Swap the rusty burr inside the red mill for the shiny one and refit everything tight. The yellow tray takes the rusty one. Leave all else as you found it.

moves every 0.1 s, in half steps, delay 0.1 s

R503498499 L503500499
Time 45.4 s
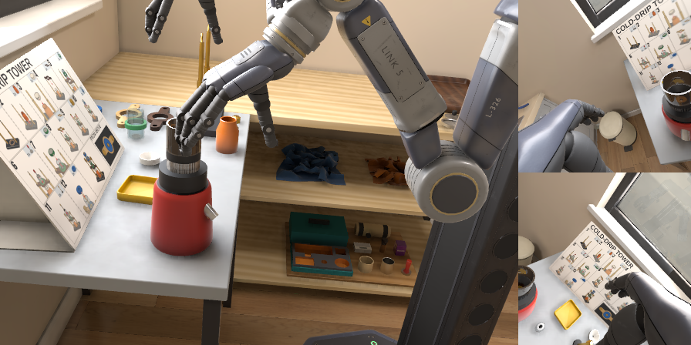C527 R471550476500600500403500475096t515488623i521606624m504606625r487607622l472604602e520542544 L497566399500600500597500525096t515512623i521394624m504394625r487393622l472396602e572574398

B498504502
B493514505
B487528510
B481540515
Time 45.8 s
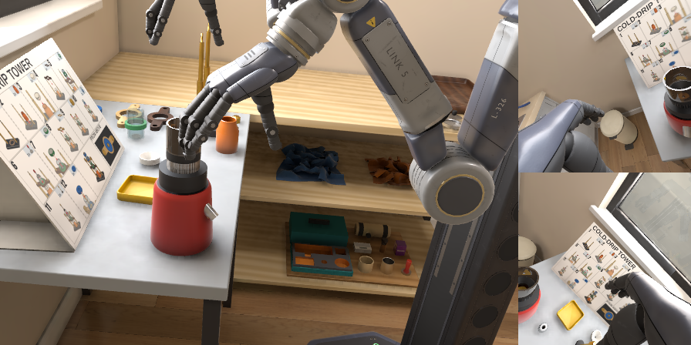C527 R473551473501600499403500474096t515488623i521606624m504606625r487607622l472604602e521542542 L500567396501600499597499526096t515512623i521394624m504394625r487393622l472396602e574574395

B477548518
L507498492 B475552520
B475551519
B478545517
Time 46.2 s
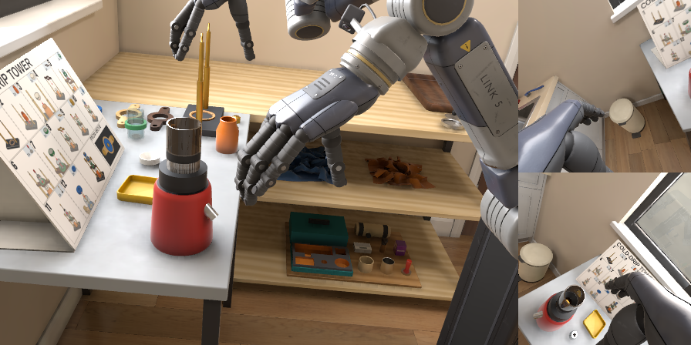C527 R489550446500600500405500468096t515488623i521606624m504606625r487607622l472604602e530542521 L520566371500600500595500532096t515512623i521394624m504394625r487393622l472396602e592574378

B482536514
B488525510
B495511505
hold
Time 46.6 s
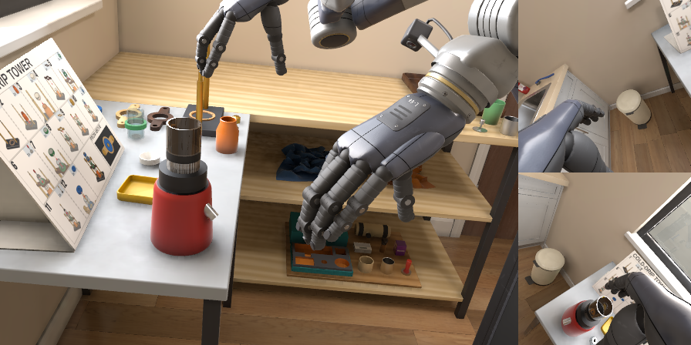C527 R500550430500600500406500465096t515488623i521606624m504606625r487607622l472604602e540542504 L534566356500600500594500535096t515512623i521394624m504394625r487393622l472396602e607574363

hold
hold
hold
hold
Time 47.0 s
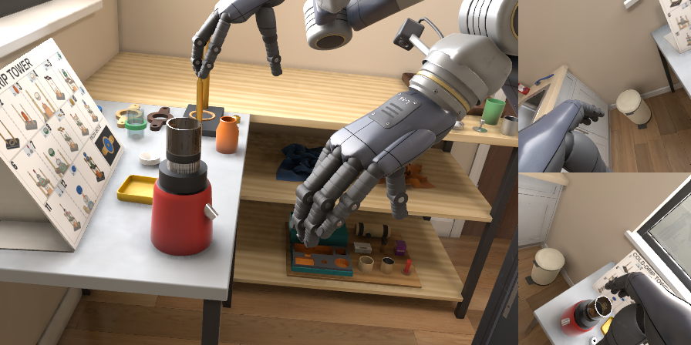C527 R498551431501600500406500465096t515488623i521606624m504606625r487607622l472604602e540542504 L532566358501600500594500535096t515512623i521394624m504394625r487393622l472396602e607574363

hold
hold
hold
hold
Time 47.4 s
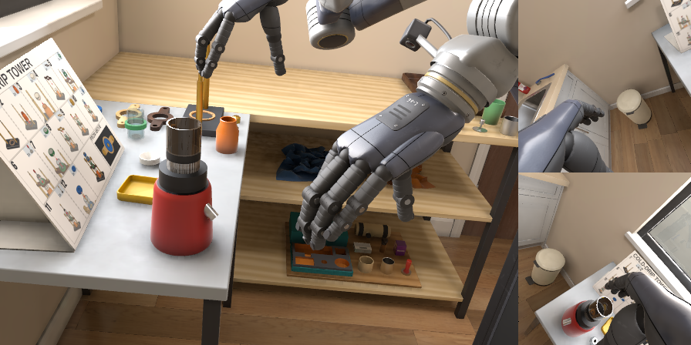C527 R499550430500600500406500465096t515488623i521606624m504606625r487607622l472604602e540542503 L533566356500600500594500535096t515512623i521394624m504394625r487393622l472396602e608574363

hold
hold
Ri501500500m501500500r500484501l500495502
Ri502500500r500456492l502471507
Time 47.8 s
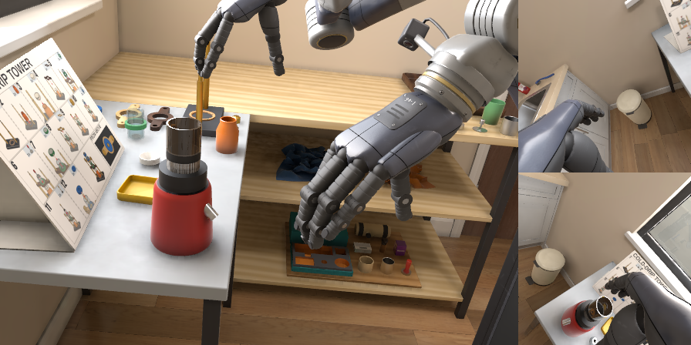C527 R499550431500600500406500465096t515488623i521606624m504606625r487606622l472604602e540542504 L533566357500600500594500535096t515512623i521394624m504394625r487393622l472396602e608574363

Rm502500500r502438465l506442491
Ri502500500r503451448l507441464
Rr503477457l505466455
Rr501496479l501493467
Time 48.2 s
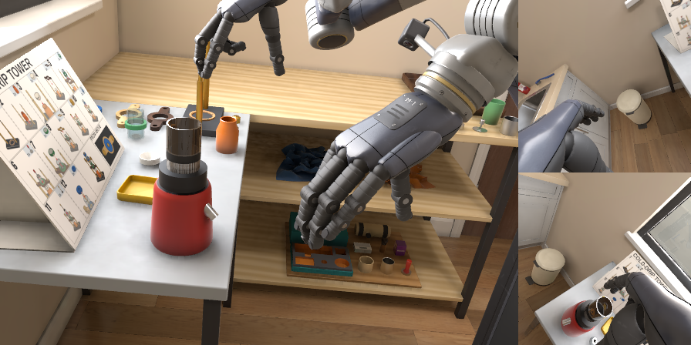C527 R499550431500600500406500465096t515488623i523605624m506606625r490540581l479540584e540542504 L533566357500600500594500535096t515512623i521394624m504394625r487393622l472396602e608574363

Rl500501486
Rt500502501i500496501m500498500r500501496l500500494
R490506503500502500500t500510501i500486501m500489500
R474516505500504500500t500511501i500486501m500488500
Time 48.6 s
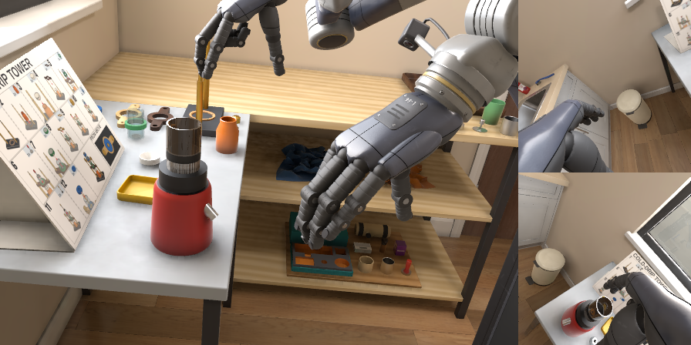C527 R499550431500600500406500465096t515489623i524603625m506605625r490540568l479539560e540542504 L533566357500600500594500535096t515512623i521394624m504394625r487393622l472396602e608574363

R455528511500506500500t500513501i500490500m500488500r500500499
R439536515500508500500t500505500m500495500
R434540515500508500500t500505500m500495500
R435538513501508503500t500509500i500496500m500496500r500500499
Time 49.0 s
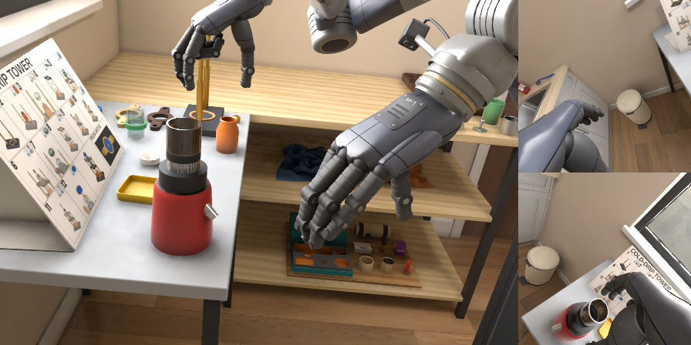C527 R488557433501600500405501470075t515502625i524590626m506592625r490540567l478539559e542544503 L533566357500600500594500535096t515512623i521394624m504394625r487393622l472396602e608574363

R449530510501508503500t500502500i500499500m500499500e499500497
R465520508499506502500m500499500e496496499
R483508504
hold
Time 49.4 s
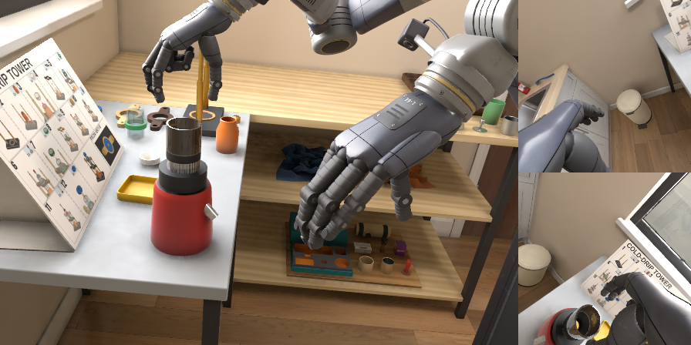C527 R477564436500600500403500474069t515505625i524589626m506590625r490540566l478539559e542544503 L533566357500600500594500535096t515512623i521394624m504394625r487393622l472396602e608574363

R502498501
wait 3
R505498498
R505496498
R505496498
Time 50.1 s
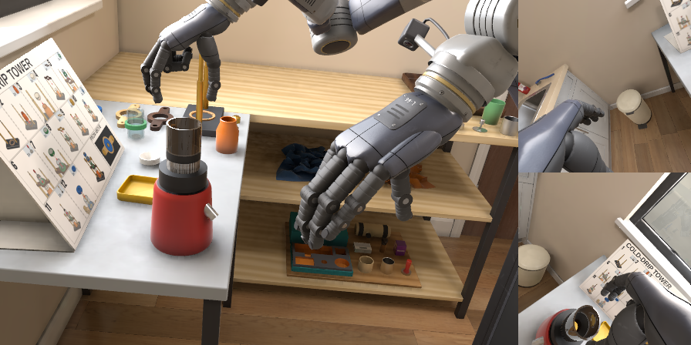C527 R477564436500600500403500474070t515504624i524589626m506589625r490540566l478539559e542545503 L533566357500600500594500535096t515512623i521394624m504394625r487393622l472396602e608574363

hold
hold
R503506499500516500500t500501500i500499500m500499500
R503514499500536500500t500506500i500498500m500497500
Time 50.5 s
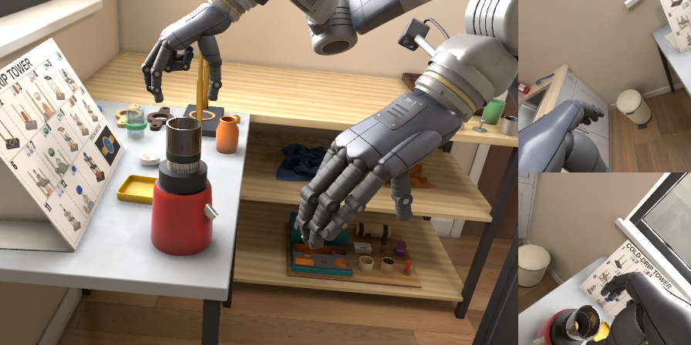C527 R477563436500600500403500474070t515504624i524589626m506589625r490540566l478539559e542545503 L533566357500600500594500535096t515512623i521394624m504394625r487393622l472396602e608574363

R503522499500554500500t500501500i500501500m500499500
R503526499500570500500t500509500i500496500m500495500r500500499l501500499
R503528499502578501500t500498500i500500499m500501500r500500501l501500500e475506443
R503530499502580501500i500500499m500501500r500500501e474502441
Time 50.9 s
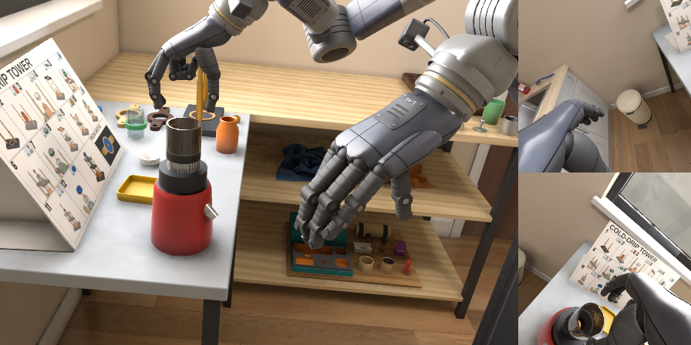C527 R477568436500600499401500513065t515508625i524588626m506587625r490540566l479539559e540548496 L533566357500600500594500535096t515512623i521394624m504394625r487393622l472396602e608574363

R501530498500580500500i500502500l500500501e476502435
R503530499500578500500e479502432
R503526499502566501500
R503520499500552500500e485494456
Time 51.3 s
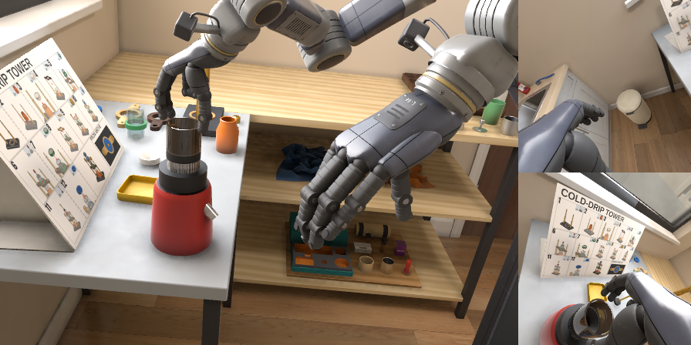C527 R477575435500600500426500567067t515506625i524588625m506588625r490540566l479539560e535548482 L533566357500600500594500535096t515512623i521394624m504394625r487393622l472396602e608574363

R503516497500546500500e463454486
R503514499500540500500e452432501
R500512504500534500500e464442499
R501506503500522500500e482468495
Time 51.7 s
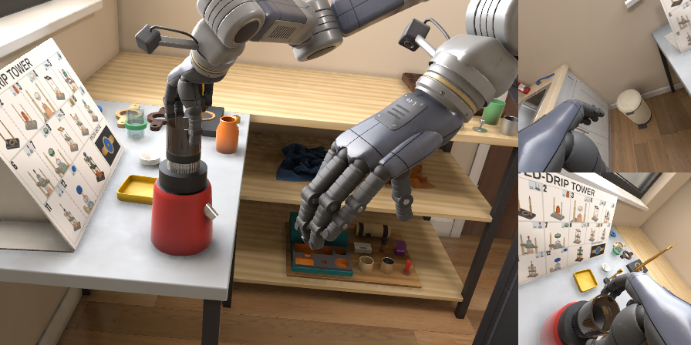C527 R477579435500600500451500587067t515506624i524588625m506588625r490540567l479539560e528541477 L533566357500600500594500535096t515512623i521394624m504394625r487393622l472396602e608574363

R502500501
hold
hold
Rt500503500i500497500m500497500
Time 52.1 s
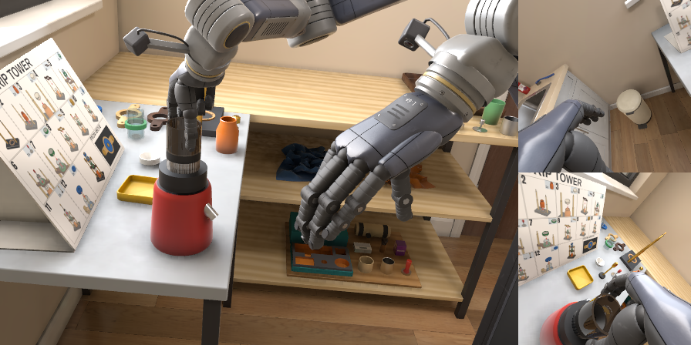C527 R477580435500600500463500593067t515506624i524588625m506588625r490540567l479539560e526537477 L533566357500600500594500535096t515512623i521394624m504394625r487393622l472396602e608574363

Rt500505500i500495500m500495500
Ri500495500
Rt500504500i500495500m500495500
Rt500504500i500495500m500495500
Rt500504500i500495500m500495500
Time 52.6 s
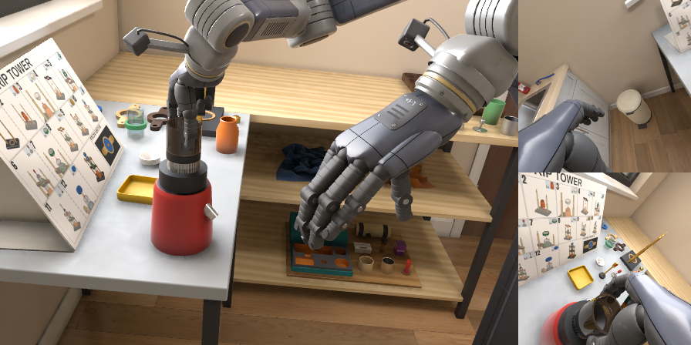C527 R477580435500600500463500593057t515510625i524583625m506583625r490540567l479539560e526537477 L533566357500600500594500535096t515512623i521394624m504394625r487393622l472396602e608574363

Rt500504500i500501500m501500500
Rt500505500i500498500m500498500r500500499
Rt501517498i499492499m500492498r500500497l500500498
Rt502528494i498485498m500485496l501500497
Rt502530493i498483498m500483496r500500497
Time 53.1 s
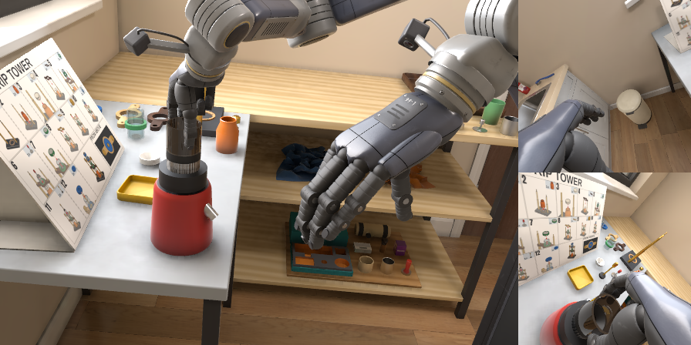C527 R477580435500600500463500593053t515514625i524581625m506581626r490540566l479539559e526537477 L533566357500600500594500535096t515512623i521394624m504394625r487393622l472396602e608574363

R502498501500492500500t502531492i498481497m500482495r500500497l501501497
R502498501500482500500r500500497
R503498499499476502500r500500497l500500498
R503498499499472502500r500500497l500500498
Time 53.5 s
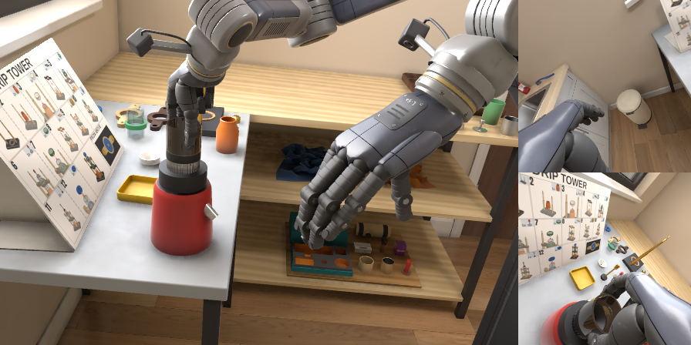C527 R477580435500600500459500591051t515515624i524580625m506580625r491540562l479539556e526537478 L533566357500600500594500535096t515512623i521394624m504394625r487393622l472396602e608574363

R503498499500470500500
R503498499500466500500r500501497l500501498e503492531
R502498501500456500500
R502498501500442500500
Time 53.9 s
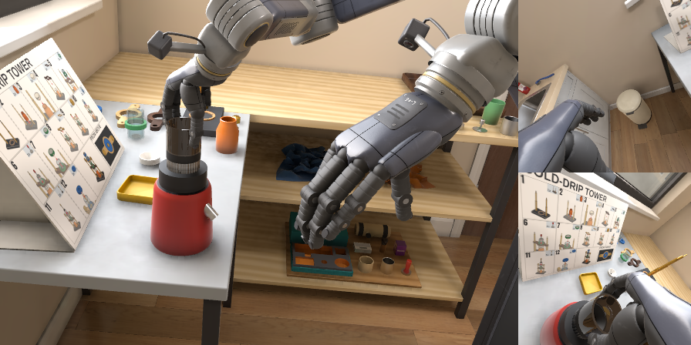C527 R477580435500600500438500578050t515515624i524580625m506580625r491540559l479540553e527537485 L533566357500600500594500535096t515512623i521394624m504394625r487393622l472396602e608574363

R502498501500424500500r499501499l500501498e524490571
R502498501500410500500
R502500501500404500500e539480588
R502500501500402500500i499483497r500501499
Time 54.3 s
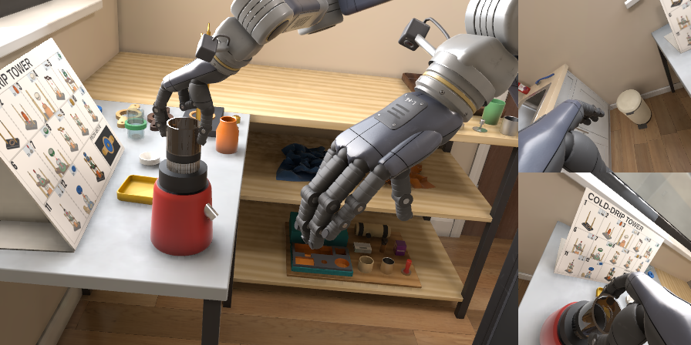C527 R477580436500600500406500534050t515514624i524580625m506580625r490541557l478541551e533535499 L533566357500600500594500535096t515512623i521394624m504394625r487393622l472396602e608574363

R504500501498402499500
R504500500499404497500e528464556
R503500499500414500500
R503500499500424500500
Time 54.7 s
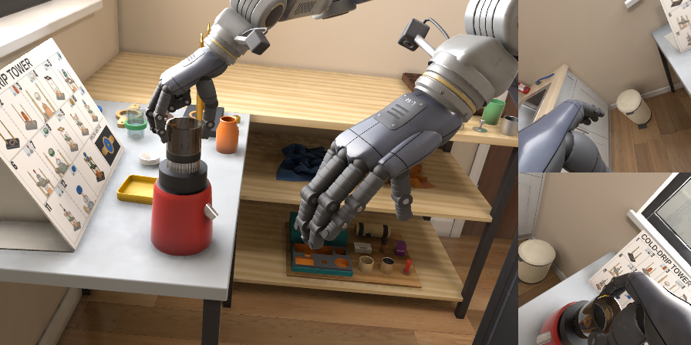C527 R477580436500600500408500461050t515515624i524580625m506580625r490542556l478541551e541528515 L533566357500600500594500535096t515512623i521394624m504394625r487393622l472396602e608574363

R504500500500428500500e495468509
R502500501500428500500
R502498501500428500500
R502498501501426498500
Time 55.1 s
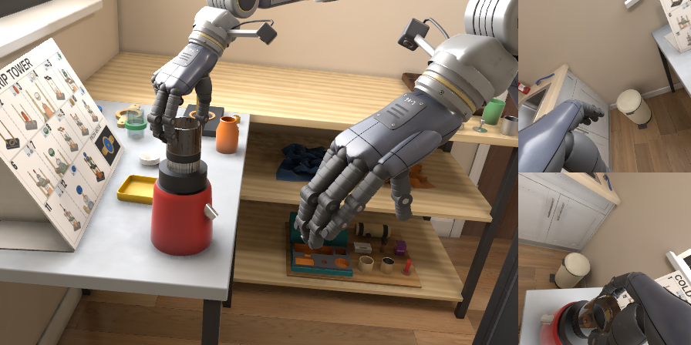C527 R477580436500600500437500423050t515515624i524580625m506580625r490542556l478541551e541522517 L533566357500600500594500535096t515512623i521394624m504394625r487393622l472396602e608574363

R502500501501418498500
R502500501500408500500e453504439
R502498501500402500500
R503498499500404500500
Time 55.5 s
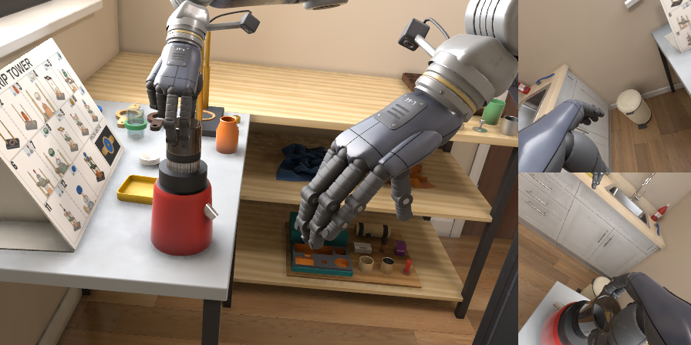C527 R477580436500600500500500400050t516515624i525580625m506580625r490542556l478541551e534525509 L533566357500600500594500535096t515512623i521394624m504394625r487393622l472396602e608574363

R503498499500420500500e448476418
R503498499500442500500
R503498499502470501500
hold
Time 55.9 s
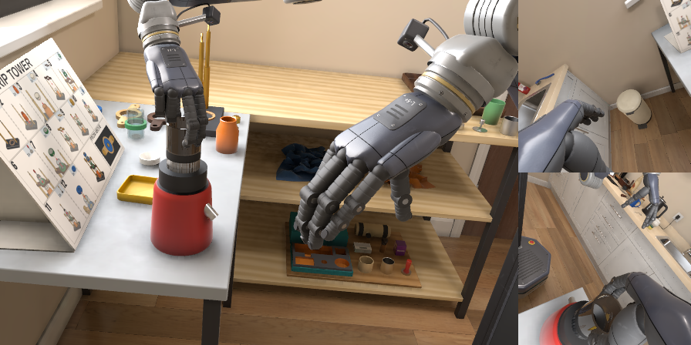C527 R477580436500600499556499417050t516514624i525580625m506580625r490542556l478541551e524521493 L533566357500600500594500535096t515512623i521394624m504394625r487393622l472396602e608574363

hold
R502498501500502500500t502523496i498488499m499488498r500501500
R502498501500506500500t500507500i499496500m500496500r500501500
R503498499500516500500t500499500i500501500m500501500r500499500
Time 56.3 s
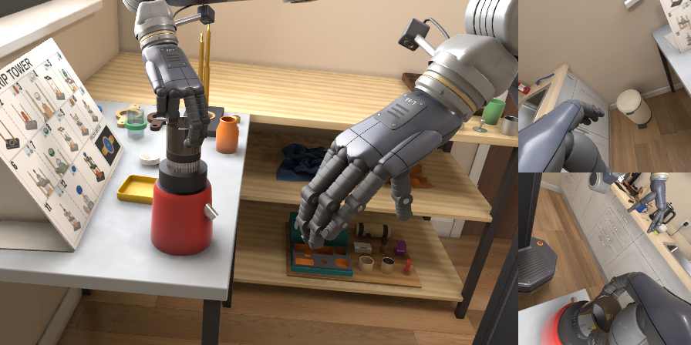C527 R477580436500600500559500419051t516514624i525580625m506580625r490542556l478541551e524521492 L533566357500600500594500535096t515512623i521394624m504394625r487393622l472396602e608574363

R504498500499530502500t500498500i500502500m500502500r500499500
R504500500499550502500t500497500i500503500m500503500
R503500499500568500500t500496500i500504500m500504500e536514561
R504498500500582500500t500493500i500506500m500506500r500498503l501498502
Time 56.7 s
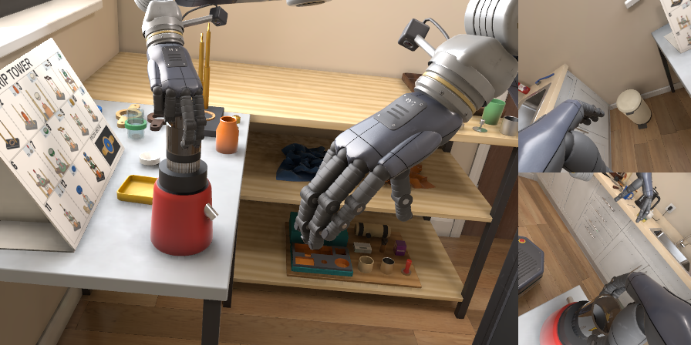C527 R477580436500600500544500410055t515512624i525582625m506582625r490542556l478541551e528524499 L533566357500600500594500535096t515512623i521394624m504394625r487393622l472396602e608574363

R504498500500592500500t500496500i500503500m500503500r500499506l500498505e549506568
R504498500500590500500t500499500i499501500
R503498499500584500500r500500503
R503498497500580500500r500500502l500501503
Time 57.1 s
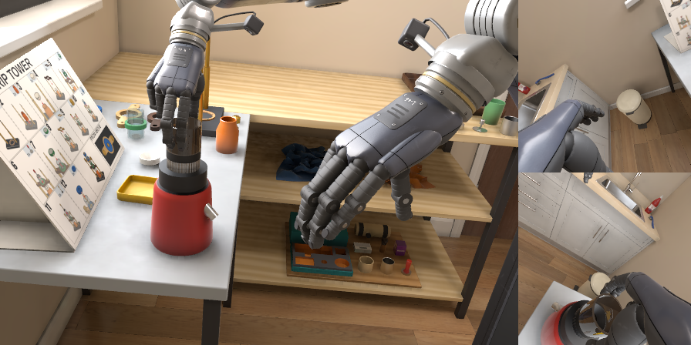C527 R477580436500600501475501403066t515506624i524587626m506587625r490540561l478539555e538524513 L533566357500600500594500535096t515512623i521394624m504394625r487393622l472396602e608574363

R503498497497574501500r500500502l500501503
R503498497500572500500
R503498499500574500500r500500502
R501498498500578500500r500500502l501499501
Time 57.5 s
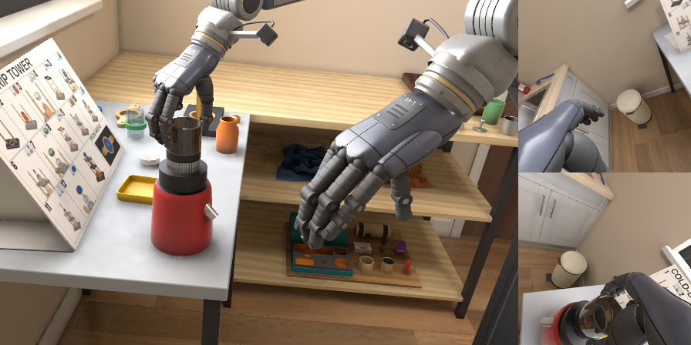C527 R477580436501600500427501432065t515507624i524586626m506587625r490541564l478540558e540521518 L533566357500600500594500535096t515512623i521394624m504394625r487393622l472396602e608574363

R501498498500584500500
R501498498500592500500
R500498500502598501500
R500498500502600501500e455526416
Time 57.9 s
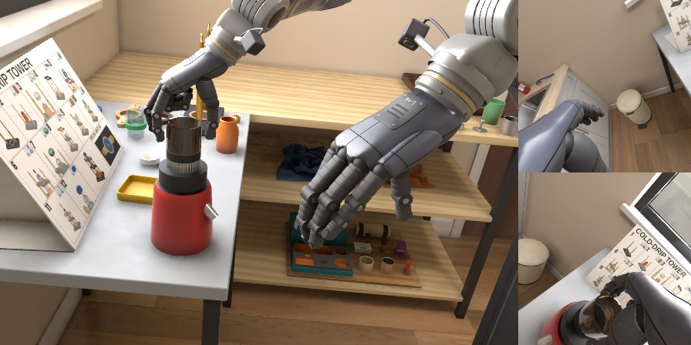C527 R477580435501600499401501488065t515507624i524586626m506587625r490540565l479539559e537527511 L533566357500600500594500535096t515512623i521394624m504394625r487393622l472396602e608574363

R501498498502600501500
R503498499502602501500e460516403
R504500500503598499500
R504500500501584498500
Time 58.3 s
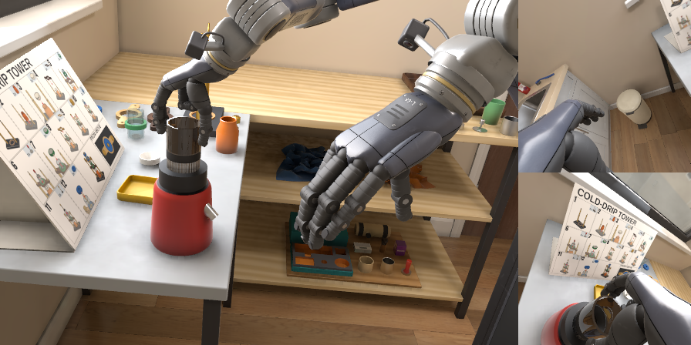C527 R477580435499600499419500559065t515507624i524586626m506587625r490540565l479539559e528532493 L533566357500600500594500535096t515512623i521394624m504394625r487393622l472396602e608574363

R504500500501564498500
R504500501503534499500
hold
R504498501500502500500
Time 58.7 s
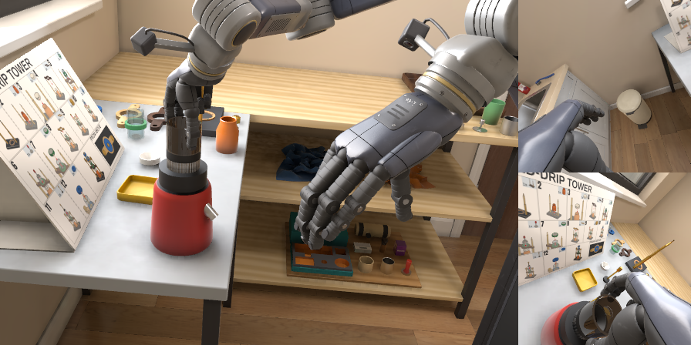C527 R477580435500600500454500589065t515507624i524586626m506587625r490540565l479539559e525534480 L533566357500600500594500535096t515512623i521394624m504394625r487393622l472396602e608574363

hold
hold
Rt500505500i500496500m500495500
hold
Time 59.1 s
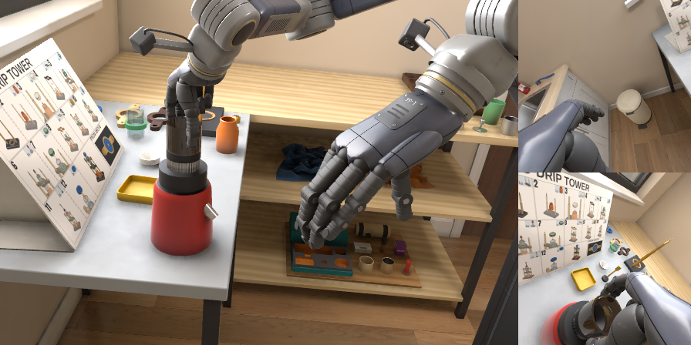C527 R477580435500600500456500590064t515507624i524586626m506586625r490540565l479539559e525534480 L533566357500600500594500535096t515512623i521394624m504394625r487393622l472396602e608574363

Ri500495500m500495500
Rt500504500i500495500m500495500
Rt500504500i500495500m500499500
Rt500501500i500499500m500499500
Rt500512499i499495500m500494499r500500499l500500499
Rt501523496i499490498m500488497r500500497l500500497
R503500499500494500500t502529494i499486498m500485496e498492506
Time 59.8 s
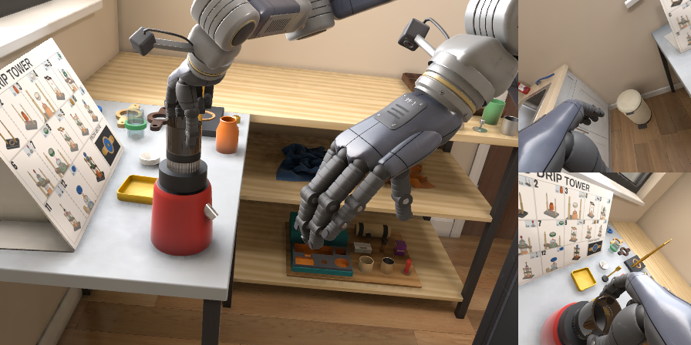C527 R477580435500600500456500590054t515512625i524581626m506581626r490540565l479539559e525534480 L533566357500600500594500535096t515512623i521394624m504394625r487393622l472396602e608574363

R502500501500474500500i499486498r500500497
R502498501500450500500t502529494i499484498m500484496r500500497l501501498
R502498501500424500500l501501498e517490568
R502498501500408500500r500500497l501501498
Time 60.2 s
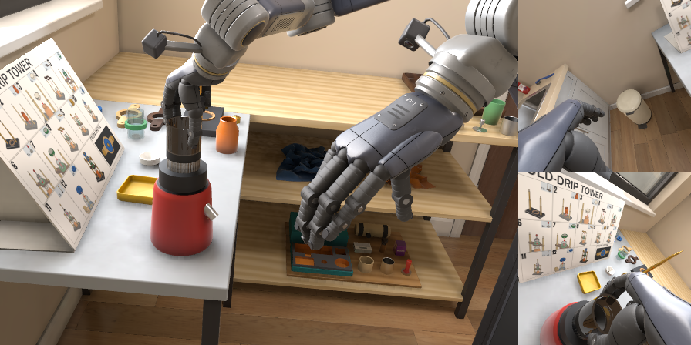C527 R477580435500600500439500580051t516514624i524580625m506580625r491540562l479539556e526533485 L533566357500600500594500535096t515512623i521394624m504394625r487393622l472396602e608574363

R502498501500402500500l500500498e531482591
R502500501500402500500r499501497l500500498
R503500499498402499500e541476582
R503500499498404499500t501530493l500501498
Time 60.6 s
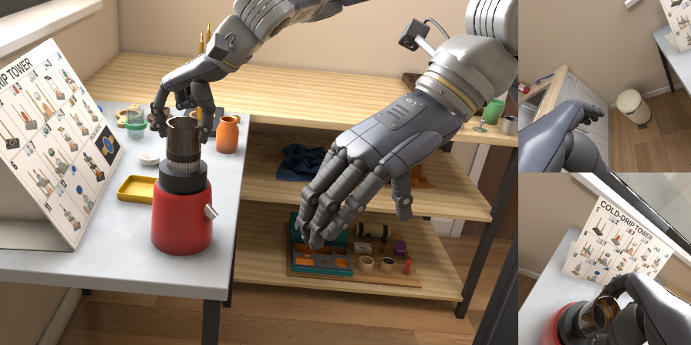C527 R477580436500600501402500520051t516514625i524579625m506580625r490540559l479540553e533530504 L533566357500600500594500535096t515512623i521394624m504394625r487393622l472396602e608574363

R503500499500408500500e532466557
R504500500500412500500r500501499e517452541
R503500499498420499500
R503500499498428499500
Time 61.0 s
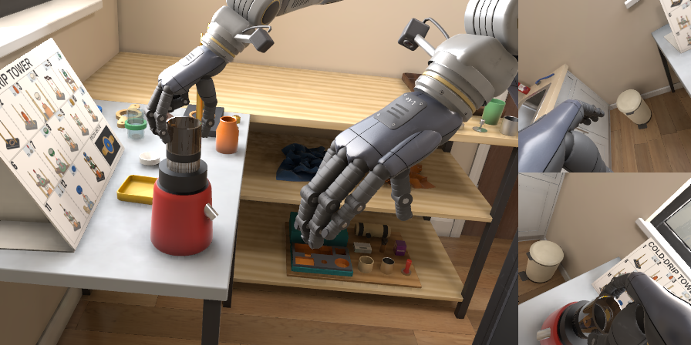C527 R477580436500600501412500452051t516514624i524580625m506580625r490541557l478541552e539521516 L533566357500600500594500535096t515512623i521394624m504394625r487393622l472396602e608574363

R503500499498432499500r500501499l500501499
R503500499500430500500
R503498499500428500500
R503500499500422500500e475520465
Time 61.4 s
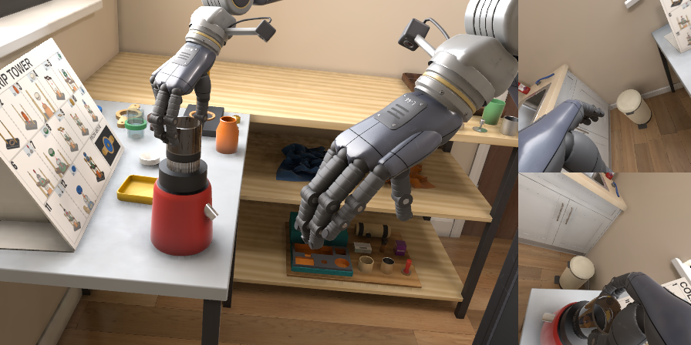C527 R477580436500600500449500414051t516514624i524580625m506580625r490542556l478542551e539520517 L533566357500600500594500535096t515512623i521394624m504394625r487393622l472396602e608574363

R503500499500412500500
R503498499500404500500
R503500499500400500500e442488416
R503498499500412500500
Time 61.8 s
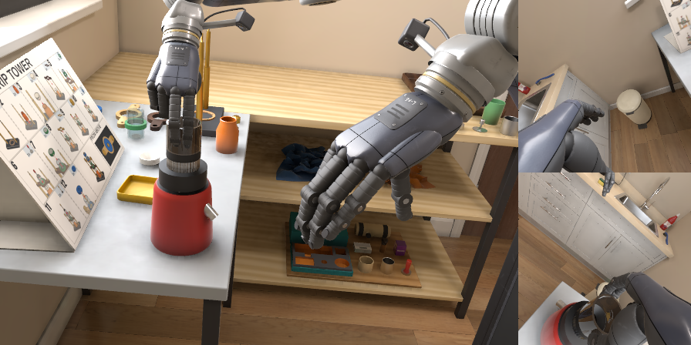C527 R477580436500600500502500400051t516514624i524580625m506580625r490543556l478542551e532524507 L533566357500600500594500535096t515512623i521394624m504394625r487393622l472396602e608574363

R503498499499444502500
R503498499499472502500
R503498499502482501500
R503498499502482501500
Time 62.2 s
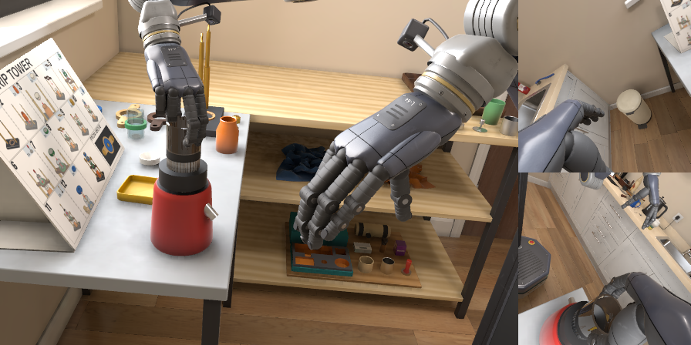C527 R477580436500600499554499416051t516514624i524579625m507580625r490543556l478542551e525521495 L533566357500600500594500535096t515512623i521394624m504394625r487393622l472396602e607574363

R503498499500482500500
R503498499500486500500
R503498499500492500500
hold
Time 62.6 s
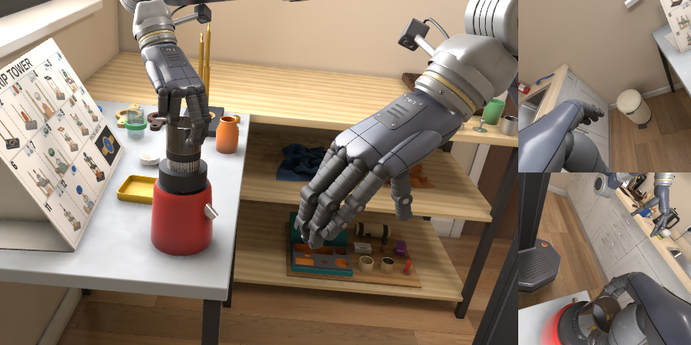C527 R477580436500600500564500423051t516514624i524579625m507580625r490543556l478542551e523520490 L533566357500600500594500535096t515512623i521394624m504394625r487393622l472396602e608574363

hold
R503498499500502500500t501518497i499491499m500491498
R503498499500506500500t500503500i500498500m500498500
R503498499500516500500t500499500i500501500m500501500
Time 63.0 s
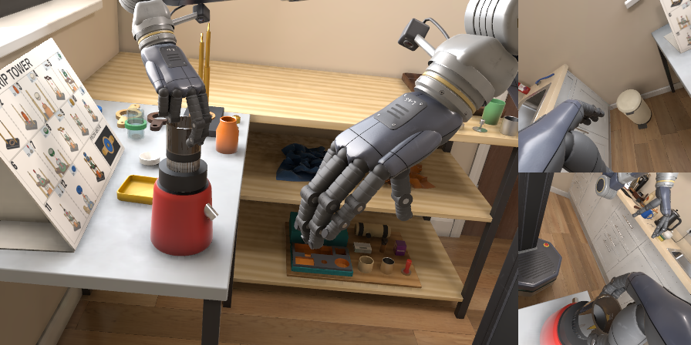C527 R477580436500600500564500423052t516513624i524580625m507580625r490543556l478542551e522520490 L533566357500600500594500535096t515512623i521394624m504394625r487393622l472396602e608574363

R503498499499530502500t500498500i500503500m500502500e513502533
R502500501499550502500t500497500i500504500m500504500
R504500501500566500500t500494500i500506500m500506500r500499502l500499501
R504500500500582500500t500495500i499504500m500504500r500497503e545514573
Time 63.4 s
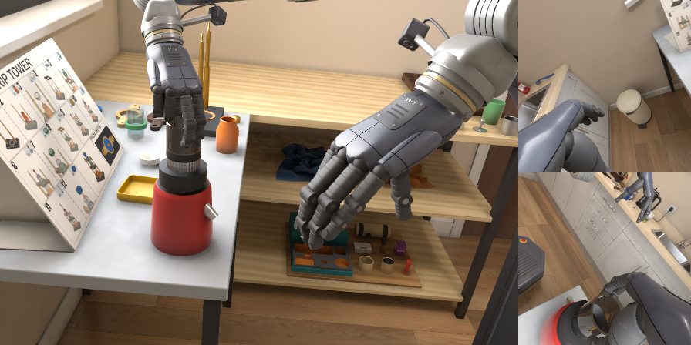C527 R477580435500600500545500411057t516511624i525582625m507582625r490543556l478542551e526521498 L533566357500600500594500535096t515512623i521394624m504394625r487393622l472396602e608574363

R504498500500594500500t500497500r500498506l501498505
R504498500500592500500t499500500r500499504l500499503
R503496497500586500500t500501500r500500503l501498506e533482547
R503496497498580499500r500500502
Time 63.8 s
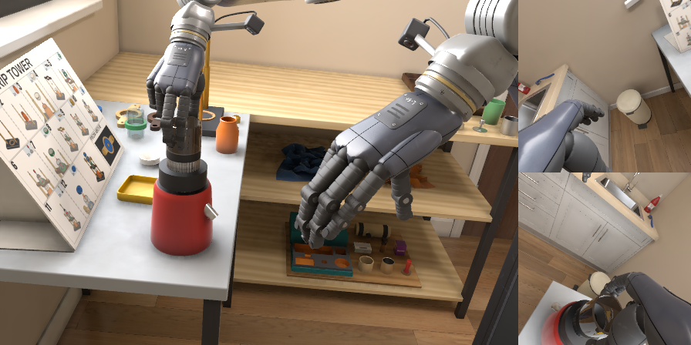C527 R477580436500600501481501402065t515506624i524586625m507586625r490540561l478540554e536523513 L533566357500600500594500535096t515512623i521394624m504394625r487393622l472396602e607574363

R503498499497572501500t500501500r500500502l501499504
R503500499500568500500r500500502e503482510
R503498499500568500500r500500502
R503498497500570500500r500500502l500500501
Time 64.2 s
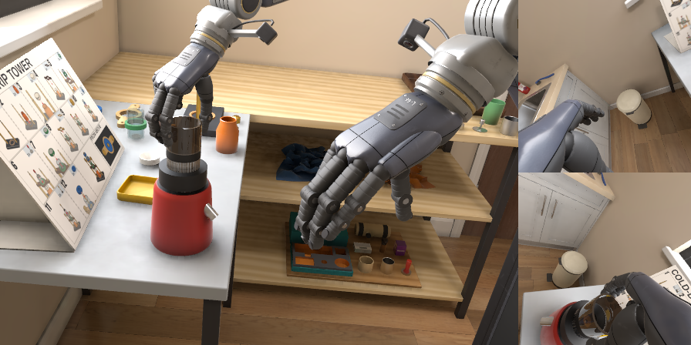C527 R477580436500600500428500431064t515507624i524586625m507586625r490540564l479539559e539517518 L533566357500600500594500535096t515512623i521394624m504394625r487393622l472396602e608574363

R501498498500572500500r500500502
R501498498500582500500
R500498500502594501500e466532444
R501498498502600501500
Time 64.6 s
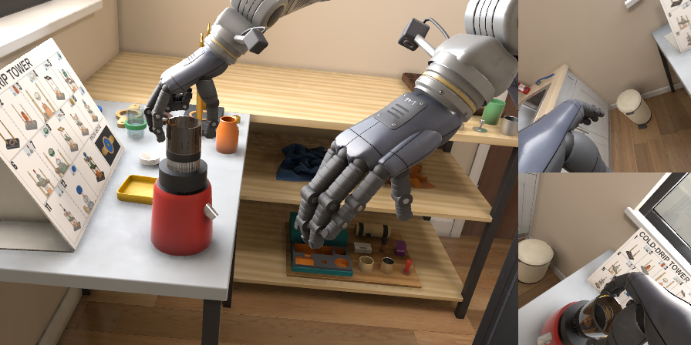C527 R477580436501600500402501483064t515507624i524586625m507586625r490540566l479539560e537522514 L533566357500600500594500535096t515512623i521394624m504394625r487393622l472396602e607574363

R501498498501600503500e455526416
R503500499502600501500
R502498501500600500500e464518405
R503500499501590498500
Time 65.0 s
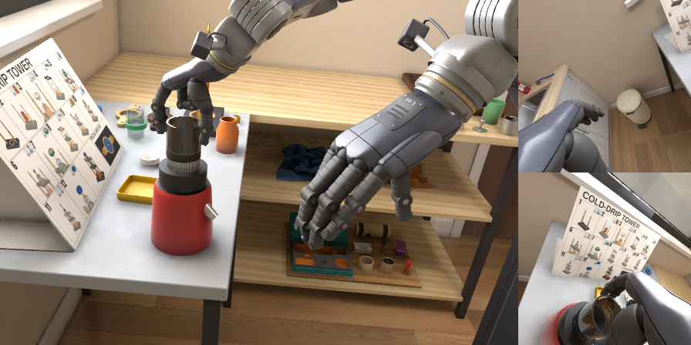C527 R477580435500600499416500554064t515507624i524586625m507586625r490540566l479539560e528528497 L533566357500600500594500535096t515512623i521394624m504394625r487393622l472396602e608574363

R504498500501576498500
R504500500501546498500
R504500501502516501500
hold
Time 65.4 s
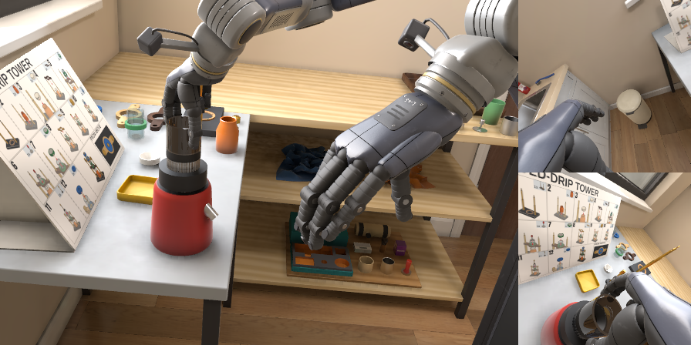C527 R477580435500600500449500586064t515507624i524586625m507586625r490540566l479539560e524531483 L533566357500600500594500535096t515512623i521394624m504394625r487393622l472396602e608574363

R502498501500500500500
hold
Rt500502500i500498500m500497500
Rt500505500i500495500m500495500
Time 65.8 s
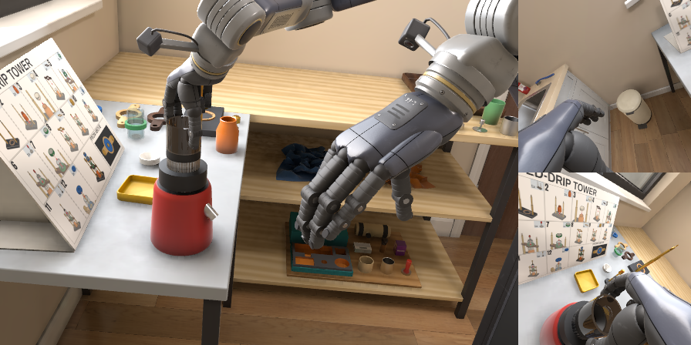C527 R477580436500600500449500586064t515507624i524586625m507586625r490540566l479539560e524531482 L533566357500600500594500535096t515512623i521394624m504394625r487393622l472396602e608574363

hold
Rt500504500i500495500m500495500
Rt500504500i500495500m500495500
Rt500499500i500495500m499500500
Rt500508500i500497500m499496499r500500499l500500499
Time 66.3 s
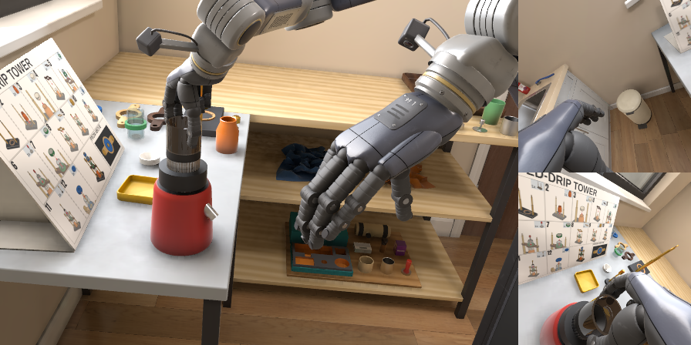C527 R477580436500600500449500586054t515511625i524580626m507581626r490540566l479539560e524531482 L533566357500600500594500535096t515512623i521394624m504394625r487393622l472396602e608574363

Rt501519498i499492499m499491498r500500497l500500498
R503498499500498500500t502530494i499487498m500486496l501500497
R503498499500482500500r500500497e499492515
R502498501500460500500t502530493i499484497m500484496r500500497l501501497
R502498501500434500500r500500497
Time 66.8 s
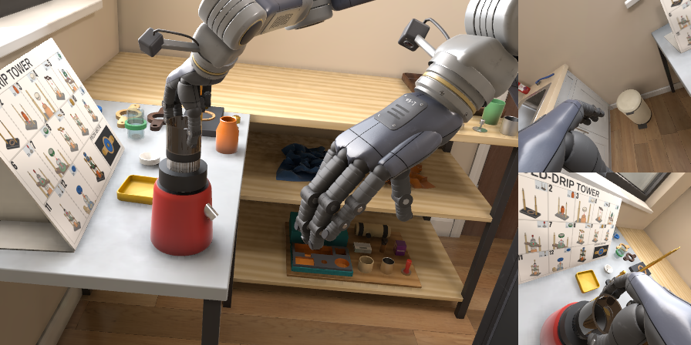C527 R477580435500600500445500583051t516514625i524580626m506580625r490540563l479539557e524530484 L533566357500600500594500535096t515512623i521394624m504394625r487393622l472396602e608574363

R502498501500414500500t501529493r500500497l500500498e523482580
R502498501500404500500r500500497l500500498
R502498501500402500500e537476587
R503498499500402500500r500501498l500501498
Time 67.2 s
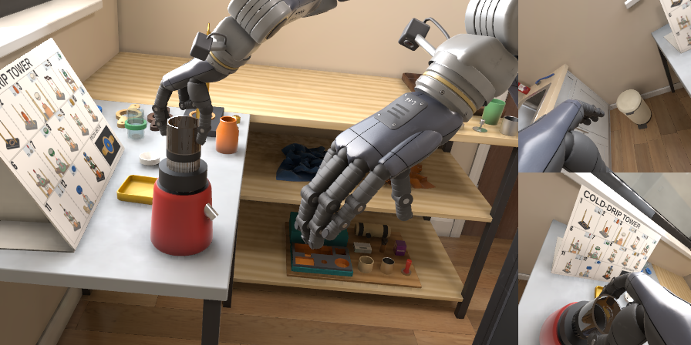C527 R477580436501600500407500537050t516513624i524579625m506579625r490540560l479539554e529527500 L533566357500600500594500535096t515512623i521394624m504394625r487393622l472396602e608574363

R504498500498402499500e541470572
R504498500498410499500e532460557
R504500500498418499500r499501499l500501499e516450536
R504500500498424499500
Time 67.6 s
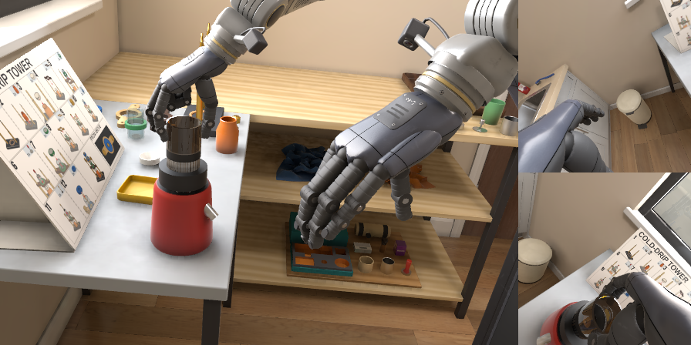C527 R477580436500600501406500467050t515514624i524579625m506579625r490541558l479540552e537520515 L533566357500600500594500535096t515512623i521394624m504394625r487393622l472396602e608574363

R502498501498430499500
R502498501500434500500i498485498r500501499l500501499
R502498501500434500500
R503498499499430497500
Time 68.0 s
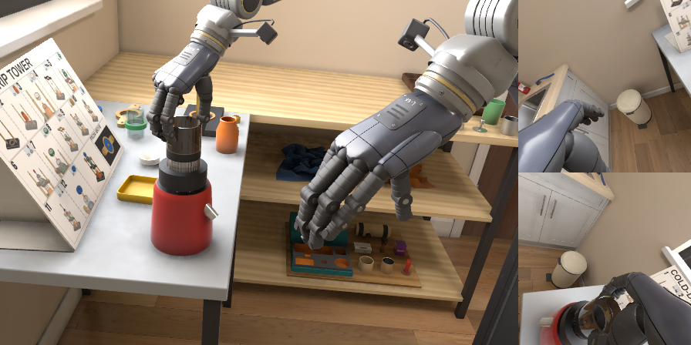C527 R477580436500600500436500423050t516514624i524579625m506579625r490541557l478541552e539515518 L533566357500600500594500535096t515512623i521394624m504394625r487393622l472396602e608574363

R503498499499424497500
R503498499500416500500
R503498499500408500500
R503498499500402500500
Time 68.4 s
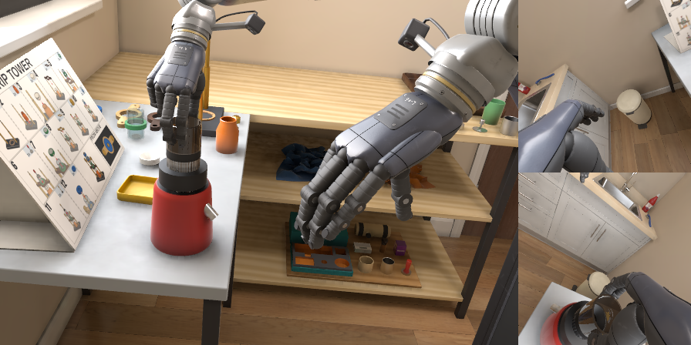C527 R477580436500600500488500401050t516514624i524579625m506579625r490542556l478542551e535522512 L533566357500600500594500535096t515512623i521394624m504394625r487393622l472396602e608574363

R503498499500402500500e440484406
R503498499500414500500
R503498499500432500500
R503496499500456500500
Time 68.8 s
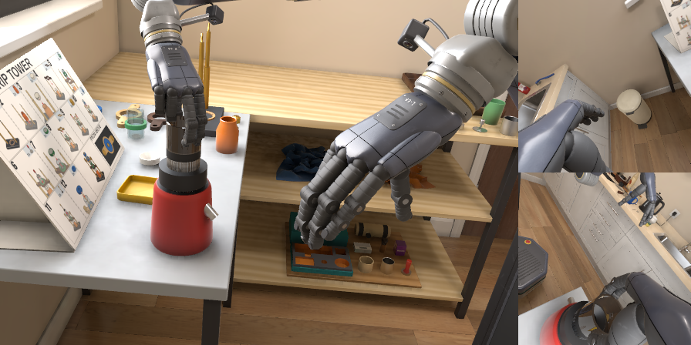C527 R477580436500600500549500413050t516514624i524579625m506579625r490542556l478542551e524520494 L533566357500600500594500535096t515512623i521394624m504394625r487393622l472396602e608574363

hold
R503498499502496501500
hold
Rt500528494m501486497r500501499
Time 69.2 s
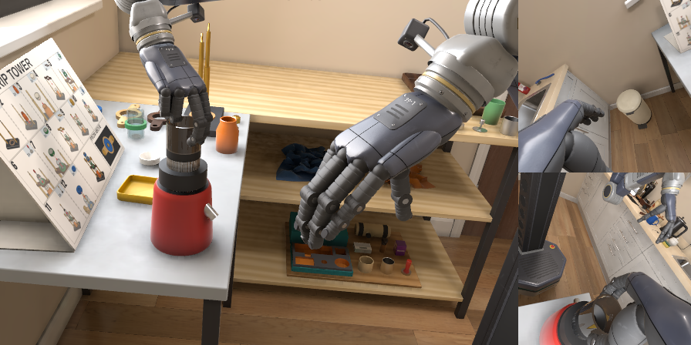C527 R477580436501600500570499429050t516514624i524579625m506579625r490542556l478542551e521519487 L533566357500600500594500535096t515512623i521394624m504394625r487393622l472396602e608574363

Rt500514498i499493499m500493499r500501500
R503498499499502502500t500499500i500501500m499500500r500499500
R503498499499512502500t500498500i500502500m499501500r500499500
R503498499500524500500t500498500i500503500m500503500
R502498501500542500500t500497500i500504500m500504500e518506543
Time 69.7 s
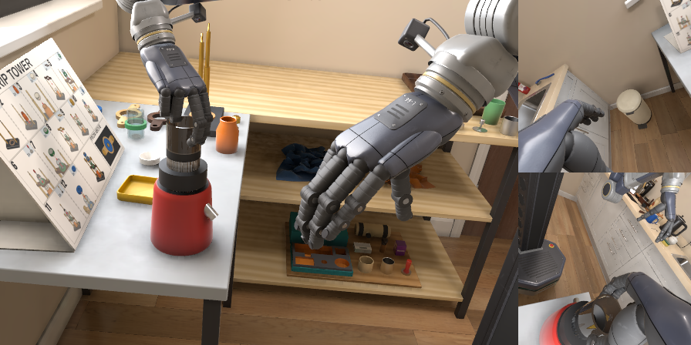C527 R477580435500600500567500426054t516512624i524581625m505581625r490542556l478542551e522519489 L533566357500600500594500535096t515512623i521394624m504394625r487393622l472396602e608574363

R504498501500560500500t500494500i500506500m500506500r500499502l500499502
R506500502500578500500t500495500i500504500m500504500r500499506l500499503e541512578
R504500500500590500500t499498500m501502500r500499505l501498506
R503498499500594500500l500499504
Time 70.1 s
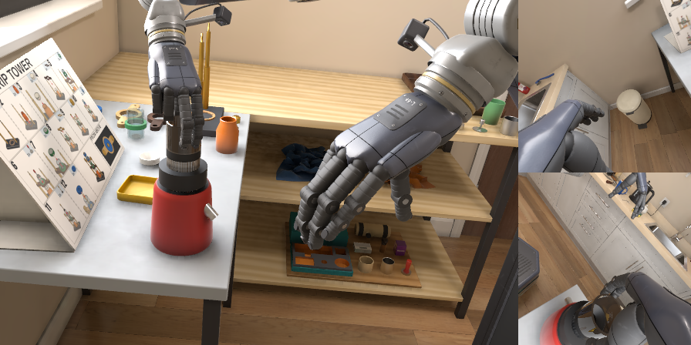C527 R477580436500600500530500405065t516507624i524586625m505586625r490541558l478541553e529521502 L533566357500600500594500535096t515512623i521394624m504394625r487393622l472396602e608574363

R503496499500592500500r500500502l500500503e542494559
R503498497499584502500t500501500r500500502l500500502
R503498497499576502500e516466530
R503498497498570499500r500500502
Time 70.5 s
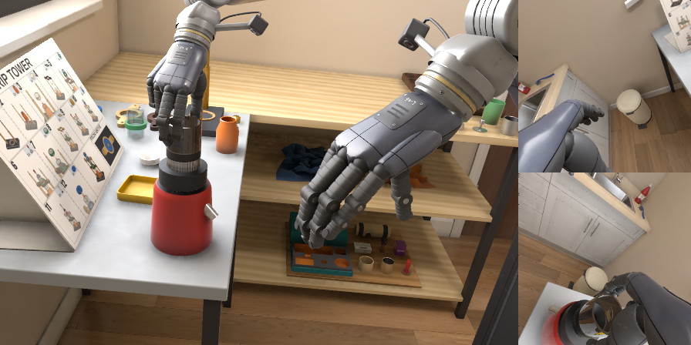C527 R477580436500600501464501407065t515507624i524587625m506586625r490540562l478540557e538520516 L533566357500600500594500535096t515512623i521394624m504394625r487393622l472396602e607574363

R503498499498566499500r500500502l501500501e502482507
R503498499500566500500r500500502
R503498499500568500500r500500502
R501498498500572500500l500499501
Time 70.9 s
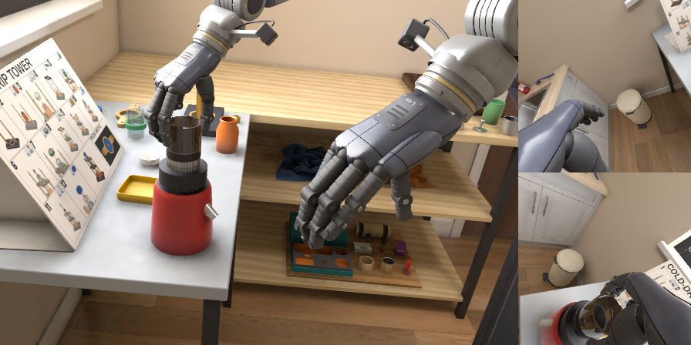C527 R477580436500600500423500436064t515507624i524587625m506586625r490540565l479540559e539516518 L533566357500600500594500535096t515512623i521394624m504394625r487393622l472396602e608574363

R501498498500582500500
R501498498502592501500e465532446
R500498500502598501500
R500496500501600503500e455526416
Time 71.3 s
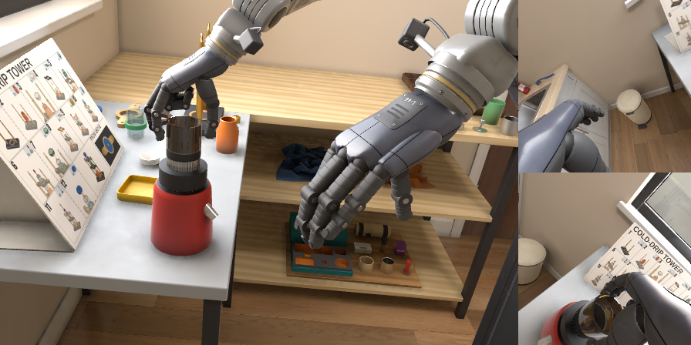C527 R477580436501600500400501492064t515507624i524587625m506586625r490540566l479539559e534522511 L533566357500600500594500535096t515512623i521394624m504394625r487393622l472396602e608574363

R503498499502602501500
R503500499500598500500e463518407
R504500500501584498500
R504498500501564498500
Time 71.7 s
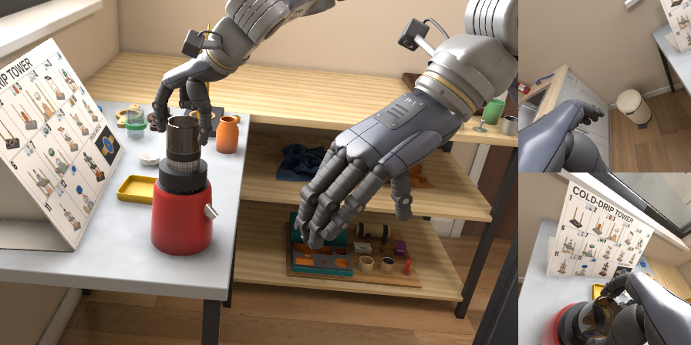C527 R477580436499600499421500562064t515507624i524587625m506586625r490540566l479539559e526527493 L533566357500600500594500535096t515512623i521394624m504394625r487393622l472396602e608574363

R504500500503534499500
hold
R502498501500502500500
R502498501
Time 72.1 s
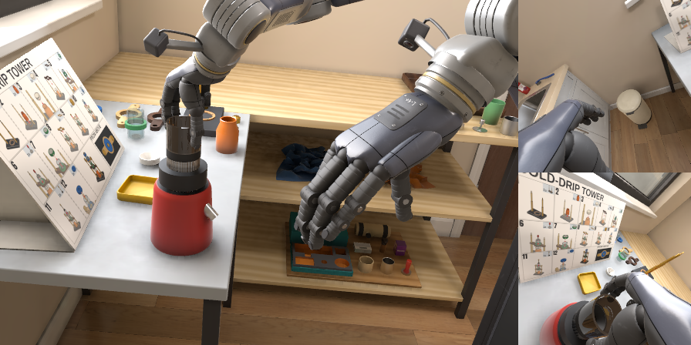C527 R477580435500600500443500582064t515507624i524587625m506586625r490540566l479539559e524529485 L533566357500600500594500535096t515512623i521394624m504394625r487393622l472396602e608574363

hold
Rt500505500i500495500m500495500
hold
Rt500505500i500495500m500495500
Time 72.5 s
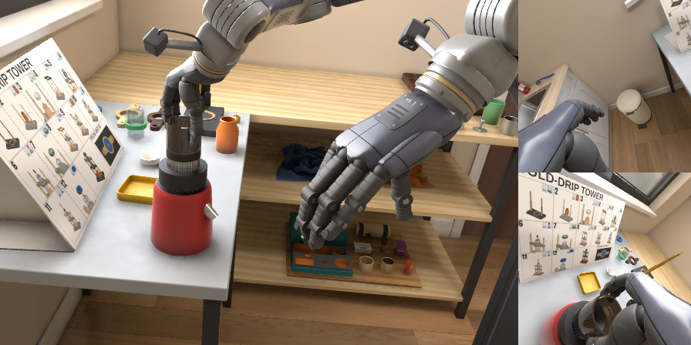C527 R477580435500600500443500582060t515509624i524584625m506584625r490540566l479539559e524529485 L533566357500600500594500535096t515512623i521394624m504394625r487393622l472396602e608574363

Rt500504500i500495500m500495500
Rt500499500i500495500m500499500
Rt500501500i500499500m500499500
Rt500513499i499495500m500494499r500500498l500500499
Rt501525496i499490498m500489497r500500497l501500497
R503498499500492500500t502530494i498486498m499486496
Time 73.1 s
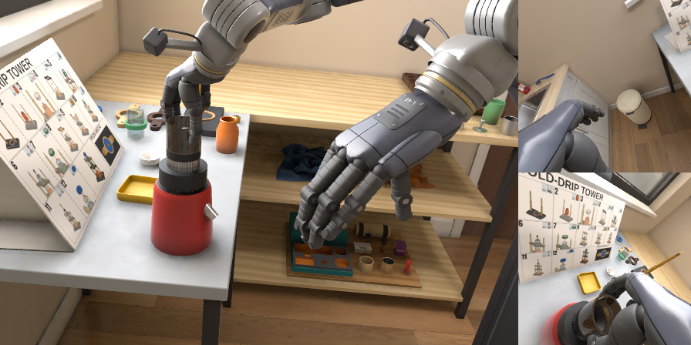C527 R477580436500600500443500582053t515512624i524580626m506580626r490540565l478539559e524529485 L533566357500600500594500535096t515512623i521394624m504394625r487393622l472396602e608574363

R502498501500474500500r500500497l501501497
R502498501500450500500t502530494i498484498m500484496r500500497l501501497e509488544
R502498501500424500500
R502498501500408500500r500500497l500500498e529478586
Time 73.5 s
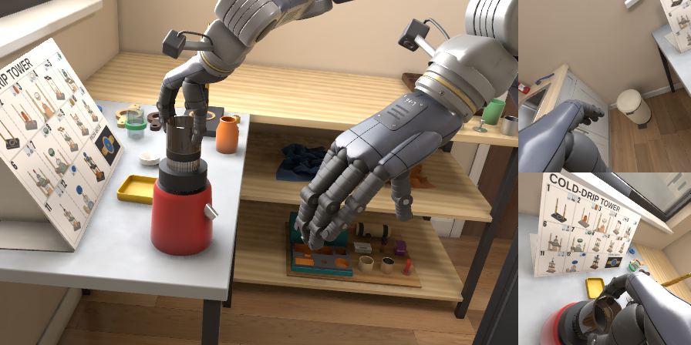C527 R477580435500600500423500564051t515514624i523579625m506580625r490540561l479540555e525528490 L533566357500600500594500535096t515512623i521394624m504394625r487393622l472396602e608574363

R504498501499402502500
R504498501500402500500t501530493r500501497l500500498e541474582
R503500499500402500500
R503500499498406499500e533464558
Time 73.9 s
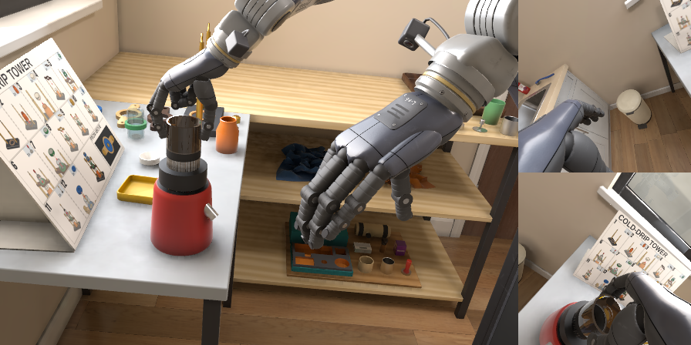C527 R477580435500600501400500495051t516513624i524579626m506579625r491541558l479540553e533523508 L533566357500600500594500535096t515512623i521394624m504394625r487393622l472396602e608574363

R504500501498416499500r499501498l500501499e519450539
R504500501500428500500
R502500501500434500500
R502500501498436499500
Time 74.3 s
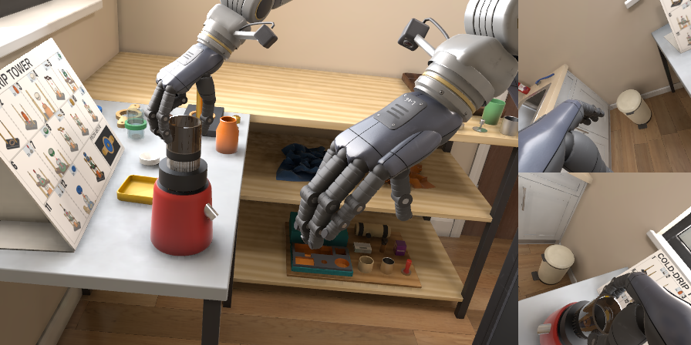C527 R477580435500600501421500439051t516514624i524579626m506580625r490542556l479541552e538514517 L533566357500600500594500535096t515512623i521394624m504394625r487393622l472396602e608574363

R502498501498436499500r500502499l500501499
R502498501500434500500
R501498498500426500500e490556470
R501498498501420498500e481560454
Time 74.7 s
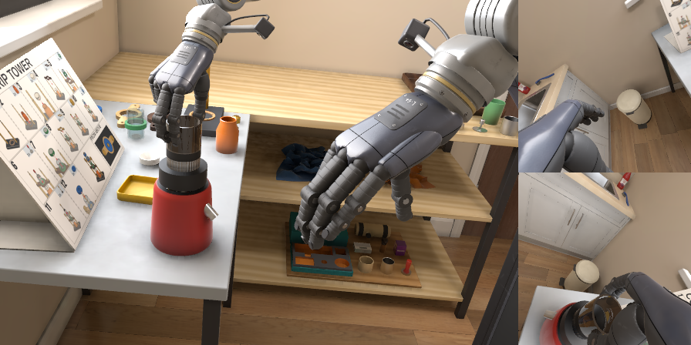C527 R477579436499600500459500409051t516514624i524579626m506580625r490543556l478542551e538516517 L533566357500600500594500535096t515512623i521394624m504394625r487393622l472396602e608574363

R502500501501412498500
R503500499501404498500
R503500499501400498500e440482411
R503498499501402498500t499529493i499485497
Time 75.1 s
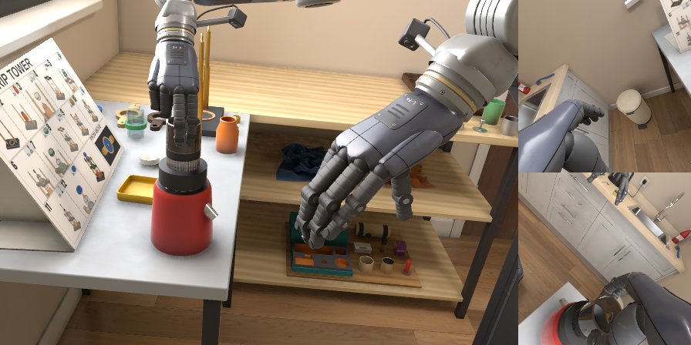C527 R477580436499600500526500403051t516514624i524579626m506580625r490543556l478542551e531524505 L533566357500600500594500535096t515512623i521394624m504394625r487393622l472396602e608574363

R503498499501416498500
R503498499501436498500e463472417
R504496500500462500500
R504494500
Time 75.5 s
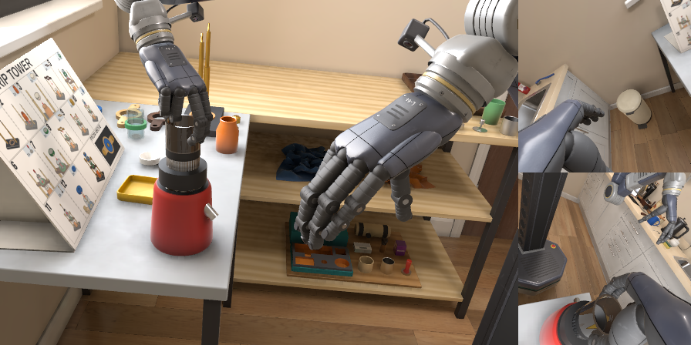C527 R477579436500600500573500432051t514514624i524579625m507580625r490543556l478542551e521519487 L533566357500600500594500535096t515512623i521394624m504394625r487393622l472396602e608574363

R504492500
R504488500503498499500t503530494i498486498
hold
R503496497500500500500
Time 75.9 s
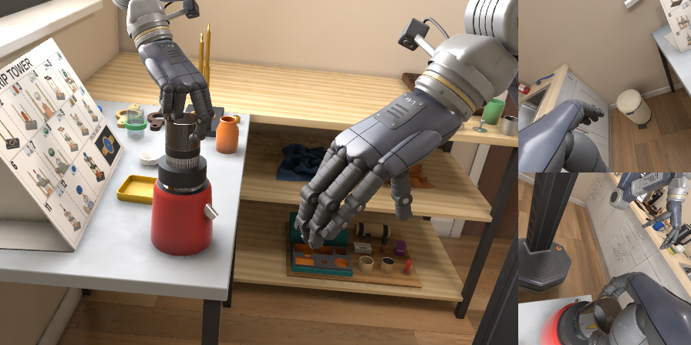C527 R477578436500600500576500435051t513513624i524579625m507580625r490543556l478542551e520517485 L533566357500600500594500535096t515512623i521394624m504394625r487393622l472396602e608574363

hold
hold
hold
hold
R504484500500510500500
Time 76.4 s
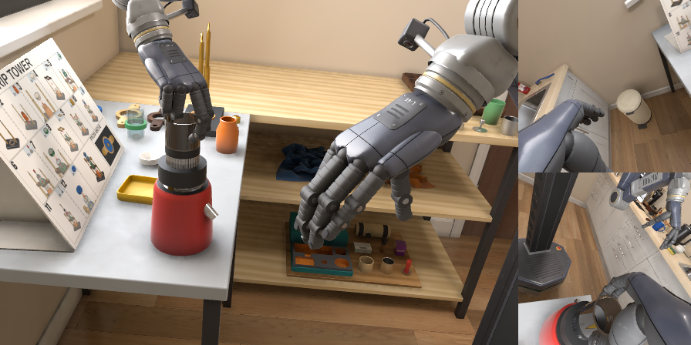C527 R477578436500600500575500434051t514513624i524579625m507580625r490543556l478542551e520517485 L533566357500600500594500535096t515512623i521394624m504394625r487393622l472396602e608574363

R503470499500522500500t504530493
R495458496500540500500
R486456492500558500500e514486546
R470466484500570500500
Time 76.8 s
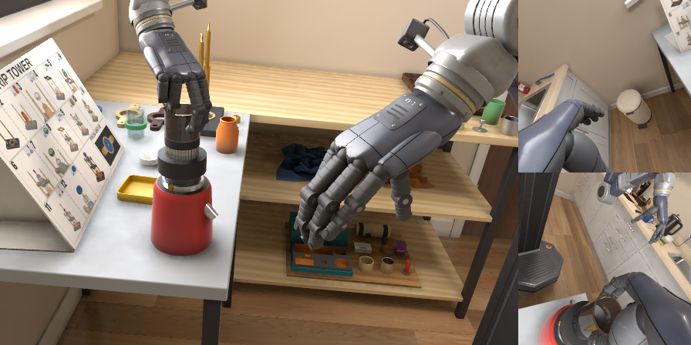C527 R476574435500600500567500426051t514513624i524579625m507580625r490543556l478542551e522516491 L533566357500600500594500535096t515512623i521394624m504394625r487393622l472396602e608574363

R455478476500576500500
R443488470500578500500
R438494467500580500500e499494502
R438498466499580502500e496488499
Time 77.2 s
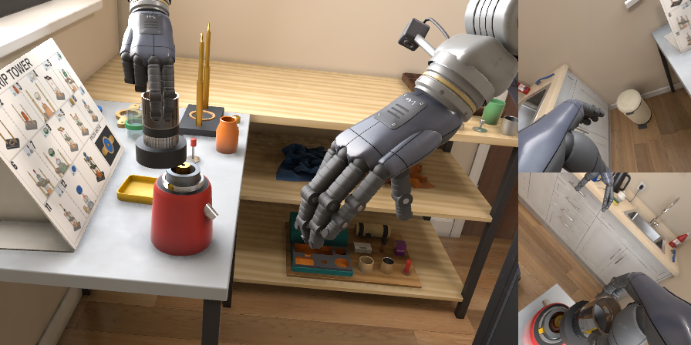C527 R466568431501600500512500401051t515514624i524579625m507580625r490543556l478542551e524515497 L533566357500600500594500535096t515512623i521394624m504394625r487393622l472396602e608574363

R443504470501580503500e495484496
R454516476501578503500e497486497
R467530481501578503500e497482497
R481542488499572502500e494480493
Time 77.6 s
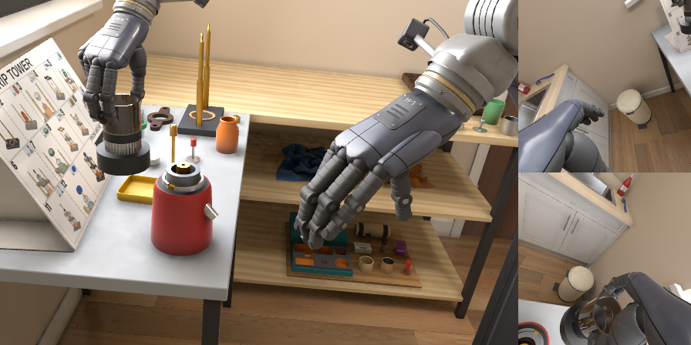C527 R453570425501600500454500411051t515514624i524579625m507580625r490543556l478542551e524512497 L533566357500600500594500535096t515512623i521394624m504394625r487393622l472396602e608574363

R493550495499566502500e492478488
R501556498502564501500e491492479
R503556497500564500500e491524473
R503558497499566502500e493546467
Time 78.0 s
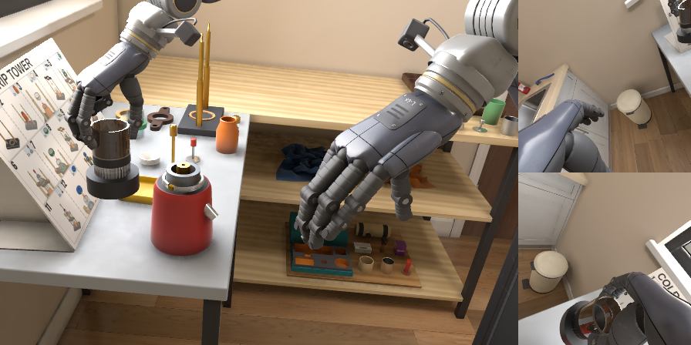C527 R450581423501600500416501446051t515514624i524579625m507580625r490543556l478542551e522508495 L533566357500600500594500535096t515512623i521394624m504394625r487393622l472396602e608574363

R502564501500570500500
R502568501500576500500
R503572499502578501500
R503568499502576501500e494542410
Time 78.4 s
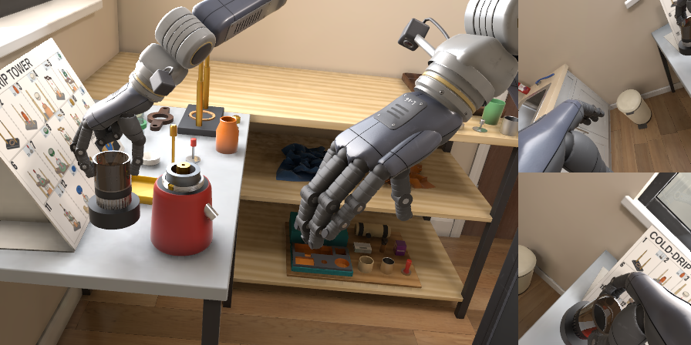C527 R450595423501600499400501495051t515514624i524579625m507580625r490543556l478542551e521518486 L533566357500600500594500535096t515512623i521394624m504394625r487393622l472396602e608574363

R503554499502564501500e498532416
R504540501501548503500e502528432
R504530501502526501500
R502520501500510500500
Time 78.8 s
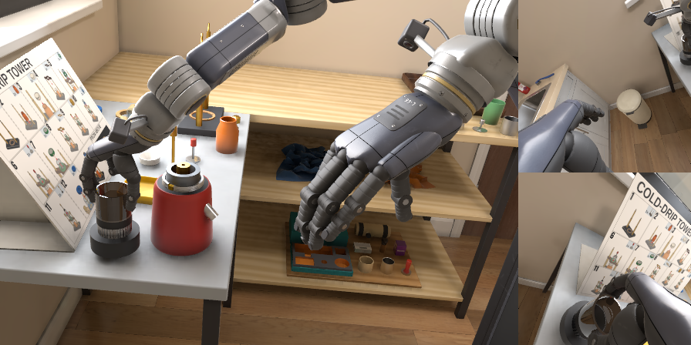C527 R450608423500600500409500541051t515514624i524579625m507580625r490543556l478542551e520526470 L533566357500600500594500535096t515512623i521394624m504394625r487393622l472396602e608574363

R502508501
hold
R504498501
hold
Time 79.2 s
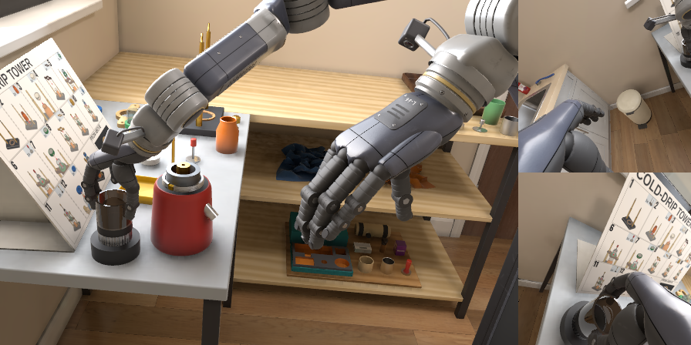C527 R450611423500600500411500545051t515514624i524579625m507580625r490543556l478542551e521528467 L533566357500600500594500535096t515512623i521394624m504394625r487393622l472396602e608574363

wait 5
Rt501515498i499493499m499492498
Rt499500500i500499500m500499500
Rt500499500i500502500m500501500
R502496501500498500500t500498500i500503500m501503500
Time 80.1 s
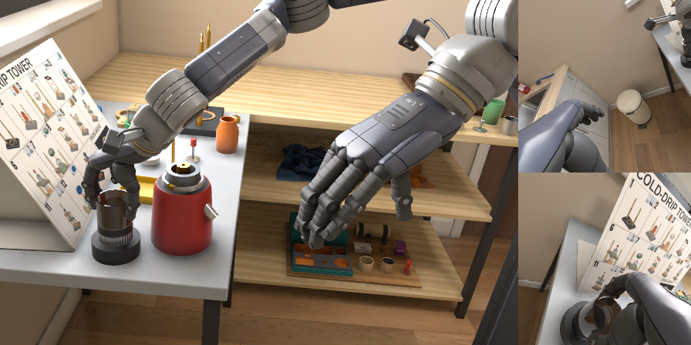C527 R450611423500600500411500545053t515512624i524580625m506580625r490543556l478542551e521528467 L533566357500600500594500535096t515512623i521394624m504394625r487393622l472396602e608574363

R504480501500494500500t500497500i500504500m500504500
R504458501500492500500t500494500i500506500m500507500r500499502l500499501
R504434501500486500500t500495500i500504500m500504500r500496504l501497503
R510422506500478500500t500498500r500499505l500499504e490452550
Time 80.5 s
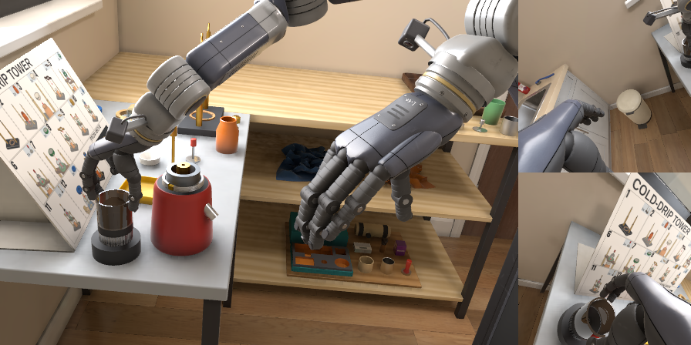C527 R451605423500600500409500541063t515507624i524585625m507586625r490543556l478541551e520526470 L533566357500600500594500535096t515512623i521394624m504394625r487393622l472396602e608574363

R538430519500474500500t500501500r500499503l500499503e499456575
R566448530500474500500i499500500m500499500r500500506l501499506e512470590
R582466538500474500500e522476594
R587476542500474500500r500499505e528480588
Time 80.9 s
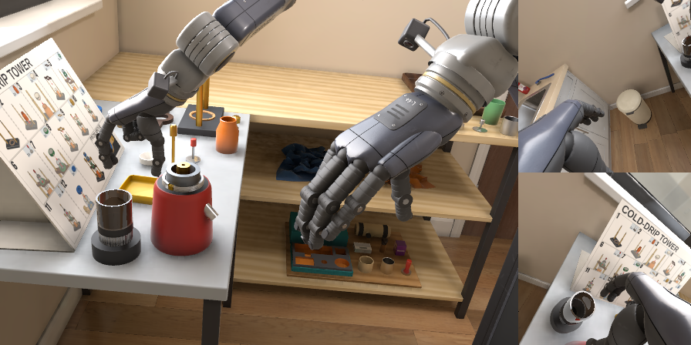C527 R460591428499600500403499522064t515507624i524586625m507586625r490540563l479539557e521517487 L533566357500600500594500535096t515512623i521394624m504394625r487393622l472396602e608574363

R584486539501476498500r500500502e532484579
R573494532501478498500e531490563
R545512517501482498500e521502536
R516524504498488499500e508508512
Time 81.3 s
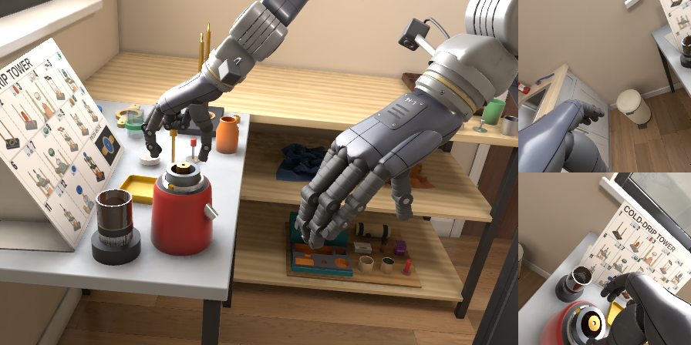C527 R476589436500600500400500505064t515507624i523586625m507586625r490540566l479539559e528513504 L533566357500600500594500535096t515512623i521394624m504394625r487393622l472396602e608574363

R504520500
hold
R503500499
hold
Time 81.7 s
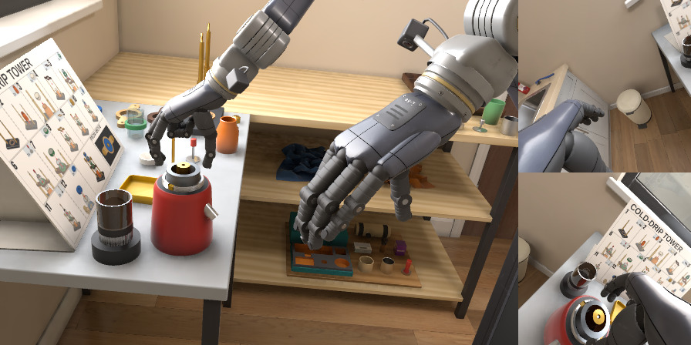C527 R477593436500600500400500501064t515507624i523586625m507586625r490540566l479539559e529514506 L533566357500600500594500535096t515512623i521394624m504394625r487393622l472396602e607574363

hold
R502502501
R501506498
R501508498
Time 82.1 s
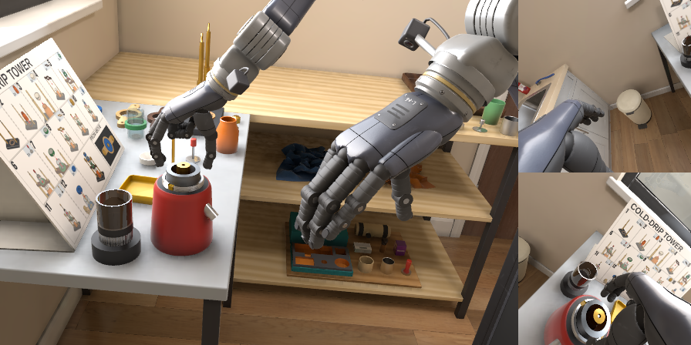C527 R477593436500600499400500501064t515507624i523586625m507586625r490540566l479539559e529515506 L533566357500600500594500535096t515512623i521394624m504394625r487393622l472396602e608574363

R503508499
R503510499
R503510499
R503510499
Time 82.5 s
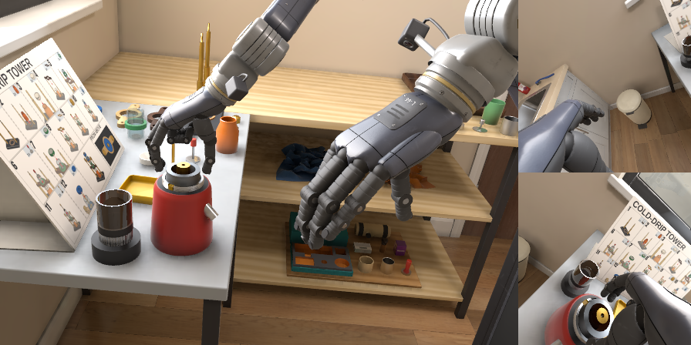C527 R477595436500600500400500502064t515507624i523586625m507586625r490540566l479539559e529516506 L533566357500600500594500535096t515512623i521394624m504394625r487393622l472396602e608574363

R502508501
R502506501
R502506501
R503506499
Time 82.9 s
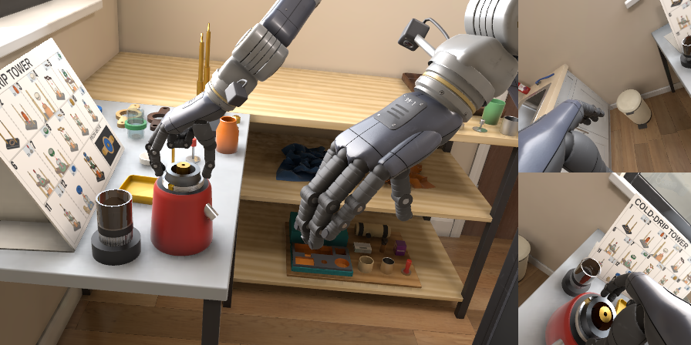C527 R477598436500600500400500501064t515507624i523586625m507586625r490540566l479539559e529518505 L533566357500600500594500535096t515512623i521394624m504394625r487393622l472396602e608574363

R503506499
R503506499
R504506500
R503498499
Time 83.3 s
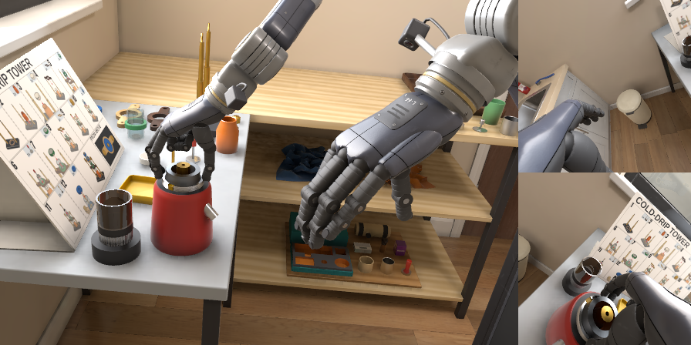C527 R477599436500600499400500502065t515507624i523586625m507586625r490540566l479539559e529519505 L533566357500600500594500535096t515512623i521394624m504394625r487393622l472396602e608574363

hold
Rt500502500m499499500
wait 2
Rt500502500
hold
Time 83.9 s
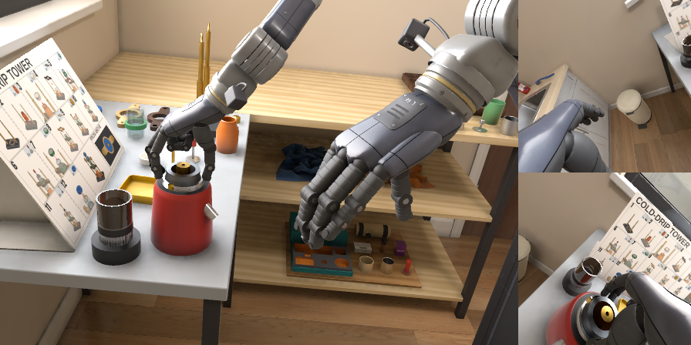C527 R477599436500600500400500501065t515507624i523587625m506586625r490540566l479539559e529519505 L533566357500600500594500535096t515512623i521394624m504394625r487393622l472396602e608574363

R503494499t500503500m501500500
R503490499
R503492499t500501500
Rt500499500
hold
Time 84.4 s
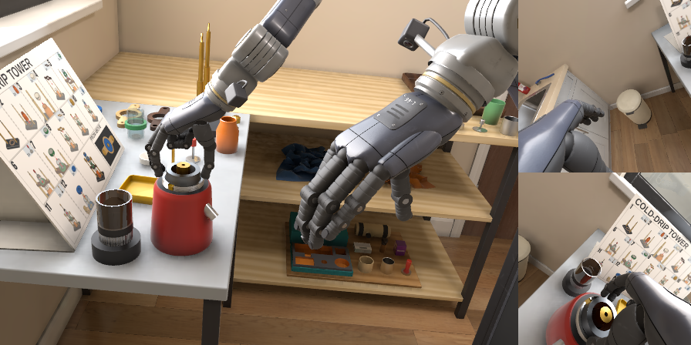C527 R477598435500600499400500501062t515509624i523586625m507586625r490540566l479539559e529518505 L533566357500600500594500535096t515512623i521394624m504394625r487393622l472396602e608574363

hold
Rt500506500i500495500m500495500
Rt500506500
Ri500495500m500495500
Rt500499500i500495500m500495500
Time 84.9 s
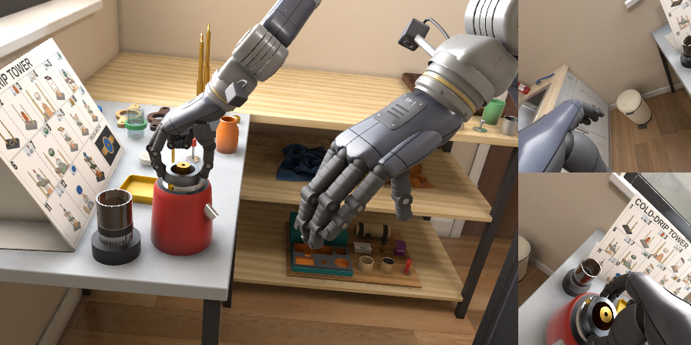C527 R477598435500600499400500501055t515512624i523582625m507582625r490540566l479539559e529518505 L533566357500600500594500535096t515512623i521394624m504394625r487393622l472396602e608574363

Ri500499500m499500500
Rt500506500i500498500m500498499
Rt501515499i500497500m500496499r500500497l500501498
Rt501519498i500492499m500492498l501500497
R502492501r500500497l501500497
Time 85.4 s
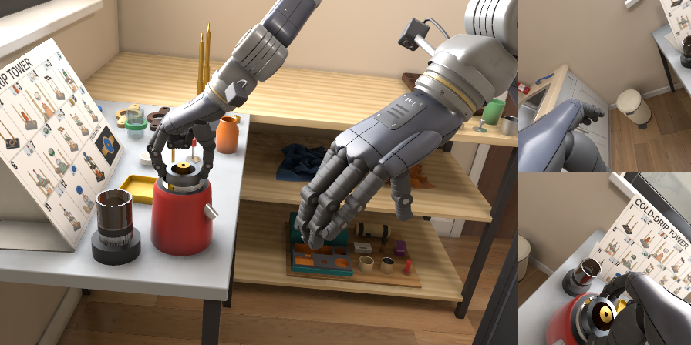C527 R477598435500600499400500502053t515513624i524581625m506581625r490540565l479539559e529518505 L533566357500600500594500535096t515512623i521394624m504394625r487393622l472396602e608574363

R502480501t501517498i499489499m500490498r500500497l501500497
R503466499i499490499r500500497
R503450499r500500497l500500498
R505442510t501518497r500500497l500500498e502462516
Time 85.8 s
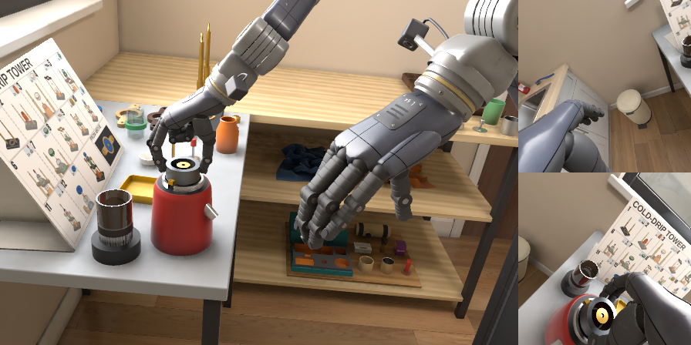C527 R477594436500600500400500501052t515513625i524580625m507580625r490540561l479539555e529517506 L533566357500600500594500535096t515512623i521394624m504394625r487393622l472396602e608574363

R509442538502498501500e517458534
R512464563r500501497l500501498e532464551
R516498581
R517524590
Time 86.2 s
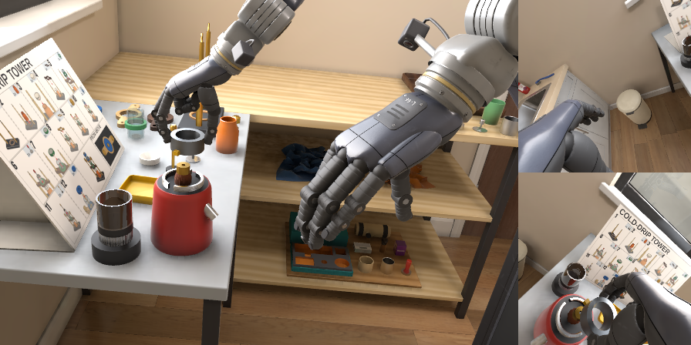C527 R478584441500600500400500501052t515513624i524580625m507580625r490540559l479539553e533509513 L533566357500600500594500535096t515512623i521394624m504394625r487393622l472396602e608574363

R515534594e559502557
R518536593500498500500r499501499l500501499
R519534591
R519534591
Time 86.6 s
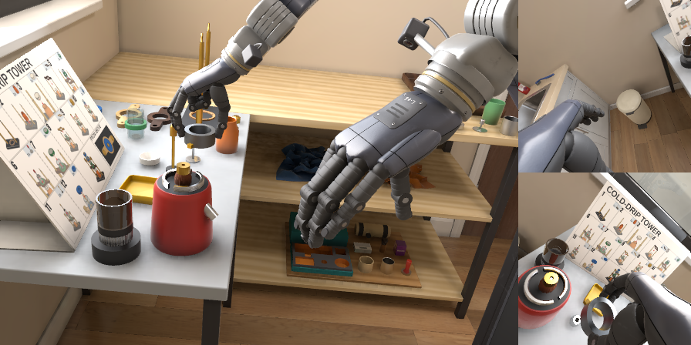C527 R481590464500600500400500500051t515513624i524580625m507580625r490541557l479540552e547509526 L533566357500600500594500535096t515512623i521394624m504394625r487393622l472396602e608574363

R517536590r500502499l500501500e551498530
R515548579500498500500
R511568556
R508586529
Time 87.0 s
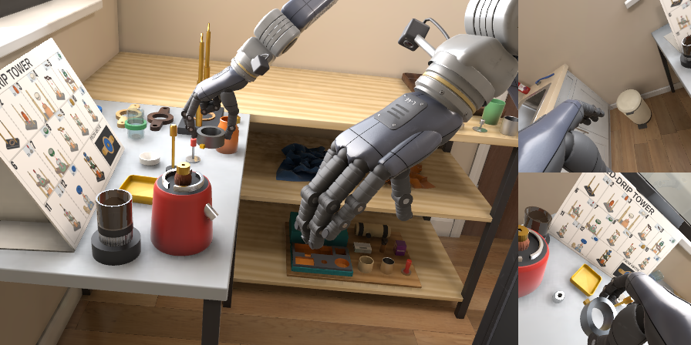C527 R485600483500600500400500499051t515513624i524580625m507580625r490543556l478542551e559510533 L533566357500600500594500535096t515512623i521394624m504394625r487393622l472396602e607574363

R503592510
R502584501e499564480
R503566497e497550480
R503546497e499538485
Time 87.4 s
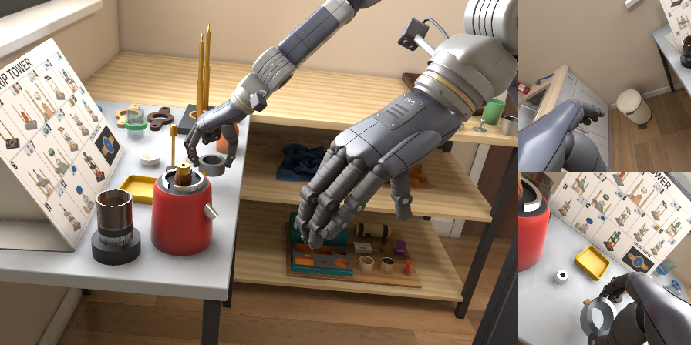C527 R485620487500600500400500499051t515513624i524580625m507580625r490543556l478542551e561525531 L533566357500600500594500535096t515512623i521394624m504394625r487393622l472396602e607574363

R503528499500500500500e500526489
R502516501
hold
hold
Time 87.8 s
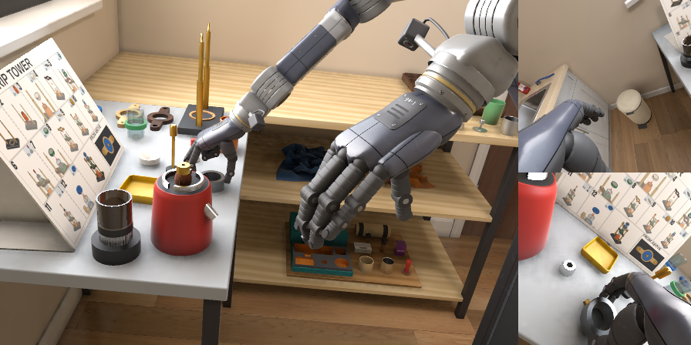C527 R486628487500600500400500499051t515513624i524580625m507580625r490543556l478542551e561531529 L533566357500600500594500535096t515512623i521394624m504394625r487393622l472396602e608574363

Rt502518498
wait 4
R501498498
hold
hold
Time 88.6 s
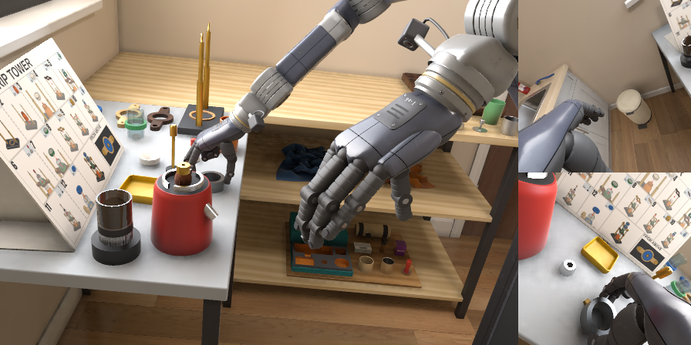C527 R485628487500600500400500499052t515513625i524580625m507580625r490543556l478542551e561531529 L533566357500600500594500535096t515512623i521394624m504394625r487393622l472396602e608574363

hold
R503498499500498500500t501510499i499495500m500495500
Rt500501500i500499500m500499500
Rt500499500i500501500m500501500
R503494499t500497500i500503500m500503500
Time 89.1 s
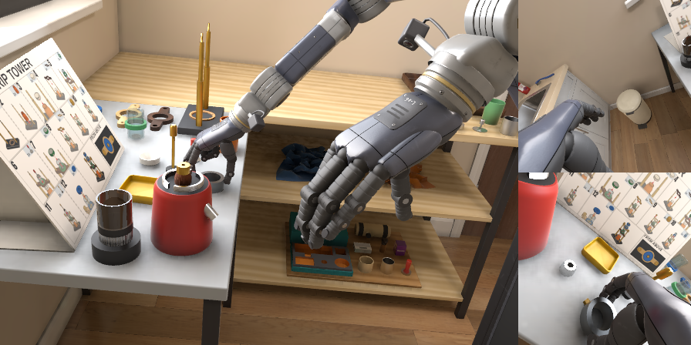C527 R485628487500600500400500498053t516513625i524580626m507581625r490543556l478542551e561531529 L533566357500600500594500535096t515512623i521394624m504394625r487393622l472396602e608574363

R503476499t500497500i500504500m500504500
R501452496
R500430478m500501500r500498502l500499502
R497422458500498500500r500499504l501498503e475454503
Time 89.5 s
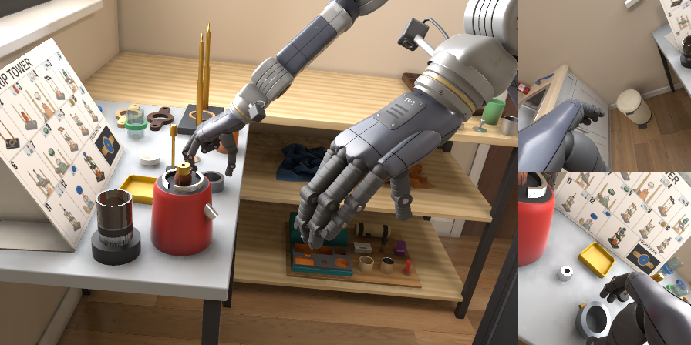C527 R485621486500600500400500498060t515509625i524584625m507584625r490543556l478542551e561527530 L533566357500600500594500535096t515512623i521394624m504394625r487393622l472396602e608574363

R492430431r500498507l501498506e457466488
R488442410500498500500l500499503e447482475
R486448402r500500504l500500502e443494465
R486448402500498500500r500500502l500500502e442494461
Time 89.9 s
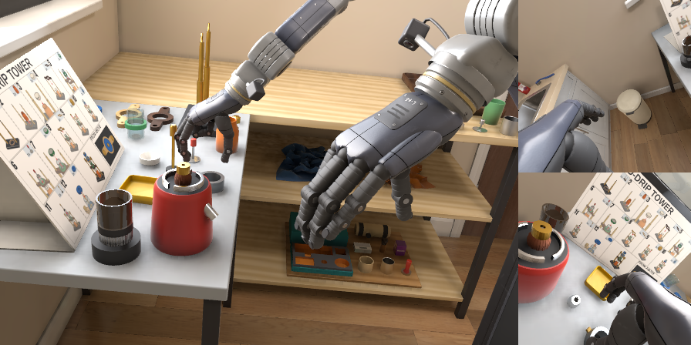C527 R483606470500600500400500496061t515509625i524584625m507584625r490541562l478540556e553520528 L533566357500600500594500535096t515512623i521394624m504394625r487393622l472396602e608574363

R486446402r500500502e440492455
R488448403500498500500e438490448
R489450406t500501500r500500502l501500502e442490445
R489454412499498502500r500499501e448490446
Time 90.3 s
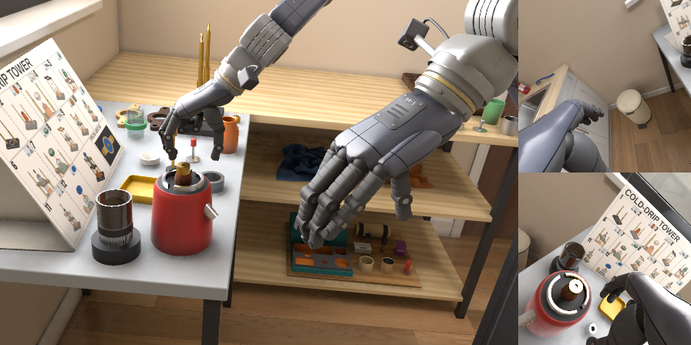C527 R479595449501600500400500495061t515509625i524584625m507584625r490541565l478540558e540518519 L533566357500600500594500535096t515512623i521394624m504394625r487393622l472396602e608574363

R492464433r500499501
R494474455500498500500
R498486478
R502494494
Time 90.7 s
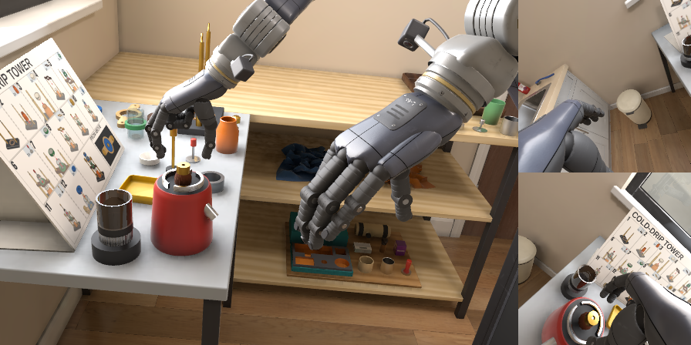C527 R477588435500600500400500494060t516509625i524584625m507584625r490540566l479539560e532516509 L533566357500600500594500535096t515512623i521394624m504394625r487393622l472396602e608574363

hold
hold
R503502499502516501500t499504500i500496500m500496500
R503504499502534501500t499511500i500488500m500488500
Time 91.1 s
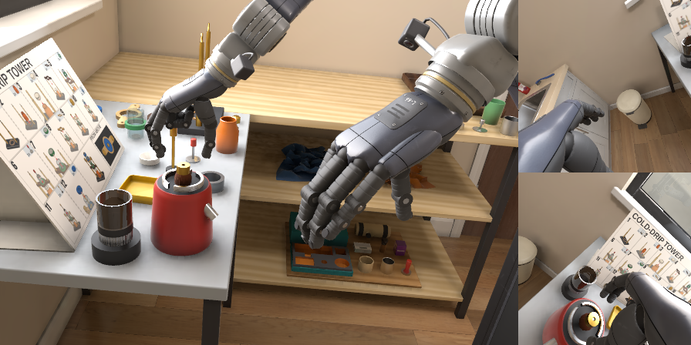C527 R477588436500600500400500494060t516509625i524584625m507584625r490540566l479539560e531516509 L533566357500600500594500535096t515512623i521394624m504394625r487393622l472396602e608574363

R501506498500550500500t500511500m500488500e481522461
R501508498500564500500t500511500i500488500m500488500
R503508499500572500500t500503500i500494500m500495500e476530435
R504510500502574501500t500503500m500497500e477526431
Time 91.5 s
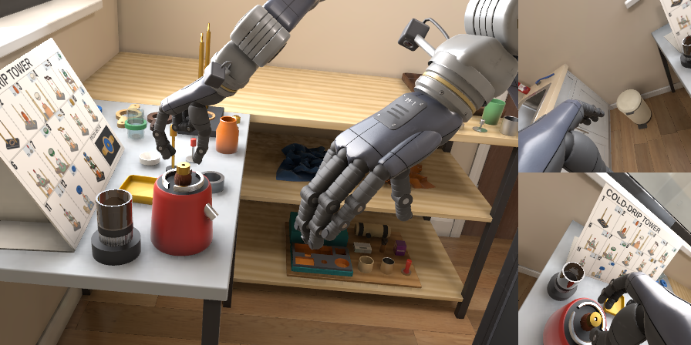C527 R477590435500600500407501536034t515522625i524571626m507570625r490540566l479539560e528521501 L533566357500600500594500535096t515512623i521394624m504394625r487393622l472396602e607574363

R503510499502576501500t500500499i499499500e480526428
R503510499500576500500t500506499i499496499m500496499r500500499l500500499e485526428
R502508501500576500500t500503500i500499500m500499500r500500501l500499500e491524430
R502508501502574501500t500505499i500497499m500498499r500500499e494520431
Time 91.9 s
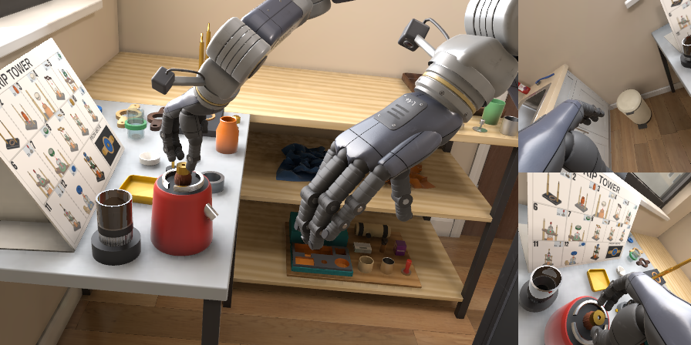C527 R477592435500600499442501581028t515525624i523567625m507567625r490540566l479539559e523527486 L533566357500600500594500535096t515512623i521394624m504394625r487393622l472396602e607574363

R503510499502570501500t500500501i500502500m500501500r500500501e495516434
R504510500500566500500t500499500e498512444
R502506501500552500500e499506457
R502502501500534500500
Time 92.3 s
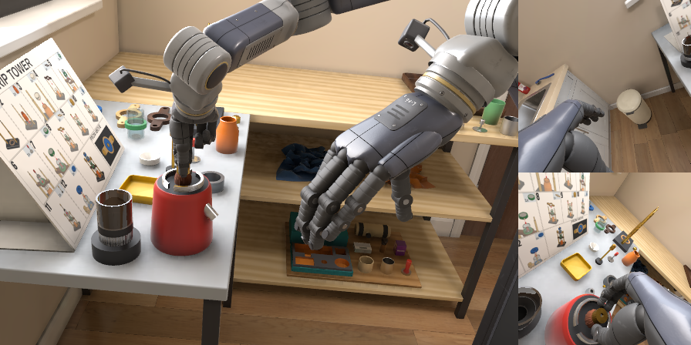C527 R477595435500600500490500600027t515526624i523568625m507568625r490540566l479539560e522531473 L533566357500600500594500535096t515512623i521394624m504394625r487393622l472396602e608574363

R502500501499516502500
hold
R502498501500500500500
hold
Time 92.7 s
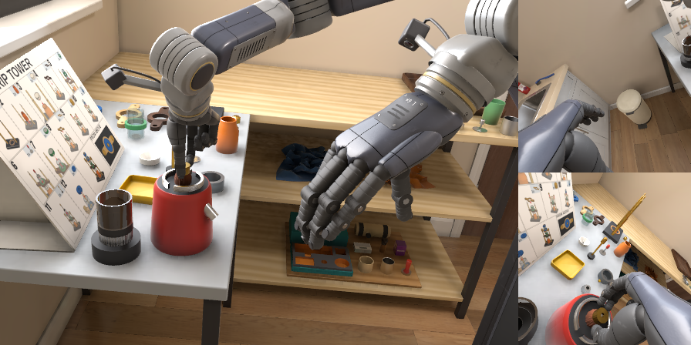C527 R477595435500600500501500600028t515525624i523568625m507568625r490540566l479539560e522531469 L533566357500600500594500535096t515512623i521394624m504394625r487393622l472396602e608574363

hold
Rt500504500i500497500m500497500
Rt500505500i500496500m500496500
Rm500496500
Rt500504500i500496500m500496500
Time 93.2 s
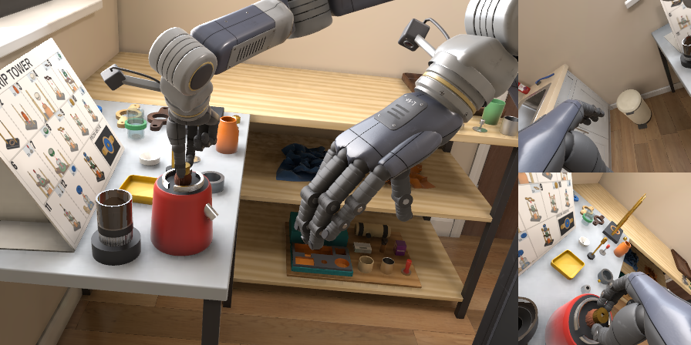C527 R477595435500600500501500600023t515528624i523566625m507565625r490540566l479539560e522531469 L533566357500600500594500535096t515512623i521394624m504394625r487393622l472396602e608574363

Rt500503500i500496500m500496500
Rt500499500i500496500m500501500
Ri500498500
Rt501512497i499496499m499494498r500500498l500501499
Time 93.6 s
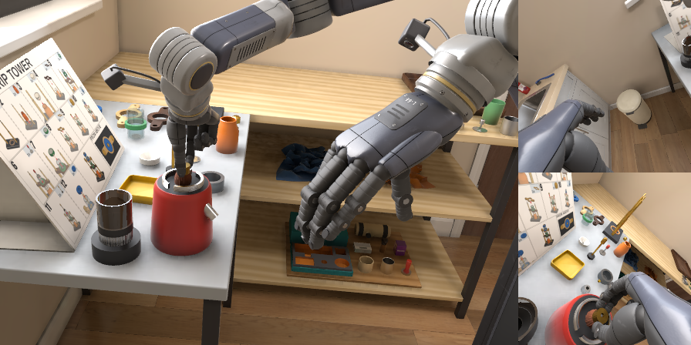C527 R477595435500600500501500600019t515529624i524562625m507564625r490540566l479539560e522531469 L533566357500600500594500535096t515512623i521394624m504394625r487393622l472396602e608574363

Rt502521493i499492497m499489496r500500497l501500497
Rt501515496i499494498m499492498
Rt501516495i499493497m500492497r500500497l501501497
R502498501500492500500t502519494i498491497m500491496r500500497l501500497
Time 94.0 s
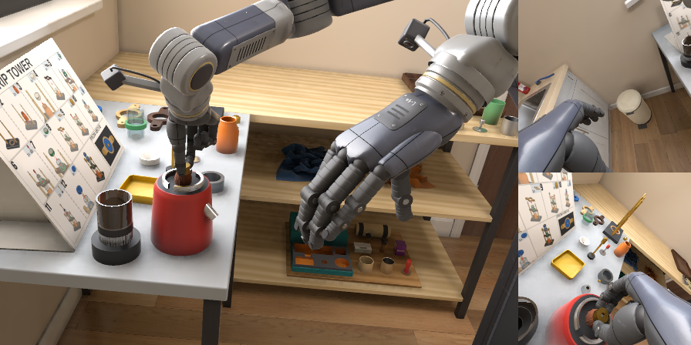C527 R477595435500600500501500600016t515532624i524562625m506562625r490540564l479539557e522531469 L533566357500600500594500535096t515512623i521394624m504394625r487393622l472396602e608574363

R502498501500482500500t502520493i498490497m500490496r500500497
R502498501500476500500r500500497l500500498
R502498501499472502500t501521493r500500497l500500498
R502498501499468502500t501521492i499489496
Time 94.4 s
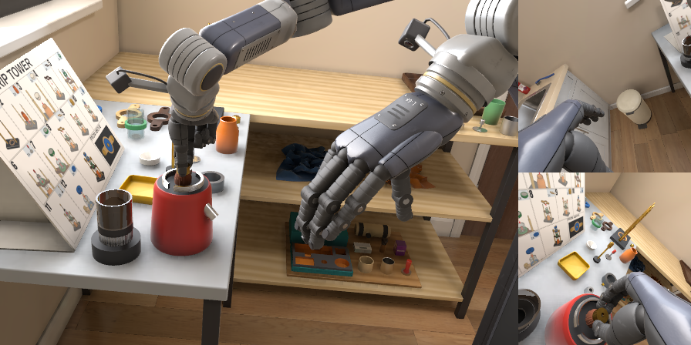C527 R477595435500600500487500599015t516532624i523562625m506562625r491540560l479539554e523532471 L533566357500600500594500535096t515512623i521394624m504394625r487393622l472396602e608574363

R502498501500466500500t501522492m500490495r500501498l500501498
R502498501500456500500e500490532
R500498500500442500500t501523491m499489495
R500498500500424500500t502525490i498489496m499488495r499501499l500501499e506480562
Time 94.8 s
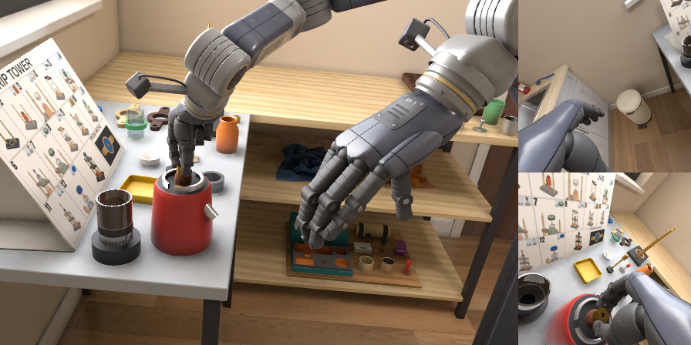C527 R477595435500600500457500590015t515532624i524561625m507562625r491540558l479540552e523531478 L533566357500600500594500535096t515512623i521394624m504394625r487393622l472396602e608574363

R500498500500408500500t503527489i498488495
R502498501500402500500t503528488i498487495m500487494r499501499l500501499e518470586
R502498501499402502500r500501499
R500498500499402502500i497487495e529462582
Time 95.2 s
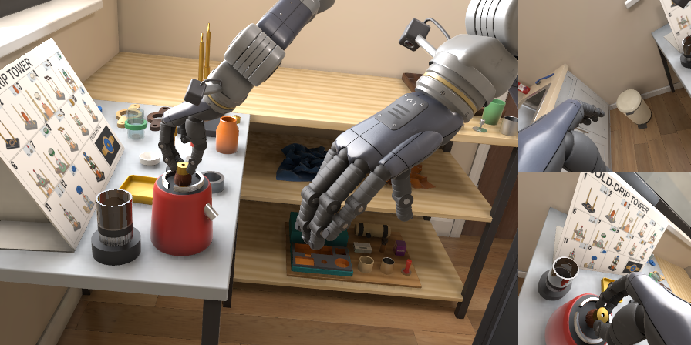C527 R477595435500600500410500543014t515532624i524561625m506562625r490541557l478541551e526526494 L533566357500600500594500535096t515512623i521394624m504394625r487393622l472396602e608574363

R500498500500402500500r500502499
R500498500498402499500e523446558
R503500499498406499500
R503498499498428499500
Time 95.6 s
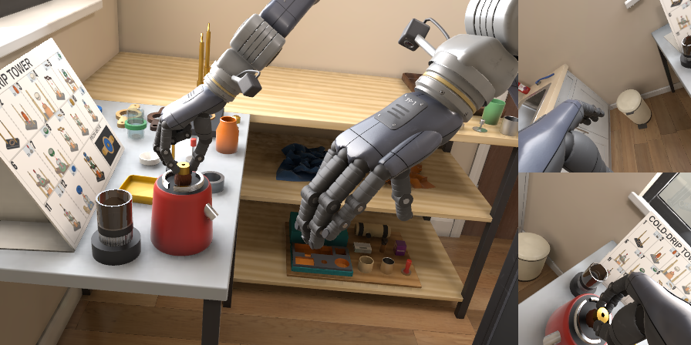C527 R477595435500600500404500470014t515532624i523561625m506562625r490543556l478541551e532516510 L533566357500600500594500535096t515512623i521394624m504394625r487393622l472396602e608574363

R501498498498452499500e491444496
R501500498500462500500
R503500499500464500500
R503498499500466500500
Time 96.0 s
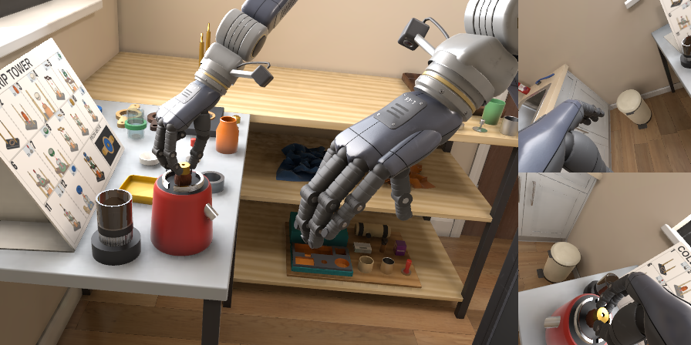C527 R477595436500600500422500437014t515532624i523561625m506562625r490543556l478541551e531504511 L533566357500600500594500535096t515512623i521394624m504394625r487393622l472396602e608574363

R501498498500466500500e504518506
R501498498500462500500e520568525
R501498498499460502500e527588525
R501498498499458502500e527590515
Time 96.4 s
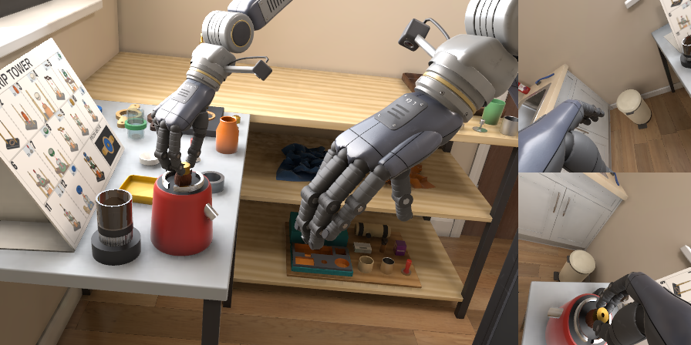C527 R477595436501600500439501421014t515532624i523561625m506561625r490543556l478541551e532506512 L533566357500600500594500535096t515512623i521394624m504394625r487393622l472396602e608574363

R501498498500458500500e520582499
R501498496500446500500e513584482
R501498498500426500500e495574457
R503498499498420499500
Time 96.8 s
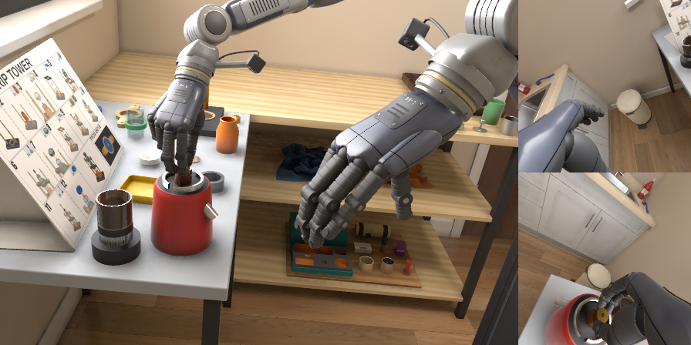C527 R477595436500600500476500403014t515532624i523561625m506561624r490543556l478541551e537524512 L533566357500600500594500535096t515512623i521394624m504394625r487393622l472396602e608574363

R503498497500430500500
R503498497500452500500
R503496497500476500500
hold
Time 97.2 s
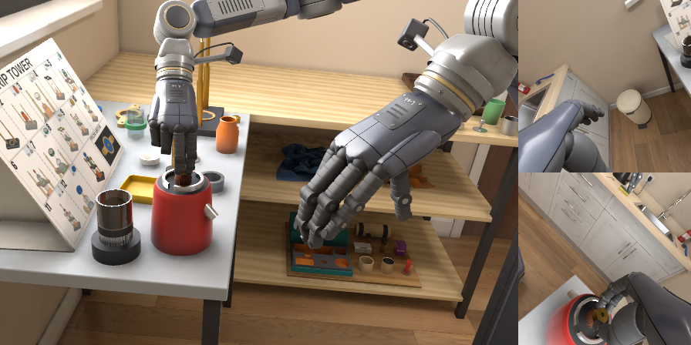C527 R477595436500600499520499402014t516532624i523561625m506561624r490543556l478541551e531529502 L533566357500600500594500535096t515512623i521394624m504394625r487393622l472396602e607574363

hold
R503498497501504498500t501523491i498489496m500490495
R503498497501508498500t500509498i499496499m500496499
R503498497500526500500t500499500i500501500m500501500
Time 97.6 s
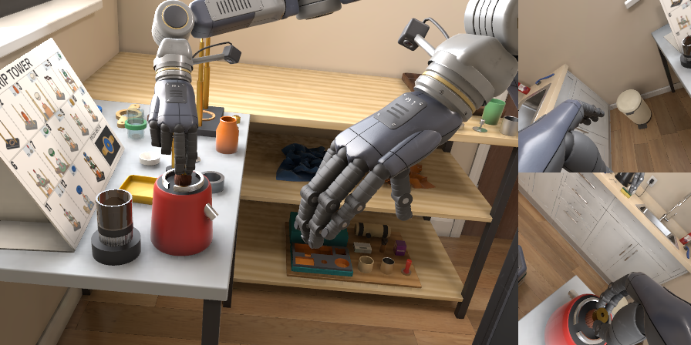C527 R477595436500600499520499402015t516532624i523561625m506561624r490543556l478541551e531529502 L533566357500600500594500535096t515512623i521394624m504394625r487393622l472396602e607574363

R503498499502548501500t500498500i500502500m500502500e524500537
R504498500502566501500t500498500i500504500m500503500
R504500500500578500500t501497500i500504500m500504500e529486548
R503500499500578500500m500504500
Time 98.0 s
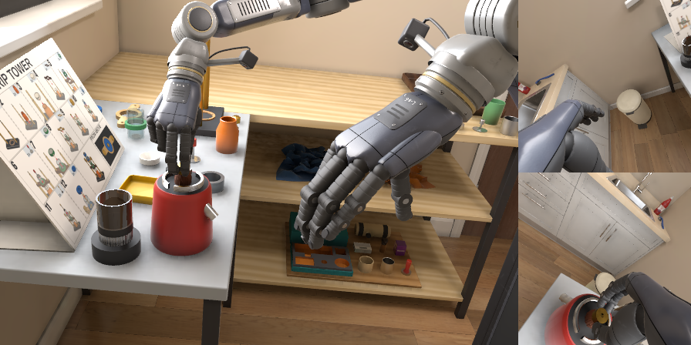C527 R477595436500600501481500402021t515528624i523564625m506564625r490543556l478541551e536529509 L533566357500600500594500535096t515512623i521394624m504394625r487393622l472396602e608574363

R502498501500568500500t500497500i500501500
R503498499500562500500i500501500r500499502l501498503e505482515
R503498499500560500500m500501500r500498506l500498505
R503498497498560499500i500501500r500498504l500499504
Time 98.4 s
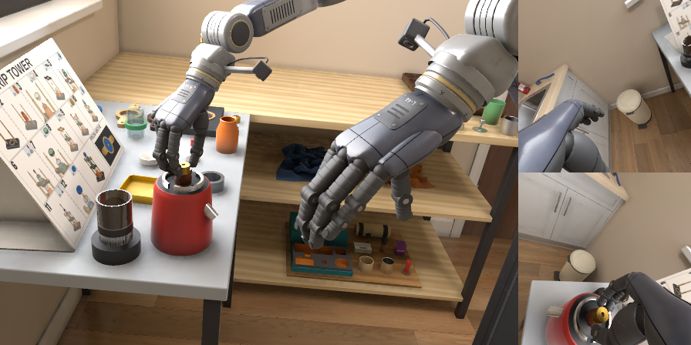C527 R477595436500600501435501424027t516525624i523567625m506567625r490542557l479540552e539524515 L533566357500600500594500535096t515512623i521394624m504394625r487393622l472396602e608574363

R503498499500562500500r500498506l500499506
R501496498499564502500i500501500r500499505
R501496498499574502500
R500498500502592501500e489558446
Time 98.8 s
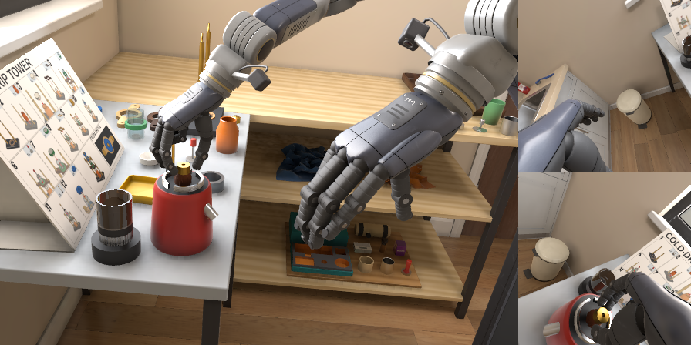C527 R477595436501600500411500455028t515525624i523567625m506568625r490540563l478539558e540528514 L533566357500600500594500535096t515512623i521394624m504394625r487393622l472396602e607574363

R500498500502604501500r500500501
R501498498502606501500e467540412
R501500498502606501500
R500500500502606501500e464520398
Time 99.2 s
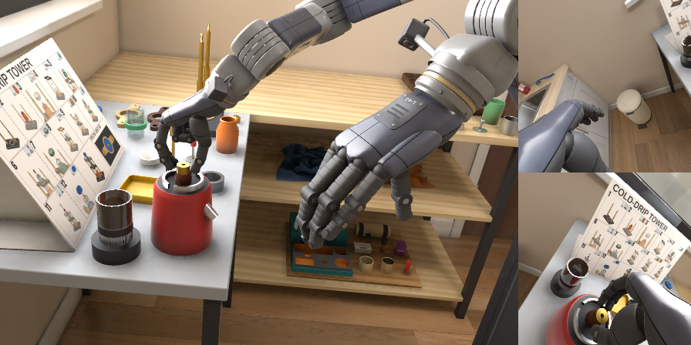C527 R477595435500600499407500536028t515525624i523568625m506568625r490540566l478539559e537540501 L533566357500600500594500535096t515512623i521394624m504394625r487393622l472396602e608574363

R504500500500608500500
R504498500500608500500e471502397
R504500500501598498500
R503498499503584499500
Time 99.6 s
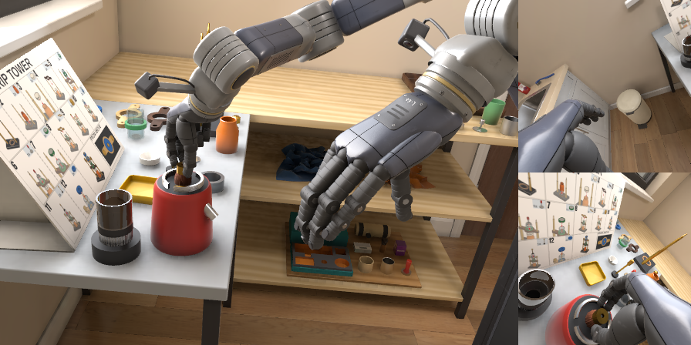C527 R477595436499600499461500592028t515525624i523568625m506568625r490540566l478539559e530543479 L533566357500600500594500535096t515512623i521394624m504394625r487393622l472396602e607574363

R504498500501558498500
R503498499500526500500
R502498501
hold
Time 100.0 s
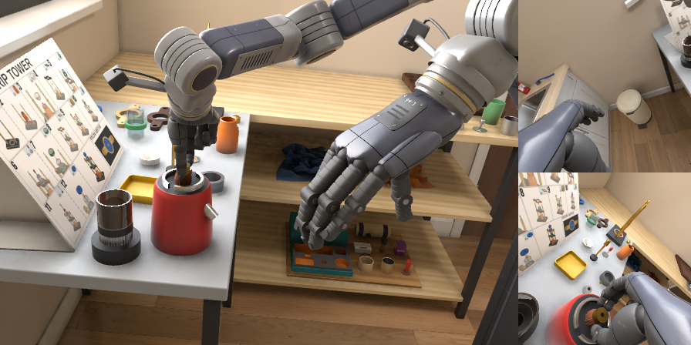C527 R477595435500600500496500600028t515525624i523568625m506568625r490540566l478539559e528542468 L533566357500600500594500535096t515512623i521394624m504394625r487393622l472396602e607574363

hold
hold
Rt500504500i500498500m500497500
Rt500505500i500497500m500496500
hold
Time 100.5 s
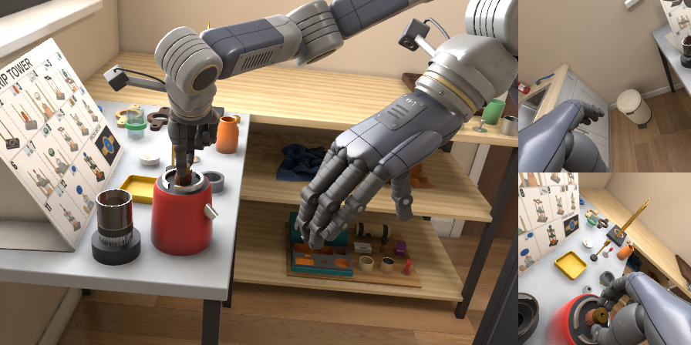C527 R477595435500600500495500600025t516527624i523567625m506566625r490540566l478539559e528542467 L533566357500600500594500535096t515512623i521394624m504394625r487393622l472396602e607574363

Rt499504500i500497500m500496500
Rt499504500i500497500m500496500
Rt500499500i500497500
Ri500496500m500501500
Rt500502499i500501500m500499500
Rt500510498i500498500m500496499r500500499
Rt501516496i499495498m499493497r500500497l501500497
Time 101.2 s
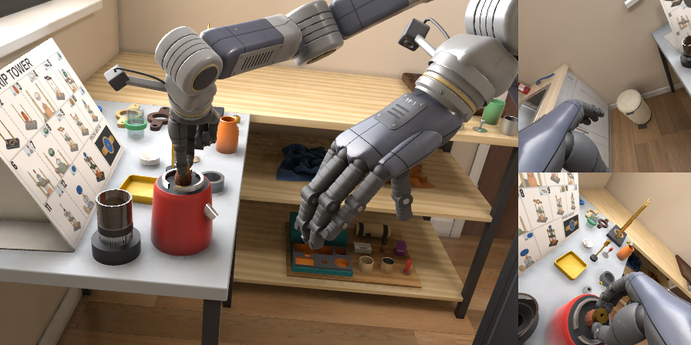C527 R477595436500600500495500600019t515529624i524563625m506563625r490540566l478539559e528542468 L533566357500600500594500535096t515512623i521394624m504394625r487393622l472396602e607574363

R502498501500496500500t501512497i499496499m500494498
R502498501500478500500t501513496i499495498m500493497r500500497
R502498501500456500500t501513496m500493497r500500497l501501497e505502538
R501498503499430502500i499494498
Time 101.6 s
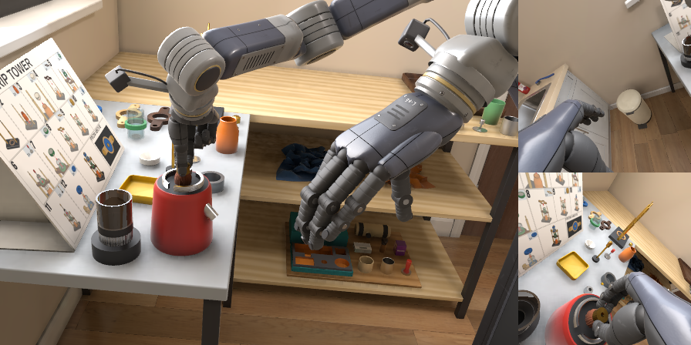C527 R477595435500600500488500599016t516532624i523563625m506562625r490540563l479539556e528542469 L533566357500600500594500535096t515512623i521394624m504394625r487393622l472396602e607574363

R501498503499412502500r500500497e515502579
R501498503500404500500t501515495m500492497r500501497l500500498
R499498502500402500500t501517495i499493498l500500498e523490590
R500498500500402500500t500516495i499494498r500501498
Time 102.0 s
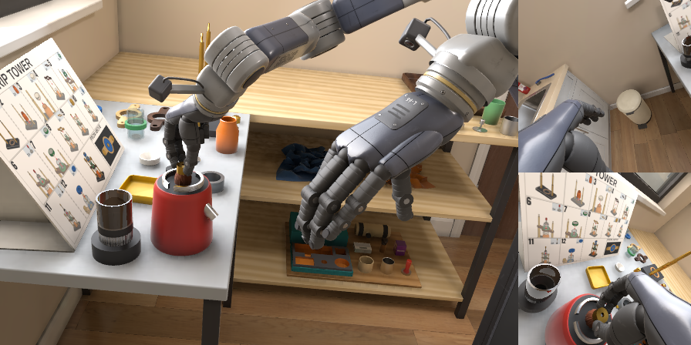C527 R477595435500600500433500574016t516531624i523562625m506562625r490540559l479540554e532543485 L533566357500600500594500535096t515512623i521394624m504394625r487393622l472396602e608574363

R500498500500402500500t500518494i499493498r500501498l500501499e530478589
R500498500500402500500t501520493m499491496l500501499
R502498501500402500500r499501499e526460577
R502500501498404499500r499501499l500501499
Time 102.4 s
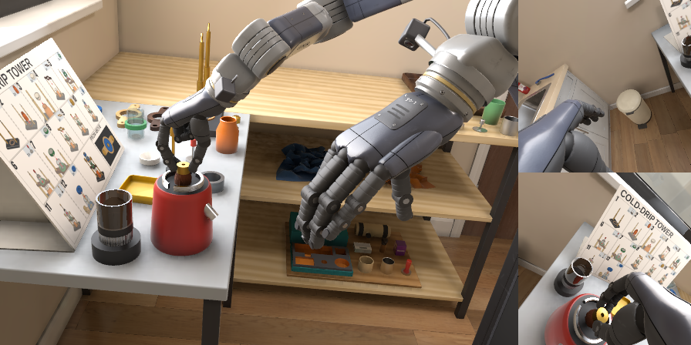C527 R477595436501600500402500518016t516531624i523562625m506562625r490541557l479540552e538539504 L533566357500600500594500535096t515512623i521394624m504394625r487393622l472396602e608574363

R503500499498408499500t501519494i499492498e505436549
R501500498498420499500
R501500498498434499500
R501498498499440502500
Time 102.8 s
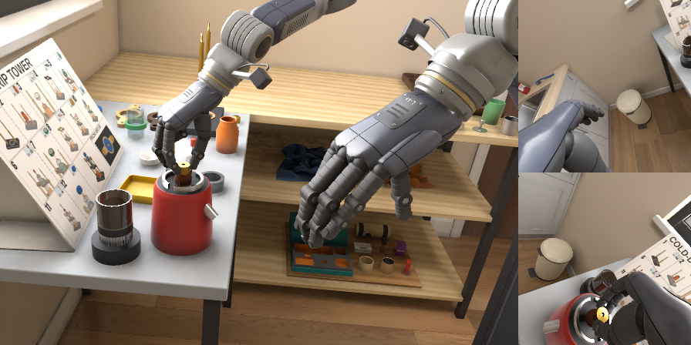C527 R477595436501600500417501445015t516532624i523562625m505562625r490542556l478542551e540526515 L533566357500600500594500535096t515512623i521394624m504394625r487393622l472396602e607574363

R501500498499440502500
R501500498500438500500
R501498498500438500500t499519494i499492497r500501500
R501498496500430500500e492546465
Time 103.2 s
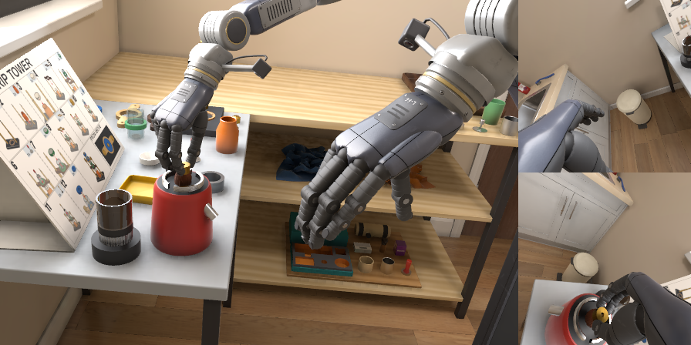C527 R477595436500600500444500417015t516532624i523562625m505561625r490542556l478542551e538523515 L533566357500600500594500535096t515512623i521394624m504394625r487393622l472396602e607574363

R503498499500416500500
R503498497498414499500
R503498497498428499500
R503498497500450500500
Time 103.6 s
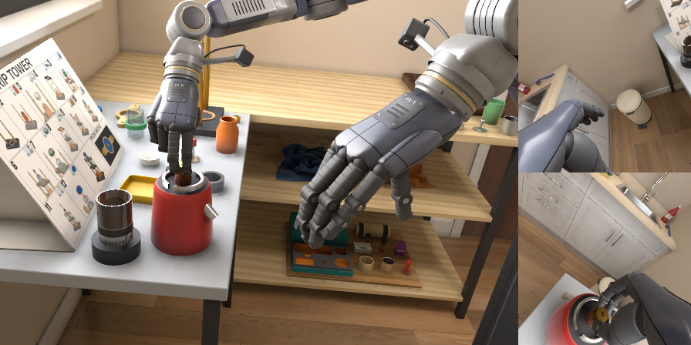C527 R477595436500600500505500400015t516532624i524563625m506561625r490543556l478542551e534530505 L533566357500600500594500535096t515512623i521394624m504394625r487393622l472396602e608574363

R503498497500476500500
hold
hold
hold
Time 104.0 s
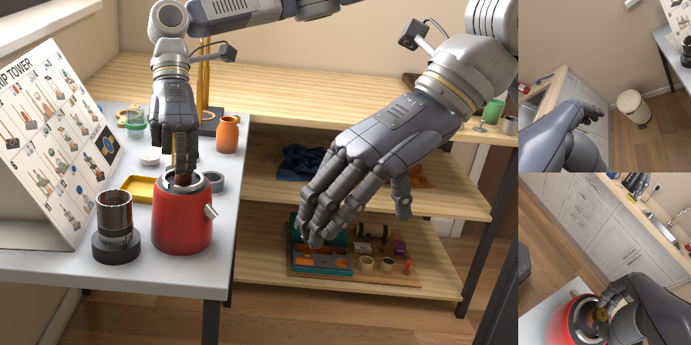C527 R477595436500600499527499404015t516532624i524563625m506561625r490543556l478542551e530530500 L533566357500600500594500535096t515512623i521394624m504394625r487393622l472396602e608574363

R503498497502502501500t499510497i499495499m500495499
R503498497502508501500t500501500i500499500m500499500
R503498497500526500500t500499500i500501500m500501500e513500522
R505500498500548500500t500498500i500503500m500503500
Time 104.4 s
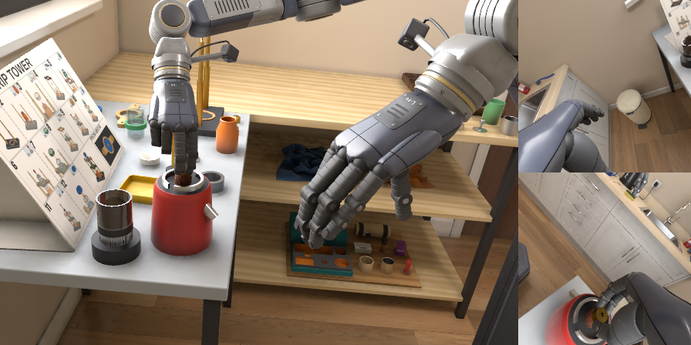C527 R477595436500600500522500402017t516530625i524563625m506562625r490543556l478542551e531530500 L533566357500600500594500535096t515512623i521394624m504394625r487393622l472396602e608574363

R504500500500568500500t500498500i500505500m500504500
R504500501500578500500t500497500m500504500e536496552
R502498501500578500500i500501500
R503496499500570500500t500497500m500502500r500499502l500499501
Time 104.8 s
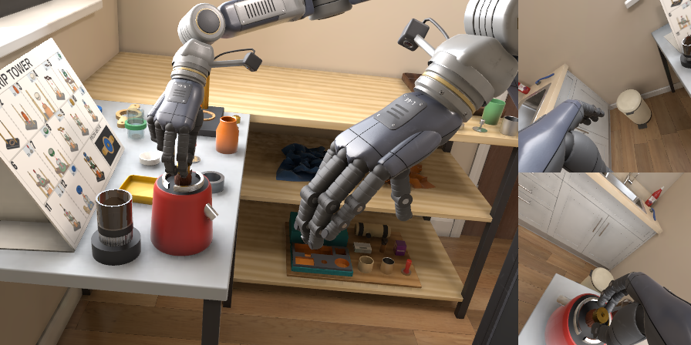C527 R477595436500600501471501404024t516527625i524567625m506566625r490543556l478542551e538530511 L533566357500600500594500535096t515512623i521394624m504394625r487393622l472396602e608574363

R503498497500564500500i500501500r500497504l500499503e510484519
R503498499500564500500i500501500m501502500r500498506l501497504
R503498499500564500500t499500499r500500504l501499505
R503498499500564500500r500500503
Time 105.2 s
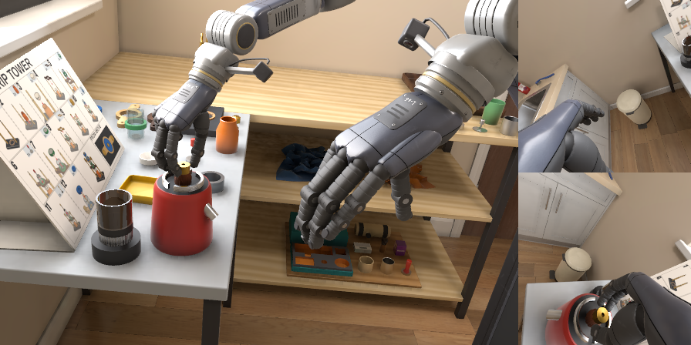C527 R477595436500600501434501425027t516525625i524568625m506567625r490540560l478540554e540526516 L533566357500600500594500535096t515512623i521394624m504394625r487393622l472396602e607574363

R503500499500566500500t499500500r500500502l500500503
R501498498499580502500r500500502
R498496499499596502500r500500502l500500502
R498496499502604501500r500500502e477552425
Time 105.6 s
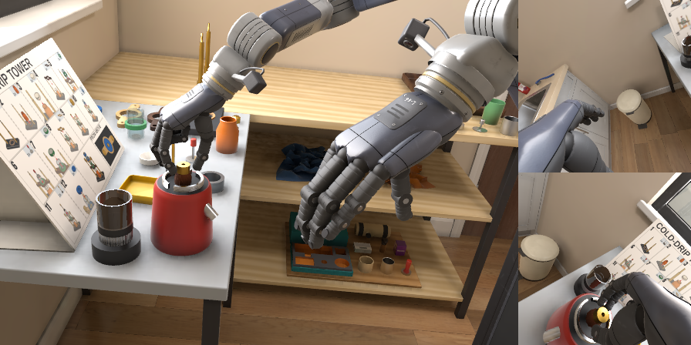C527 R477595436500600499403500477028t515525625i524568625m507568625r490541564l478539558e542534512 L533566357500600500594500535096t515512623i521394624m504394625r487393622l472396602e607574363

R501498498502606501500e464534411
R503500499502608501500
R502500501502608501500l501500501e462518398
R502500501501606498500
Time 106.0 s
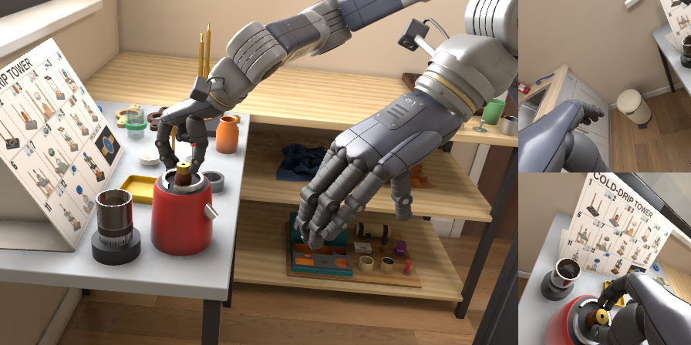C527 R477595436500600499416500554028t515525625i524568625m507569625r490541565l478539559e536544495 L533566357500600500594500535096t515512623i521394624m504394625r487393622l472396602e608574363

R503498499501606498500
R507500498503594499500e477492410
R505500498502578501500
R502498501500548500500
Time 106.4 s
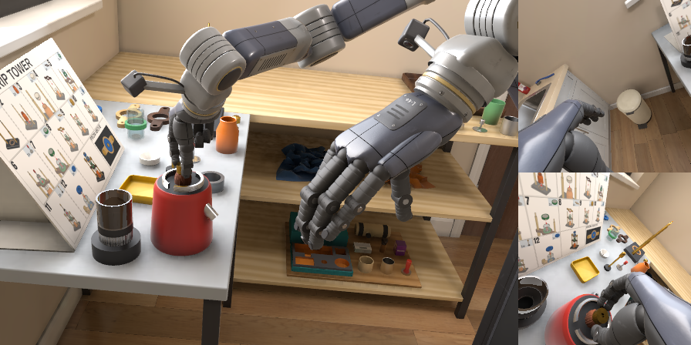C527 R477595436500600500474500597028t515525625i524568625m507569625r490541566l479539560e530545474 L533566357500600500594500535096t515512623i521394624m504394625r487393622l472396602e607574363

R504498501500518500500
hold
hold
hold
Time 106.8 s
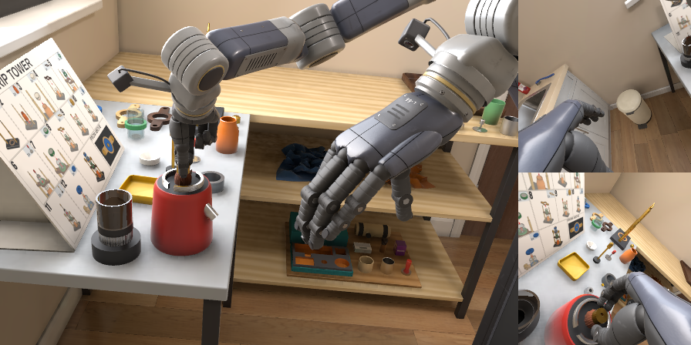C527 R477595436500600500489500599028t515525625i524568625m507569625r490541566l479539560e529544469 L533566357500600500594500535096t515512623i521394624m504394625r487393622l472396602e607574363

hold
Rt500506500i500496500m500495500
hold
Rt500506500i500496500m500495500
Rt500501499i500496500m500495500
Ri500496500m500495500
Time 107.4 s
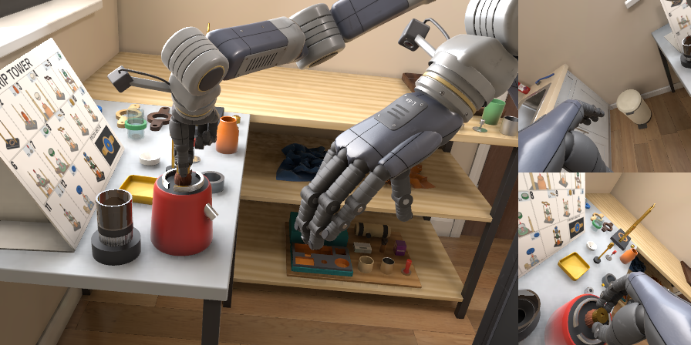C527 R477595435500600500489500599020t515529625i524564625m507564625r490541566l479539560e529544469 L533566357500600500594500535096t515512623i521394624m504394625r487393622l472396602e607574363

Ri500495500m499500500
Rt501508498i499499499m500498498l500500499
Rt502517496i499496498m500495497r500500497l500500497
R503498499t502518495i499496498m500493497
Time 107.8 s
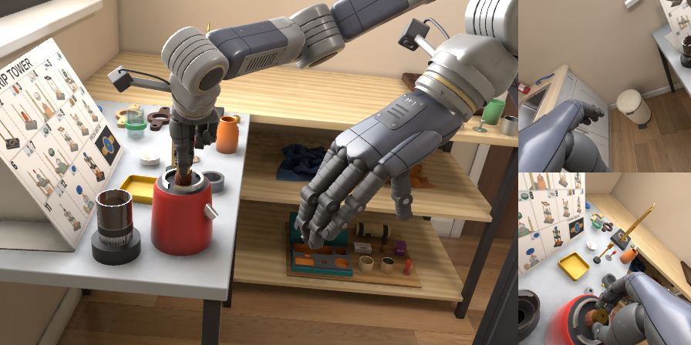C527 R477595436500600500489500599017t515530624i524562625m506562625r490541565l479539559e529544469 L533566357500600500594500535096t515512623i521394624m504394625r487393622l472396602e607574363

Rt501515496m499494498r500500497
R502498501500492500500i499494498r500500497l501501498
R501498503500472500500t501513496l501501498
R501498503500448500500r500500497l501501498
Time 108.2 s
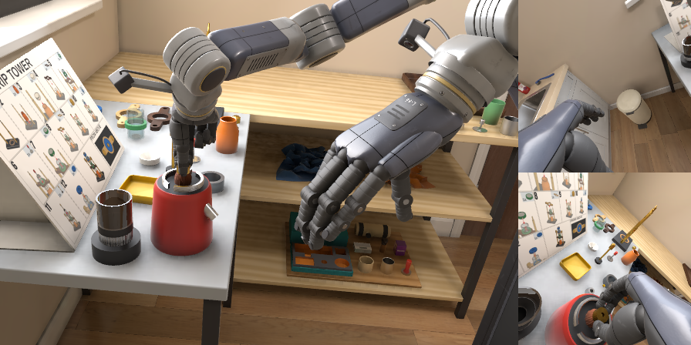C527 R477595435500600500484500599016t515532624i524562625m506562625r490541561l479540556e529544469 L533566357500600500594500535096t515512623i521394624m504394625r487393622l472396602e607574363

R501498503500424500500t501514496r500500497l500500498e513502567
R501498503500408500500t501516495i499494498m500493497l500500498
R501498503500404500500t501518494i499493498r500501497l500500498e523496590
R500498500500402500500t501520494i499492498m500492497l500501498
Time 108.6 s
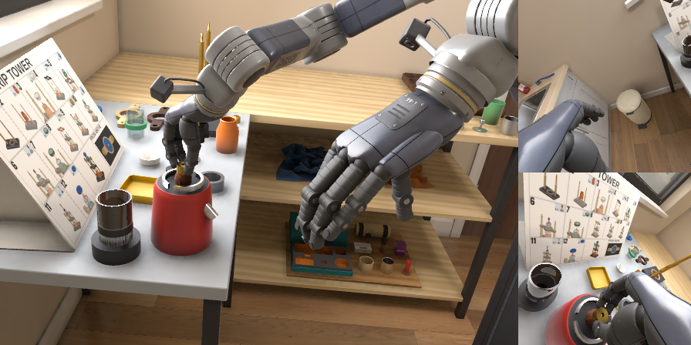C527 R477595435500600500431500573015t516531624i524562625m505561625r490541559l479540553e532545483 L533566357500600500594500535096t515512623i521394624m504394625r487393622l472396602e608574363

R500498500500402500500e531484593
R500498500497402501500r499501499l500501499
R500498500498402499500i498492497l500501499e530466582
R500498500500402500500
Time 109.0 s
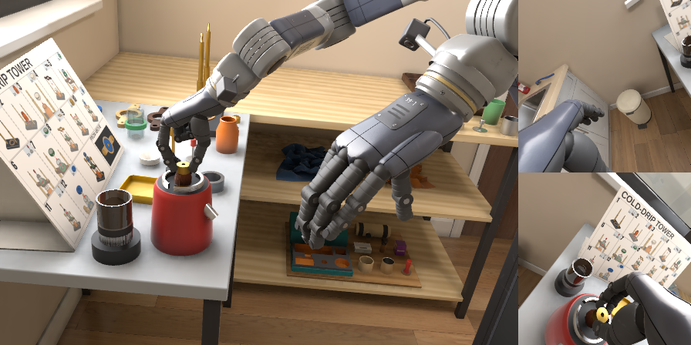C527 R477595436500600500400500507015t516532624i524562625m505561625r490542557l478541552e539542502 L533566357500600500594500535096t515512623i521394624m504394625r487393622l472396602e607574363

R503500499500408500500e511446556
R503500499498414499500
R503500499498424499500
R503500499498434499500t500518493i499491497r500501499
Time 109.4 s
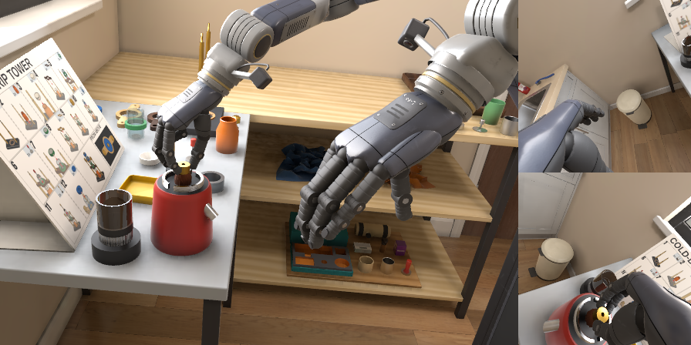C527 R477595436501600501418501443015t516532624i523562625m505561625r490542556l478542551e541531514 L533566357500600500594500535096t515512623i521394624m504394625r487393622l472396602e607574363

R501500498498436499500
R501500498500436500500
R503498499499434502500
R503498499497432501500
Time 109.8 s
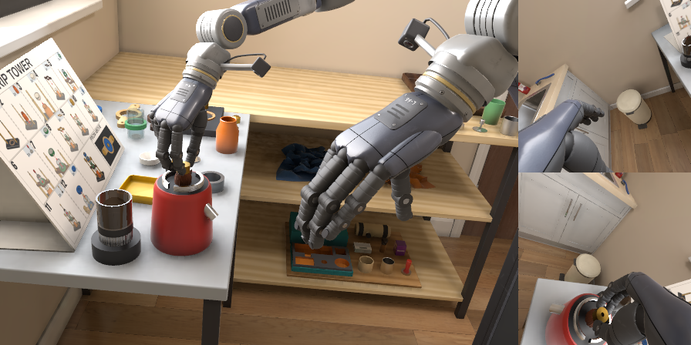C527 R477595436500600501453501412015t515532624i524562625m505561625r490543556l478542551e539526515 L533566357500600500594500535096t515512623i521394624m504394625r487393622l472396602e608574363

R501498498500422500500e469512454
R503498497500410500500
R503498497500418500500
R503498497500438500500
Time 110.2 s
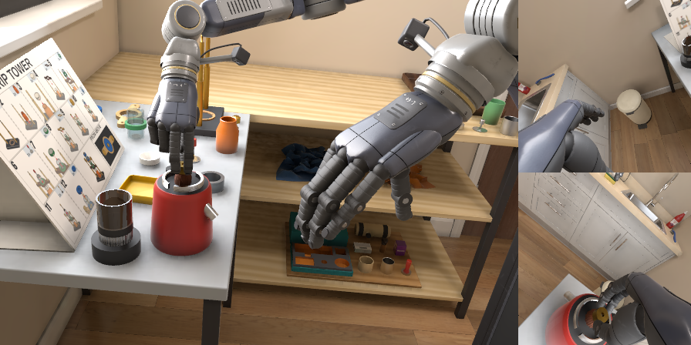C527 R477595436500600500511500401015t515532624i524562625m505561625r490543556l478542551e534529506 L533566357500600500594500535096t515512623i521394624m504394625r487393622l472396602e608574363

R503496497499466502500
R505496498499488502500
hold
hold
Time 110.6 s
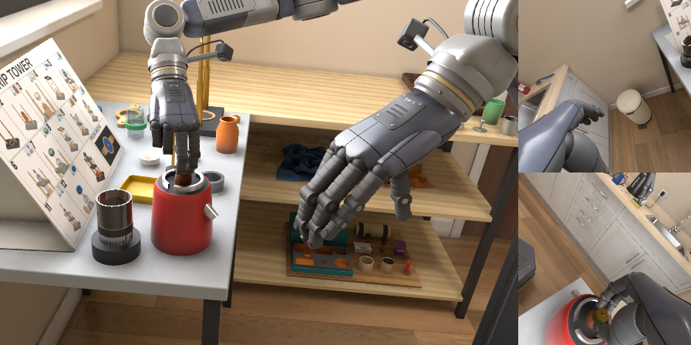C527 R477595436500600499533499406015t515532624i524562625m505561625r490543556l478542551e529529498 L533566357500600500594500535096t515512623i521394624m504394625r487393622l472396602e608574363

R503498497502502501500t499515495i499493498m500494497
R503498497502508501500t500506498i499498499m500498499e499492504
R503498499502528501500t500499500i500501500m500501500
R503498499502550501500t500499500i500503500m500502500
R503498499502572501500t500498500i500504500m500503500e540504558
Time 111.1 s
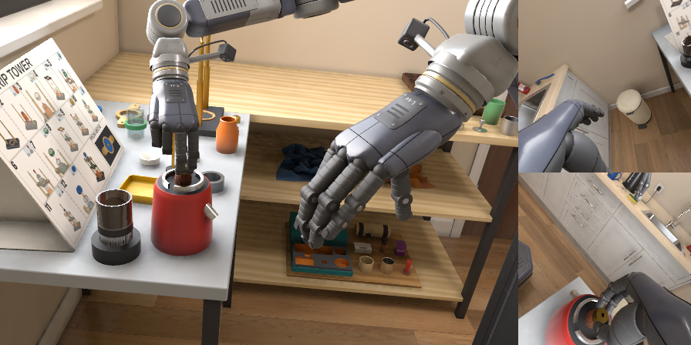C527 R477595436500600500528500404016t515531624i524562625m505561625r490543556l478542551e530528501 L533566357500600500594500535096t515512623i521394624m504394625r487393622l472396602e608574363

R502500501500586500500t501497500i500504500m500504500
R504498501499582502500i500502500
R504498500499572502500m500503500r500499502l500499501e515472534
R503498497500566500500t500498500i500501500r501497503l501498505e507472522
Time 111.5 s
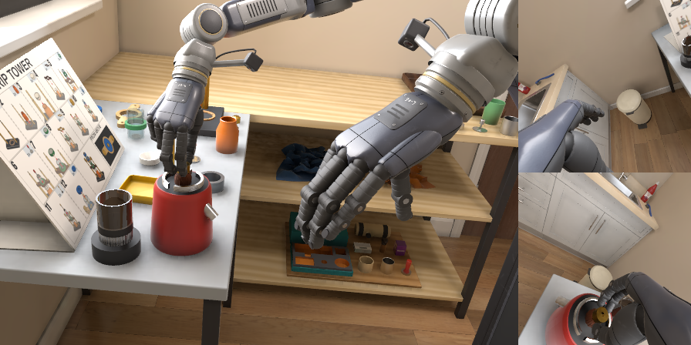C527 R477595436500600500467500406024t515527624i524567625m505566625r490543556l478542551e539528513 L533566357500600500594500535096t515512623i521394624m504394625r487393622l472396602e608574363

R503498499500562500500m501502500r500498506l500499503
R503498499500560500500r500499504l501498506
R503498499500562500500
R503500499500564500500r500500502
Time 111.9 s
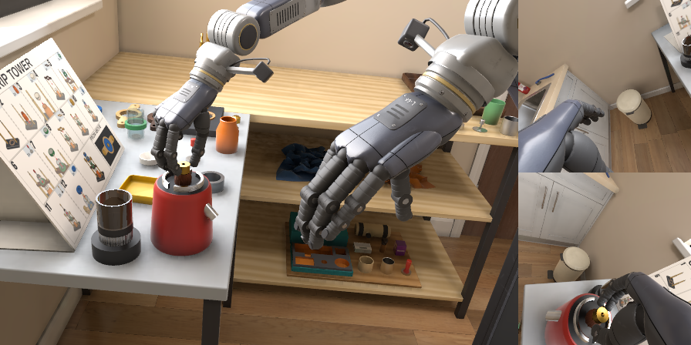C527 R477595436500600500428500431027t515525624i524567625m506568625r490540561l478540555e540524516 L533566357500600500594500535096t515512623i521394624m504394625r487393622l472396602e608574363

R501498498500574500500r500500502l500500502
R498496499500588500500r500500502
R498496499501600503500r500500502
R501498498501604503500r500500502e470544418
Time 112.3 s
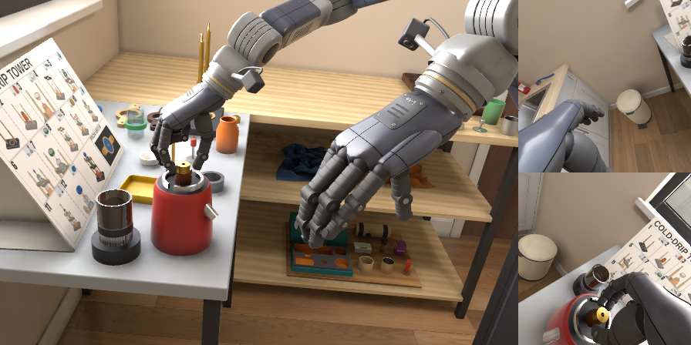C527 R477595436501600499402501480028t515525624i524567625m506568625r490540563l478539559e540534511 L533566357500600500594500535096t515512623i521394624m504394625r487393622l472396602e608574363

R503500499502606501500r500500502
R502500501503606499500e462522398
R503500499501606498500r500500501
R503498499500606500500e469506396
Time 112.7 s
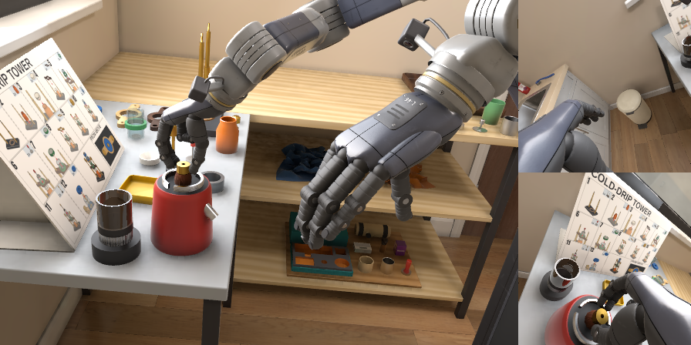C527 R477595436500600499417500556028t515525624i524567625m506568625r490540565l478539559e534542492 L533566357500600500594500535096t515512623i521394624m504394625r487393622l472396602e608574363

R504500500503596499500
R504498500503582499500
R504498500500552500500
R504498500500520500500
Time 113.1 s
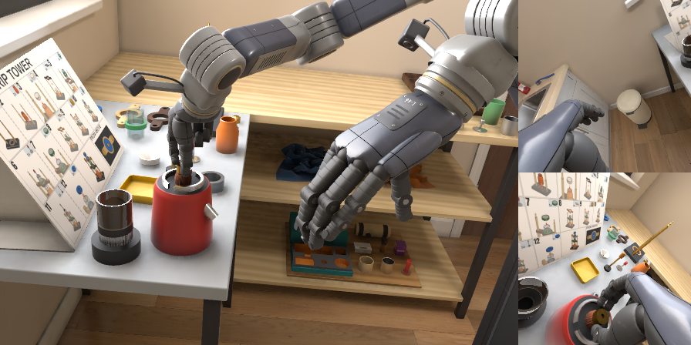C527 R477595436500600500474500597028t515525624i524567625m506568625r490540566l478539559e529543473 L533566357500600500594500535096t515512623i521394624m504394625r487393622l472396602e607574363

R502498501500504500500
hold
Rt500501500m500499500
R502500501t500504500i500497500m500496500
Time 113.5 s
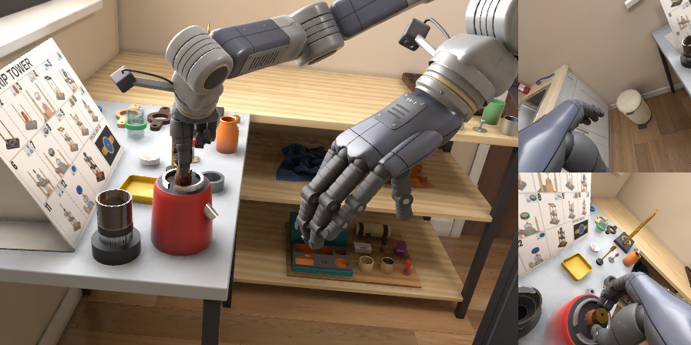C527 R477595436500600500483500599028t515525624i524567625m506568625r490540566l478539559e529543470 L533566357500600500594500535096t515512623i521394624m504394625r487393622l472396602e608574363

hold
Rt500504500m500496500
Rt500504500i500497500m500496500
Rm500496500
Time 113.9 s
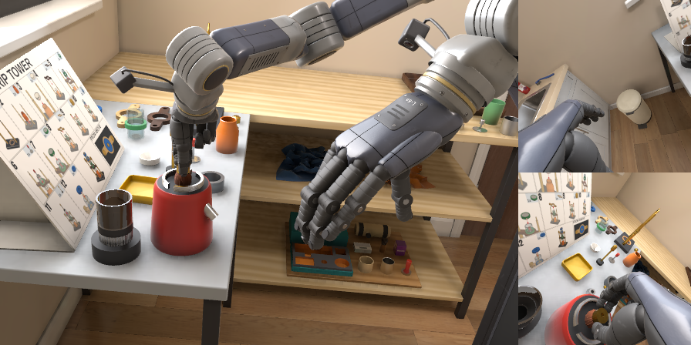C527 R477595436500600500483500599020t515529624i524565625m506564625r490540566l478539559e529543470 L533566357500600500594500535096t515512623i521394624m504394625r487393622l472396602e608574363

Rt500499500i500497501m500495500
Ri500497501m500501500
Ri500496500m500501500
Ri500496500
R503498499t500507499i499497499m500495499
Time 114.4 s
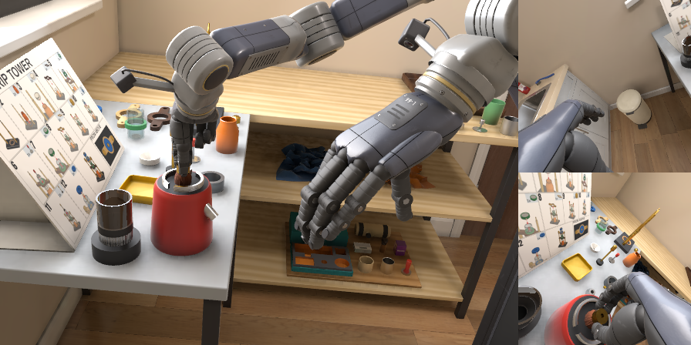C527 R477595436500600500483500599019t515528624i524561626m506563625r490540566l478539559e529543470 L533566357500600500594500535096t515512623i521394624m504394625r487393622l472396602e608574363

Rt501513497i499494498m500493498r500500497l501500497
Rt501510498i499495498
R503498499500484500500t501511497i499494498r500500497
R502498501500462500500t501513496i498493497m499493497r500500497l501501498e503498531
R502498501500438500500l501501498
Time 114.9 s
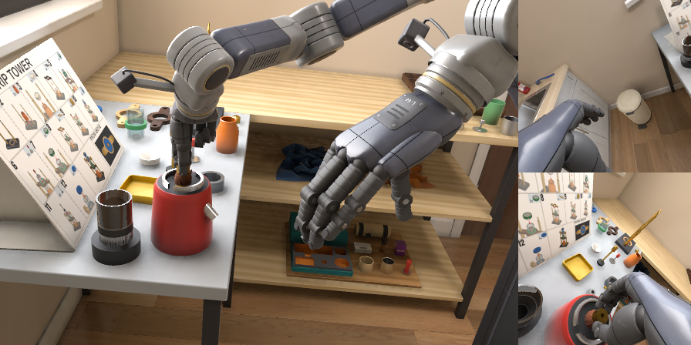C527 R477595436500600500479500598016t516530624i524561626m507561625r490540563l479539556e529543471 L533566357500600500594500535096t515512623i521394624m504394625r487393622l472396602e607574363

R502498501500416500500r500500497l500500498e514500576
R502498501499404502500i499493498r500500497l500500498
R502498501499402502500t500513496l500500498e525490591
R502498501500404500500r500501497l500501498
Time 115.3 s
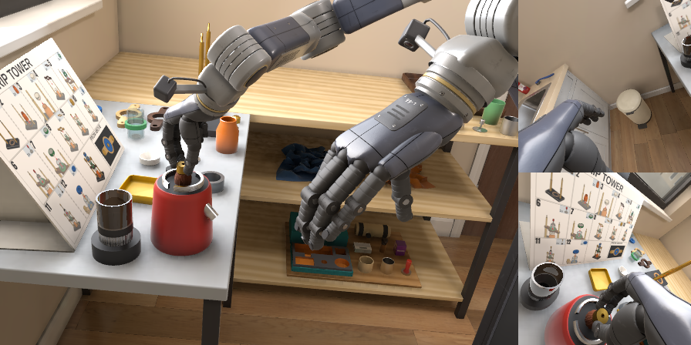C527 R477595436500600500428500569015t516530624i524560625m506561625r490540560l479540554e532543487 L533566357500600500594500535096t515512623i521394624m504394625r487393622l472396602e607574363

R502498501500404500500t500515496m500493497l500501498e531474587
R502498501500402500500t500517495i498492497m500492497
R504498501500402500500t500518494i498491497m500491496r499501499l500501499e525456574
R504498501500408500500t500518494
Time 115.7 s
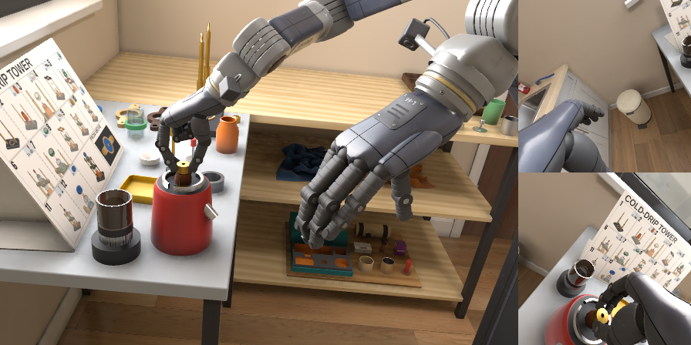C527 R477595435500600500400500503015t516531624i524560625m506561625r490541557l478541552e539538506 L533566357500600500594500535096t515512623i521394624m504394625r487393622l472396602e608574363

R502500501499416497500i499490497m500490496r500501499
R502500501499424497500r500502499
R502498501498432499500
R502498501500440500500
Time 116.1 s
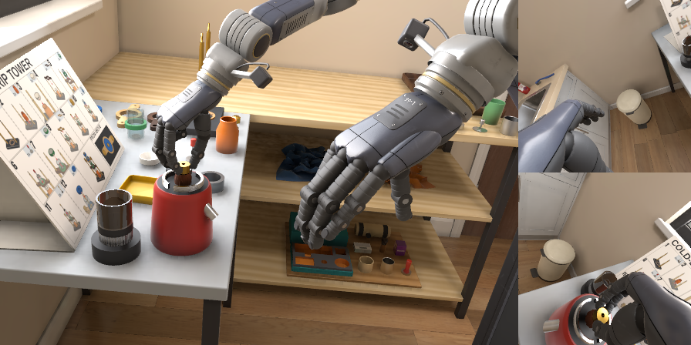C527 R477595436500600501419501441015t516531624i524560625m506561625r490542556l478542551e540526515 L533566357500600500594500535096t515512623i521394624m504394625r487393622l472396602e607574363

R502500501500442500500
R500498500501438498500
R500498500499432497500
R500498500498426499500e484542457
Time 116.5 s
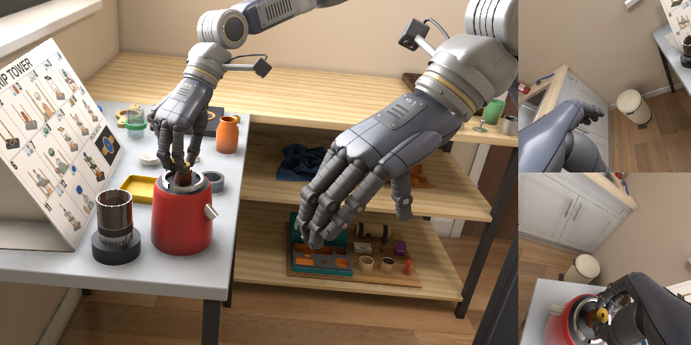C527 R477595436499600501448500414014t516531624i525560625m506561625r490543556l478542551e539525515 L533566357500600500594500535096t515512623i521394624m504394625r487393622l472396602e608574363

R502498501498416499500
R502498501501412498500
R501498498501424498500
R503498499501444498500
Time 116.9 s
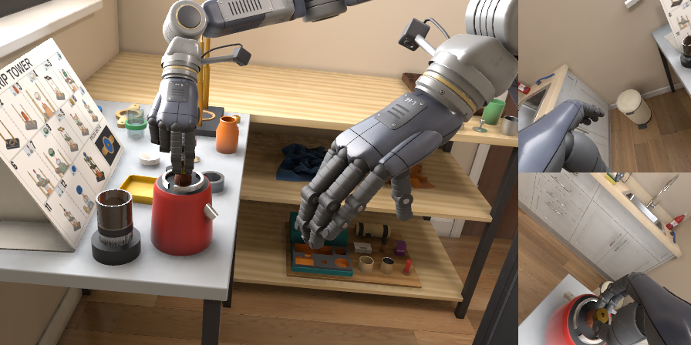C527 R477595436499600500513500401015t516531624i525560625m506561625r490543556l478542551e533530504 L533566357500600500594500535096t515512623i521394624m504394625r487393622l472396602e608574363

R503498499500470500500
R503498499500490500500
Rt498512497i498494498m500493497
hold
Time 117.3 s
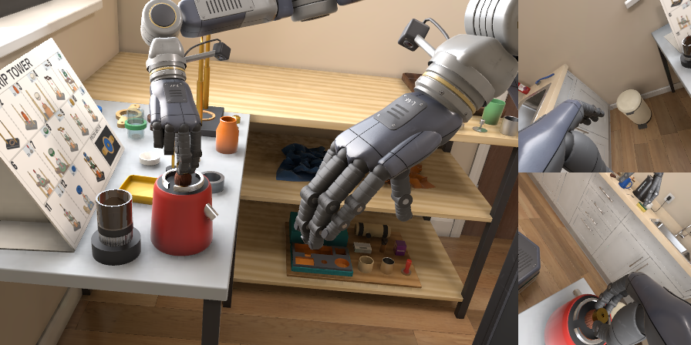C527 R477595436499600500538500408014t516531624i525560625m506561625r490543556l478542551e528529497 L533566357500600500594500535096t515512623i521394624m504394625r487393622l472396602e608574363

Rt499508498i499495499m500495498
R502498501500502500500t500503499i500499499m500498499e496492499
R502498501500508500500t501500500i501501500m500501500
R502498501500528500500t501498500i500502500m500502500
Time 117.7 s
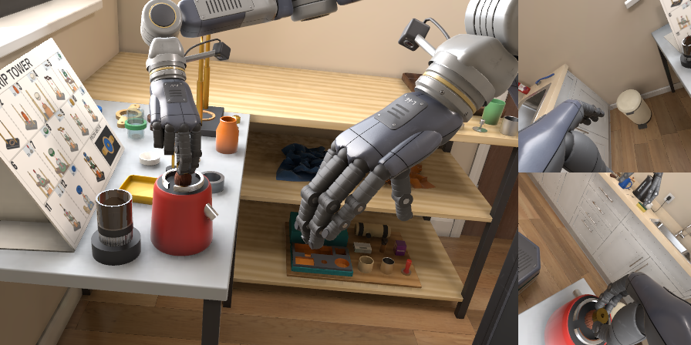C527 R477595436500600500538500407016t515530624i524561626m507562626r490543556l478542551e528529497 L533566357500600500594500535096t515512623i521394624m504394625r487393622l472396602e608574363

R502500501500552500500t500497500i500503500m500503500
R503500499500576500500t500496500i500505500m500505500e543510561
R503498499500592500500i499507500m500505500r500499502l500500503
R504496500500586500500i499504500r500498506l500499503
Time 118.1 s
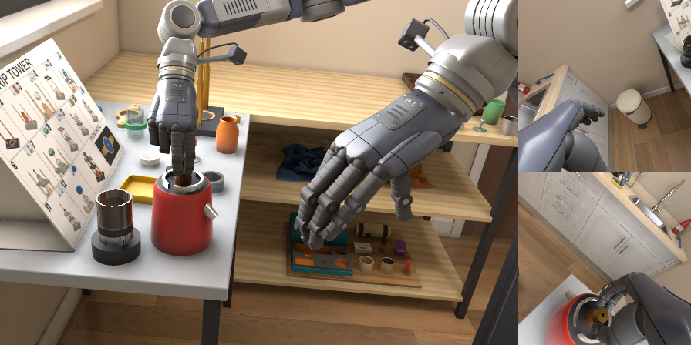C527 R477595436500600500502500400023t516527624i525564626m507565626r490543556l478542551e534530506 L533566357500600500594500535096t515512623i521394624m504394625r487393622l472396602e608574363

R503496497500574500500r500498504l501498506e519478535
R503498497500570500500r500498506l500499504e510482523
R503500497498570499500t499500500r500499505e520520510
R503500497498570499500m500499500l500500502e525550497
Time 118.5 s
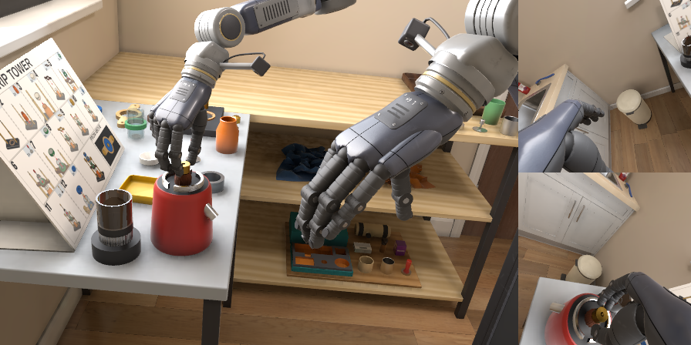C527 R477595436500600501445501416028t516526624i524569626m507569626r490541561l478540556e540527515 L533566357500600500594500535096t515512623i521394624m504394625r487393622l472396602e608574363

R503498499500572500500
R500498500502580501500r500500501
R498496499501588503500r500500501l501500501
R500498500501596503500
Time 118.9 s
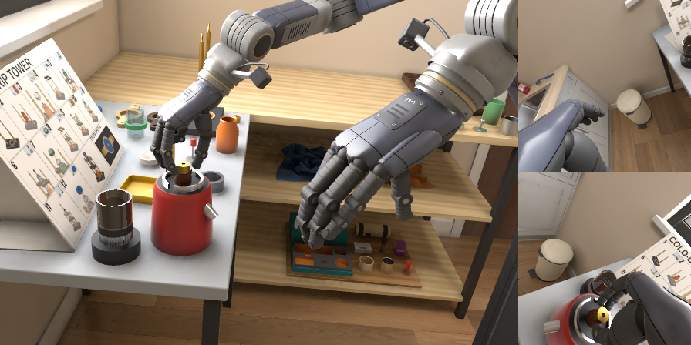C527 R477595436501600500410501457028t515525624i524569626m507568626r490540565l478540558e545538513 L533566357500600500594500535096t515512623i521394624m504394625r487393622l472396602e607574363

R500498500502602501500l500499501e474542422
R500500500503606499500l500499501
R502500501503606499500e456512404
R504500500502606501500e454496403
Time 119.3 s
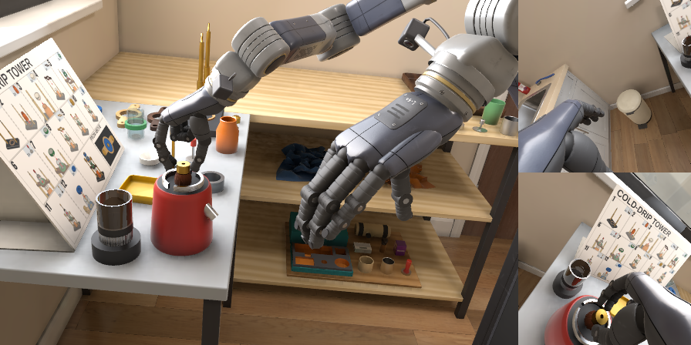C527 R477594436500600499405500530028t515525624i524569626m507568626r490540566l478539559e541548497 L533566357500600500594500535096t515512623i521394624m504394625r487393622l472396602e607574363

R503498499502608501500
R504498500501598498500e468490406
R504500500501582498500
R504498500502556501500
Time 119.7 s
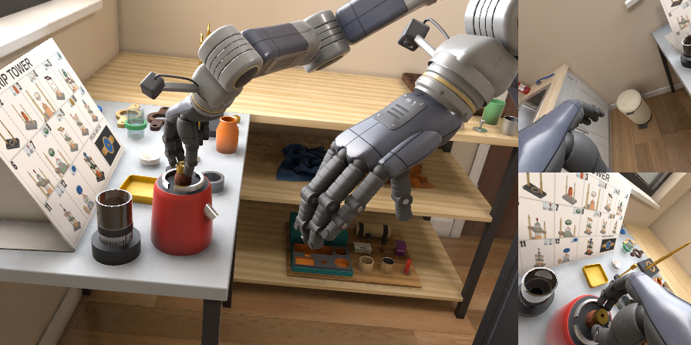C527 R477595436500600499454501589028t515526624i524569626m507568626r490540566l479539560e533547477 L533566357500600500594500535096t515512623i521394624m504394625r487393622l472396602e608574363

R504498500500524500500
hold
R501498503500500500500
hold
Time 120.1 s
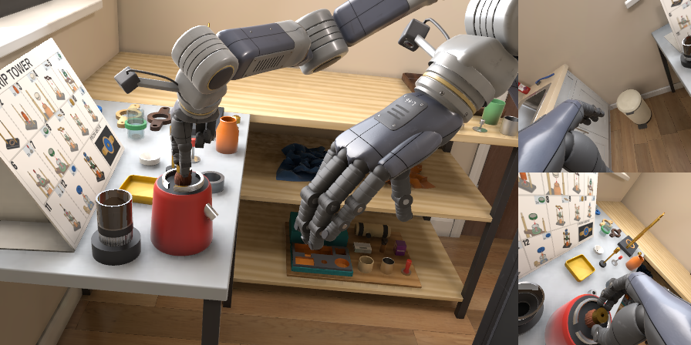C527 R477595435500600500478500597028t515526624i524569626m507568626r490540566l479539560e531546471 L533566357500600500594500535096t515512623i521394624m504394625r487393622l472396602e608574363

hold
R503500499
Rt500505500i500494500m500494500
hold
Rt500505500i500494500m500494500
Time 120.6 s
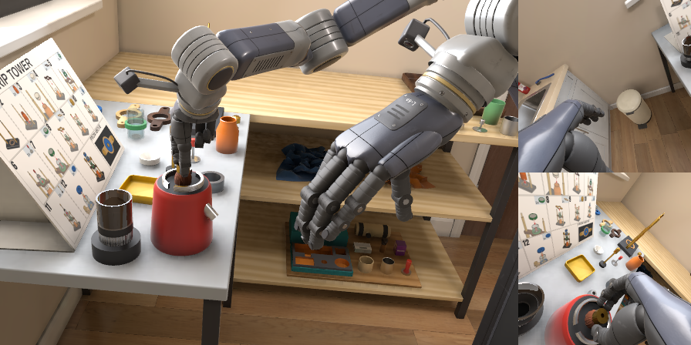C527 R477595436500600500478500597026t515526624i524568626m507567626r490540566l479539560e531546471 L533566357500600500594500535096t515512623i521394624m504394625r487393622l472396602e608574363

Rt500502500i500494500m500494500
Rt500499500i500494500m500499499
Rt500503499i500498499m499497498
Rt501511497i499496498m499495497r500500498l500500499
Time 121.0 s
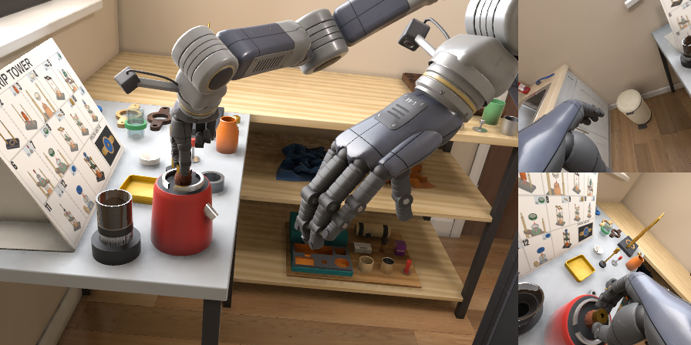C527 R477595436500600500478500597018t515528625i524561626m507562626r490540566l479539560e531546471 L533566357500600500594500535096t515512623i521394624m504394625r487393622l472396602e608574363

Rt502519495i498494497m499492497r500500497l501500497
R503498499500494500500t502516496
R502498501500476500500r500500497l501501497
R502498501500454500500t501513496r500500497l501501497
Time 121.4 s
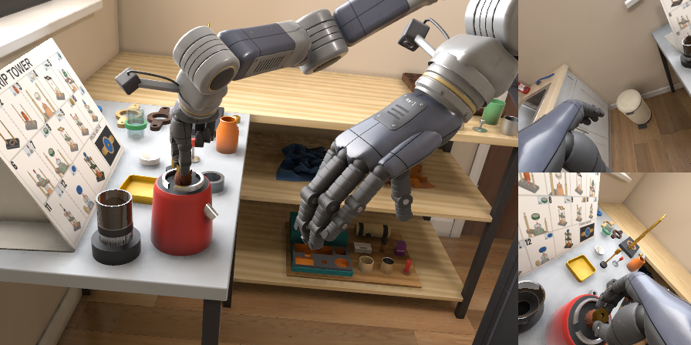C527 R477595435500600500476500597015t515531624i524561625m506562625r490540564l479539557e531546471 L533566357500600500594500535096t515512623i521394624m504394625r487393622l472396602e608574363

R502498501500428500500e513504565
R502498501500410500500i499493498r500500497l500500498
R502498501500404500500e528498590
R502498501500402500500t499515495r500501497l500500498
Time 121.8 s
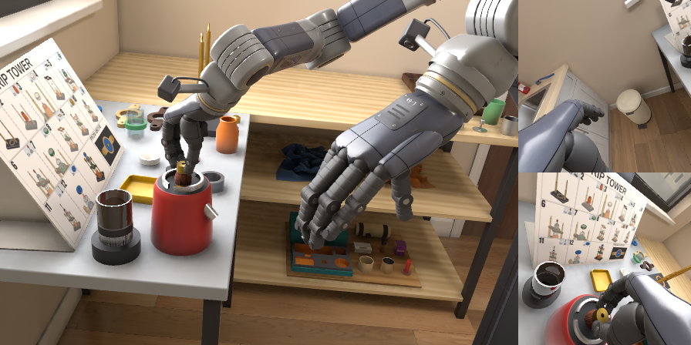C527 R477595436500600500425500567015t516531624i524561625m506561625r490540560l479540554e534548484 L533566357500600500594500535096t515512623i521394624m504394625r487393622l472396602e608574363

R502498501500402500500t499514496l500501498e534484590
R502498501500402500500t499516495i499492497r500501498
R502498501500402500500t499517494i498491497m500492497l500501499e526464577
R502498501498406499500t499519493i498490496m500491496r499501499l500501499
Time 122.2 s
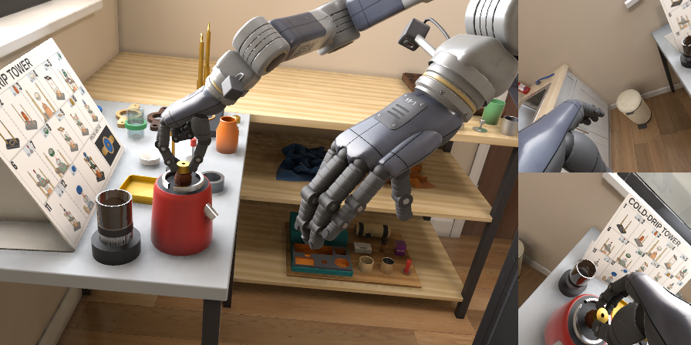C527 R477595435500600501400500498015t516531624i524561625m506561625r490541557l479541552e542545503 L533566357500600500594500535096t515512623i521394624m504394625r487393622l472396602e608574363

R502500501498414499500i498490497e504446551
R502500501498420499500m500490496r500501499
R502498501498426499500r500501499
R502498501500432500500
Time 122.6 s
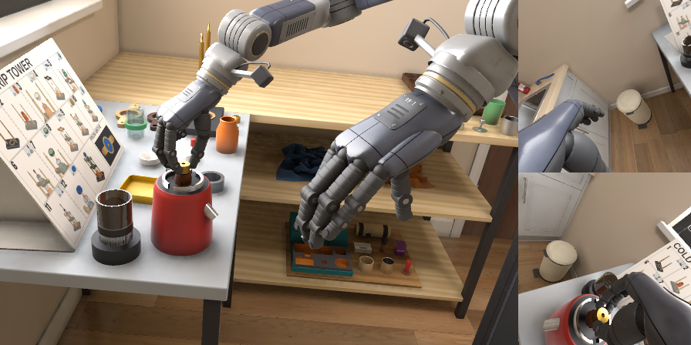C527 R477595436500600500421500438014t515532624i524561625m506561625r490542557l478542551e543533514 L533566357500600500594500535096t515512623i521394624m504394625r487393622l472396602e608574363

R499500502500434500500
R500498500501430498500
R500498500499424497500
R500498500499420497500
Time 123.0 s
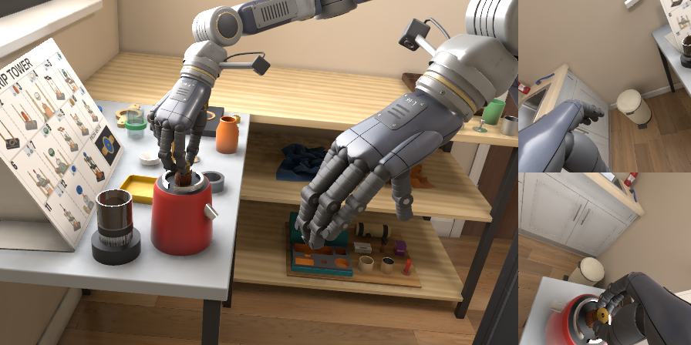C527 R477595436500600501456501410015t515532624i524561625m506561626r490542556l478542551e541530514 L533566357500600500594500535096t515512623i521394624m504394625r487393622l472396602e608574363

R500498500500412500500
R501498498500408500500e443486425
R501498498499422497500
R501496498499444497500
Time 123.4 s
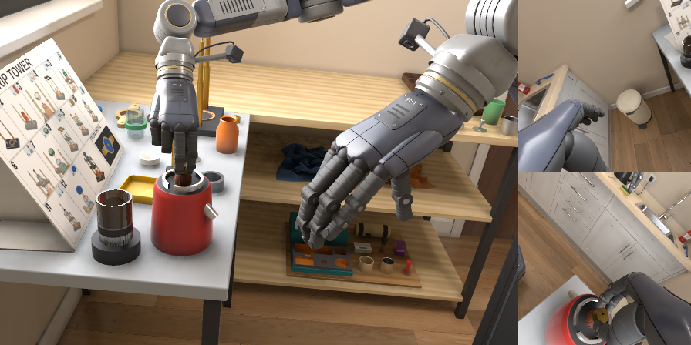C527 R477595436499600500526500403015t515532624i524561625m506561626r490542556l478542551e532531502 L533566357500600500594500535096t515512623i521394624m504394625r487393622l472396602e608574363

R503496499501470498500
Rt498518494r500501500
hold
R503498499500500500500t498512496i499493497m500493497
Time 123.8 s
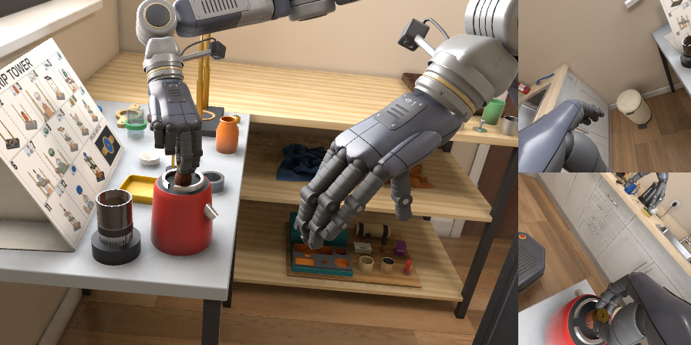C527 R477595436500600500544500410015t515532624i524561625m506561626r490543556l478542551e527529494 L533566357500600500594500535096t515512623i521394624m504394625r487393622l472396602e608574363

hold
Rt499509497i499495498m500495498
R501498498500502500500t500503499i499499500m500498499
R501498498500510500500t500499500i500501500m500501500
R502498501502530501500t500498500i500502500m500502500
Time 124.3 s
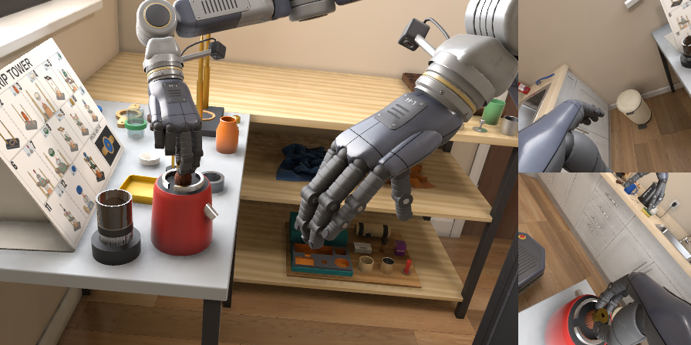C527 R477595436500600500543500410016t515530624i524561625m506562626r490543556l478542551e527529494 L533566357500600500594500535096t515512623i521394624m504394625r487393622l472396602e608574363

R502498501502552501500t500497500i500503500m500504500e528508549
R504500501500578500500t500496500i500505500m500505500
R504498500500594500500t500497500i499506500m500505500r500500503l500498504e552508571
R503496497499586502500r500497506l500499503e536486557
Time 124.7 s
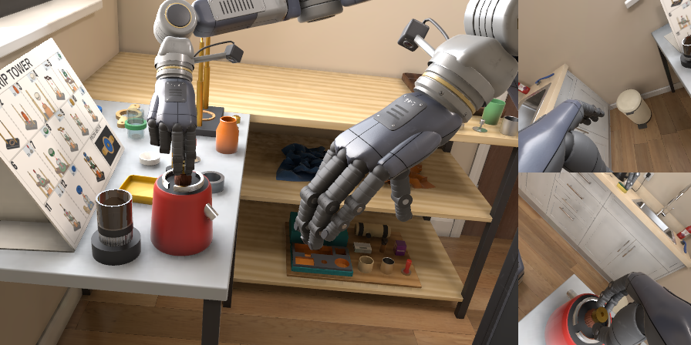C527 R477595436500600501507501400023t515527624i524565625m506566626r490543556l478542551e534531505 L533566357500600500594500535096t515512623i521394624m504394625r487393622l472396602e607574363

R503496497499574502500i500502500r500499504l501498506
R503498499500570500500r500497504e506464528
R503500499498566499500i500499500r500498503l501499504e494452517
R503498499498560499500r500499503l500500502
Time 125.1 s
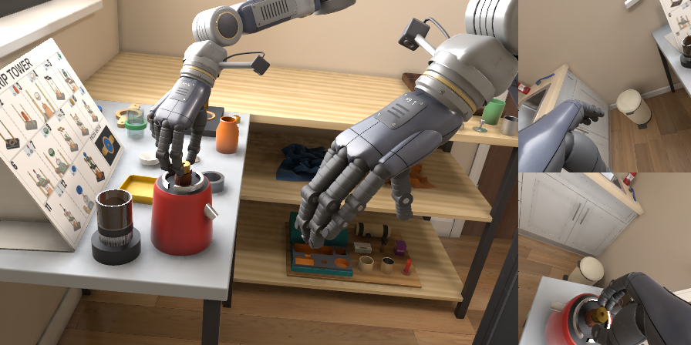C527 R477594436500600501455501411028t515526624i524569625m506569626r490541561l479540556e539526515 L533566357500600500594500535096t515512623i521394624m504394625r487393622l472396602e607574363

R503498497498558499500r500500502l500500502
R503498497500564500500
R503498499500574500500r500500502
R498496499499582502500r500501501
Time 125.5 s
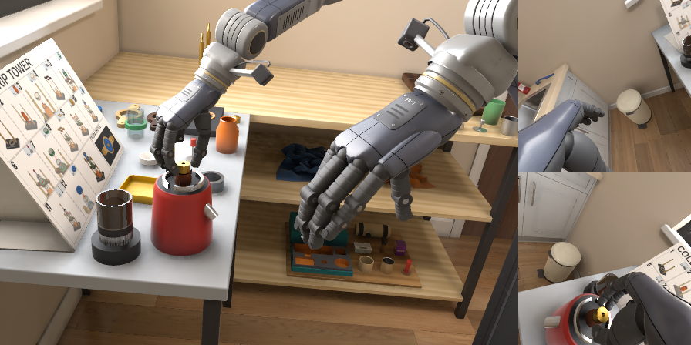C527 R477595436501600500420501440028t515526624i524568625m506569626r490540565l479539559e539524515 L533566357500600500594500535096t515512623i521394624m504394625r487393622l472396602e608574363

R498498499501590503500e486556447
R501498498502600501500
R501498498502606501500e465540412
R502500501500608500500
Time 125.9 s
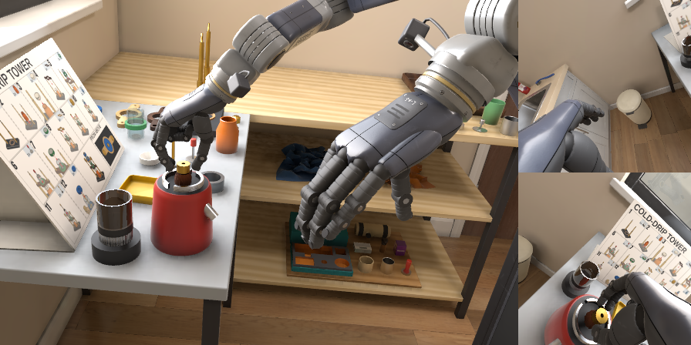C527 R477594436500600499400500499028t515526624i524568625m506569626r490540566l479539560e537536505 L533566357500600500594500535096t515512623i521394624m504394625r487393622l472396602e607574363

R502500501501608498500e465522396
R504500501503606499500
R504498500503596499500
R507500498501580498500e483498423
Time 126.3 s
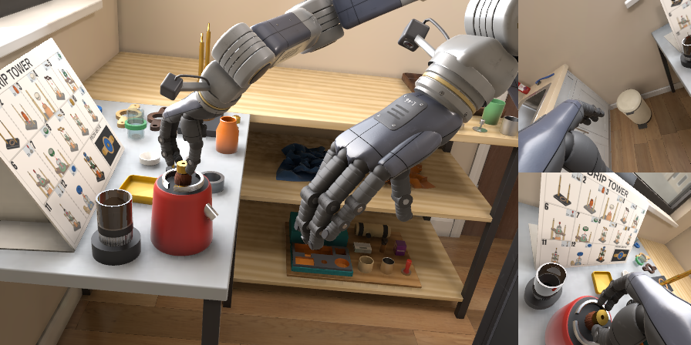C527 R476594436499600499437500578028t515526624i524568625m506569626r490540566l479539560e530542485 L533566357500600500594500535096t515512623i521394624m504394625r487393622l472396602e607574363

R506500500501548498500
R504498501500518500500
hold
hold
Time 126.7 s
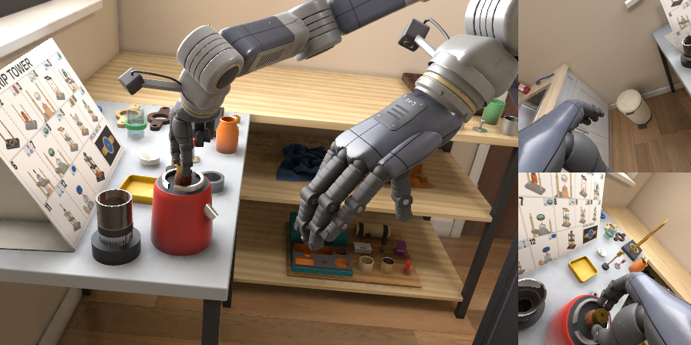C527 R477594436500600500472500596028t515526624i524568625m506569626r490540566l479539560e528542474 L533566357500600500594500535096t515512623i521394624m504394625r487393622l472396602e608574363

Rt500501501i500498500m500497500
Rt500504501i500495500m500494500
Rt500504500
Rt500506500i500495500m500494500
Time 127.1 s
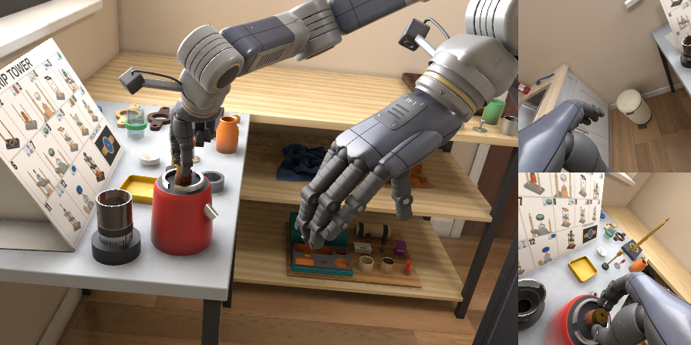C527 R477594436500600500471500596025t515526625i524566625m506566626r490540566l479539560e528542474 L533566357500600500594500535096t515512623i521394624m504394625r487393622l472396602e608574363

Rt500506500i500495500m500494500
Rt501500500i500495500m500494500
Rt501504499i500499500m500498499
Rt501512496i499496498m500495497r500500499l500500498
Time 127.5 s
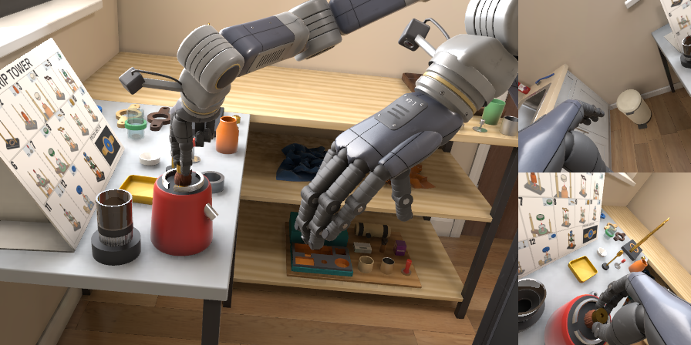C527 R477594436500600500471500596017t515530625i524562626m506562626r490540566l479539560e528542474 L533566357500600500594500535096t515512623i521394624m504394625r487393622l472396602e608574363

Rt502521493i499493497m500492495r500500497
Rt502523492i498491496m500490495l501500497
Rr500500497
R500498500500482500500t502521493i498491497r500500497l501501497
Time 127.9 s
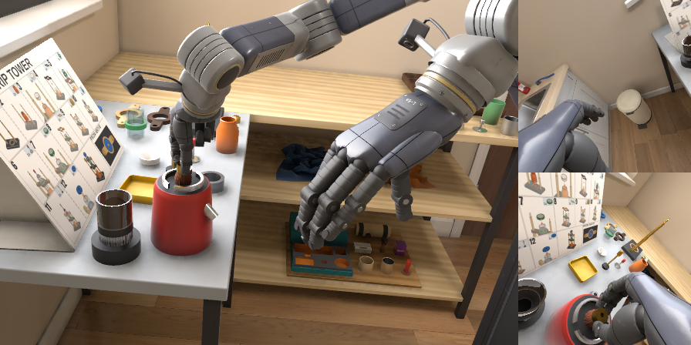C527 R477595436500600500471500596015t515531624i524561625m506561625r490540563l479539558e528542474 L533566357500600500594500535096t515512623i521394624m504394625r487393622l472396602e607574363

R500498500500460500500
R500498500500434500500r500500497l500500498e510496557
R500498500500414500500r500500497l500500498
R500498500499404502500e521488590
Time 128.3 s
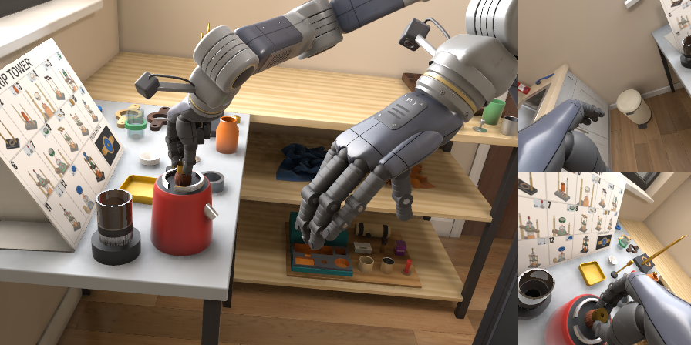C527 R477595436501600500445500584015t515531624i523561625m507561625r490540560l479540555e530542481 L533566357500600500594500535096t515512623i521394624m504394625r487393622l472396602e608574363

R500498500499402502500r500501498l500501498
R500498500500402500500e530476589
R502498501500402500500
R503498499500402500500r499501499l500501499e527456575
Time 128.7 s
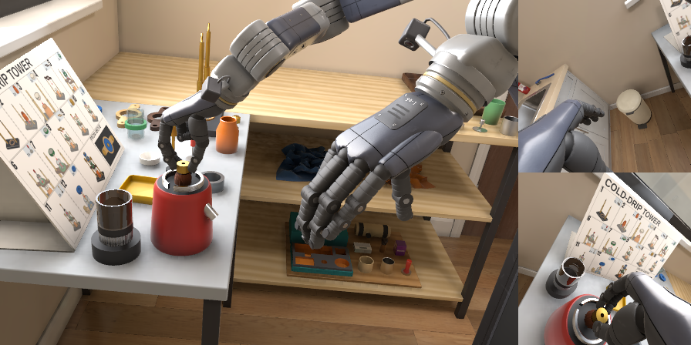C527 R477595436500600500406500535015t515531624i523561625m507561625r491541558l479540553e535538501 L533566357500600500594500535096t515512623i521394624m504394625r487393622l472396602e607574363

R503498499498402499500
R503500499498414499500e505440543
R504500500498428499500m499490496r500501499
R504500500500436500500
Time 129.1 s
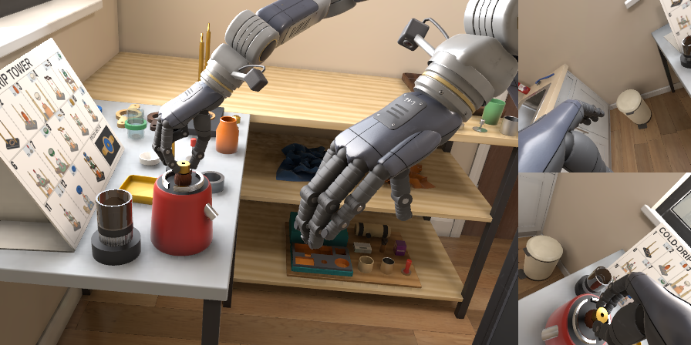C527 R477594436500600500410500457015t515531624i523561625m507561625r490542557l478541552e539527514 L533566357500600500594500535096t515512623i521394624m504394625r487393622l472396602e608574363

R503500499500438500500
R503500499500440500500
R503498499500442500500
R503498499500438500500
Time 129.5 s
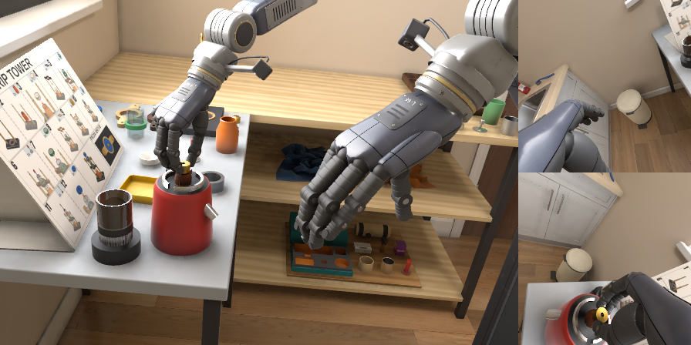C527 R477594436500600500439501421015t515532624i523562625m506561625r490542556l478541551e538520515 L533566357500600500594500535096t515512623i521394624m504394625r487393622l472396602e608574363

R503498499500428500500e495554468
R503498499500420500500
R503500499500412500500t500518494m500491496r500501499
R503500499499406502500t500520494i499490497m500490496
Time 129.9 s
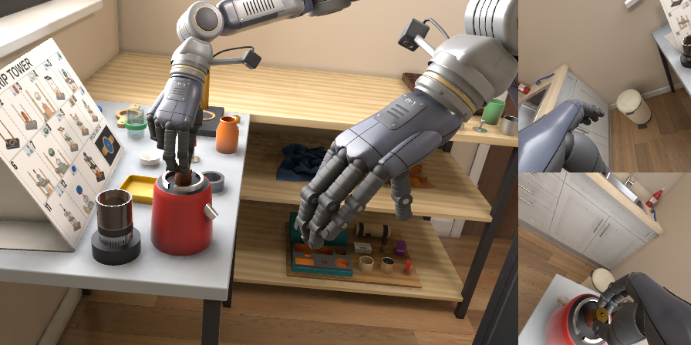C527 R477594436501600500487501401015t516532624i523562625m506561626r490542556l478541551e536529509 L533566357500600500594500535096t515512623i521394624m504394625r487393622l472396602e607574363

R504498500497418501500e452486424
R504498500500438500500t501520493
R503496499502466501500
R503494499
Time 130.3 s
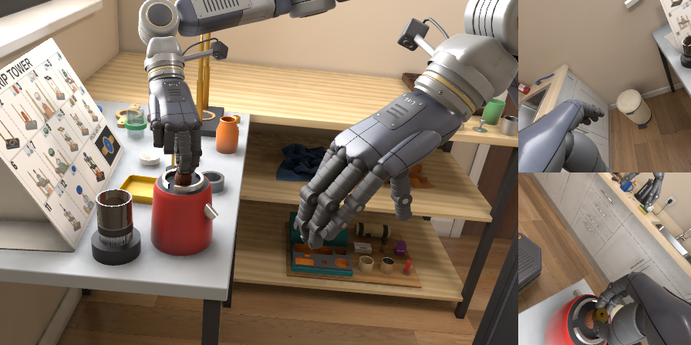C527 R477594436500600499545499411015t514532625i524561625m506561626r490543556l478541551e527527494 L533566357500600500594500535096t515512623i521394624m504394625r487393622l472396602e608574363

R504490501
R504490501
hold
R503496499
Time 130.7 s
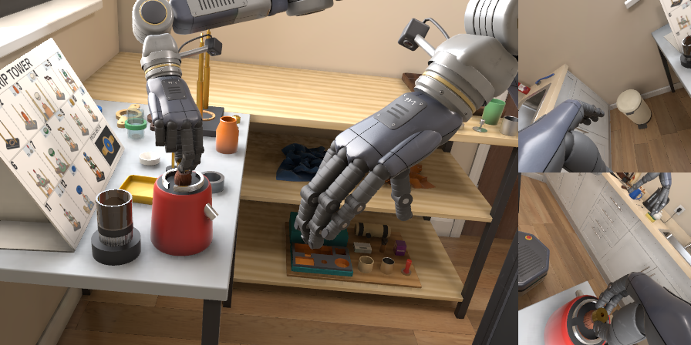C527 R477593436500600500549500413015t514532624i524561625m506561626r490543556l478541551e526526493 L533566357500600500594500535096t515512623i521394624m504394625r487393622l472396602e608574363

hold
hold
R502484501500506500500
R499470504500516500500
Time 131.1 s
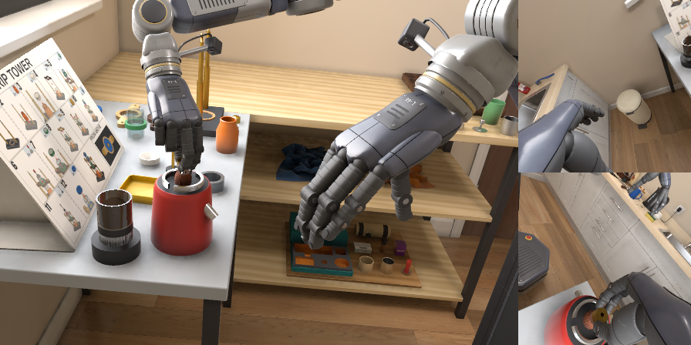C527 R477593436500600500549500413015t514532624i524561625m506561626r490543556l478541551e526526493 L533566357500600500594500535096t515512623i521394624m504394625r487393622l472396602e608574363

R482476519500536500500
R466494534500552500500e518498537
R452514548500560500500
R442532557500562500500t503520493m499489495
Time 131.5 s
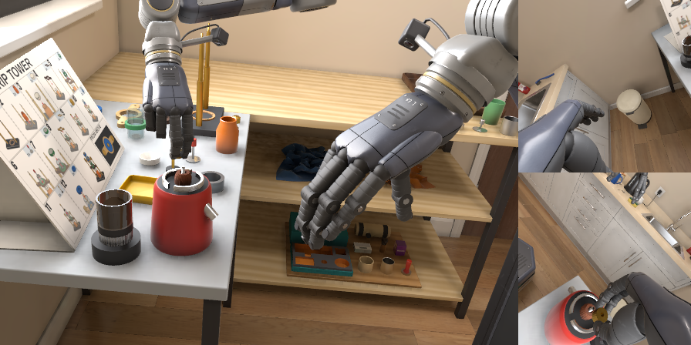C527 R473589440500600500526500403015t514532624i524561625m506561626r490543556l478541551e529525500 L533566357500600500594500535096t515512623i521394624m504394625r487393622l472396602e608574363

R443552553500566500500
R454568542499568502500e521532512
R473582526501568503500e527538513
R492592510502566501500e529542507
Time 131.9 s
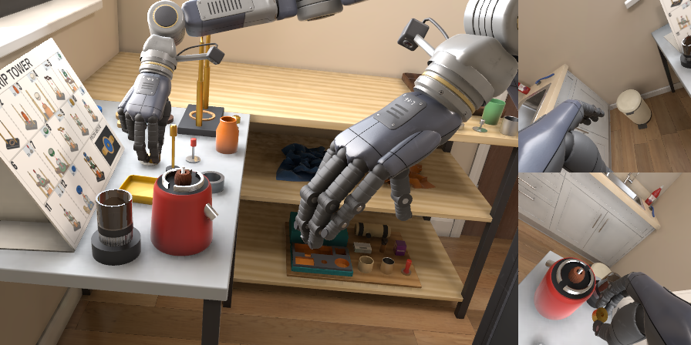C527 R460600451501600500476500403014t515532624i524562625m506561626r490543556l478541551e533531504 L533566357500600500594500535096t515512623i521394624m504394625r487393622l472396602e607574363

R502594501501562503500e525542501
R503590497499558502500e520536493
R503574497499548502500e509526488
R504556495501534503500
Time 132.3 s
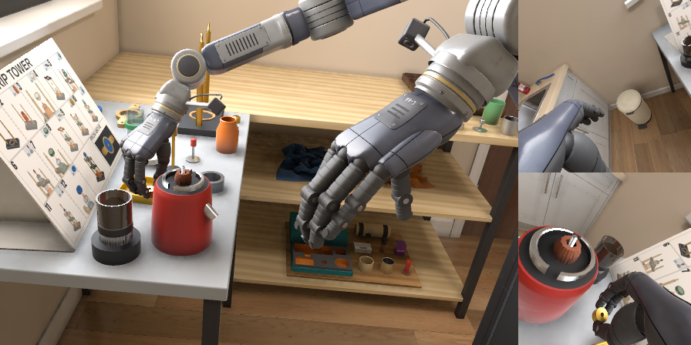C527 R459618453501600500438500421014t515532624i524562625m506561626r490543556l478541551e538539504 L533566357500600500594500535096t515512623i521394624m504394625r487393622l472396602e608574363

R503538497502518501500
R503522499
R504510500
hold
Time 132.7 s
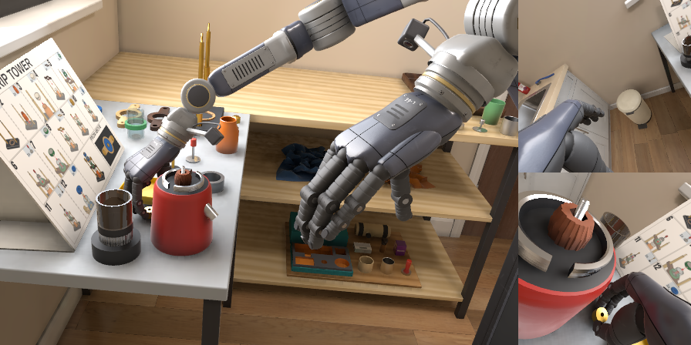C527 R459630453501600500423500436014t515532624i524562625m506561626r490543556l478541551e539542501 L533566357500600500594500535096t515512623i521394624m504394625r487393622l472396602e608574363

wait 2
Rt501515496i498492498m500492497
R503498499t500505499i499497499m500497499
Rt500499500i500501500m500501500
R501496498t500498500i500502500m500502500
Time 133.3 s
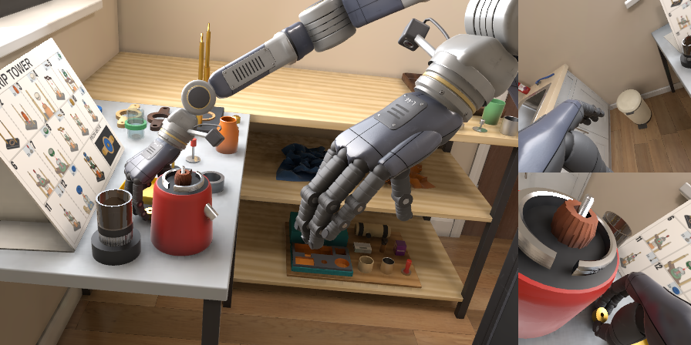C527 R459630453500600500423500436015t515531625i524562625m506561626r490543556l478541551e539543501 L533566357500600500594500535096t515512623i521394624m504394625r487393622l472396602e608574363

R501476498500504500500t500497500i500504500m500503500
R503450499499512502500t500497500i500504500m500504500
R503422499499518502500t500497500i500504500m500505500r500498504l500499502e484432541
R504404500500520500500l500498505
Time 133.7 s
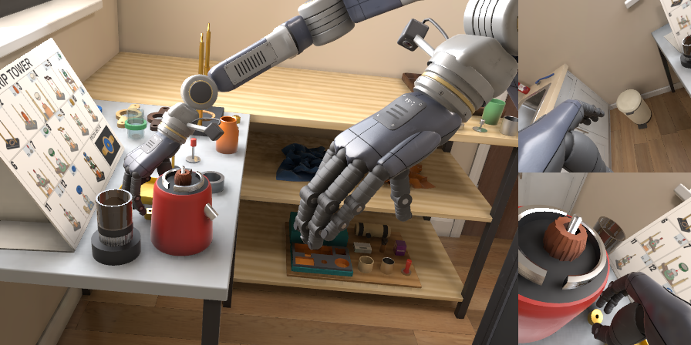C527 R459625452500600500420500439022t515528625i524565625m506564626r490543556l478541551e538539505 L533566357500600500594500535096t515512623i521394624m504394625r487393622l472396602e608574363

R510394495501522498500r500498507l500499504
R521396484501524498500r500500504
R540414464501526498500r500500502l501500502
R559432446498526499500r500500502
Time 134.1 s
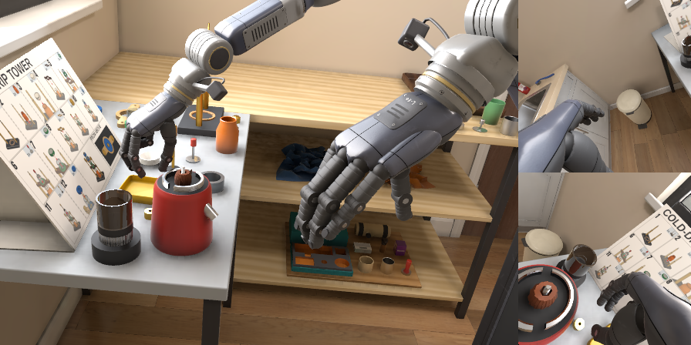C527 R461604451500600500412500453027t515526625i524568625m506568626r490541562l478540556e536521513 L533566357500600500594500535096t515512623i521394624m504394625r487393622l472396602e607574363

R567444436498524499500l500500502
R564456439500522500500r500500502l500500502e492504488
R547480456500516500500r500500502e489504485
R527500474500512500500e492512486
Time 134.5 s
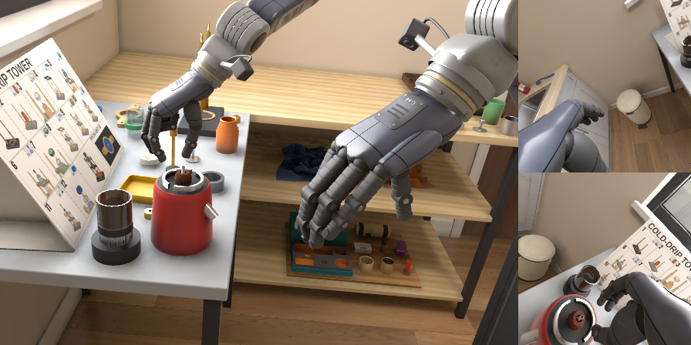C527 R474591439500600500405500469027t515526625i524568626m506568626r490541564l478540558e536519514 L533566357500600500594500535096t515512623i521394624m504394625r487393622l472396602e607574363

R513506488l500500501
Rr500499501
Rl500499501
hold
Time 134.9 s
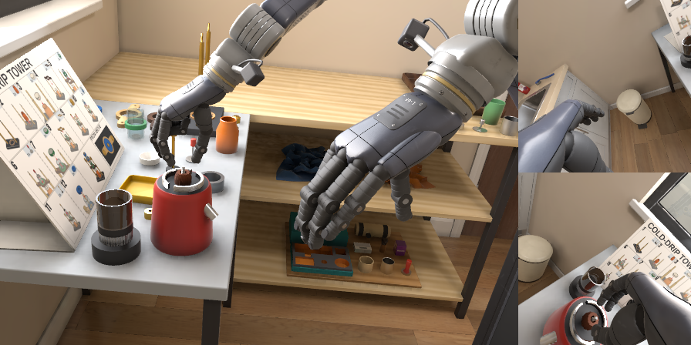C527 R477591436500600500403500475027t515526625i524568625m506568626r490541565l478540559e535521512 L533566357500600500594500535096t515512623i521394624m504394625r487393622l472396602e608574363

R503500499
R504514500l501500500
R504526500
R504528501
R503524499
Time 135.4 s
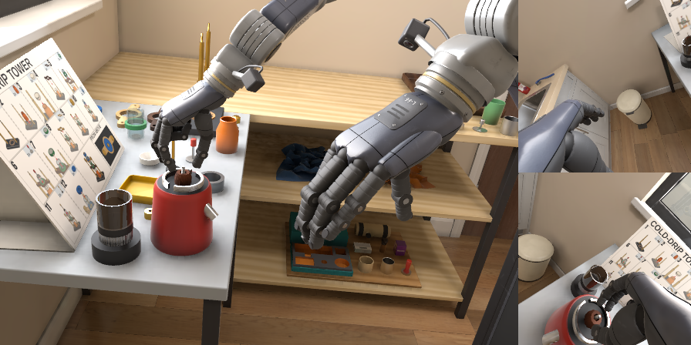C527 R477594435500600500403500474027t515526625i524568625m506568626r490540566l479539560e536523512 L533566357500600500594500535096t515512623i521394624m504394625r487393622l472396602e608574363

R503522499
R503518499
R503510499
hold
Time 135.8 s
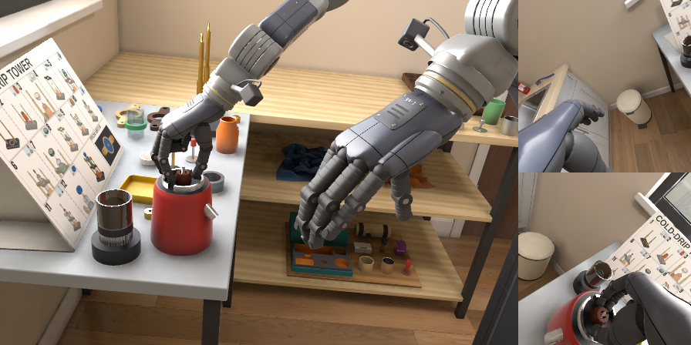C527 R477600436500600500403500474027t515526625i524568626m506567626r490540566l479539560e536526511 L533566357500600500594500535096t515512623i521394624m504394625r487393622l472396602e608574363

Rm501501500
Rt500500499
Rt500506499i500496500m500496500
Rt500506500i500495500m500501501
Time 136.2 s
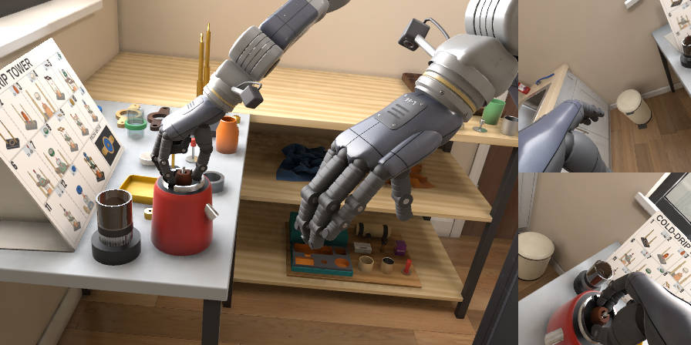C527 R477600436500600500403500474026t515526625i524568625m506566625r490540566l479539560e536526511 L533566357500600500594500535096t515512623i521394624m504394625r487393622l472396602e608574363

Rt501500500i500495500m500501500
Rt501503499i499499499m500499499
R502500501t501509498i499497499m500496499r500501498l500500498
Rt501514496i499495498m500494498r500500497l500500497
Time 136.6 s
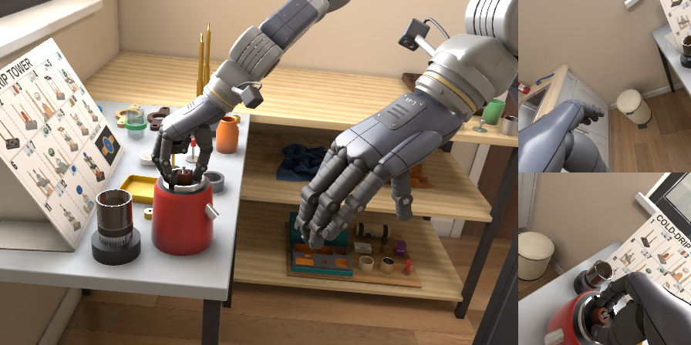C527 R477600435500600500403500474025t515526625i524565626m506565625r490540566l479539560e536526511 L533566357500600500594500535096t515512623i521394624m504394625r487393622l472396602e608574363

R502498501t501512497i499495499m500496499l501500497
R502486501t501513497m500495499r500500497l501500497
R503474499i499494499r500500497e493480502
R503466499i499494498m500494498l500500498
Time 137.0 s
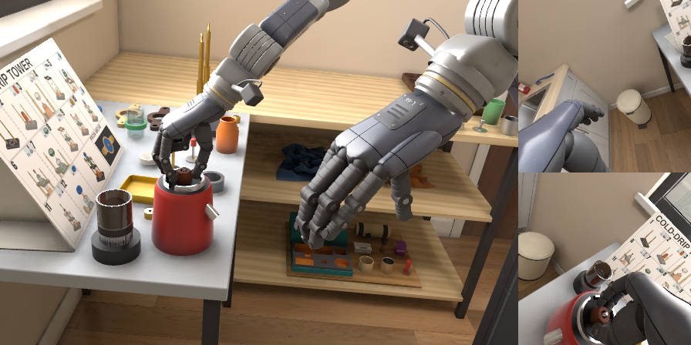C527 R477598436500600500403500474023t515528624i524565626m506565625r490540562l479539556e536526511 L533566357500600500594500535096t515512623i521394624m504394625r487393622l472396602e608574363

R502464501r500500497l500500498
R501460503500502500500
R495458509500504500500r500500497l500501498
R476480534500506500500e504480512
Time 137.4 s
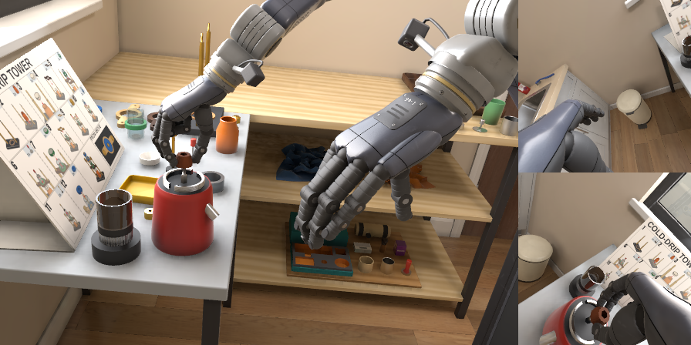C527 R477592436500600500403500475023t515528624i524565625m507565625r491540560l479539554e536521513 L533566357500600500594500535096t515512623i521394624m504394625r487393622l472396602e608574363

R457508561500508500500e511490517
R448532574500508500500r499501499l500501499e514506514
R447544576500508500500e512512509
R447548576500508500500e507514503
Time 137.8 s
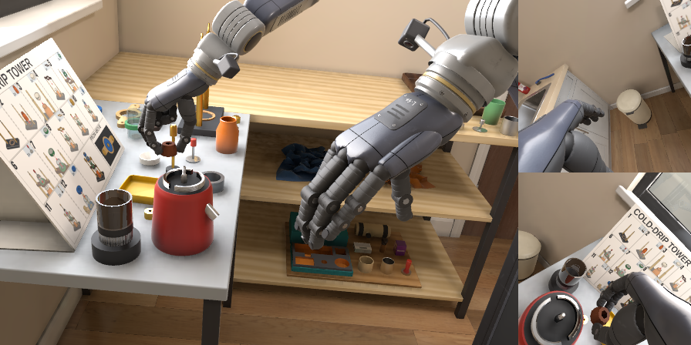C527 R467594450500600500402500481023t515528624i524565625m507565625r490540558l479541552e538519516 L533566357500600500594500535096t515512623i521394624m504394625r487393622l472396602e607574363

R447548576499506502500r500501499l500501499e503516497
R446548578499506502500e500516494
R450550573500508500500e493520484
R462562554500508500500r500502499e490532475
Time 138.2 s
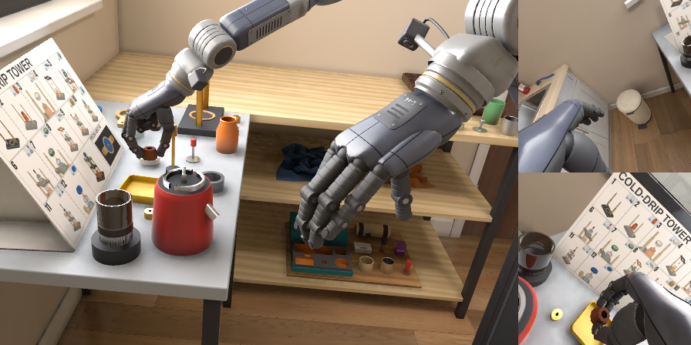C527 R457604465500600500401500485023t515528624i524565625m507565625r490541557l478542551e539522516 L533566357500600500594500535096t515512623i521394624m504394625r487393622l472396602e608574363

R477574532501508503500e491542467
R491566513501506503500
R499546502
R503522497
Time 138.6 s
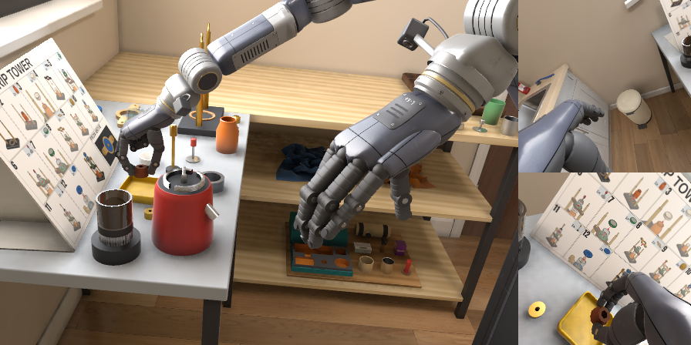C527 R450620473500600500400500491023t515528624i524565625m507565625r490543556l478542551e537530510 L533566357500600500594500535096t515512623i521394624m504394625r487393622l472396602e608574363

hold
R503496499500502500500
hold
hold
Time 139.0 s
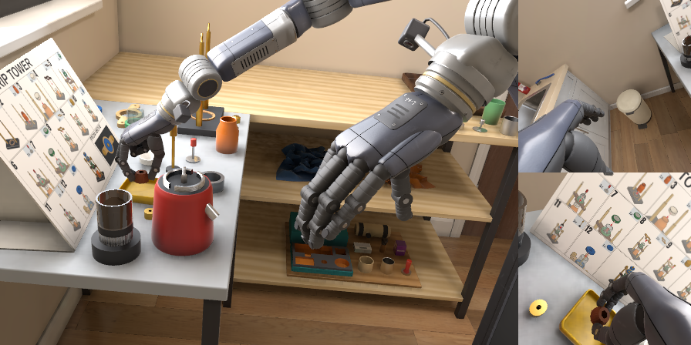C527 R450622473500600500400500491023t515528624i524565625m507565625r490543556l478542551e537532508 L533566357500600500594500535096t515512623i521394624m504394625r487393622l472396602e608574363

hold
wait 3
R505496498
Rt500512497i499495499
R503496499
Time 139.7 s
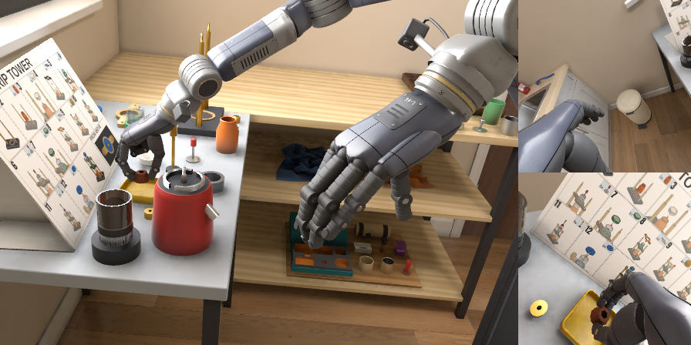C527 R451622473500600500400500492023t515528624i524565625m507565625r490543556l478542551e537532509 L533566357500600500594500535096t515512623i521394624m504394625r487393622l472396602e608574363

hold
R503508499
R503526499
R503534499
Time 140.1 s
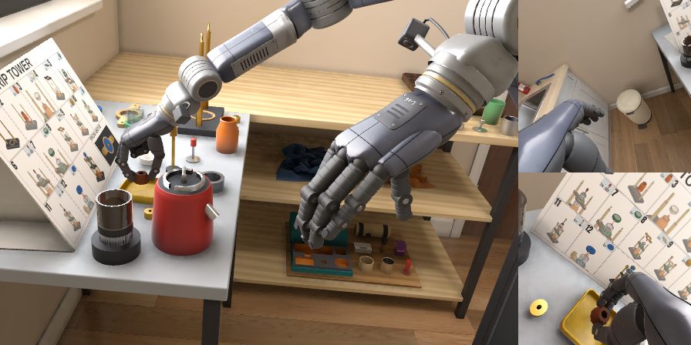C527 R450623473500600500400500492023t515528624i524565625m507565625r490543556l478542551e537532508 L533566357500600500594500535096t515512623i521394624m504394625r487393622l472396602e608574363

R503528499
R503516499
R503504499
hold
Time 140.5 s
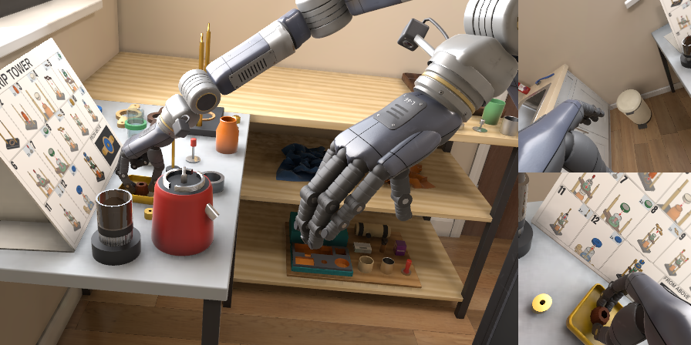C527 R450629473500600500400500492023t515528624i524565625m507565625r490543556l478542551e537536505 L533566357500600500594500535096t515512623i521394624m504394625r487393622l472396602e608574363

hold
Rt500506499i500497500m500497499
Rt501500500i500499500m500499500
R503498499500498500500t500498500i500502500m500501500
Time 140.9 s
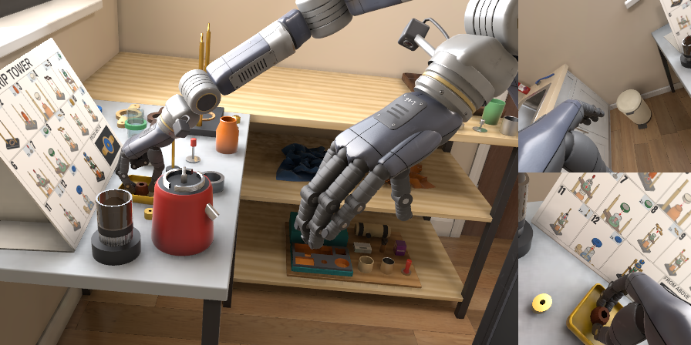C527 R450629473500600500400500492023t515527625i524565626m507565625r490543556l478542551e537536505 L533566357500600500594500535096t515512623i521394624m504394625r487393622l472396602e608574363

R503496499t500498500i500503500m500503500
R503482499502492501500t500497500i500504500m500504500e497486507
R507466498502484501500e499474519
R520454493500472500500t500499500m500502500r500499502l500499501
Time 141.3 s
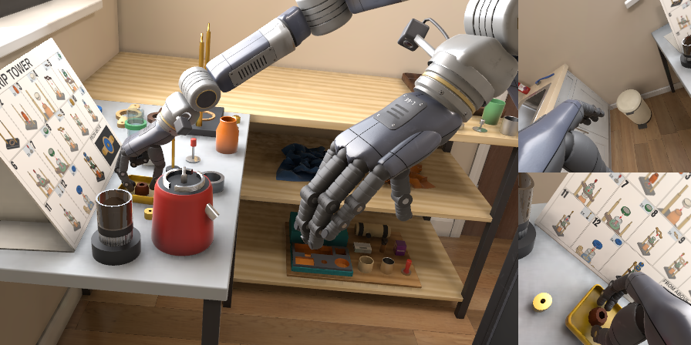C527 R450627473500600500401500487030t515524625i524569626m507568625r490543556l478542551e537535505 L533566357500600500594500535096t515512623i521394624m504394625r487393622l472396602e608574363

R538454485500460500500r500498506l500499503
R561472476500456500500r500499505l500499503
R578492470498458499500r500499503l501498506
R581502469498460499500r500500502l500499503e535506533
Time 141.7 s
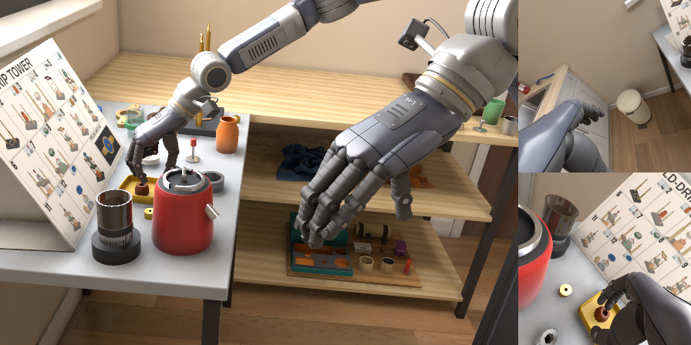C527 R460620469500600500409500459031t515524625i524570626m507570625r490541561l478541554e541530514 L533566357500600500594500535096t515512623i521394624m504394625r487393622l472396602e608574363

R571504472500464500500r500500502l500500503
R554502478500474500500r500500502l500500502
R538500485500482500500r500500502l501499503
R520500493r500500502l501499502
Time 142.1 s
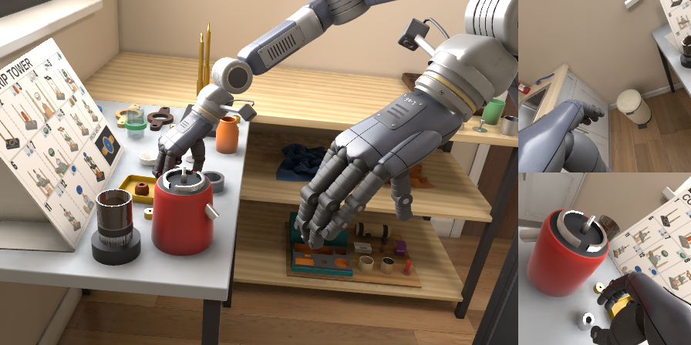C527 R473620464500600500421500439031t515524625i524570626m507570625r490541563l478540558e548532520 L533566357500600500594500535096t515512623i521394624m504394625r487393622l472396602e607574363

Rr500500502
R503498499
Rr500499501
R503500499
R501518498
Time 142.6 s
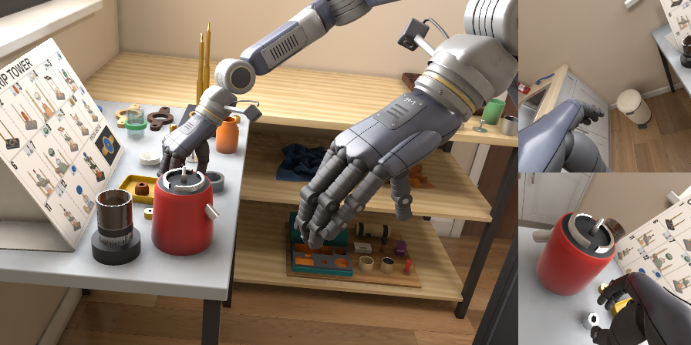C527 R475621463500600500422500437031t515524625i524570626m507570625r490541566l479539560e550532521 L533566357500600500594500535096t515512623i521394624m504394625r487393622l472396602e607574363

R499534497
R501540498
R503538499
R503522499
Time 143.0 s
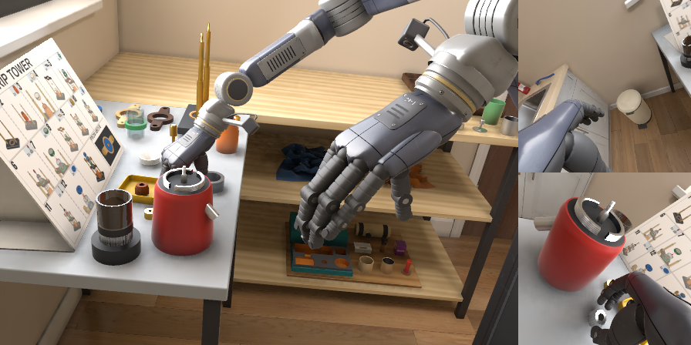C527 R474628463500600500422500437031t515524625i524570626m507570625r490540566l479539560e550537518 L533566357500600500594500535096t515512623i521394624m504394625r487393622l472396602e607574363

hold
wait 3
Rt500506500i500493500m500495500
hold
Rt500506500i500493500m500495500
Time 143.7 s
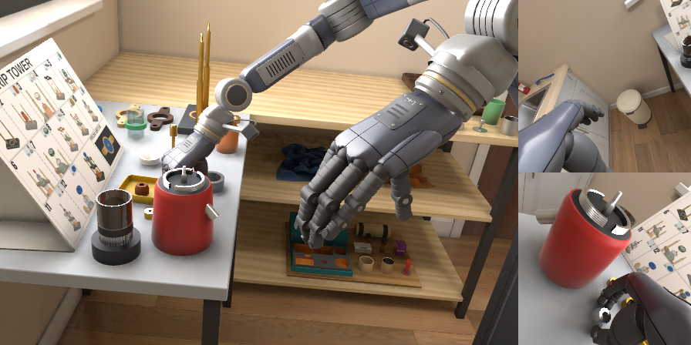C527 R474630463500600500422500438029t515525625i524569626m507569625r490540566l479539560e550540517 L533566357500600500594500535096t515512623i521394624m504394625r487393622l472396602e607574363

Rt500502499i499498499m500499499
Rt501508498i499496499m499497499r500500499l500500499
Rt501513496i499494498m499495498r500500497l500500497
Rt501515496i499493498m499494498l501500497
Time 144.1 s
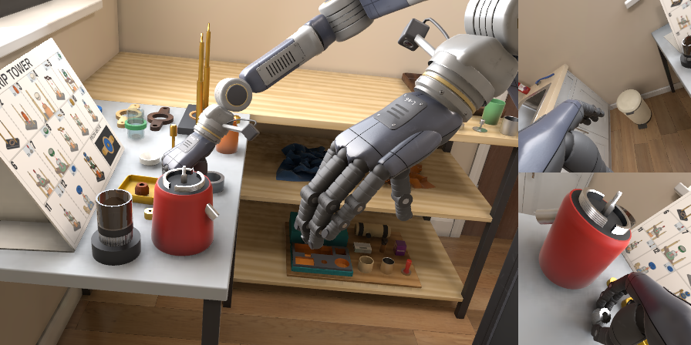C527 R474630463500600500422500438024t515526625i524565626m507567625r490540566l479539559e550539517 L533566357500600500594500535096t515512623i521394624m504394625r487393622l472396602e607574363

Rm500494498r500500497
R501486498500502500500i499493498m500493498r500500497l501501497e490484503
R501464498500508500500
R503438499500516500500r500500497e495456524
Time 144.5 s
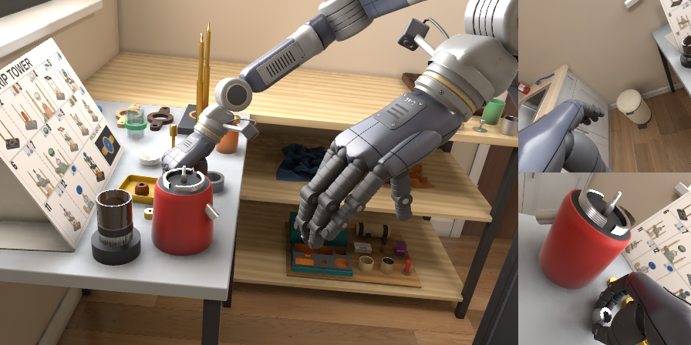C527 R474630463500600500422500438022t515528624i524564626m506566625r490540562l479539557e550538517 L533566357500600500594500535096t515512623i521394624m504394625r487393622l472396602e607574363

R504414500500524500500m500493497r500500497l500500498e512466530
R503398499500530500500
R503392499500532500500
R505398482500532500500r499501498l500501498
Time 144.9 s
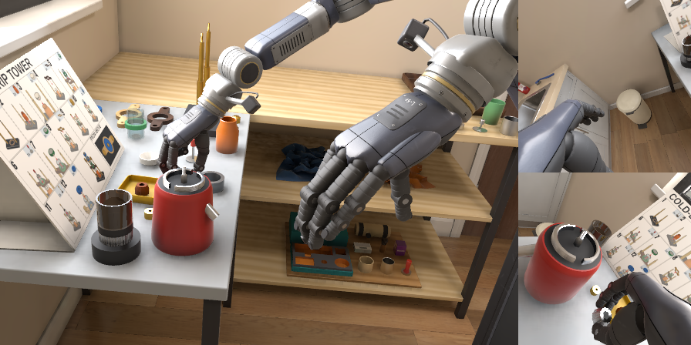C527 R474612463500600500412500452022t515528624i524563625m506566625r491540558l479540553e552530523 L533566357500600500594500535096t515512623i521394624m504394625r487393622l472396602e607574363

R506410457501534498500
R508428430501536498500e461506468
R510450407500534500500r500502499l500501499e445514449
R512468402499532502500e441520437
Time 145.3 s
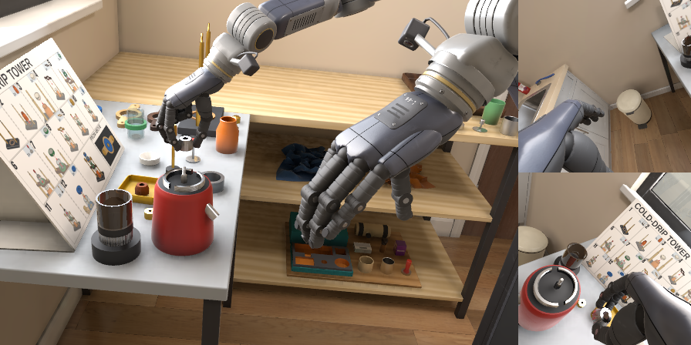C527 R475593455500600500403500475022t515528624i524563625m506566625r490541557l479541551e550529522 L533566357500600500594500535096t515512623i521394624m504394625r487393622l472396602e607574363

R513478411500528500500e443518431
R511492433500522500500e456514440
R507512466500516500500
R504518491
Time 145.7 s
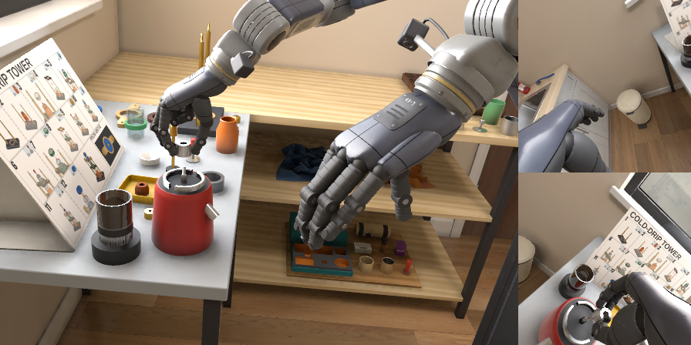C527 R477588438500600500400500494022t515528624i524563625m506566625r490542556l478541551e538533509 L533566357500600500594500535096t515512623i521394624m504394625r487393622l472396602e608574363

R504510501500502500500
hold
R503498499
hold
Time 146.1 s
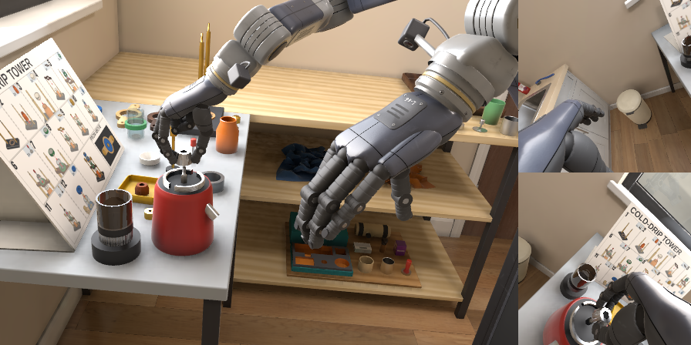C527 R477591436500600500400500500022t515528624i524563625m506566625r490542556l478541551e538535507 L533566357500600500594500535096t515512623i521394624m504394625r487393622l472396602e608574363

R503498497500498500500
R506500496500494500500
R506504496500492500500
R505508498
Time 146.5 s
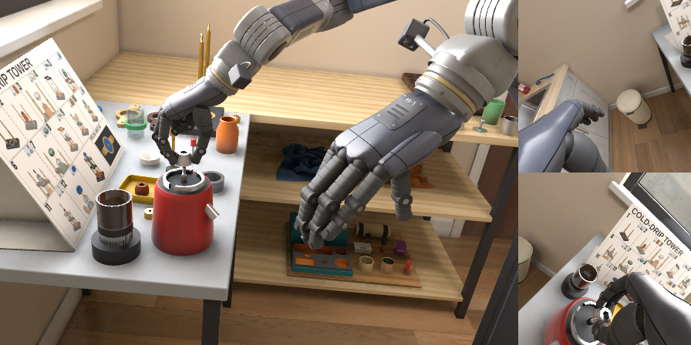C527 R477591435500600500400500498022t515528624i524563625m506566625r490542556l478541551e538535507 L533566357500600500594500535096t515512623i521394624m504394625r487393622l472396602e608574363

R503508499
R503508499
R503510499
R502510501
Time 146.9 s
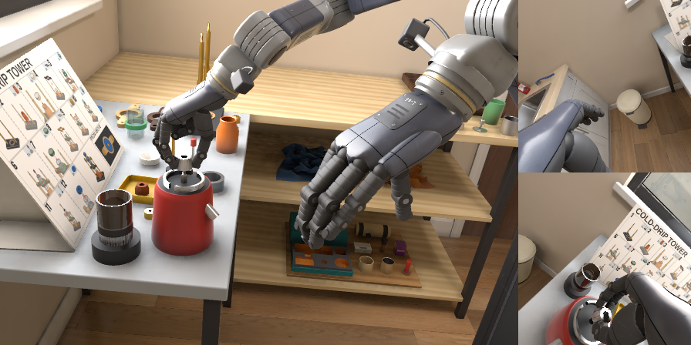C527 R478593435500600500400500496022t515528624i524563625m506566625r490542556l478541551e539536507 L533566357500600500594500535096t515512623i521394624m504394625r487393622l472396602e608574363

R502508501
R502508501
R503510499
R503510499
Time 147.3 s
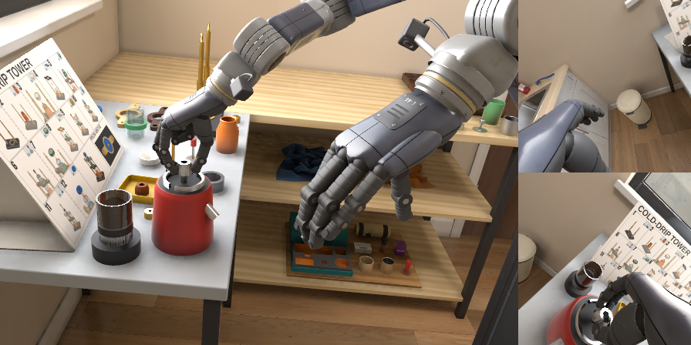C527 R477596435500600500400500496022t515528624i524563625m506566625r490542556l478541551e539537507 L533566357500600500594500535096t515512623i521394624m504394625r487393622l472396602e608574363

R503508499
R503508499
R503510499
R503508499
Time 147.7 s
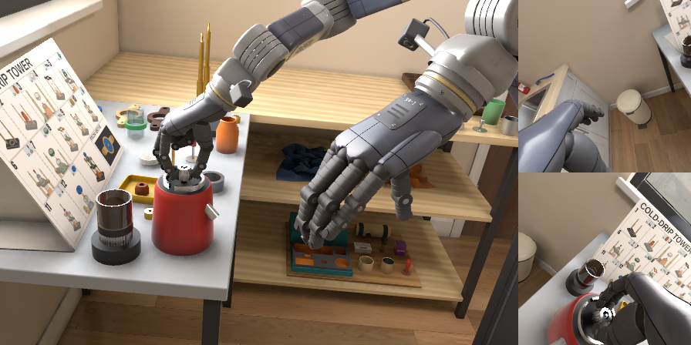C527 R478598435500600500400500496022t515528624i524563625m506566625r490542556l478541551e540538507 L533566357500600500594500535096t515512623i521394624m504394625r487393622l472396602e608574363

R503508499e496498499
R503510499
R503506499
R503498499
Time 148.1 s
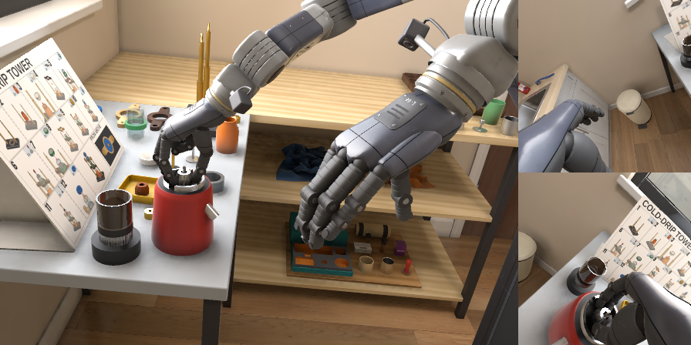C527 R477600435500600500400500496022t515528624i524563625m506566625r490542556l478541551e540539506 L533566357500600500594500535096t515512623i521394624m504394625r487393622l472396602e608574363

hold
hold
hold
hold
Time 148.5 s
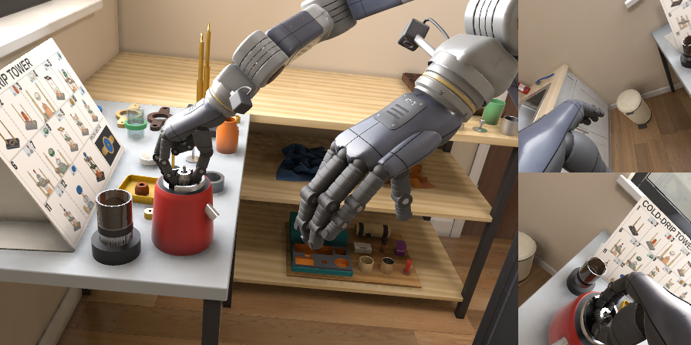C527 R478600435500600500400500496022t515528624i524563625m506566625r490542556l478541551e540539506 L533566357500600500594500535096t515512623i521394624m504394625r487393622l472396602e608574363

hold
Rt500510498i498495499m500495499
R503498499500498500500t500503500i499498500m500498500
Rt500499500i500501500m500501500
R503496499t500498500i501502500m500502500
R503488499
R502474501500498500500m500502500
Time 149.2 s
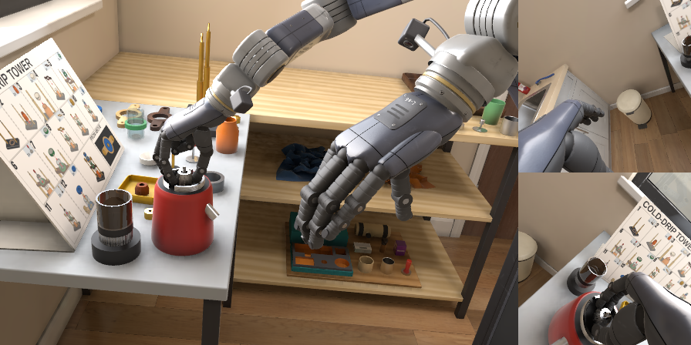C527 R478600435500600500400500495024t514526625i524564626m506567625r490542556l478541551e540538507 L533566357500600500594500535096t515512623i521394624m504394625r487393622l472396602e608574363

R495458507500488500500
R485454516500478500500t501500500i499503500m500499500r500500503l500500503
R466480534500470500500r500499504l500499503
R448512553500466500500m500499500r500498507l501498506e504466527
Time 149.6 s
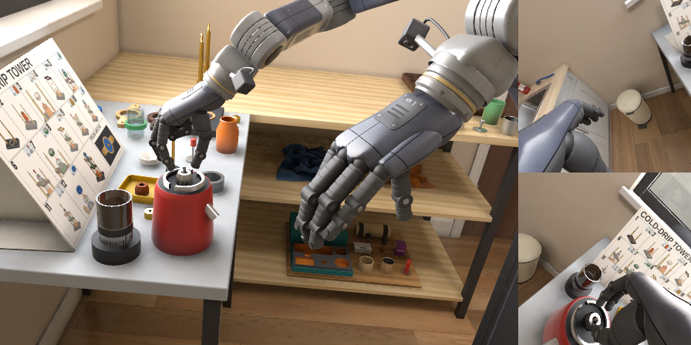C527 R476592436500600500401500486027t514525625i525566626m506568625r490542557l478541551e540534510 L533566357500600500594500535096t515512623i521394624m504394625r487393622l472396602e608574363

R438532562500466500500r500499504l500499504
R438542560500468500500r500500504l500500503
R455562545500468500500r500500502l500500502
R472578528499466502500r500500502
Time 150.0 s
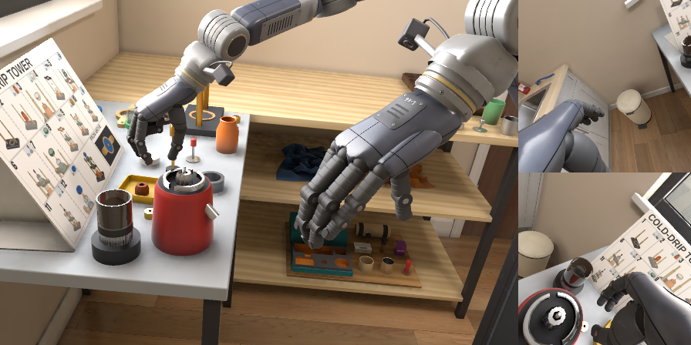C527 R463598449501600500408501462027t515525625i524568626m506567625r490541563l478540557e540528514 L533566357500600500594500535096t515512623i521394624m504394625r487393622l472396602e608574363

R489584513499468502500r500500502
R499580504499472502500r500500502l500500501
R505562498499480502500r500499501e501538470
R505542498501486503500
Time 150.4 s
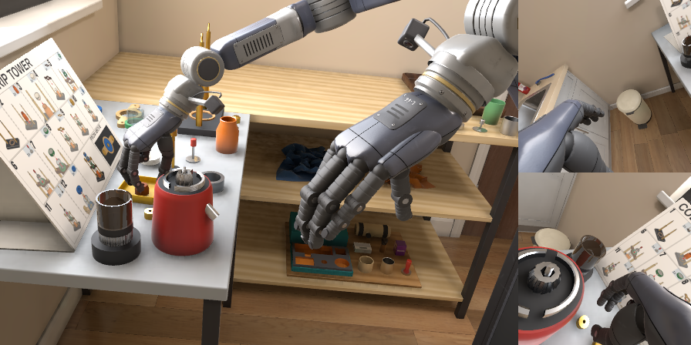C527 R459616453501600500419500442028t515525625i524568626m506567625r490541565l478540558e540537508 L533566357500600500594500535096t515512623i521394624m504394625r487393622l472396602e608574363

R503520499502492501500l501500501
hold
hold
hold
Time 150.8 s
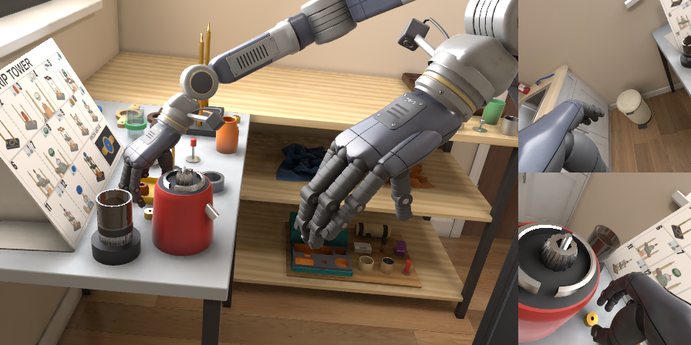C527 R459622452500600500423500437028t515525625i524568626m506567625r490540566l479540559e540540505 L533566357500600500594500535096t515512623i521394624m504394625r487393622l472396602e608574363

R503514497t500498500i500502500m501503500
R504530495
R504534495
R503530497m500501500
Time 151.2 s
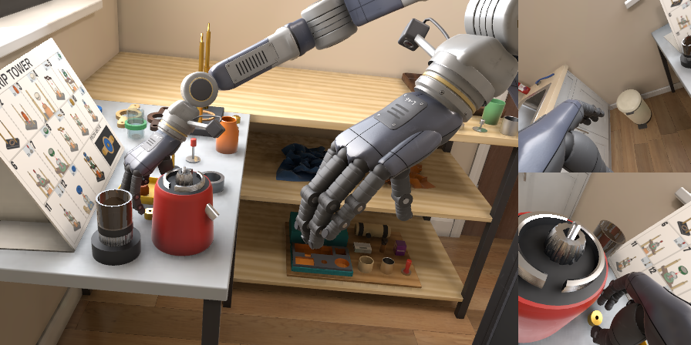C527 R459627452501600500423500437031t515524625i524570626m507570625r490540566l479540560e540542503 L533566357500600500594500535096t515512623i521394624m504394625r487393622l472396602e608574363

R502516501
R503504499
hold
hold
Rt500505500i500494500m500496500
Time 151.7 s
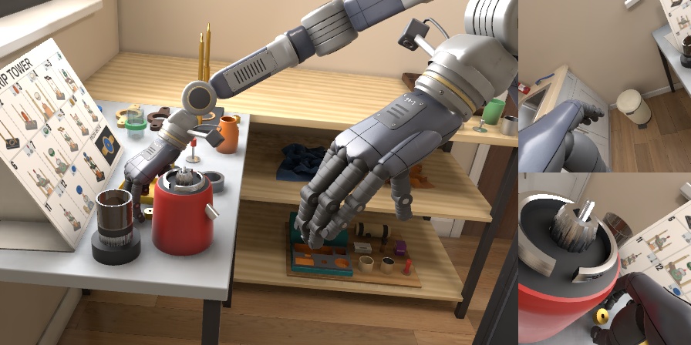C527 R459630452500600500423500437032t515524625i524570626m506570625r490540566l479540560e540545501 L533566357500600500594500535096t515512623i521394624m504394625r487393622l472396602e608574363

Rt500506500m500495500 L503500499
Ri500493500m500495500
Rt500505500i500493500m500495500
Rt500504500i500493500m500495500
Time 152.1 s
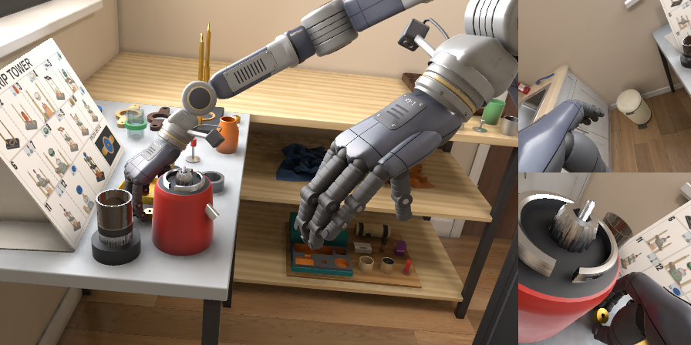C527 R459630452500600500423500437022t515528625i524564626m506566625r490540566l479540560e540545501 L533566357500600500594500535096t515512623i521394624m504394625r487393622l472396602e608574363

Rt500502500i500497499m500495500
Rt500503499i499497499m500499500
Rt501511497i499494498m500497498r500500499l500500499
Rt502518494i498491497m499494497r500500497l500500497
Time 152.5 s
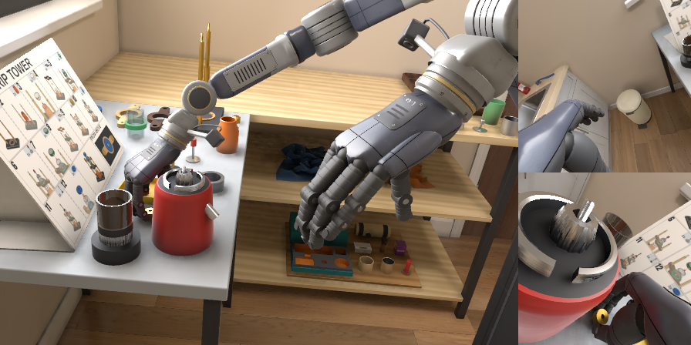C527 R459630452500600500423500437018t515529625i524560626m507562626r490540566l479540560e540545501 L533566357500600500594500535096t515512623i521394624m504394625r487393622l472396602e608574363

Rt502522493i498488496m499491496
R503494499500498500500r500500497
R503476499500486500500r500500497l501501498
R502452501500472500500l501501498
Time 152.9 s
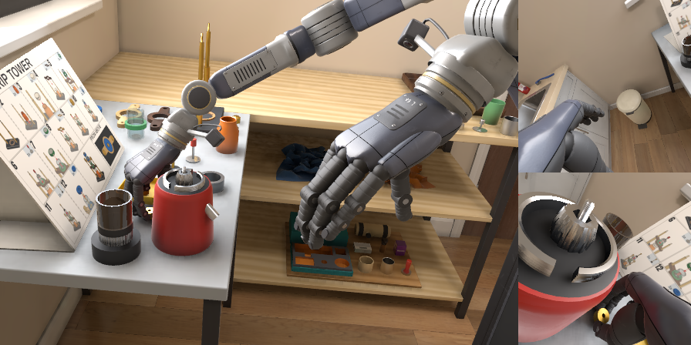C527 R459629452501600500424500435015t514532624i524559626m506563625r490540562l479540557e540545501 L533566357500600500594500535096t515512623i521394624m504394625r487393622l472396602e608574363

R502426501499454502500t503520493m500490496r500500497l501501498e487474512
R503408499500440500500r500500497l500500498e476462506
R503398499500432500500e465454495
R506396496500430500500r500501497l500500498e459450484
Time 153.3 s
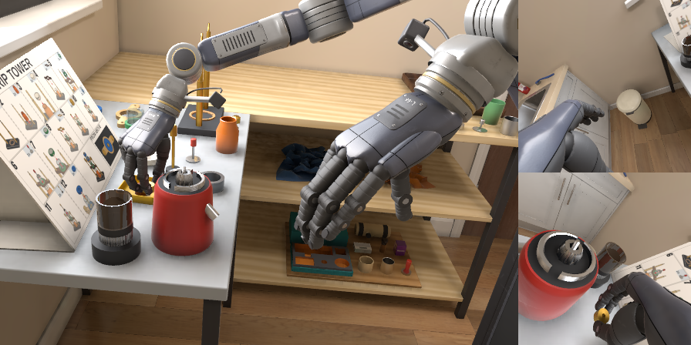C527 R459613452500600500453500412014t514532624i524559626m506563625r490540559l479541554e538539503 L533566357500600500594500535096t515512623i521394624m504394625r487393622l472396602e608574363

R520402482500426500500e458450475
R538414468501422498500e460454470
R557434451501424498500r499501499l500501499e465468467
R568454440501428498500e477476470
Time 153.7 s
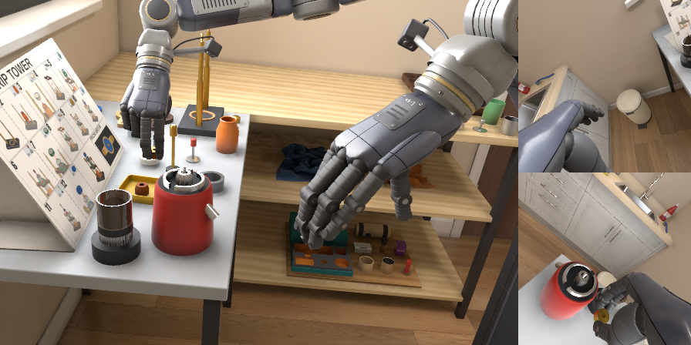C527 R464593447499600500507500400014t515532624i524559626m506563625r491541557l479541552e530529500 L533567357500600500594500535096t515512623i521394624m504394625r487393622l472396602e608574363

R567472442501436498500
R557486451501444498500r500502499l500500499
R535502471498462499500
R515516489498478499500
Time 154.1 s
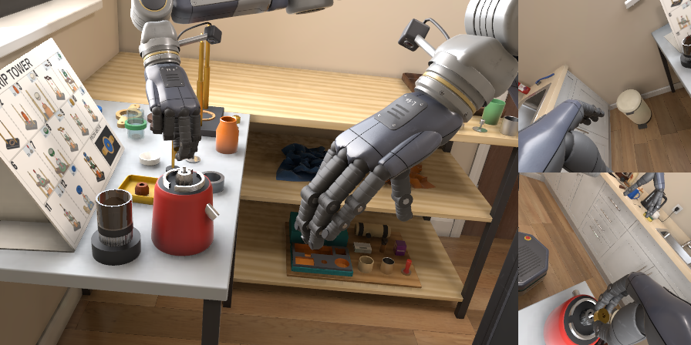C527 R477588436500600500551500414014t515532624i524559626m506563625r490542556l478542551e526526494 L533566357500600500594500535096t515512623i521394624m504394625r487393622l472396602e608574363

R506514500
hold
R502498501
hold
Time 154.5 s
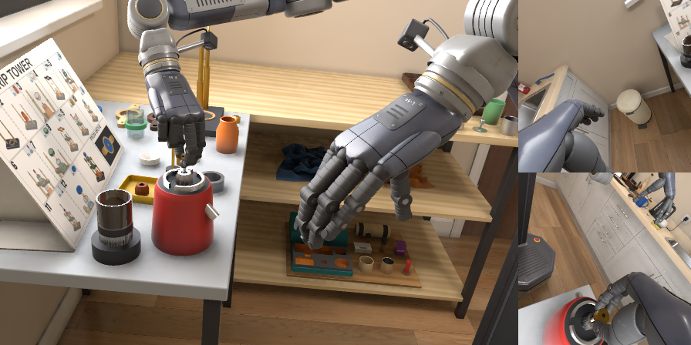C527 R477591436500600499556499417014t515532624i524559626m506563625r490543556l478542551e525527491 L533566357500600500594500535096t515512623i521394624m504394625r487393622l472396602e608574363

R503498499
R503500503
R502502505
R503504503
R504506501
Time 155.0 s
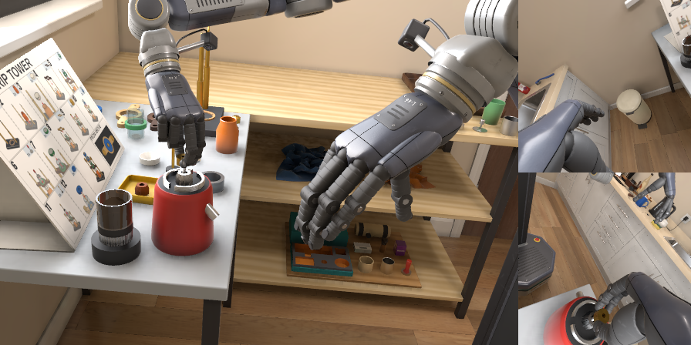C527 R477591436500600499556499417014t515532624i524559626m506563625r490543556l478542551e525527491 L533566357500600500594500535096t515512623i521394624m504394625r487393622l472396602e608574363

R504508500
R503508499
R503506499
R502506501
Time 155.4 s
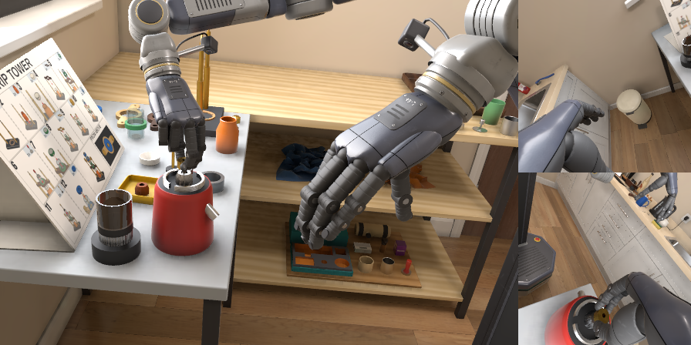C527 R478593436500600499556499417014t515532624i524559626m506563625r490543556l478542551e525528491 L533566357500600500594500535096t515512623i521394624m504394625r487393622l472396602e608574363

R502508501
R502508501
R503498499
R502498501
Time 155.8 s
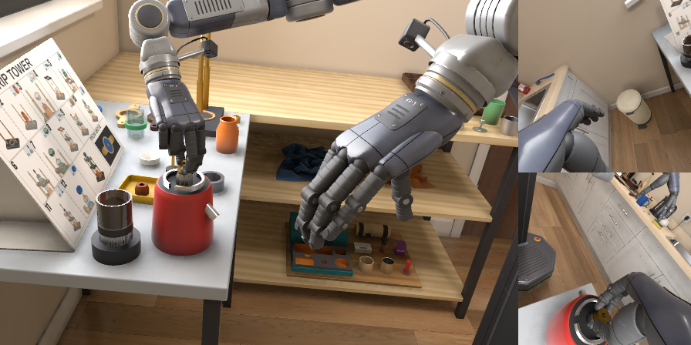C527 R478595436500600499556499417014t515532624i524559626m506563625r490543556l478542551e526529490 L533566357500600500594500535096t515512623i521394624m504394625r487393622l472396602e608574363

hold
hold
hold
hold
R502498501502504501500
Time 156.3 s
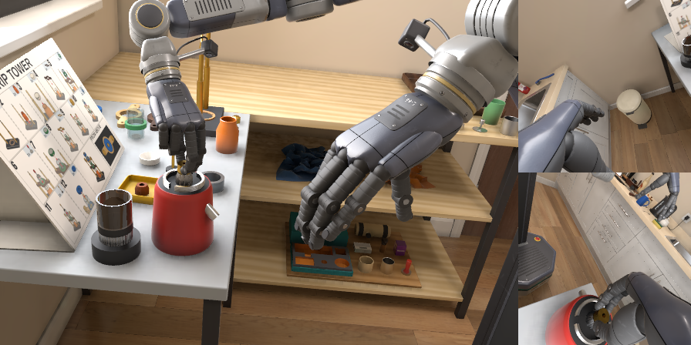C527 R478595436500600499556499417014t515532624i524559626m506563625r490543556l478542551e526529491 L533566357500600500594500535096t515512623i521394624m504394625r487393622l472396602e608574363

R502498501502522501500
R502500501500546500500
R504500501500572500500e544522568
R504500501502592501500
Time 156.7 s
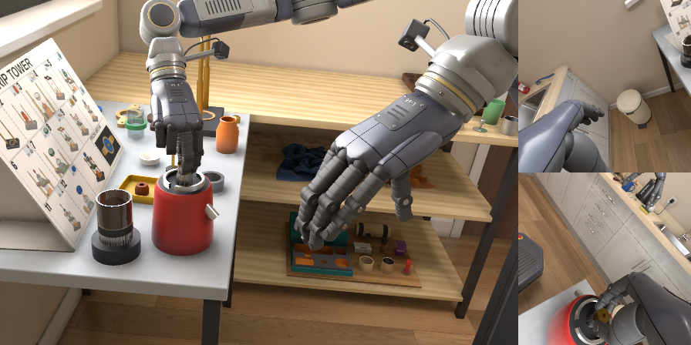C527 R478595436500600500534500406014t515532624i524559626m506563625r490543556l478542551e529531496 L533566357500600500594500535096t515512623i521394624m504394625r487393622l472396602e608574363

R504500501500596500500e558518572
R504500500499592502500
R504500500502588501500
R504502500500582500500t504518494i497489496m500489495e534518524
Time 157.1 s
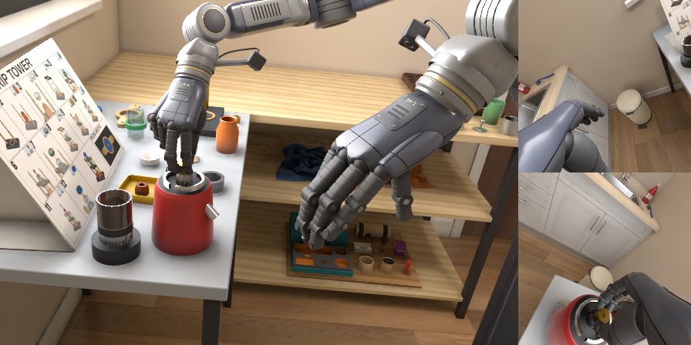C527 R478595436500600500474500403014t514532624i524559626m506563625r490543556l478542551e540534511 L533566357500600500594500535096t515512623i521394624m504394625r487393622l472396602e608574363

R504502500500578500500e538550502
R504500500500578500500
R504500500500580500500
R503500499502586501500
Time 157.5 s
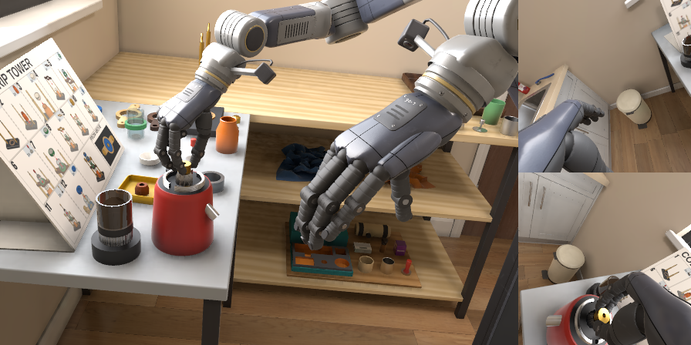C527 R478595435500600500420500440014t514532624i524559626m506563625r490543556l478541551e548541513 L533566357500600500594500535096t515512623i521394624m504394625r487393622l472396602e608574363

R503500499502594501500
R503500499502600501500
R503500499502604501500e470532416
R503500499500604500500
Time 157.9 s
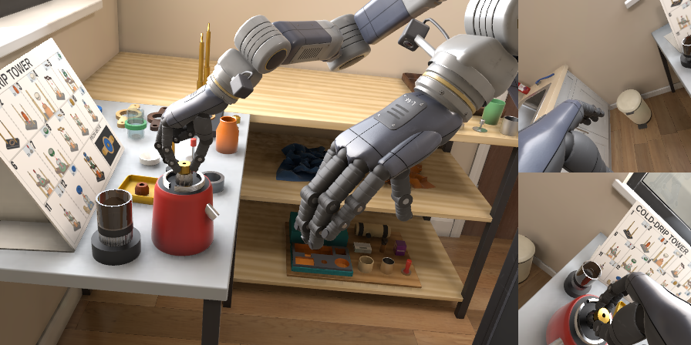C527 R478595435500600499400500507014t515532624i524559626m506563625r490543556l478541551e548552502 L533566357500600500594500535096t515512623i521394624m504394625r487393622l472396602e608574363

R503500499500604500500e454502407
R503500499503604499500e448484407
R503498499503602499500
R503498499501590498500e464480415
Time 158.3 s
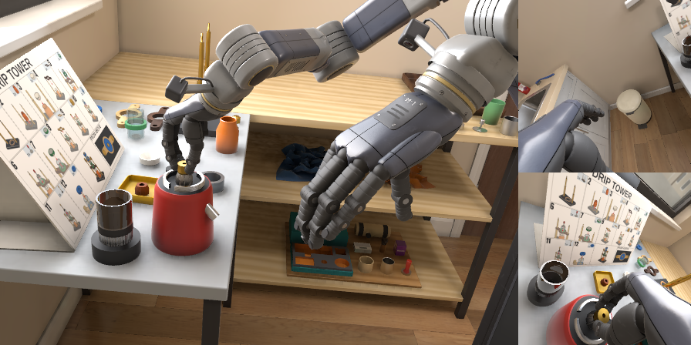C527 R477595435500600500434500575014t515532624i524559626m506563625r490543556l478541551e539553483 L533566357500600500594500535096t515512623i521394624m504394625r487393622l472396602e608574363

R503498497500572500500
R505498498500546500500
R505498498500520500500
hold
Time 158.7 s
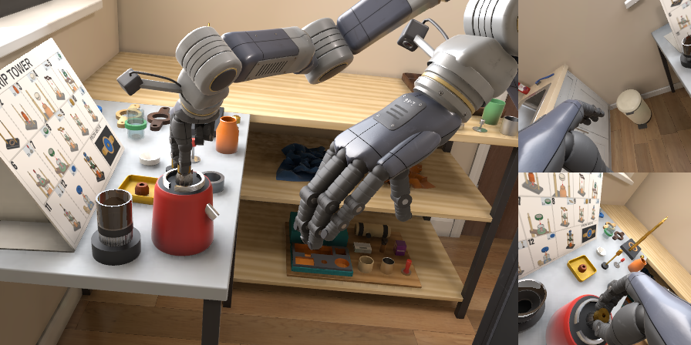C527 R477595435500600500475500597014t515532624i524560626m506563625r490543556l478541551e534550469 L533566357500600500594500535096t515512623i521394624m504394625r487393622l472396602e608574363

hold
R503498499500500500500
hold
hold
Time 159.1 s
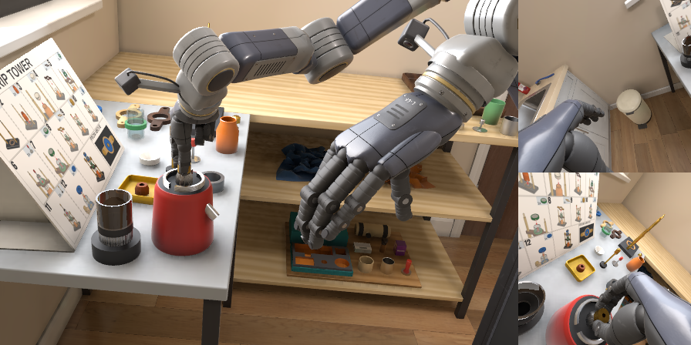C527 R477595435500600500476500597014t515532624i524559626m506563625r490543556l478541551e533549468 L533566357500600500594500535096t515512623i521394624m504394625r487393622l472396602e608574363

hold
R503498499500500500500
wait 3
Rt502518494i498489496
R504498500500496500500t501509498i499495498m500495498
R505498498498490499500t500499500i500501500m500501500
R504498500498472499500t500498500i500502500m500502500
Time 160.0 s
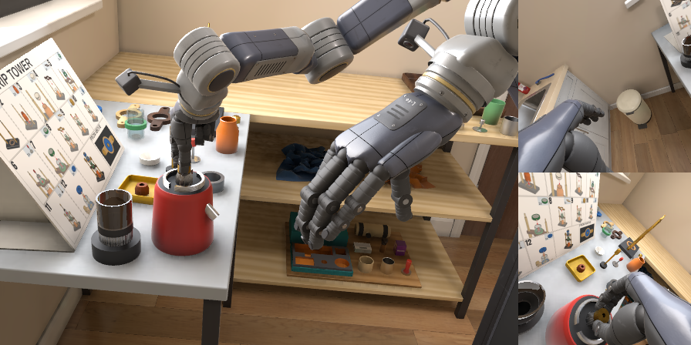C527 R477595435500600500475500597015t515532624i524560626m506563625r490543556l478541551e533549468 L533566357500600500594500535096t515512623i521394624m504394625r487393622l472396602e608574363

R504498501500452500500t500497500i499502500m500502500
R504498501500430500500t500496500i499503500m500503500
R501498503500412500500t500495500i500507499m500505500r500498502l500499502e527510579
R501498503500404500500t500497500m500504500r500499504l500499503
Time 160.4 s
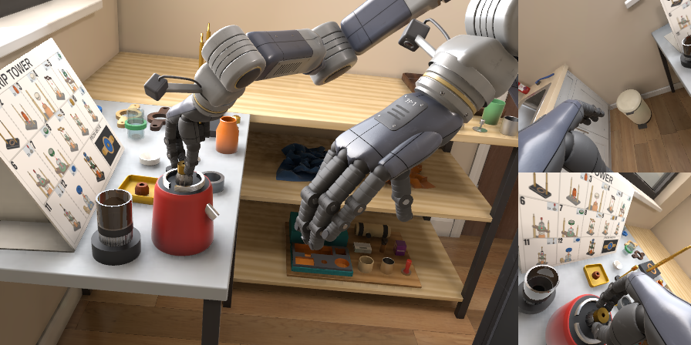C527 R477595435500600500437500577023t515528624i523564626m506567625r490543556l478541551e537552477 L533566357500600500594500535096t515512623i521394624m504394625r487393622l472396602e608574363

R503498503500404500500i500504500m500501500r500497505l501497504e536502589
R504498501500404500500i500501500m500499500r500499506l501499505
R502498501500404500500i500499500e535484582
R502498501500402500500r500500504l500500503
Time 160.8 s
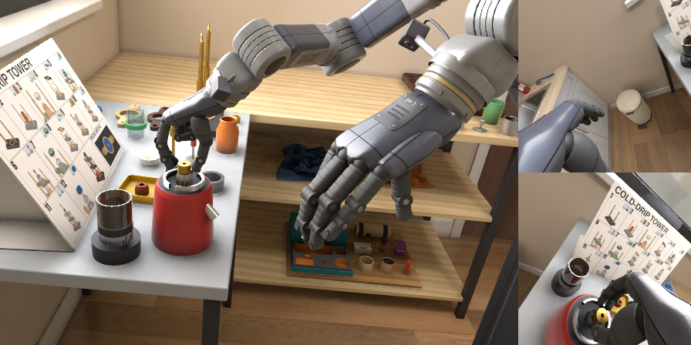C527 R477594436500600500403500524029t515526624i524569626m506569625r490540561l479539555e545553496 L533566357500600500594500535096t515512623i521394624m504394625r487393622l472396602e608574363

R502498501500404500500e515458568
R502498501498410499500r500500502l500500502
R501498503498416499500
R499498502498420499500r500500501
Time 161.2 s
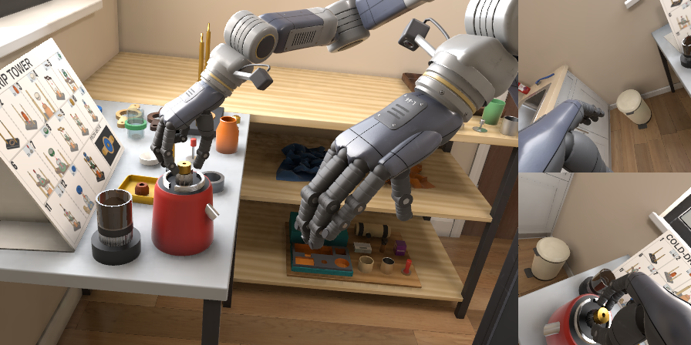C527 R478595435500600501415501447028t515526624i524568625m506568625r490540565l478539559e548545510 L533566357500600500594500535096t515512623i521394624m504394625r487393622l472396602e608574363

R497498501498422499500
R498496499500422500500
R500494500499416502500
R503496499498412499500
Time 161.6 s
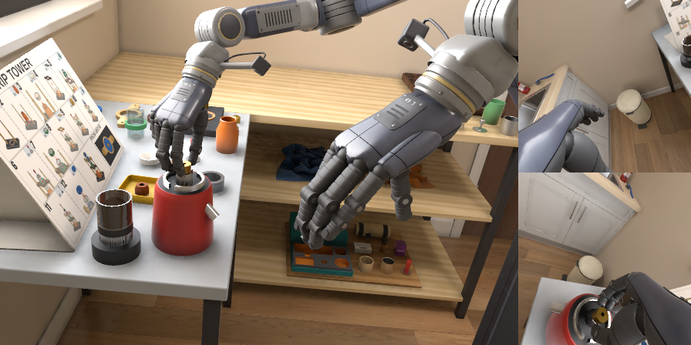C527 R477595436500600501459501409028t515526624i524568625m506568625r490540566l478539559e544537512 L533566357500600500594500535096t515512623i521394624m504394625r487393622l472396602e608574363

R501498498498408499500
R501498496499404502500e437474429
R503498497499414502500
R503496499500430500500
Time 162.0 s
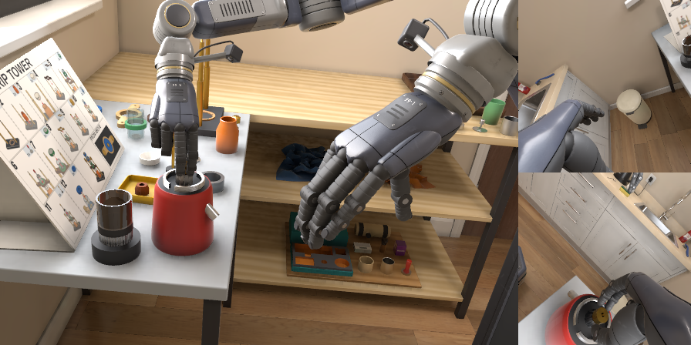C527 R477594436500600500527500404028t515526624i524568625m506568625r490540566l478539559e533534501 L533566357500600500594500535096t515512623i521394624m504394625r487393622l472396602e608574363

R503496499500456500500
hold
R504498501
hold
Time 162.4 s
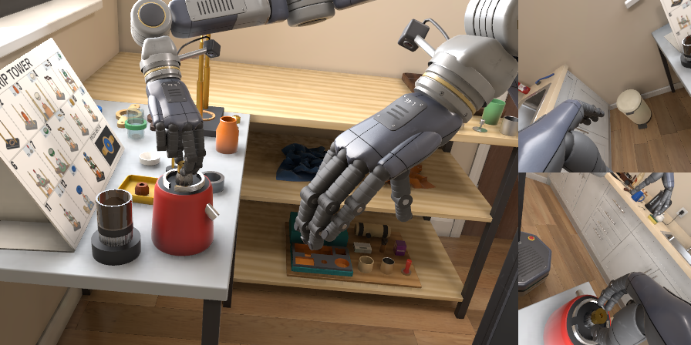C527 R477594435500600500551499414028t515526624i524568625m506568625r490540566l478539559e527531491 L533566357500600500594500535096t515512623i521394624m504394625r487393622l472396602e608574363

hold
hold
R503500499
R503502499
hold
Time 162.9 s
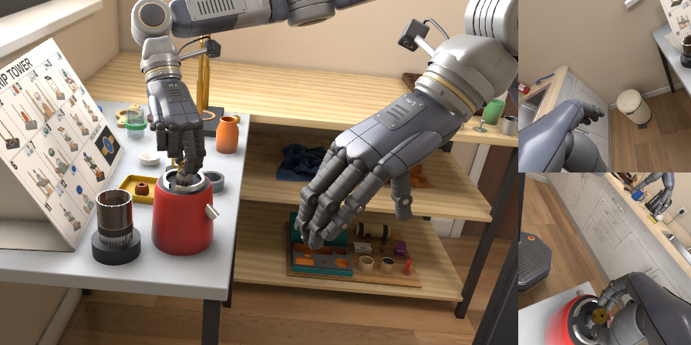C527 R477594436500600500551500414028t515526624i524568625m506568625r490540566l478539559e527531491 L533566357500600500594500535096t515512623i521394624m504394625r487393622l472396602e608574363

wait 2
Rt500505500i500495500m500495500
hold
Ri500495500m500495500
Rt500499500i500495500m500495500
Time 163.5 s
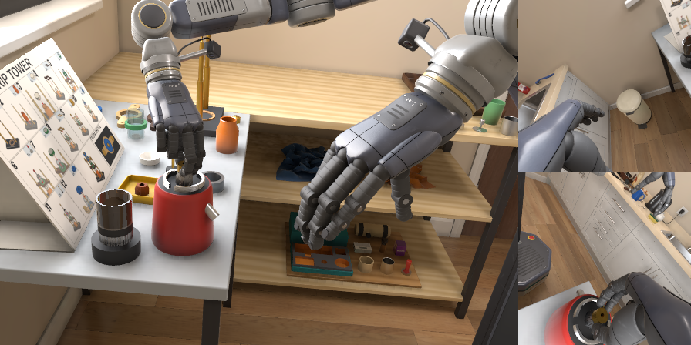C527 R477595436500600500551500414021t515529624i524565625m506565625r490540566l478539559e527531491 L533566357500600500594500535096t515512623i521394624m504394625r487393622l472396602e608574363

Ri500495500m500495500
Rt500501500i500499500m500499500
Rt500508498i499497498m500498498r500500499
Rt501516496i498494498m500495497r500500497l501500497
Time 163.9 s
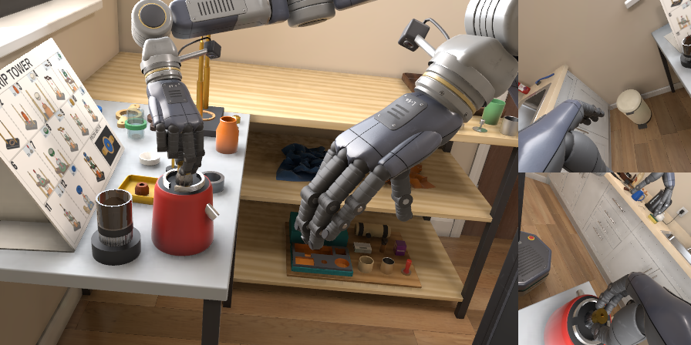C527 R477595435500600500551500414019t515528625i524562626m506562626r490540566l478539559e527531491 L533566357500600500594500535096t515512623i521394624m504394625r487393622l472396602e608574363

Rt502521494i498491497m499491496
Rt502519494i498490497r500500497
R503498499500510500500i499489496m499490496r500500497l501501498
R503498499500532500500l501501498e516508532
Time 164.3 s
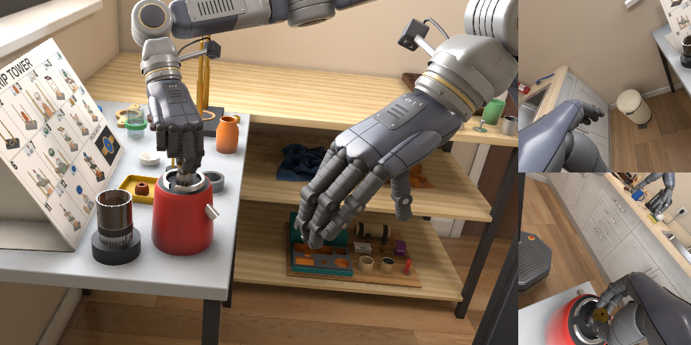C527 R477595436500600500550500413015t515531624i523562625m506561625r490540562l479539556e527531491 L533566357500600500594500535096t515512623i521394624m504394625r487393622l472396602e608574363

R504498500500558500500r500500497l500500498
R504500501502582501500i498490497r500500497l500500498
R504500501500592500500e557522569
R502498501499590502500r500501498l500501498
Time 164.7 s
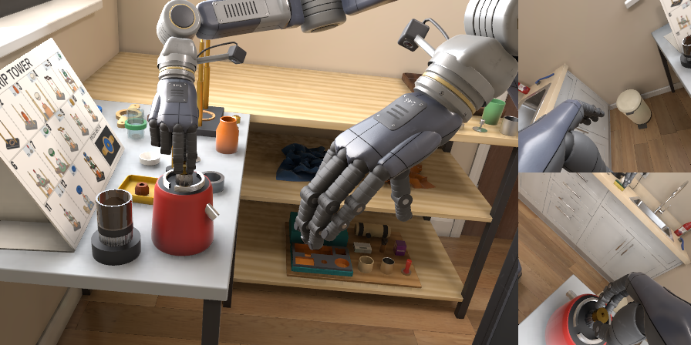C527 R477595436500600501504501400015t515531624i524561625m506561625r490540559l479540554e534535502 L533566357500600500594500535096t515512623i521394624m504394625r487393622l472396602e608574363

R502500501500586500500
R504500500500584500500e543534521
R503500499500582500500r499501499l500501499e545556500
R503500499500582500500
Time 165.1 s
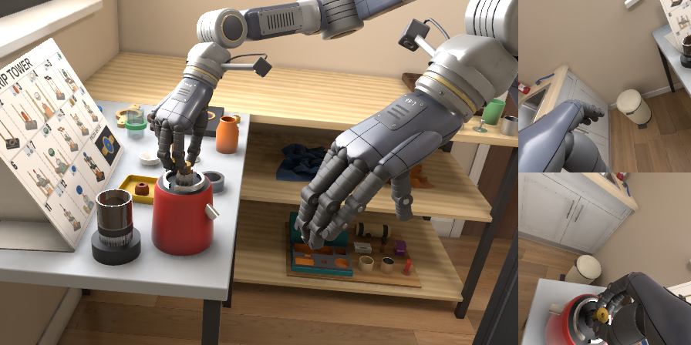C527 R477595436500600500443500418015t515531624i524561625m505561625r490541558l479541552e545539512 L533566357500600500594500535096t515512623i521394624m504394625r487393622l472396602e608574363

R503500499500584500500
R503500499500588500500t502519494m500491497r500501499l500500499
R503500499503594499500
R500500500503600499500
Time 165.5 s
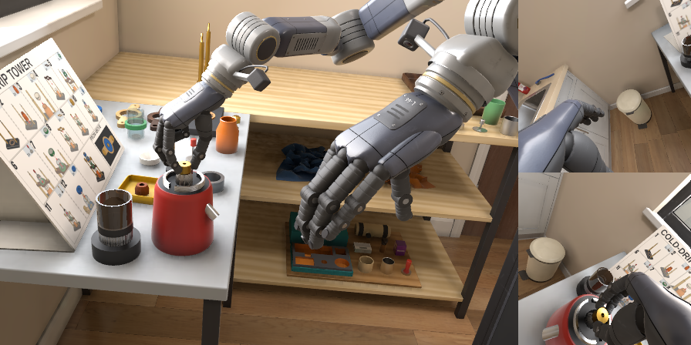C527 R477595436500600499405500468015t514531624i524561625m506561625r490542557l478542551e551550508 L533566357500600500594500535096t515512623i521394624m504394625r487393622l472396602e608574363

R500500500502602501500e473526421
R502500501502604501500
R502500501503604499500e452498413
R502500501501602498500
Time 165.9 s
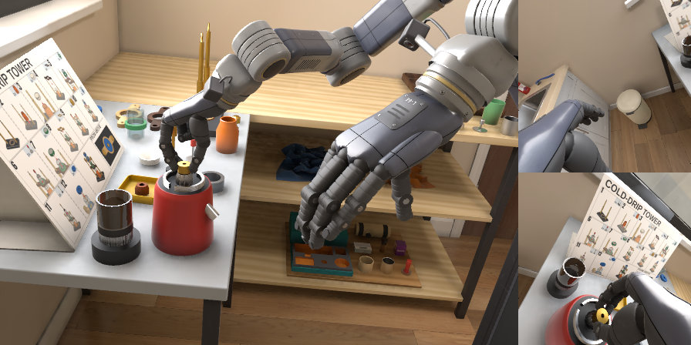C527 R477595436500600499410500543015t514531624i524560625m506560625r490542556l478542551e547557492 L533566357500600500594500535096t515512623i521394624m504394625r487393622l472396602e608574363

R502500501501602498500e448476412
R502498501503598499500
R502498501503582499500t505520493i498492497m500492496r500501499
R504498500501560498500
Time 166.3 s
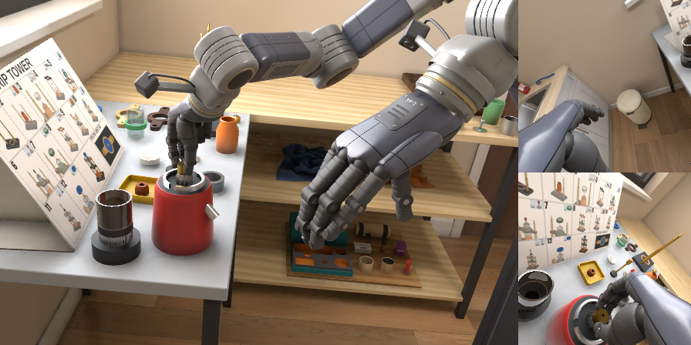C527 R477595436499600500461500592015t513530624i524559625m506561625r490542556l478542551e537553474 L533566357500600500594500535096t515512623i521394624m504394625r487393622l472396602e608574363

R504498500501532498500
hold
hold
Rt503514496i499494498m500494498
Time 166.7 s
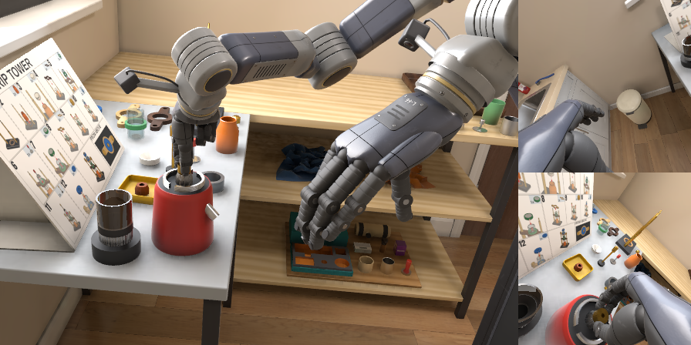C527 R477595436499600500481500598015t514531624i524560625m506561625r490543556l478542551e535551467 L533566357500600500594500535096t515512623i521394624m504394625r487393622l472396602e608574363

R502498501501494498500t501504499i500498499m500498499
R502498501501474498500t500499500i500501500m500501500e502500522
R502498501498454499500t500498500i500502500m500502500
R502500501498430499500t500497500i500503500m500504500
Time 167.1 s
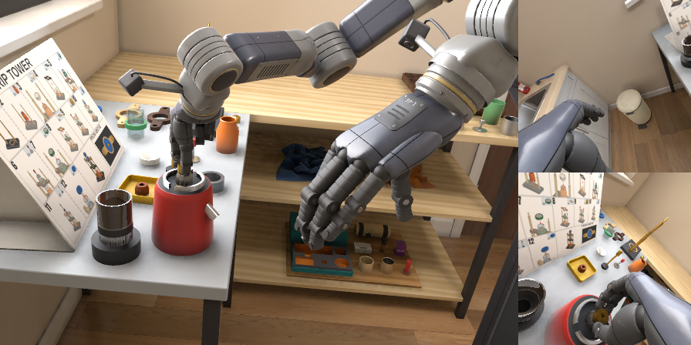C527 R477595436500600500468500595018t514529624i524561625m506562625r490543556l478542551e535551469 L533566357500600500594500535096t515512623i521394624m504394625r487393622l472396602e608574363

R504500501500412500500t500496500i500505500m500505500r500500501e528518577
R504500501500404500500t500496500i500505500m500505500r500499502l500499501
R504500501500402500500t500498500r500498506l501498505e538506585
R504500500500402500500t501500500i500502500r500499504l500499504
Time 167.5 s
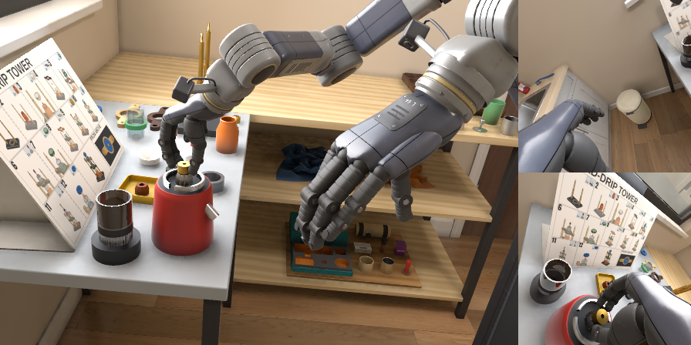C527 R477595436500600500416500555027t514525624i524567625m506568625r490542557l478541551e541555484 L533566357500600500594500535096t515512623i521394624m504394625r487393622l472396602e608574363

R503498499500404500500r500499506l501499506e537492576
R503498499500404500500r500499505
R502498501500404500500l501499504e517466568
R502500501498406499500l500500502
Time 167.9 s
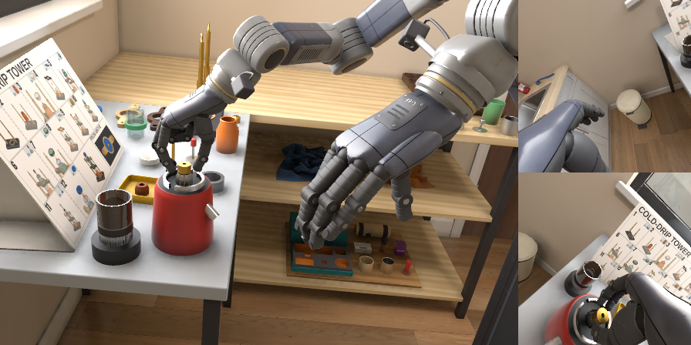C527 R478595435500600501401500484028t515525624i524568625m506568625r490540564l479539558e550553501 L533566357500600500594500535096t515512623i521394624m504394625r487393622l472396602e608574363

R501500503498410499500r500500501
R501498503498414499500r500500501
R499496502500418500500
R498496499500418500500
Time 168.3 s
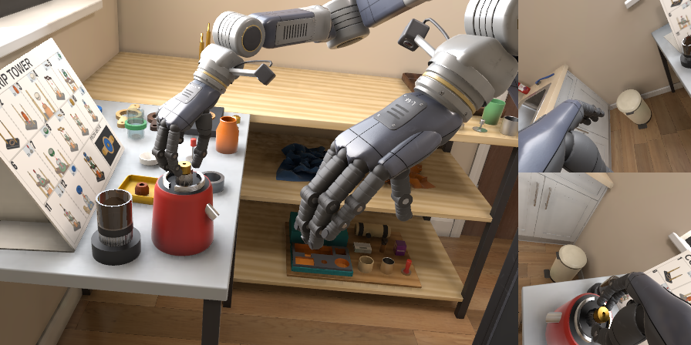C527 R478595436500600501427500432028t515525624i524568625m506568625r490540566l478539559e549543512 L533566357500600500594500535096t515512623i521394624m504394625r487393622l472396602e608574363

R499496497498416499500
R501498498498414499500
R503498499500408500500
R503496497500406500500e437468435
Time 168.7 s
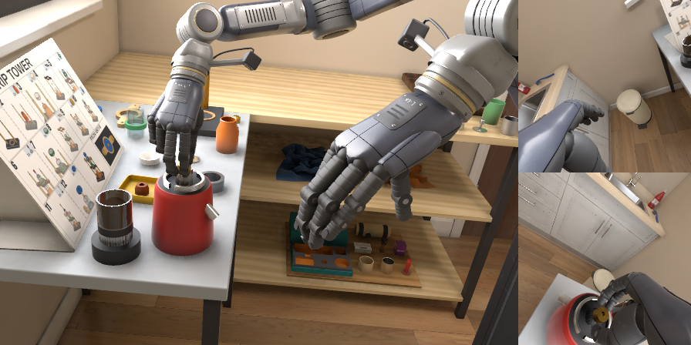C527 R477595436500600501490501401028t515525624i524568625m506568625r490540566l478539559e541539508 L533566357500600500594500535096t515512623i521394624m504394625r487393622l472396602e608574363

R501496496497416501500
R501496498497434501500
R504498500500464500500
hold
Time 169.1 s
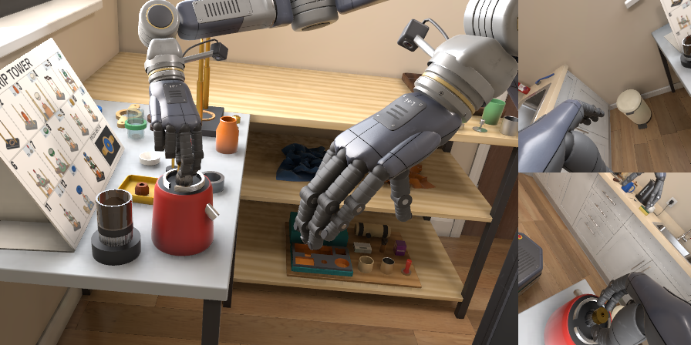C527 R477595436500600499541499409028t515525624i524568625m506568625r490540566l478539559e529533494 L533566357500600500594500535096t515512623i521394624m504394625r487393622l472396602e608574363

hold
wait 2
Rt500501500m501499500
Rt500505500i500496500m501495500
R503498499
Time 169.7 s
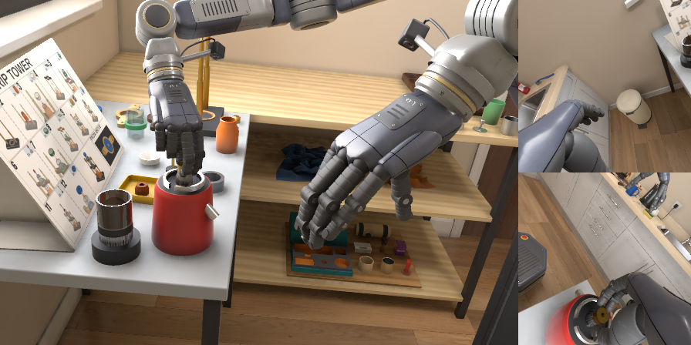C527 R477595436500600500545499411028t515525624i524568625m506568625r490540566l478539559e528532493 L533566357500600500594500535096t515512623i521394624m504394625r487393622l472396602e608574363

Rt500505500i500495500m500495500
Rt500504500i499495500m500495500
Rt500499500i500495500m500495500
Rt500501500i500499500m500499500
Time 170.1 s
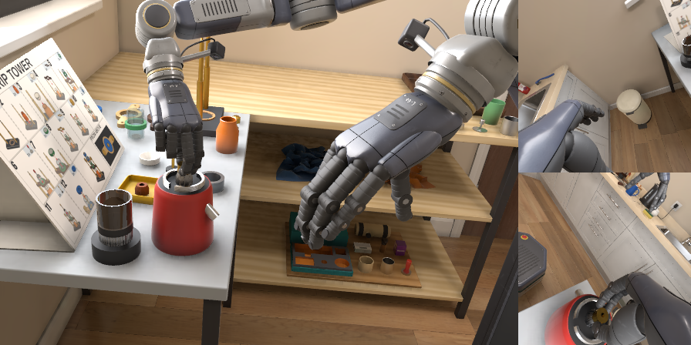C527 R477595436500600500545500411018t515530625i524563625m507563626r490540566l478539559e528532493 L533566357500600500594500535096t515512623i521394624m504394625r487393622l472396602e608574363

Rt501509498i499497499m499496498r500500499
Rt501518495i498495498m499493497r500500497l501500497
Rt502522493i498491497m499491496
Rm500491496r500500497
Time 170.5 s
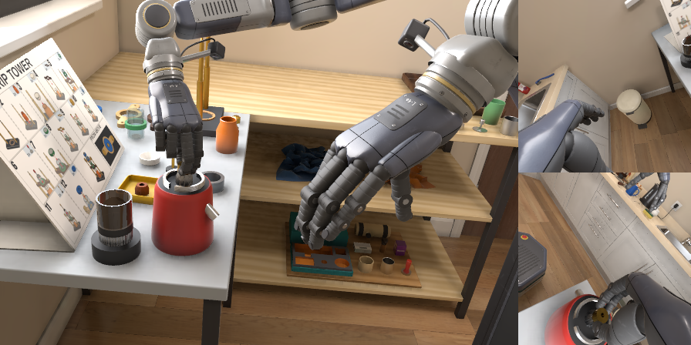C527 R477595436500600500545500411016t515531624i523562625m506562626r490540564l479539558e528532493 L533566357500600500594500535096t515512623i521394624m504394625r487393622l472396602e608574363

R503498499500514500500t502520493i499490496m500489495r500500497l501500498
R503498499500536500500l500500498
R503500499502562501500i498490497r500500497l500500498e539518556
R504500501502584501500m499490496r500500497l500500498
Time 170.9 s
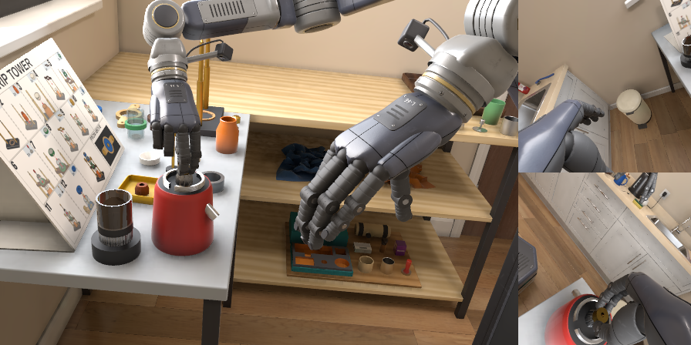C527 R477595436500600500528500404015t515532624i524561625m507562625r490540561l479539555e531534496 L533566357500600500594500535096t515512623i521394624m504394625r487393622l472396602e608574363

R504498501499596502500
R503500499500596500500r500501497l500501498
R503500499500592500500e554544521
R503500499500588500500e552556499
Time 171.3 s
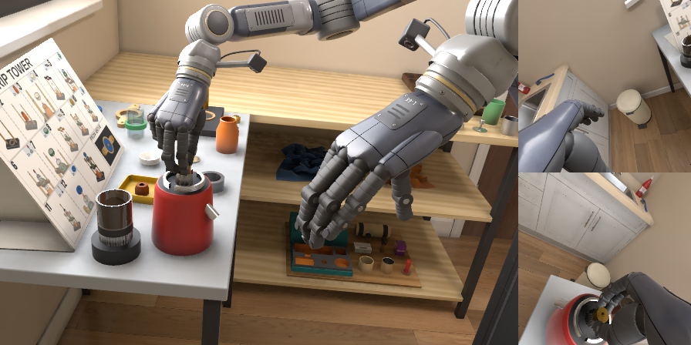C527 R477595436500600501460501408015t515532624i524562625m506562625r491541558l479540553e543539510 L533566357500600500594500535096t515512623i521394624m504394625r487393622l472396602e608574363

R503500499500586500500r499501499l500501499
R501500498500588500500
R500500500500592500500
R500500500502596501500r500502499l500501499
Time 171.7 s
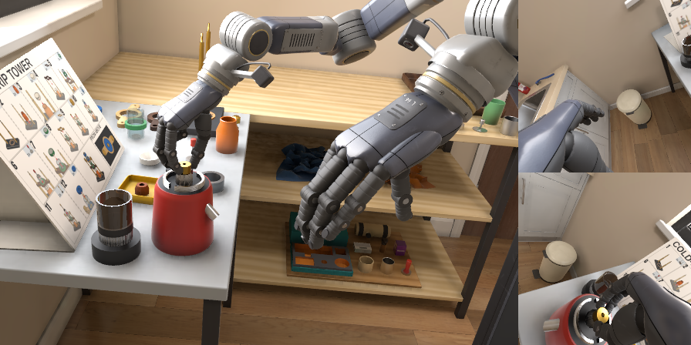C527 R478595436500600499412500452015t514532624i523561625m506561625r490542557l478541552e552550508 L533566357500600500594500535096t515512623i521394624m504394625r487393622l472396602e608574363

R500500500503600499500
R500500500503602499500e467520425
R500500500502604501500
R500498500502604501500e449494416
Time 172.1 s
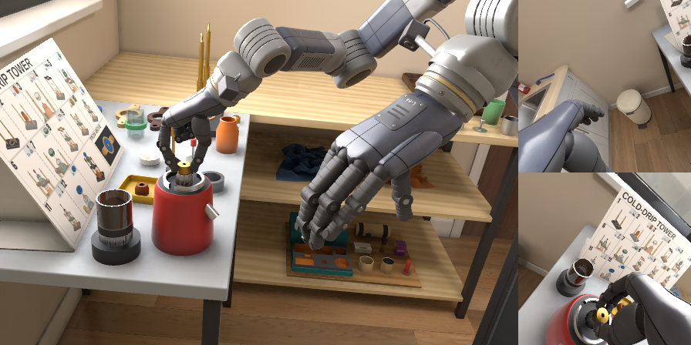C527 R477595436500600499403500525015t514531624i523561625m506561625r490543556l478542551e551558494 L533566357500600500594500535096t515512623i521394624m504394625r487393622l472396602e608574363

R501498503503602499500
R501498503503602499500
R502498501503602499500e449466414
R502498501501588498500
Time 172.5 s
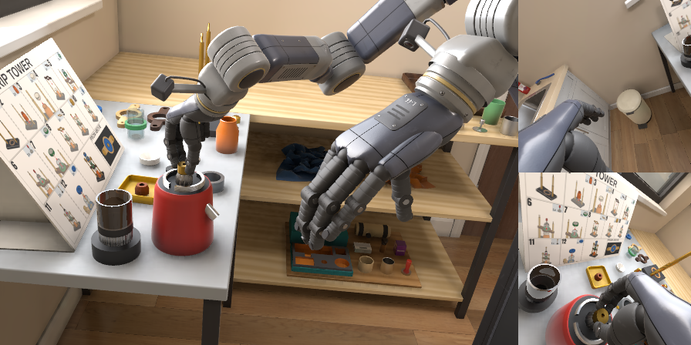C527 R477595436499600499447500585015t513531624i523560625m506561625r490543556l478542551e541557476 L533566357500600500594500535096t515512623i521394624m504394625r487393622l472396602e608574363

R502498501501566498500
R504498501501540498500t505521493i499492497
hold
hold
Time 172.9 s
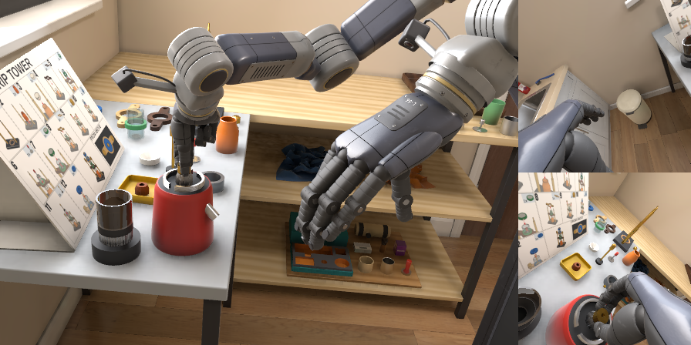C527 R477595436499600500486500599015t513531624i524560625m506561625r490543556l478542551e535552465 L533566357500600500594500535096t515512623i521394624m504394625r487393622l472396602e608574363

R502498501501498498500t504518495i499493498m500492497
R502498501501494498500t502508498i499497499m500497499
R502498501501476498500t500499500i500501500m500501500
R502498501501454498500t500498500i500502500m500502500e507508537
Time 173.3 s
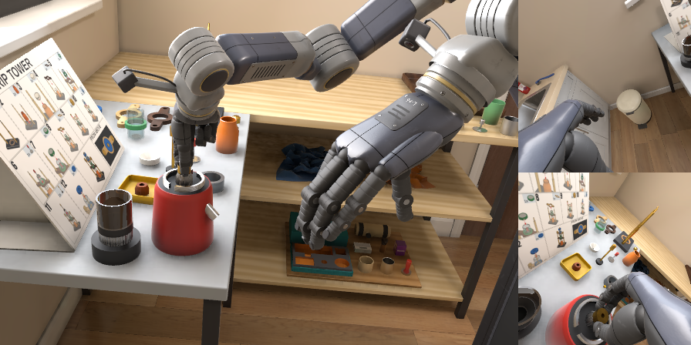C527 R477595436499600500482500598016t514530625i524561625m506561626r490543556l478542551e535552465 L533566357500600500594500535096t515512623i521394624m504394625r487393622l472396602e608574363

R502498501501428498500t499497500i500503500m500503500
R504500501501410498500t499497500i500504500m500504500
R506500500501404498500t500496500i500505500m500505500r500498504l500498503e536518580
R504500500500404500500t501497500i500504500l500499503
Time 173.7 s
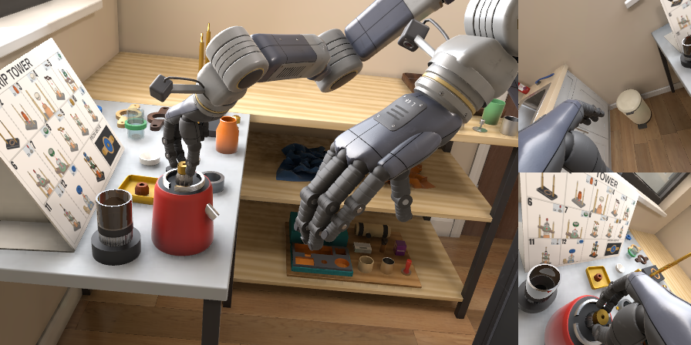C527 R477595436500600500432500573024t513527625i524565625m506565626r490543556l478542551e540555477 L533566357500600500594500535096t515512623i521394624m504394625r487393622l472396602e608574363

R503500499500404500500t501499500r500498507l501498506e542506580
R503498499500402500500t501500500l501500504
R502498501500402500500t501501500l500500503e533486575
R502500501500404500500r500500502l500500502
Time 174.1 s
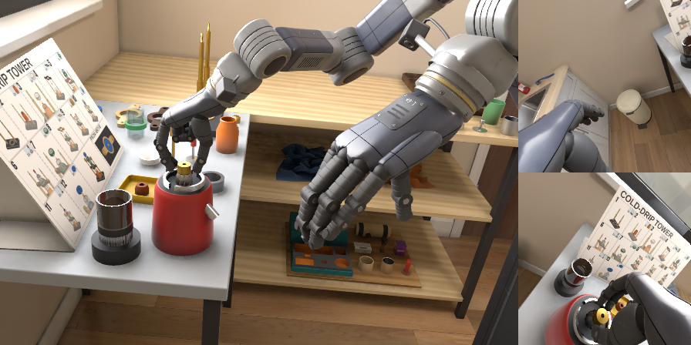C527 R477595435500600500400500508028t514525625i524568625m506568626r490541563l478540557e549557495 L533566357500600500594500535096t515512623i521394624m504394625r487393622l472396602e608574363

R502500501500404500500r500500502
R502500501498406499500r500500502e490450554
R501498503499412497500l500500501
R499496502499418497500r500500501
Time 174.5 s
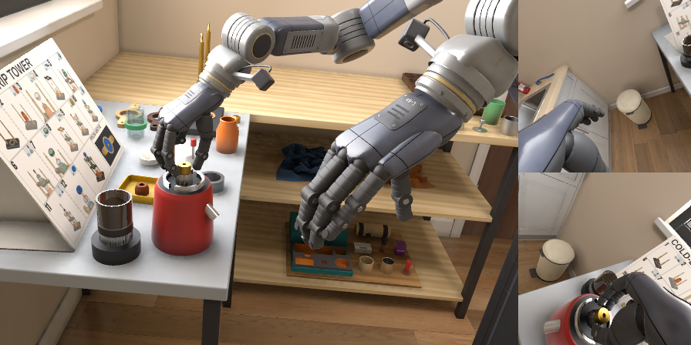C527 R478595436500600501419500441028t515525625i524568625m506568626r490541565l478540558e551549508 L533566357500600500594500535096t515512623i521394624m504394625r487393622l472396602e608574363

R500496500498418499500
R500496500497416501500l501499501
R501496498500414500500
R501498498500408500500
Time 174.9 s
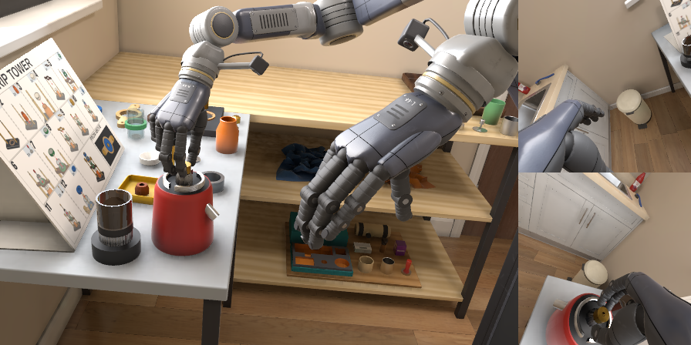C527 R478595436500600500469500405028t515525625i524568625m506568626r490541566l478539559e545542510 L533566357500600500594500535096t515512623i521394624m504394625r487393622l472396602e608574363

R501496498500408500500
R501496496497418501500
R503496497497436501500e452468445
R503498499500466500500
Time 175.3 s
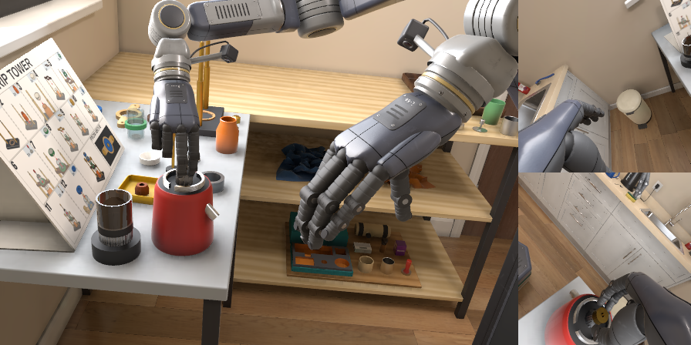C527 R477595436500600500526500403028t515525625i524568625m506568626r490541566l479539560e533536498 L533566357500600500594500535096t515512623i521394624m504394625r487393622l472396602e608574363

hold
R504498501
hold
Rt500506500i500496500m500494500
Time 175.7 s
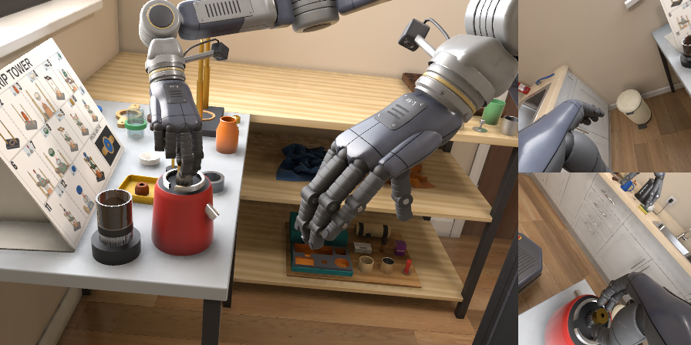C527 R477595436501600500540499408028t515525625i524568625m506568626r490541566l479539560e529534494 L533566357500600500594500535096t515512623i521394624m504394625r487393622l472396602e608574363

hold
Rt500506500i500496500m500494500
Rt500501499i500495500m500494499
Rm500499499
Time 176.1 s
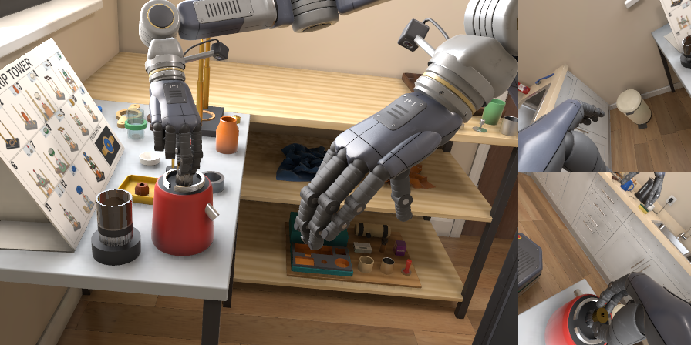C527 R477595436501600500540500408019t515530625i524564625m506563626r490541566l479539560e529534494 L533566357500600500594500535096t515512623i521394624m504394625r487393622l472396602e608574363

Ri500495500
Rt501508498i499499499m500497498
Rt501515496i499496498m500493497r500500497l500500498
R502498501499506502500t501516496i499495498m500492498l501500497
R503498499499526502500i499494498r500500497
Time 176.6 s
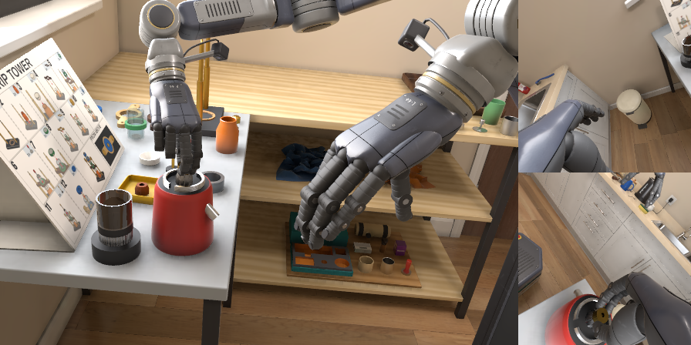C527 R477595436500600500539500408016t515531624i524562625m506562625r490541564l479539559e530534494 L533566357500600500594500535096t515512623i521394624m504394625r487393622l472396602e608574363

R503498499500552500500r500500497l501501497
R503500499500578500500r500500497
R503500499502592501500l500500498e558526561
R503500499500594500500r500500497l500500498
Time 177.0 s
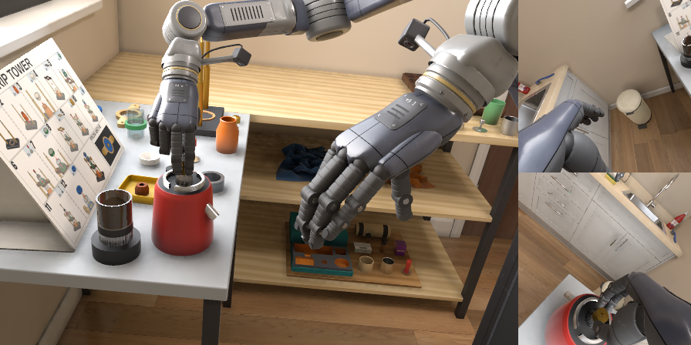C527 R477595436500600500495500400015t515531624i524562625m506562626r490541561l479540555e537539503 L533566357500600500594500535096t515512623i521394624m504394625r487393622l472396602e608574363

R503500499500590500500t501516495i499493498m499491496l500500498e552536526
R503500499500588500500t502517495i498492498m499490496r500501497l500501498
R503500499500586500500t502519494i498491497m500489495l500501498
R503500499500586500500m500490496
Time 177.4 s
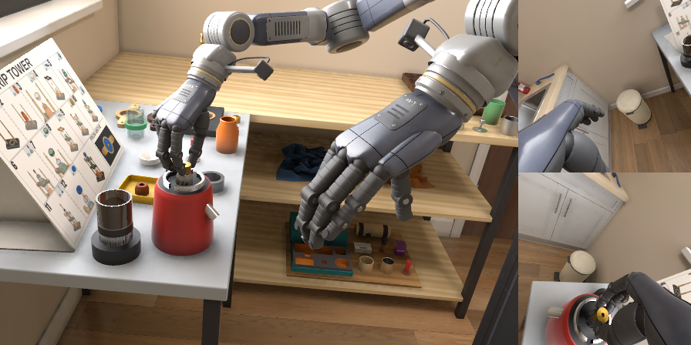C527 R478595436500600500434500425015t515531624i524561625m506561625r490541558l479540553e549545510 L533566357500600500594500535096t515512623i521394624m504394625r487393622l472396602e608574363

R500500500500590500500r499501499l500501499
R500500500500594500500l500501499
R500500500500598500500
R500500500502602501500r500501499e474524423
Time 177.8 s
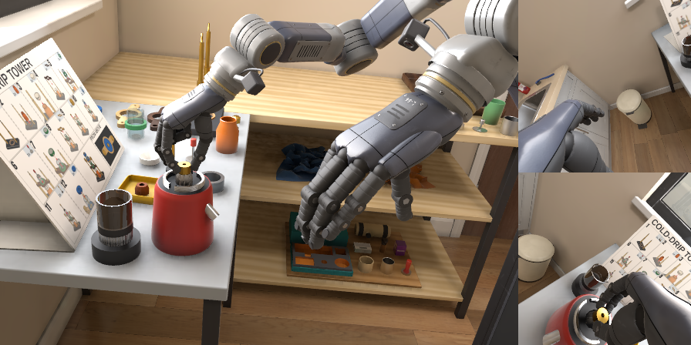C527 R477595436500600499401500483015t515531624i523561625m506561625r490542557l478542551e553554503 L533566357500600500594500535096t515512623i521394624m504394625r487393622l472396602e608574363

R500500500503604499500
R502500501503604499500e451498415
R502498501503602499500
R502498501503602499500
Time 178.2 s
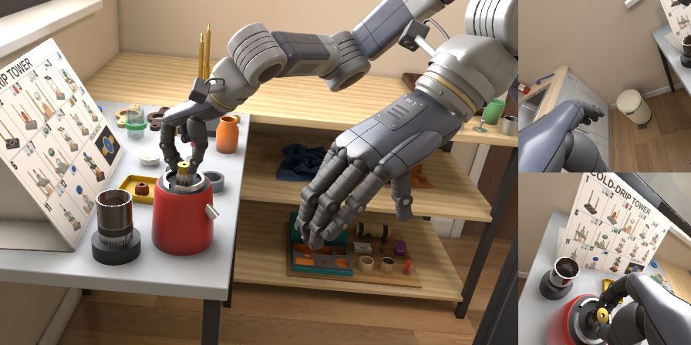C527 R477595436500600499417500556015t515531624i523561625m506561625r490543556l478542551e546558487 L533566357500600500594500535096t515512623i521394624m504394625r487393622l472396602e608574363

R502500501500604500500e451468415
R502498501500596500500
R502498501501576498500
R504498501501554498500
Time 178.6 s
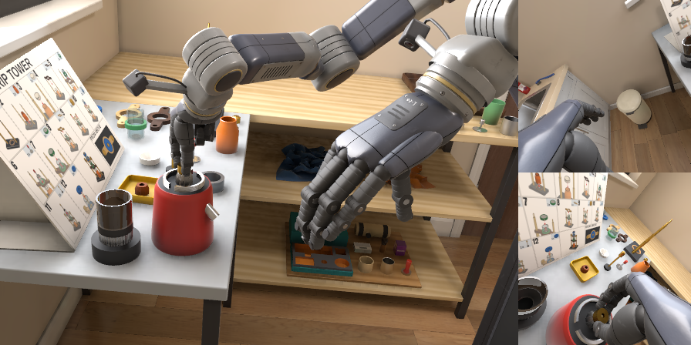C527 R477595436499600499469500595015t514531624i523561625m506561625r490543556l478542551e537553469 L533566357500600500594500535096t515512623i521394624m504394625r487393622l472396602e608574363

R504498500501528498500
hold
Rt503515496i499495499m500492497
Rt502514496m500493497
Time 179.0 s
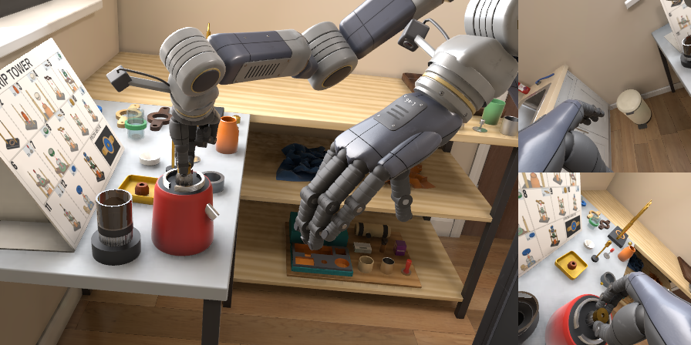C527 R477595436500600500493500600015t515531624i523561625m506561625r490543556l478542551e534550463 L533566357500600500594500535096t515512623i521394624m504394625r487393622l472396602e608574363

Ri499495498
hold
R501498503
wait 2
R501498503500498500500t501508498i500497499m500496498
R502498501500492500500t500501500i500499500m500499500
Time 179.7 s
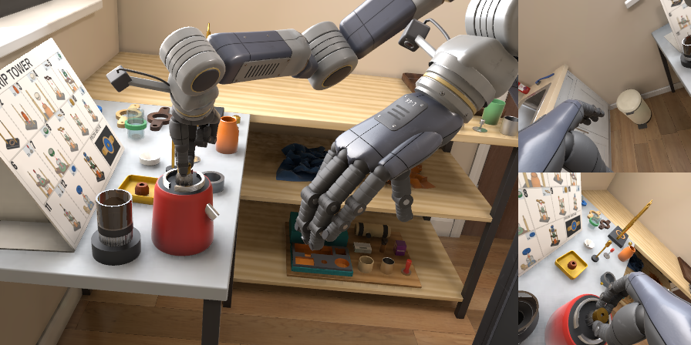C527 R477595436500600500493500600015t515531624i524562625m506561625r490543556l478542551e534550463 L533566357500600500594500535096t515512623i521394624m504394625r487393622l472396602e608574363

R502498501500476500500t500499500i500501500m500501500
R502498501500454500500t500498500i500503500m500503500e508512540
R502498501500430500500t500497500i500504500m500504500
R502500501500412500500t500496500i500505500m500506500r500499501l500499501
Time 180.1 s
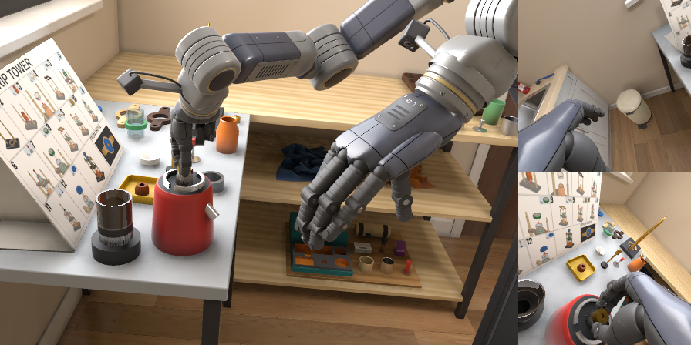C527 R477595436500600500467500595020t516528625i524563625m506564626r490543556l478542551e536552468 L533567357500600500594500535096t515512623i521394624m504394625r487393622l472396602e608574363

R504498501500404500500r500497503e537518583
R504498501500402500500r500498506l501498505
R503500499500404500500l501499504e541508582
R503500499500404500500t499500500l501498504
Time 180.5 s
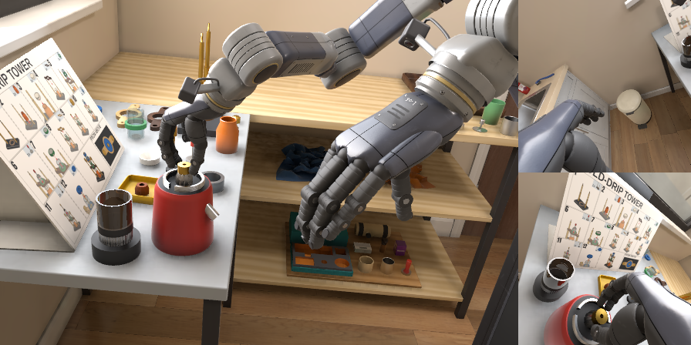C527 R477595436501600500413500549028t516525625i524568625m506569626r490540560l478540554e543556485 L533566357500600500594500535096t515512623i521394624m504394625r487393622l472396602e608574363

R502498501500402500500m500499500r500500502l501498503e536490578
R502498501498402499500r500500502l500499503
R502498501498404499500r500500502l500500502e513464567
R502498501498404499500r500500502
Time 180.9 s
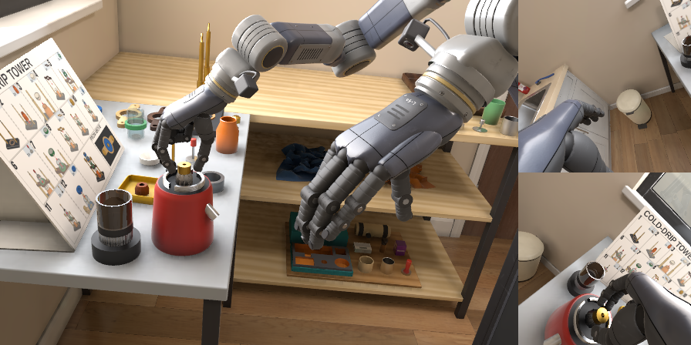C527 R478595436501600500403501478028t515525625i524568625m506568626r490540564l479538558e551554501 L533566357500600500594500535096t515512623i521394624m504394625r487393622l472396602e608574363

R501500503500410500500r500500502l500501501
R499498502500416500500
R500498500498418499500
R498496499498418499500
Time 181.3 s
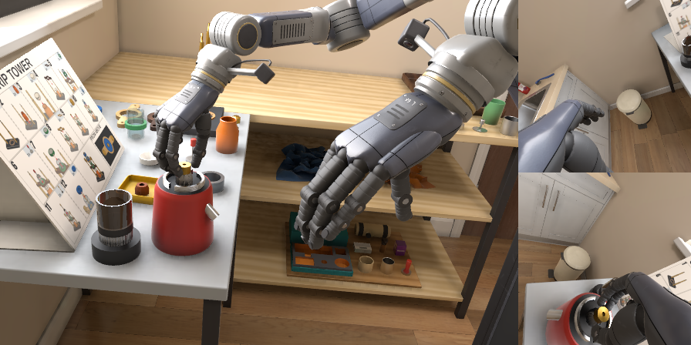C527 R478595436500600501437501422028t515525625i524568625m506568626r490540566l478539559e549544511 L533566357500600500594500535096t515512623i521394624m504394625r487393622l472396602e608574363

R500496500498416499500
R503496499498410499500
R501496496499408502500
R501496496499418502500e441468441
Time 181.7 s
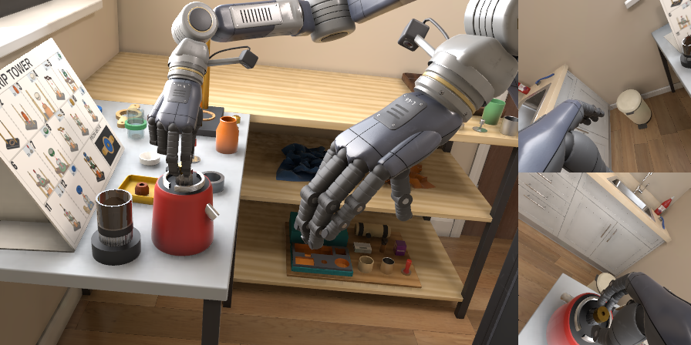C527 R477595436501600500497500400028t515525625i524568625m506568626r490540566l478539559e540540506 L533566357500600500594500535096t515512623i521394624m504394625r487393622l472396602e608574363

R503496497500438500500
R503498499500466500500
hold
R504498501
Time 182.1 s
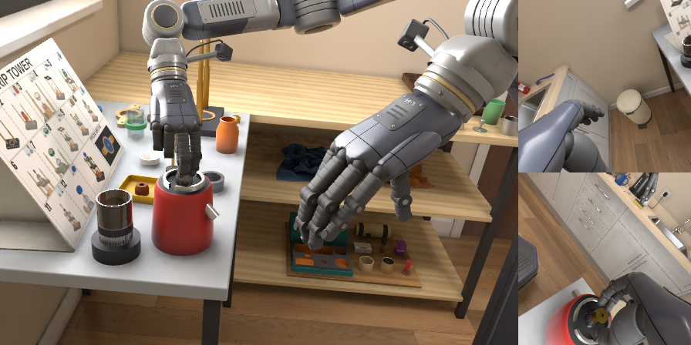C527 R477595436500600500534500406028t515525625i524568625m506568626r490540566l478539559e531535496 L533566357500600500594500535096t515512623i521394624m504394625r487393622l472396602e608574363

hold
Rt500507500i500496501m500494500
hold
Ri500495500m500494499
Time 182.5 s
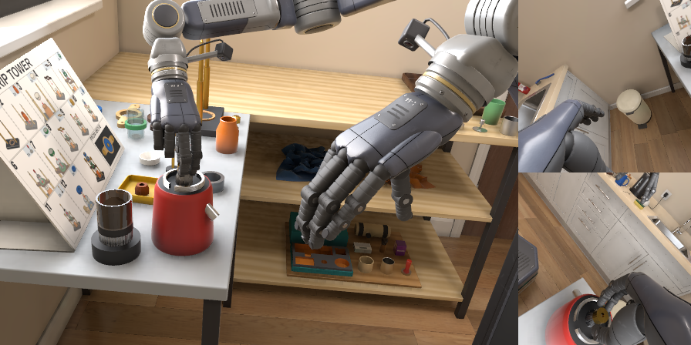C527 R477595436500600500535500406023t515528625i524566626m506565626r490540566l478539559e531534496 L533566357500600500594500535096t515512623i521394624m504394625r487393622l472396602e608574363

Rt500503499i500493499m500494499
Rt500501499i500493499m500499499
Rt500504499i500499500m500498499
Rt501512497i499497499m500496498r500500499l501500499
Rt502518495i498495498m500493497r500500497l501500497
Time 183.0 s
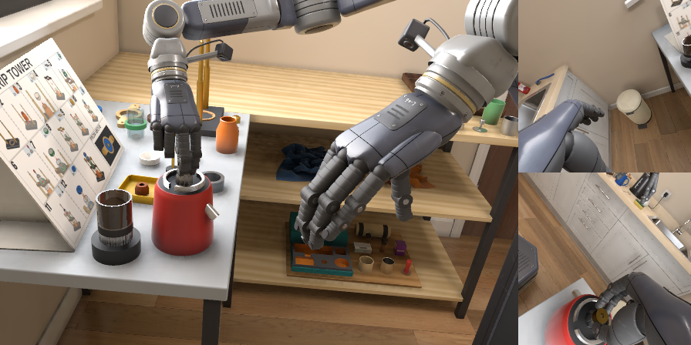C527 R477595436500600500535500406018t515529625i524561626m506563625r490540566l478539559e531535496 L533566357500600500594500535096t515512623i521394624m504394625r487393622l472396602e608574363

R503498499500506500500t502516495i498493497
R503498499500526500500m500492497r500500497
R503498499500552500500r500500497l501500498e533518543
R503498499500578500500i499493498l501500498
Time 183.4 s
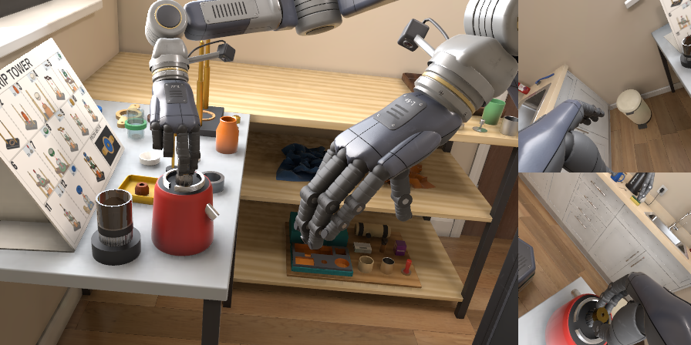C527 R477595436500600500526500404016t515532624i523562625m507562625r490540563l479539556e533536498 L533566357500600500594500535096t515512623i521394624m504394625r487393622l472396602e608574363

R504500500499592502500r500500497l500500498
R504500500499592502500t502516495m499492497r500500497l500500498
R503500499500588500500t502517495i499491498m499491497l500500498e548532521
R503500499501586498500t502519494i498490497m499490496r500501498l500501498
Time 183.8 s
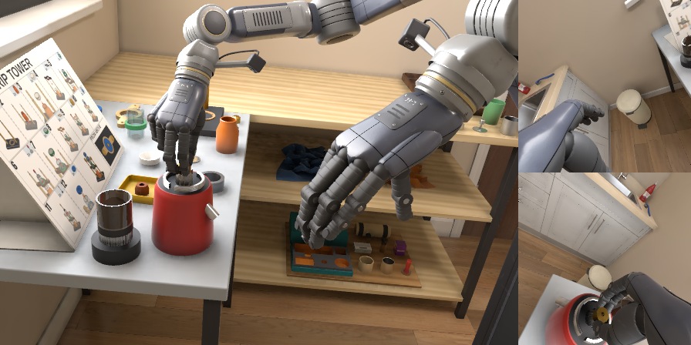C527 R477595436500600500464500407015t515532624i524562625m507562625r490540560l479539554e545542509 L533566357500600500594500535096t515512623i521394624m504394625r487393622l472396602e608574363

R503500499501584498500t502520494r500501498
R503500499500586500500t503520493l500501499
R501498498500592500500m500490496r500501499l500501499
R500498500502598501500
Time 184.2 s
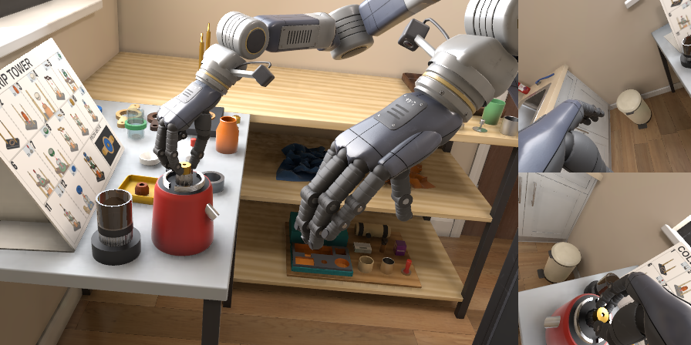C527 R478595436500600500416500446015t514532624i524562625m506562625r490541557l479540552e552549509 L533566357500600500594500535096t515512623i521394624m504394625r487393622l472396602e608574363

R500498500502602501500
R500498500502602501500r499501499l500501499e469520424
R500498500502602501500
R499498502503604499500e449494414
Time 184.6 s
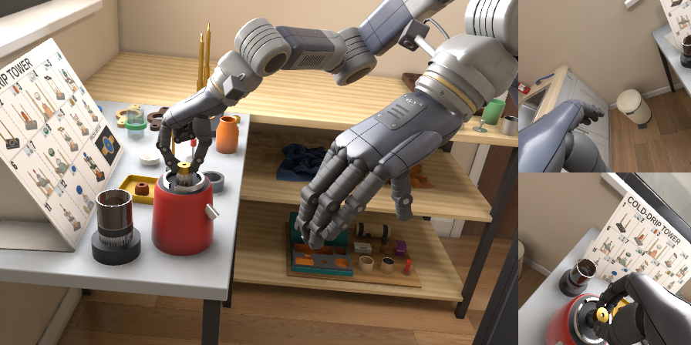C527 R478595436500600499402500518015t514532624i523562625m506562625r490541557l478541551e550557495 L533566357500600500594500535096t515512623i521394624m504394625r487393622l472396602e608574363

R499498502503604499500
R499498502503604499500e448476412
R501498503501602498500e451466417
R502498501501594498500
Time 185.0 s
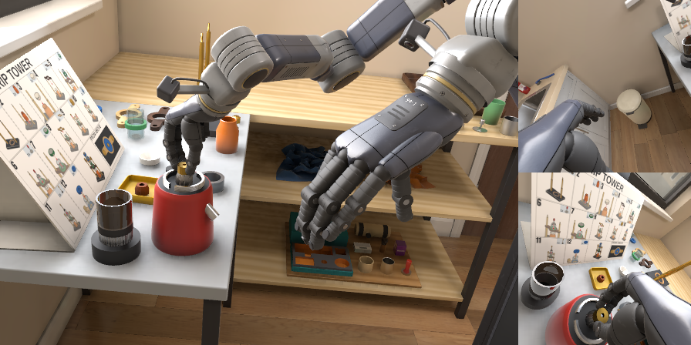C527 R477595436500600499442500581015t514531624i523561625m506561625r490542556l478542551e540555476 L533566357500600500594500535096t515512623i521394624m504394625r487393622l472396602e608574363

R502498501501576498500e468466438
R502498501501554498500e461454472
R502498501501528498500
hold
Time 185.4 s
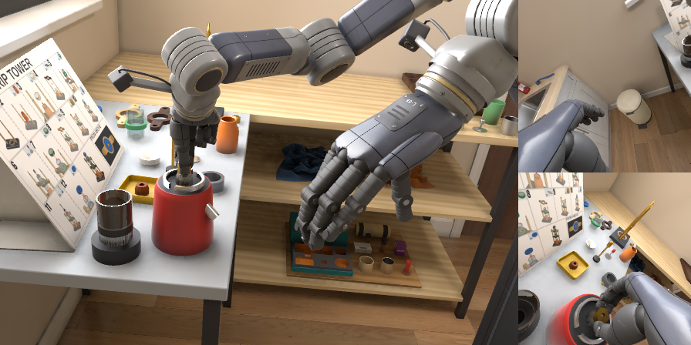C527 R477595436500600499491500600015t513532624i523561625m506561625r490542556l478542551e532548465 L533566357500600500594500535096t515512623i521394624m504394625r487393622l472396602e608574363

hold
R504498501501498498500t503514496i499494498m500494497r500501500
R504498501501494498500t501503499i500499499m500498499r500501500
R504498501500476500500t500499500i500501500m500501500r500499500e501500520
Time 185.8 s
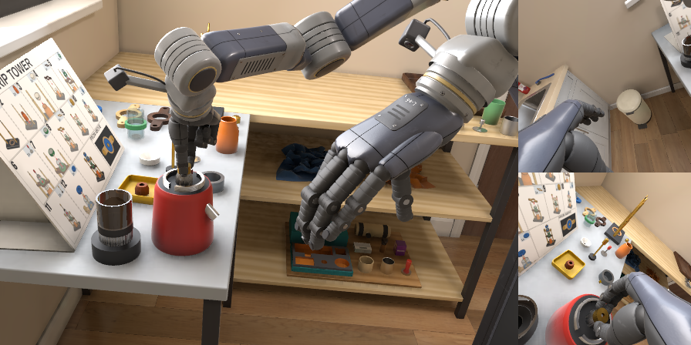C527 R477595436500600500498500600015t513531624i523561625m506561625r490542556l478542551e531547465 L533566357500600500594500535096t515512623i521394624m504394625r487393622l472396602e608574363

R502498501500454500500t500498500i500502500m500502500r500499500
R501498503500430500500t499497500i500503500m500504500
R504498501501412498500t499495500i500505500m500506500r500500501l500500501e520514576
R504498501501404498500t500496500r500499502l500498503
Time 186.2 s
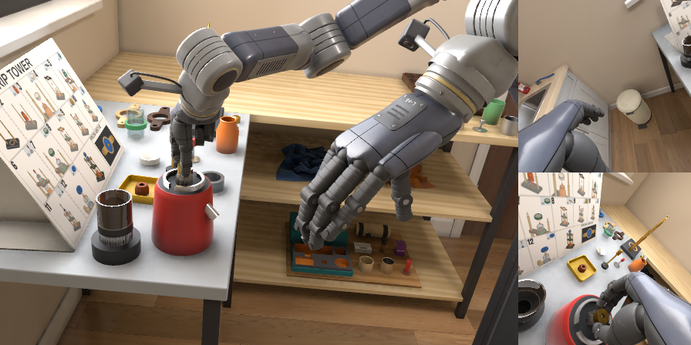C527 R477595436499600500465500594021t514528625i524563625m506564625r490542556l478542550e533548473 L533566357500600500594500535096t515512623i521394624m504394625r487393622l472396602e608574363

R504500501500404500500t501498500i500503500r500499505l501497504e530506589
R504500500498404499500l500499504
R503500499500402500500l501499503e535490588
R503498499500402500500m500499500r500500505
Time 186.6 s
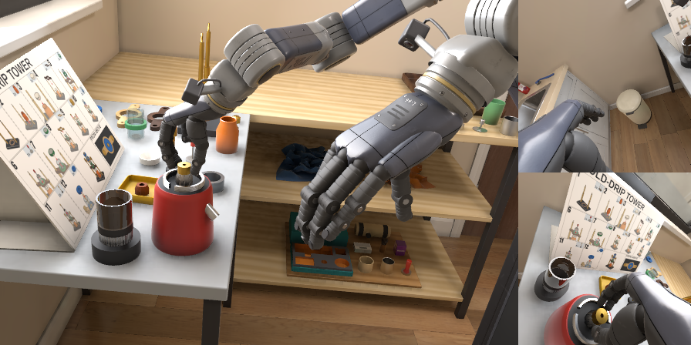C527 R477595436500600500412500547029t514525625i524568625m506569626r490540560l478540554e540550492 L533566357500600500594500535096t515512623i521394624m504394625r487393622l472396602e608574363

R502498501500402500500l501500502e528468577
R502498501498404499500r500500504l500500502
R502498501498406499500l500500502e502442556
R500498500498414499500l500500502
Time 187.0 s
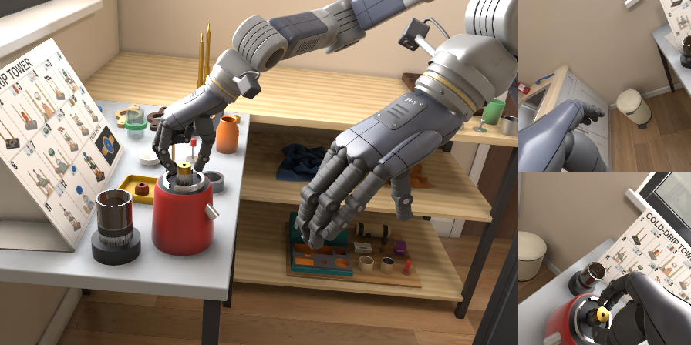C527 R478595436500600500403500475028t514525625i524568625m506568625r490540565l479539557e546544509 L533566357500600500594500535096t515512623i521394624m504394625r487393622l472396602e608574363

R499498502500426500500
R497496501500430500500
R497496501498432499500l501500501
R498496499498432499500
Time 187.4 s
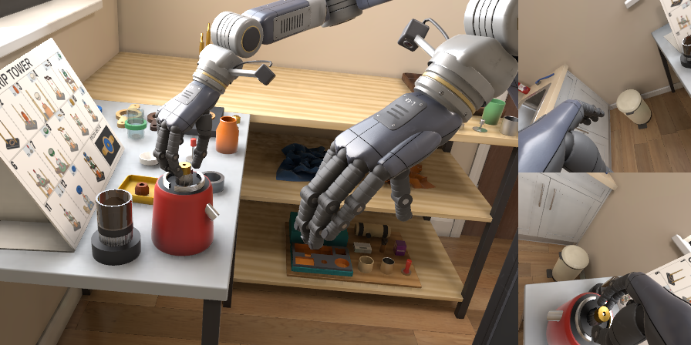C527 R478596436500600501434501425028t514525625i524568625m506568625r490540566l478539559e543532515 L533566357500600500594500535096t515512623i521394624m504394625r487393622l472396602e608574363

R501496496499424502500
R503498497499414502500
R503498497498412499500
R503496497498422499500e451486438
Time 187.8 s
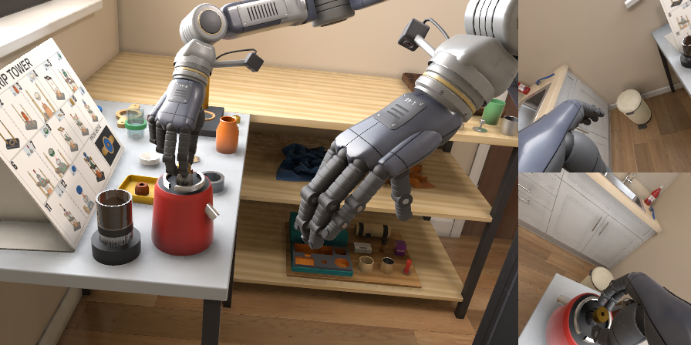C527 R477595436500600501485501401028t514525625i524568625m506568625r490540566l479539560e538533509 L533566357500600500594500535096t515512623i521394624m504394625r487393622l472396602e608574363

R503496499499440502500
R503496499499468502500
hold
R502498501502500501500
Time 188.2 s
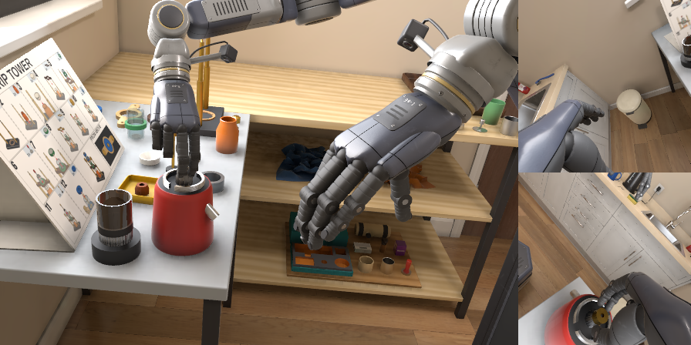C527 R477595436500600499529499404028t514525625i524568625m506568625r490540566l479539560e531531499 L533566357500600500594500535096t515512623i521394624m504394625r487393622l472396602e608574363

hold
Rt501506500i500496500m500495500
hold
Rt501506500i500496500m500495500
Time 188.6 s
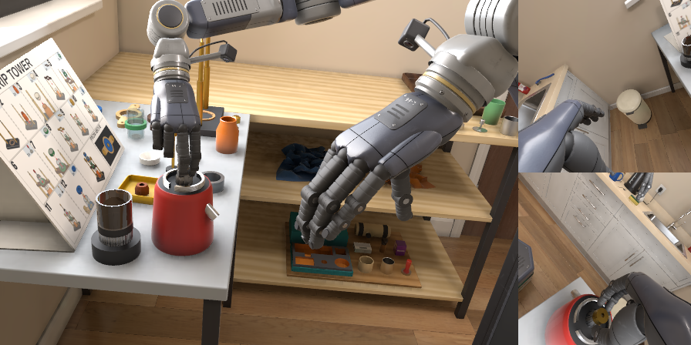C527 R477595436500600500529500404027t514526625i524567625m506567626r490540566l479539560e531531499 L533566357500600500594500535096t515512623i521394624m504394625r487393622l472396602e608574363

Rt500505500i500496500m500494500
Rt500499500i500496500
Ri500495500m500500499
Rt501508498i500498499m500496498
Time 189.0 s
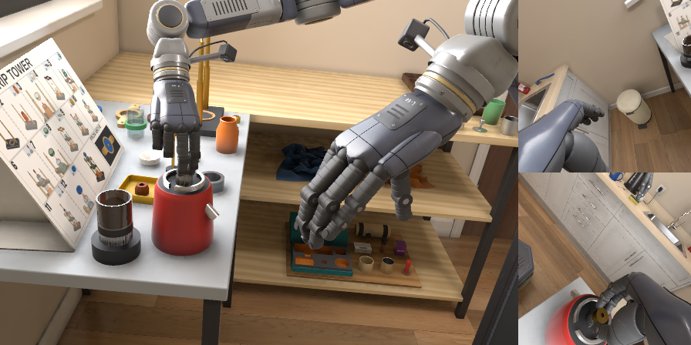C527 R477595436500600500529500404018t515529625i524562626m506562626r490540566l479539560e531531499 L533566357500600500594500535096t515512623i521394624m504394625r487393622l472396602e608574363

Rt501517495i499496498m500493496r500500497l500500498
Rt502520494i499495498m500492497
Rt501516495r500500497l501500497
R504498500500508500500r500500497l501500497
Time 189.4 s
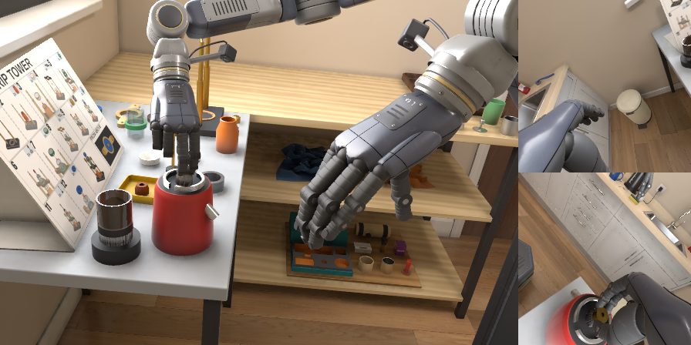C527 R477595436500600500529500404015t515532624i524562625m506562625r490540564l479539558e531531499 L533566357500600500594500535096t515512623i521394624m504394625r487393622l472396602e608574363

R504498500500528500500r500500497
R504500500500552500500r500500497l500500498e530508544
R503500499500576500500r500500497l500500498
R502498501500586500500l500500498
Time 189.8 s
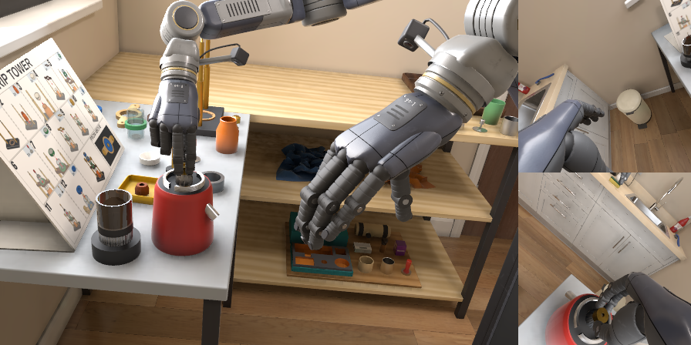C527 R477595436500600500501500400015t515532624i524562625m507562625r490540560l479539555e534532504 L533566357500600500594500535096t515512623i521394624m504394625r487393622l472396602e608574363

R502500501500584500500t502516495i498494498m499491497r500501497l500501498e532492545
R503500499500578500500l500501498e525494531
R504500500500574500500t502518494i498492497m499490496e531532510
R503500499500574500500t502520493i499491497m500489495r500501499l500501499e533556493
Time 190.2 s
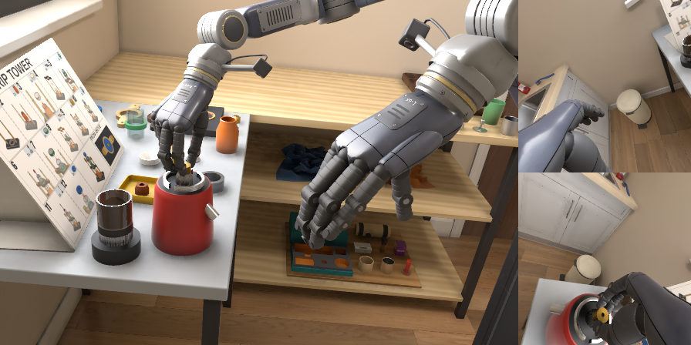C527 R478595436500600500443500418015t515532624i523562625m506562626r490541557l479540552e542532514 L533566357500600500594500535096t515512623i521394624m504394625r487393622l472396602e608574363

R503500499501578498500l500501499
R502500501502584501500t503520493r499501499
R500498500502590501500r499501499
R500498500500588500500
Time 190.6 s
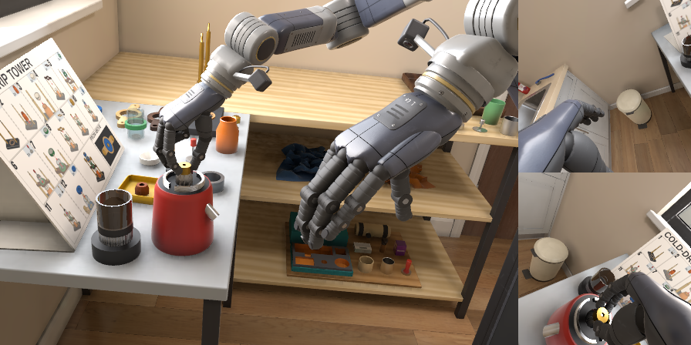C527 R478595436500600500407500464015t515532624i524561625m507562625r490542556l478541551e548543511 L533566357500600500594500535096t515512623i521394624m504394625r487393622l472396602e608574363

R500498500500580500500e482532440
R502498501502570501500
R502498501503560499500
R502498501503556499500e474504451
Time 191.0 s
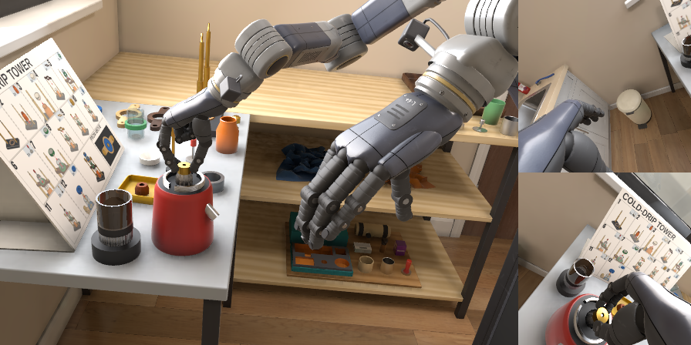C527 R478595436500600499402500520015t515532624i524561625m507562625r490542556l478542551e546552499 L533566357500600500594500535096t515512623i521394624m504394625r487393622l472396602e608574363

R501498503502554501500t503516495i498494498m499491497r500501500
R501498503500554500500t503514496i498495499m499492497
R502498501501552498500t503517495i498494498m499491497e470492454
R502498501503540499500t504519494i499493498m499490496
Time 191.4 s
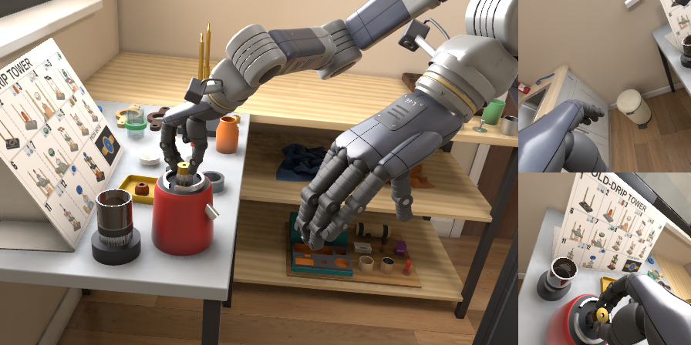C527 R478595435500600499418500557015t514531624i524561625m506562626r490543556l478542551e541553489 L533566357500600500594500535096t515512623i521394624m504394625r487393622l472396602e608574363

R501498503500528500500t505521493i499492497m500489495
R503498503500520500500
R502498501500518500500i498492497e489492483
R502498501500518500500t506521493m499490496
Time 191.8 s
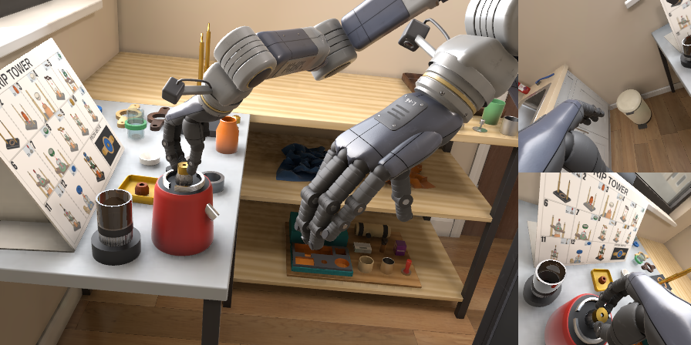C527 R478595436500600500431500573015t513532624i524561625m507561625r490543556l478542551e538552483 L533566357500600500594500535096t515512623i521394624m504394625r487393622l472396602e608574363

R502498501500494500500
hold
Rt508521493
hold
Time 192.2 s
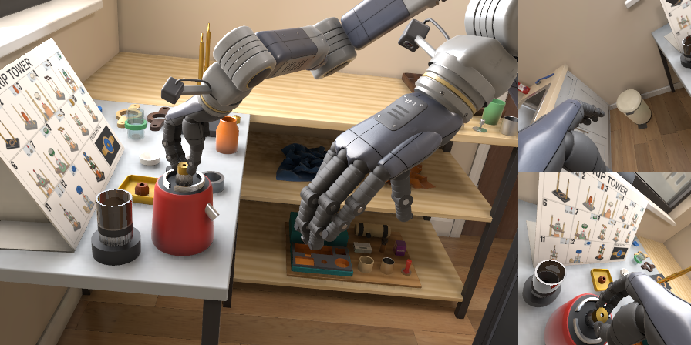C527 R478595436500600500431500572014t513532624i524561625m506561625r490543556l478542551e538551483 L533566357500600500594500535096t515512623i521394624m504394625r487393622l472396602e608574363

hold
Rt504512497i499495499m500495498
Rt500501500i500499500m500499500
R502498501500498500500t500499500i500501500m500501500
R502496501t500498500i500503500m500503500
R503478499500492500500t500497500i500504500m500504500
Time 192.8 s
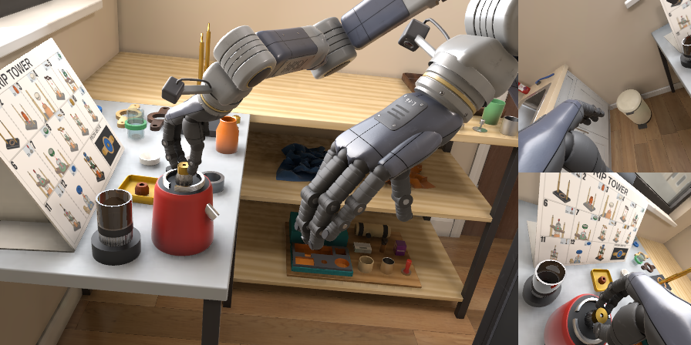C527 R478595436500600500430500572017t513530625i524562625m506561626r490543556l478542551e538551483 L533566357500600500594500535096t515512623i521394624m504394625r487393622l472396602e608574363

R504464506500486500500t501494500i500508500m500508500r500499502l500499501
R507486537500474500500t501486500i500515500m500515500r500497503l500499503
R513518567500464500500t502480500i500522501m500521500r500498506
R516540586500462500500t501482499i499518500m500519499r500500504l501498506
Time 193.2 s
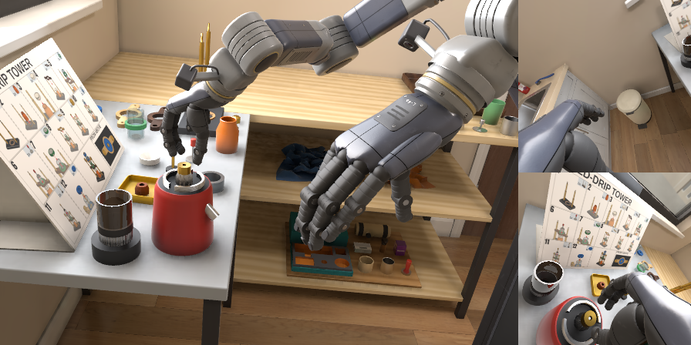C527 R478591439500600500422500563032t514523625i524571625m506570626r490542558l478541552e540551489 L533566356500600500594500535096t515512623i521394624m504394625r487393622l472396602e608574363

R515550589500464500500m500512500r500500503l501500504e583518585
R516552587500464500500t500495500m500505500r500500502l500500503e585508580
R516552587500464500500i500501500r500500502l500500502e586500572
R516554587500464500500r500500502e583490564
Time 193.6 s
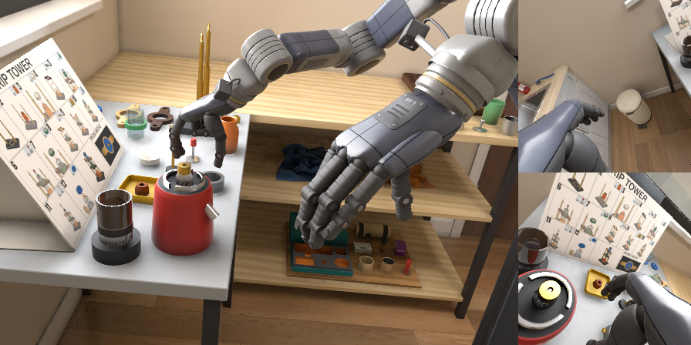C527 R481603460500600500406500535069t515505624i523589625m506589626r490541563l478540557e558555507 L533566357500600500594500535096t515512623i521394624m504394625r487393622l472396602e607574363

R516554587500464500500r500500502e572480558
R514550585500466500500r500500502l501500501e559470553
R513544578500468500500e540464547
R511534560499476502500e522466536
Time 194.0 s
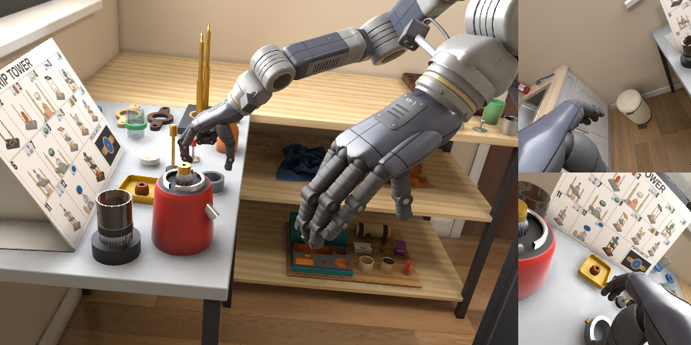C527 R484615479501600501400500509069t515505625i524589625m506589626r490541565l479539559e574551520 L533566357500600500594500535096t515512623i521394624m504394625r487393622l472396602e608574363

R508522541499484502500e510474523
R504510519500490500500e502486511
hold
R503498499r500499501
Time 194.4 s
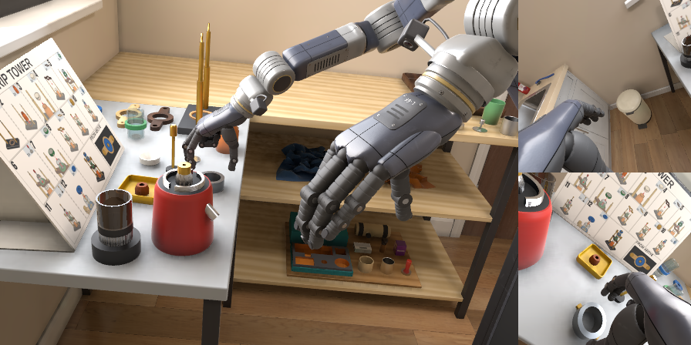C527 R485619487500600500400500498069t515505625i524589625m506589626r490541566l479539559e577546526 L533566357500600500594500535096t515512623i521394624m504394625r487393622l472396602e607574363

hold
R503500499
R503514499
R501530498
R501536498
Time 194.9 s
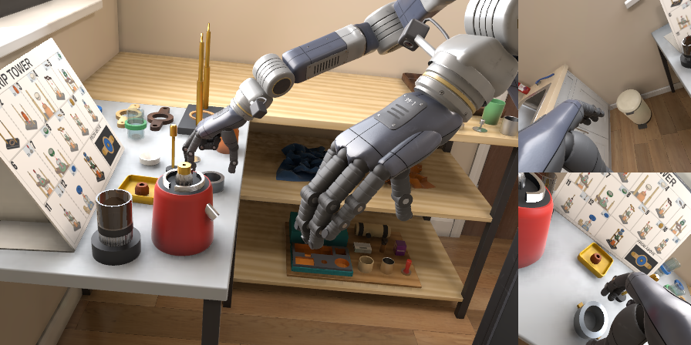C527 R486622487500600500400500498069t515505625i524589625m506589626r490540566l479539559e577546525 L533566357500600500594500535096t515512623i521394624m504394625r487393622l472396602e607574363

R503532497
R503518499
R503504499
hold
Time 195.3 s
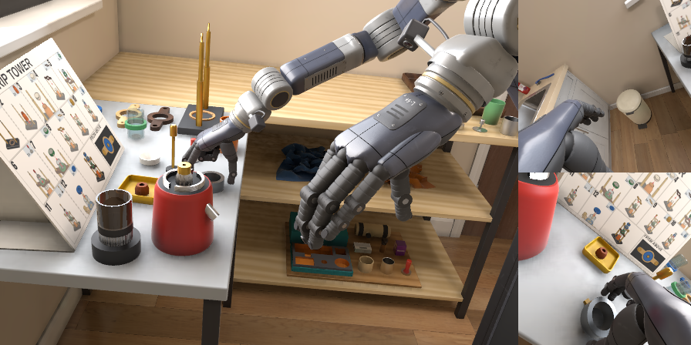C527 R485628487500600500400500498069t515505625i524589625m506589626r490540566l479539559e577549523 L533566357500600500594500535096t515512623i521394624m504394625r487393622l472396602e607574363

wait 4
R501496498
hold
hold
hold
Rt500503500i500495500m500495500
hold
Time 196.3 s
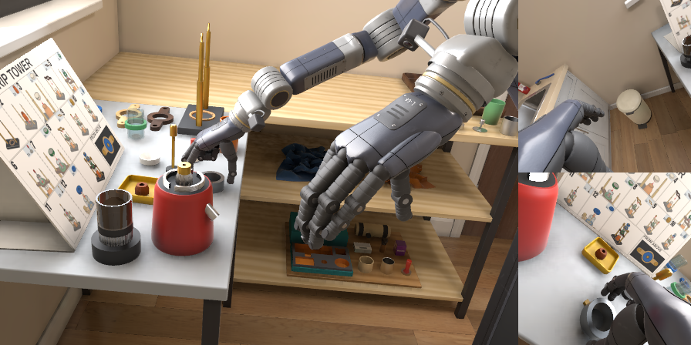C527 R485627486500600500400500498069t515505625i524589625m506589626r490540566l479539559e577549523 L533566357500600500594500535096t515512623i521394624m504394625r487393622l472396602e607574363

Rt500503500m500495500
Rt500503500i500495500m500495500
Rt500503500i500495500m500495500
Rt500503500i500495500m500495500
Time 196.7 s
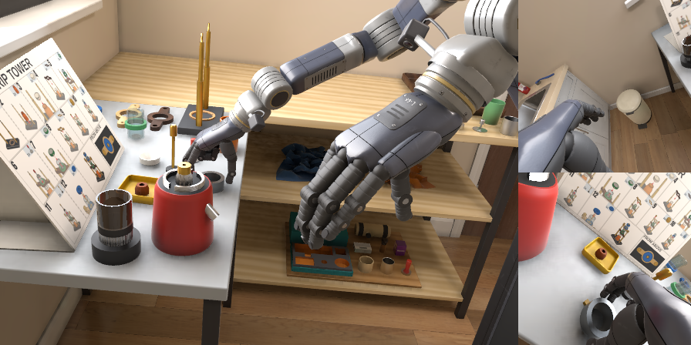C527 R485627486500600500400500498060t515508625i524583625m506583626r490540566l479539559e577549523 L533566357500600500594500535096t515512623i521394624m504394625r487393622l472396602e607574363

Rt500504500i500495500m500495500
Ri500495500m500499500
Rt500502500i500499500m500498499
Rt501509499i500497499m500495498r500501498l500500499
Rt501516498i499494499m500492498r500500497l500500497
Rt501518498i499492499m500492498
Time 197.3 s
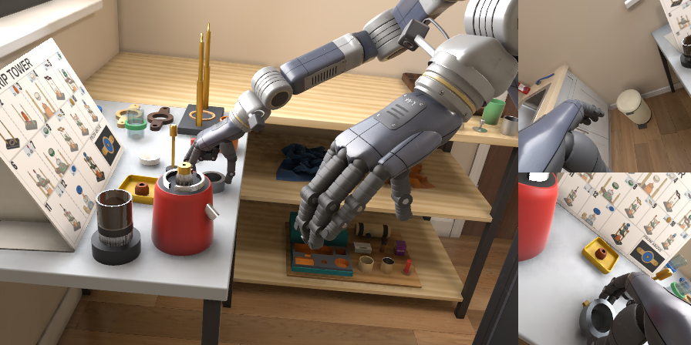C527 R485627486500600500400500498054t515510625i524578625m506579625r490540566l479539559e577549523 L533566357500600500594500535096t515512623i521394624m504394625r487393622l472396602e607574363

R503486499t501519498i499490499m500490498r500500497
R503466499t501518498r500500497l501501498
R503440499500502500500l501501498e498472521
R503416499r500500497l501501498
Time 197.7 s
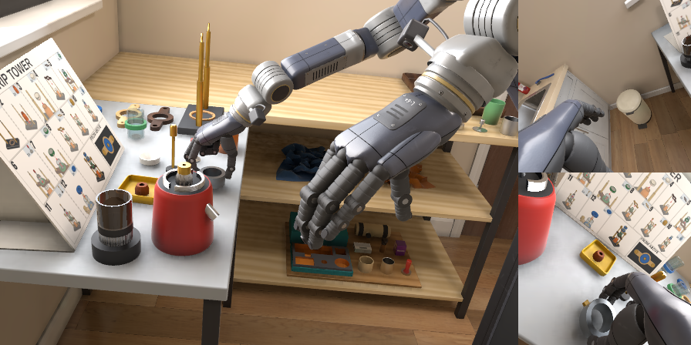C527 R485623486500600500400500498051t515511624i524578625m506578625r490540562l479540556e577548524 L533566357500600500594500535096t515512623i521394624m504394625r487393622l472396602e607574363

R499404491l500500498
R499404476
R495416451500502500500r500501497l500500498e468478505
R492432426e449492489
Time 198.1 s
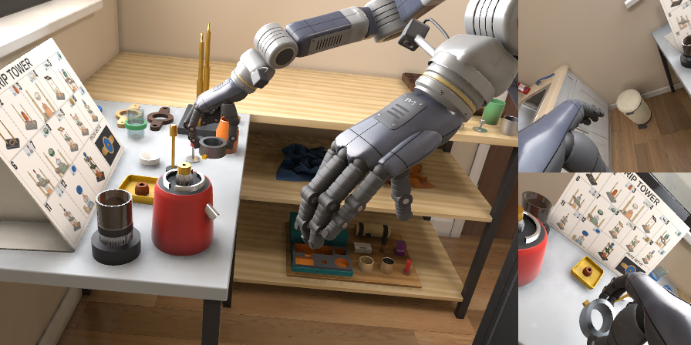C527 R485603483500600500400500499051t515511624i524577625m506578625r490540559l479540554e576541529 L533566357500600500594500535096t515512623i521394624m504394625r487393622l472396602e607574363

R490446410e437502476
R487454405r500501499l500501499e429504468
R489454406e424500462
R489454406500502500500e425496456
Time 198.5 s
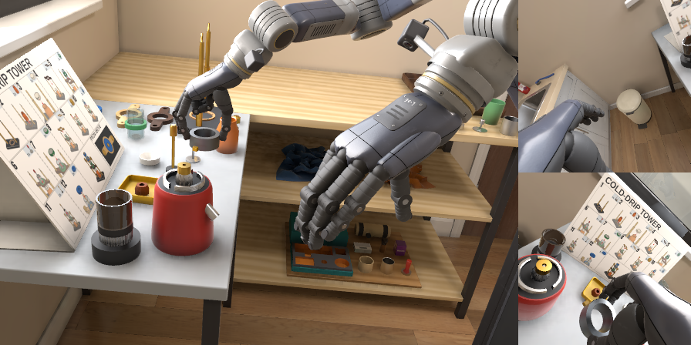C527 R482593466500600500400500500051t515511624i524577625m506578625r490541557l479541552e563540524 L533566357500600500594500535096t515512623i521394624m504394625r487393622l472396602e607574363

R488454408r499501499l500501499e423492449
R488454408e423488445
R490470415e434490444
R493500429499502502500e454500448
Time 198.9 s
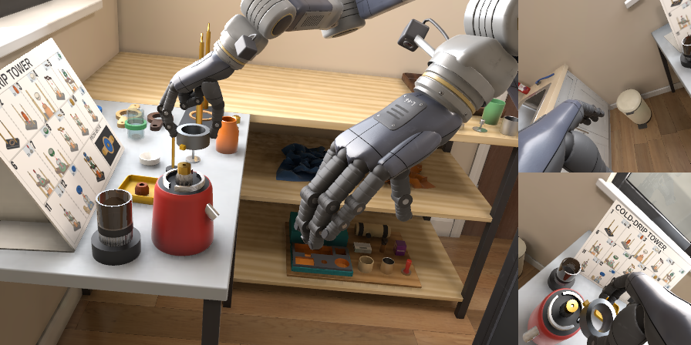C527 R479583446501600500400501501051t515511624i524577625m506578625r490542556l478542551e546539514 L533566357500600500594500535096t515512623i521394624m504394625r487393622l472396602e607574363

R496522454
R501528481
R501520496
hold
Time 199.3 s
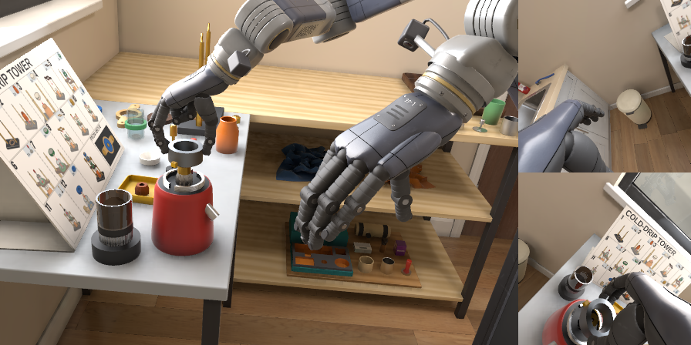C527 R477587435500600500400500502051t515511624i524577625m506578625r490542556l478542551e540540506 L533566357500600500594500535096t515512623i521394624m504394625r487393622l472396602e608574363

hold
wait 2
R502498501
R500500500
R500504500
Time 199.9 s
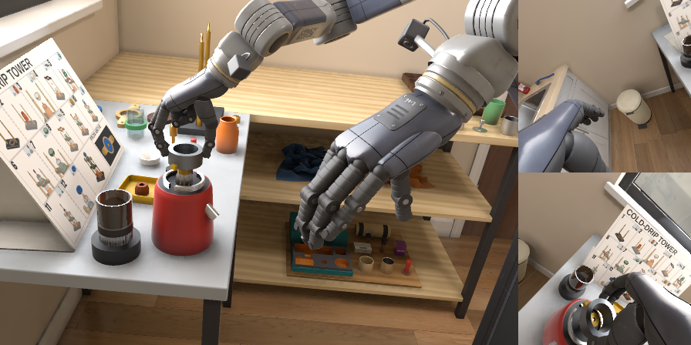C527 R477588435500600500400500502051t515511624i524577625m506578625r490542556l478542551e541541506 L533566357500600500594500535096t515512623i521394624m504394625r487393622l472396602e608574363

R503506499
R502506501
R502506501
R503508499
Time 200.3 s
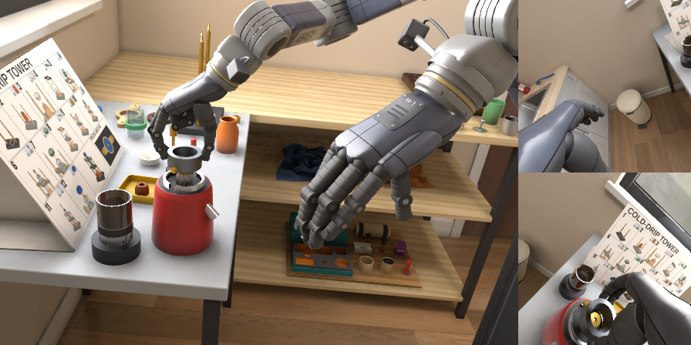C527 R477589435500600500400500502051t515511624i524577625m506578625r490542556l478542551e541541505 L533566357500600500594500535096t515512623i521394624m504394625r487393622l472396602e608574363

R503508499
R503508499
R503508499
R503506499
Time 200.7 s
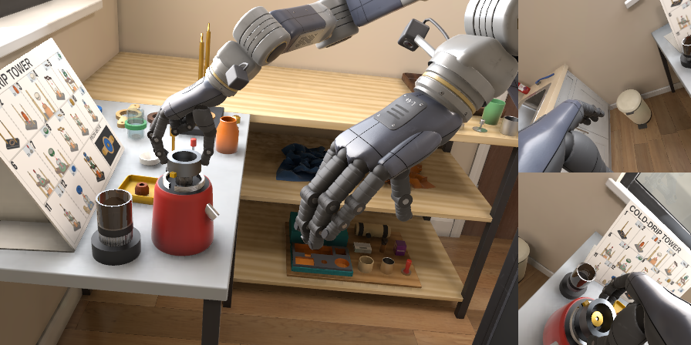C527 R477591436500600500400500502051t515511624i524577625m506578625r490542556l478542551e541542505 L533566357500600500594500535096t515512623i521394624m504394625r487393622l472396602e608574363

R503506499
R502508501
R502508501
R504506501
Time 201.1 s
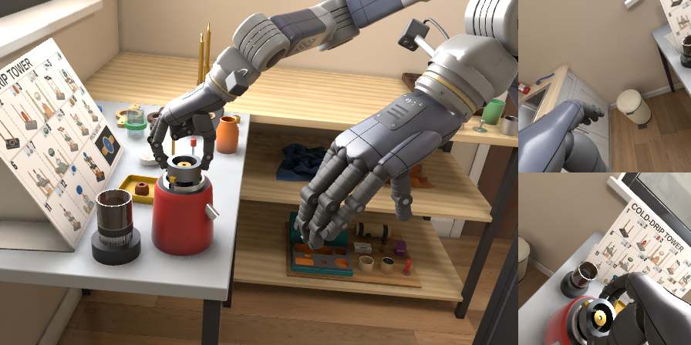C527 R477594435500600500400500502051t515511624i524577625m506578625r490542556l478542551e542543505 L533566357500600500594500535096t515512623i521394624m504394625r487393622l472396602e608574363

R504506500
R503508499e496498499
R503508499
R503506499
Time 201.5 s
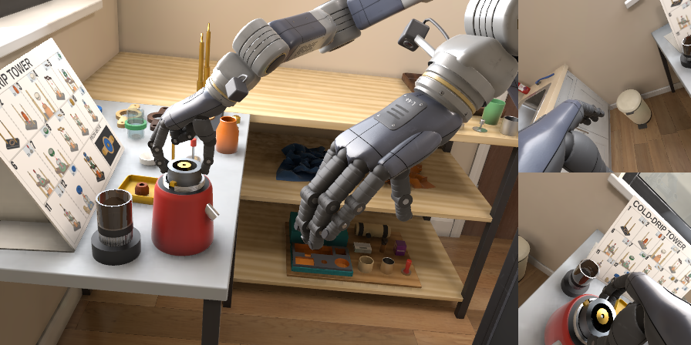C527 R477596436500600500400500502051t515511624i524577625m506578625r490542556l478542551e542544505 L533566357500600500594500535096t515512623i521394624m504394625r487393622l472396602e607574363

R503508499
R503506499
R503498499
hold
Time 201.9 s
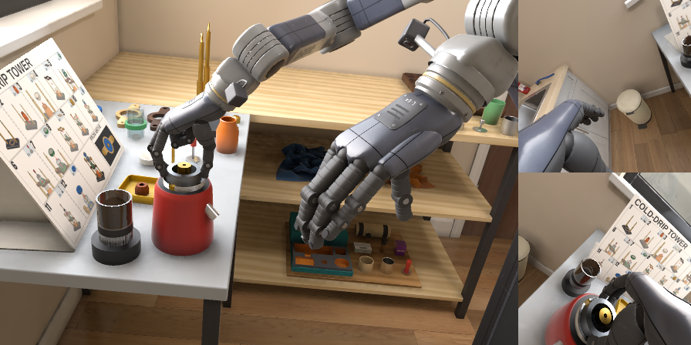C527 R477597436500600500400500502051t515511624i524577625m506578625r490542556l478542551e543544505 L533566357500600500594500535096t515512623i521394624m504394625r487393622l472396602e607574363

Rt500519498m500491499r500501500
hold
hold
hold
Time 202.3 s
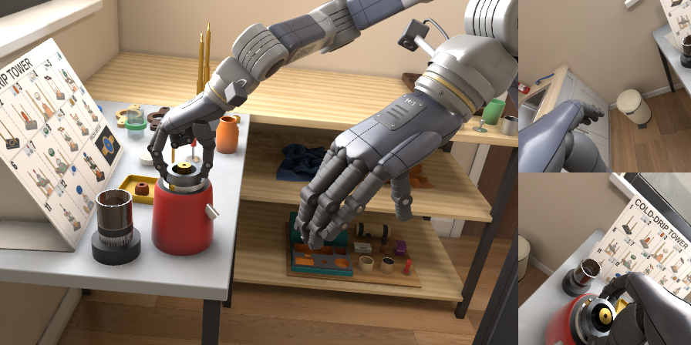C527 R477597435500600500400500502051t514511624i524577625m506578626r490543556l478542551e542544505 L533566357500600500594500535096t515512623i521394624m504394625r487393622l472396602e607574363

Rt501518498
Rt500509499i500496499m500496499
Rt500499500i500501500m500501500
Rt500498500i500502500m500502500
R502496501t500497500i500503500m500503500
R502476501500506500500t500497500i500504500m500504500
R499456497500514500500t500496500i500507500m500507500r500499502l500499502
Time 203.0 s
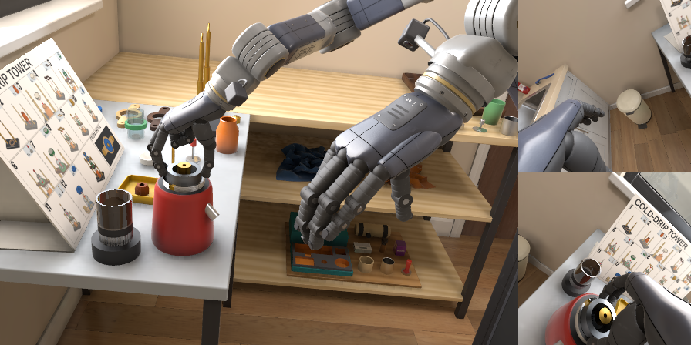C527 R477597436500600500400500502057t514508624i524580625m506581626r490543556l478542551e542544505 L533566357500600500594500535096t515512623i521394624m504394625r487393622l472396602e607574363

R481452488500522500500t501499500r500497504l500499503
R457462479500530500500m500503500r500498506l501498506
R434492466500532500500r500500504l500499503e443478425
R420520458502532501500r500500503l501498504e445480408
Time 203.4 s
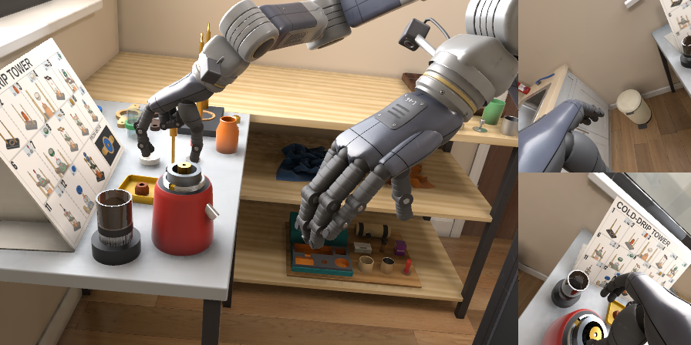C527 R470588433500600499402500521065t515506624i524586625m506586626r490540561l478540555e536542498 L533566357500600500594500535096t515512623i521394624m504394625r487393622l472396602e607574363

R416532457502530501500r500500502l501499503e455482399
R424532462499526502500r500500502l501499503e465482401
R450530474499520502500r500500502
R475526488499514502500r500500502l500500501
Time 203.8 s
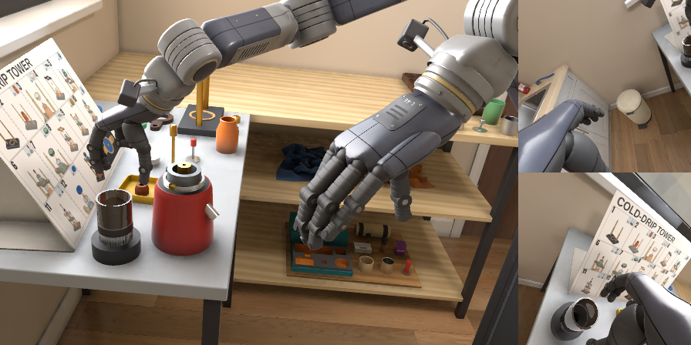C527 R453595424501600500409501541065t515507624i524586625m506586626r490541564l479539559e526537478 L533566357500600500594500535096t515512623i521394624m504394625r487393622l472396602e607574363

R491516496
R497504501501502503500
hold
hold
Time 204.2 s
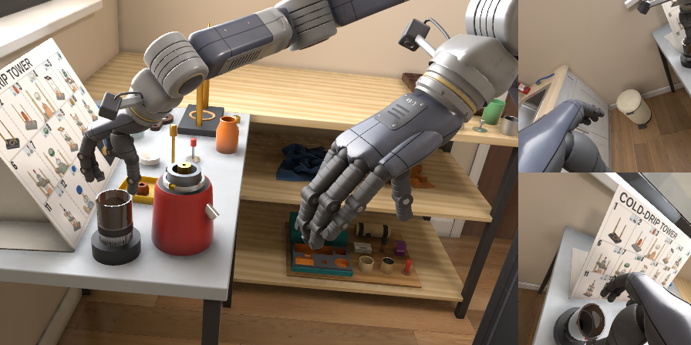C527 R450598423500600500411500545065t515507624i524586625m506586626r490541566l479539559e525537471 L533566357500600500594500535096t515512623i521394624m504394625r487393622l472396602e608574363

hold
hold
R504514500
R504530500
R503538499
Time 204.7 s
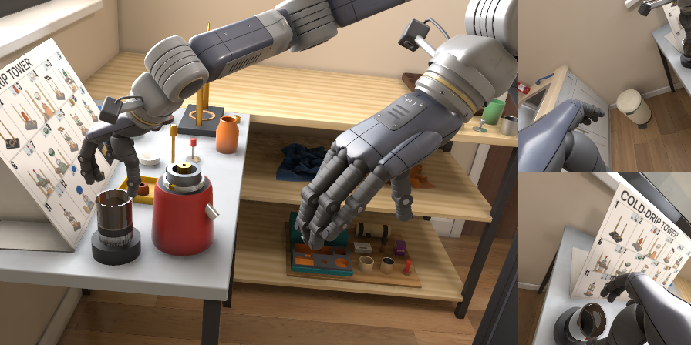C527 R450601423500600500411500545065t515507624i524586625m506586626r490541566l479539559e525537471 L533566357500600500594500535096t515512623i521394624m504394625r487393622l472396602e608574363

R503538499
R503534499
R502528501
R503514499
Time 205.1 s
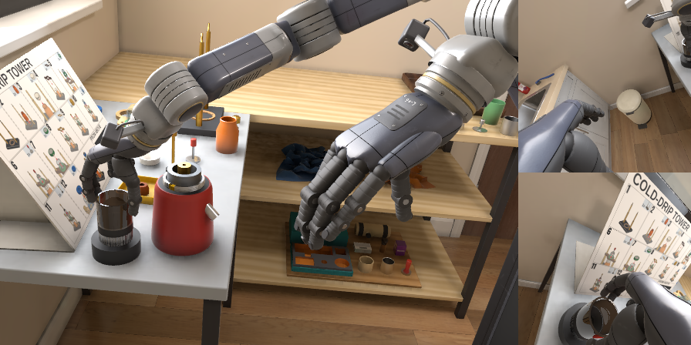C527 R450609423500600500411500545065t515507624i524586625m506586626r490541566l479539559e527540468 L533566357500600500594500535096t515512623i521394624m504394625r487393622l472396602e607574363

hold
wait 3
Rt500504500i500495500m500496500
Rt500505500m500495500
Rt500505500i500495500m500495499
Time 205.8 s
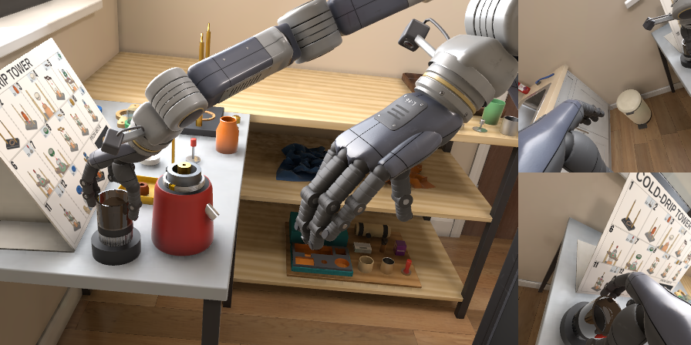C527 R450610423500600500411500545063t515507624i524586625m506586626r490541566l479539559e527541467 L533566357500600500594500535096t515512623i521394624m504394625r487393622l472396602e608574363

Rt500505500i500495500m500495499
Rt500504500i500495500m500495500
Rt500499500i500499500m501500500
Rt500510499i499496500m500496499r500500499l500500499
Rt501522497i499491499m500491498r500500497l501500497
R502496501500498500500t502531494i498486498m499486497
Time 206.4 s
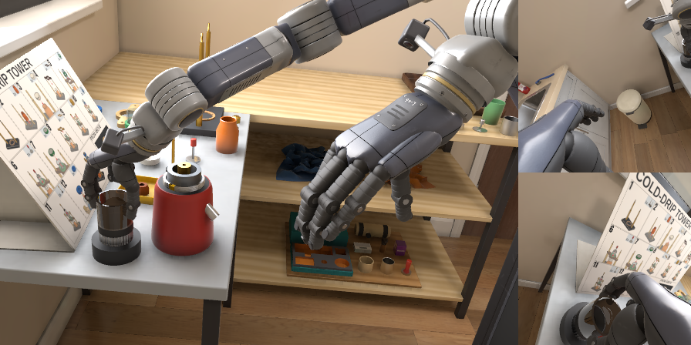C527 R450610423500600500411500545054t515511624i524580625m506581625r490541565l479539559e527541467 L533566357500600500594500535096t515512623i521394624m504394625r487393622l472396602e607574363

R502484501500484500500r500500497
R502466501500468500500t502529493i498484497m500484496r500500497l501500498
R504448501498448499500l501500498e500488566
R504434501498432499500r500500497l500500498e500480577
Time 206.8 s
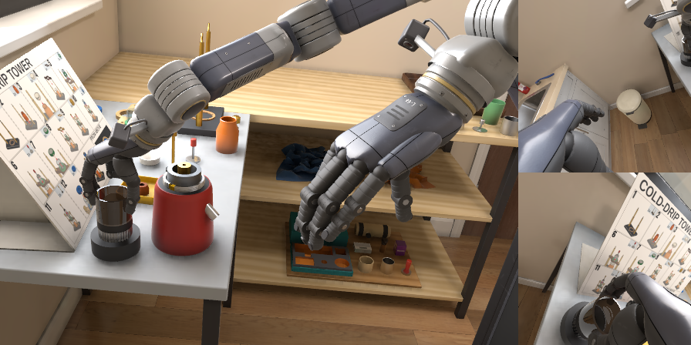C527 R450607423500600501406500534051t515514624i523579625m506580625r490541562l479539556e527541472 L533566357500600500594500535096t515512623i521394624m504394625r487393622l472396602e608574363

R501426503500424500500t502529494l500500498e502474574
R502424501500422500500e500468562
R503422499500420500500r500501497l500501498e498464549
R503422499500420500500e497464535
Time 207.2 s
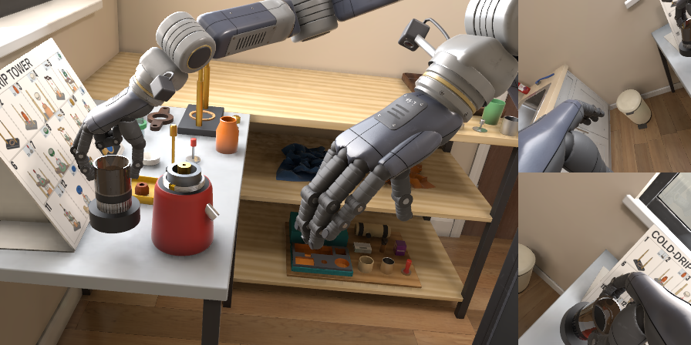C527 R450592423501600500402501480051t515514624i524579625m506580625r490540559l479539554e528535488 L533566357500600500594500535096t515512623i521394624m504394625r487393622l472396602e607574363

R504424500498420499500e493468519
R507430503498420499500e490472505
R517438506500420500500r500501499l500501499e491478496
R530450511500420500500e490482492
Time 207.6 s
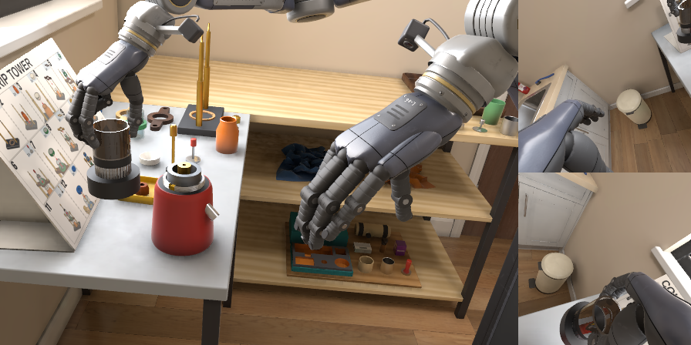C527 R451577423500600500430501428051t515514624i524579625m506580625r490541557l479540552e527528494 L533566357500600500594500535096t515512623i521394624m504394625r487393622l472396602e607574363

R547464518498420499500e495490496
R559476525498420499500e496492499
R566482530500420500500
R568486530500420500500
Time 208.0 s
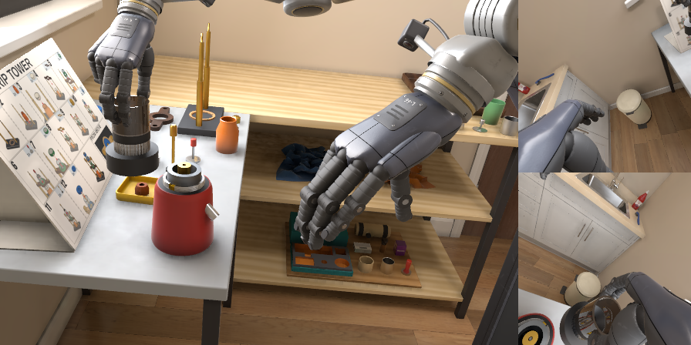C527 R460569427500600500483500401051t515514624i524578625m506580625r490542556l478541551e526526494 L533566357500600500594500535096t515512623i521394624m504394625r487393622l472396602e607574363

R568490530501420498500
R565494527503422499500e489484485
R549508519503428499500e484480475
R531522514503438499500
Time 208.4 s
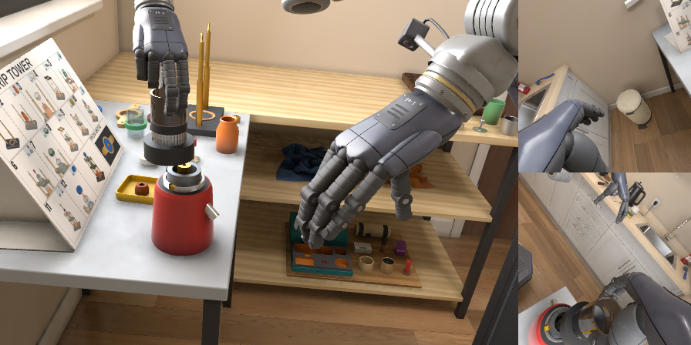C527 R473566434499600499542500409051t515514624i524578625m506580625r490542556l478541551e525524493 L533566357500600500594500535096t515512623i521394624m504394625r487393622l472396602e607574363

R517524506501458498500
R508522501501476498500
R504512500
hold
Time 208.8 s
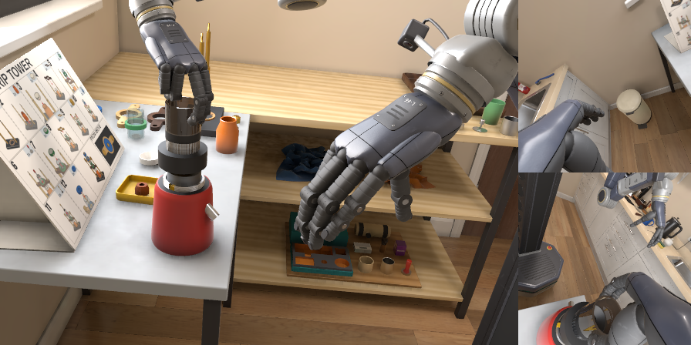C527 R477571435500600499569499428051t515514624i524578625m506580625r490542556l478541551e522523488 L533566357500600500594500535096t515512623i521394624m504394625r487393622l472396602e607574363

R504498501502500501500
hold
hold
hold
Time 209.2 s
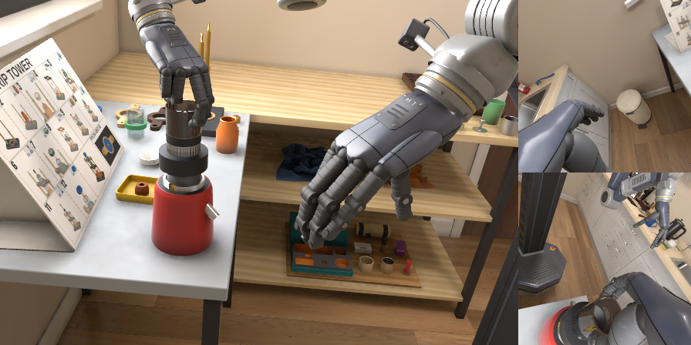C527 R477572436500600500570500429051t515514624i524578625m506580625r490542556l478541551e522523487 L533566357500600500594500535096t515512623i521394624m504394625r487393622l472396602e607574363

hold
R506500500
R506504500
R504506501
R503508499
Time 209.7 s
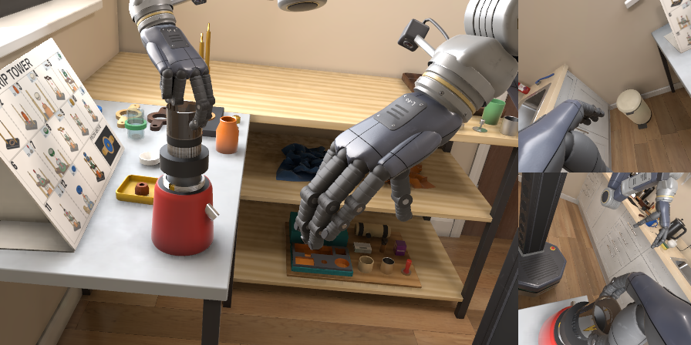C527 R478573436500600500570500429051t515514624i524578625m506580625r490542556l478541551e523523487 L533566357500600500594500535096t515512623i521394624m504394625r487393622l472396602e607574363

R503508499
R504508500
R504508500
R504508500
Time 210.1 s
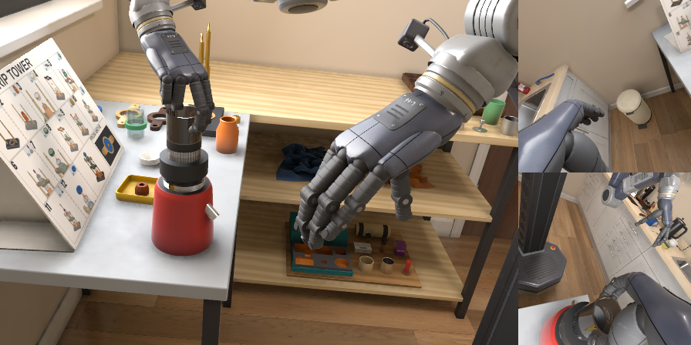C527 R477575436500600500570500429051t515514624i524578625m506580625r490542556l478541551e523524487 L533566357500600500594500535096t515512623i521394624m504394625r487393622l472396602e607574363

R503508499
R503508499
R504508500
R504508500
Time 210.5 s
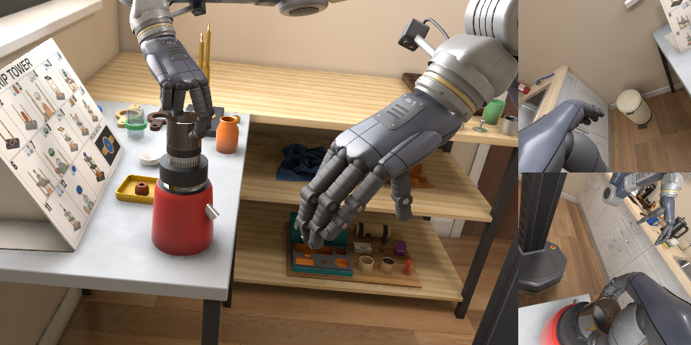C527 R477577436500600500570500429051t515514624i524578625m506580625r490542556l478541551e523525487 L533566357500600500594500535096t515512623i521394624m504394625r487393622l472396602e607574363

R503508499
R503506499
R503498499
hold
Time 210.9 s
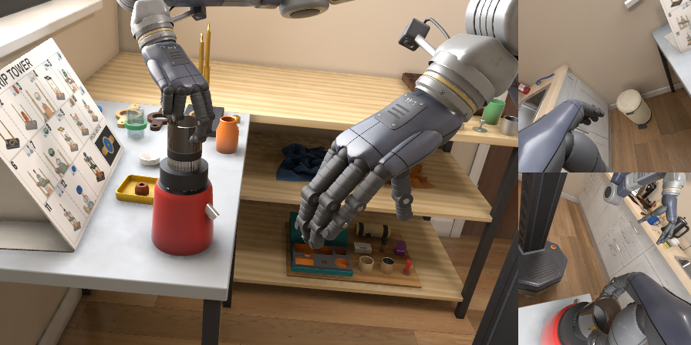C527 R478579436500600500570500429051t516513624i524578625m506580625r490542556l478541551e523526486 L533566357500600500594500535096t515512623i521394624m504394625r487393622l472396602e607574363

Rt501530493i499485498m499485496r499501500l500501500
hold
hold
hold
R501498498500522500500
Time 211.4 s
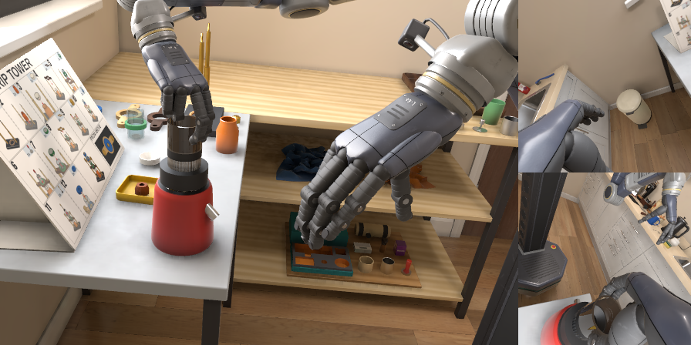C527 R478579436500600500570500429050t515514624i524578625m506580625r490543556l478542551e523526486 L533566357500600500594500535096t515512623i521394624m504394625r487393622l472396602e607574363

R501498498500550500500
R503500499499576502500
R503500499499594502500e559548576
R501500498500602500500
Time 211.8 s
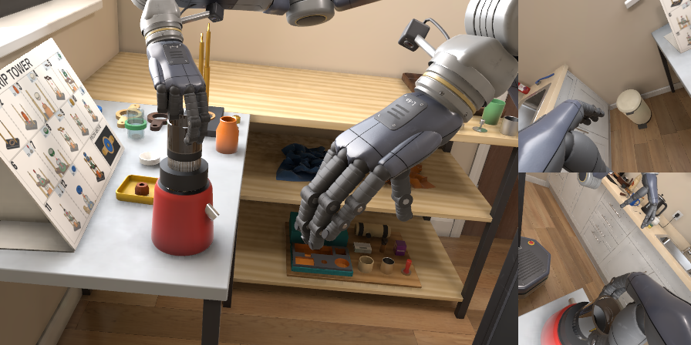C527 R478579436500600500543500410050t515514624i524578625m506580625r490543556l478542551e529532495 L533566357500600500594500535096t515512623i521394624m504394625r487393622l472396602e607574363

R501500498500604500500e563538559
R501500498500600500500
R500500500500596500500
R500500500500594500500
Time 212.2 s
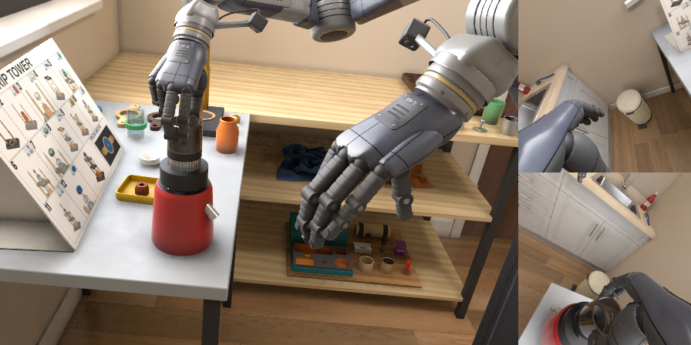C527 R478579435500600500469500405050t515514624i524578625m506580625r490543556l478542551e542540508 L533566357500600500594500535096t515512623i521394624m504394625r487393622l472396602e607574363

R500500500500594500500
R500500500502596501500
R500500500502598501500
R500500500500600500500e478520451
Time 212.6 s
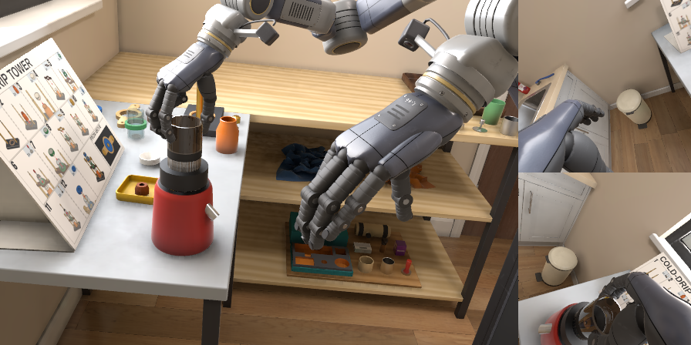C527 R478579435500600500414500448050t515514624i524578625m506580625r490543556l478542551e548546508 L533566357500600500594500535096t515512623i521394624m504394625r487393622l472396602e607574363

R501498503500604500500
R501498503502604501500
R501498503502604501500e451498415
R501498503500594500500
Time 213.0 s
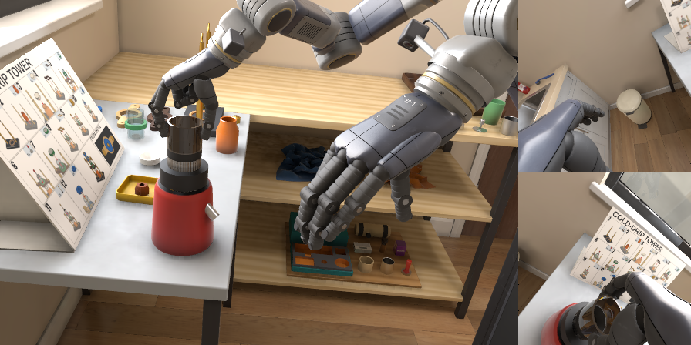C527 R477579435500600500402500522050t515514624i524578625m506580625r490543556l478542551e542551495 L533566357500600500594500535096t515512623i521394624m504394625r487393622l472396602e607574363

R503498503500574500500
R504498501500548500500
hold
R504498501501504498500
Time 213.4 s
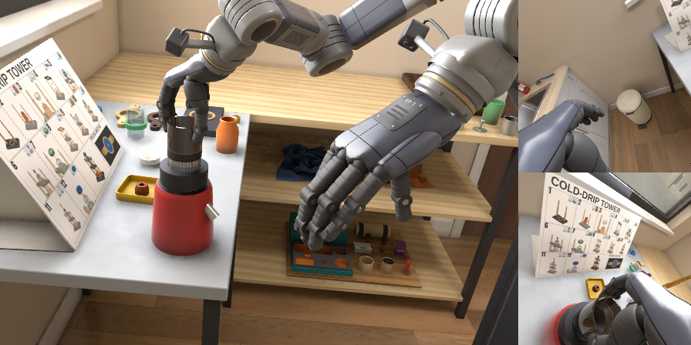C527 R477579435500600500429500570050t515514624i524578625m506580625r490543556l478542551e535550481 L533566357500600500594500535096t515512623i521394624m504394625r487393622l472396602e607574363

hold
R504498501
Rt501515498i499492499m500492498
R504498501500498500500t501500500i500500501m500499500
R504498501500488500500t500499500i500502500m500501500
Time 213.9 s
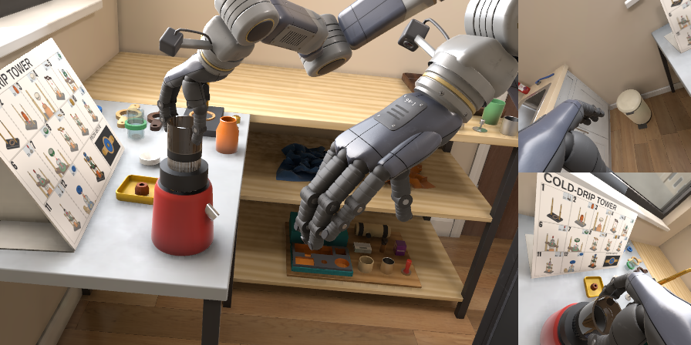C527 R477579435500600500431500572051t515513624i525579626m506580625r490543556l478542551e535550480 L533566357500600500594500535096t515512623i521394624m504394625r487393622l472396602e607574363

R504500501500474500500t500498500i500503500m500503500e505498526
R504500500500458500500t499497500i500504500m500504500
R502498501500440500500t499493500i500506500m500507500r500499502l500499501
R502500501498422499500t499495500i499505500m500504500r500498504l501498505e532504568
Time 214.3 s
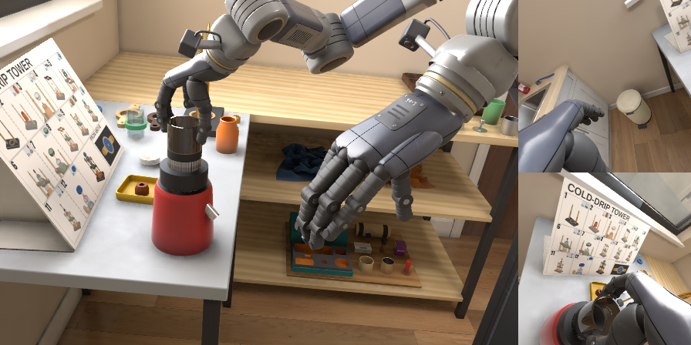C527 R477579436500600500415500553058t516510624i525583626m506584625r490543556l478542551e537550486 L533566357500600500594500535096t515512623i521394624m504394625r487393622l472396602e607574363

R502500501498406499500t500498500r500499503l500499503
R504498501500398500500t500501500r500499506l501498505e540490575
R504496500500396500500l501499504
R503496499497398501500r500499505
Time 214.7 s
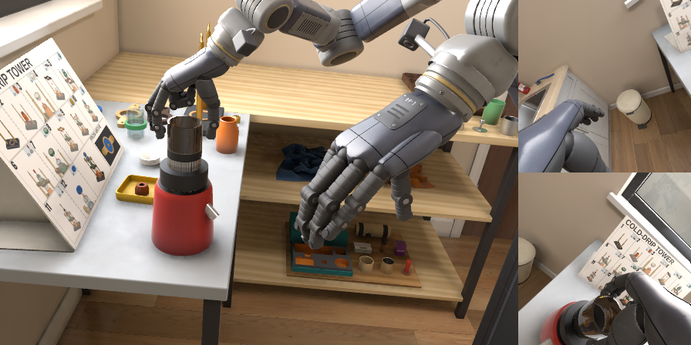C527 R478579436501600501401501485065t515507624i524587626m506587625r490541562l478540556e545550501 L533566357500600500594500535096t515512623i521394624m504394625r487393622l472396602e607574363

R500498500497402501500r500500502
R500498500498406499500r500500502l500500501
R500498500498406499500l500500501
R500496500498406499500
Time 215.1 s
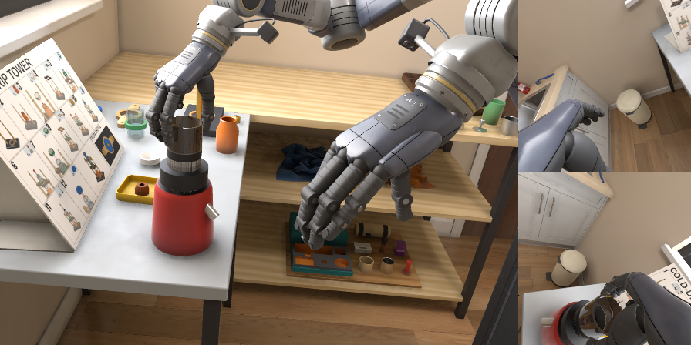C527 R478580436501600501437501423065t515507624i524587626m506587625r490540565l479539559e547544510 L533566357500600500594500535096t515512623i521394624m504394625r487393622l472396602e607574363

R503496499498402499500e452466475
R503496497497398501500
R501496498499396502500
R503498499499398502500
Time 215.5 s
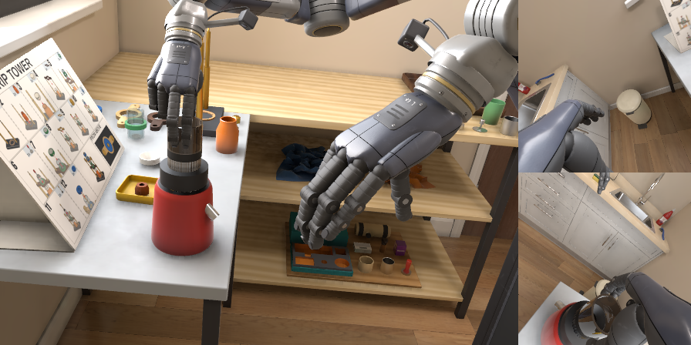C527 R477579436500600500506500400065t515507624i524587626m506587625r490540566l478539559e537537505 L533566357500600500594500535096t515512623i521394624m504394625r487393622l472396602e607574363

R503498497498410499500e441450426
R503498497500430500500
R503496499499462502500
R504498501500488500500
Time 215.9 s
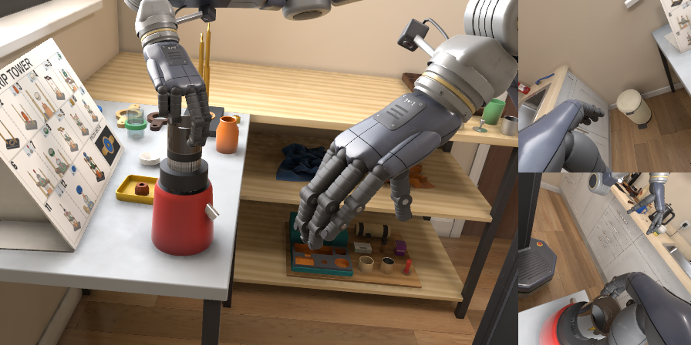C527 R477579435500600500562500421065t515507624i524587626m506587625r490540566l478539559e525528491 L533566357500600500594500535096t515512623i521394624m504394625r487393622l472396602e607574363

hold
hold
hold
hold
R503500499
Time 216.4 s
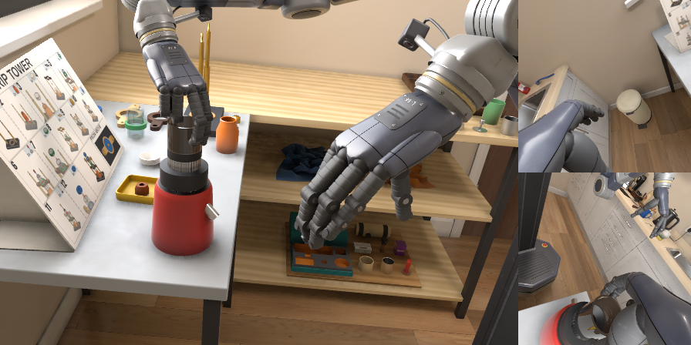C527 R477579436501600500563499422065t515507624i524587626m506587625r490540566l478539559e524527489 L533566357500600500594500535096t515512623i521394624m504394625r487393622l472396602e607574363

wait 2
R502500501t500501500i500501500m501499500
Rt500505500i500497500m501495500
hold
Rt500505500m500495500
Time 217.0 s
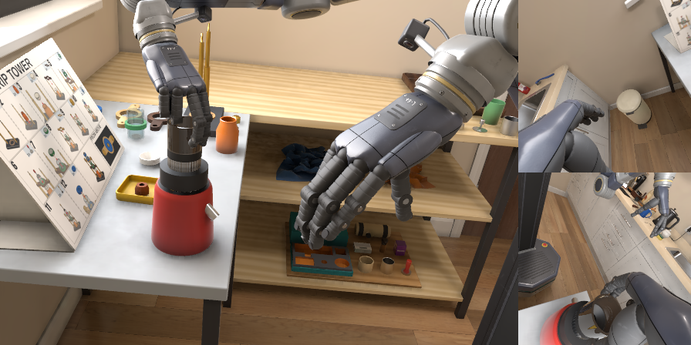C527 R477580436501600500563499422063t515508624i524587626m506586625r490540566l478539559e524527489 L533566357500600500594500535096t515512623i521394624m504394625r487393622l472396602e607574363

R504498500t500504500i500496500m500495500
Rt500504500m500495500
Rt500499500i500496500m500501500
Ri500495500m500501500
Rt500500499i500500499m500499500
Rt501512499i500495499m500493499r500500499l501500499
Rt501523497i499490499m499488498r500500497l501500497
Rt502530494i499485498m499485496
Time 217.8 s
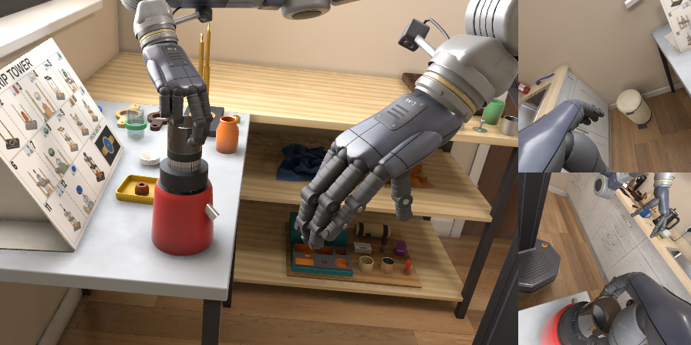C527 R477580436501600500563499422054t515512624i524581625m507581625r490540566l479539559e524527489 L533566357500600500594500535096t515512623i521394624m504394625r487393622l472396602e607574363

Rr500500497
R503498499502514501500t502529494i499484498m500484496r500500497l501500498
R503498499502538501500l501500498
R503498499499564502500r500500497l500500498
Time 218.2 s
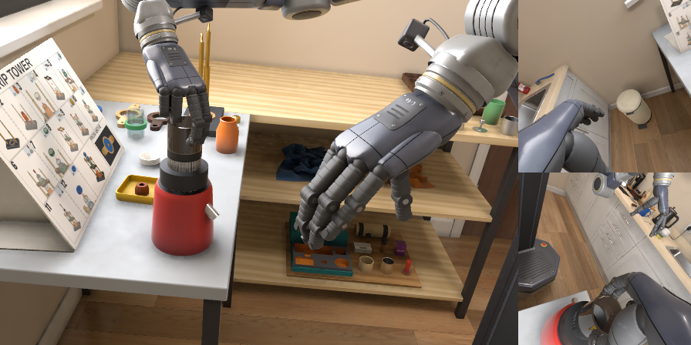C527 R477580436501600500560500420051t515514624i524580625m506580625r490540562l479539556e525528490 L533566357500600500594500535096t515512623i521394624m504394625r487393622l472396602e607574363

R502500501499586502500t502530493l500500498e554538572
R502500501500600500500r500501497l500500498
R502500501500604500500
R503500499500602500500t503530493r500501498l500501498
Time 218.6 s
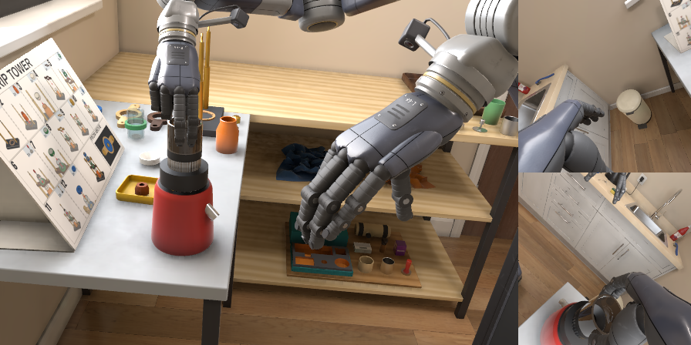C527 R477580436500600500504500400050t514514624i525579626m507580625r490540559l479539554e536536504 L533566357500600500594500535096t515512623i521394624m504394625r487393622l472396602e607574363

R503500499500596500500e550542519
R503500499500594500500
R503500499500594500500i497485497r500501499l500501499
R503500499502596501500
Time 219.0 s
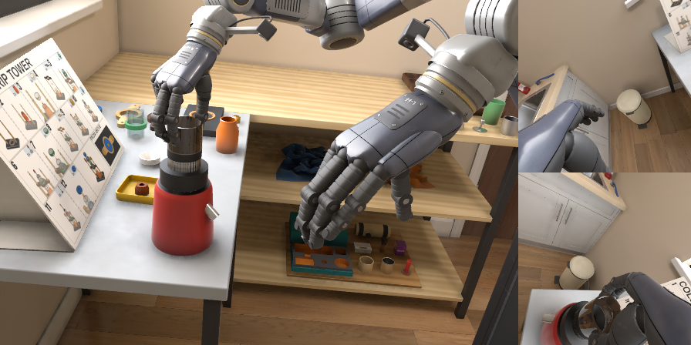C527 R477580436500600500436500424050t514514624i525579626m507580625r490541557l478540552e547544510 L533566357500600500594500535096t515512623i521394624m504394625r487393622l472396602e607574363

R503500499503600499500
R502500501500604500500t504530494r500501499l500501500
R502500501502604501500
R502500501503604499500e450498425
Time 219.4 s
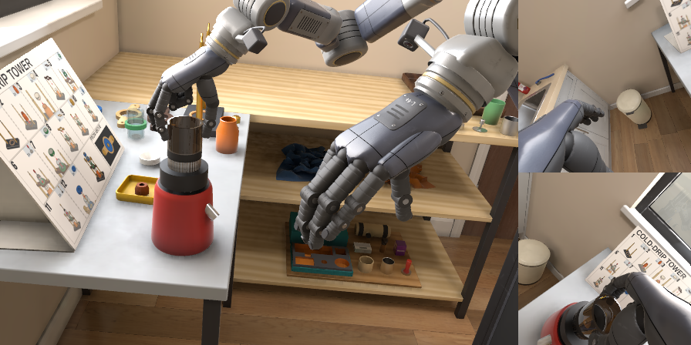C527 R477580436500600499401500487050t514514624i523579625m506580625r490542556l478541551e547551502 L533566357500600500594500535096t515512623i521394624m504394625r487393622l472396602e607574363

R502500501503604499500e442484422
R502498501503598499500
R503498499502582501500
R503498499502558501500
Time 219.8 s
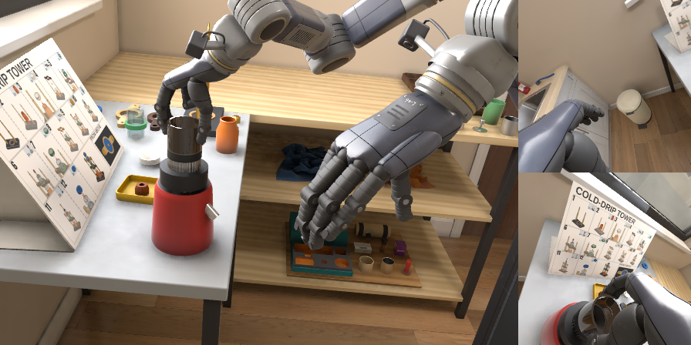C527 R477580436500600499419501559051t515513625i523579625m506579625r490543556l478542551e537550485 L533566357500600500594500535096t515512623i521394624m504394625r487393622l472396602e607574363

R504498500500528500500
hold
hold
hold
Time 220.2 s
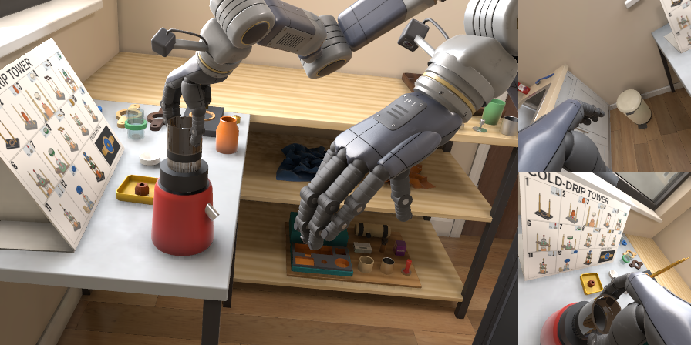C527 R477580436500600499438500578051t515514625i523579625m506579625r490543556l478542551e535550478 L533566357500600500594500535096t515512623i521394624m504394625r487393622l472396602e607574363

R503498499t501527494i499486498m500486497
R502498501500496500500t500512499i500494500m500494499e495492507
R503498499500482500500t500499500i500501500m500501500
R503498499502468501500t500498500i500502500m500502500
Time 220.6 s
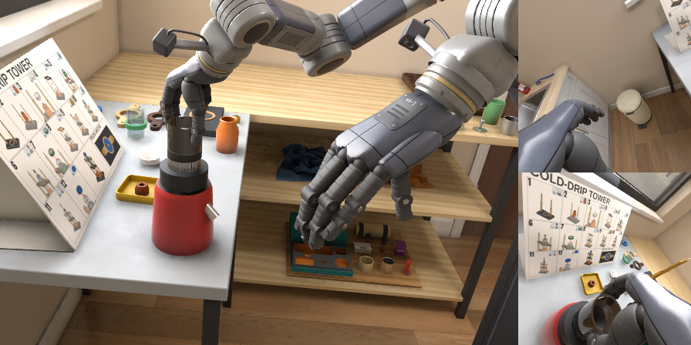C527 R477580436500600500436500577052t516513625i524580625m506580626r490543556l478542551e534549479 L533566357500600500594500535096t515512623i521394624m504394625r487393622l472396602e607574363

R502500501500448500500t500497500i500503500m500503500
R502500501500430500500t500497500i500503500m500503500
R502498501500414500500t500493500i500506500m500506500r500498502l500499501e533502575
R502498501500402500500t499496500i500503500m500504500r500498506l501498505
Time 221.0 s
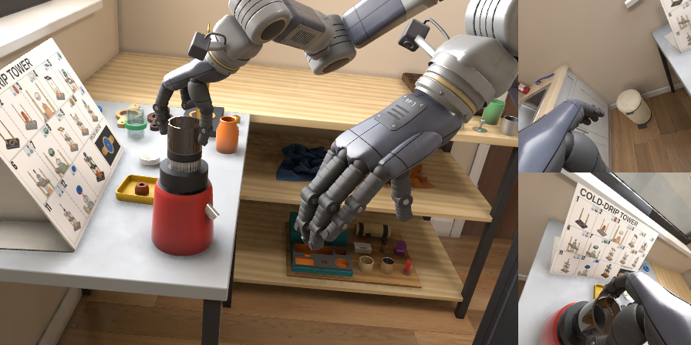C527 R477580435500600500409500541059t516510625i524583625m506583626r490543556l478542551e538551488 L533566357500600500594500535096t515512623i521394624m504394625r487393622l472396602e607574363

R504498501500398500500i500502500r500500505l500499503e541490578
R504498500498398499500t499501500r500499503l501499505
R502498501498400499500r500500502l501499504
R500498500498404499500l501499504e506468545
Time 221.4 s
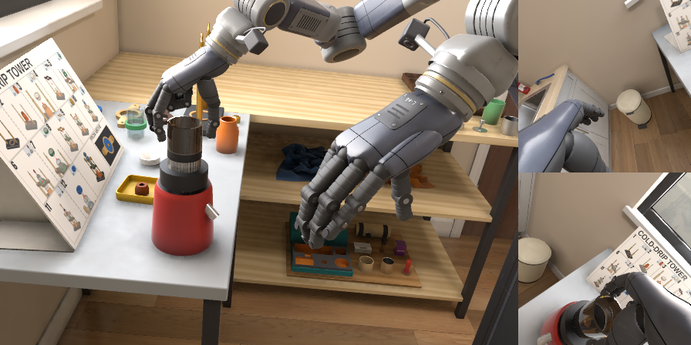C527 R478580436501600501406501467065t515506625i524586625m506587626r490541561l478540556e547548504 L533566357500600500594500535096t515512623i521394624m504394625r487393622l472396602e608574363

R500498500497406501500r500500502
R500498500498406499500r500500502
R500496500498406499500l500500501
R503496499498404499500r500500502
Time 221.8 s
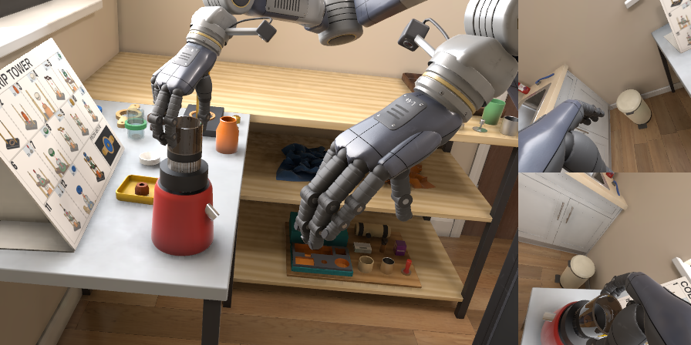C527 R477580436501600501450501413065t515507625i524586625m506587626r490541564l479539559e546542511 L533566357500600500594500535096t515512623i521394624m504394625r487393622l472396602e607574363

R503498499500400500500
R503498499499396502500e434458443
R503496499497404501500
R501496498498418499500
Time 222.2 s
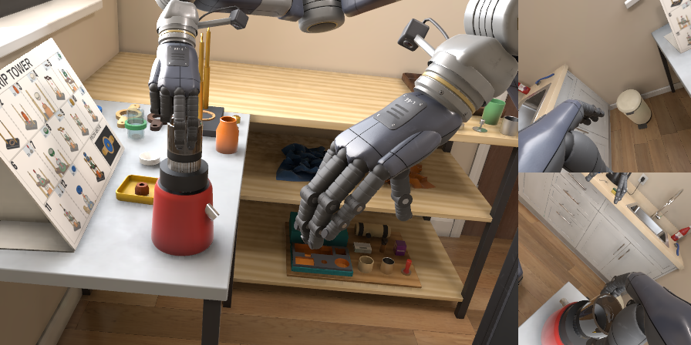C527 R477580436500600500523500403065t515507625i524586625m506587626r490541565l479539560e534535502 L533566357500600500594500535096t515512623i521394624m504394625r487393622l472396602e607574363

R503498497500442500500
R503498499500472500500
R504498501
hold
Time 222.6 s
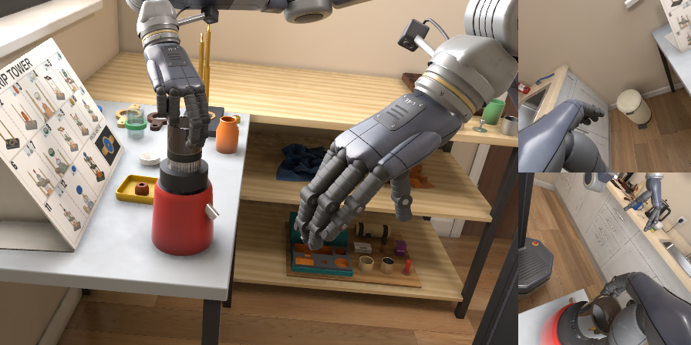C527 R477580436501600500555499417065t515507625i524586625m506587626r490541565l479539560e526529492 L533566357500600500594500535096t515512623i521394624m504394625r487393622l472396602e607574363

hold
Rt500504500i500495500m500495500
hold
Ri500495500m500495500
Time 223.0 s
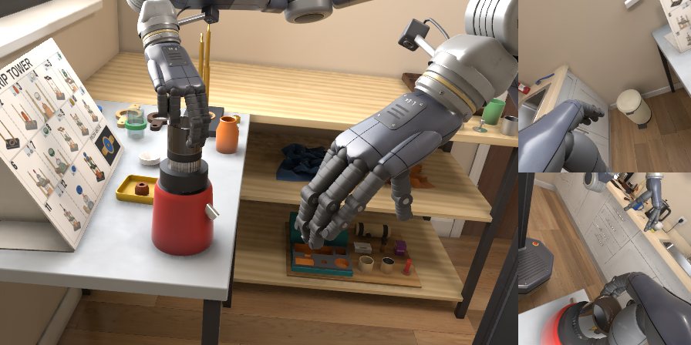C527 R477580436501600500555499417063t515508625i524585625m506586626r490541565l479539560e526529492 L533566357500600500594500535096t515512623i521394624m504394625r487393622l472396602e607574363

R503498499t500504500i500495500m500495500
Ri500495500m500495500
Rt500504500i499500500m500499500
Rt501509499i499496499m500495498l500500499
Rt501520497i499490499m500490497r500500497l500500497
Rt502529494i499485498m500485496l501500497
hold
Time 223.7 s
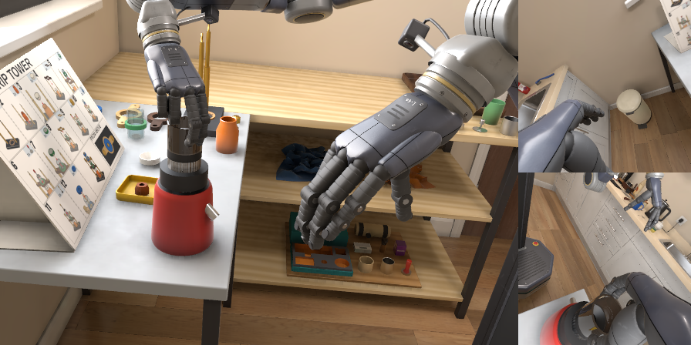C527 R477580436501600500555499417052t515513624i523580625m506580625r490541565l479539559e526529492 L533566357500600500594500535096t515512623i521394624m504394625r487393622l472396602e607574363

R503498499501512503500t502529494i499483497m500484496r500500497l501501498
R503498499501536503500l500500498e519512533
R504498501500562500500r500500497l500500498
R504500501500584500500r499500497l500500498
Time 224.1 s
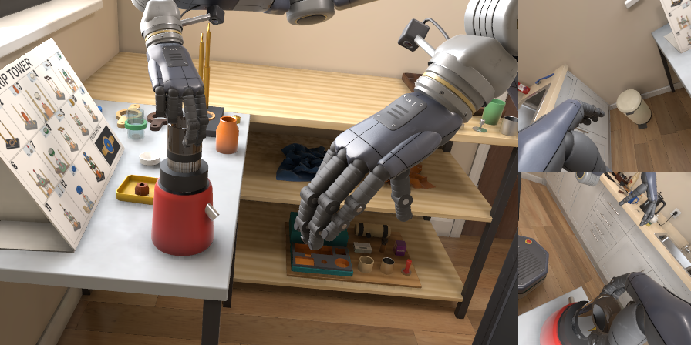C527 R477580436500600500544500410051t515514625i524579625m506579625r491541561l479540555e528530495 L533566357500600500594500535096t515512623i521394624m504394625r487393622l472396602e607574363

R502500501500598500500e561538564
R502500501500600500500r500501497l500501498
R504500501500598500500e554538533
R504500501500596500500e547546512
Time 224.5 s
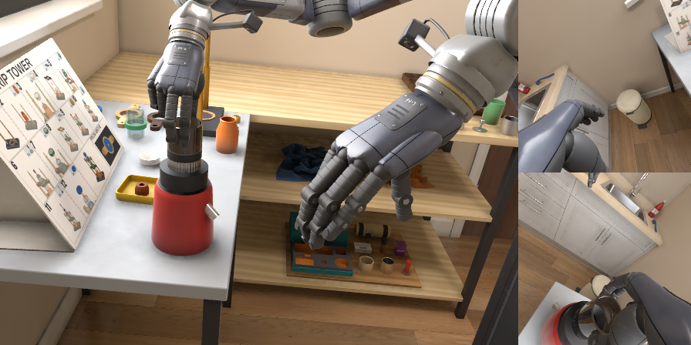C527 R477580436500600500478500403051t514514625i525579625m506579625r490541558l479540553e540538508 L533566357500600500594500535096t515512623i521394624m504394625r487393622l472396602e607574363

R502500501502596501500r499501499l500501499
R503500499502594501500
R503500499502594501500
R503500499500598500500t504529493r500501499l500501499
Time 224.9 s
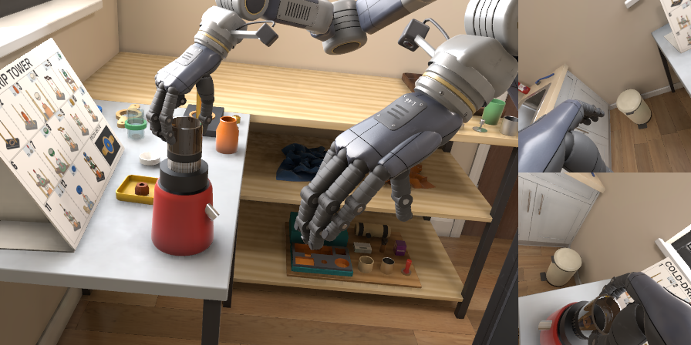C527 R477580436500600500419500441051t514514625i525579625m506579625r490542557l478541552e548546509 L533566357500600500594500535096t515512623i521394624m504394625r487393622l472396602e607574363

R502498501500602500500
R502498501500604500500e461510429
R503498499503606499500e448492424
R503498499503606499500e444484416
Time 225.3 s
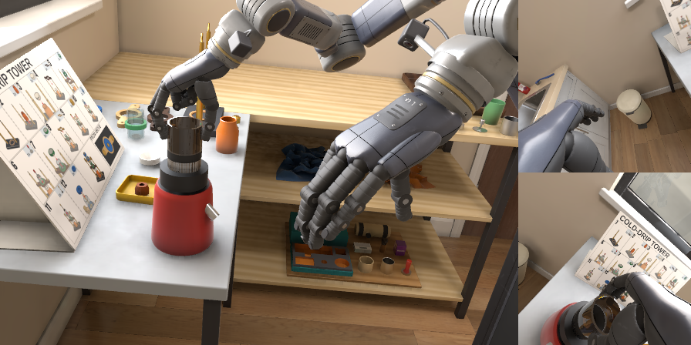C527 R477580436500600499400500503051t515513624i525579625m506579625r490543556l478542551e544552497 L533566357500600500594500535096t515512623i521394624m504394625r487393622l472396602e607574363

R503498499503602499500
R503498499503584499500
R503498499501562498500
R504498500500534500500
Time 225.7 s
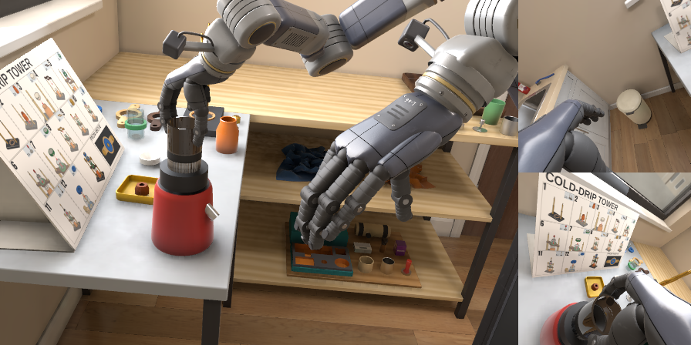C527 R477580436500600500434500575051t515513624i524578625m506579625r490543556l478542551e535550480 L533566357500600500594500535096t515512623i521394624m504394625r487393622l472396602e607574363

hold
R503498499501502498500
Re492492499
hold
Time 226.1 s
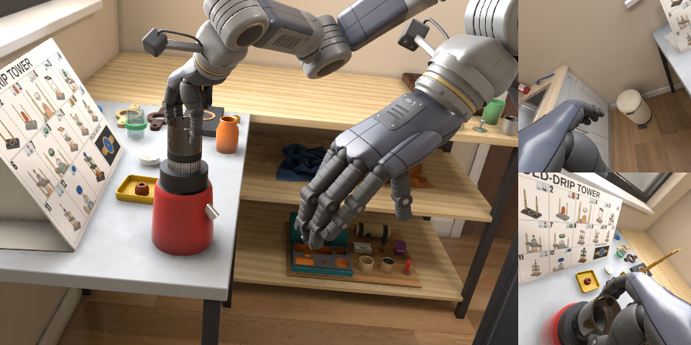C527 R477580436500600500446500584051t515513624i525578625m506579625r490543556l478542551e534549476 L533566357500600500594500535096t515512623i521394624m504394625r487393622l472396602e608574363

hold
R503498499500498500500t503523497i498489499m500489498
R503498499500494500500t501508500i499496500m500496500
R503498499500482500500t500499500i500501500m500501500
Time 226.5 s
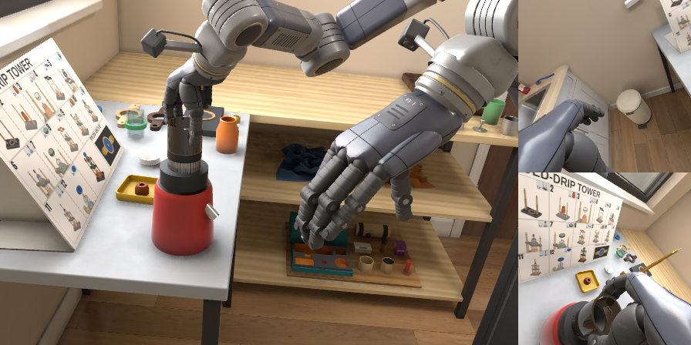C527 R477580436500600500446500584051t515513624i524579625m506579625r490543556l478542551e533549476 L533566357500600500594500535096t515512623i521394624m504394625r487393622l472396602e607574363

R503498499500468500500t500498500i501502500m500502500
R503498499500450500500t500497500i501503500m500503500
R502498501500432500500t500496500i500503500m500504500e523504562
R504500501498414499500t500494500i499505500m500506500r500500503l501498503
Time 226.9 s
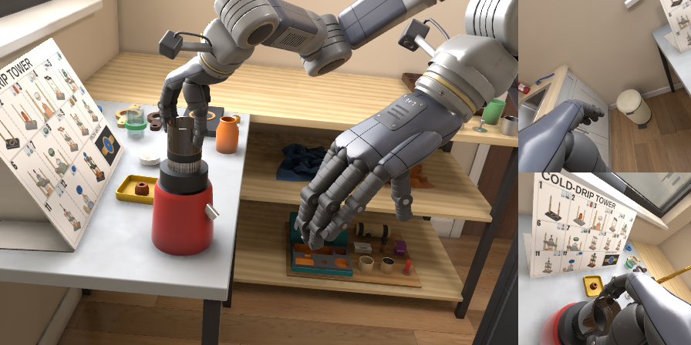C527 R477580436500600500427500569056t515510624i525581625m506582626r490543556l478542551e536550482 L533566357500600500594500535096t515512623i521394624m504394625r487393622l472396602e607574363

R504500501498402499500t500497500m500504500r500499504l501497504e540502584
R504498501500398500500r500498507l500499504
R502498501500398500500t500501500r500499504l501498503e538486575
R502498501498398499500r500500504l501498503
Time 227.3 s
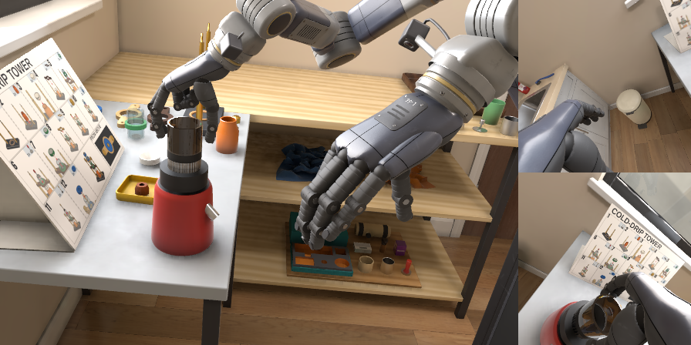C527 R478580436501600500400501505065t515506625i524586625m506586626r490541560l478540555e544550499 L533566357500600500594500535096t515512623i521394624m504394625r487393622l472396602e607574363

R502498501498400499500r500500502l501499503
R500498500497404501500r500500502
R500498500497406501500r500500502
R500498500498406499500l500500501
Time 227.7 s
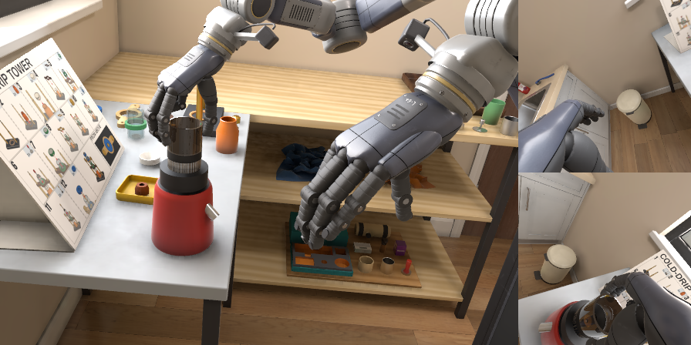C527 R478580436500600501424501435065t515507625i524586625m506586626r490541564l479539558e548544510 L533566357500600500594500535096t515512623i521394624m504394625r487393622l472396602e607574363

R501496498500406500500r500499501l500500501
R501496498500404500500r500499501
R503498499498398499500e438460450
R503496499498404499500
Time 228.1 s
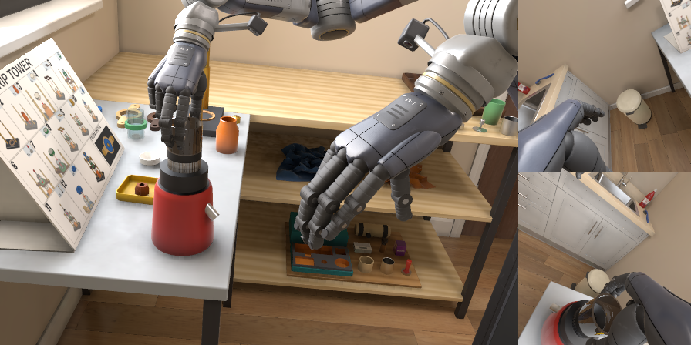C527 R477580436500600501484501401065t515507625i524586625m506586626r490540566l479539559e540538507 L533566357500600500594500535096t515512623i521394624m504394625r487393622l472396602e607574363

R503496499499416502500
R503496497499442502500
R503496499500474500500
R504498501500494500500
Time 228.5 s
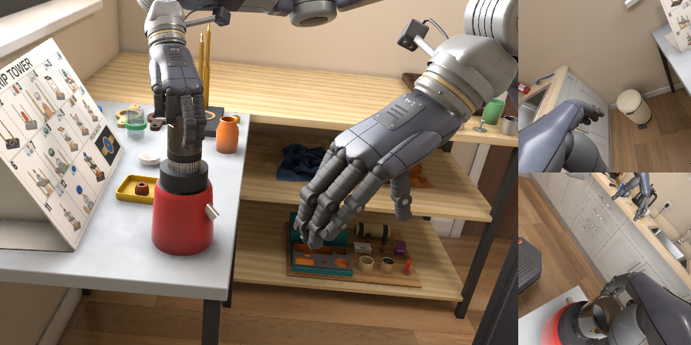C527 R477580436500600500544500410065t515507625i524586625m506586626r490540566l479539559e528531495 L533566357500600500594500535096t515512623i521394624m504394625r487393622l472396602e608574363

hold
hold
Rt500505500i500495500m500495500
hold
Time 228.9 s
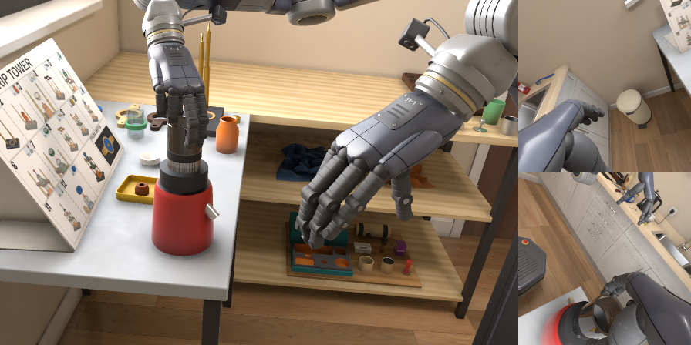C527 R477580436500600500546499411065t515507625i524586625m506586626r490540566l479539559e528530495 L533566357500600500594500535096t515512623i521394624m504394625r487393622l472396602e608574363

Ri500495500m500495500
Rt500504500i500495500m500495500
Rt500504500i500495500m500495500
Rt500501500i500499500m500499500
Rt500511499i499495500m500495499r500500499l500501499
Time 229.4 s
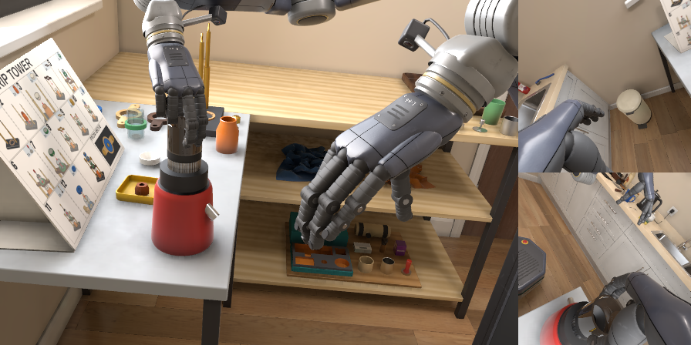C527 R477580436500600500546500411054t515511625i524581626m506581626r490540566l479539559e528530495 L533566357500600500594500535096t515512623i521394624m504394625r487393622l472396602e608574363

Rt501522497i499490499m500490497r500500497l501500498
Rt502529494i499486498m500486496l501500497
Ri499486498m500486496r500500497l501501497
R503498499500512500500t502529493i498483497m500484496r500500497l501501497
R503498499500534500500r500500497e519512529
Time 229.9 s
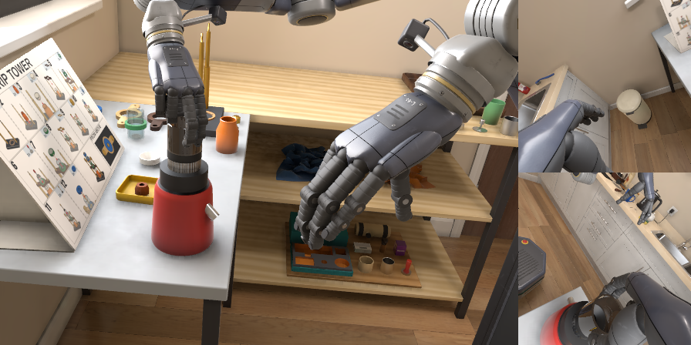C527 R477580436500600500546500411051t516514624i524580625m506580625r490540563l479539556e528530495 L533566357500600500594500535096t515512623i521394624m504394625r487393622l472396602e608574363

R503500499502560501500r500500497l500500498
R502500501502586501500r500500497l500500498
R502500501500598500500e561534558
R502500501500600500500r500501498l500501498
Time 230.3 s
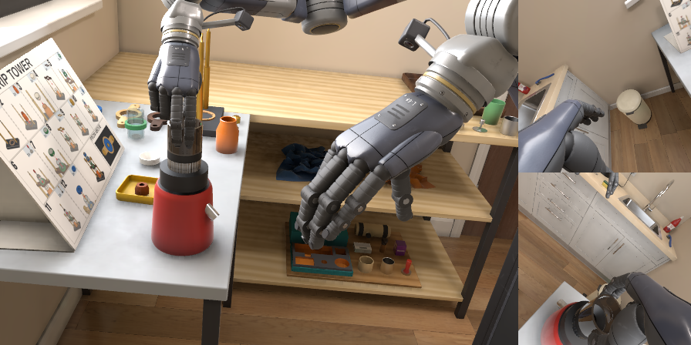C527 R477580436500600500495500400051t515514624i524580625m506580625r490540559l479540553e536536504 L533566357500600500594500535096t515512623i521394624m504394625r487393622l472396602e607574363

R503500499500598500500e552542522
R502500501500596500500
R502500501502596501500r499501499l500501499
R502500501502596501500
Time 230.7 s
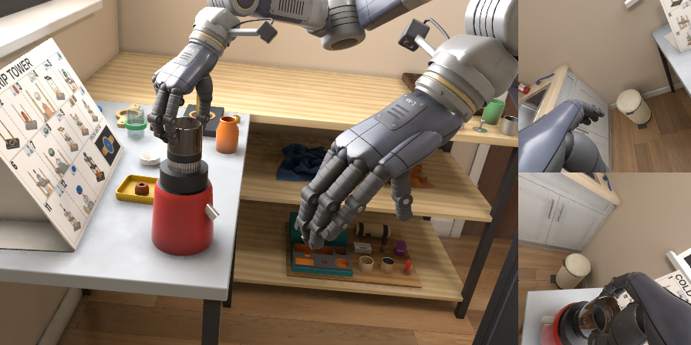C527 R477580436501600500430500429051t515514624i524579625m506580625r490541558l479541552e547544510 L533566357500600500594500535096t515512623i521394624m504394625r487393622l472396602e607574363

R502500501500598500500
R502500501500602500500t503529494r500501499
R502500501502604501500
R502500501503604499500e453506422
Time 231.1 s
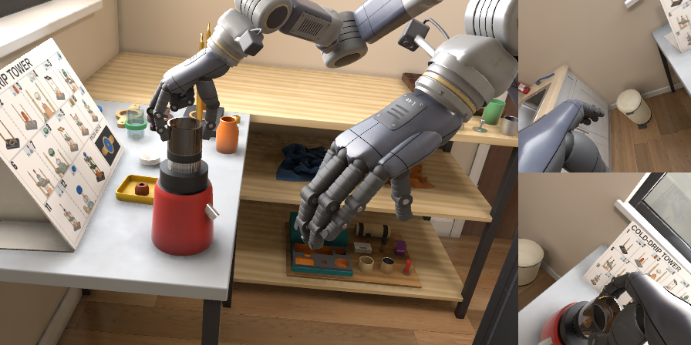C527 R477580436500600499400500495051t515514624i524579625m506580625r490542556l478542551e547551502 L533566357500600500594500535096t515512623i521394624m504394625r487393622l472396602e607574363

R502500501501606498500
R502498501500606500500
R502498501502596501500e460484414
R502498501502570501500
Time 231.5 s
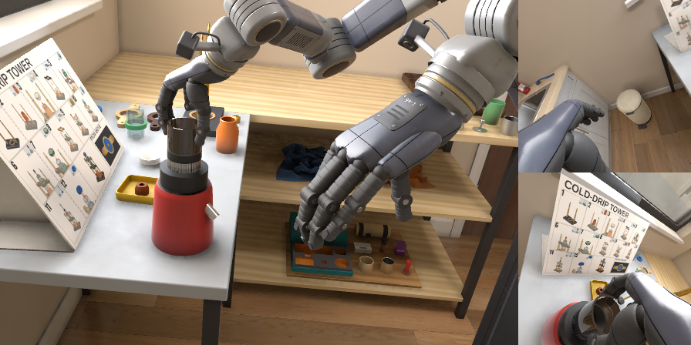C527 R477580436500600499426500567051t515514624i524579625m506579625r490542556l478542551e538552484 L533566357500600500594500535096t515512623i521394624m504394625r487393622l472396602e607574363

R503498499500544500500e474476468
R503498497500532500500e452434503
R502498501500522500500e450424517
R503498503
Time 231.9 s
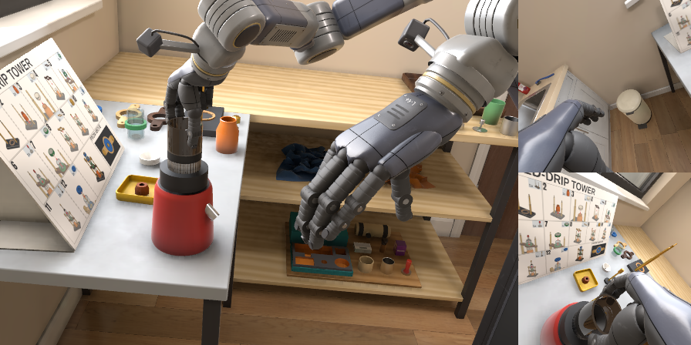C527 R477580436500600500453500588051t515514624i524579625m506580625r490542556l478542551e530544478 L533566357500600500594500535096t515512623i521394624m504394625r487393622l472396602e607574363

R504498501
R504498501501500498500
hold
hold
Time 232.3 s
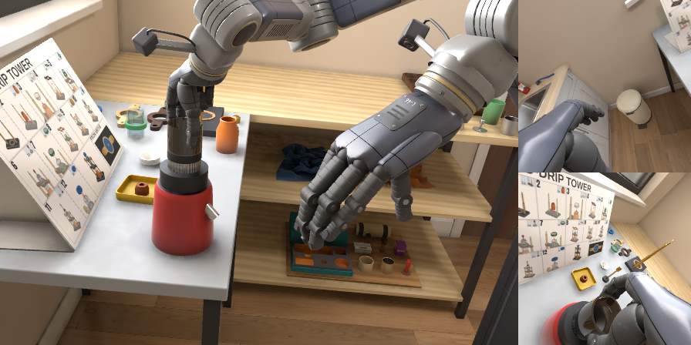C527 R477580436500600500455500589051t516513624i524579625m506579625r490542556l478542551e527539479 L533566357500600500594500535096t515512623i521394624m504394625r487393622l472396602e607574363

Rt502522497i499489499m500489498r500501500
R502498501500496500500t500506500i500497500m500497500r500501500
R502498501500486500500t500499500i500501500m500501500r500499500
R503500499499474502500t500498500i500502500m500502500r500499500
R503500499499456502500t500497500i500503500m500504500e508494541
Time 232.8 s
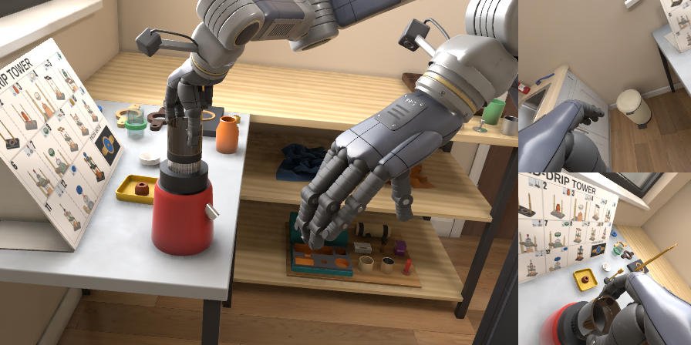C527 R477580436500600500448500586054t516511625i524580625m506580626r490542556l478542551e527539480 L533566357500600500594500535096t515512623i521394624m504394625r487393622l472396602e607574363

R502500501500440500500t499496500i500504500m500504500
R502498501500428500500t499494500i500507500m500507500r500498503l500499501
R502498501500420500500t499496500i500505500m500504500r500499506l501498505e526492572
R504498501500428500500r500499505l500498504
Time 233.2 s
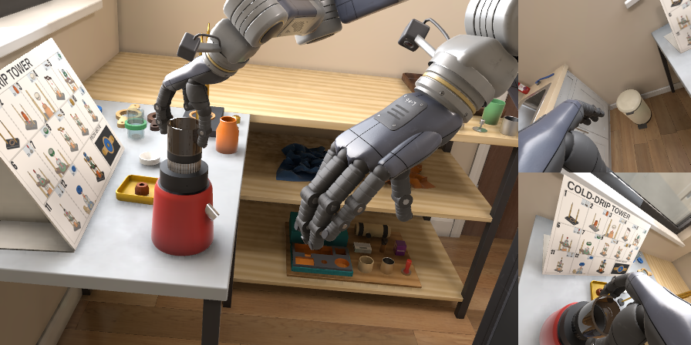C527 R477580436500600500415500552065t515506625i524586626m506586626r490540558l478541552e531538491 L533566357500600500594500535096t515512623i521394624m504394625r487393622l472396602e607574363

R504498501497444501500r500500503
R504500501483468504500t500501500r500500502l501498503
R503502503470490506500r500500502e547524544
R504506506463500507500r500500502
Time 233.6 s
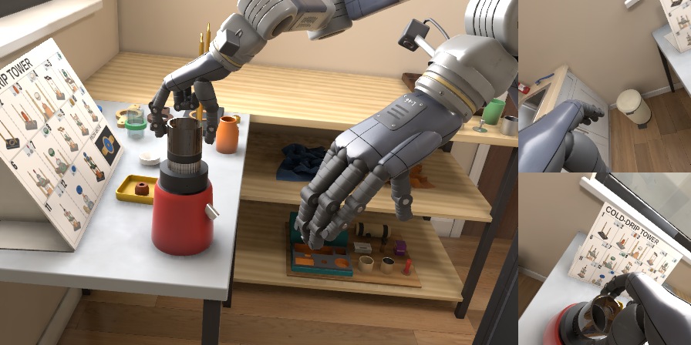C527 R477580436499600492402500520067t515506625i524587625m506587626r490540563l479538556e538538504 L533566357500600500594500535096t515512623i521394624m504394625r487393622l472396602e607574363

R504512506463502507500r500500502l500500501
R504518506463500507500r500500502
R502522505463500507500l500501501e569540520
R503530503465500508500e567538515
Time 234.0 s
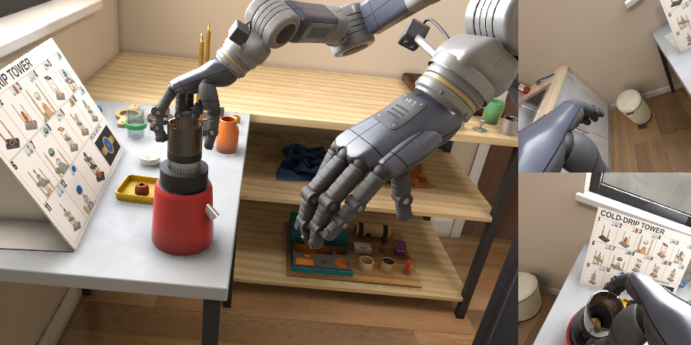C527 R477584436493593465402500520066t515506625i524587625m506587626r490540565l479538558e552547512 L533566357500600500594500535096t515512623i521394624m504394625r487393622l472396602e607574363

R503534503469500507500r500500501l500501501
R504532501481500504500
R502528501
R503516499
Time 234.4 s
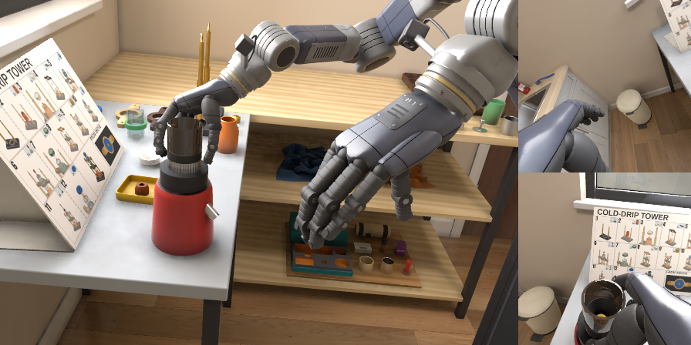C527 R478590436490585448402500520066t515506625i524587625m506587626r490540566l479539559e564554513 L533566357500600500594500535096t515512623i521394624m504394625r487393622l472396602e607574363

R503506499
hold
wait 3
Rt500504500i500495500
hold
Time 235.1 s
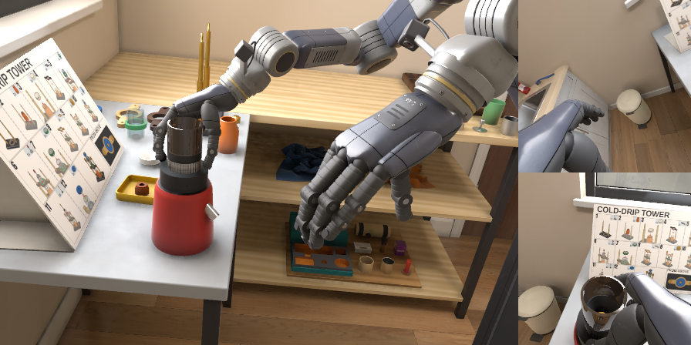C527 R477592436490585449402500520067t515506625i524587625m506588626r490540566l479539559e565555513 L533566357500600500594500535096t515512623i521394624m504394625r487393622l472396602e607574363

hold
Rt500503500i500495500
Rt500504500i500495500
Ri500495500
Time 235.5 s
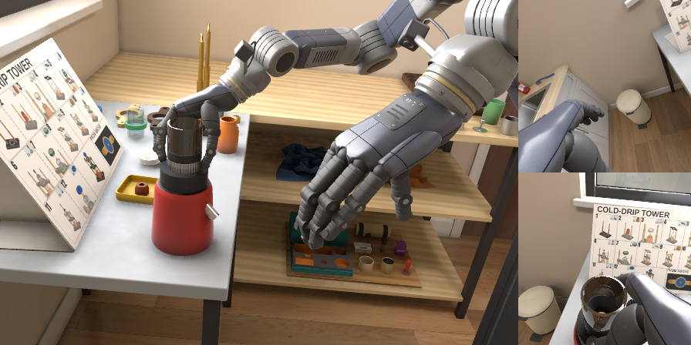C527 R477592436490585449402500520060t515510625i524582626m506588626r490540566l479539559e565555513 L533566357500600500594500535096t515512623i521394624m504394625r487393622l472396602e607574363

Rt500504500i499500500
Ri499497500m500497500
Rt501515498i499492499m500492499r500500498l500500498
Rt501525496i499486498m500486498r500500497
R503498499500508500500t502528494i499485497m500484497l501500497
R505498498500522500500t502529494i499484498m500482497r500500497
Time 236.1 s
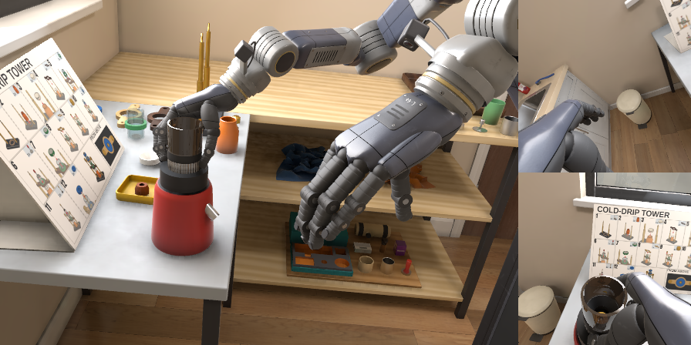C527 R477592436489585449402500520054t515514625i524578625m507588626r490540564l479539557e565555513 L533566357500600500594500535096t515512623i521394624m504394625r487393622l472396602e607574363

R505498498500532500500r500500497l501501498
R505498498500536500500r500500497l501501498
R505498498500536500500i498485497r500500497l500500498e505528459
R505498498500536500500r500500497l500500498
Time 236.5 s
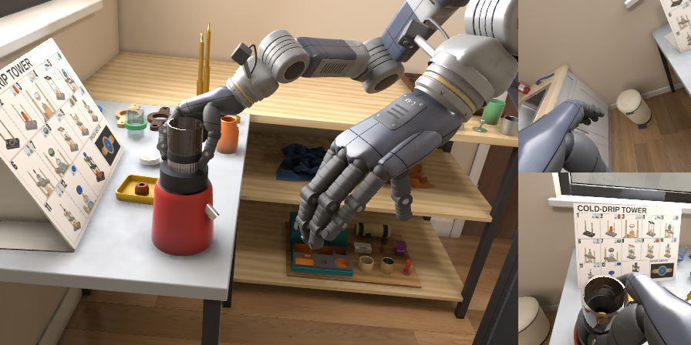C527 R477592436480585452408500540054t515514625i524578626m507588626r490540561l479540555e568562505 L533566357500600500594500535096t515512623i521394624m504394625r487393622l472396602e607574363

R505498498500536500500
R505498498499534502500r500501498l500501498
R505498498499534502500
R505498498500536500500e478504468
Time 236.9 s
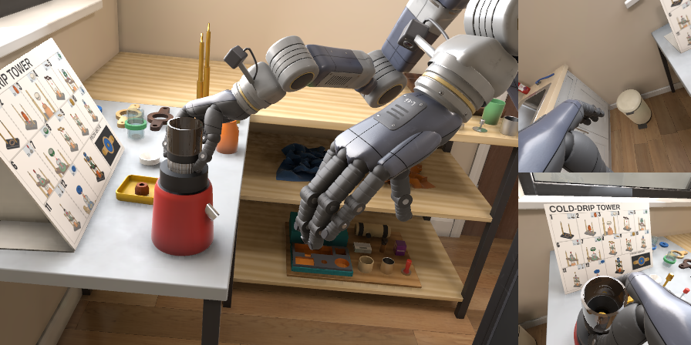C527 R478592436466585460424500565054t515514625i524577626m507588626r491540558l479540552e568567496 L533566357500600500594500535096t515512623i521394624m504394625r487393622l472396602e607574363

R505498498500536500500m499482496r499501499l500501499
R503498497502534501500
R503498497502534501500
R503498497500536500500t504529493r500501499
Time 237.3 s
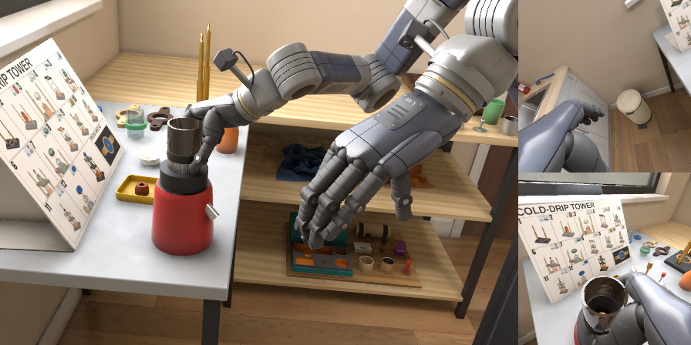C527 R478592436457586471444500583054t514514625i524577626m507588626r490541557l478541551e563568489 L533566357500600500594500535096t515512623i521394624m504394625r487393622l472396602e607574363

R503498497500536500500
R505498498500536500500e461488468
R505498498502536501500
R503498497502536501500t507529494r500501499
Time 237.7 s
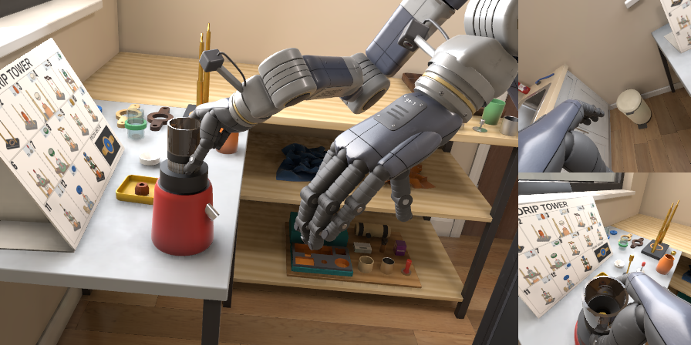C527 R477592436451585483468501595053t512514624i524577626m508588626r490542556l478541551e556566482 L533566357500600500594500535096t515512623i521394624m504394625r487393622l472396602e607574363

R505498498500528500500
R506498500500514500500
Rt511528494m497481496
hold
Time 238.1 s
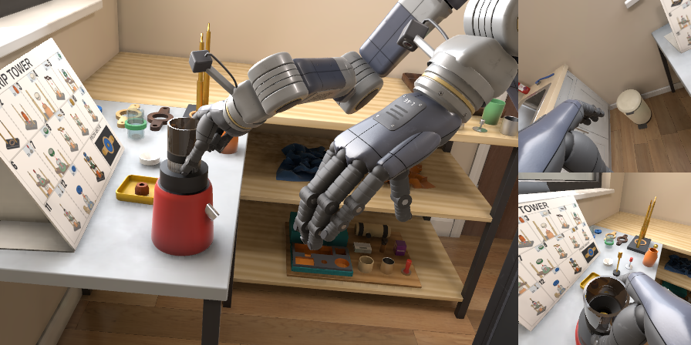C527 R477592436449585490482500598053t511515624i525577626m508588626r490543556l478541551e551565476 L533566357500600500594500535096t515512623i521394624m504394625r487393622l472396602e607574363

hold
R503498499500500500500
Rt512528494m497481496
hold
hold
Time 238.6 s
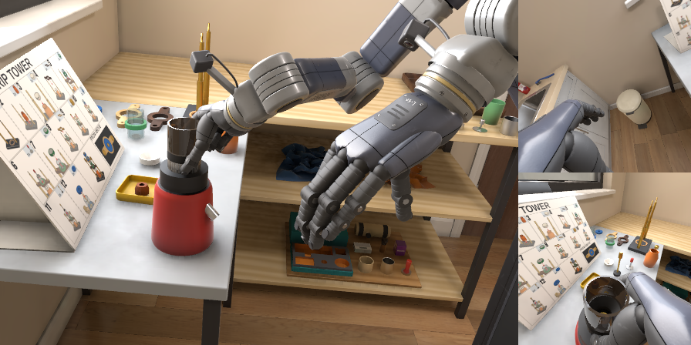C527 R477592436449585490480500598053t512515624i525577626m507588626r490543556l478541551e551565477 L533566357500600500594500535096t515512623i521394624m504394625r487393622l472396602e607574363

R503498499500500500500
Rt512529494
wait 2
Rt509520497i498490498m498487498
Rt502506500i499497500m499496500
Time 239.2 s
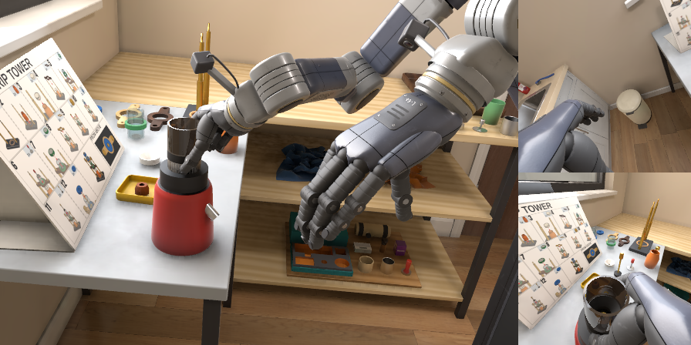C527 R477592436449585490479499598053t514514624i524578626m507588626r490543556l478541551e552565477 L533566357500600500594500535096t515512623i521394624m504394625r487393622l472396602e607574363

Rt499499500i500501500m500501500
Rt499498500i500502500m500502500
Rt500497500i500503500m500504500
Rt500495500i500504500m500505500r500500501
Rt501493500i500508500m500505500r500499502l501498503
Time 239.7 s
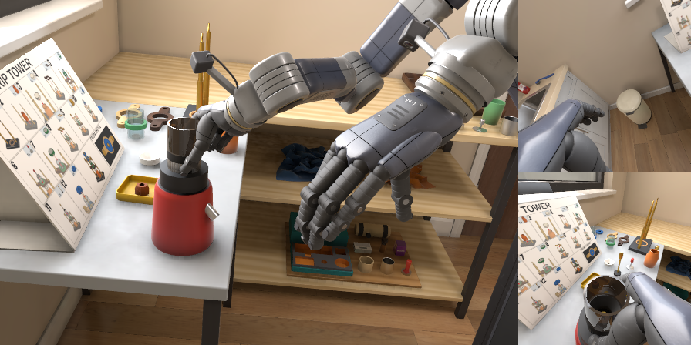C527 R477592435449585490480500598058t513512624i524581626m507590626r490543556l478541551e551565477 L533566357500600500594500535096t515512623i521394624m504394625r487393622l472396602e607574363

Rm500501500r500498506l500498505
R502496501500502500500t501497500i499504499m500498499r500499504l500499504
R504484501500506500500m500495499l500499502
R504472501501506498500t501500500i500499500m500494500r500498503l500500502
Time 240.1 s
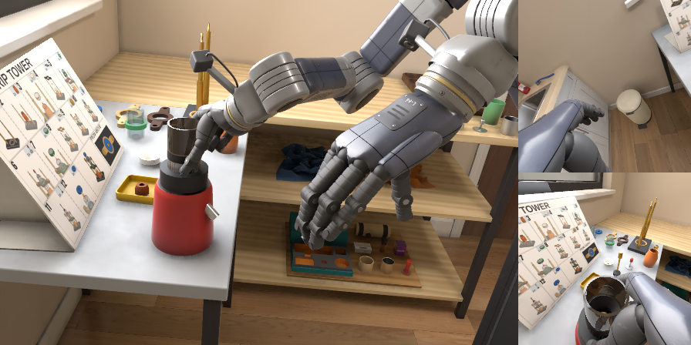C527 R477592435449585490481500598070t514506624i524588626m507593626r490541561l478539555e551565476 L533566357500600500594500535096t515512623i521394624m504394625r487393622l472396602e607574363

R501464503503502486500r500498504
R499464502505500476500
R498474499504500478500l501500502
R501486498502500484500r500501501
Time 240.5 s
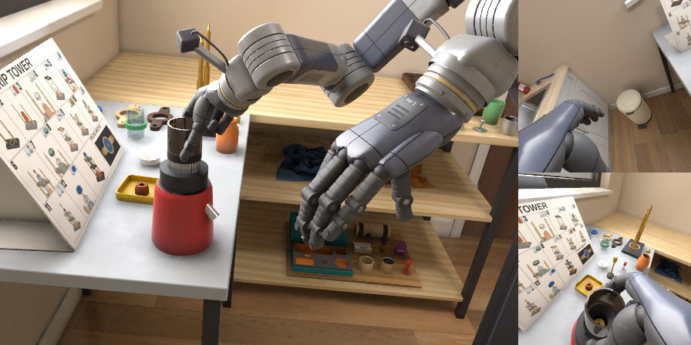C527 R478585436459591493483500599066t515506624i524587626m507587626r490539564l478539557e546561474 L533566357500600500594500535096t515512623i521394624m504394625r487393622l472396602e607574363

R500490500502500488500r500501501
R499488497502500490500l500500501e492494482
R497484492499498491500l500500501e514514452
R499488497502500488500e539532425
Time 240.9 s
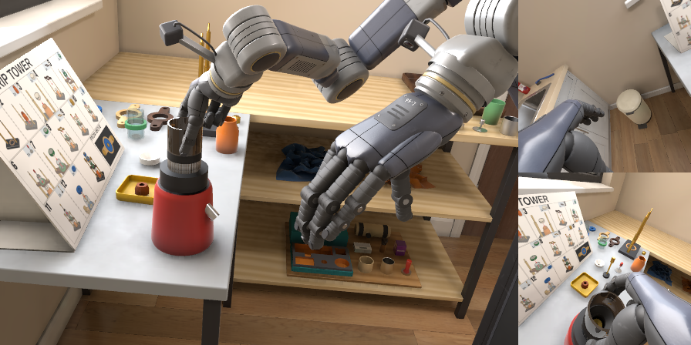C527 R477582435468594494483500599066t515506624i524587626m507587626r490540566l479539559e542558471 L533566357500600500594500535096t515512623i521394624m504394625r487393622l472396602e607574363

R502494505505502482500r500500501e534522417
R500494504507502477500e523504417
R497490503506500474500e512490413
R497494501505500470500e501476413
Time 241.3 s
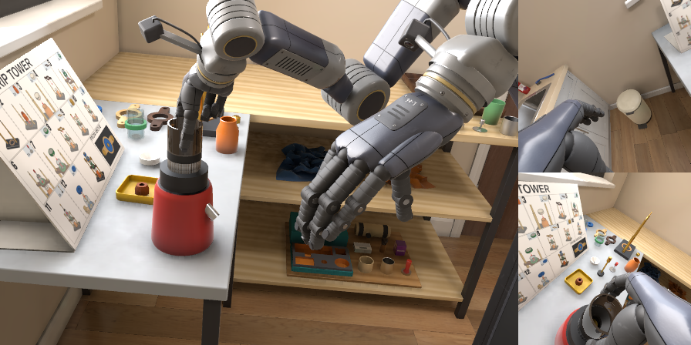C527 R477581436482598497483500599066t515506624i524587626m507587626r490540566l479539559e549563454 L533566357500600500594500535096t515512623i521394624m504394625r487393622l472396602e607574363

R497496501506500468500e493468424
R500498500503500480500
hold
hold
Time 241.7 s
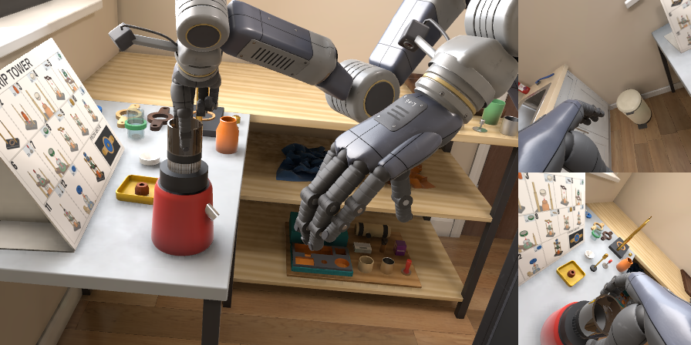C527 R477580435501600500483500599066t515506624i524587626m507587626r490540566l479539559e548558440 L533567356500600500594500535096t515512623i521394624m504394625r487393622l472396602e607574363

hold
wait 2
R502498501
hold
hold
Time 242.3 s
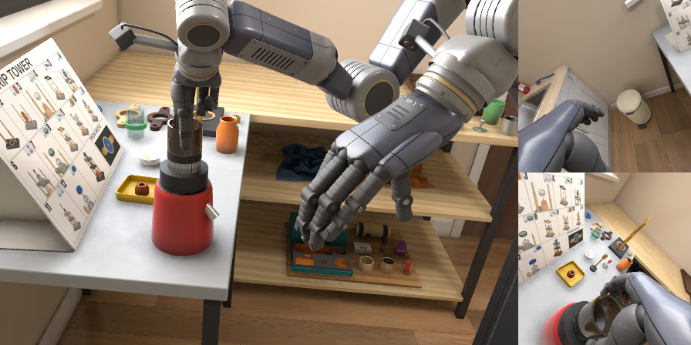C527 R477580436500600500483500599066t515506624i524587626m507587626r490540566l479539559e548558440 L533566357500600500594500535096t515512623i521394624m504394625r487393622l472396602e607574363

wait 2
R502498501500496500500
R502498501500484500500
R502498501500474500500
R504498501500464500500
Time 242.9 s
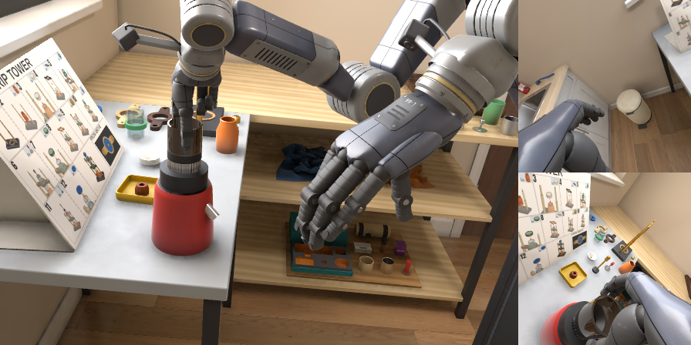C527 R477580436500600500475500597066t515506624i524587626m507587626r490540566l479539559e549559441 L533566357500600500594500535096t515512623i521394624m504394625r487393622l472396602e607574363

R503500503500456500500
R502500501500452500500
R502498501499454504500
R504500501491470513500
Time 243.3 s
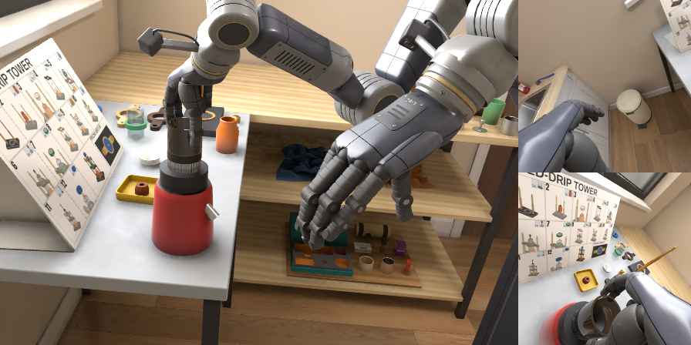C527 R477580436500600500445500584066t515506624i524587626m507587626r490540566l479539559e553564445 L533566357500600500594500535096t515512623i521394624m504394625r487393622l472396602e607574363

R507502505482490525500
R507506505476500529500
R507512505476500529500
R507518505476500529500
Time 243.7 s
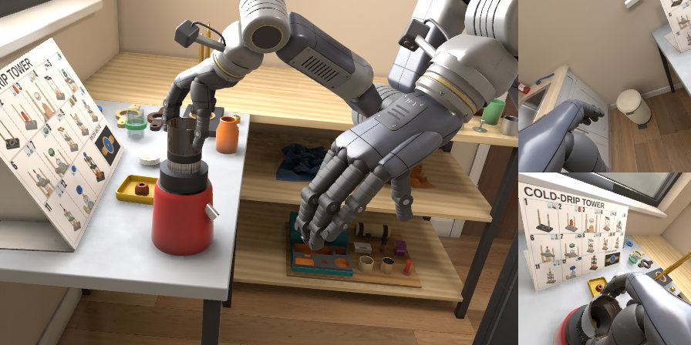C527 R477581436483597486438500578066t515506624i524587626m507587626r490540566l479539559e563570451 L533566357500600500594500535096t515512623i521394624m504394625r487393622l472396602e607574363

R507524505476502529500
R505530504478502528500
R506534502482500525500
R506534502488500515500
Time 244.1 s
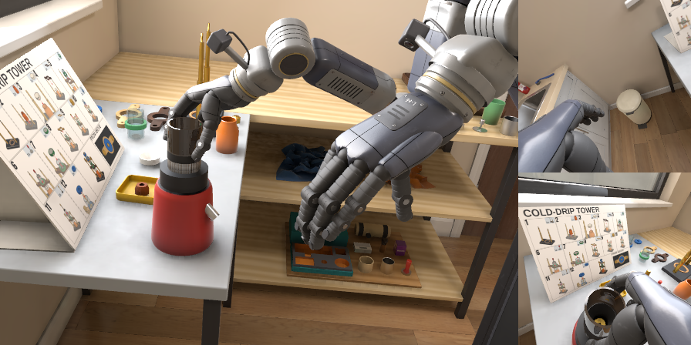C527 R477587436463588471438500579066t515506624i524587626m507587626r490540566l479539559e577576459 L533566357500600500594500535096t515512623i521394624m504394625r487393622l472396602e607574363

R504530501
R500518500
hold
hold
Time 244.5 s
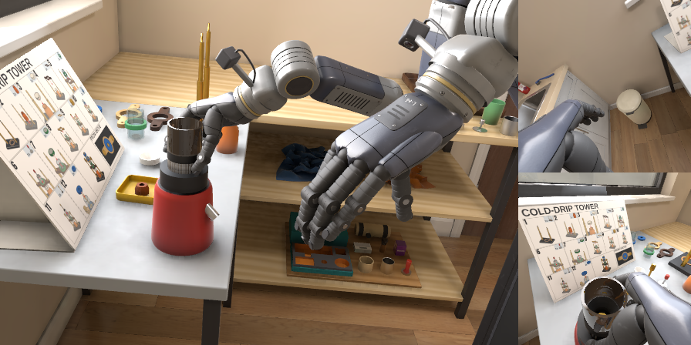C527 R478592436459585467438500579066t515506624i524587626m507587625r490540566l479539559e583577462 L533566357500600500594500535096t515512623i521394624m504394625r487393622l472396602e607574363

Rm499501500
Rt500505500i500496500m499496500
Rm499495500
Rt500505500i500496500m500495500
Rt500505500i500495500m500495500
Ri500495500m500495500
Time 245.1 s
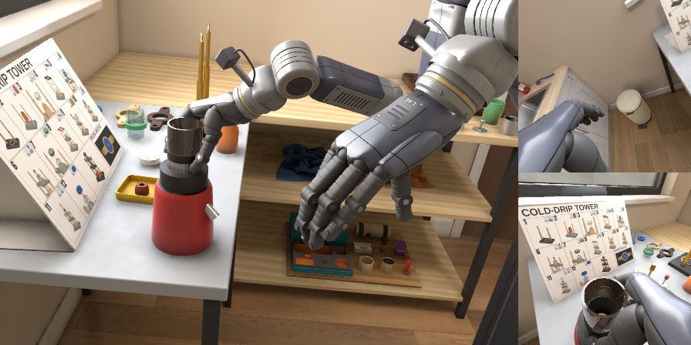C527 R477592436459585468438500579059t515510624i524583626m506584626r490540566l479539559e583577462 L533566357500600500594500535096t515512623i521394624m504394625r487393622l472396602e607574363

Rt500499500i500495500m500495500
Rt500499500i500495500m500495500
Ri499500500m500495500
Rm499494500
hold
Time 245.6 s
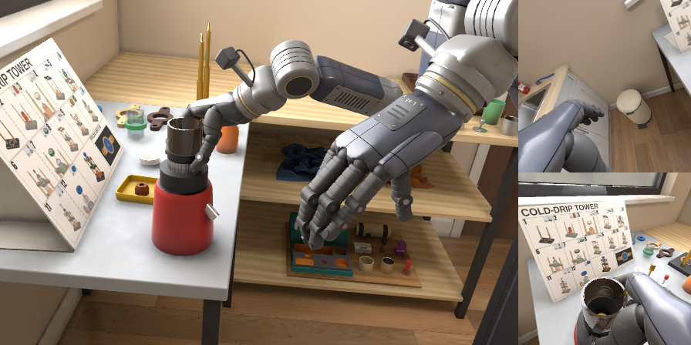C527 R477592436459585468438500579054t515510624i524579626m507579626r490540566l479539559e583577462 L533566357500600500594500535096t515512623i521394624m504394625r487393622l472396602e607574363

Rt500507500i500495500m499497499r500500499
Rt501519498i500490498m499492497r500500497l500500498
Rt502529495i499485497m499486496
Rt502529494i499485497m500485496r500500497l501500497
R504500500500502500500t502529494i498484497m500484496r500500497
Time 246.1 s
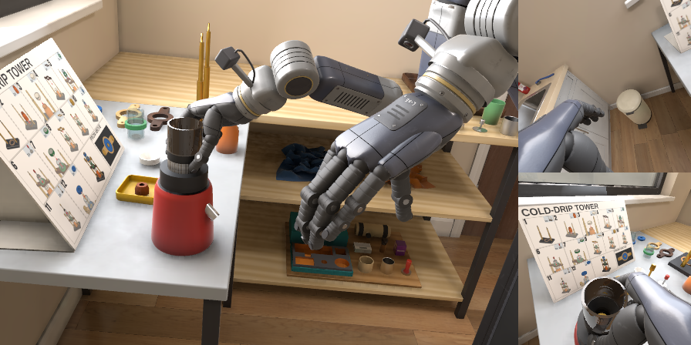C527 R477592436459585468438500579050t515513624i524578625m506578625r490540564l479539558e583577462 L533566357500600500594500535096t515512623i521394624m504394625r487393622l472396602e607574363

R504500500500514500500l501501498
R505498498500528500500r500500497l500500498
R505498498500536500500r500500497l500500498
R504500500500538500500
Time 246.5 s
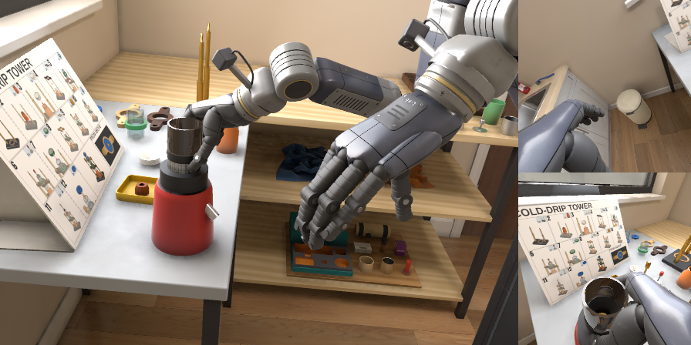C527 R477592436456585472446500584049t513515624i524578625m507579625r491540561l479540555e581577460 L533566357500600500594500535096t515512623i521394624m504394625r487393622l472396602e607574363

R506498500500530500500t507527495m498482495r500501497l500501498
R508498501500520500500t509527495l500501498
R504498501500500500500
Rt511527495i497484497r499501499l500501498
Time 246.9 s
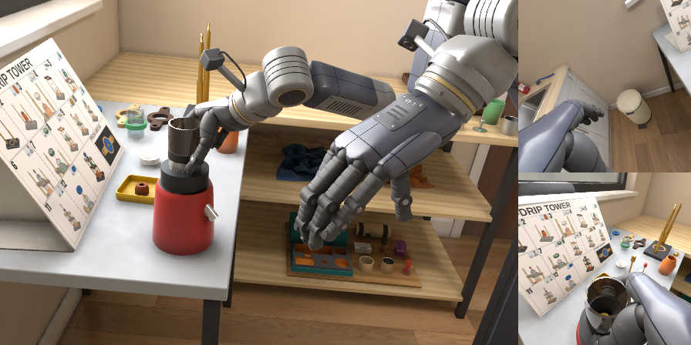C527 R477592436452585480464501593049t510515624i525577625m508580626r491541558l479540553e577575457 L533566357500600500594500535096t515512623i521394624m504394625r487393622l472396602e607574363

hold
hold
Rt509529494r500501499
Rt508527494i498485497m499484496
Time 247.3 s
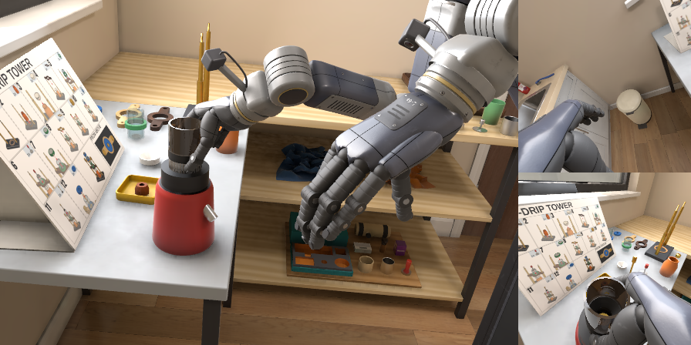C527 R477592436452586479461500592049t513514624i524577625m507579625r490542557l478541551e577576458 L533566357500600500594500535096t515512623i521394624m504394625r487393622l472396602e607574363

Rt504513498i499493499m499492498
Rt499500500i501500500m500500501r500499501
Rt500498500i500502500m500502500
Rt500498500i500503500m500503500
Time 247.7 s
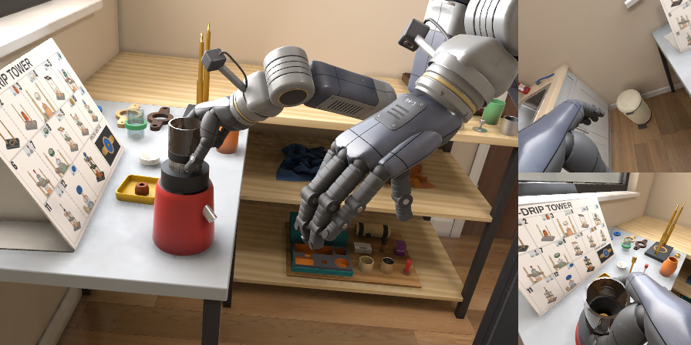C527 R477592436452585480461500592050t513513624i524577625m507579625r490542556l478541551e577576457 L533566357500600500594500535096t515512623i521394624m504394625r487393622l472396602e607574363

Rt500497500i500504500m500504500
Rt501493500i500509500m500508500r500500502l500499501
Rt501491500i500511500m500512500l500498505
Rt502494500i500508500m500512500r500500505l500499504
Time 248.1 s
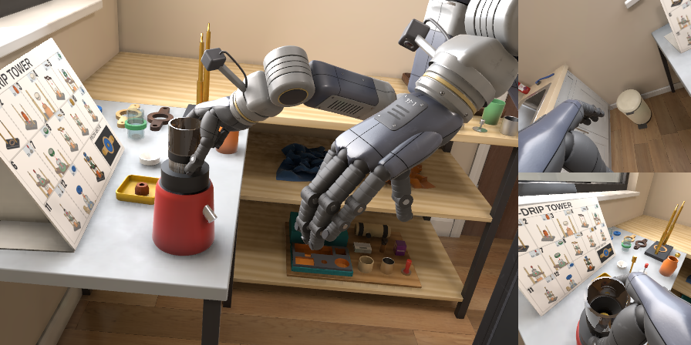C527 R477592436452585479461500592057t513510624i524581625m507583625r490541557l478541551e577576457 L533566357500600500594500535096t515512623i521394624m504394625r487393622l472396602e607574363

Ri500503500m499505500r500499504l500499503
Rm499498500l500500502
R500490500504494495500r500500502
R500476500511482489500m500497500r500500502l501500502
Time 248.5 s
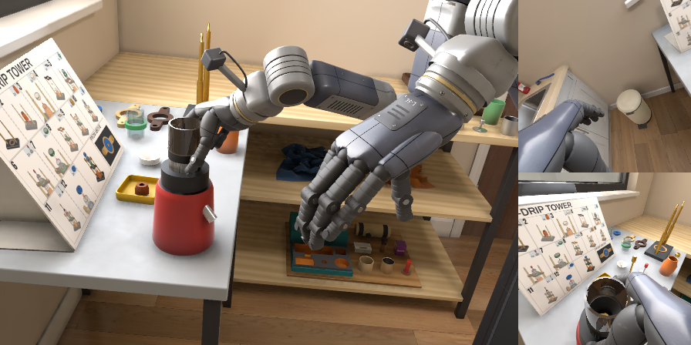C527 R477592436452585479461501592074t515503624i524591626m506593625r490540562l478539556e577576457 L533566357500600500594500535096t515512623i521394624m504394625r487393622l472396602e607574363

R498458499518468481500r500500502
R496444499526456471500r500500502l501500502
R496432500533448465500r500500502l500500502
R497430497533444464500
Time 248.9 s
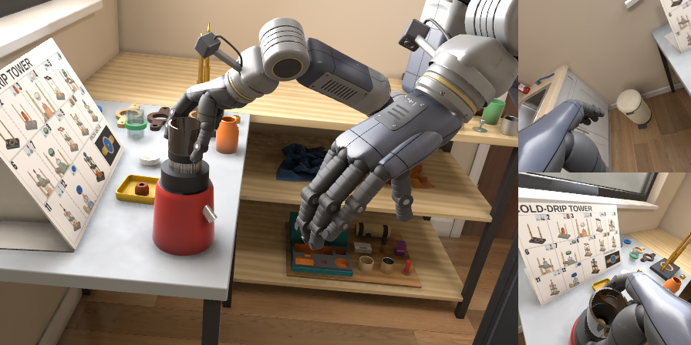C527 R477584436470594482442496581073t515503624i524590626m506590625r490540565l479539558e571574455 L533566357500600500594500535096t515512623i521394624m504394625r487393622l472396602e607574363

R508434501529442468500
R522438504525436475500
R543442510518430486500
R562446517508428495500
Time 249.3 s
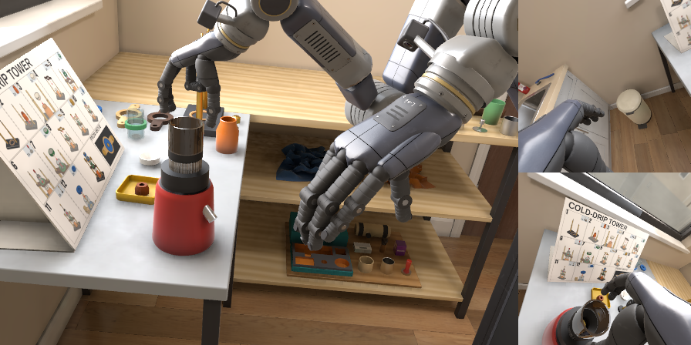C527 R480570436497600497412499547072t515503624i524590626m506590625r490540566l478539559e559569452 L533567356500600500594500535096t515512623i521394624m504394625r487393622l472396602e607574363

R571452521503428499500
R569458520500430500500
R556466515500442500500
R541476511500458500500
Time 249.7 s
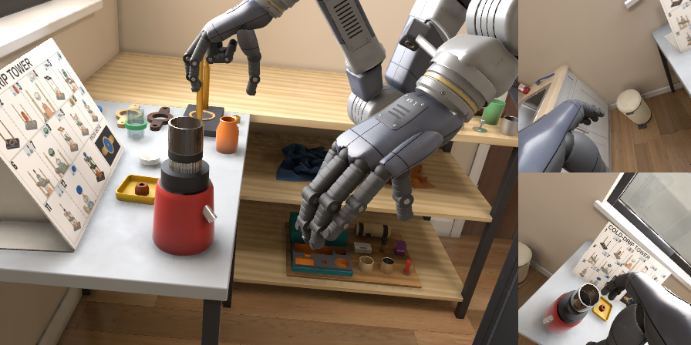C527 R492560440500600500400500501072t515503624i524590626m506590625r490540566l478539559e561571457 L533566357500600500594500535096t515512623i521394624m504394625r487393622l472396602e607574363

R523486507500476500500
R510494502
hold
hold
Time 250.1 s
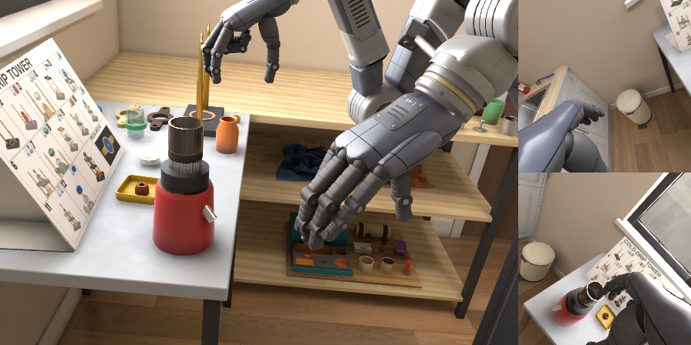C527 R499556442499600500403499474072t515503624i524590626m506590625r490540566l478539559e561571459 L533566357500600500594500535096t515512623i521394624m504394625r487393622l472396602e607574363

R486506497t500501500
R465516491t500509500i499497500m500496499r500500499
R444524485t500503500i500497500m500497500r499500500
R431530480500500500500t500510500i500495500m500495500r500500499
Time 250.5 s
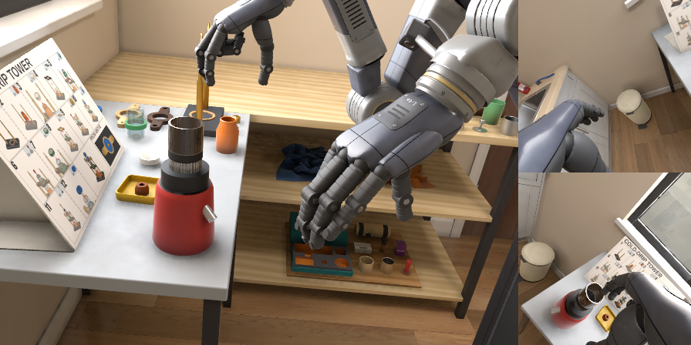C527 R495557441500600500403500475070t515505624i524590626m506590625r490540566l478539559e560570458 L533566357500600500594500535096t515512623i521394624m504394625r487393622l472396602e607574363

R431534480t500498500i500499500m500500501r500500501
R438536483t500497500m500501500
R459538489
R482542495499500502500i500501500
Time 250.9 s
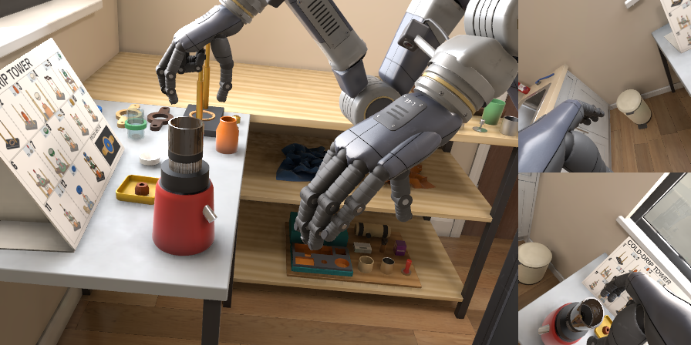C527 R480565437501600500403501475064t515508624i524587626m506587626r490540566l478539559e557568457 L533566357500600500594500535096t515512623i521394624m504394625r487393622l472396602e607574363

R496546499
R502546501
R503542499
R503534499
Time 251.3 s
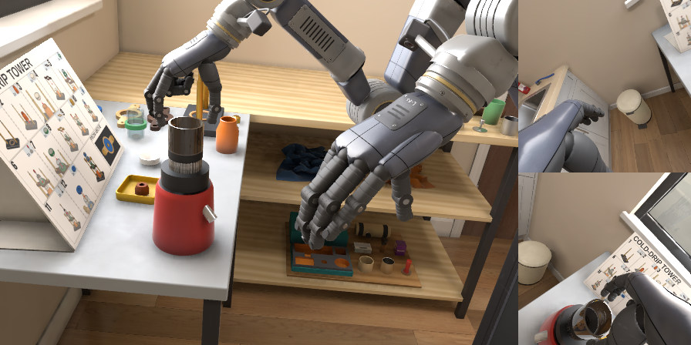C527 R478575436500600500403500474067t515506624i524588626m506588625r490540566l478539559e562571458 L533566357500600500594500535096t515512623i521394624m504394625r487393622l472396602e607574363

R502518501
hold
hold
hold
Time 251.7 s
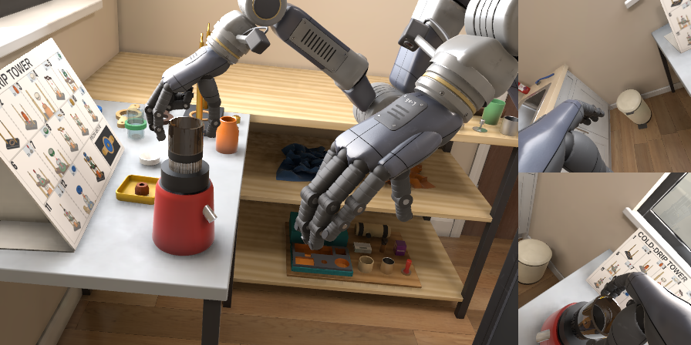C527 R478580436500600500403500475067t515506624i524588626m506588625r490540566l478539559e564572459 L533566357500600500594500535096t515512623i521394624m504394625r487393622l472396602e607574363

Rt500506500i500496500m500495500
hold
Ri500496500m500495500
Rt500504500i500495500m500495500
Rt500504500i500495500m500495500
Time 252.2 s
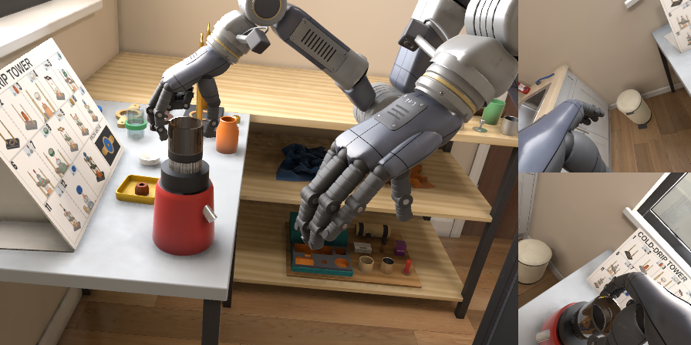C527 R478580436500600500403500475057t515511624i524583626m506583625r490540566l478539559e564572459 L533566357500600500594500535096t515512623i521394624m504394625r487393622l472396602e607574363

Rt500504500i500495500m500495500
R503502499t500506500i500497500m500497500r500500499
R503508499t502523497i499490499m500490498r500500497l501500498
R502512501t503539490i499483497m500483495
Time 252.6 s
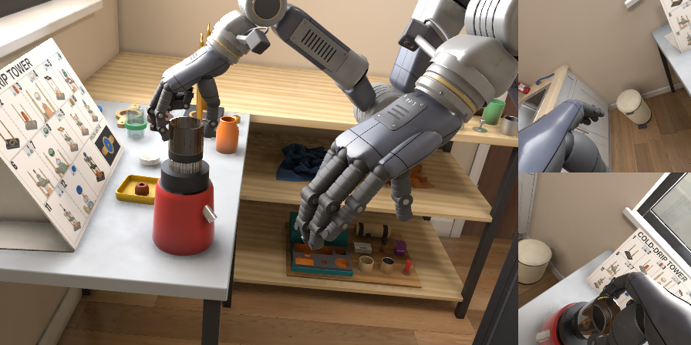C527 R478580436500600500403500475053t515512624i524580626m506580625r490540566l478539559e565572459 L533566357500600500594500535096t515512623i521394624m504394625r487393622l472396602e607574363

R502516501t504543487i498480496m500481494r500500497l501500497
R502522501t504544486i498478496m500479494r500500497
R502526501r500500497l500500498
R502530501i498478495r500500497l500500498
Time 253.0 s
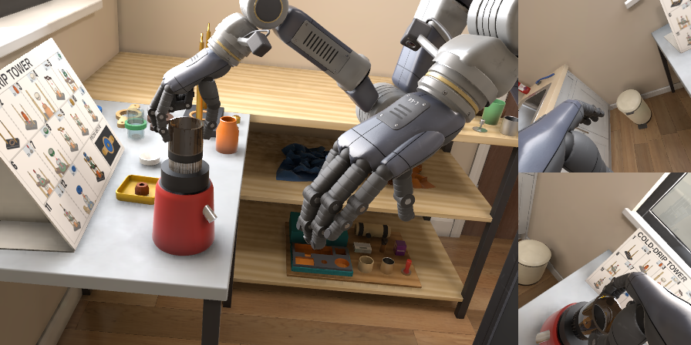C527 R478581436499600500403499475050t515514624i524579625m506579625r490540562l479539556e565572459 L534566357500600500594500535096t515512623i521394624m504394625r487393622l472396602e607574363

R502530501r500500497l500500498
R502532501
R502534501m499479494r500501497l500501498
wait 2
Rr499501499l500501498
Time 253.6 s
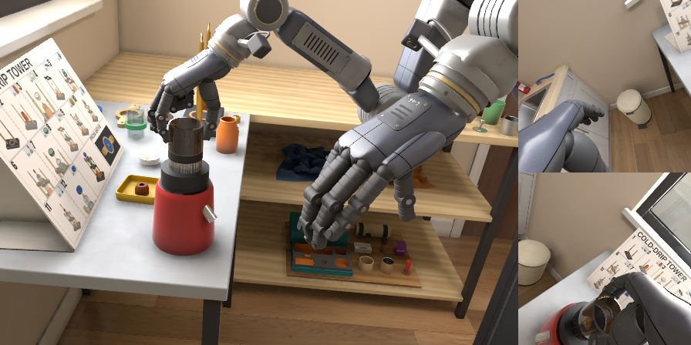C527 R478581436498600500403498475050t514513624i524578625m506578624r490541557l479541552e565572459 L534566357500600500594500535096t515512623i521394624m504394625r487393622l472396602e607574363

R502534501
hold
Rr500501499
R504536501
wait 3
R502534501
hold
hold
R502516501t504541488i498482496m500482495r500501500
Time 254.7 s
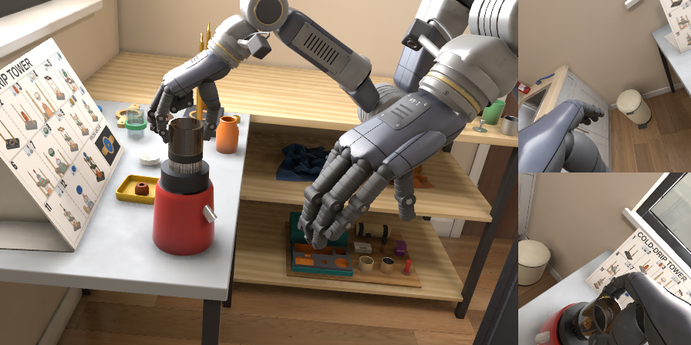C527 R478581436498600500403498475050t514513624i524577625m506578624r490542556l478541551e565572459 L534566357500600500594500535096t515512623i521394624m504394625r487393622l472396602e607574363

R502502501t504538490i498483497m500483496
R502500501t504536491i498484497m500484496
R502500501t503535492i499485498
Rt503534492m500486497
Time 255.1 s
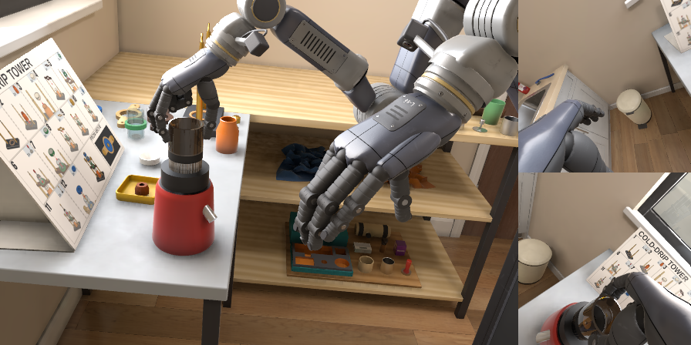C527 R478581436500600500403500475050t514513624i524578625m506578624r490543556l478541551e565572459 L533566357500600500594500535096t515512623i521394624m504394625r487393622l472396602e607574363

Ri499486498
Rt503533493
Rt503532493
Rt502525496i499489499m500489498
Rt500509499i500496499m500496499
Rt500499500i500501500m500501500
Rt500498500i500502500m500502500
Rt500497500i500503500m500503500
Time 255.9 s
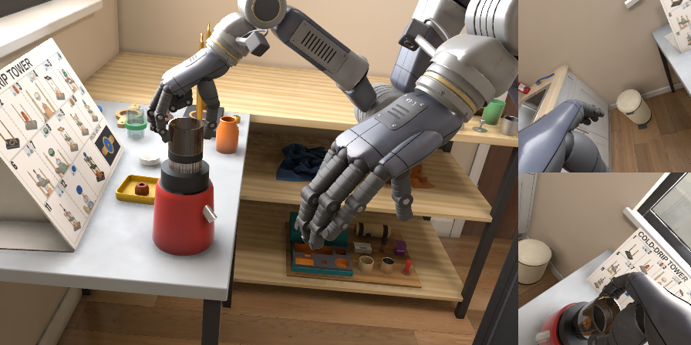C527 R478581436500600500403500475054t514511624i524579625m506579625r490543556l478541551e565572459 L533566357500600500594500535096t515512623i521394624m504394625r487393622l472396602e607574363

Rt500497500i500504500m500504500
Rt500490499i500512500m500512500r500499502l500500503
Rt501492500i500510500m500510500r500498506l500499503
Rr500499504l501498506
Rt501499500l500499504
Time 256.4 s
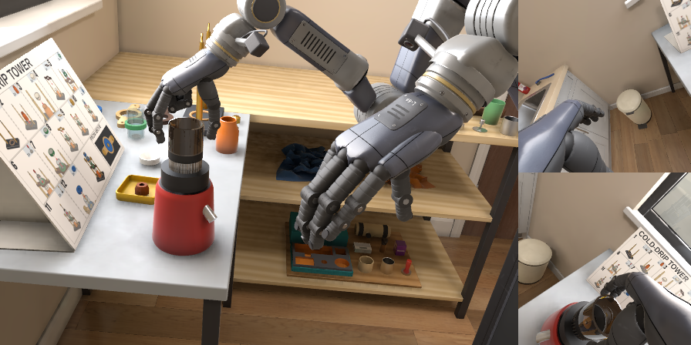C527 R478581436500600500403500475072t514502624i524590625m506590625r490542558l478541553e565572459 L533566357500600500594500535096t515512623i521394624m504394625r487393622l472396602e607574363

R502496501t500501500i499500500r500498503l500500503
R502480501r500498504l500500502
R502458501
R506434500r500500502
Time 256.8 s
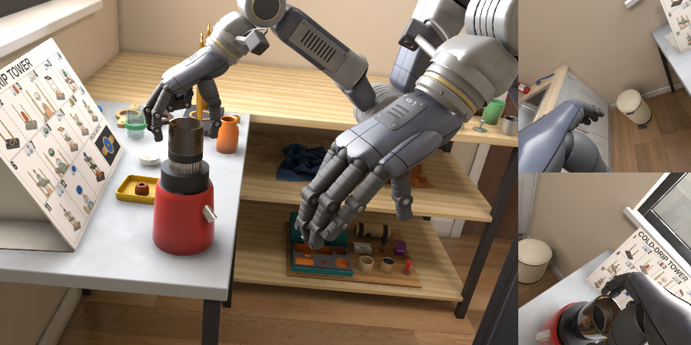C527 R478579436500600500403500474075t515502624i524591625m506591625r490540563l478540557e564572459 L533566357500600500594500535096t515512623i521394624m504394625r487393622l472396602e607574363

R516422504l501500501
R541428509r500501501
R568442518
R580456520l500499501
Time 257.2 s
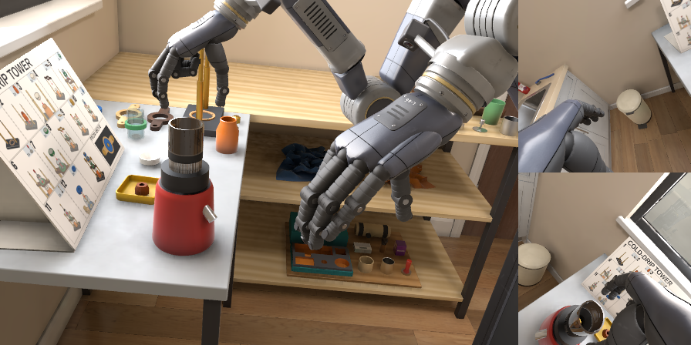C527 R480566437500600500403500475074t515502624i523591625m506591625r490540565l479540558e558569458 L533566357500600500594500535096t515512623i521394624m504394625r487393622l472396602e607574363

R578466521
R562478517
R541486511
R521494506
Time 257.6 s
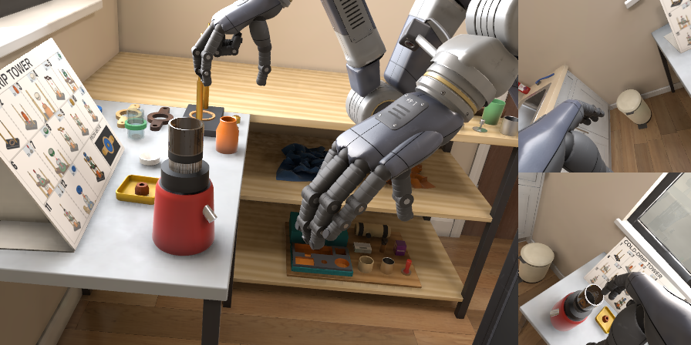C527 R497556441499600500403499475074t515502624i523591625m506591625r490540566l479539560e561570458 L533566357500600500594500535096t515512623i521394624m504394625r487393622l472396602e607574363

R508498501
hold
hold
hold
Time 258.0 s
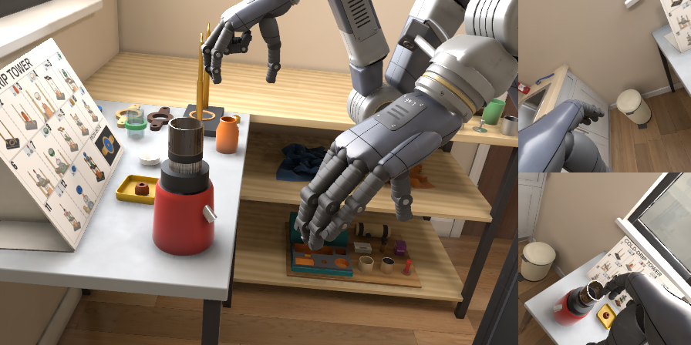C527 R500556442500600500403500475074t515502624i523591625m506591625r490540566l479539560e561571458 L533566357500600500594500535096t515512623i521394624m504394625r487393622l472396602e607574363

hold
hold
hold
hold
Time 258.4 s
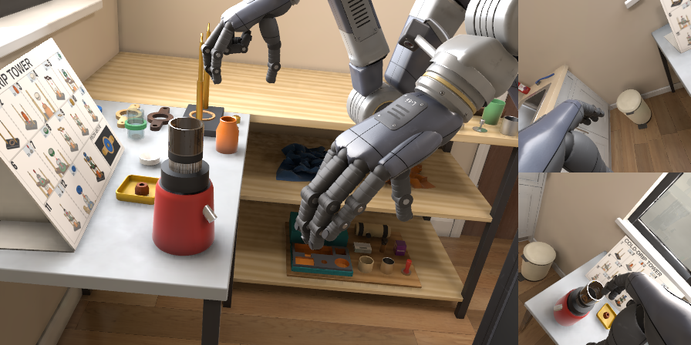C527 R500556442500600500403500475074t515502624i523591625m506591625r490540566l479539560e561571458 L533566357500600500594500535096t515512623i521394624m504394625r487393622l472396602e607574363

hold
hold
hold
hold
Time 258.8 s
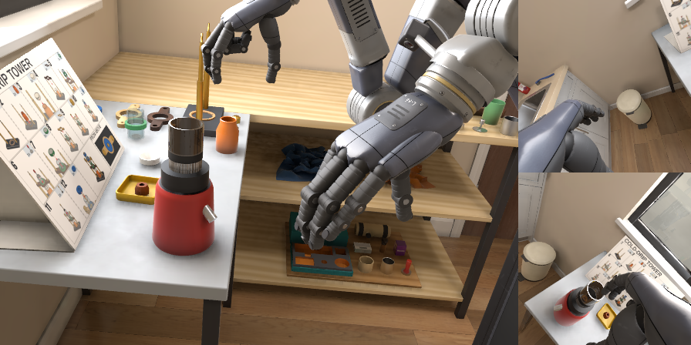C527 R500556442500600500403500475074t515502624i523591625m506591625r490540566l479539560e561571458 L533566357500600500594500535096t515512623i521394624m504394625r487393622l472396602e607574363

done
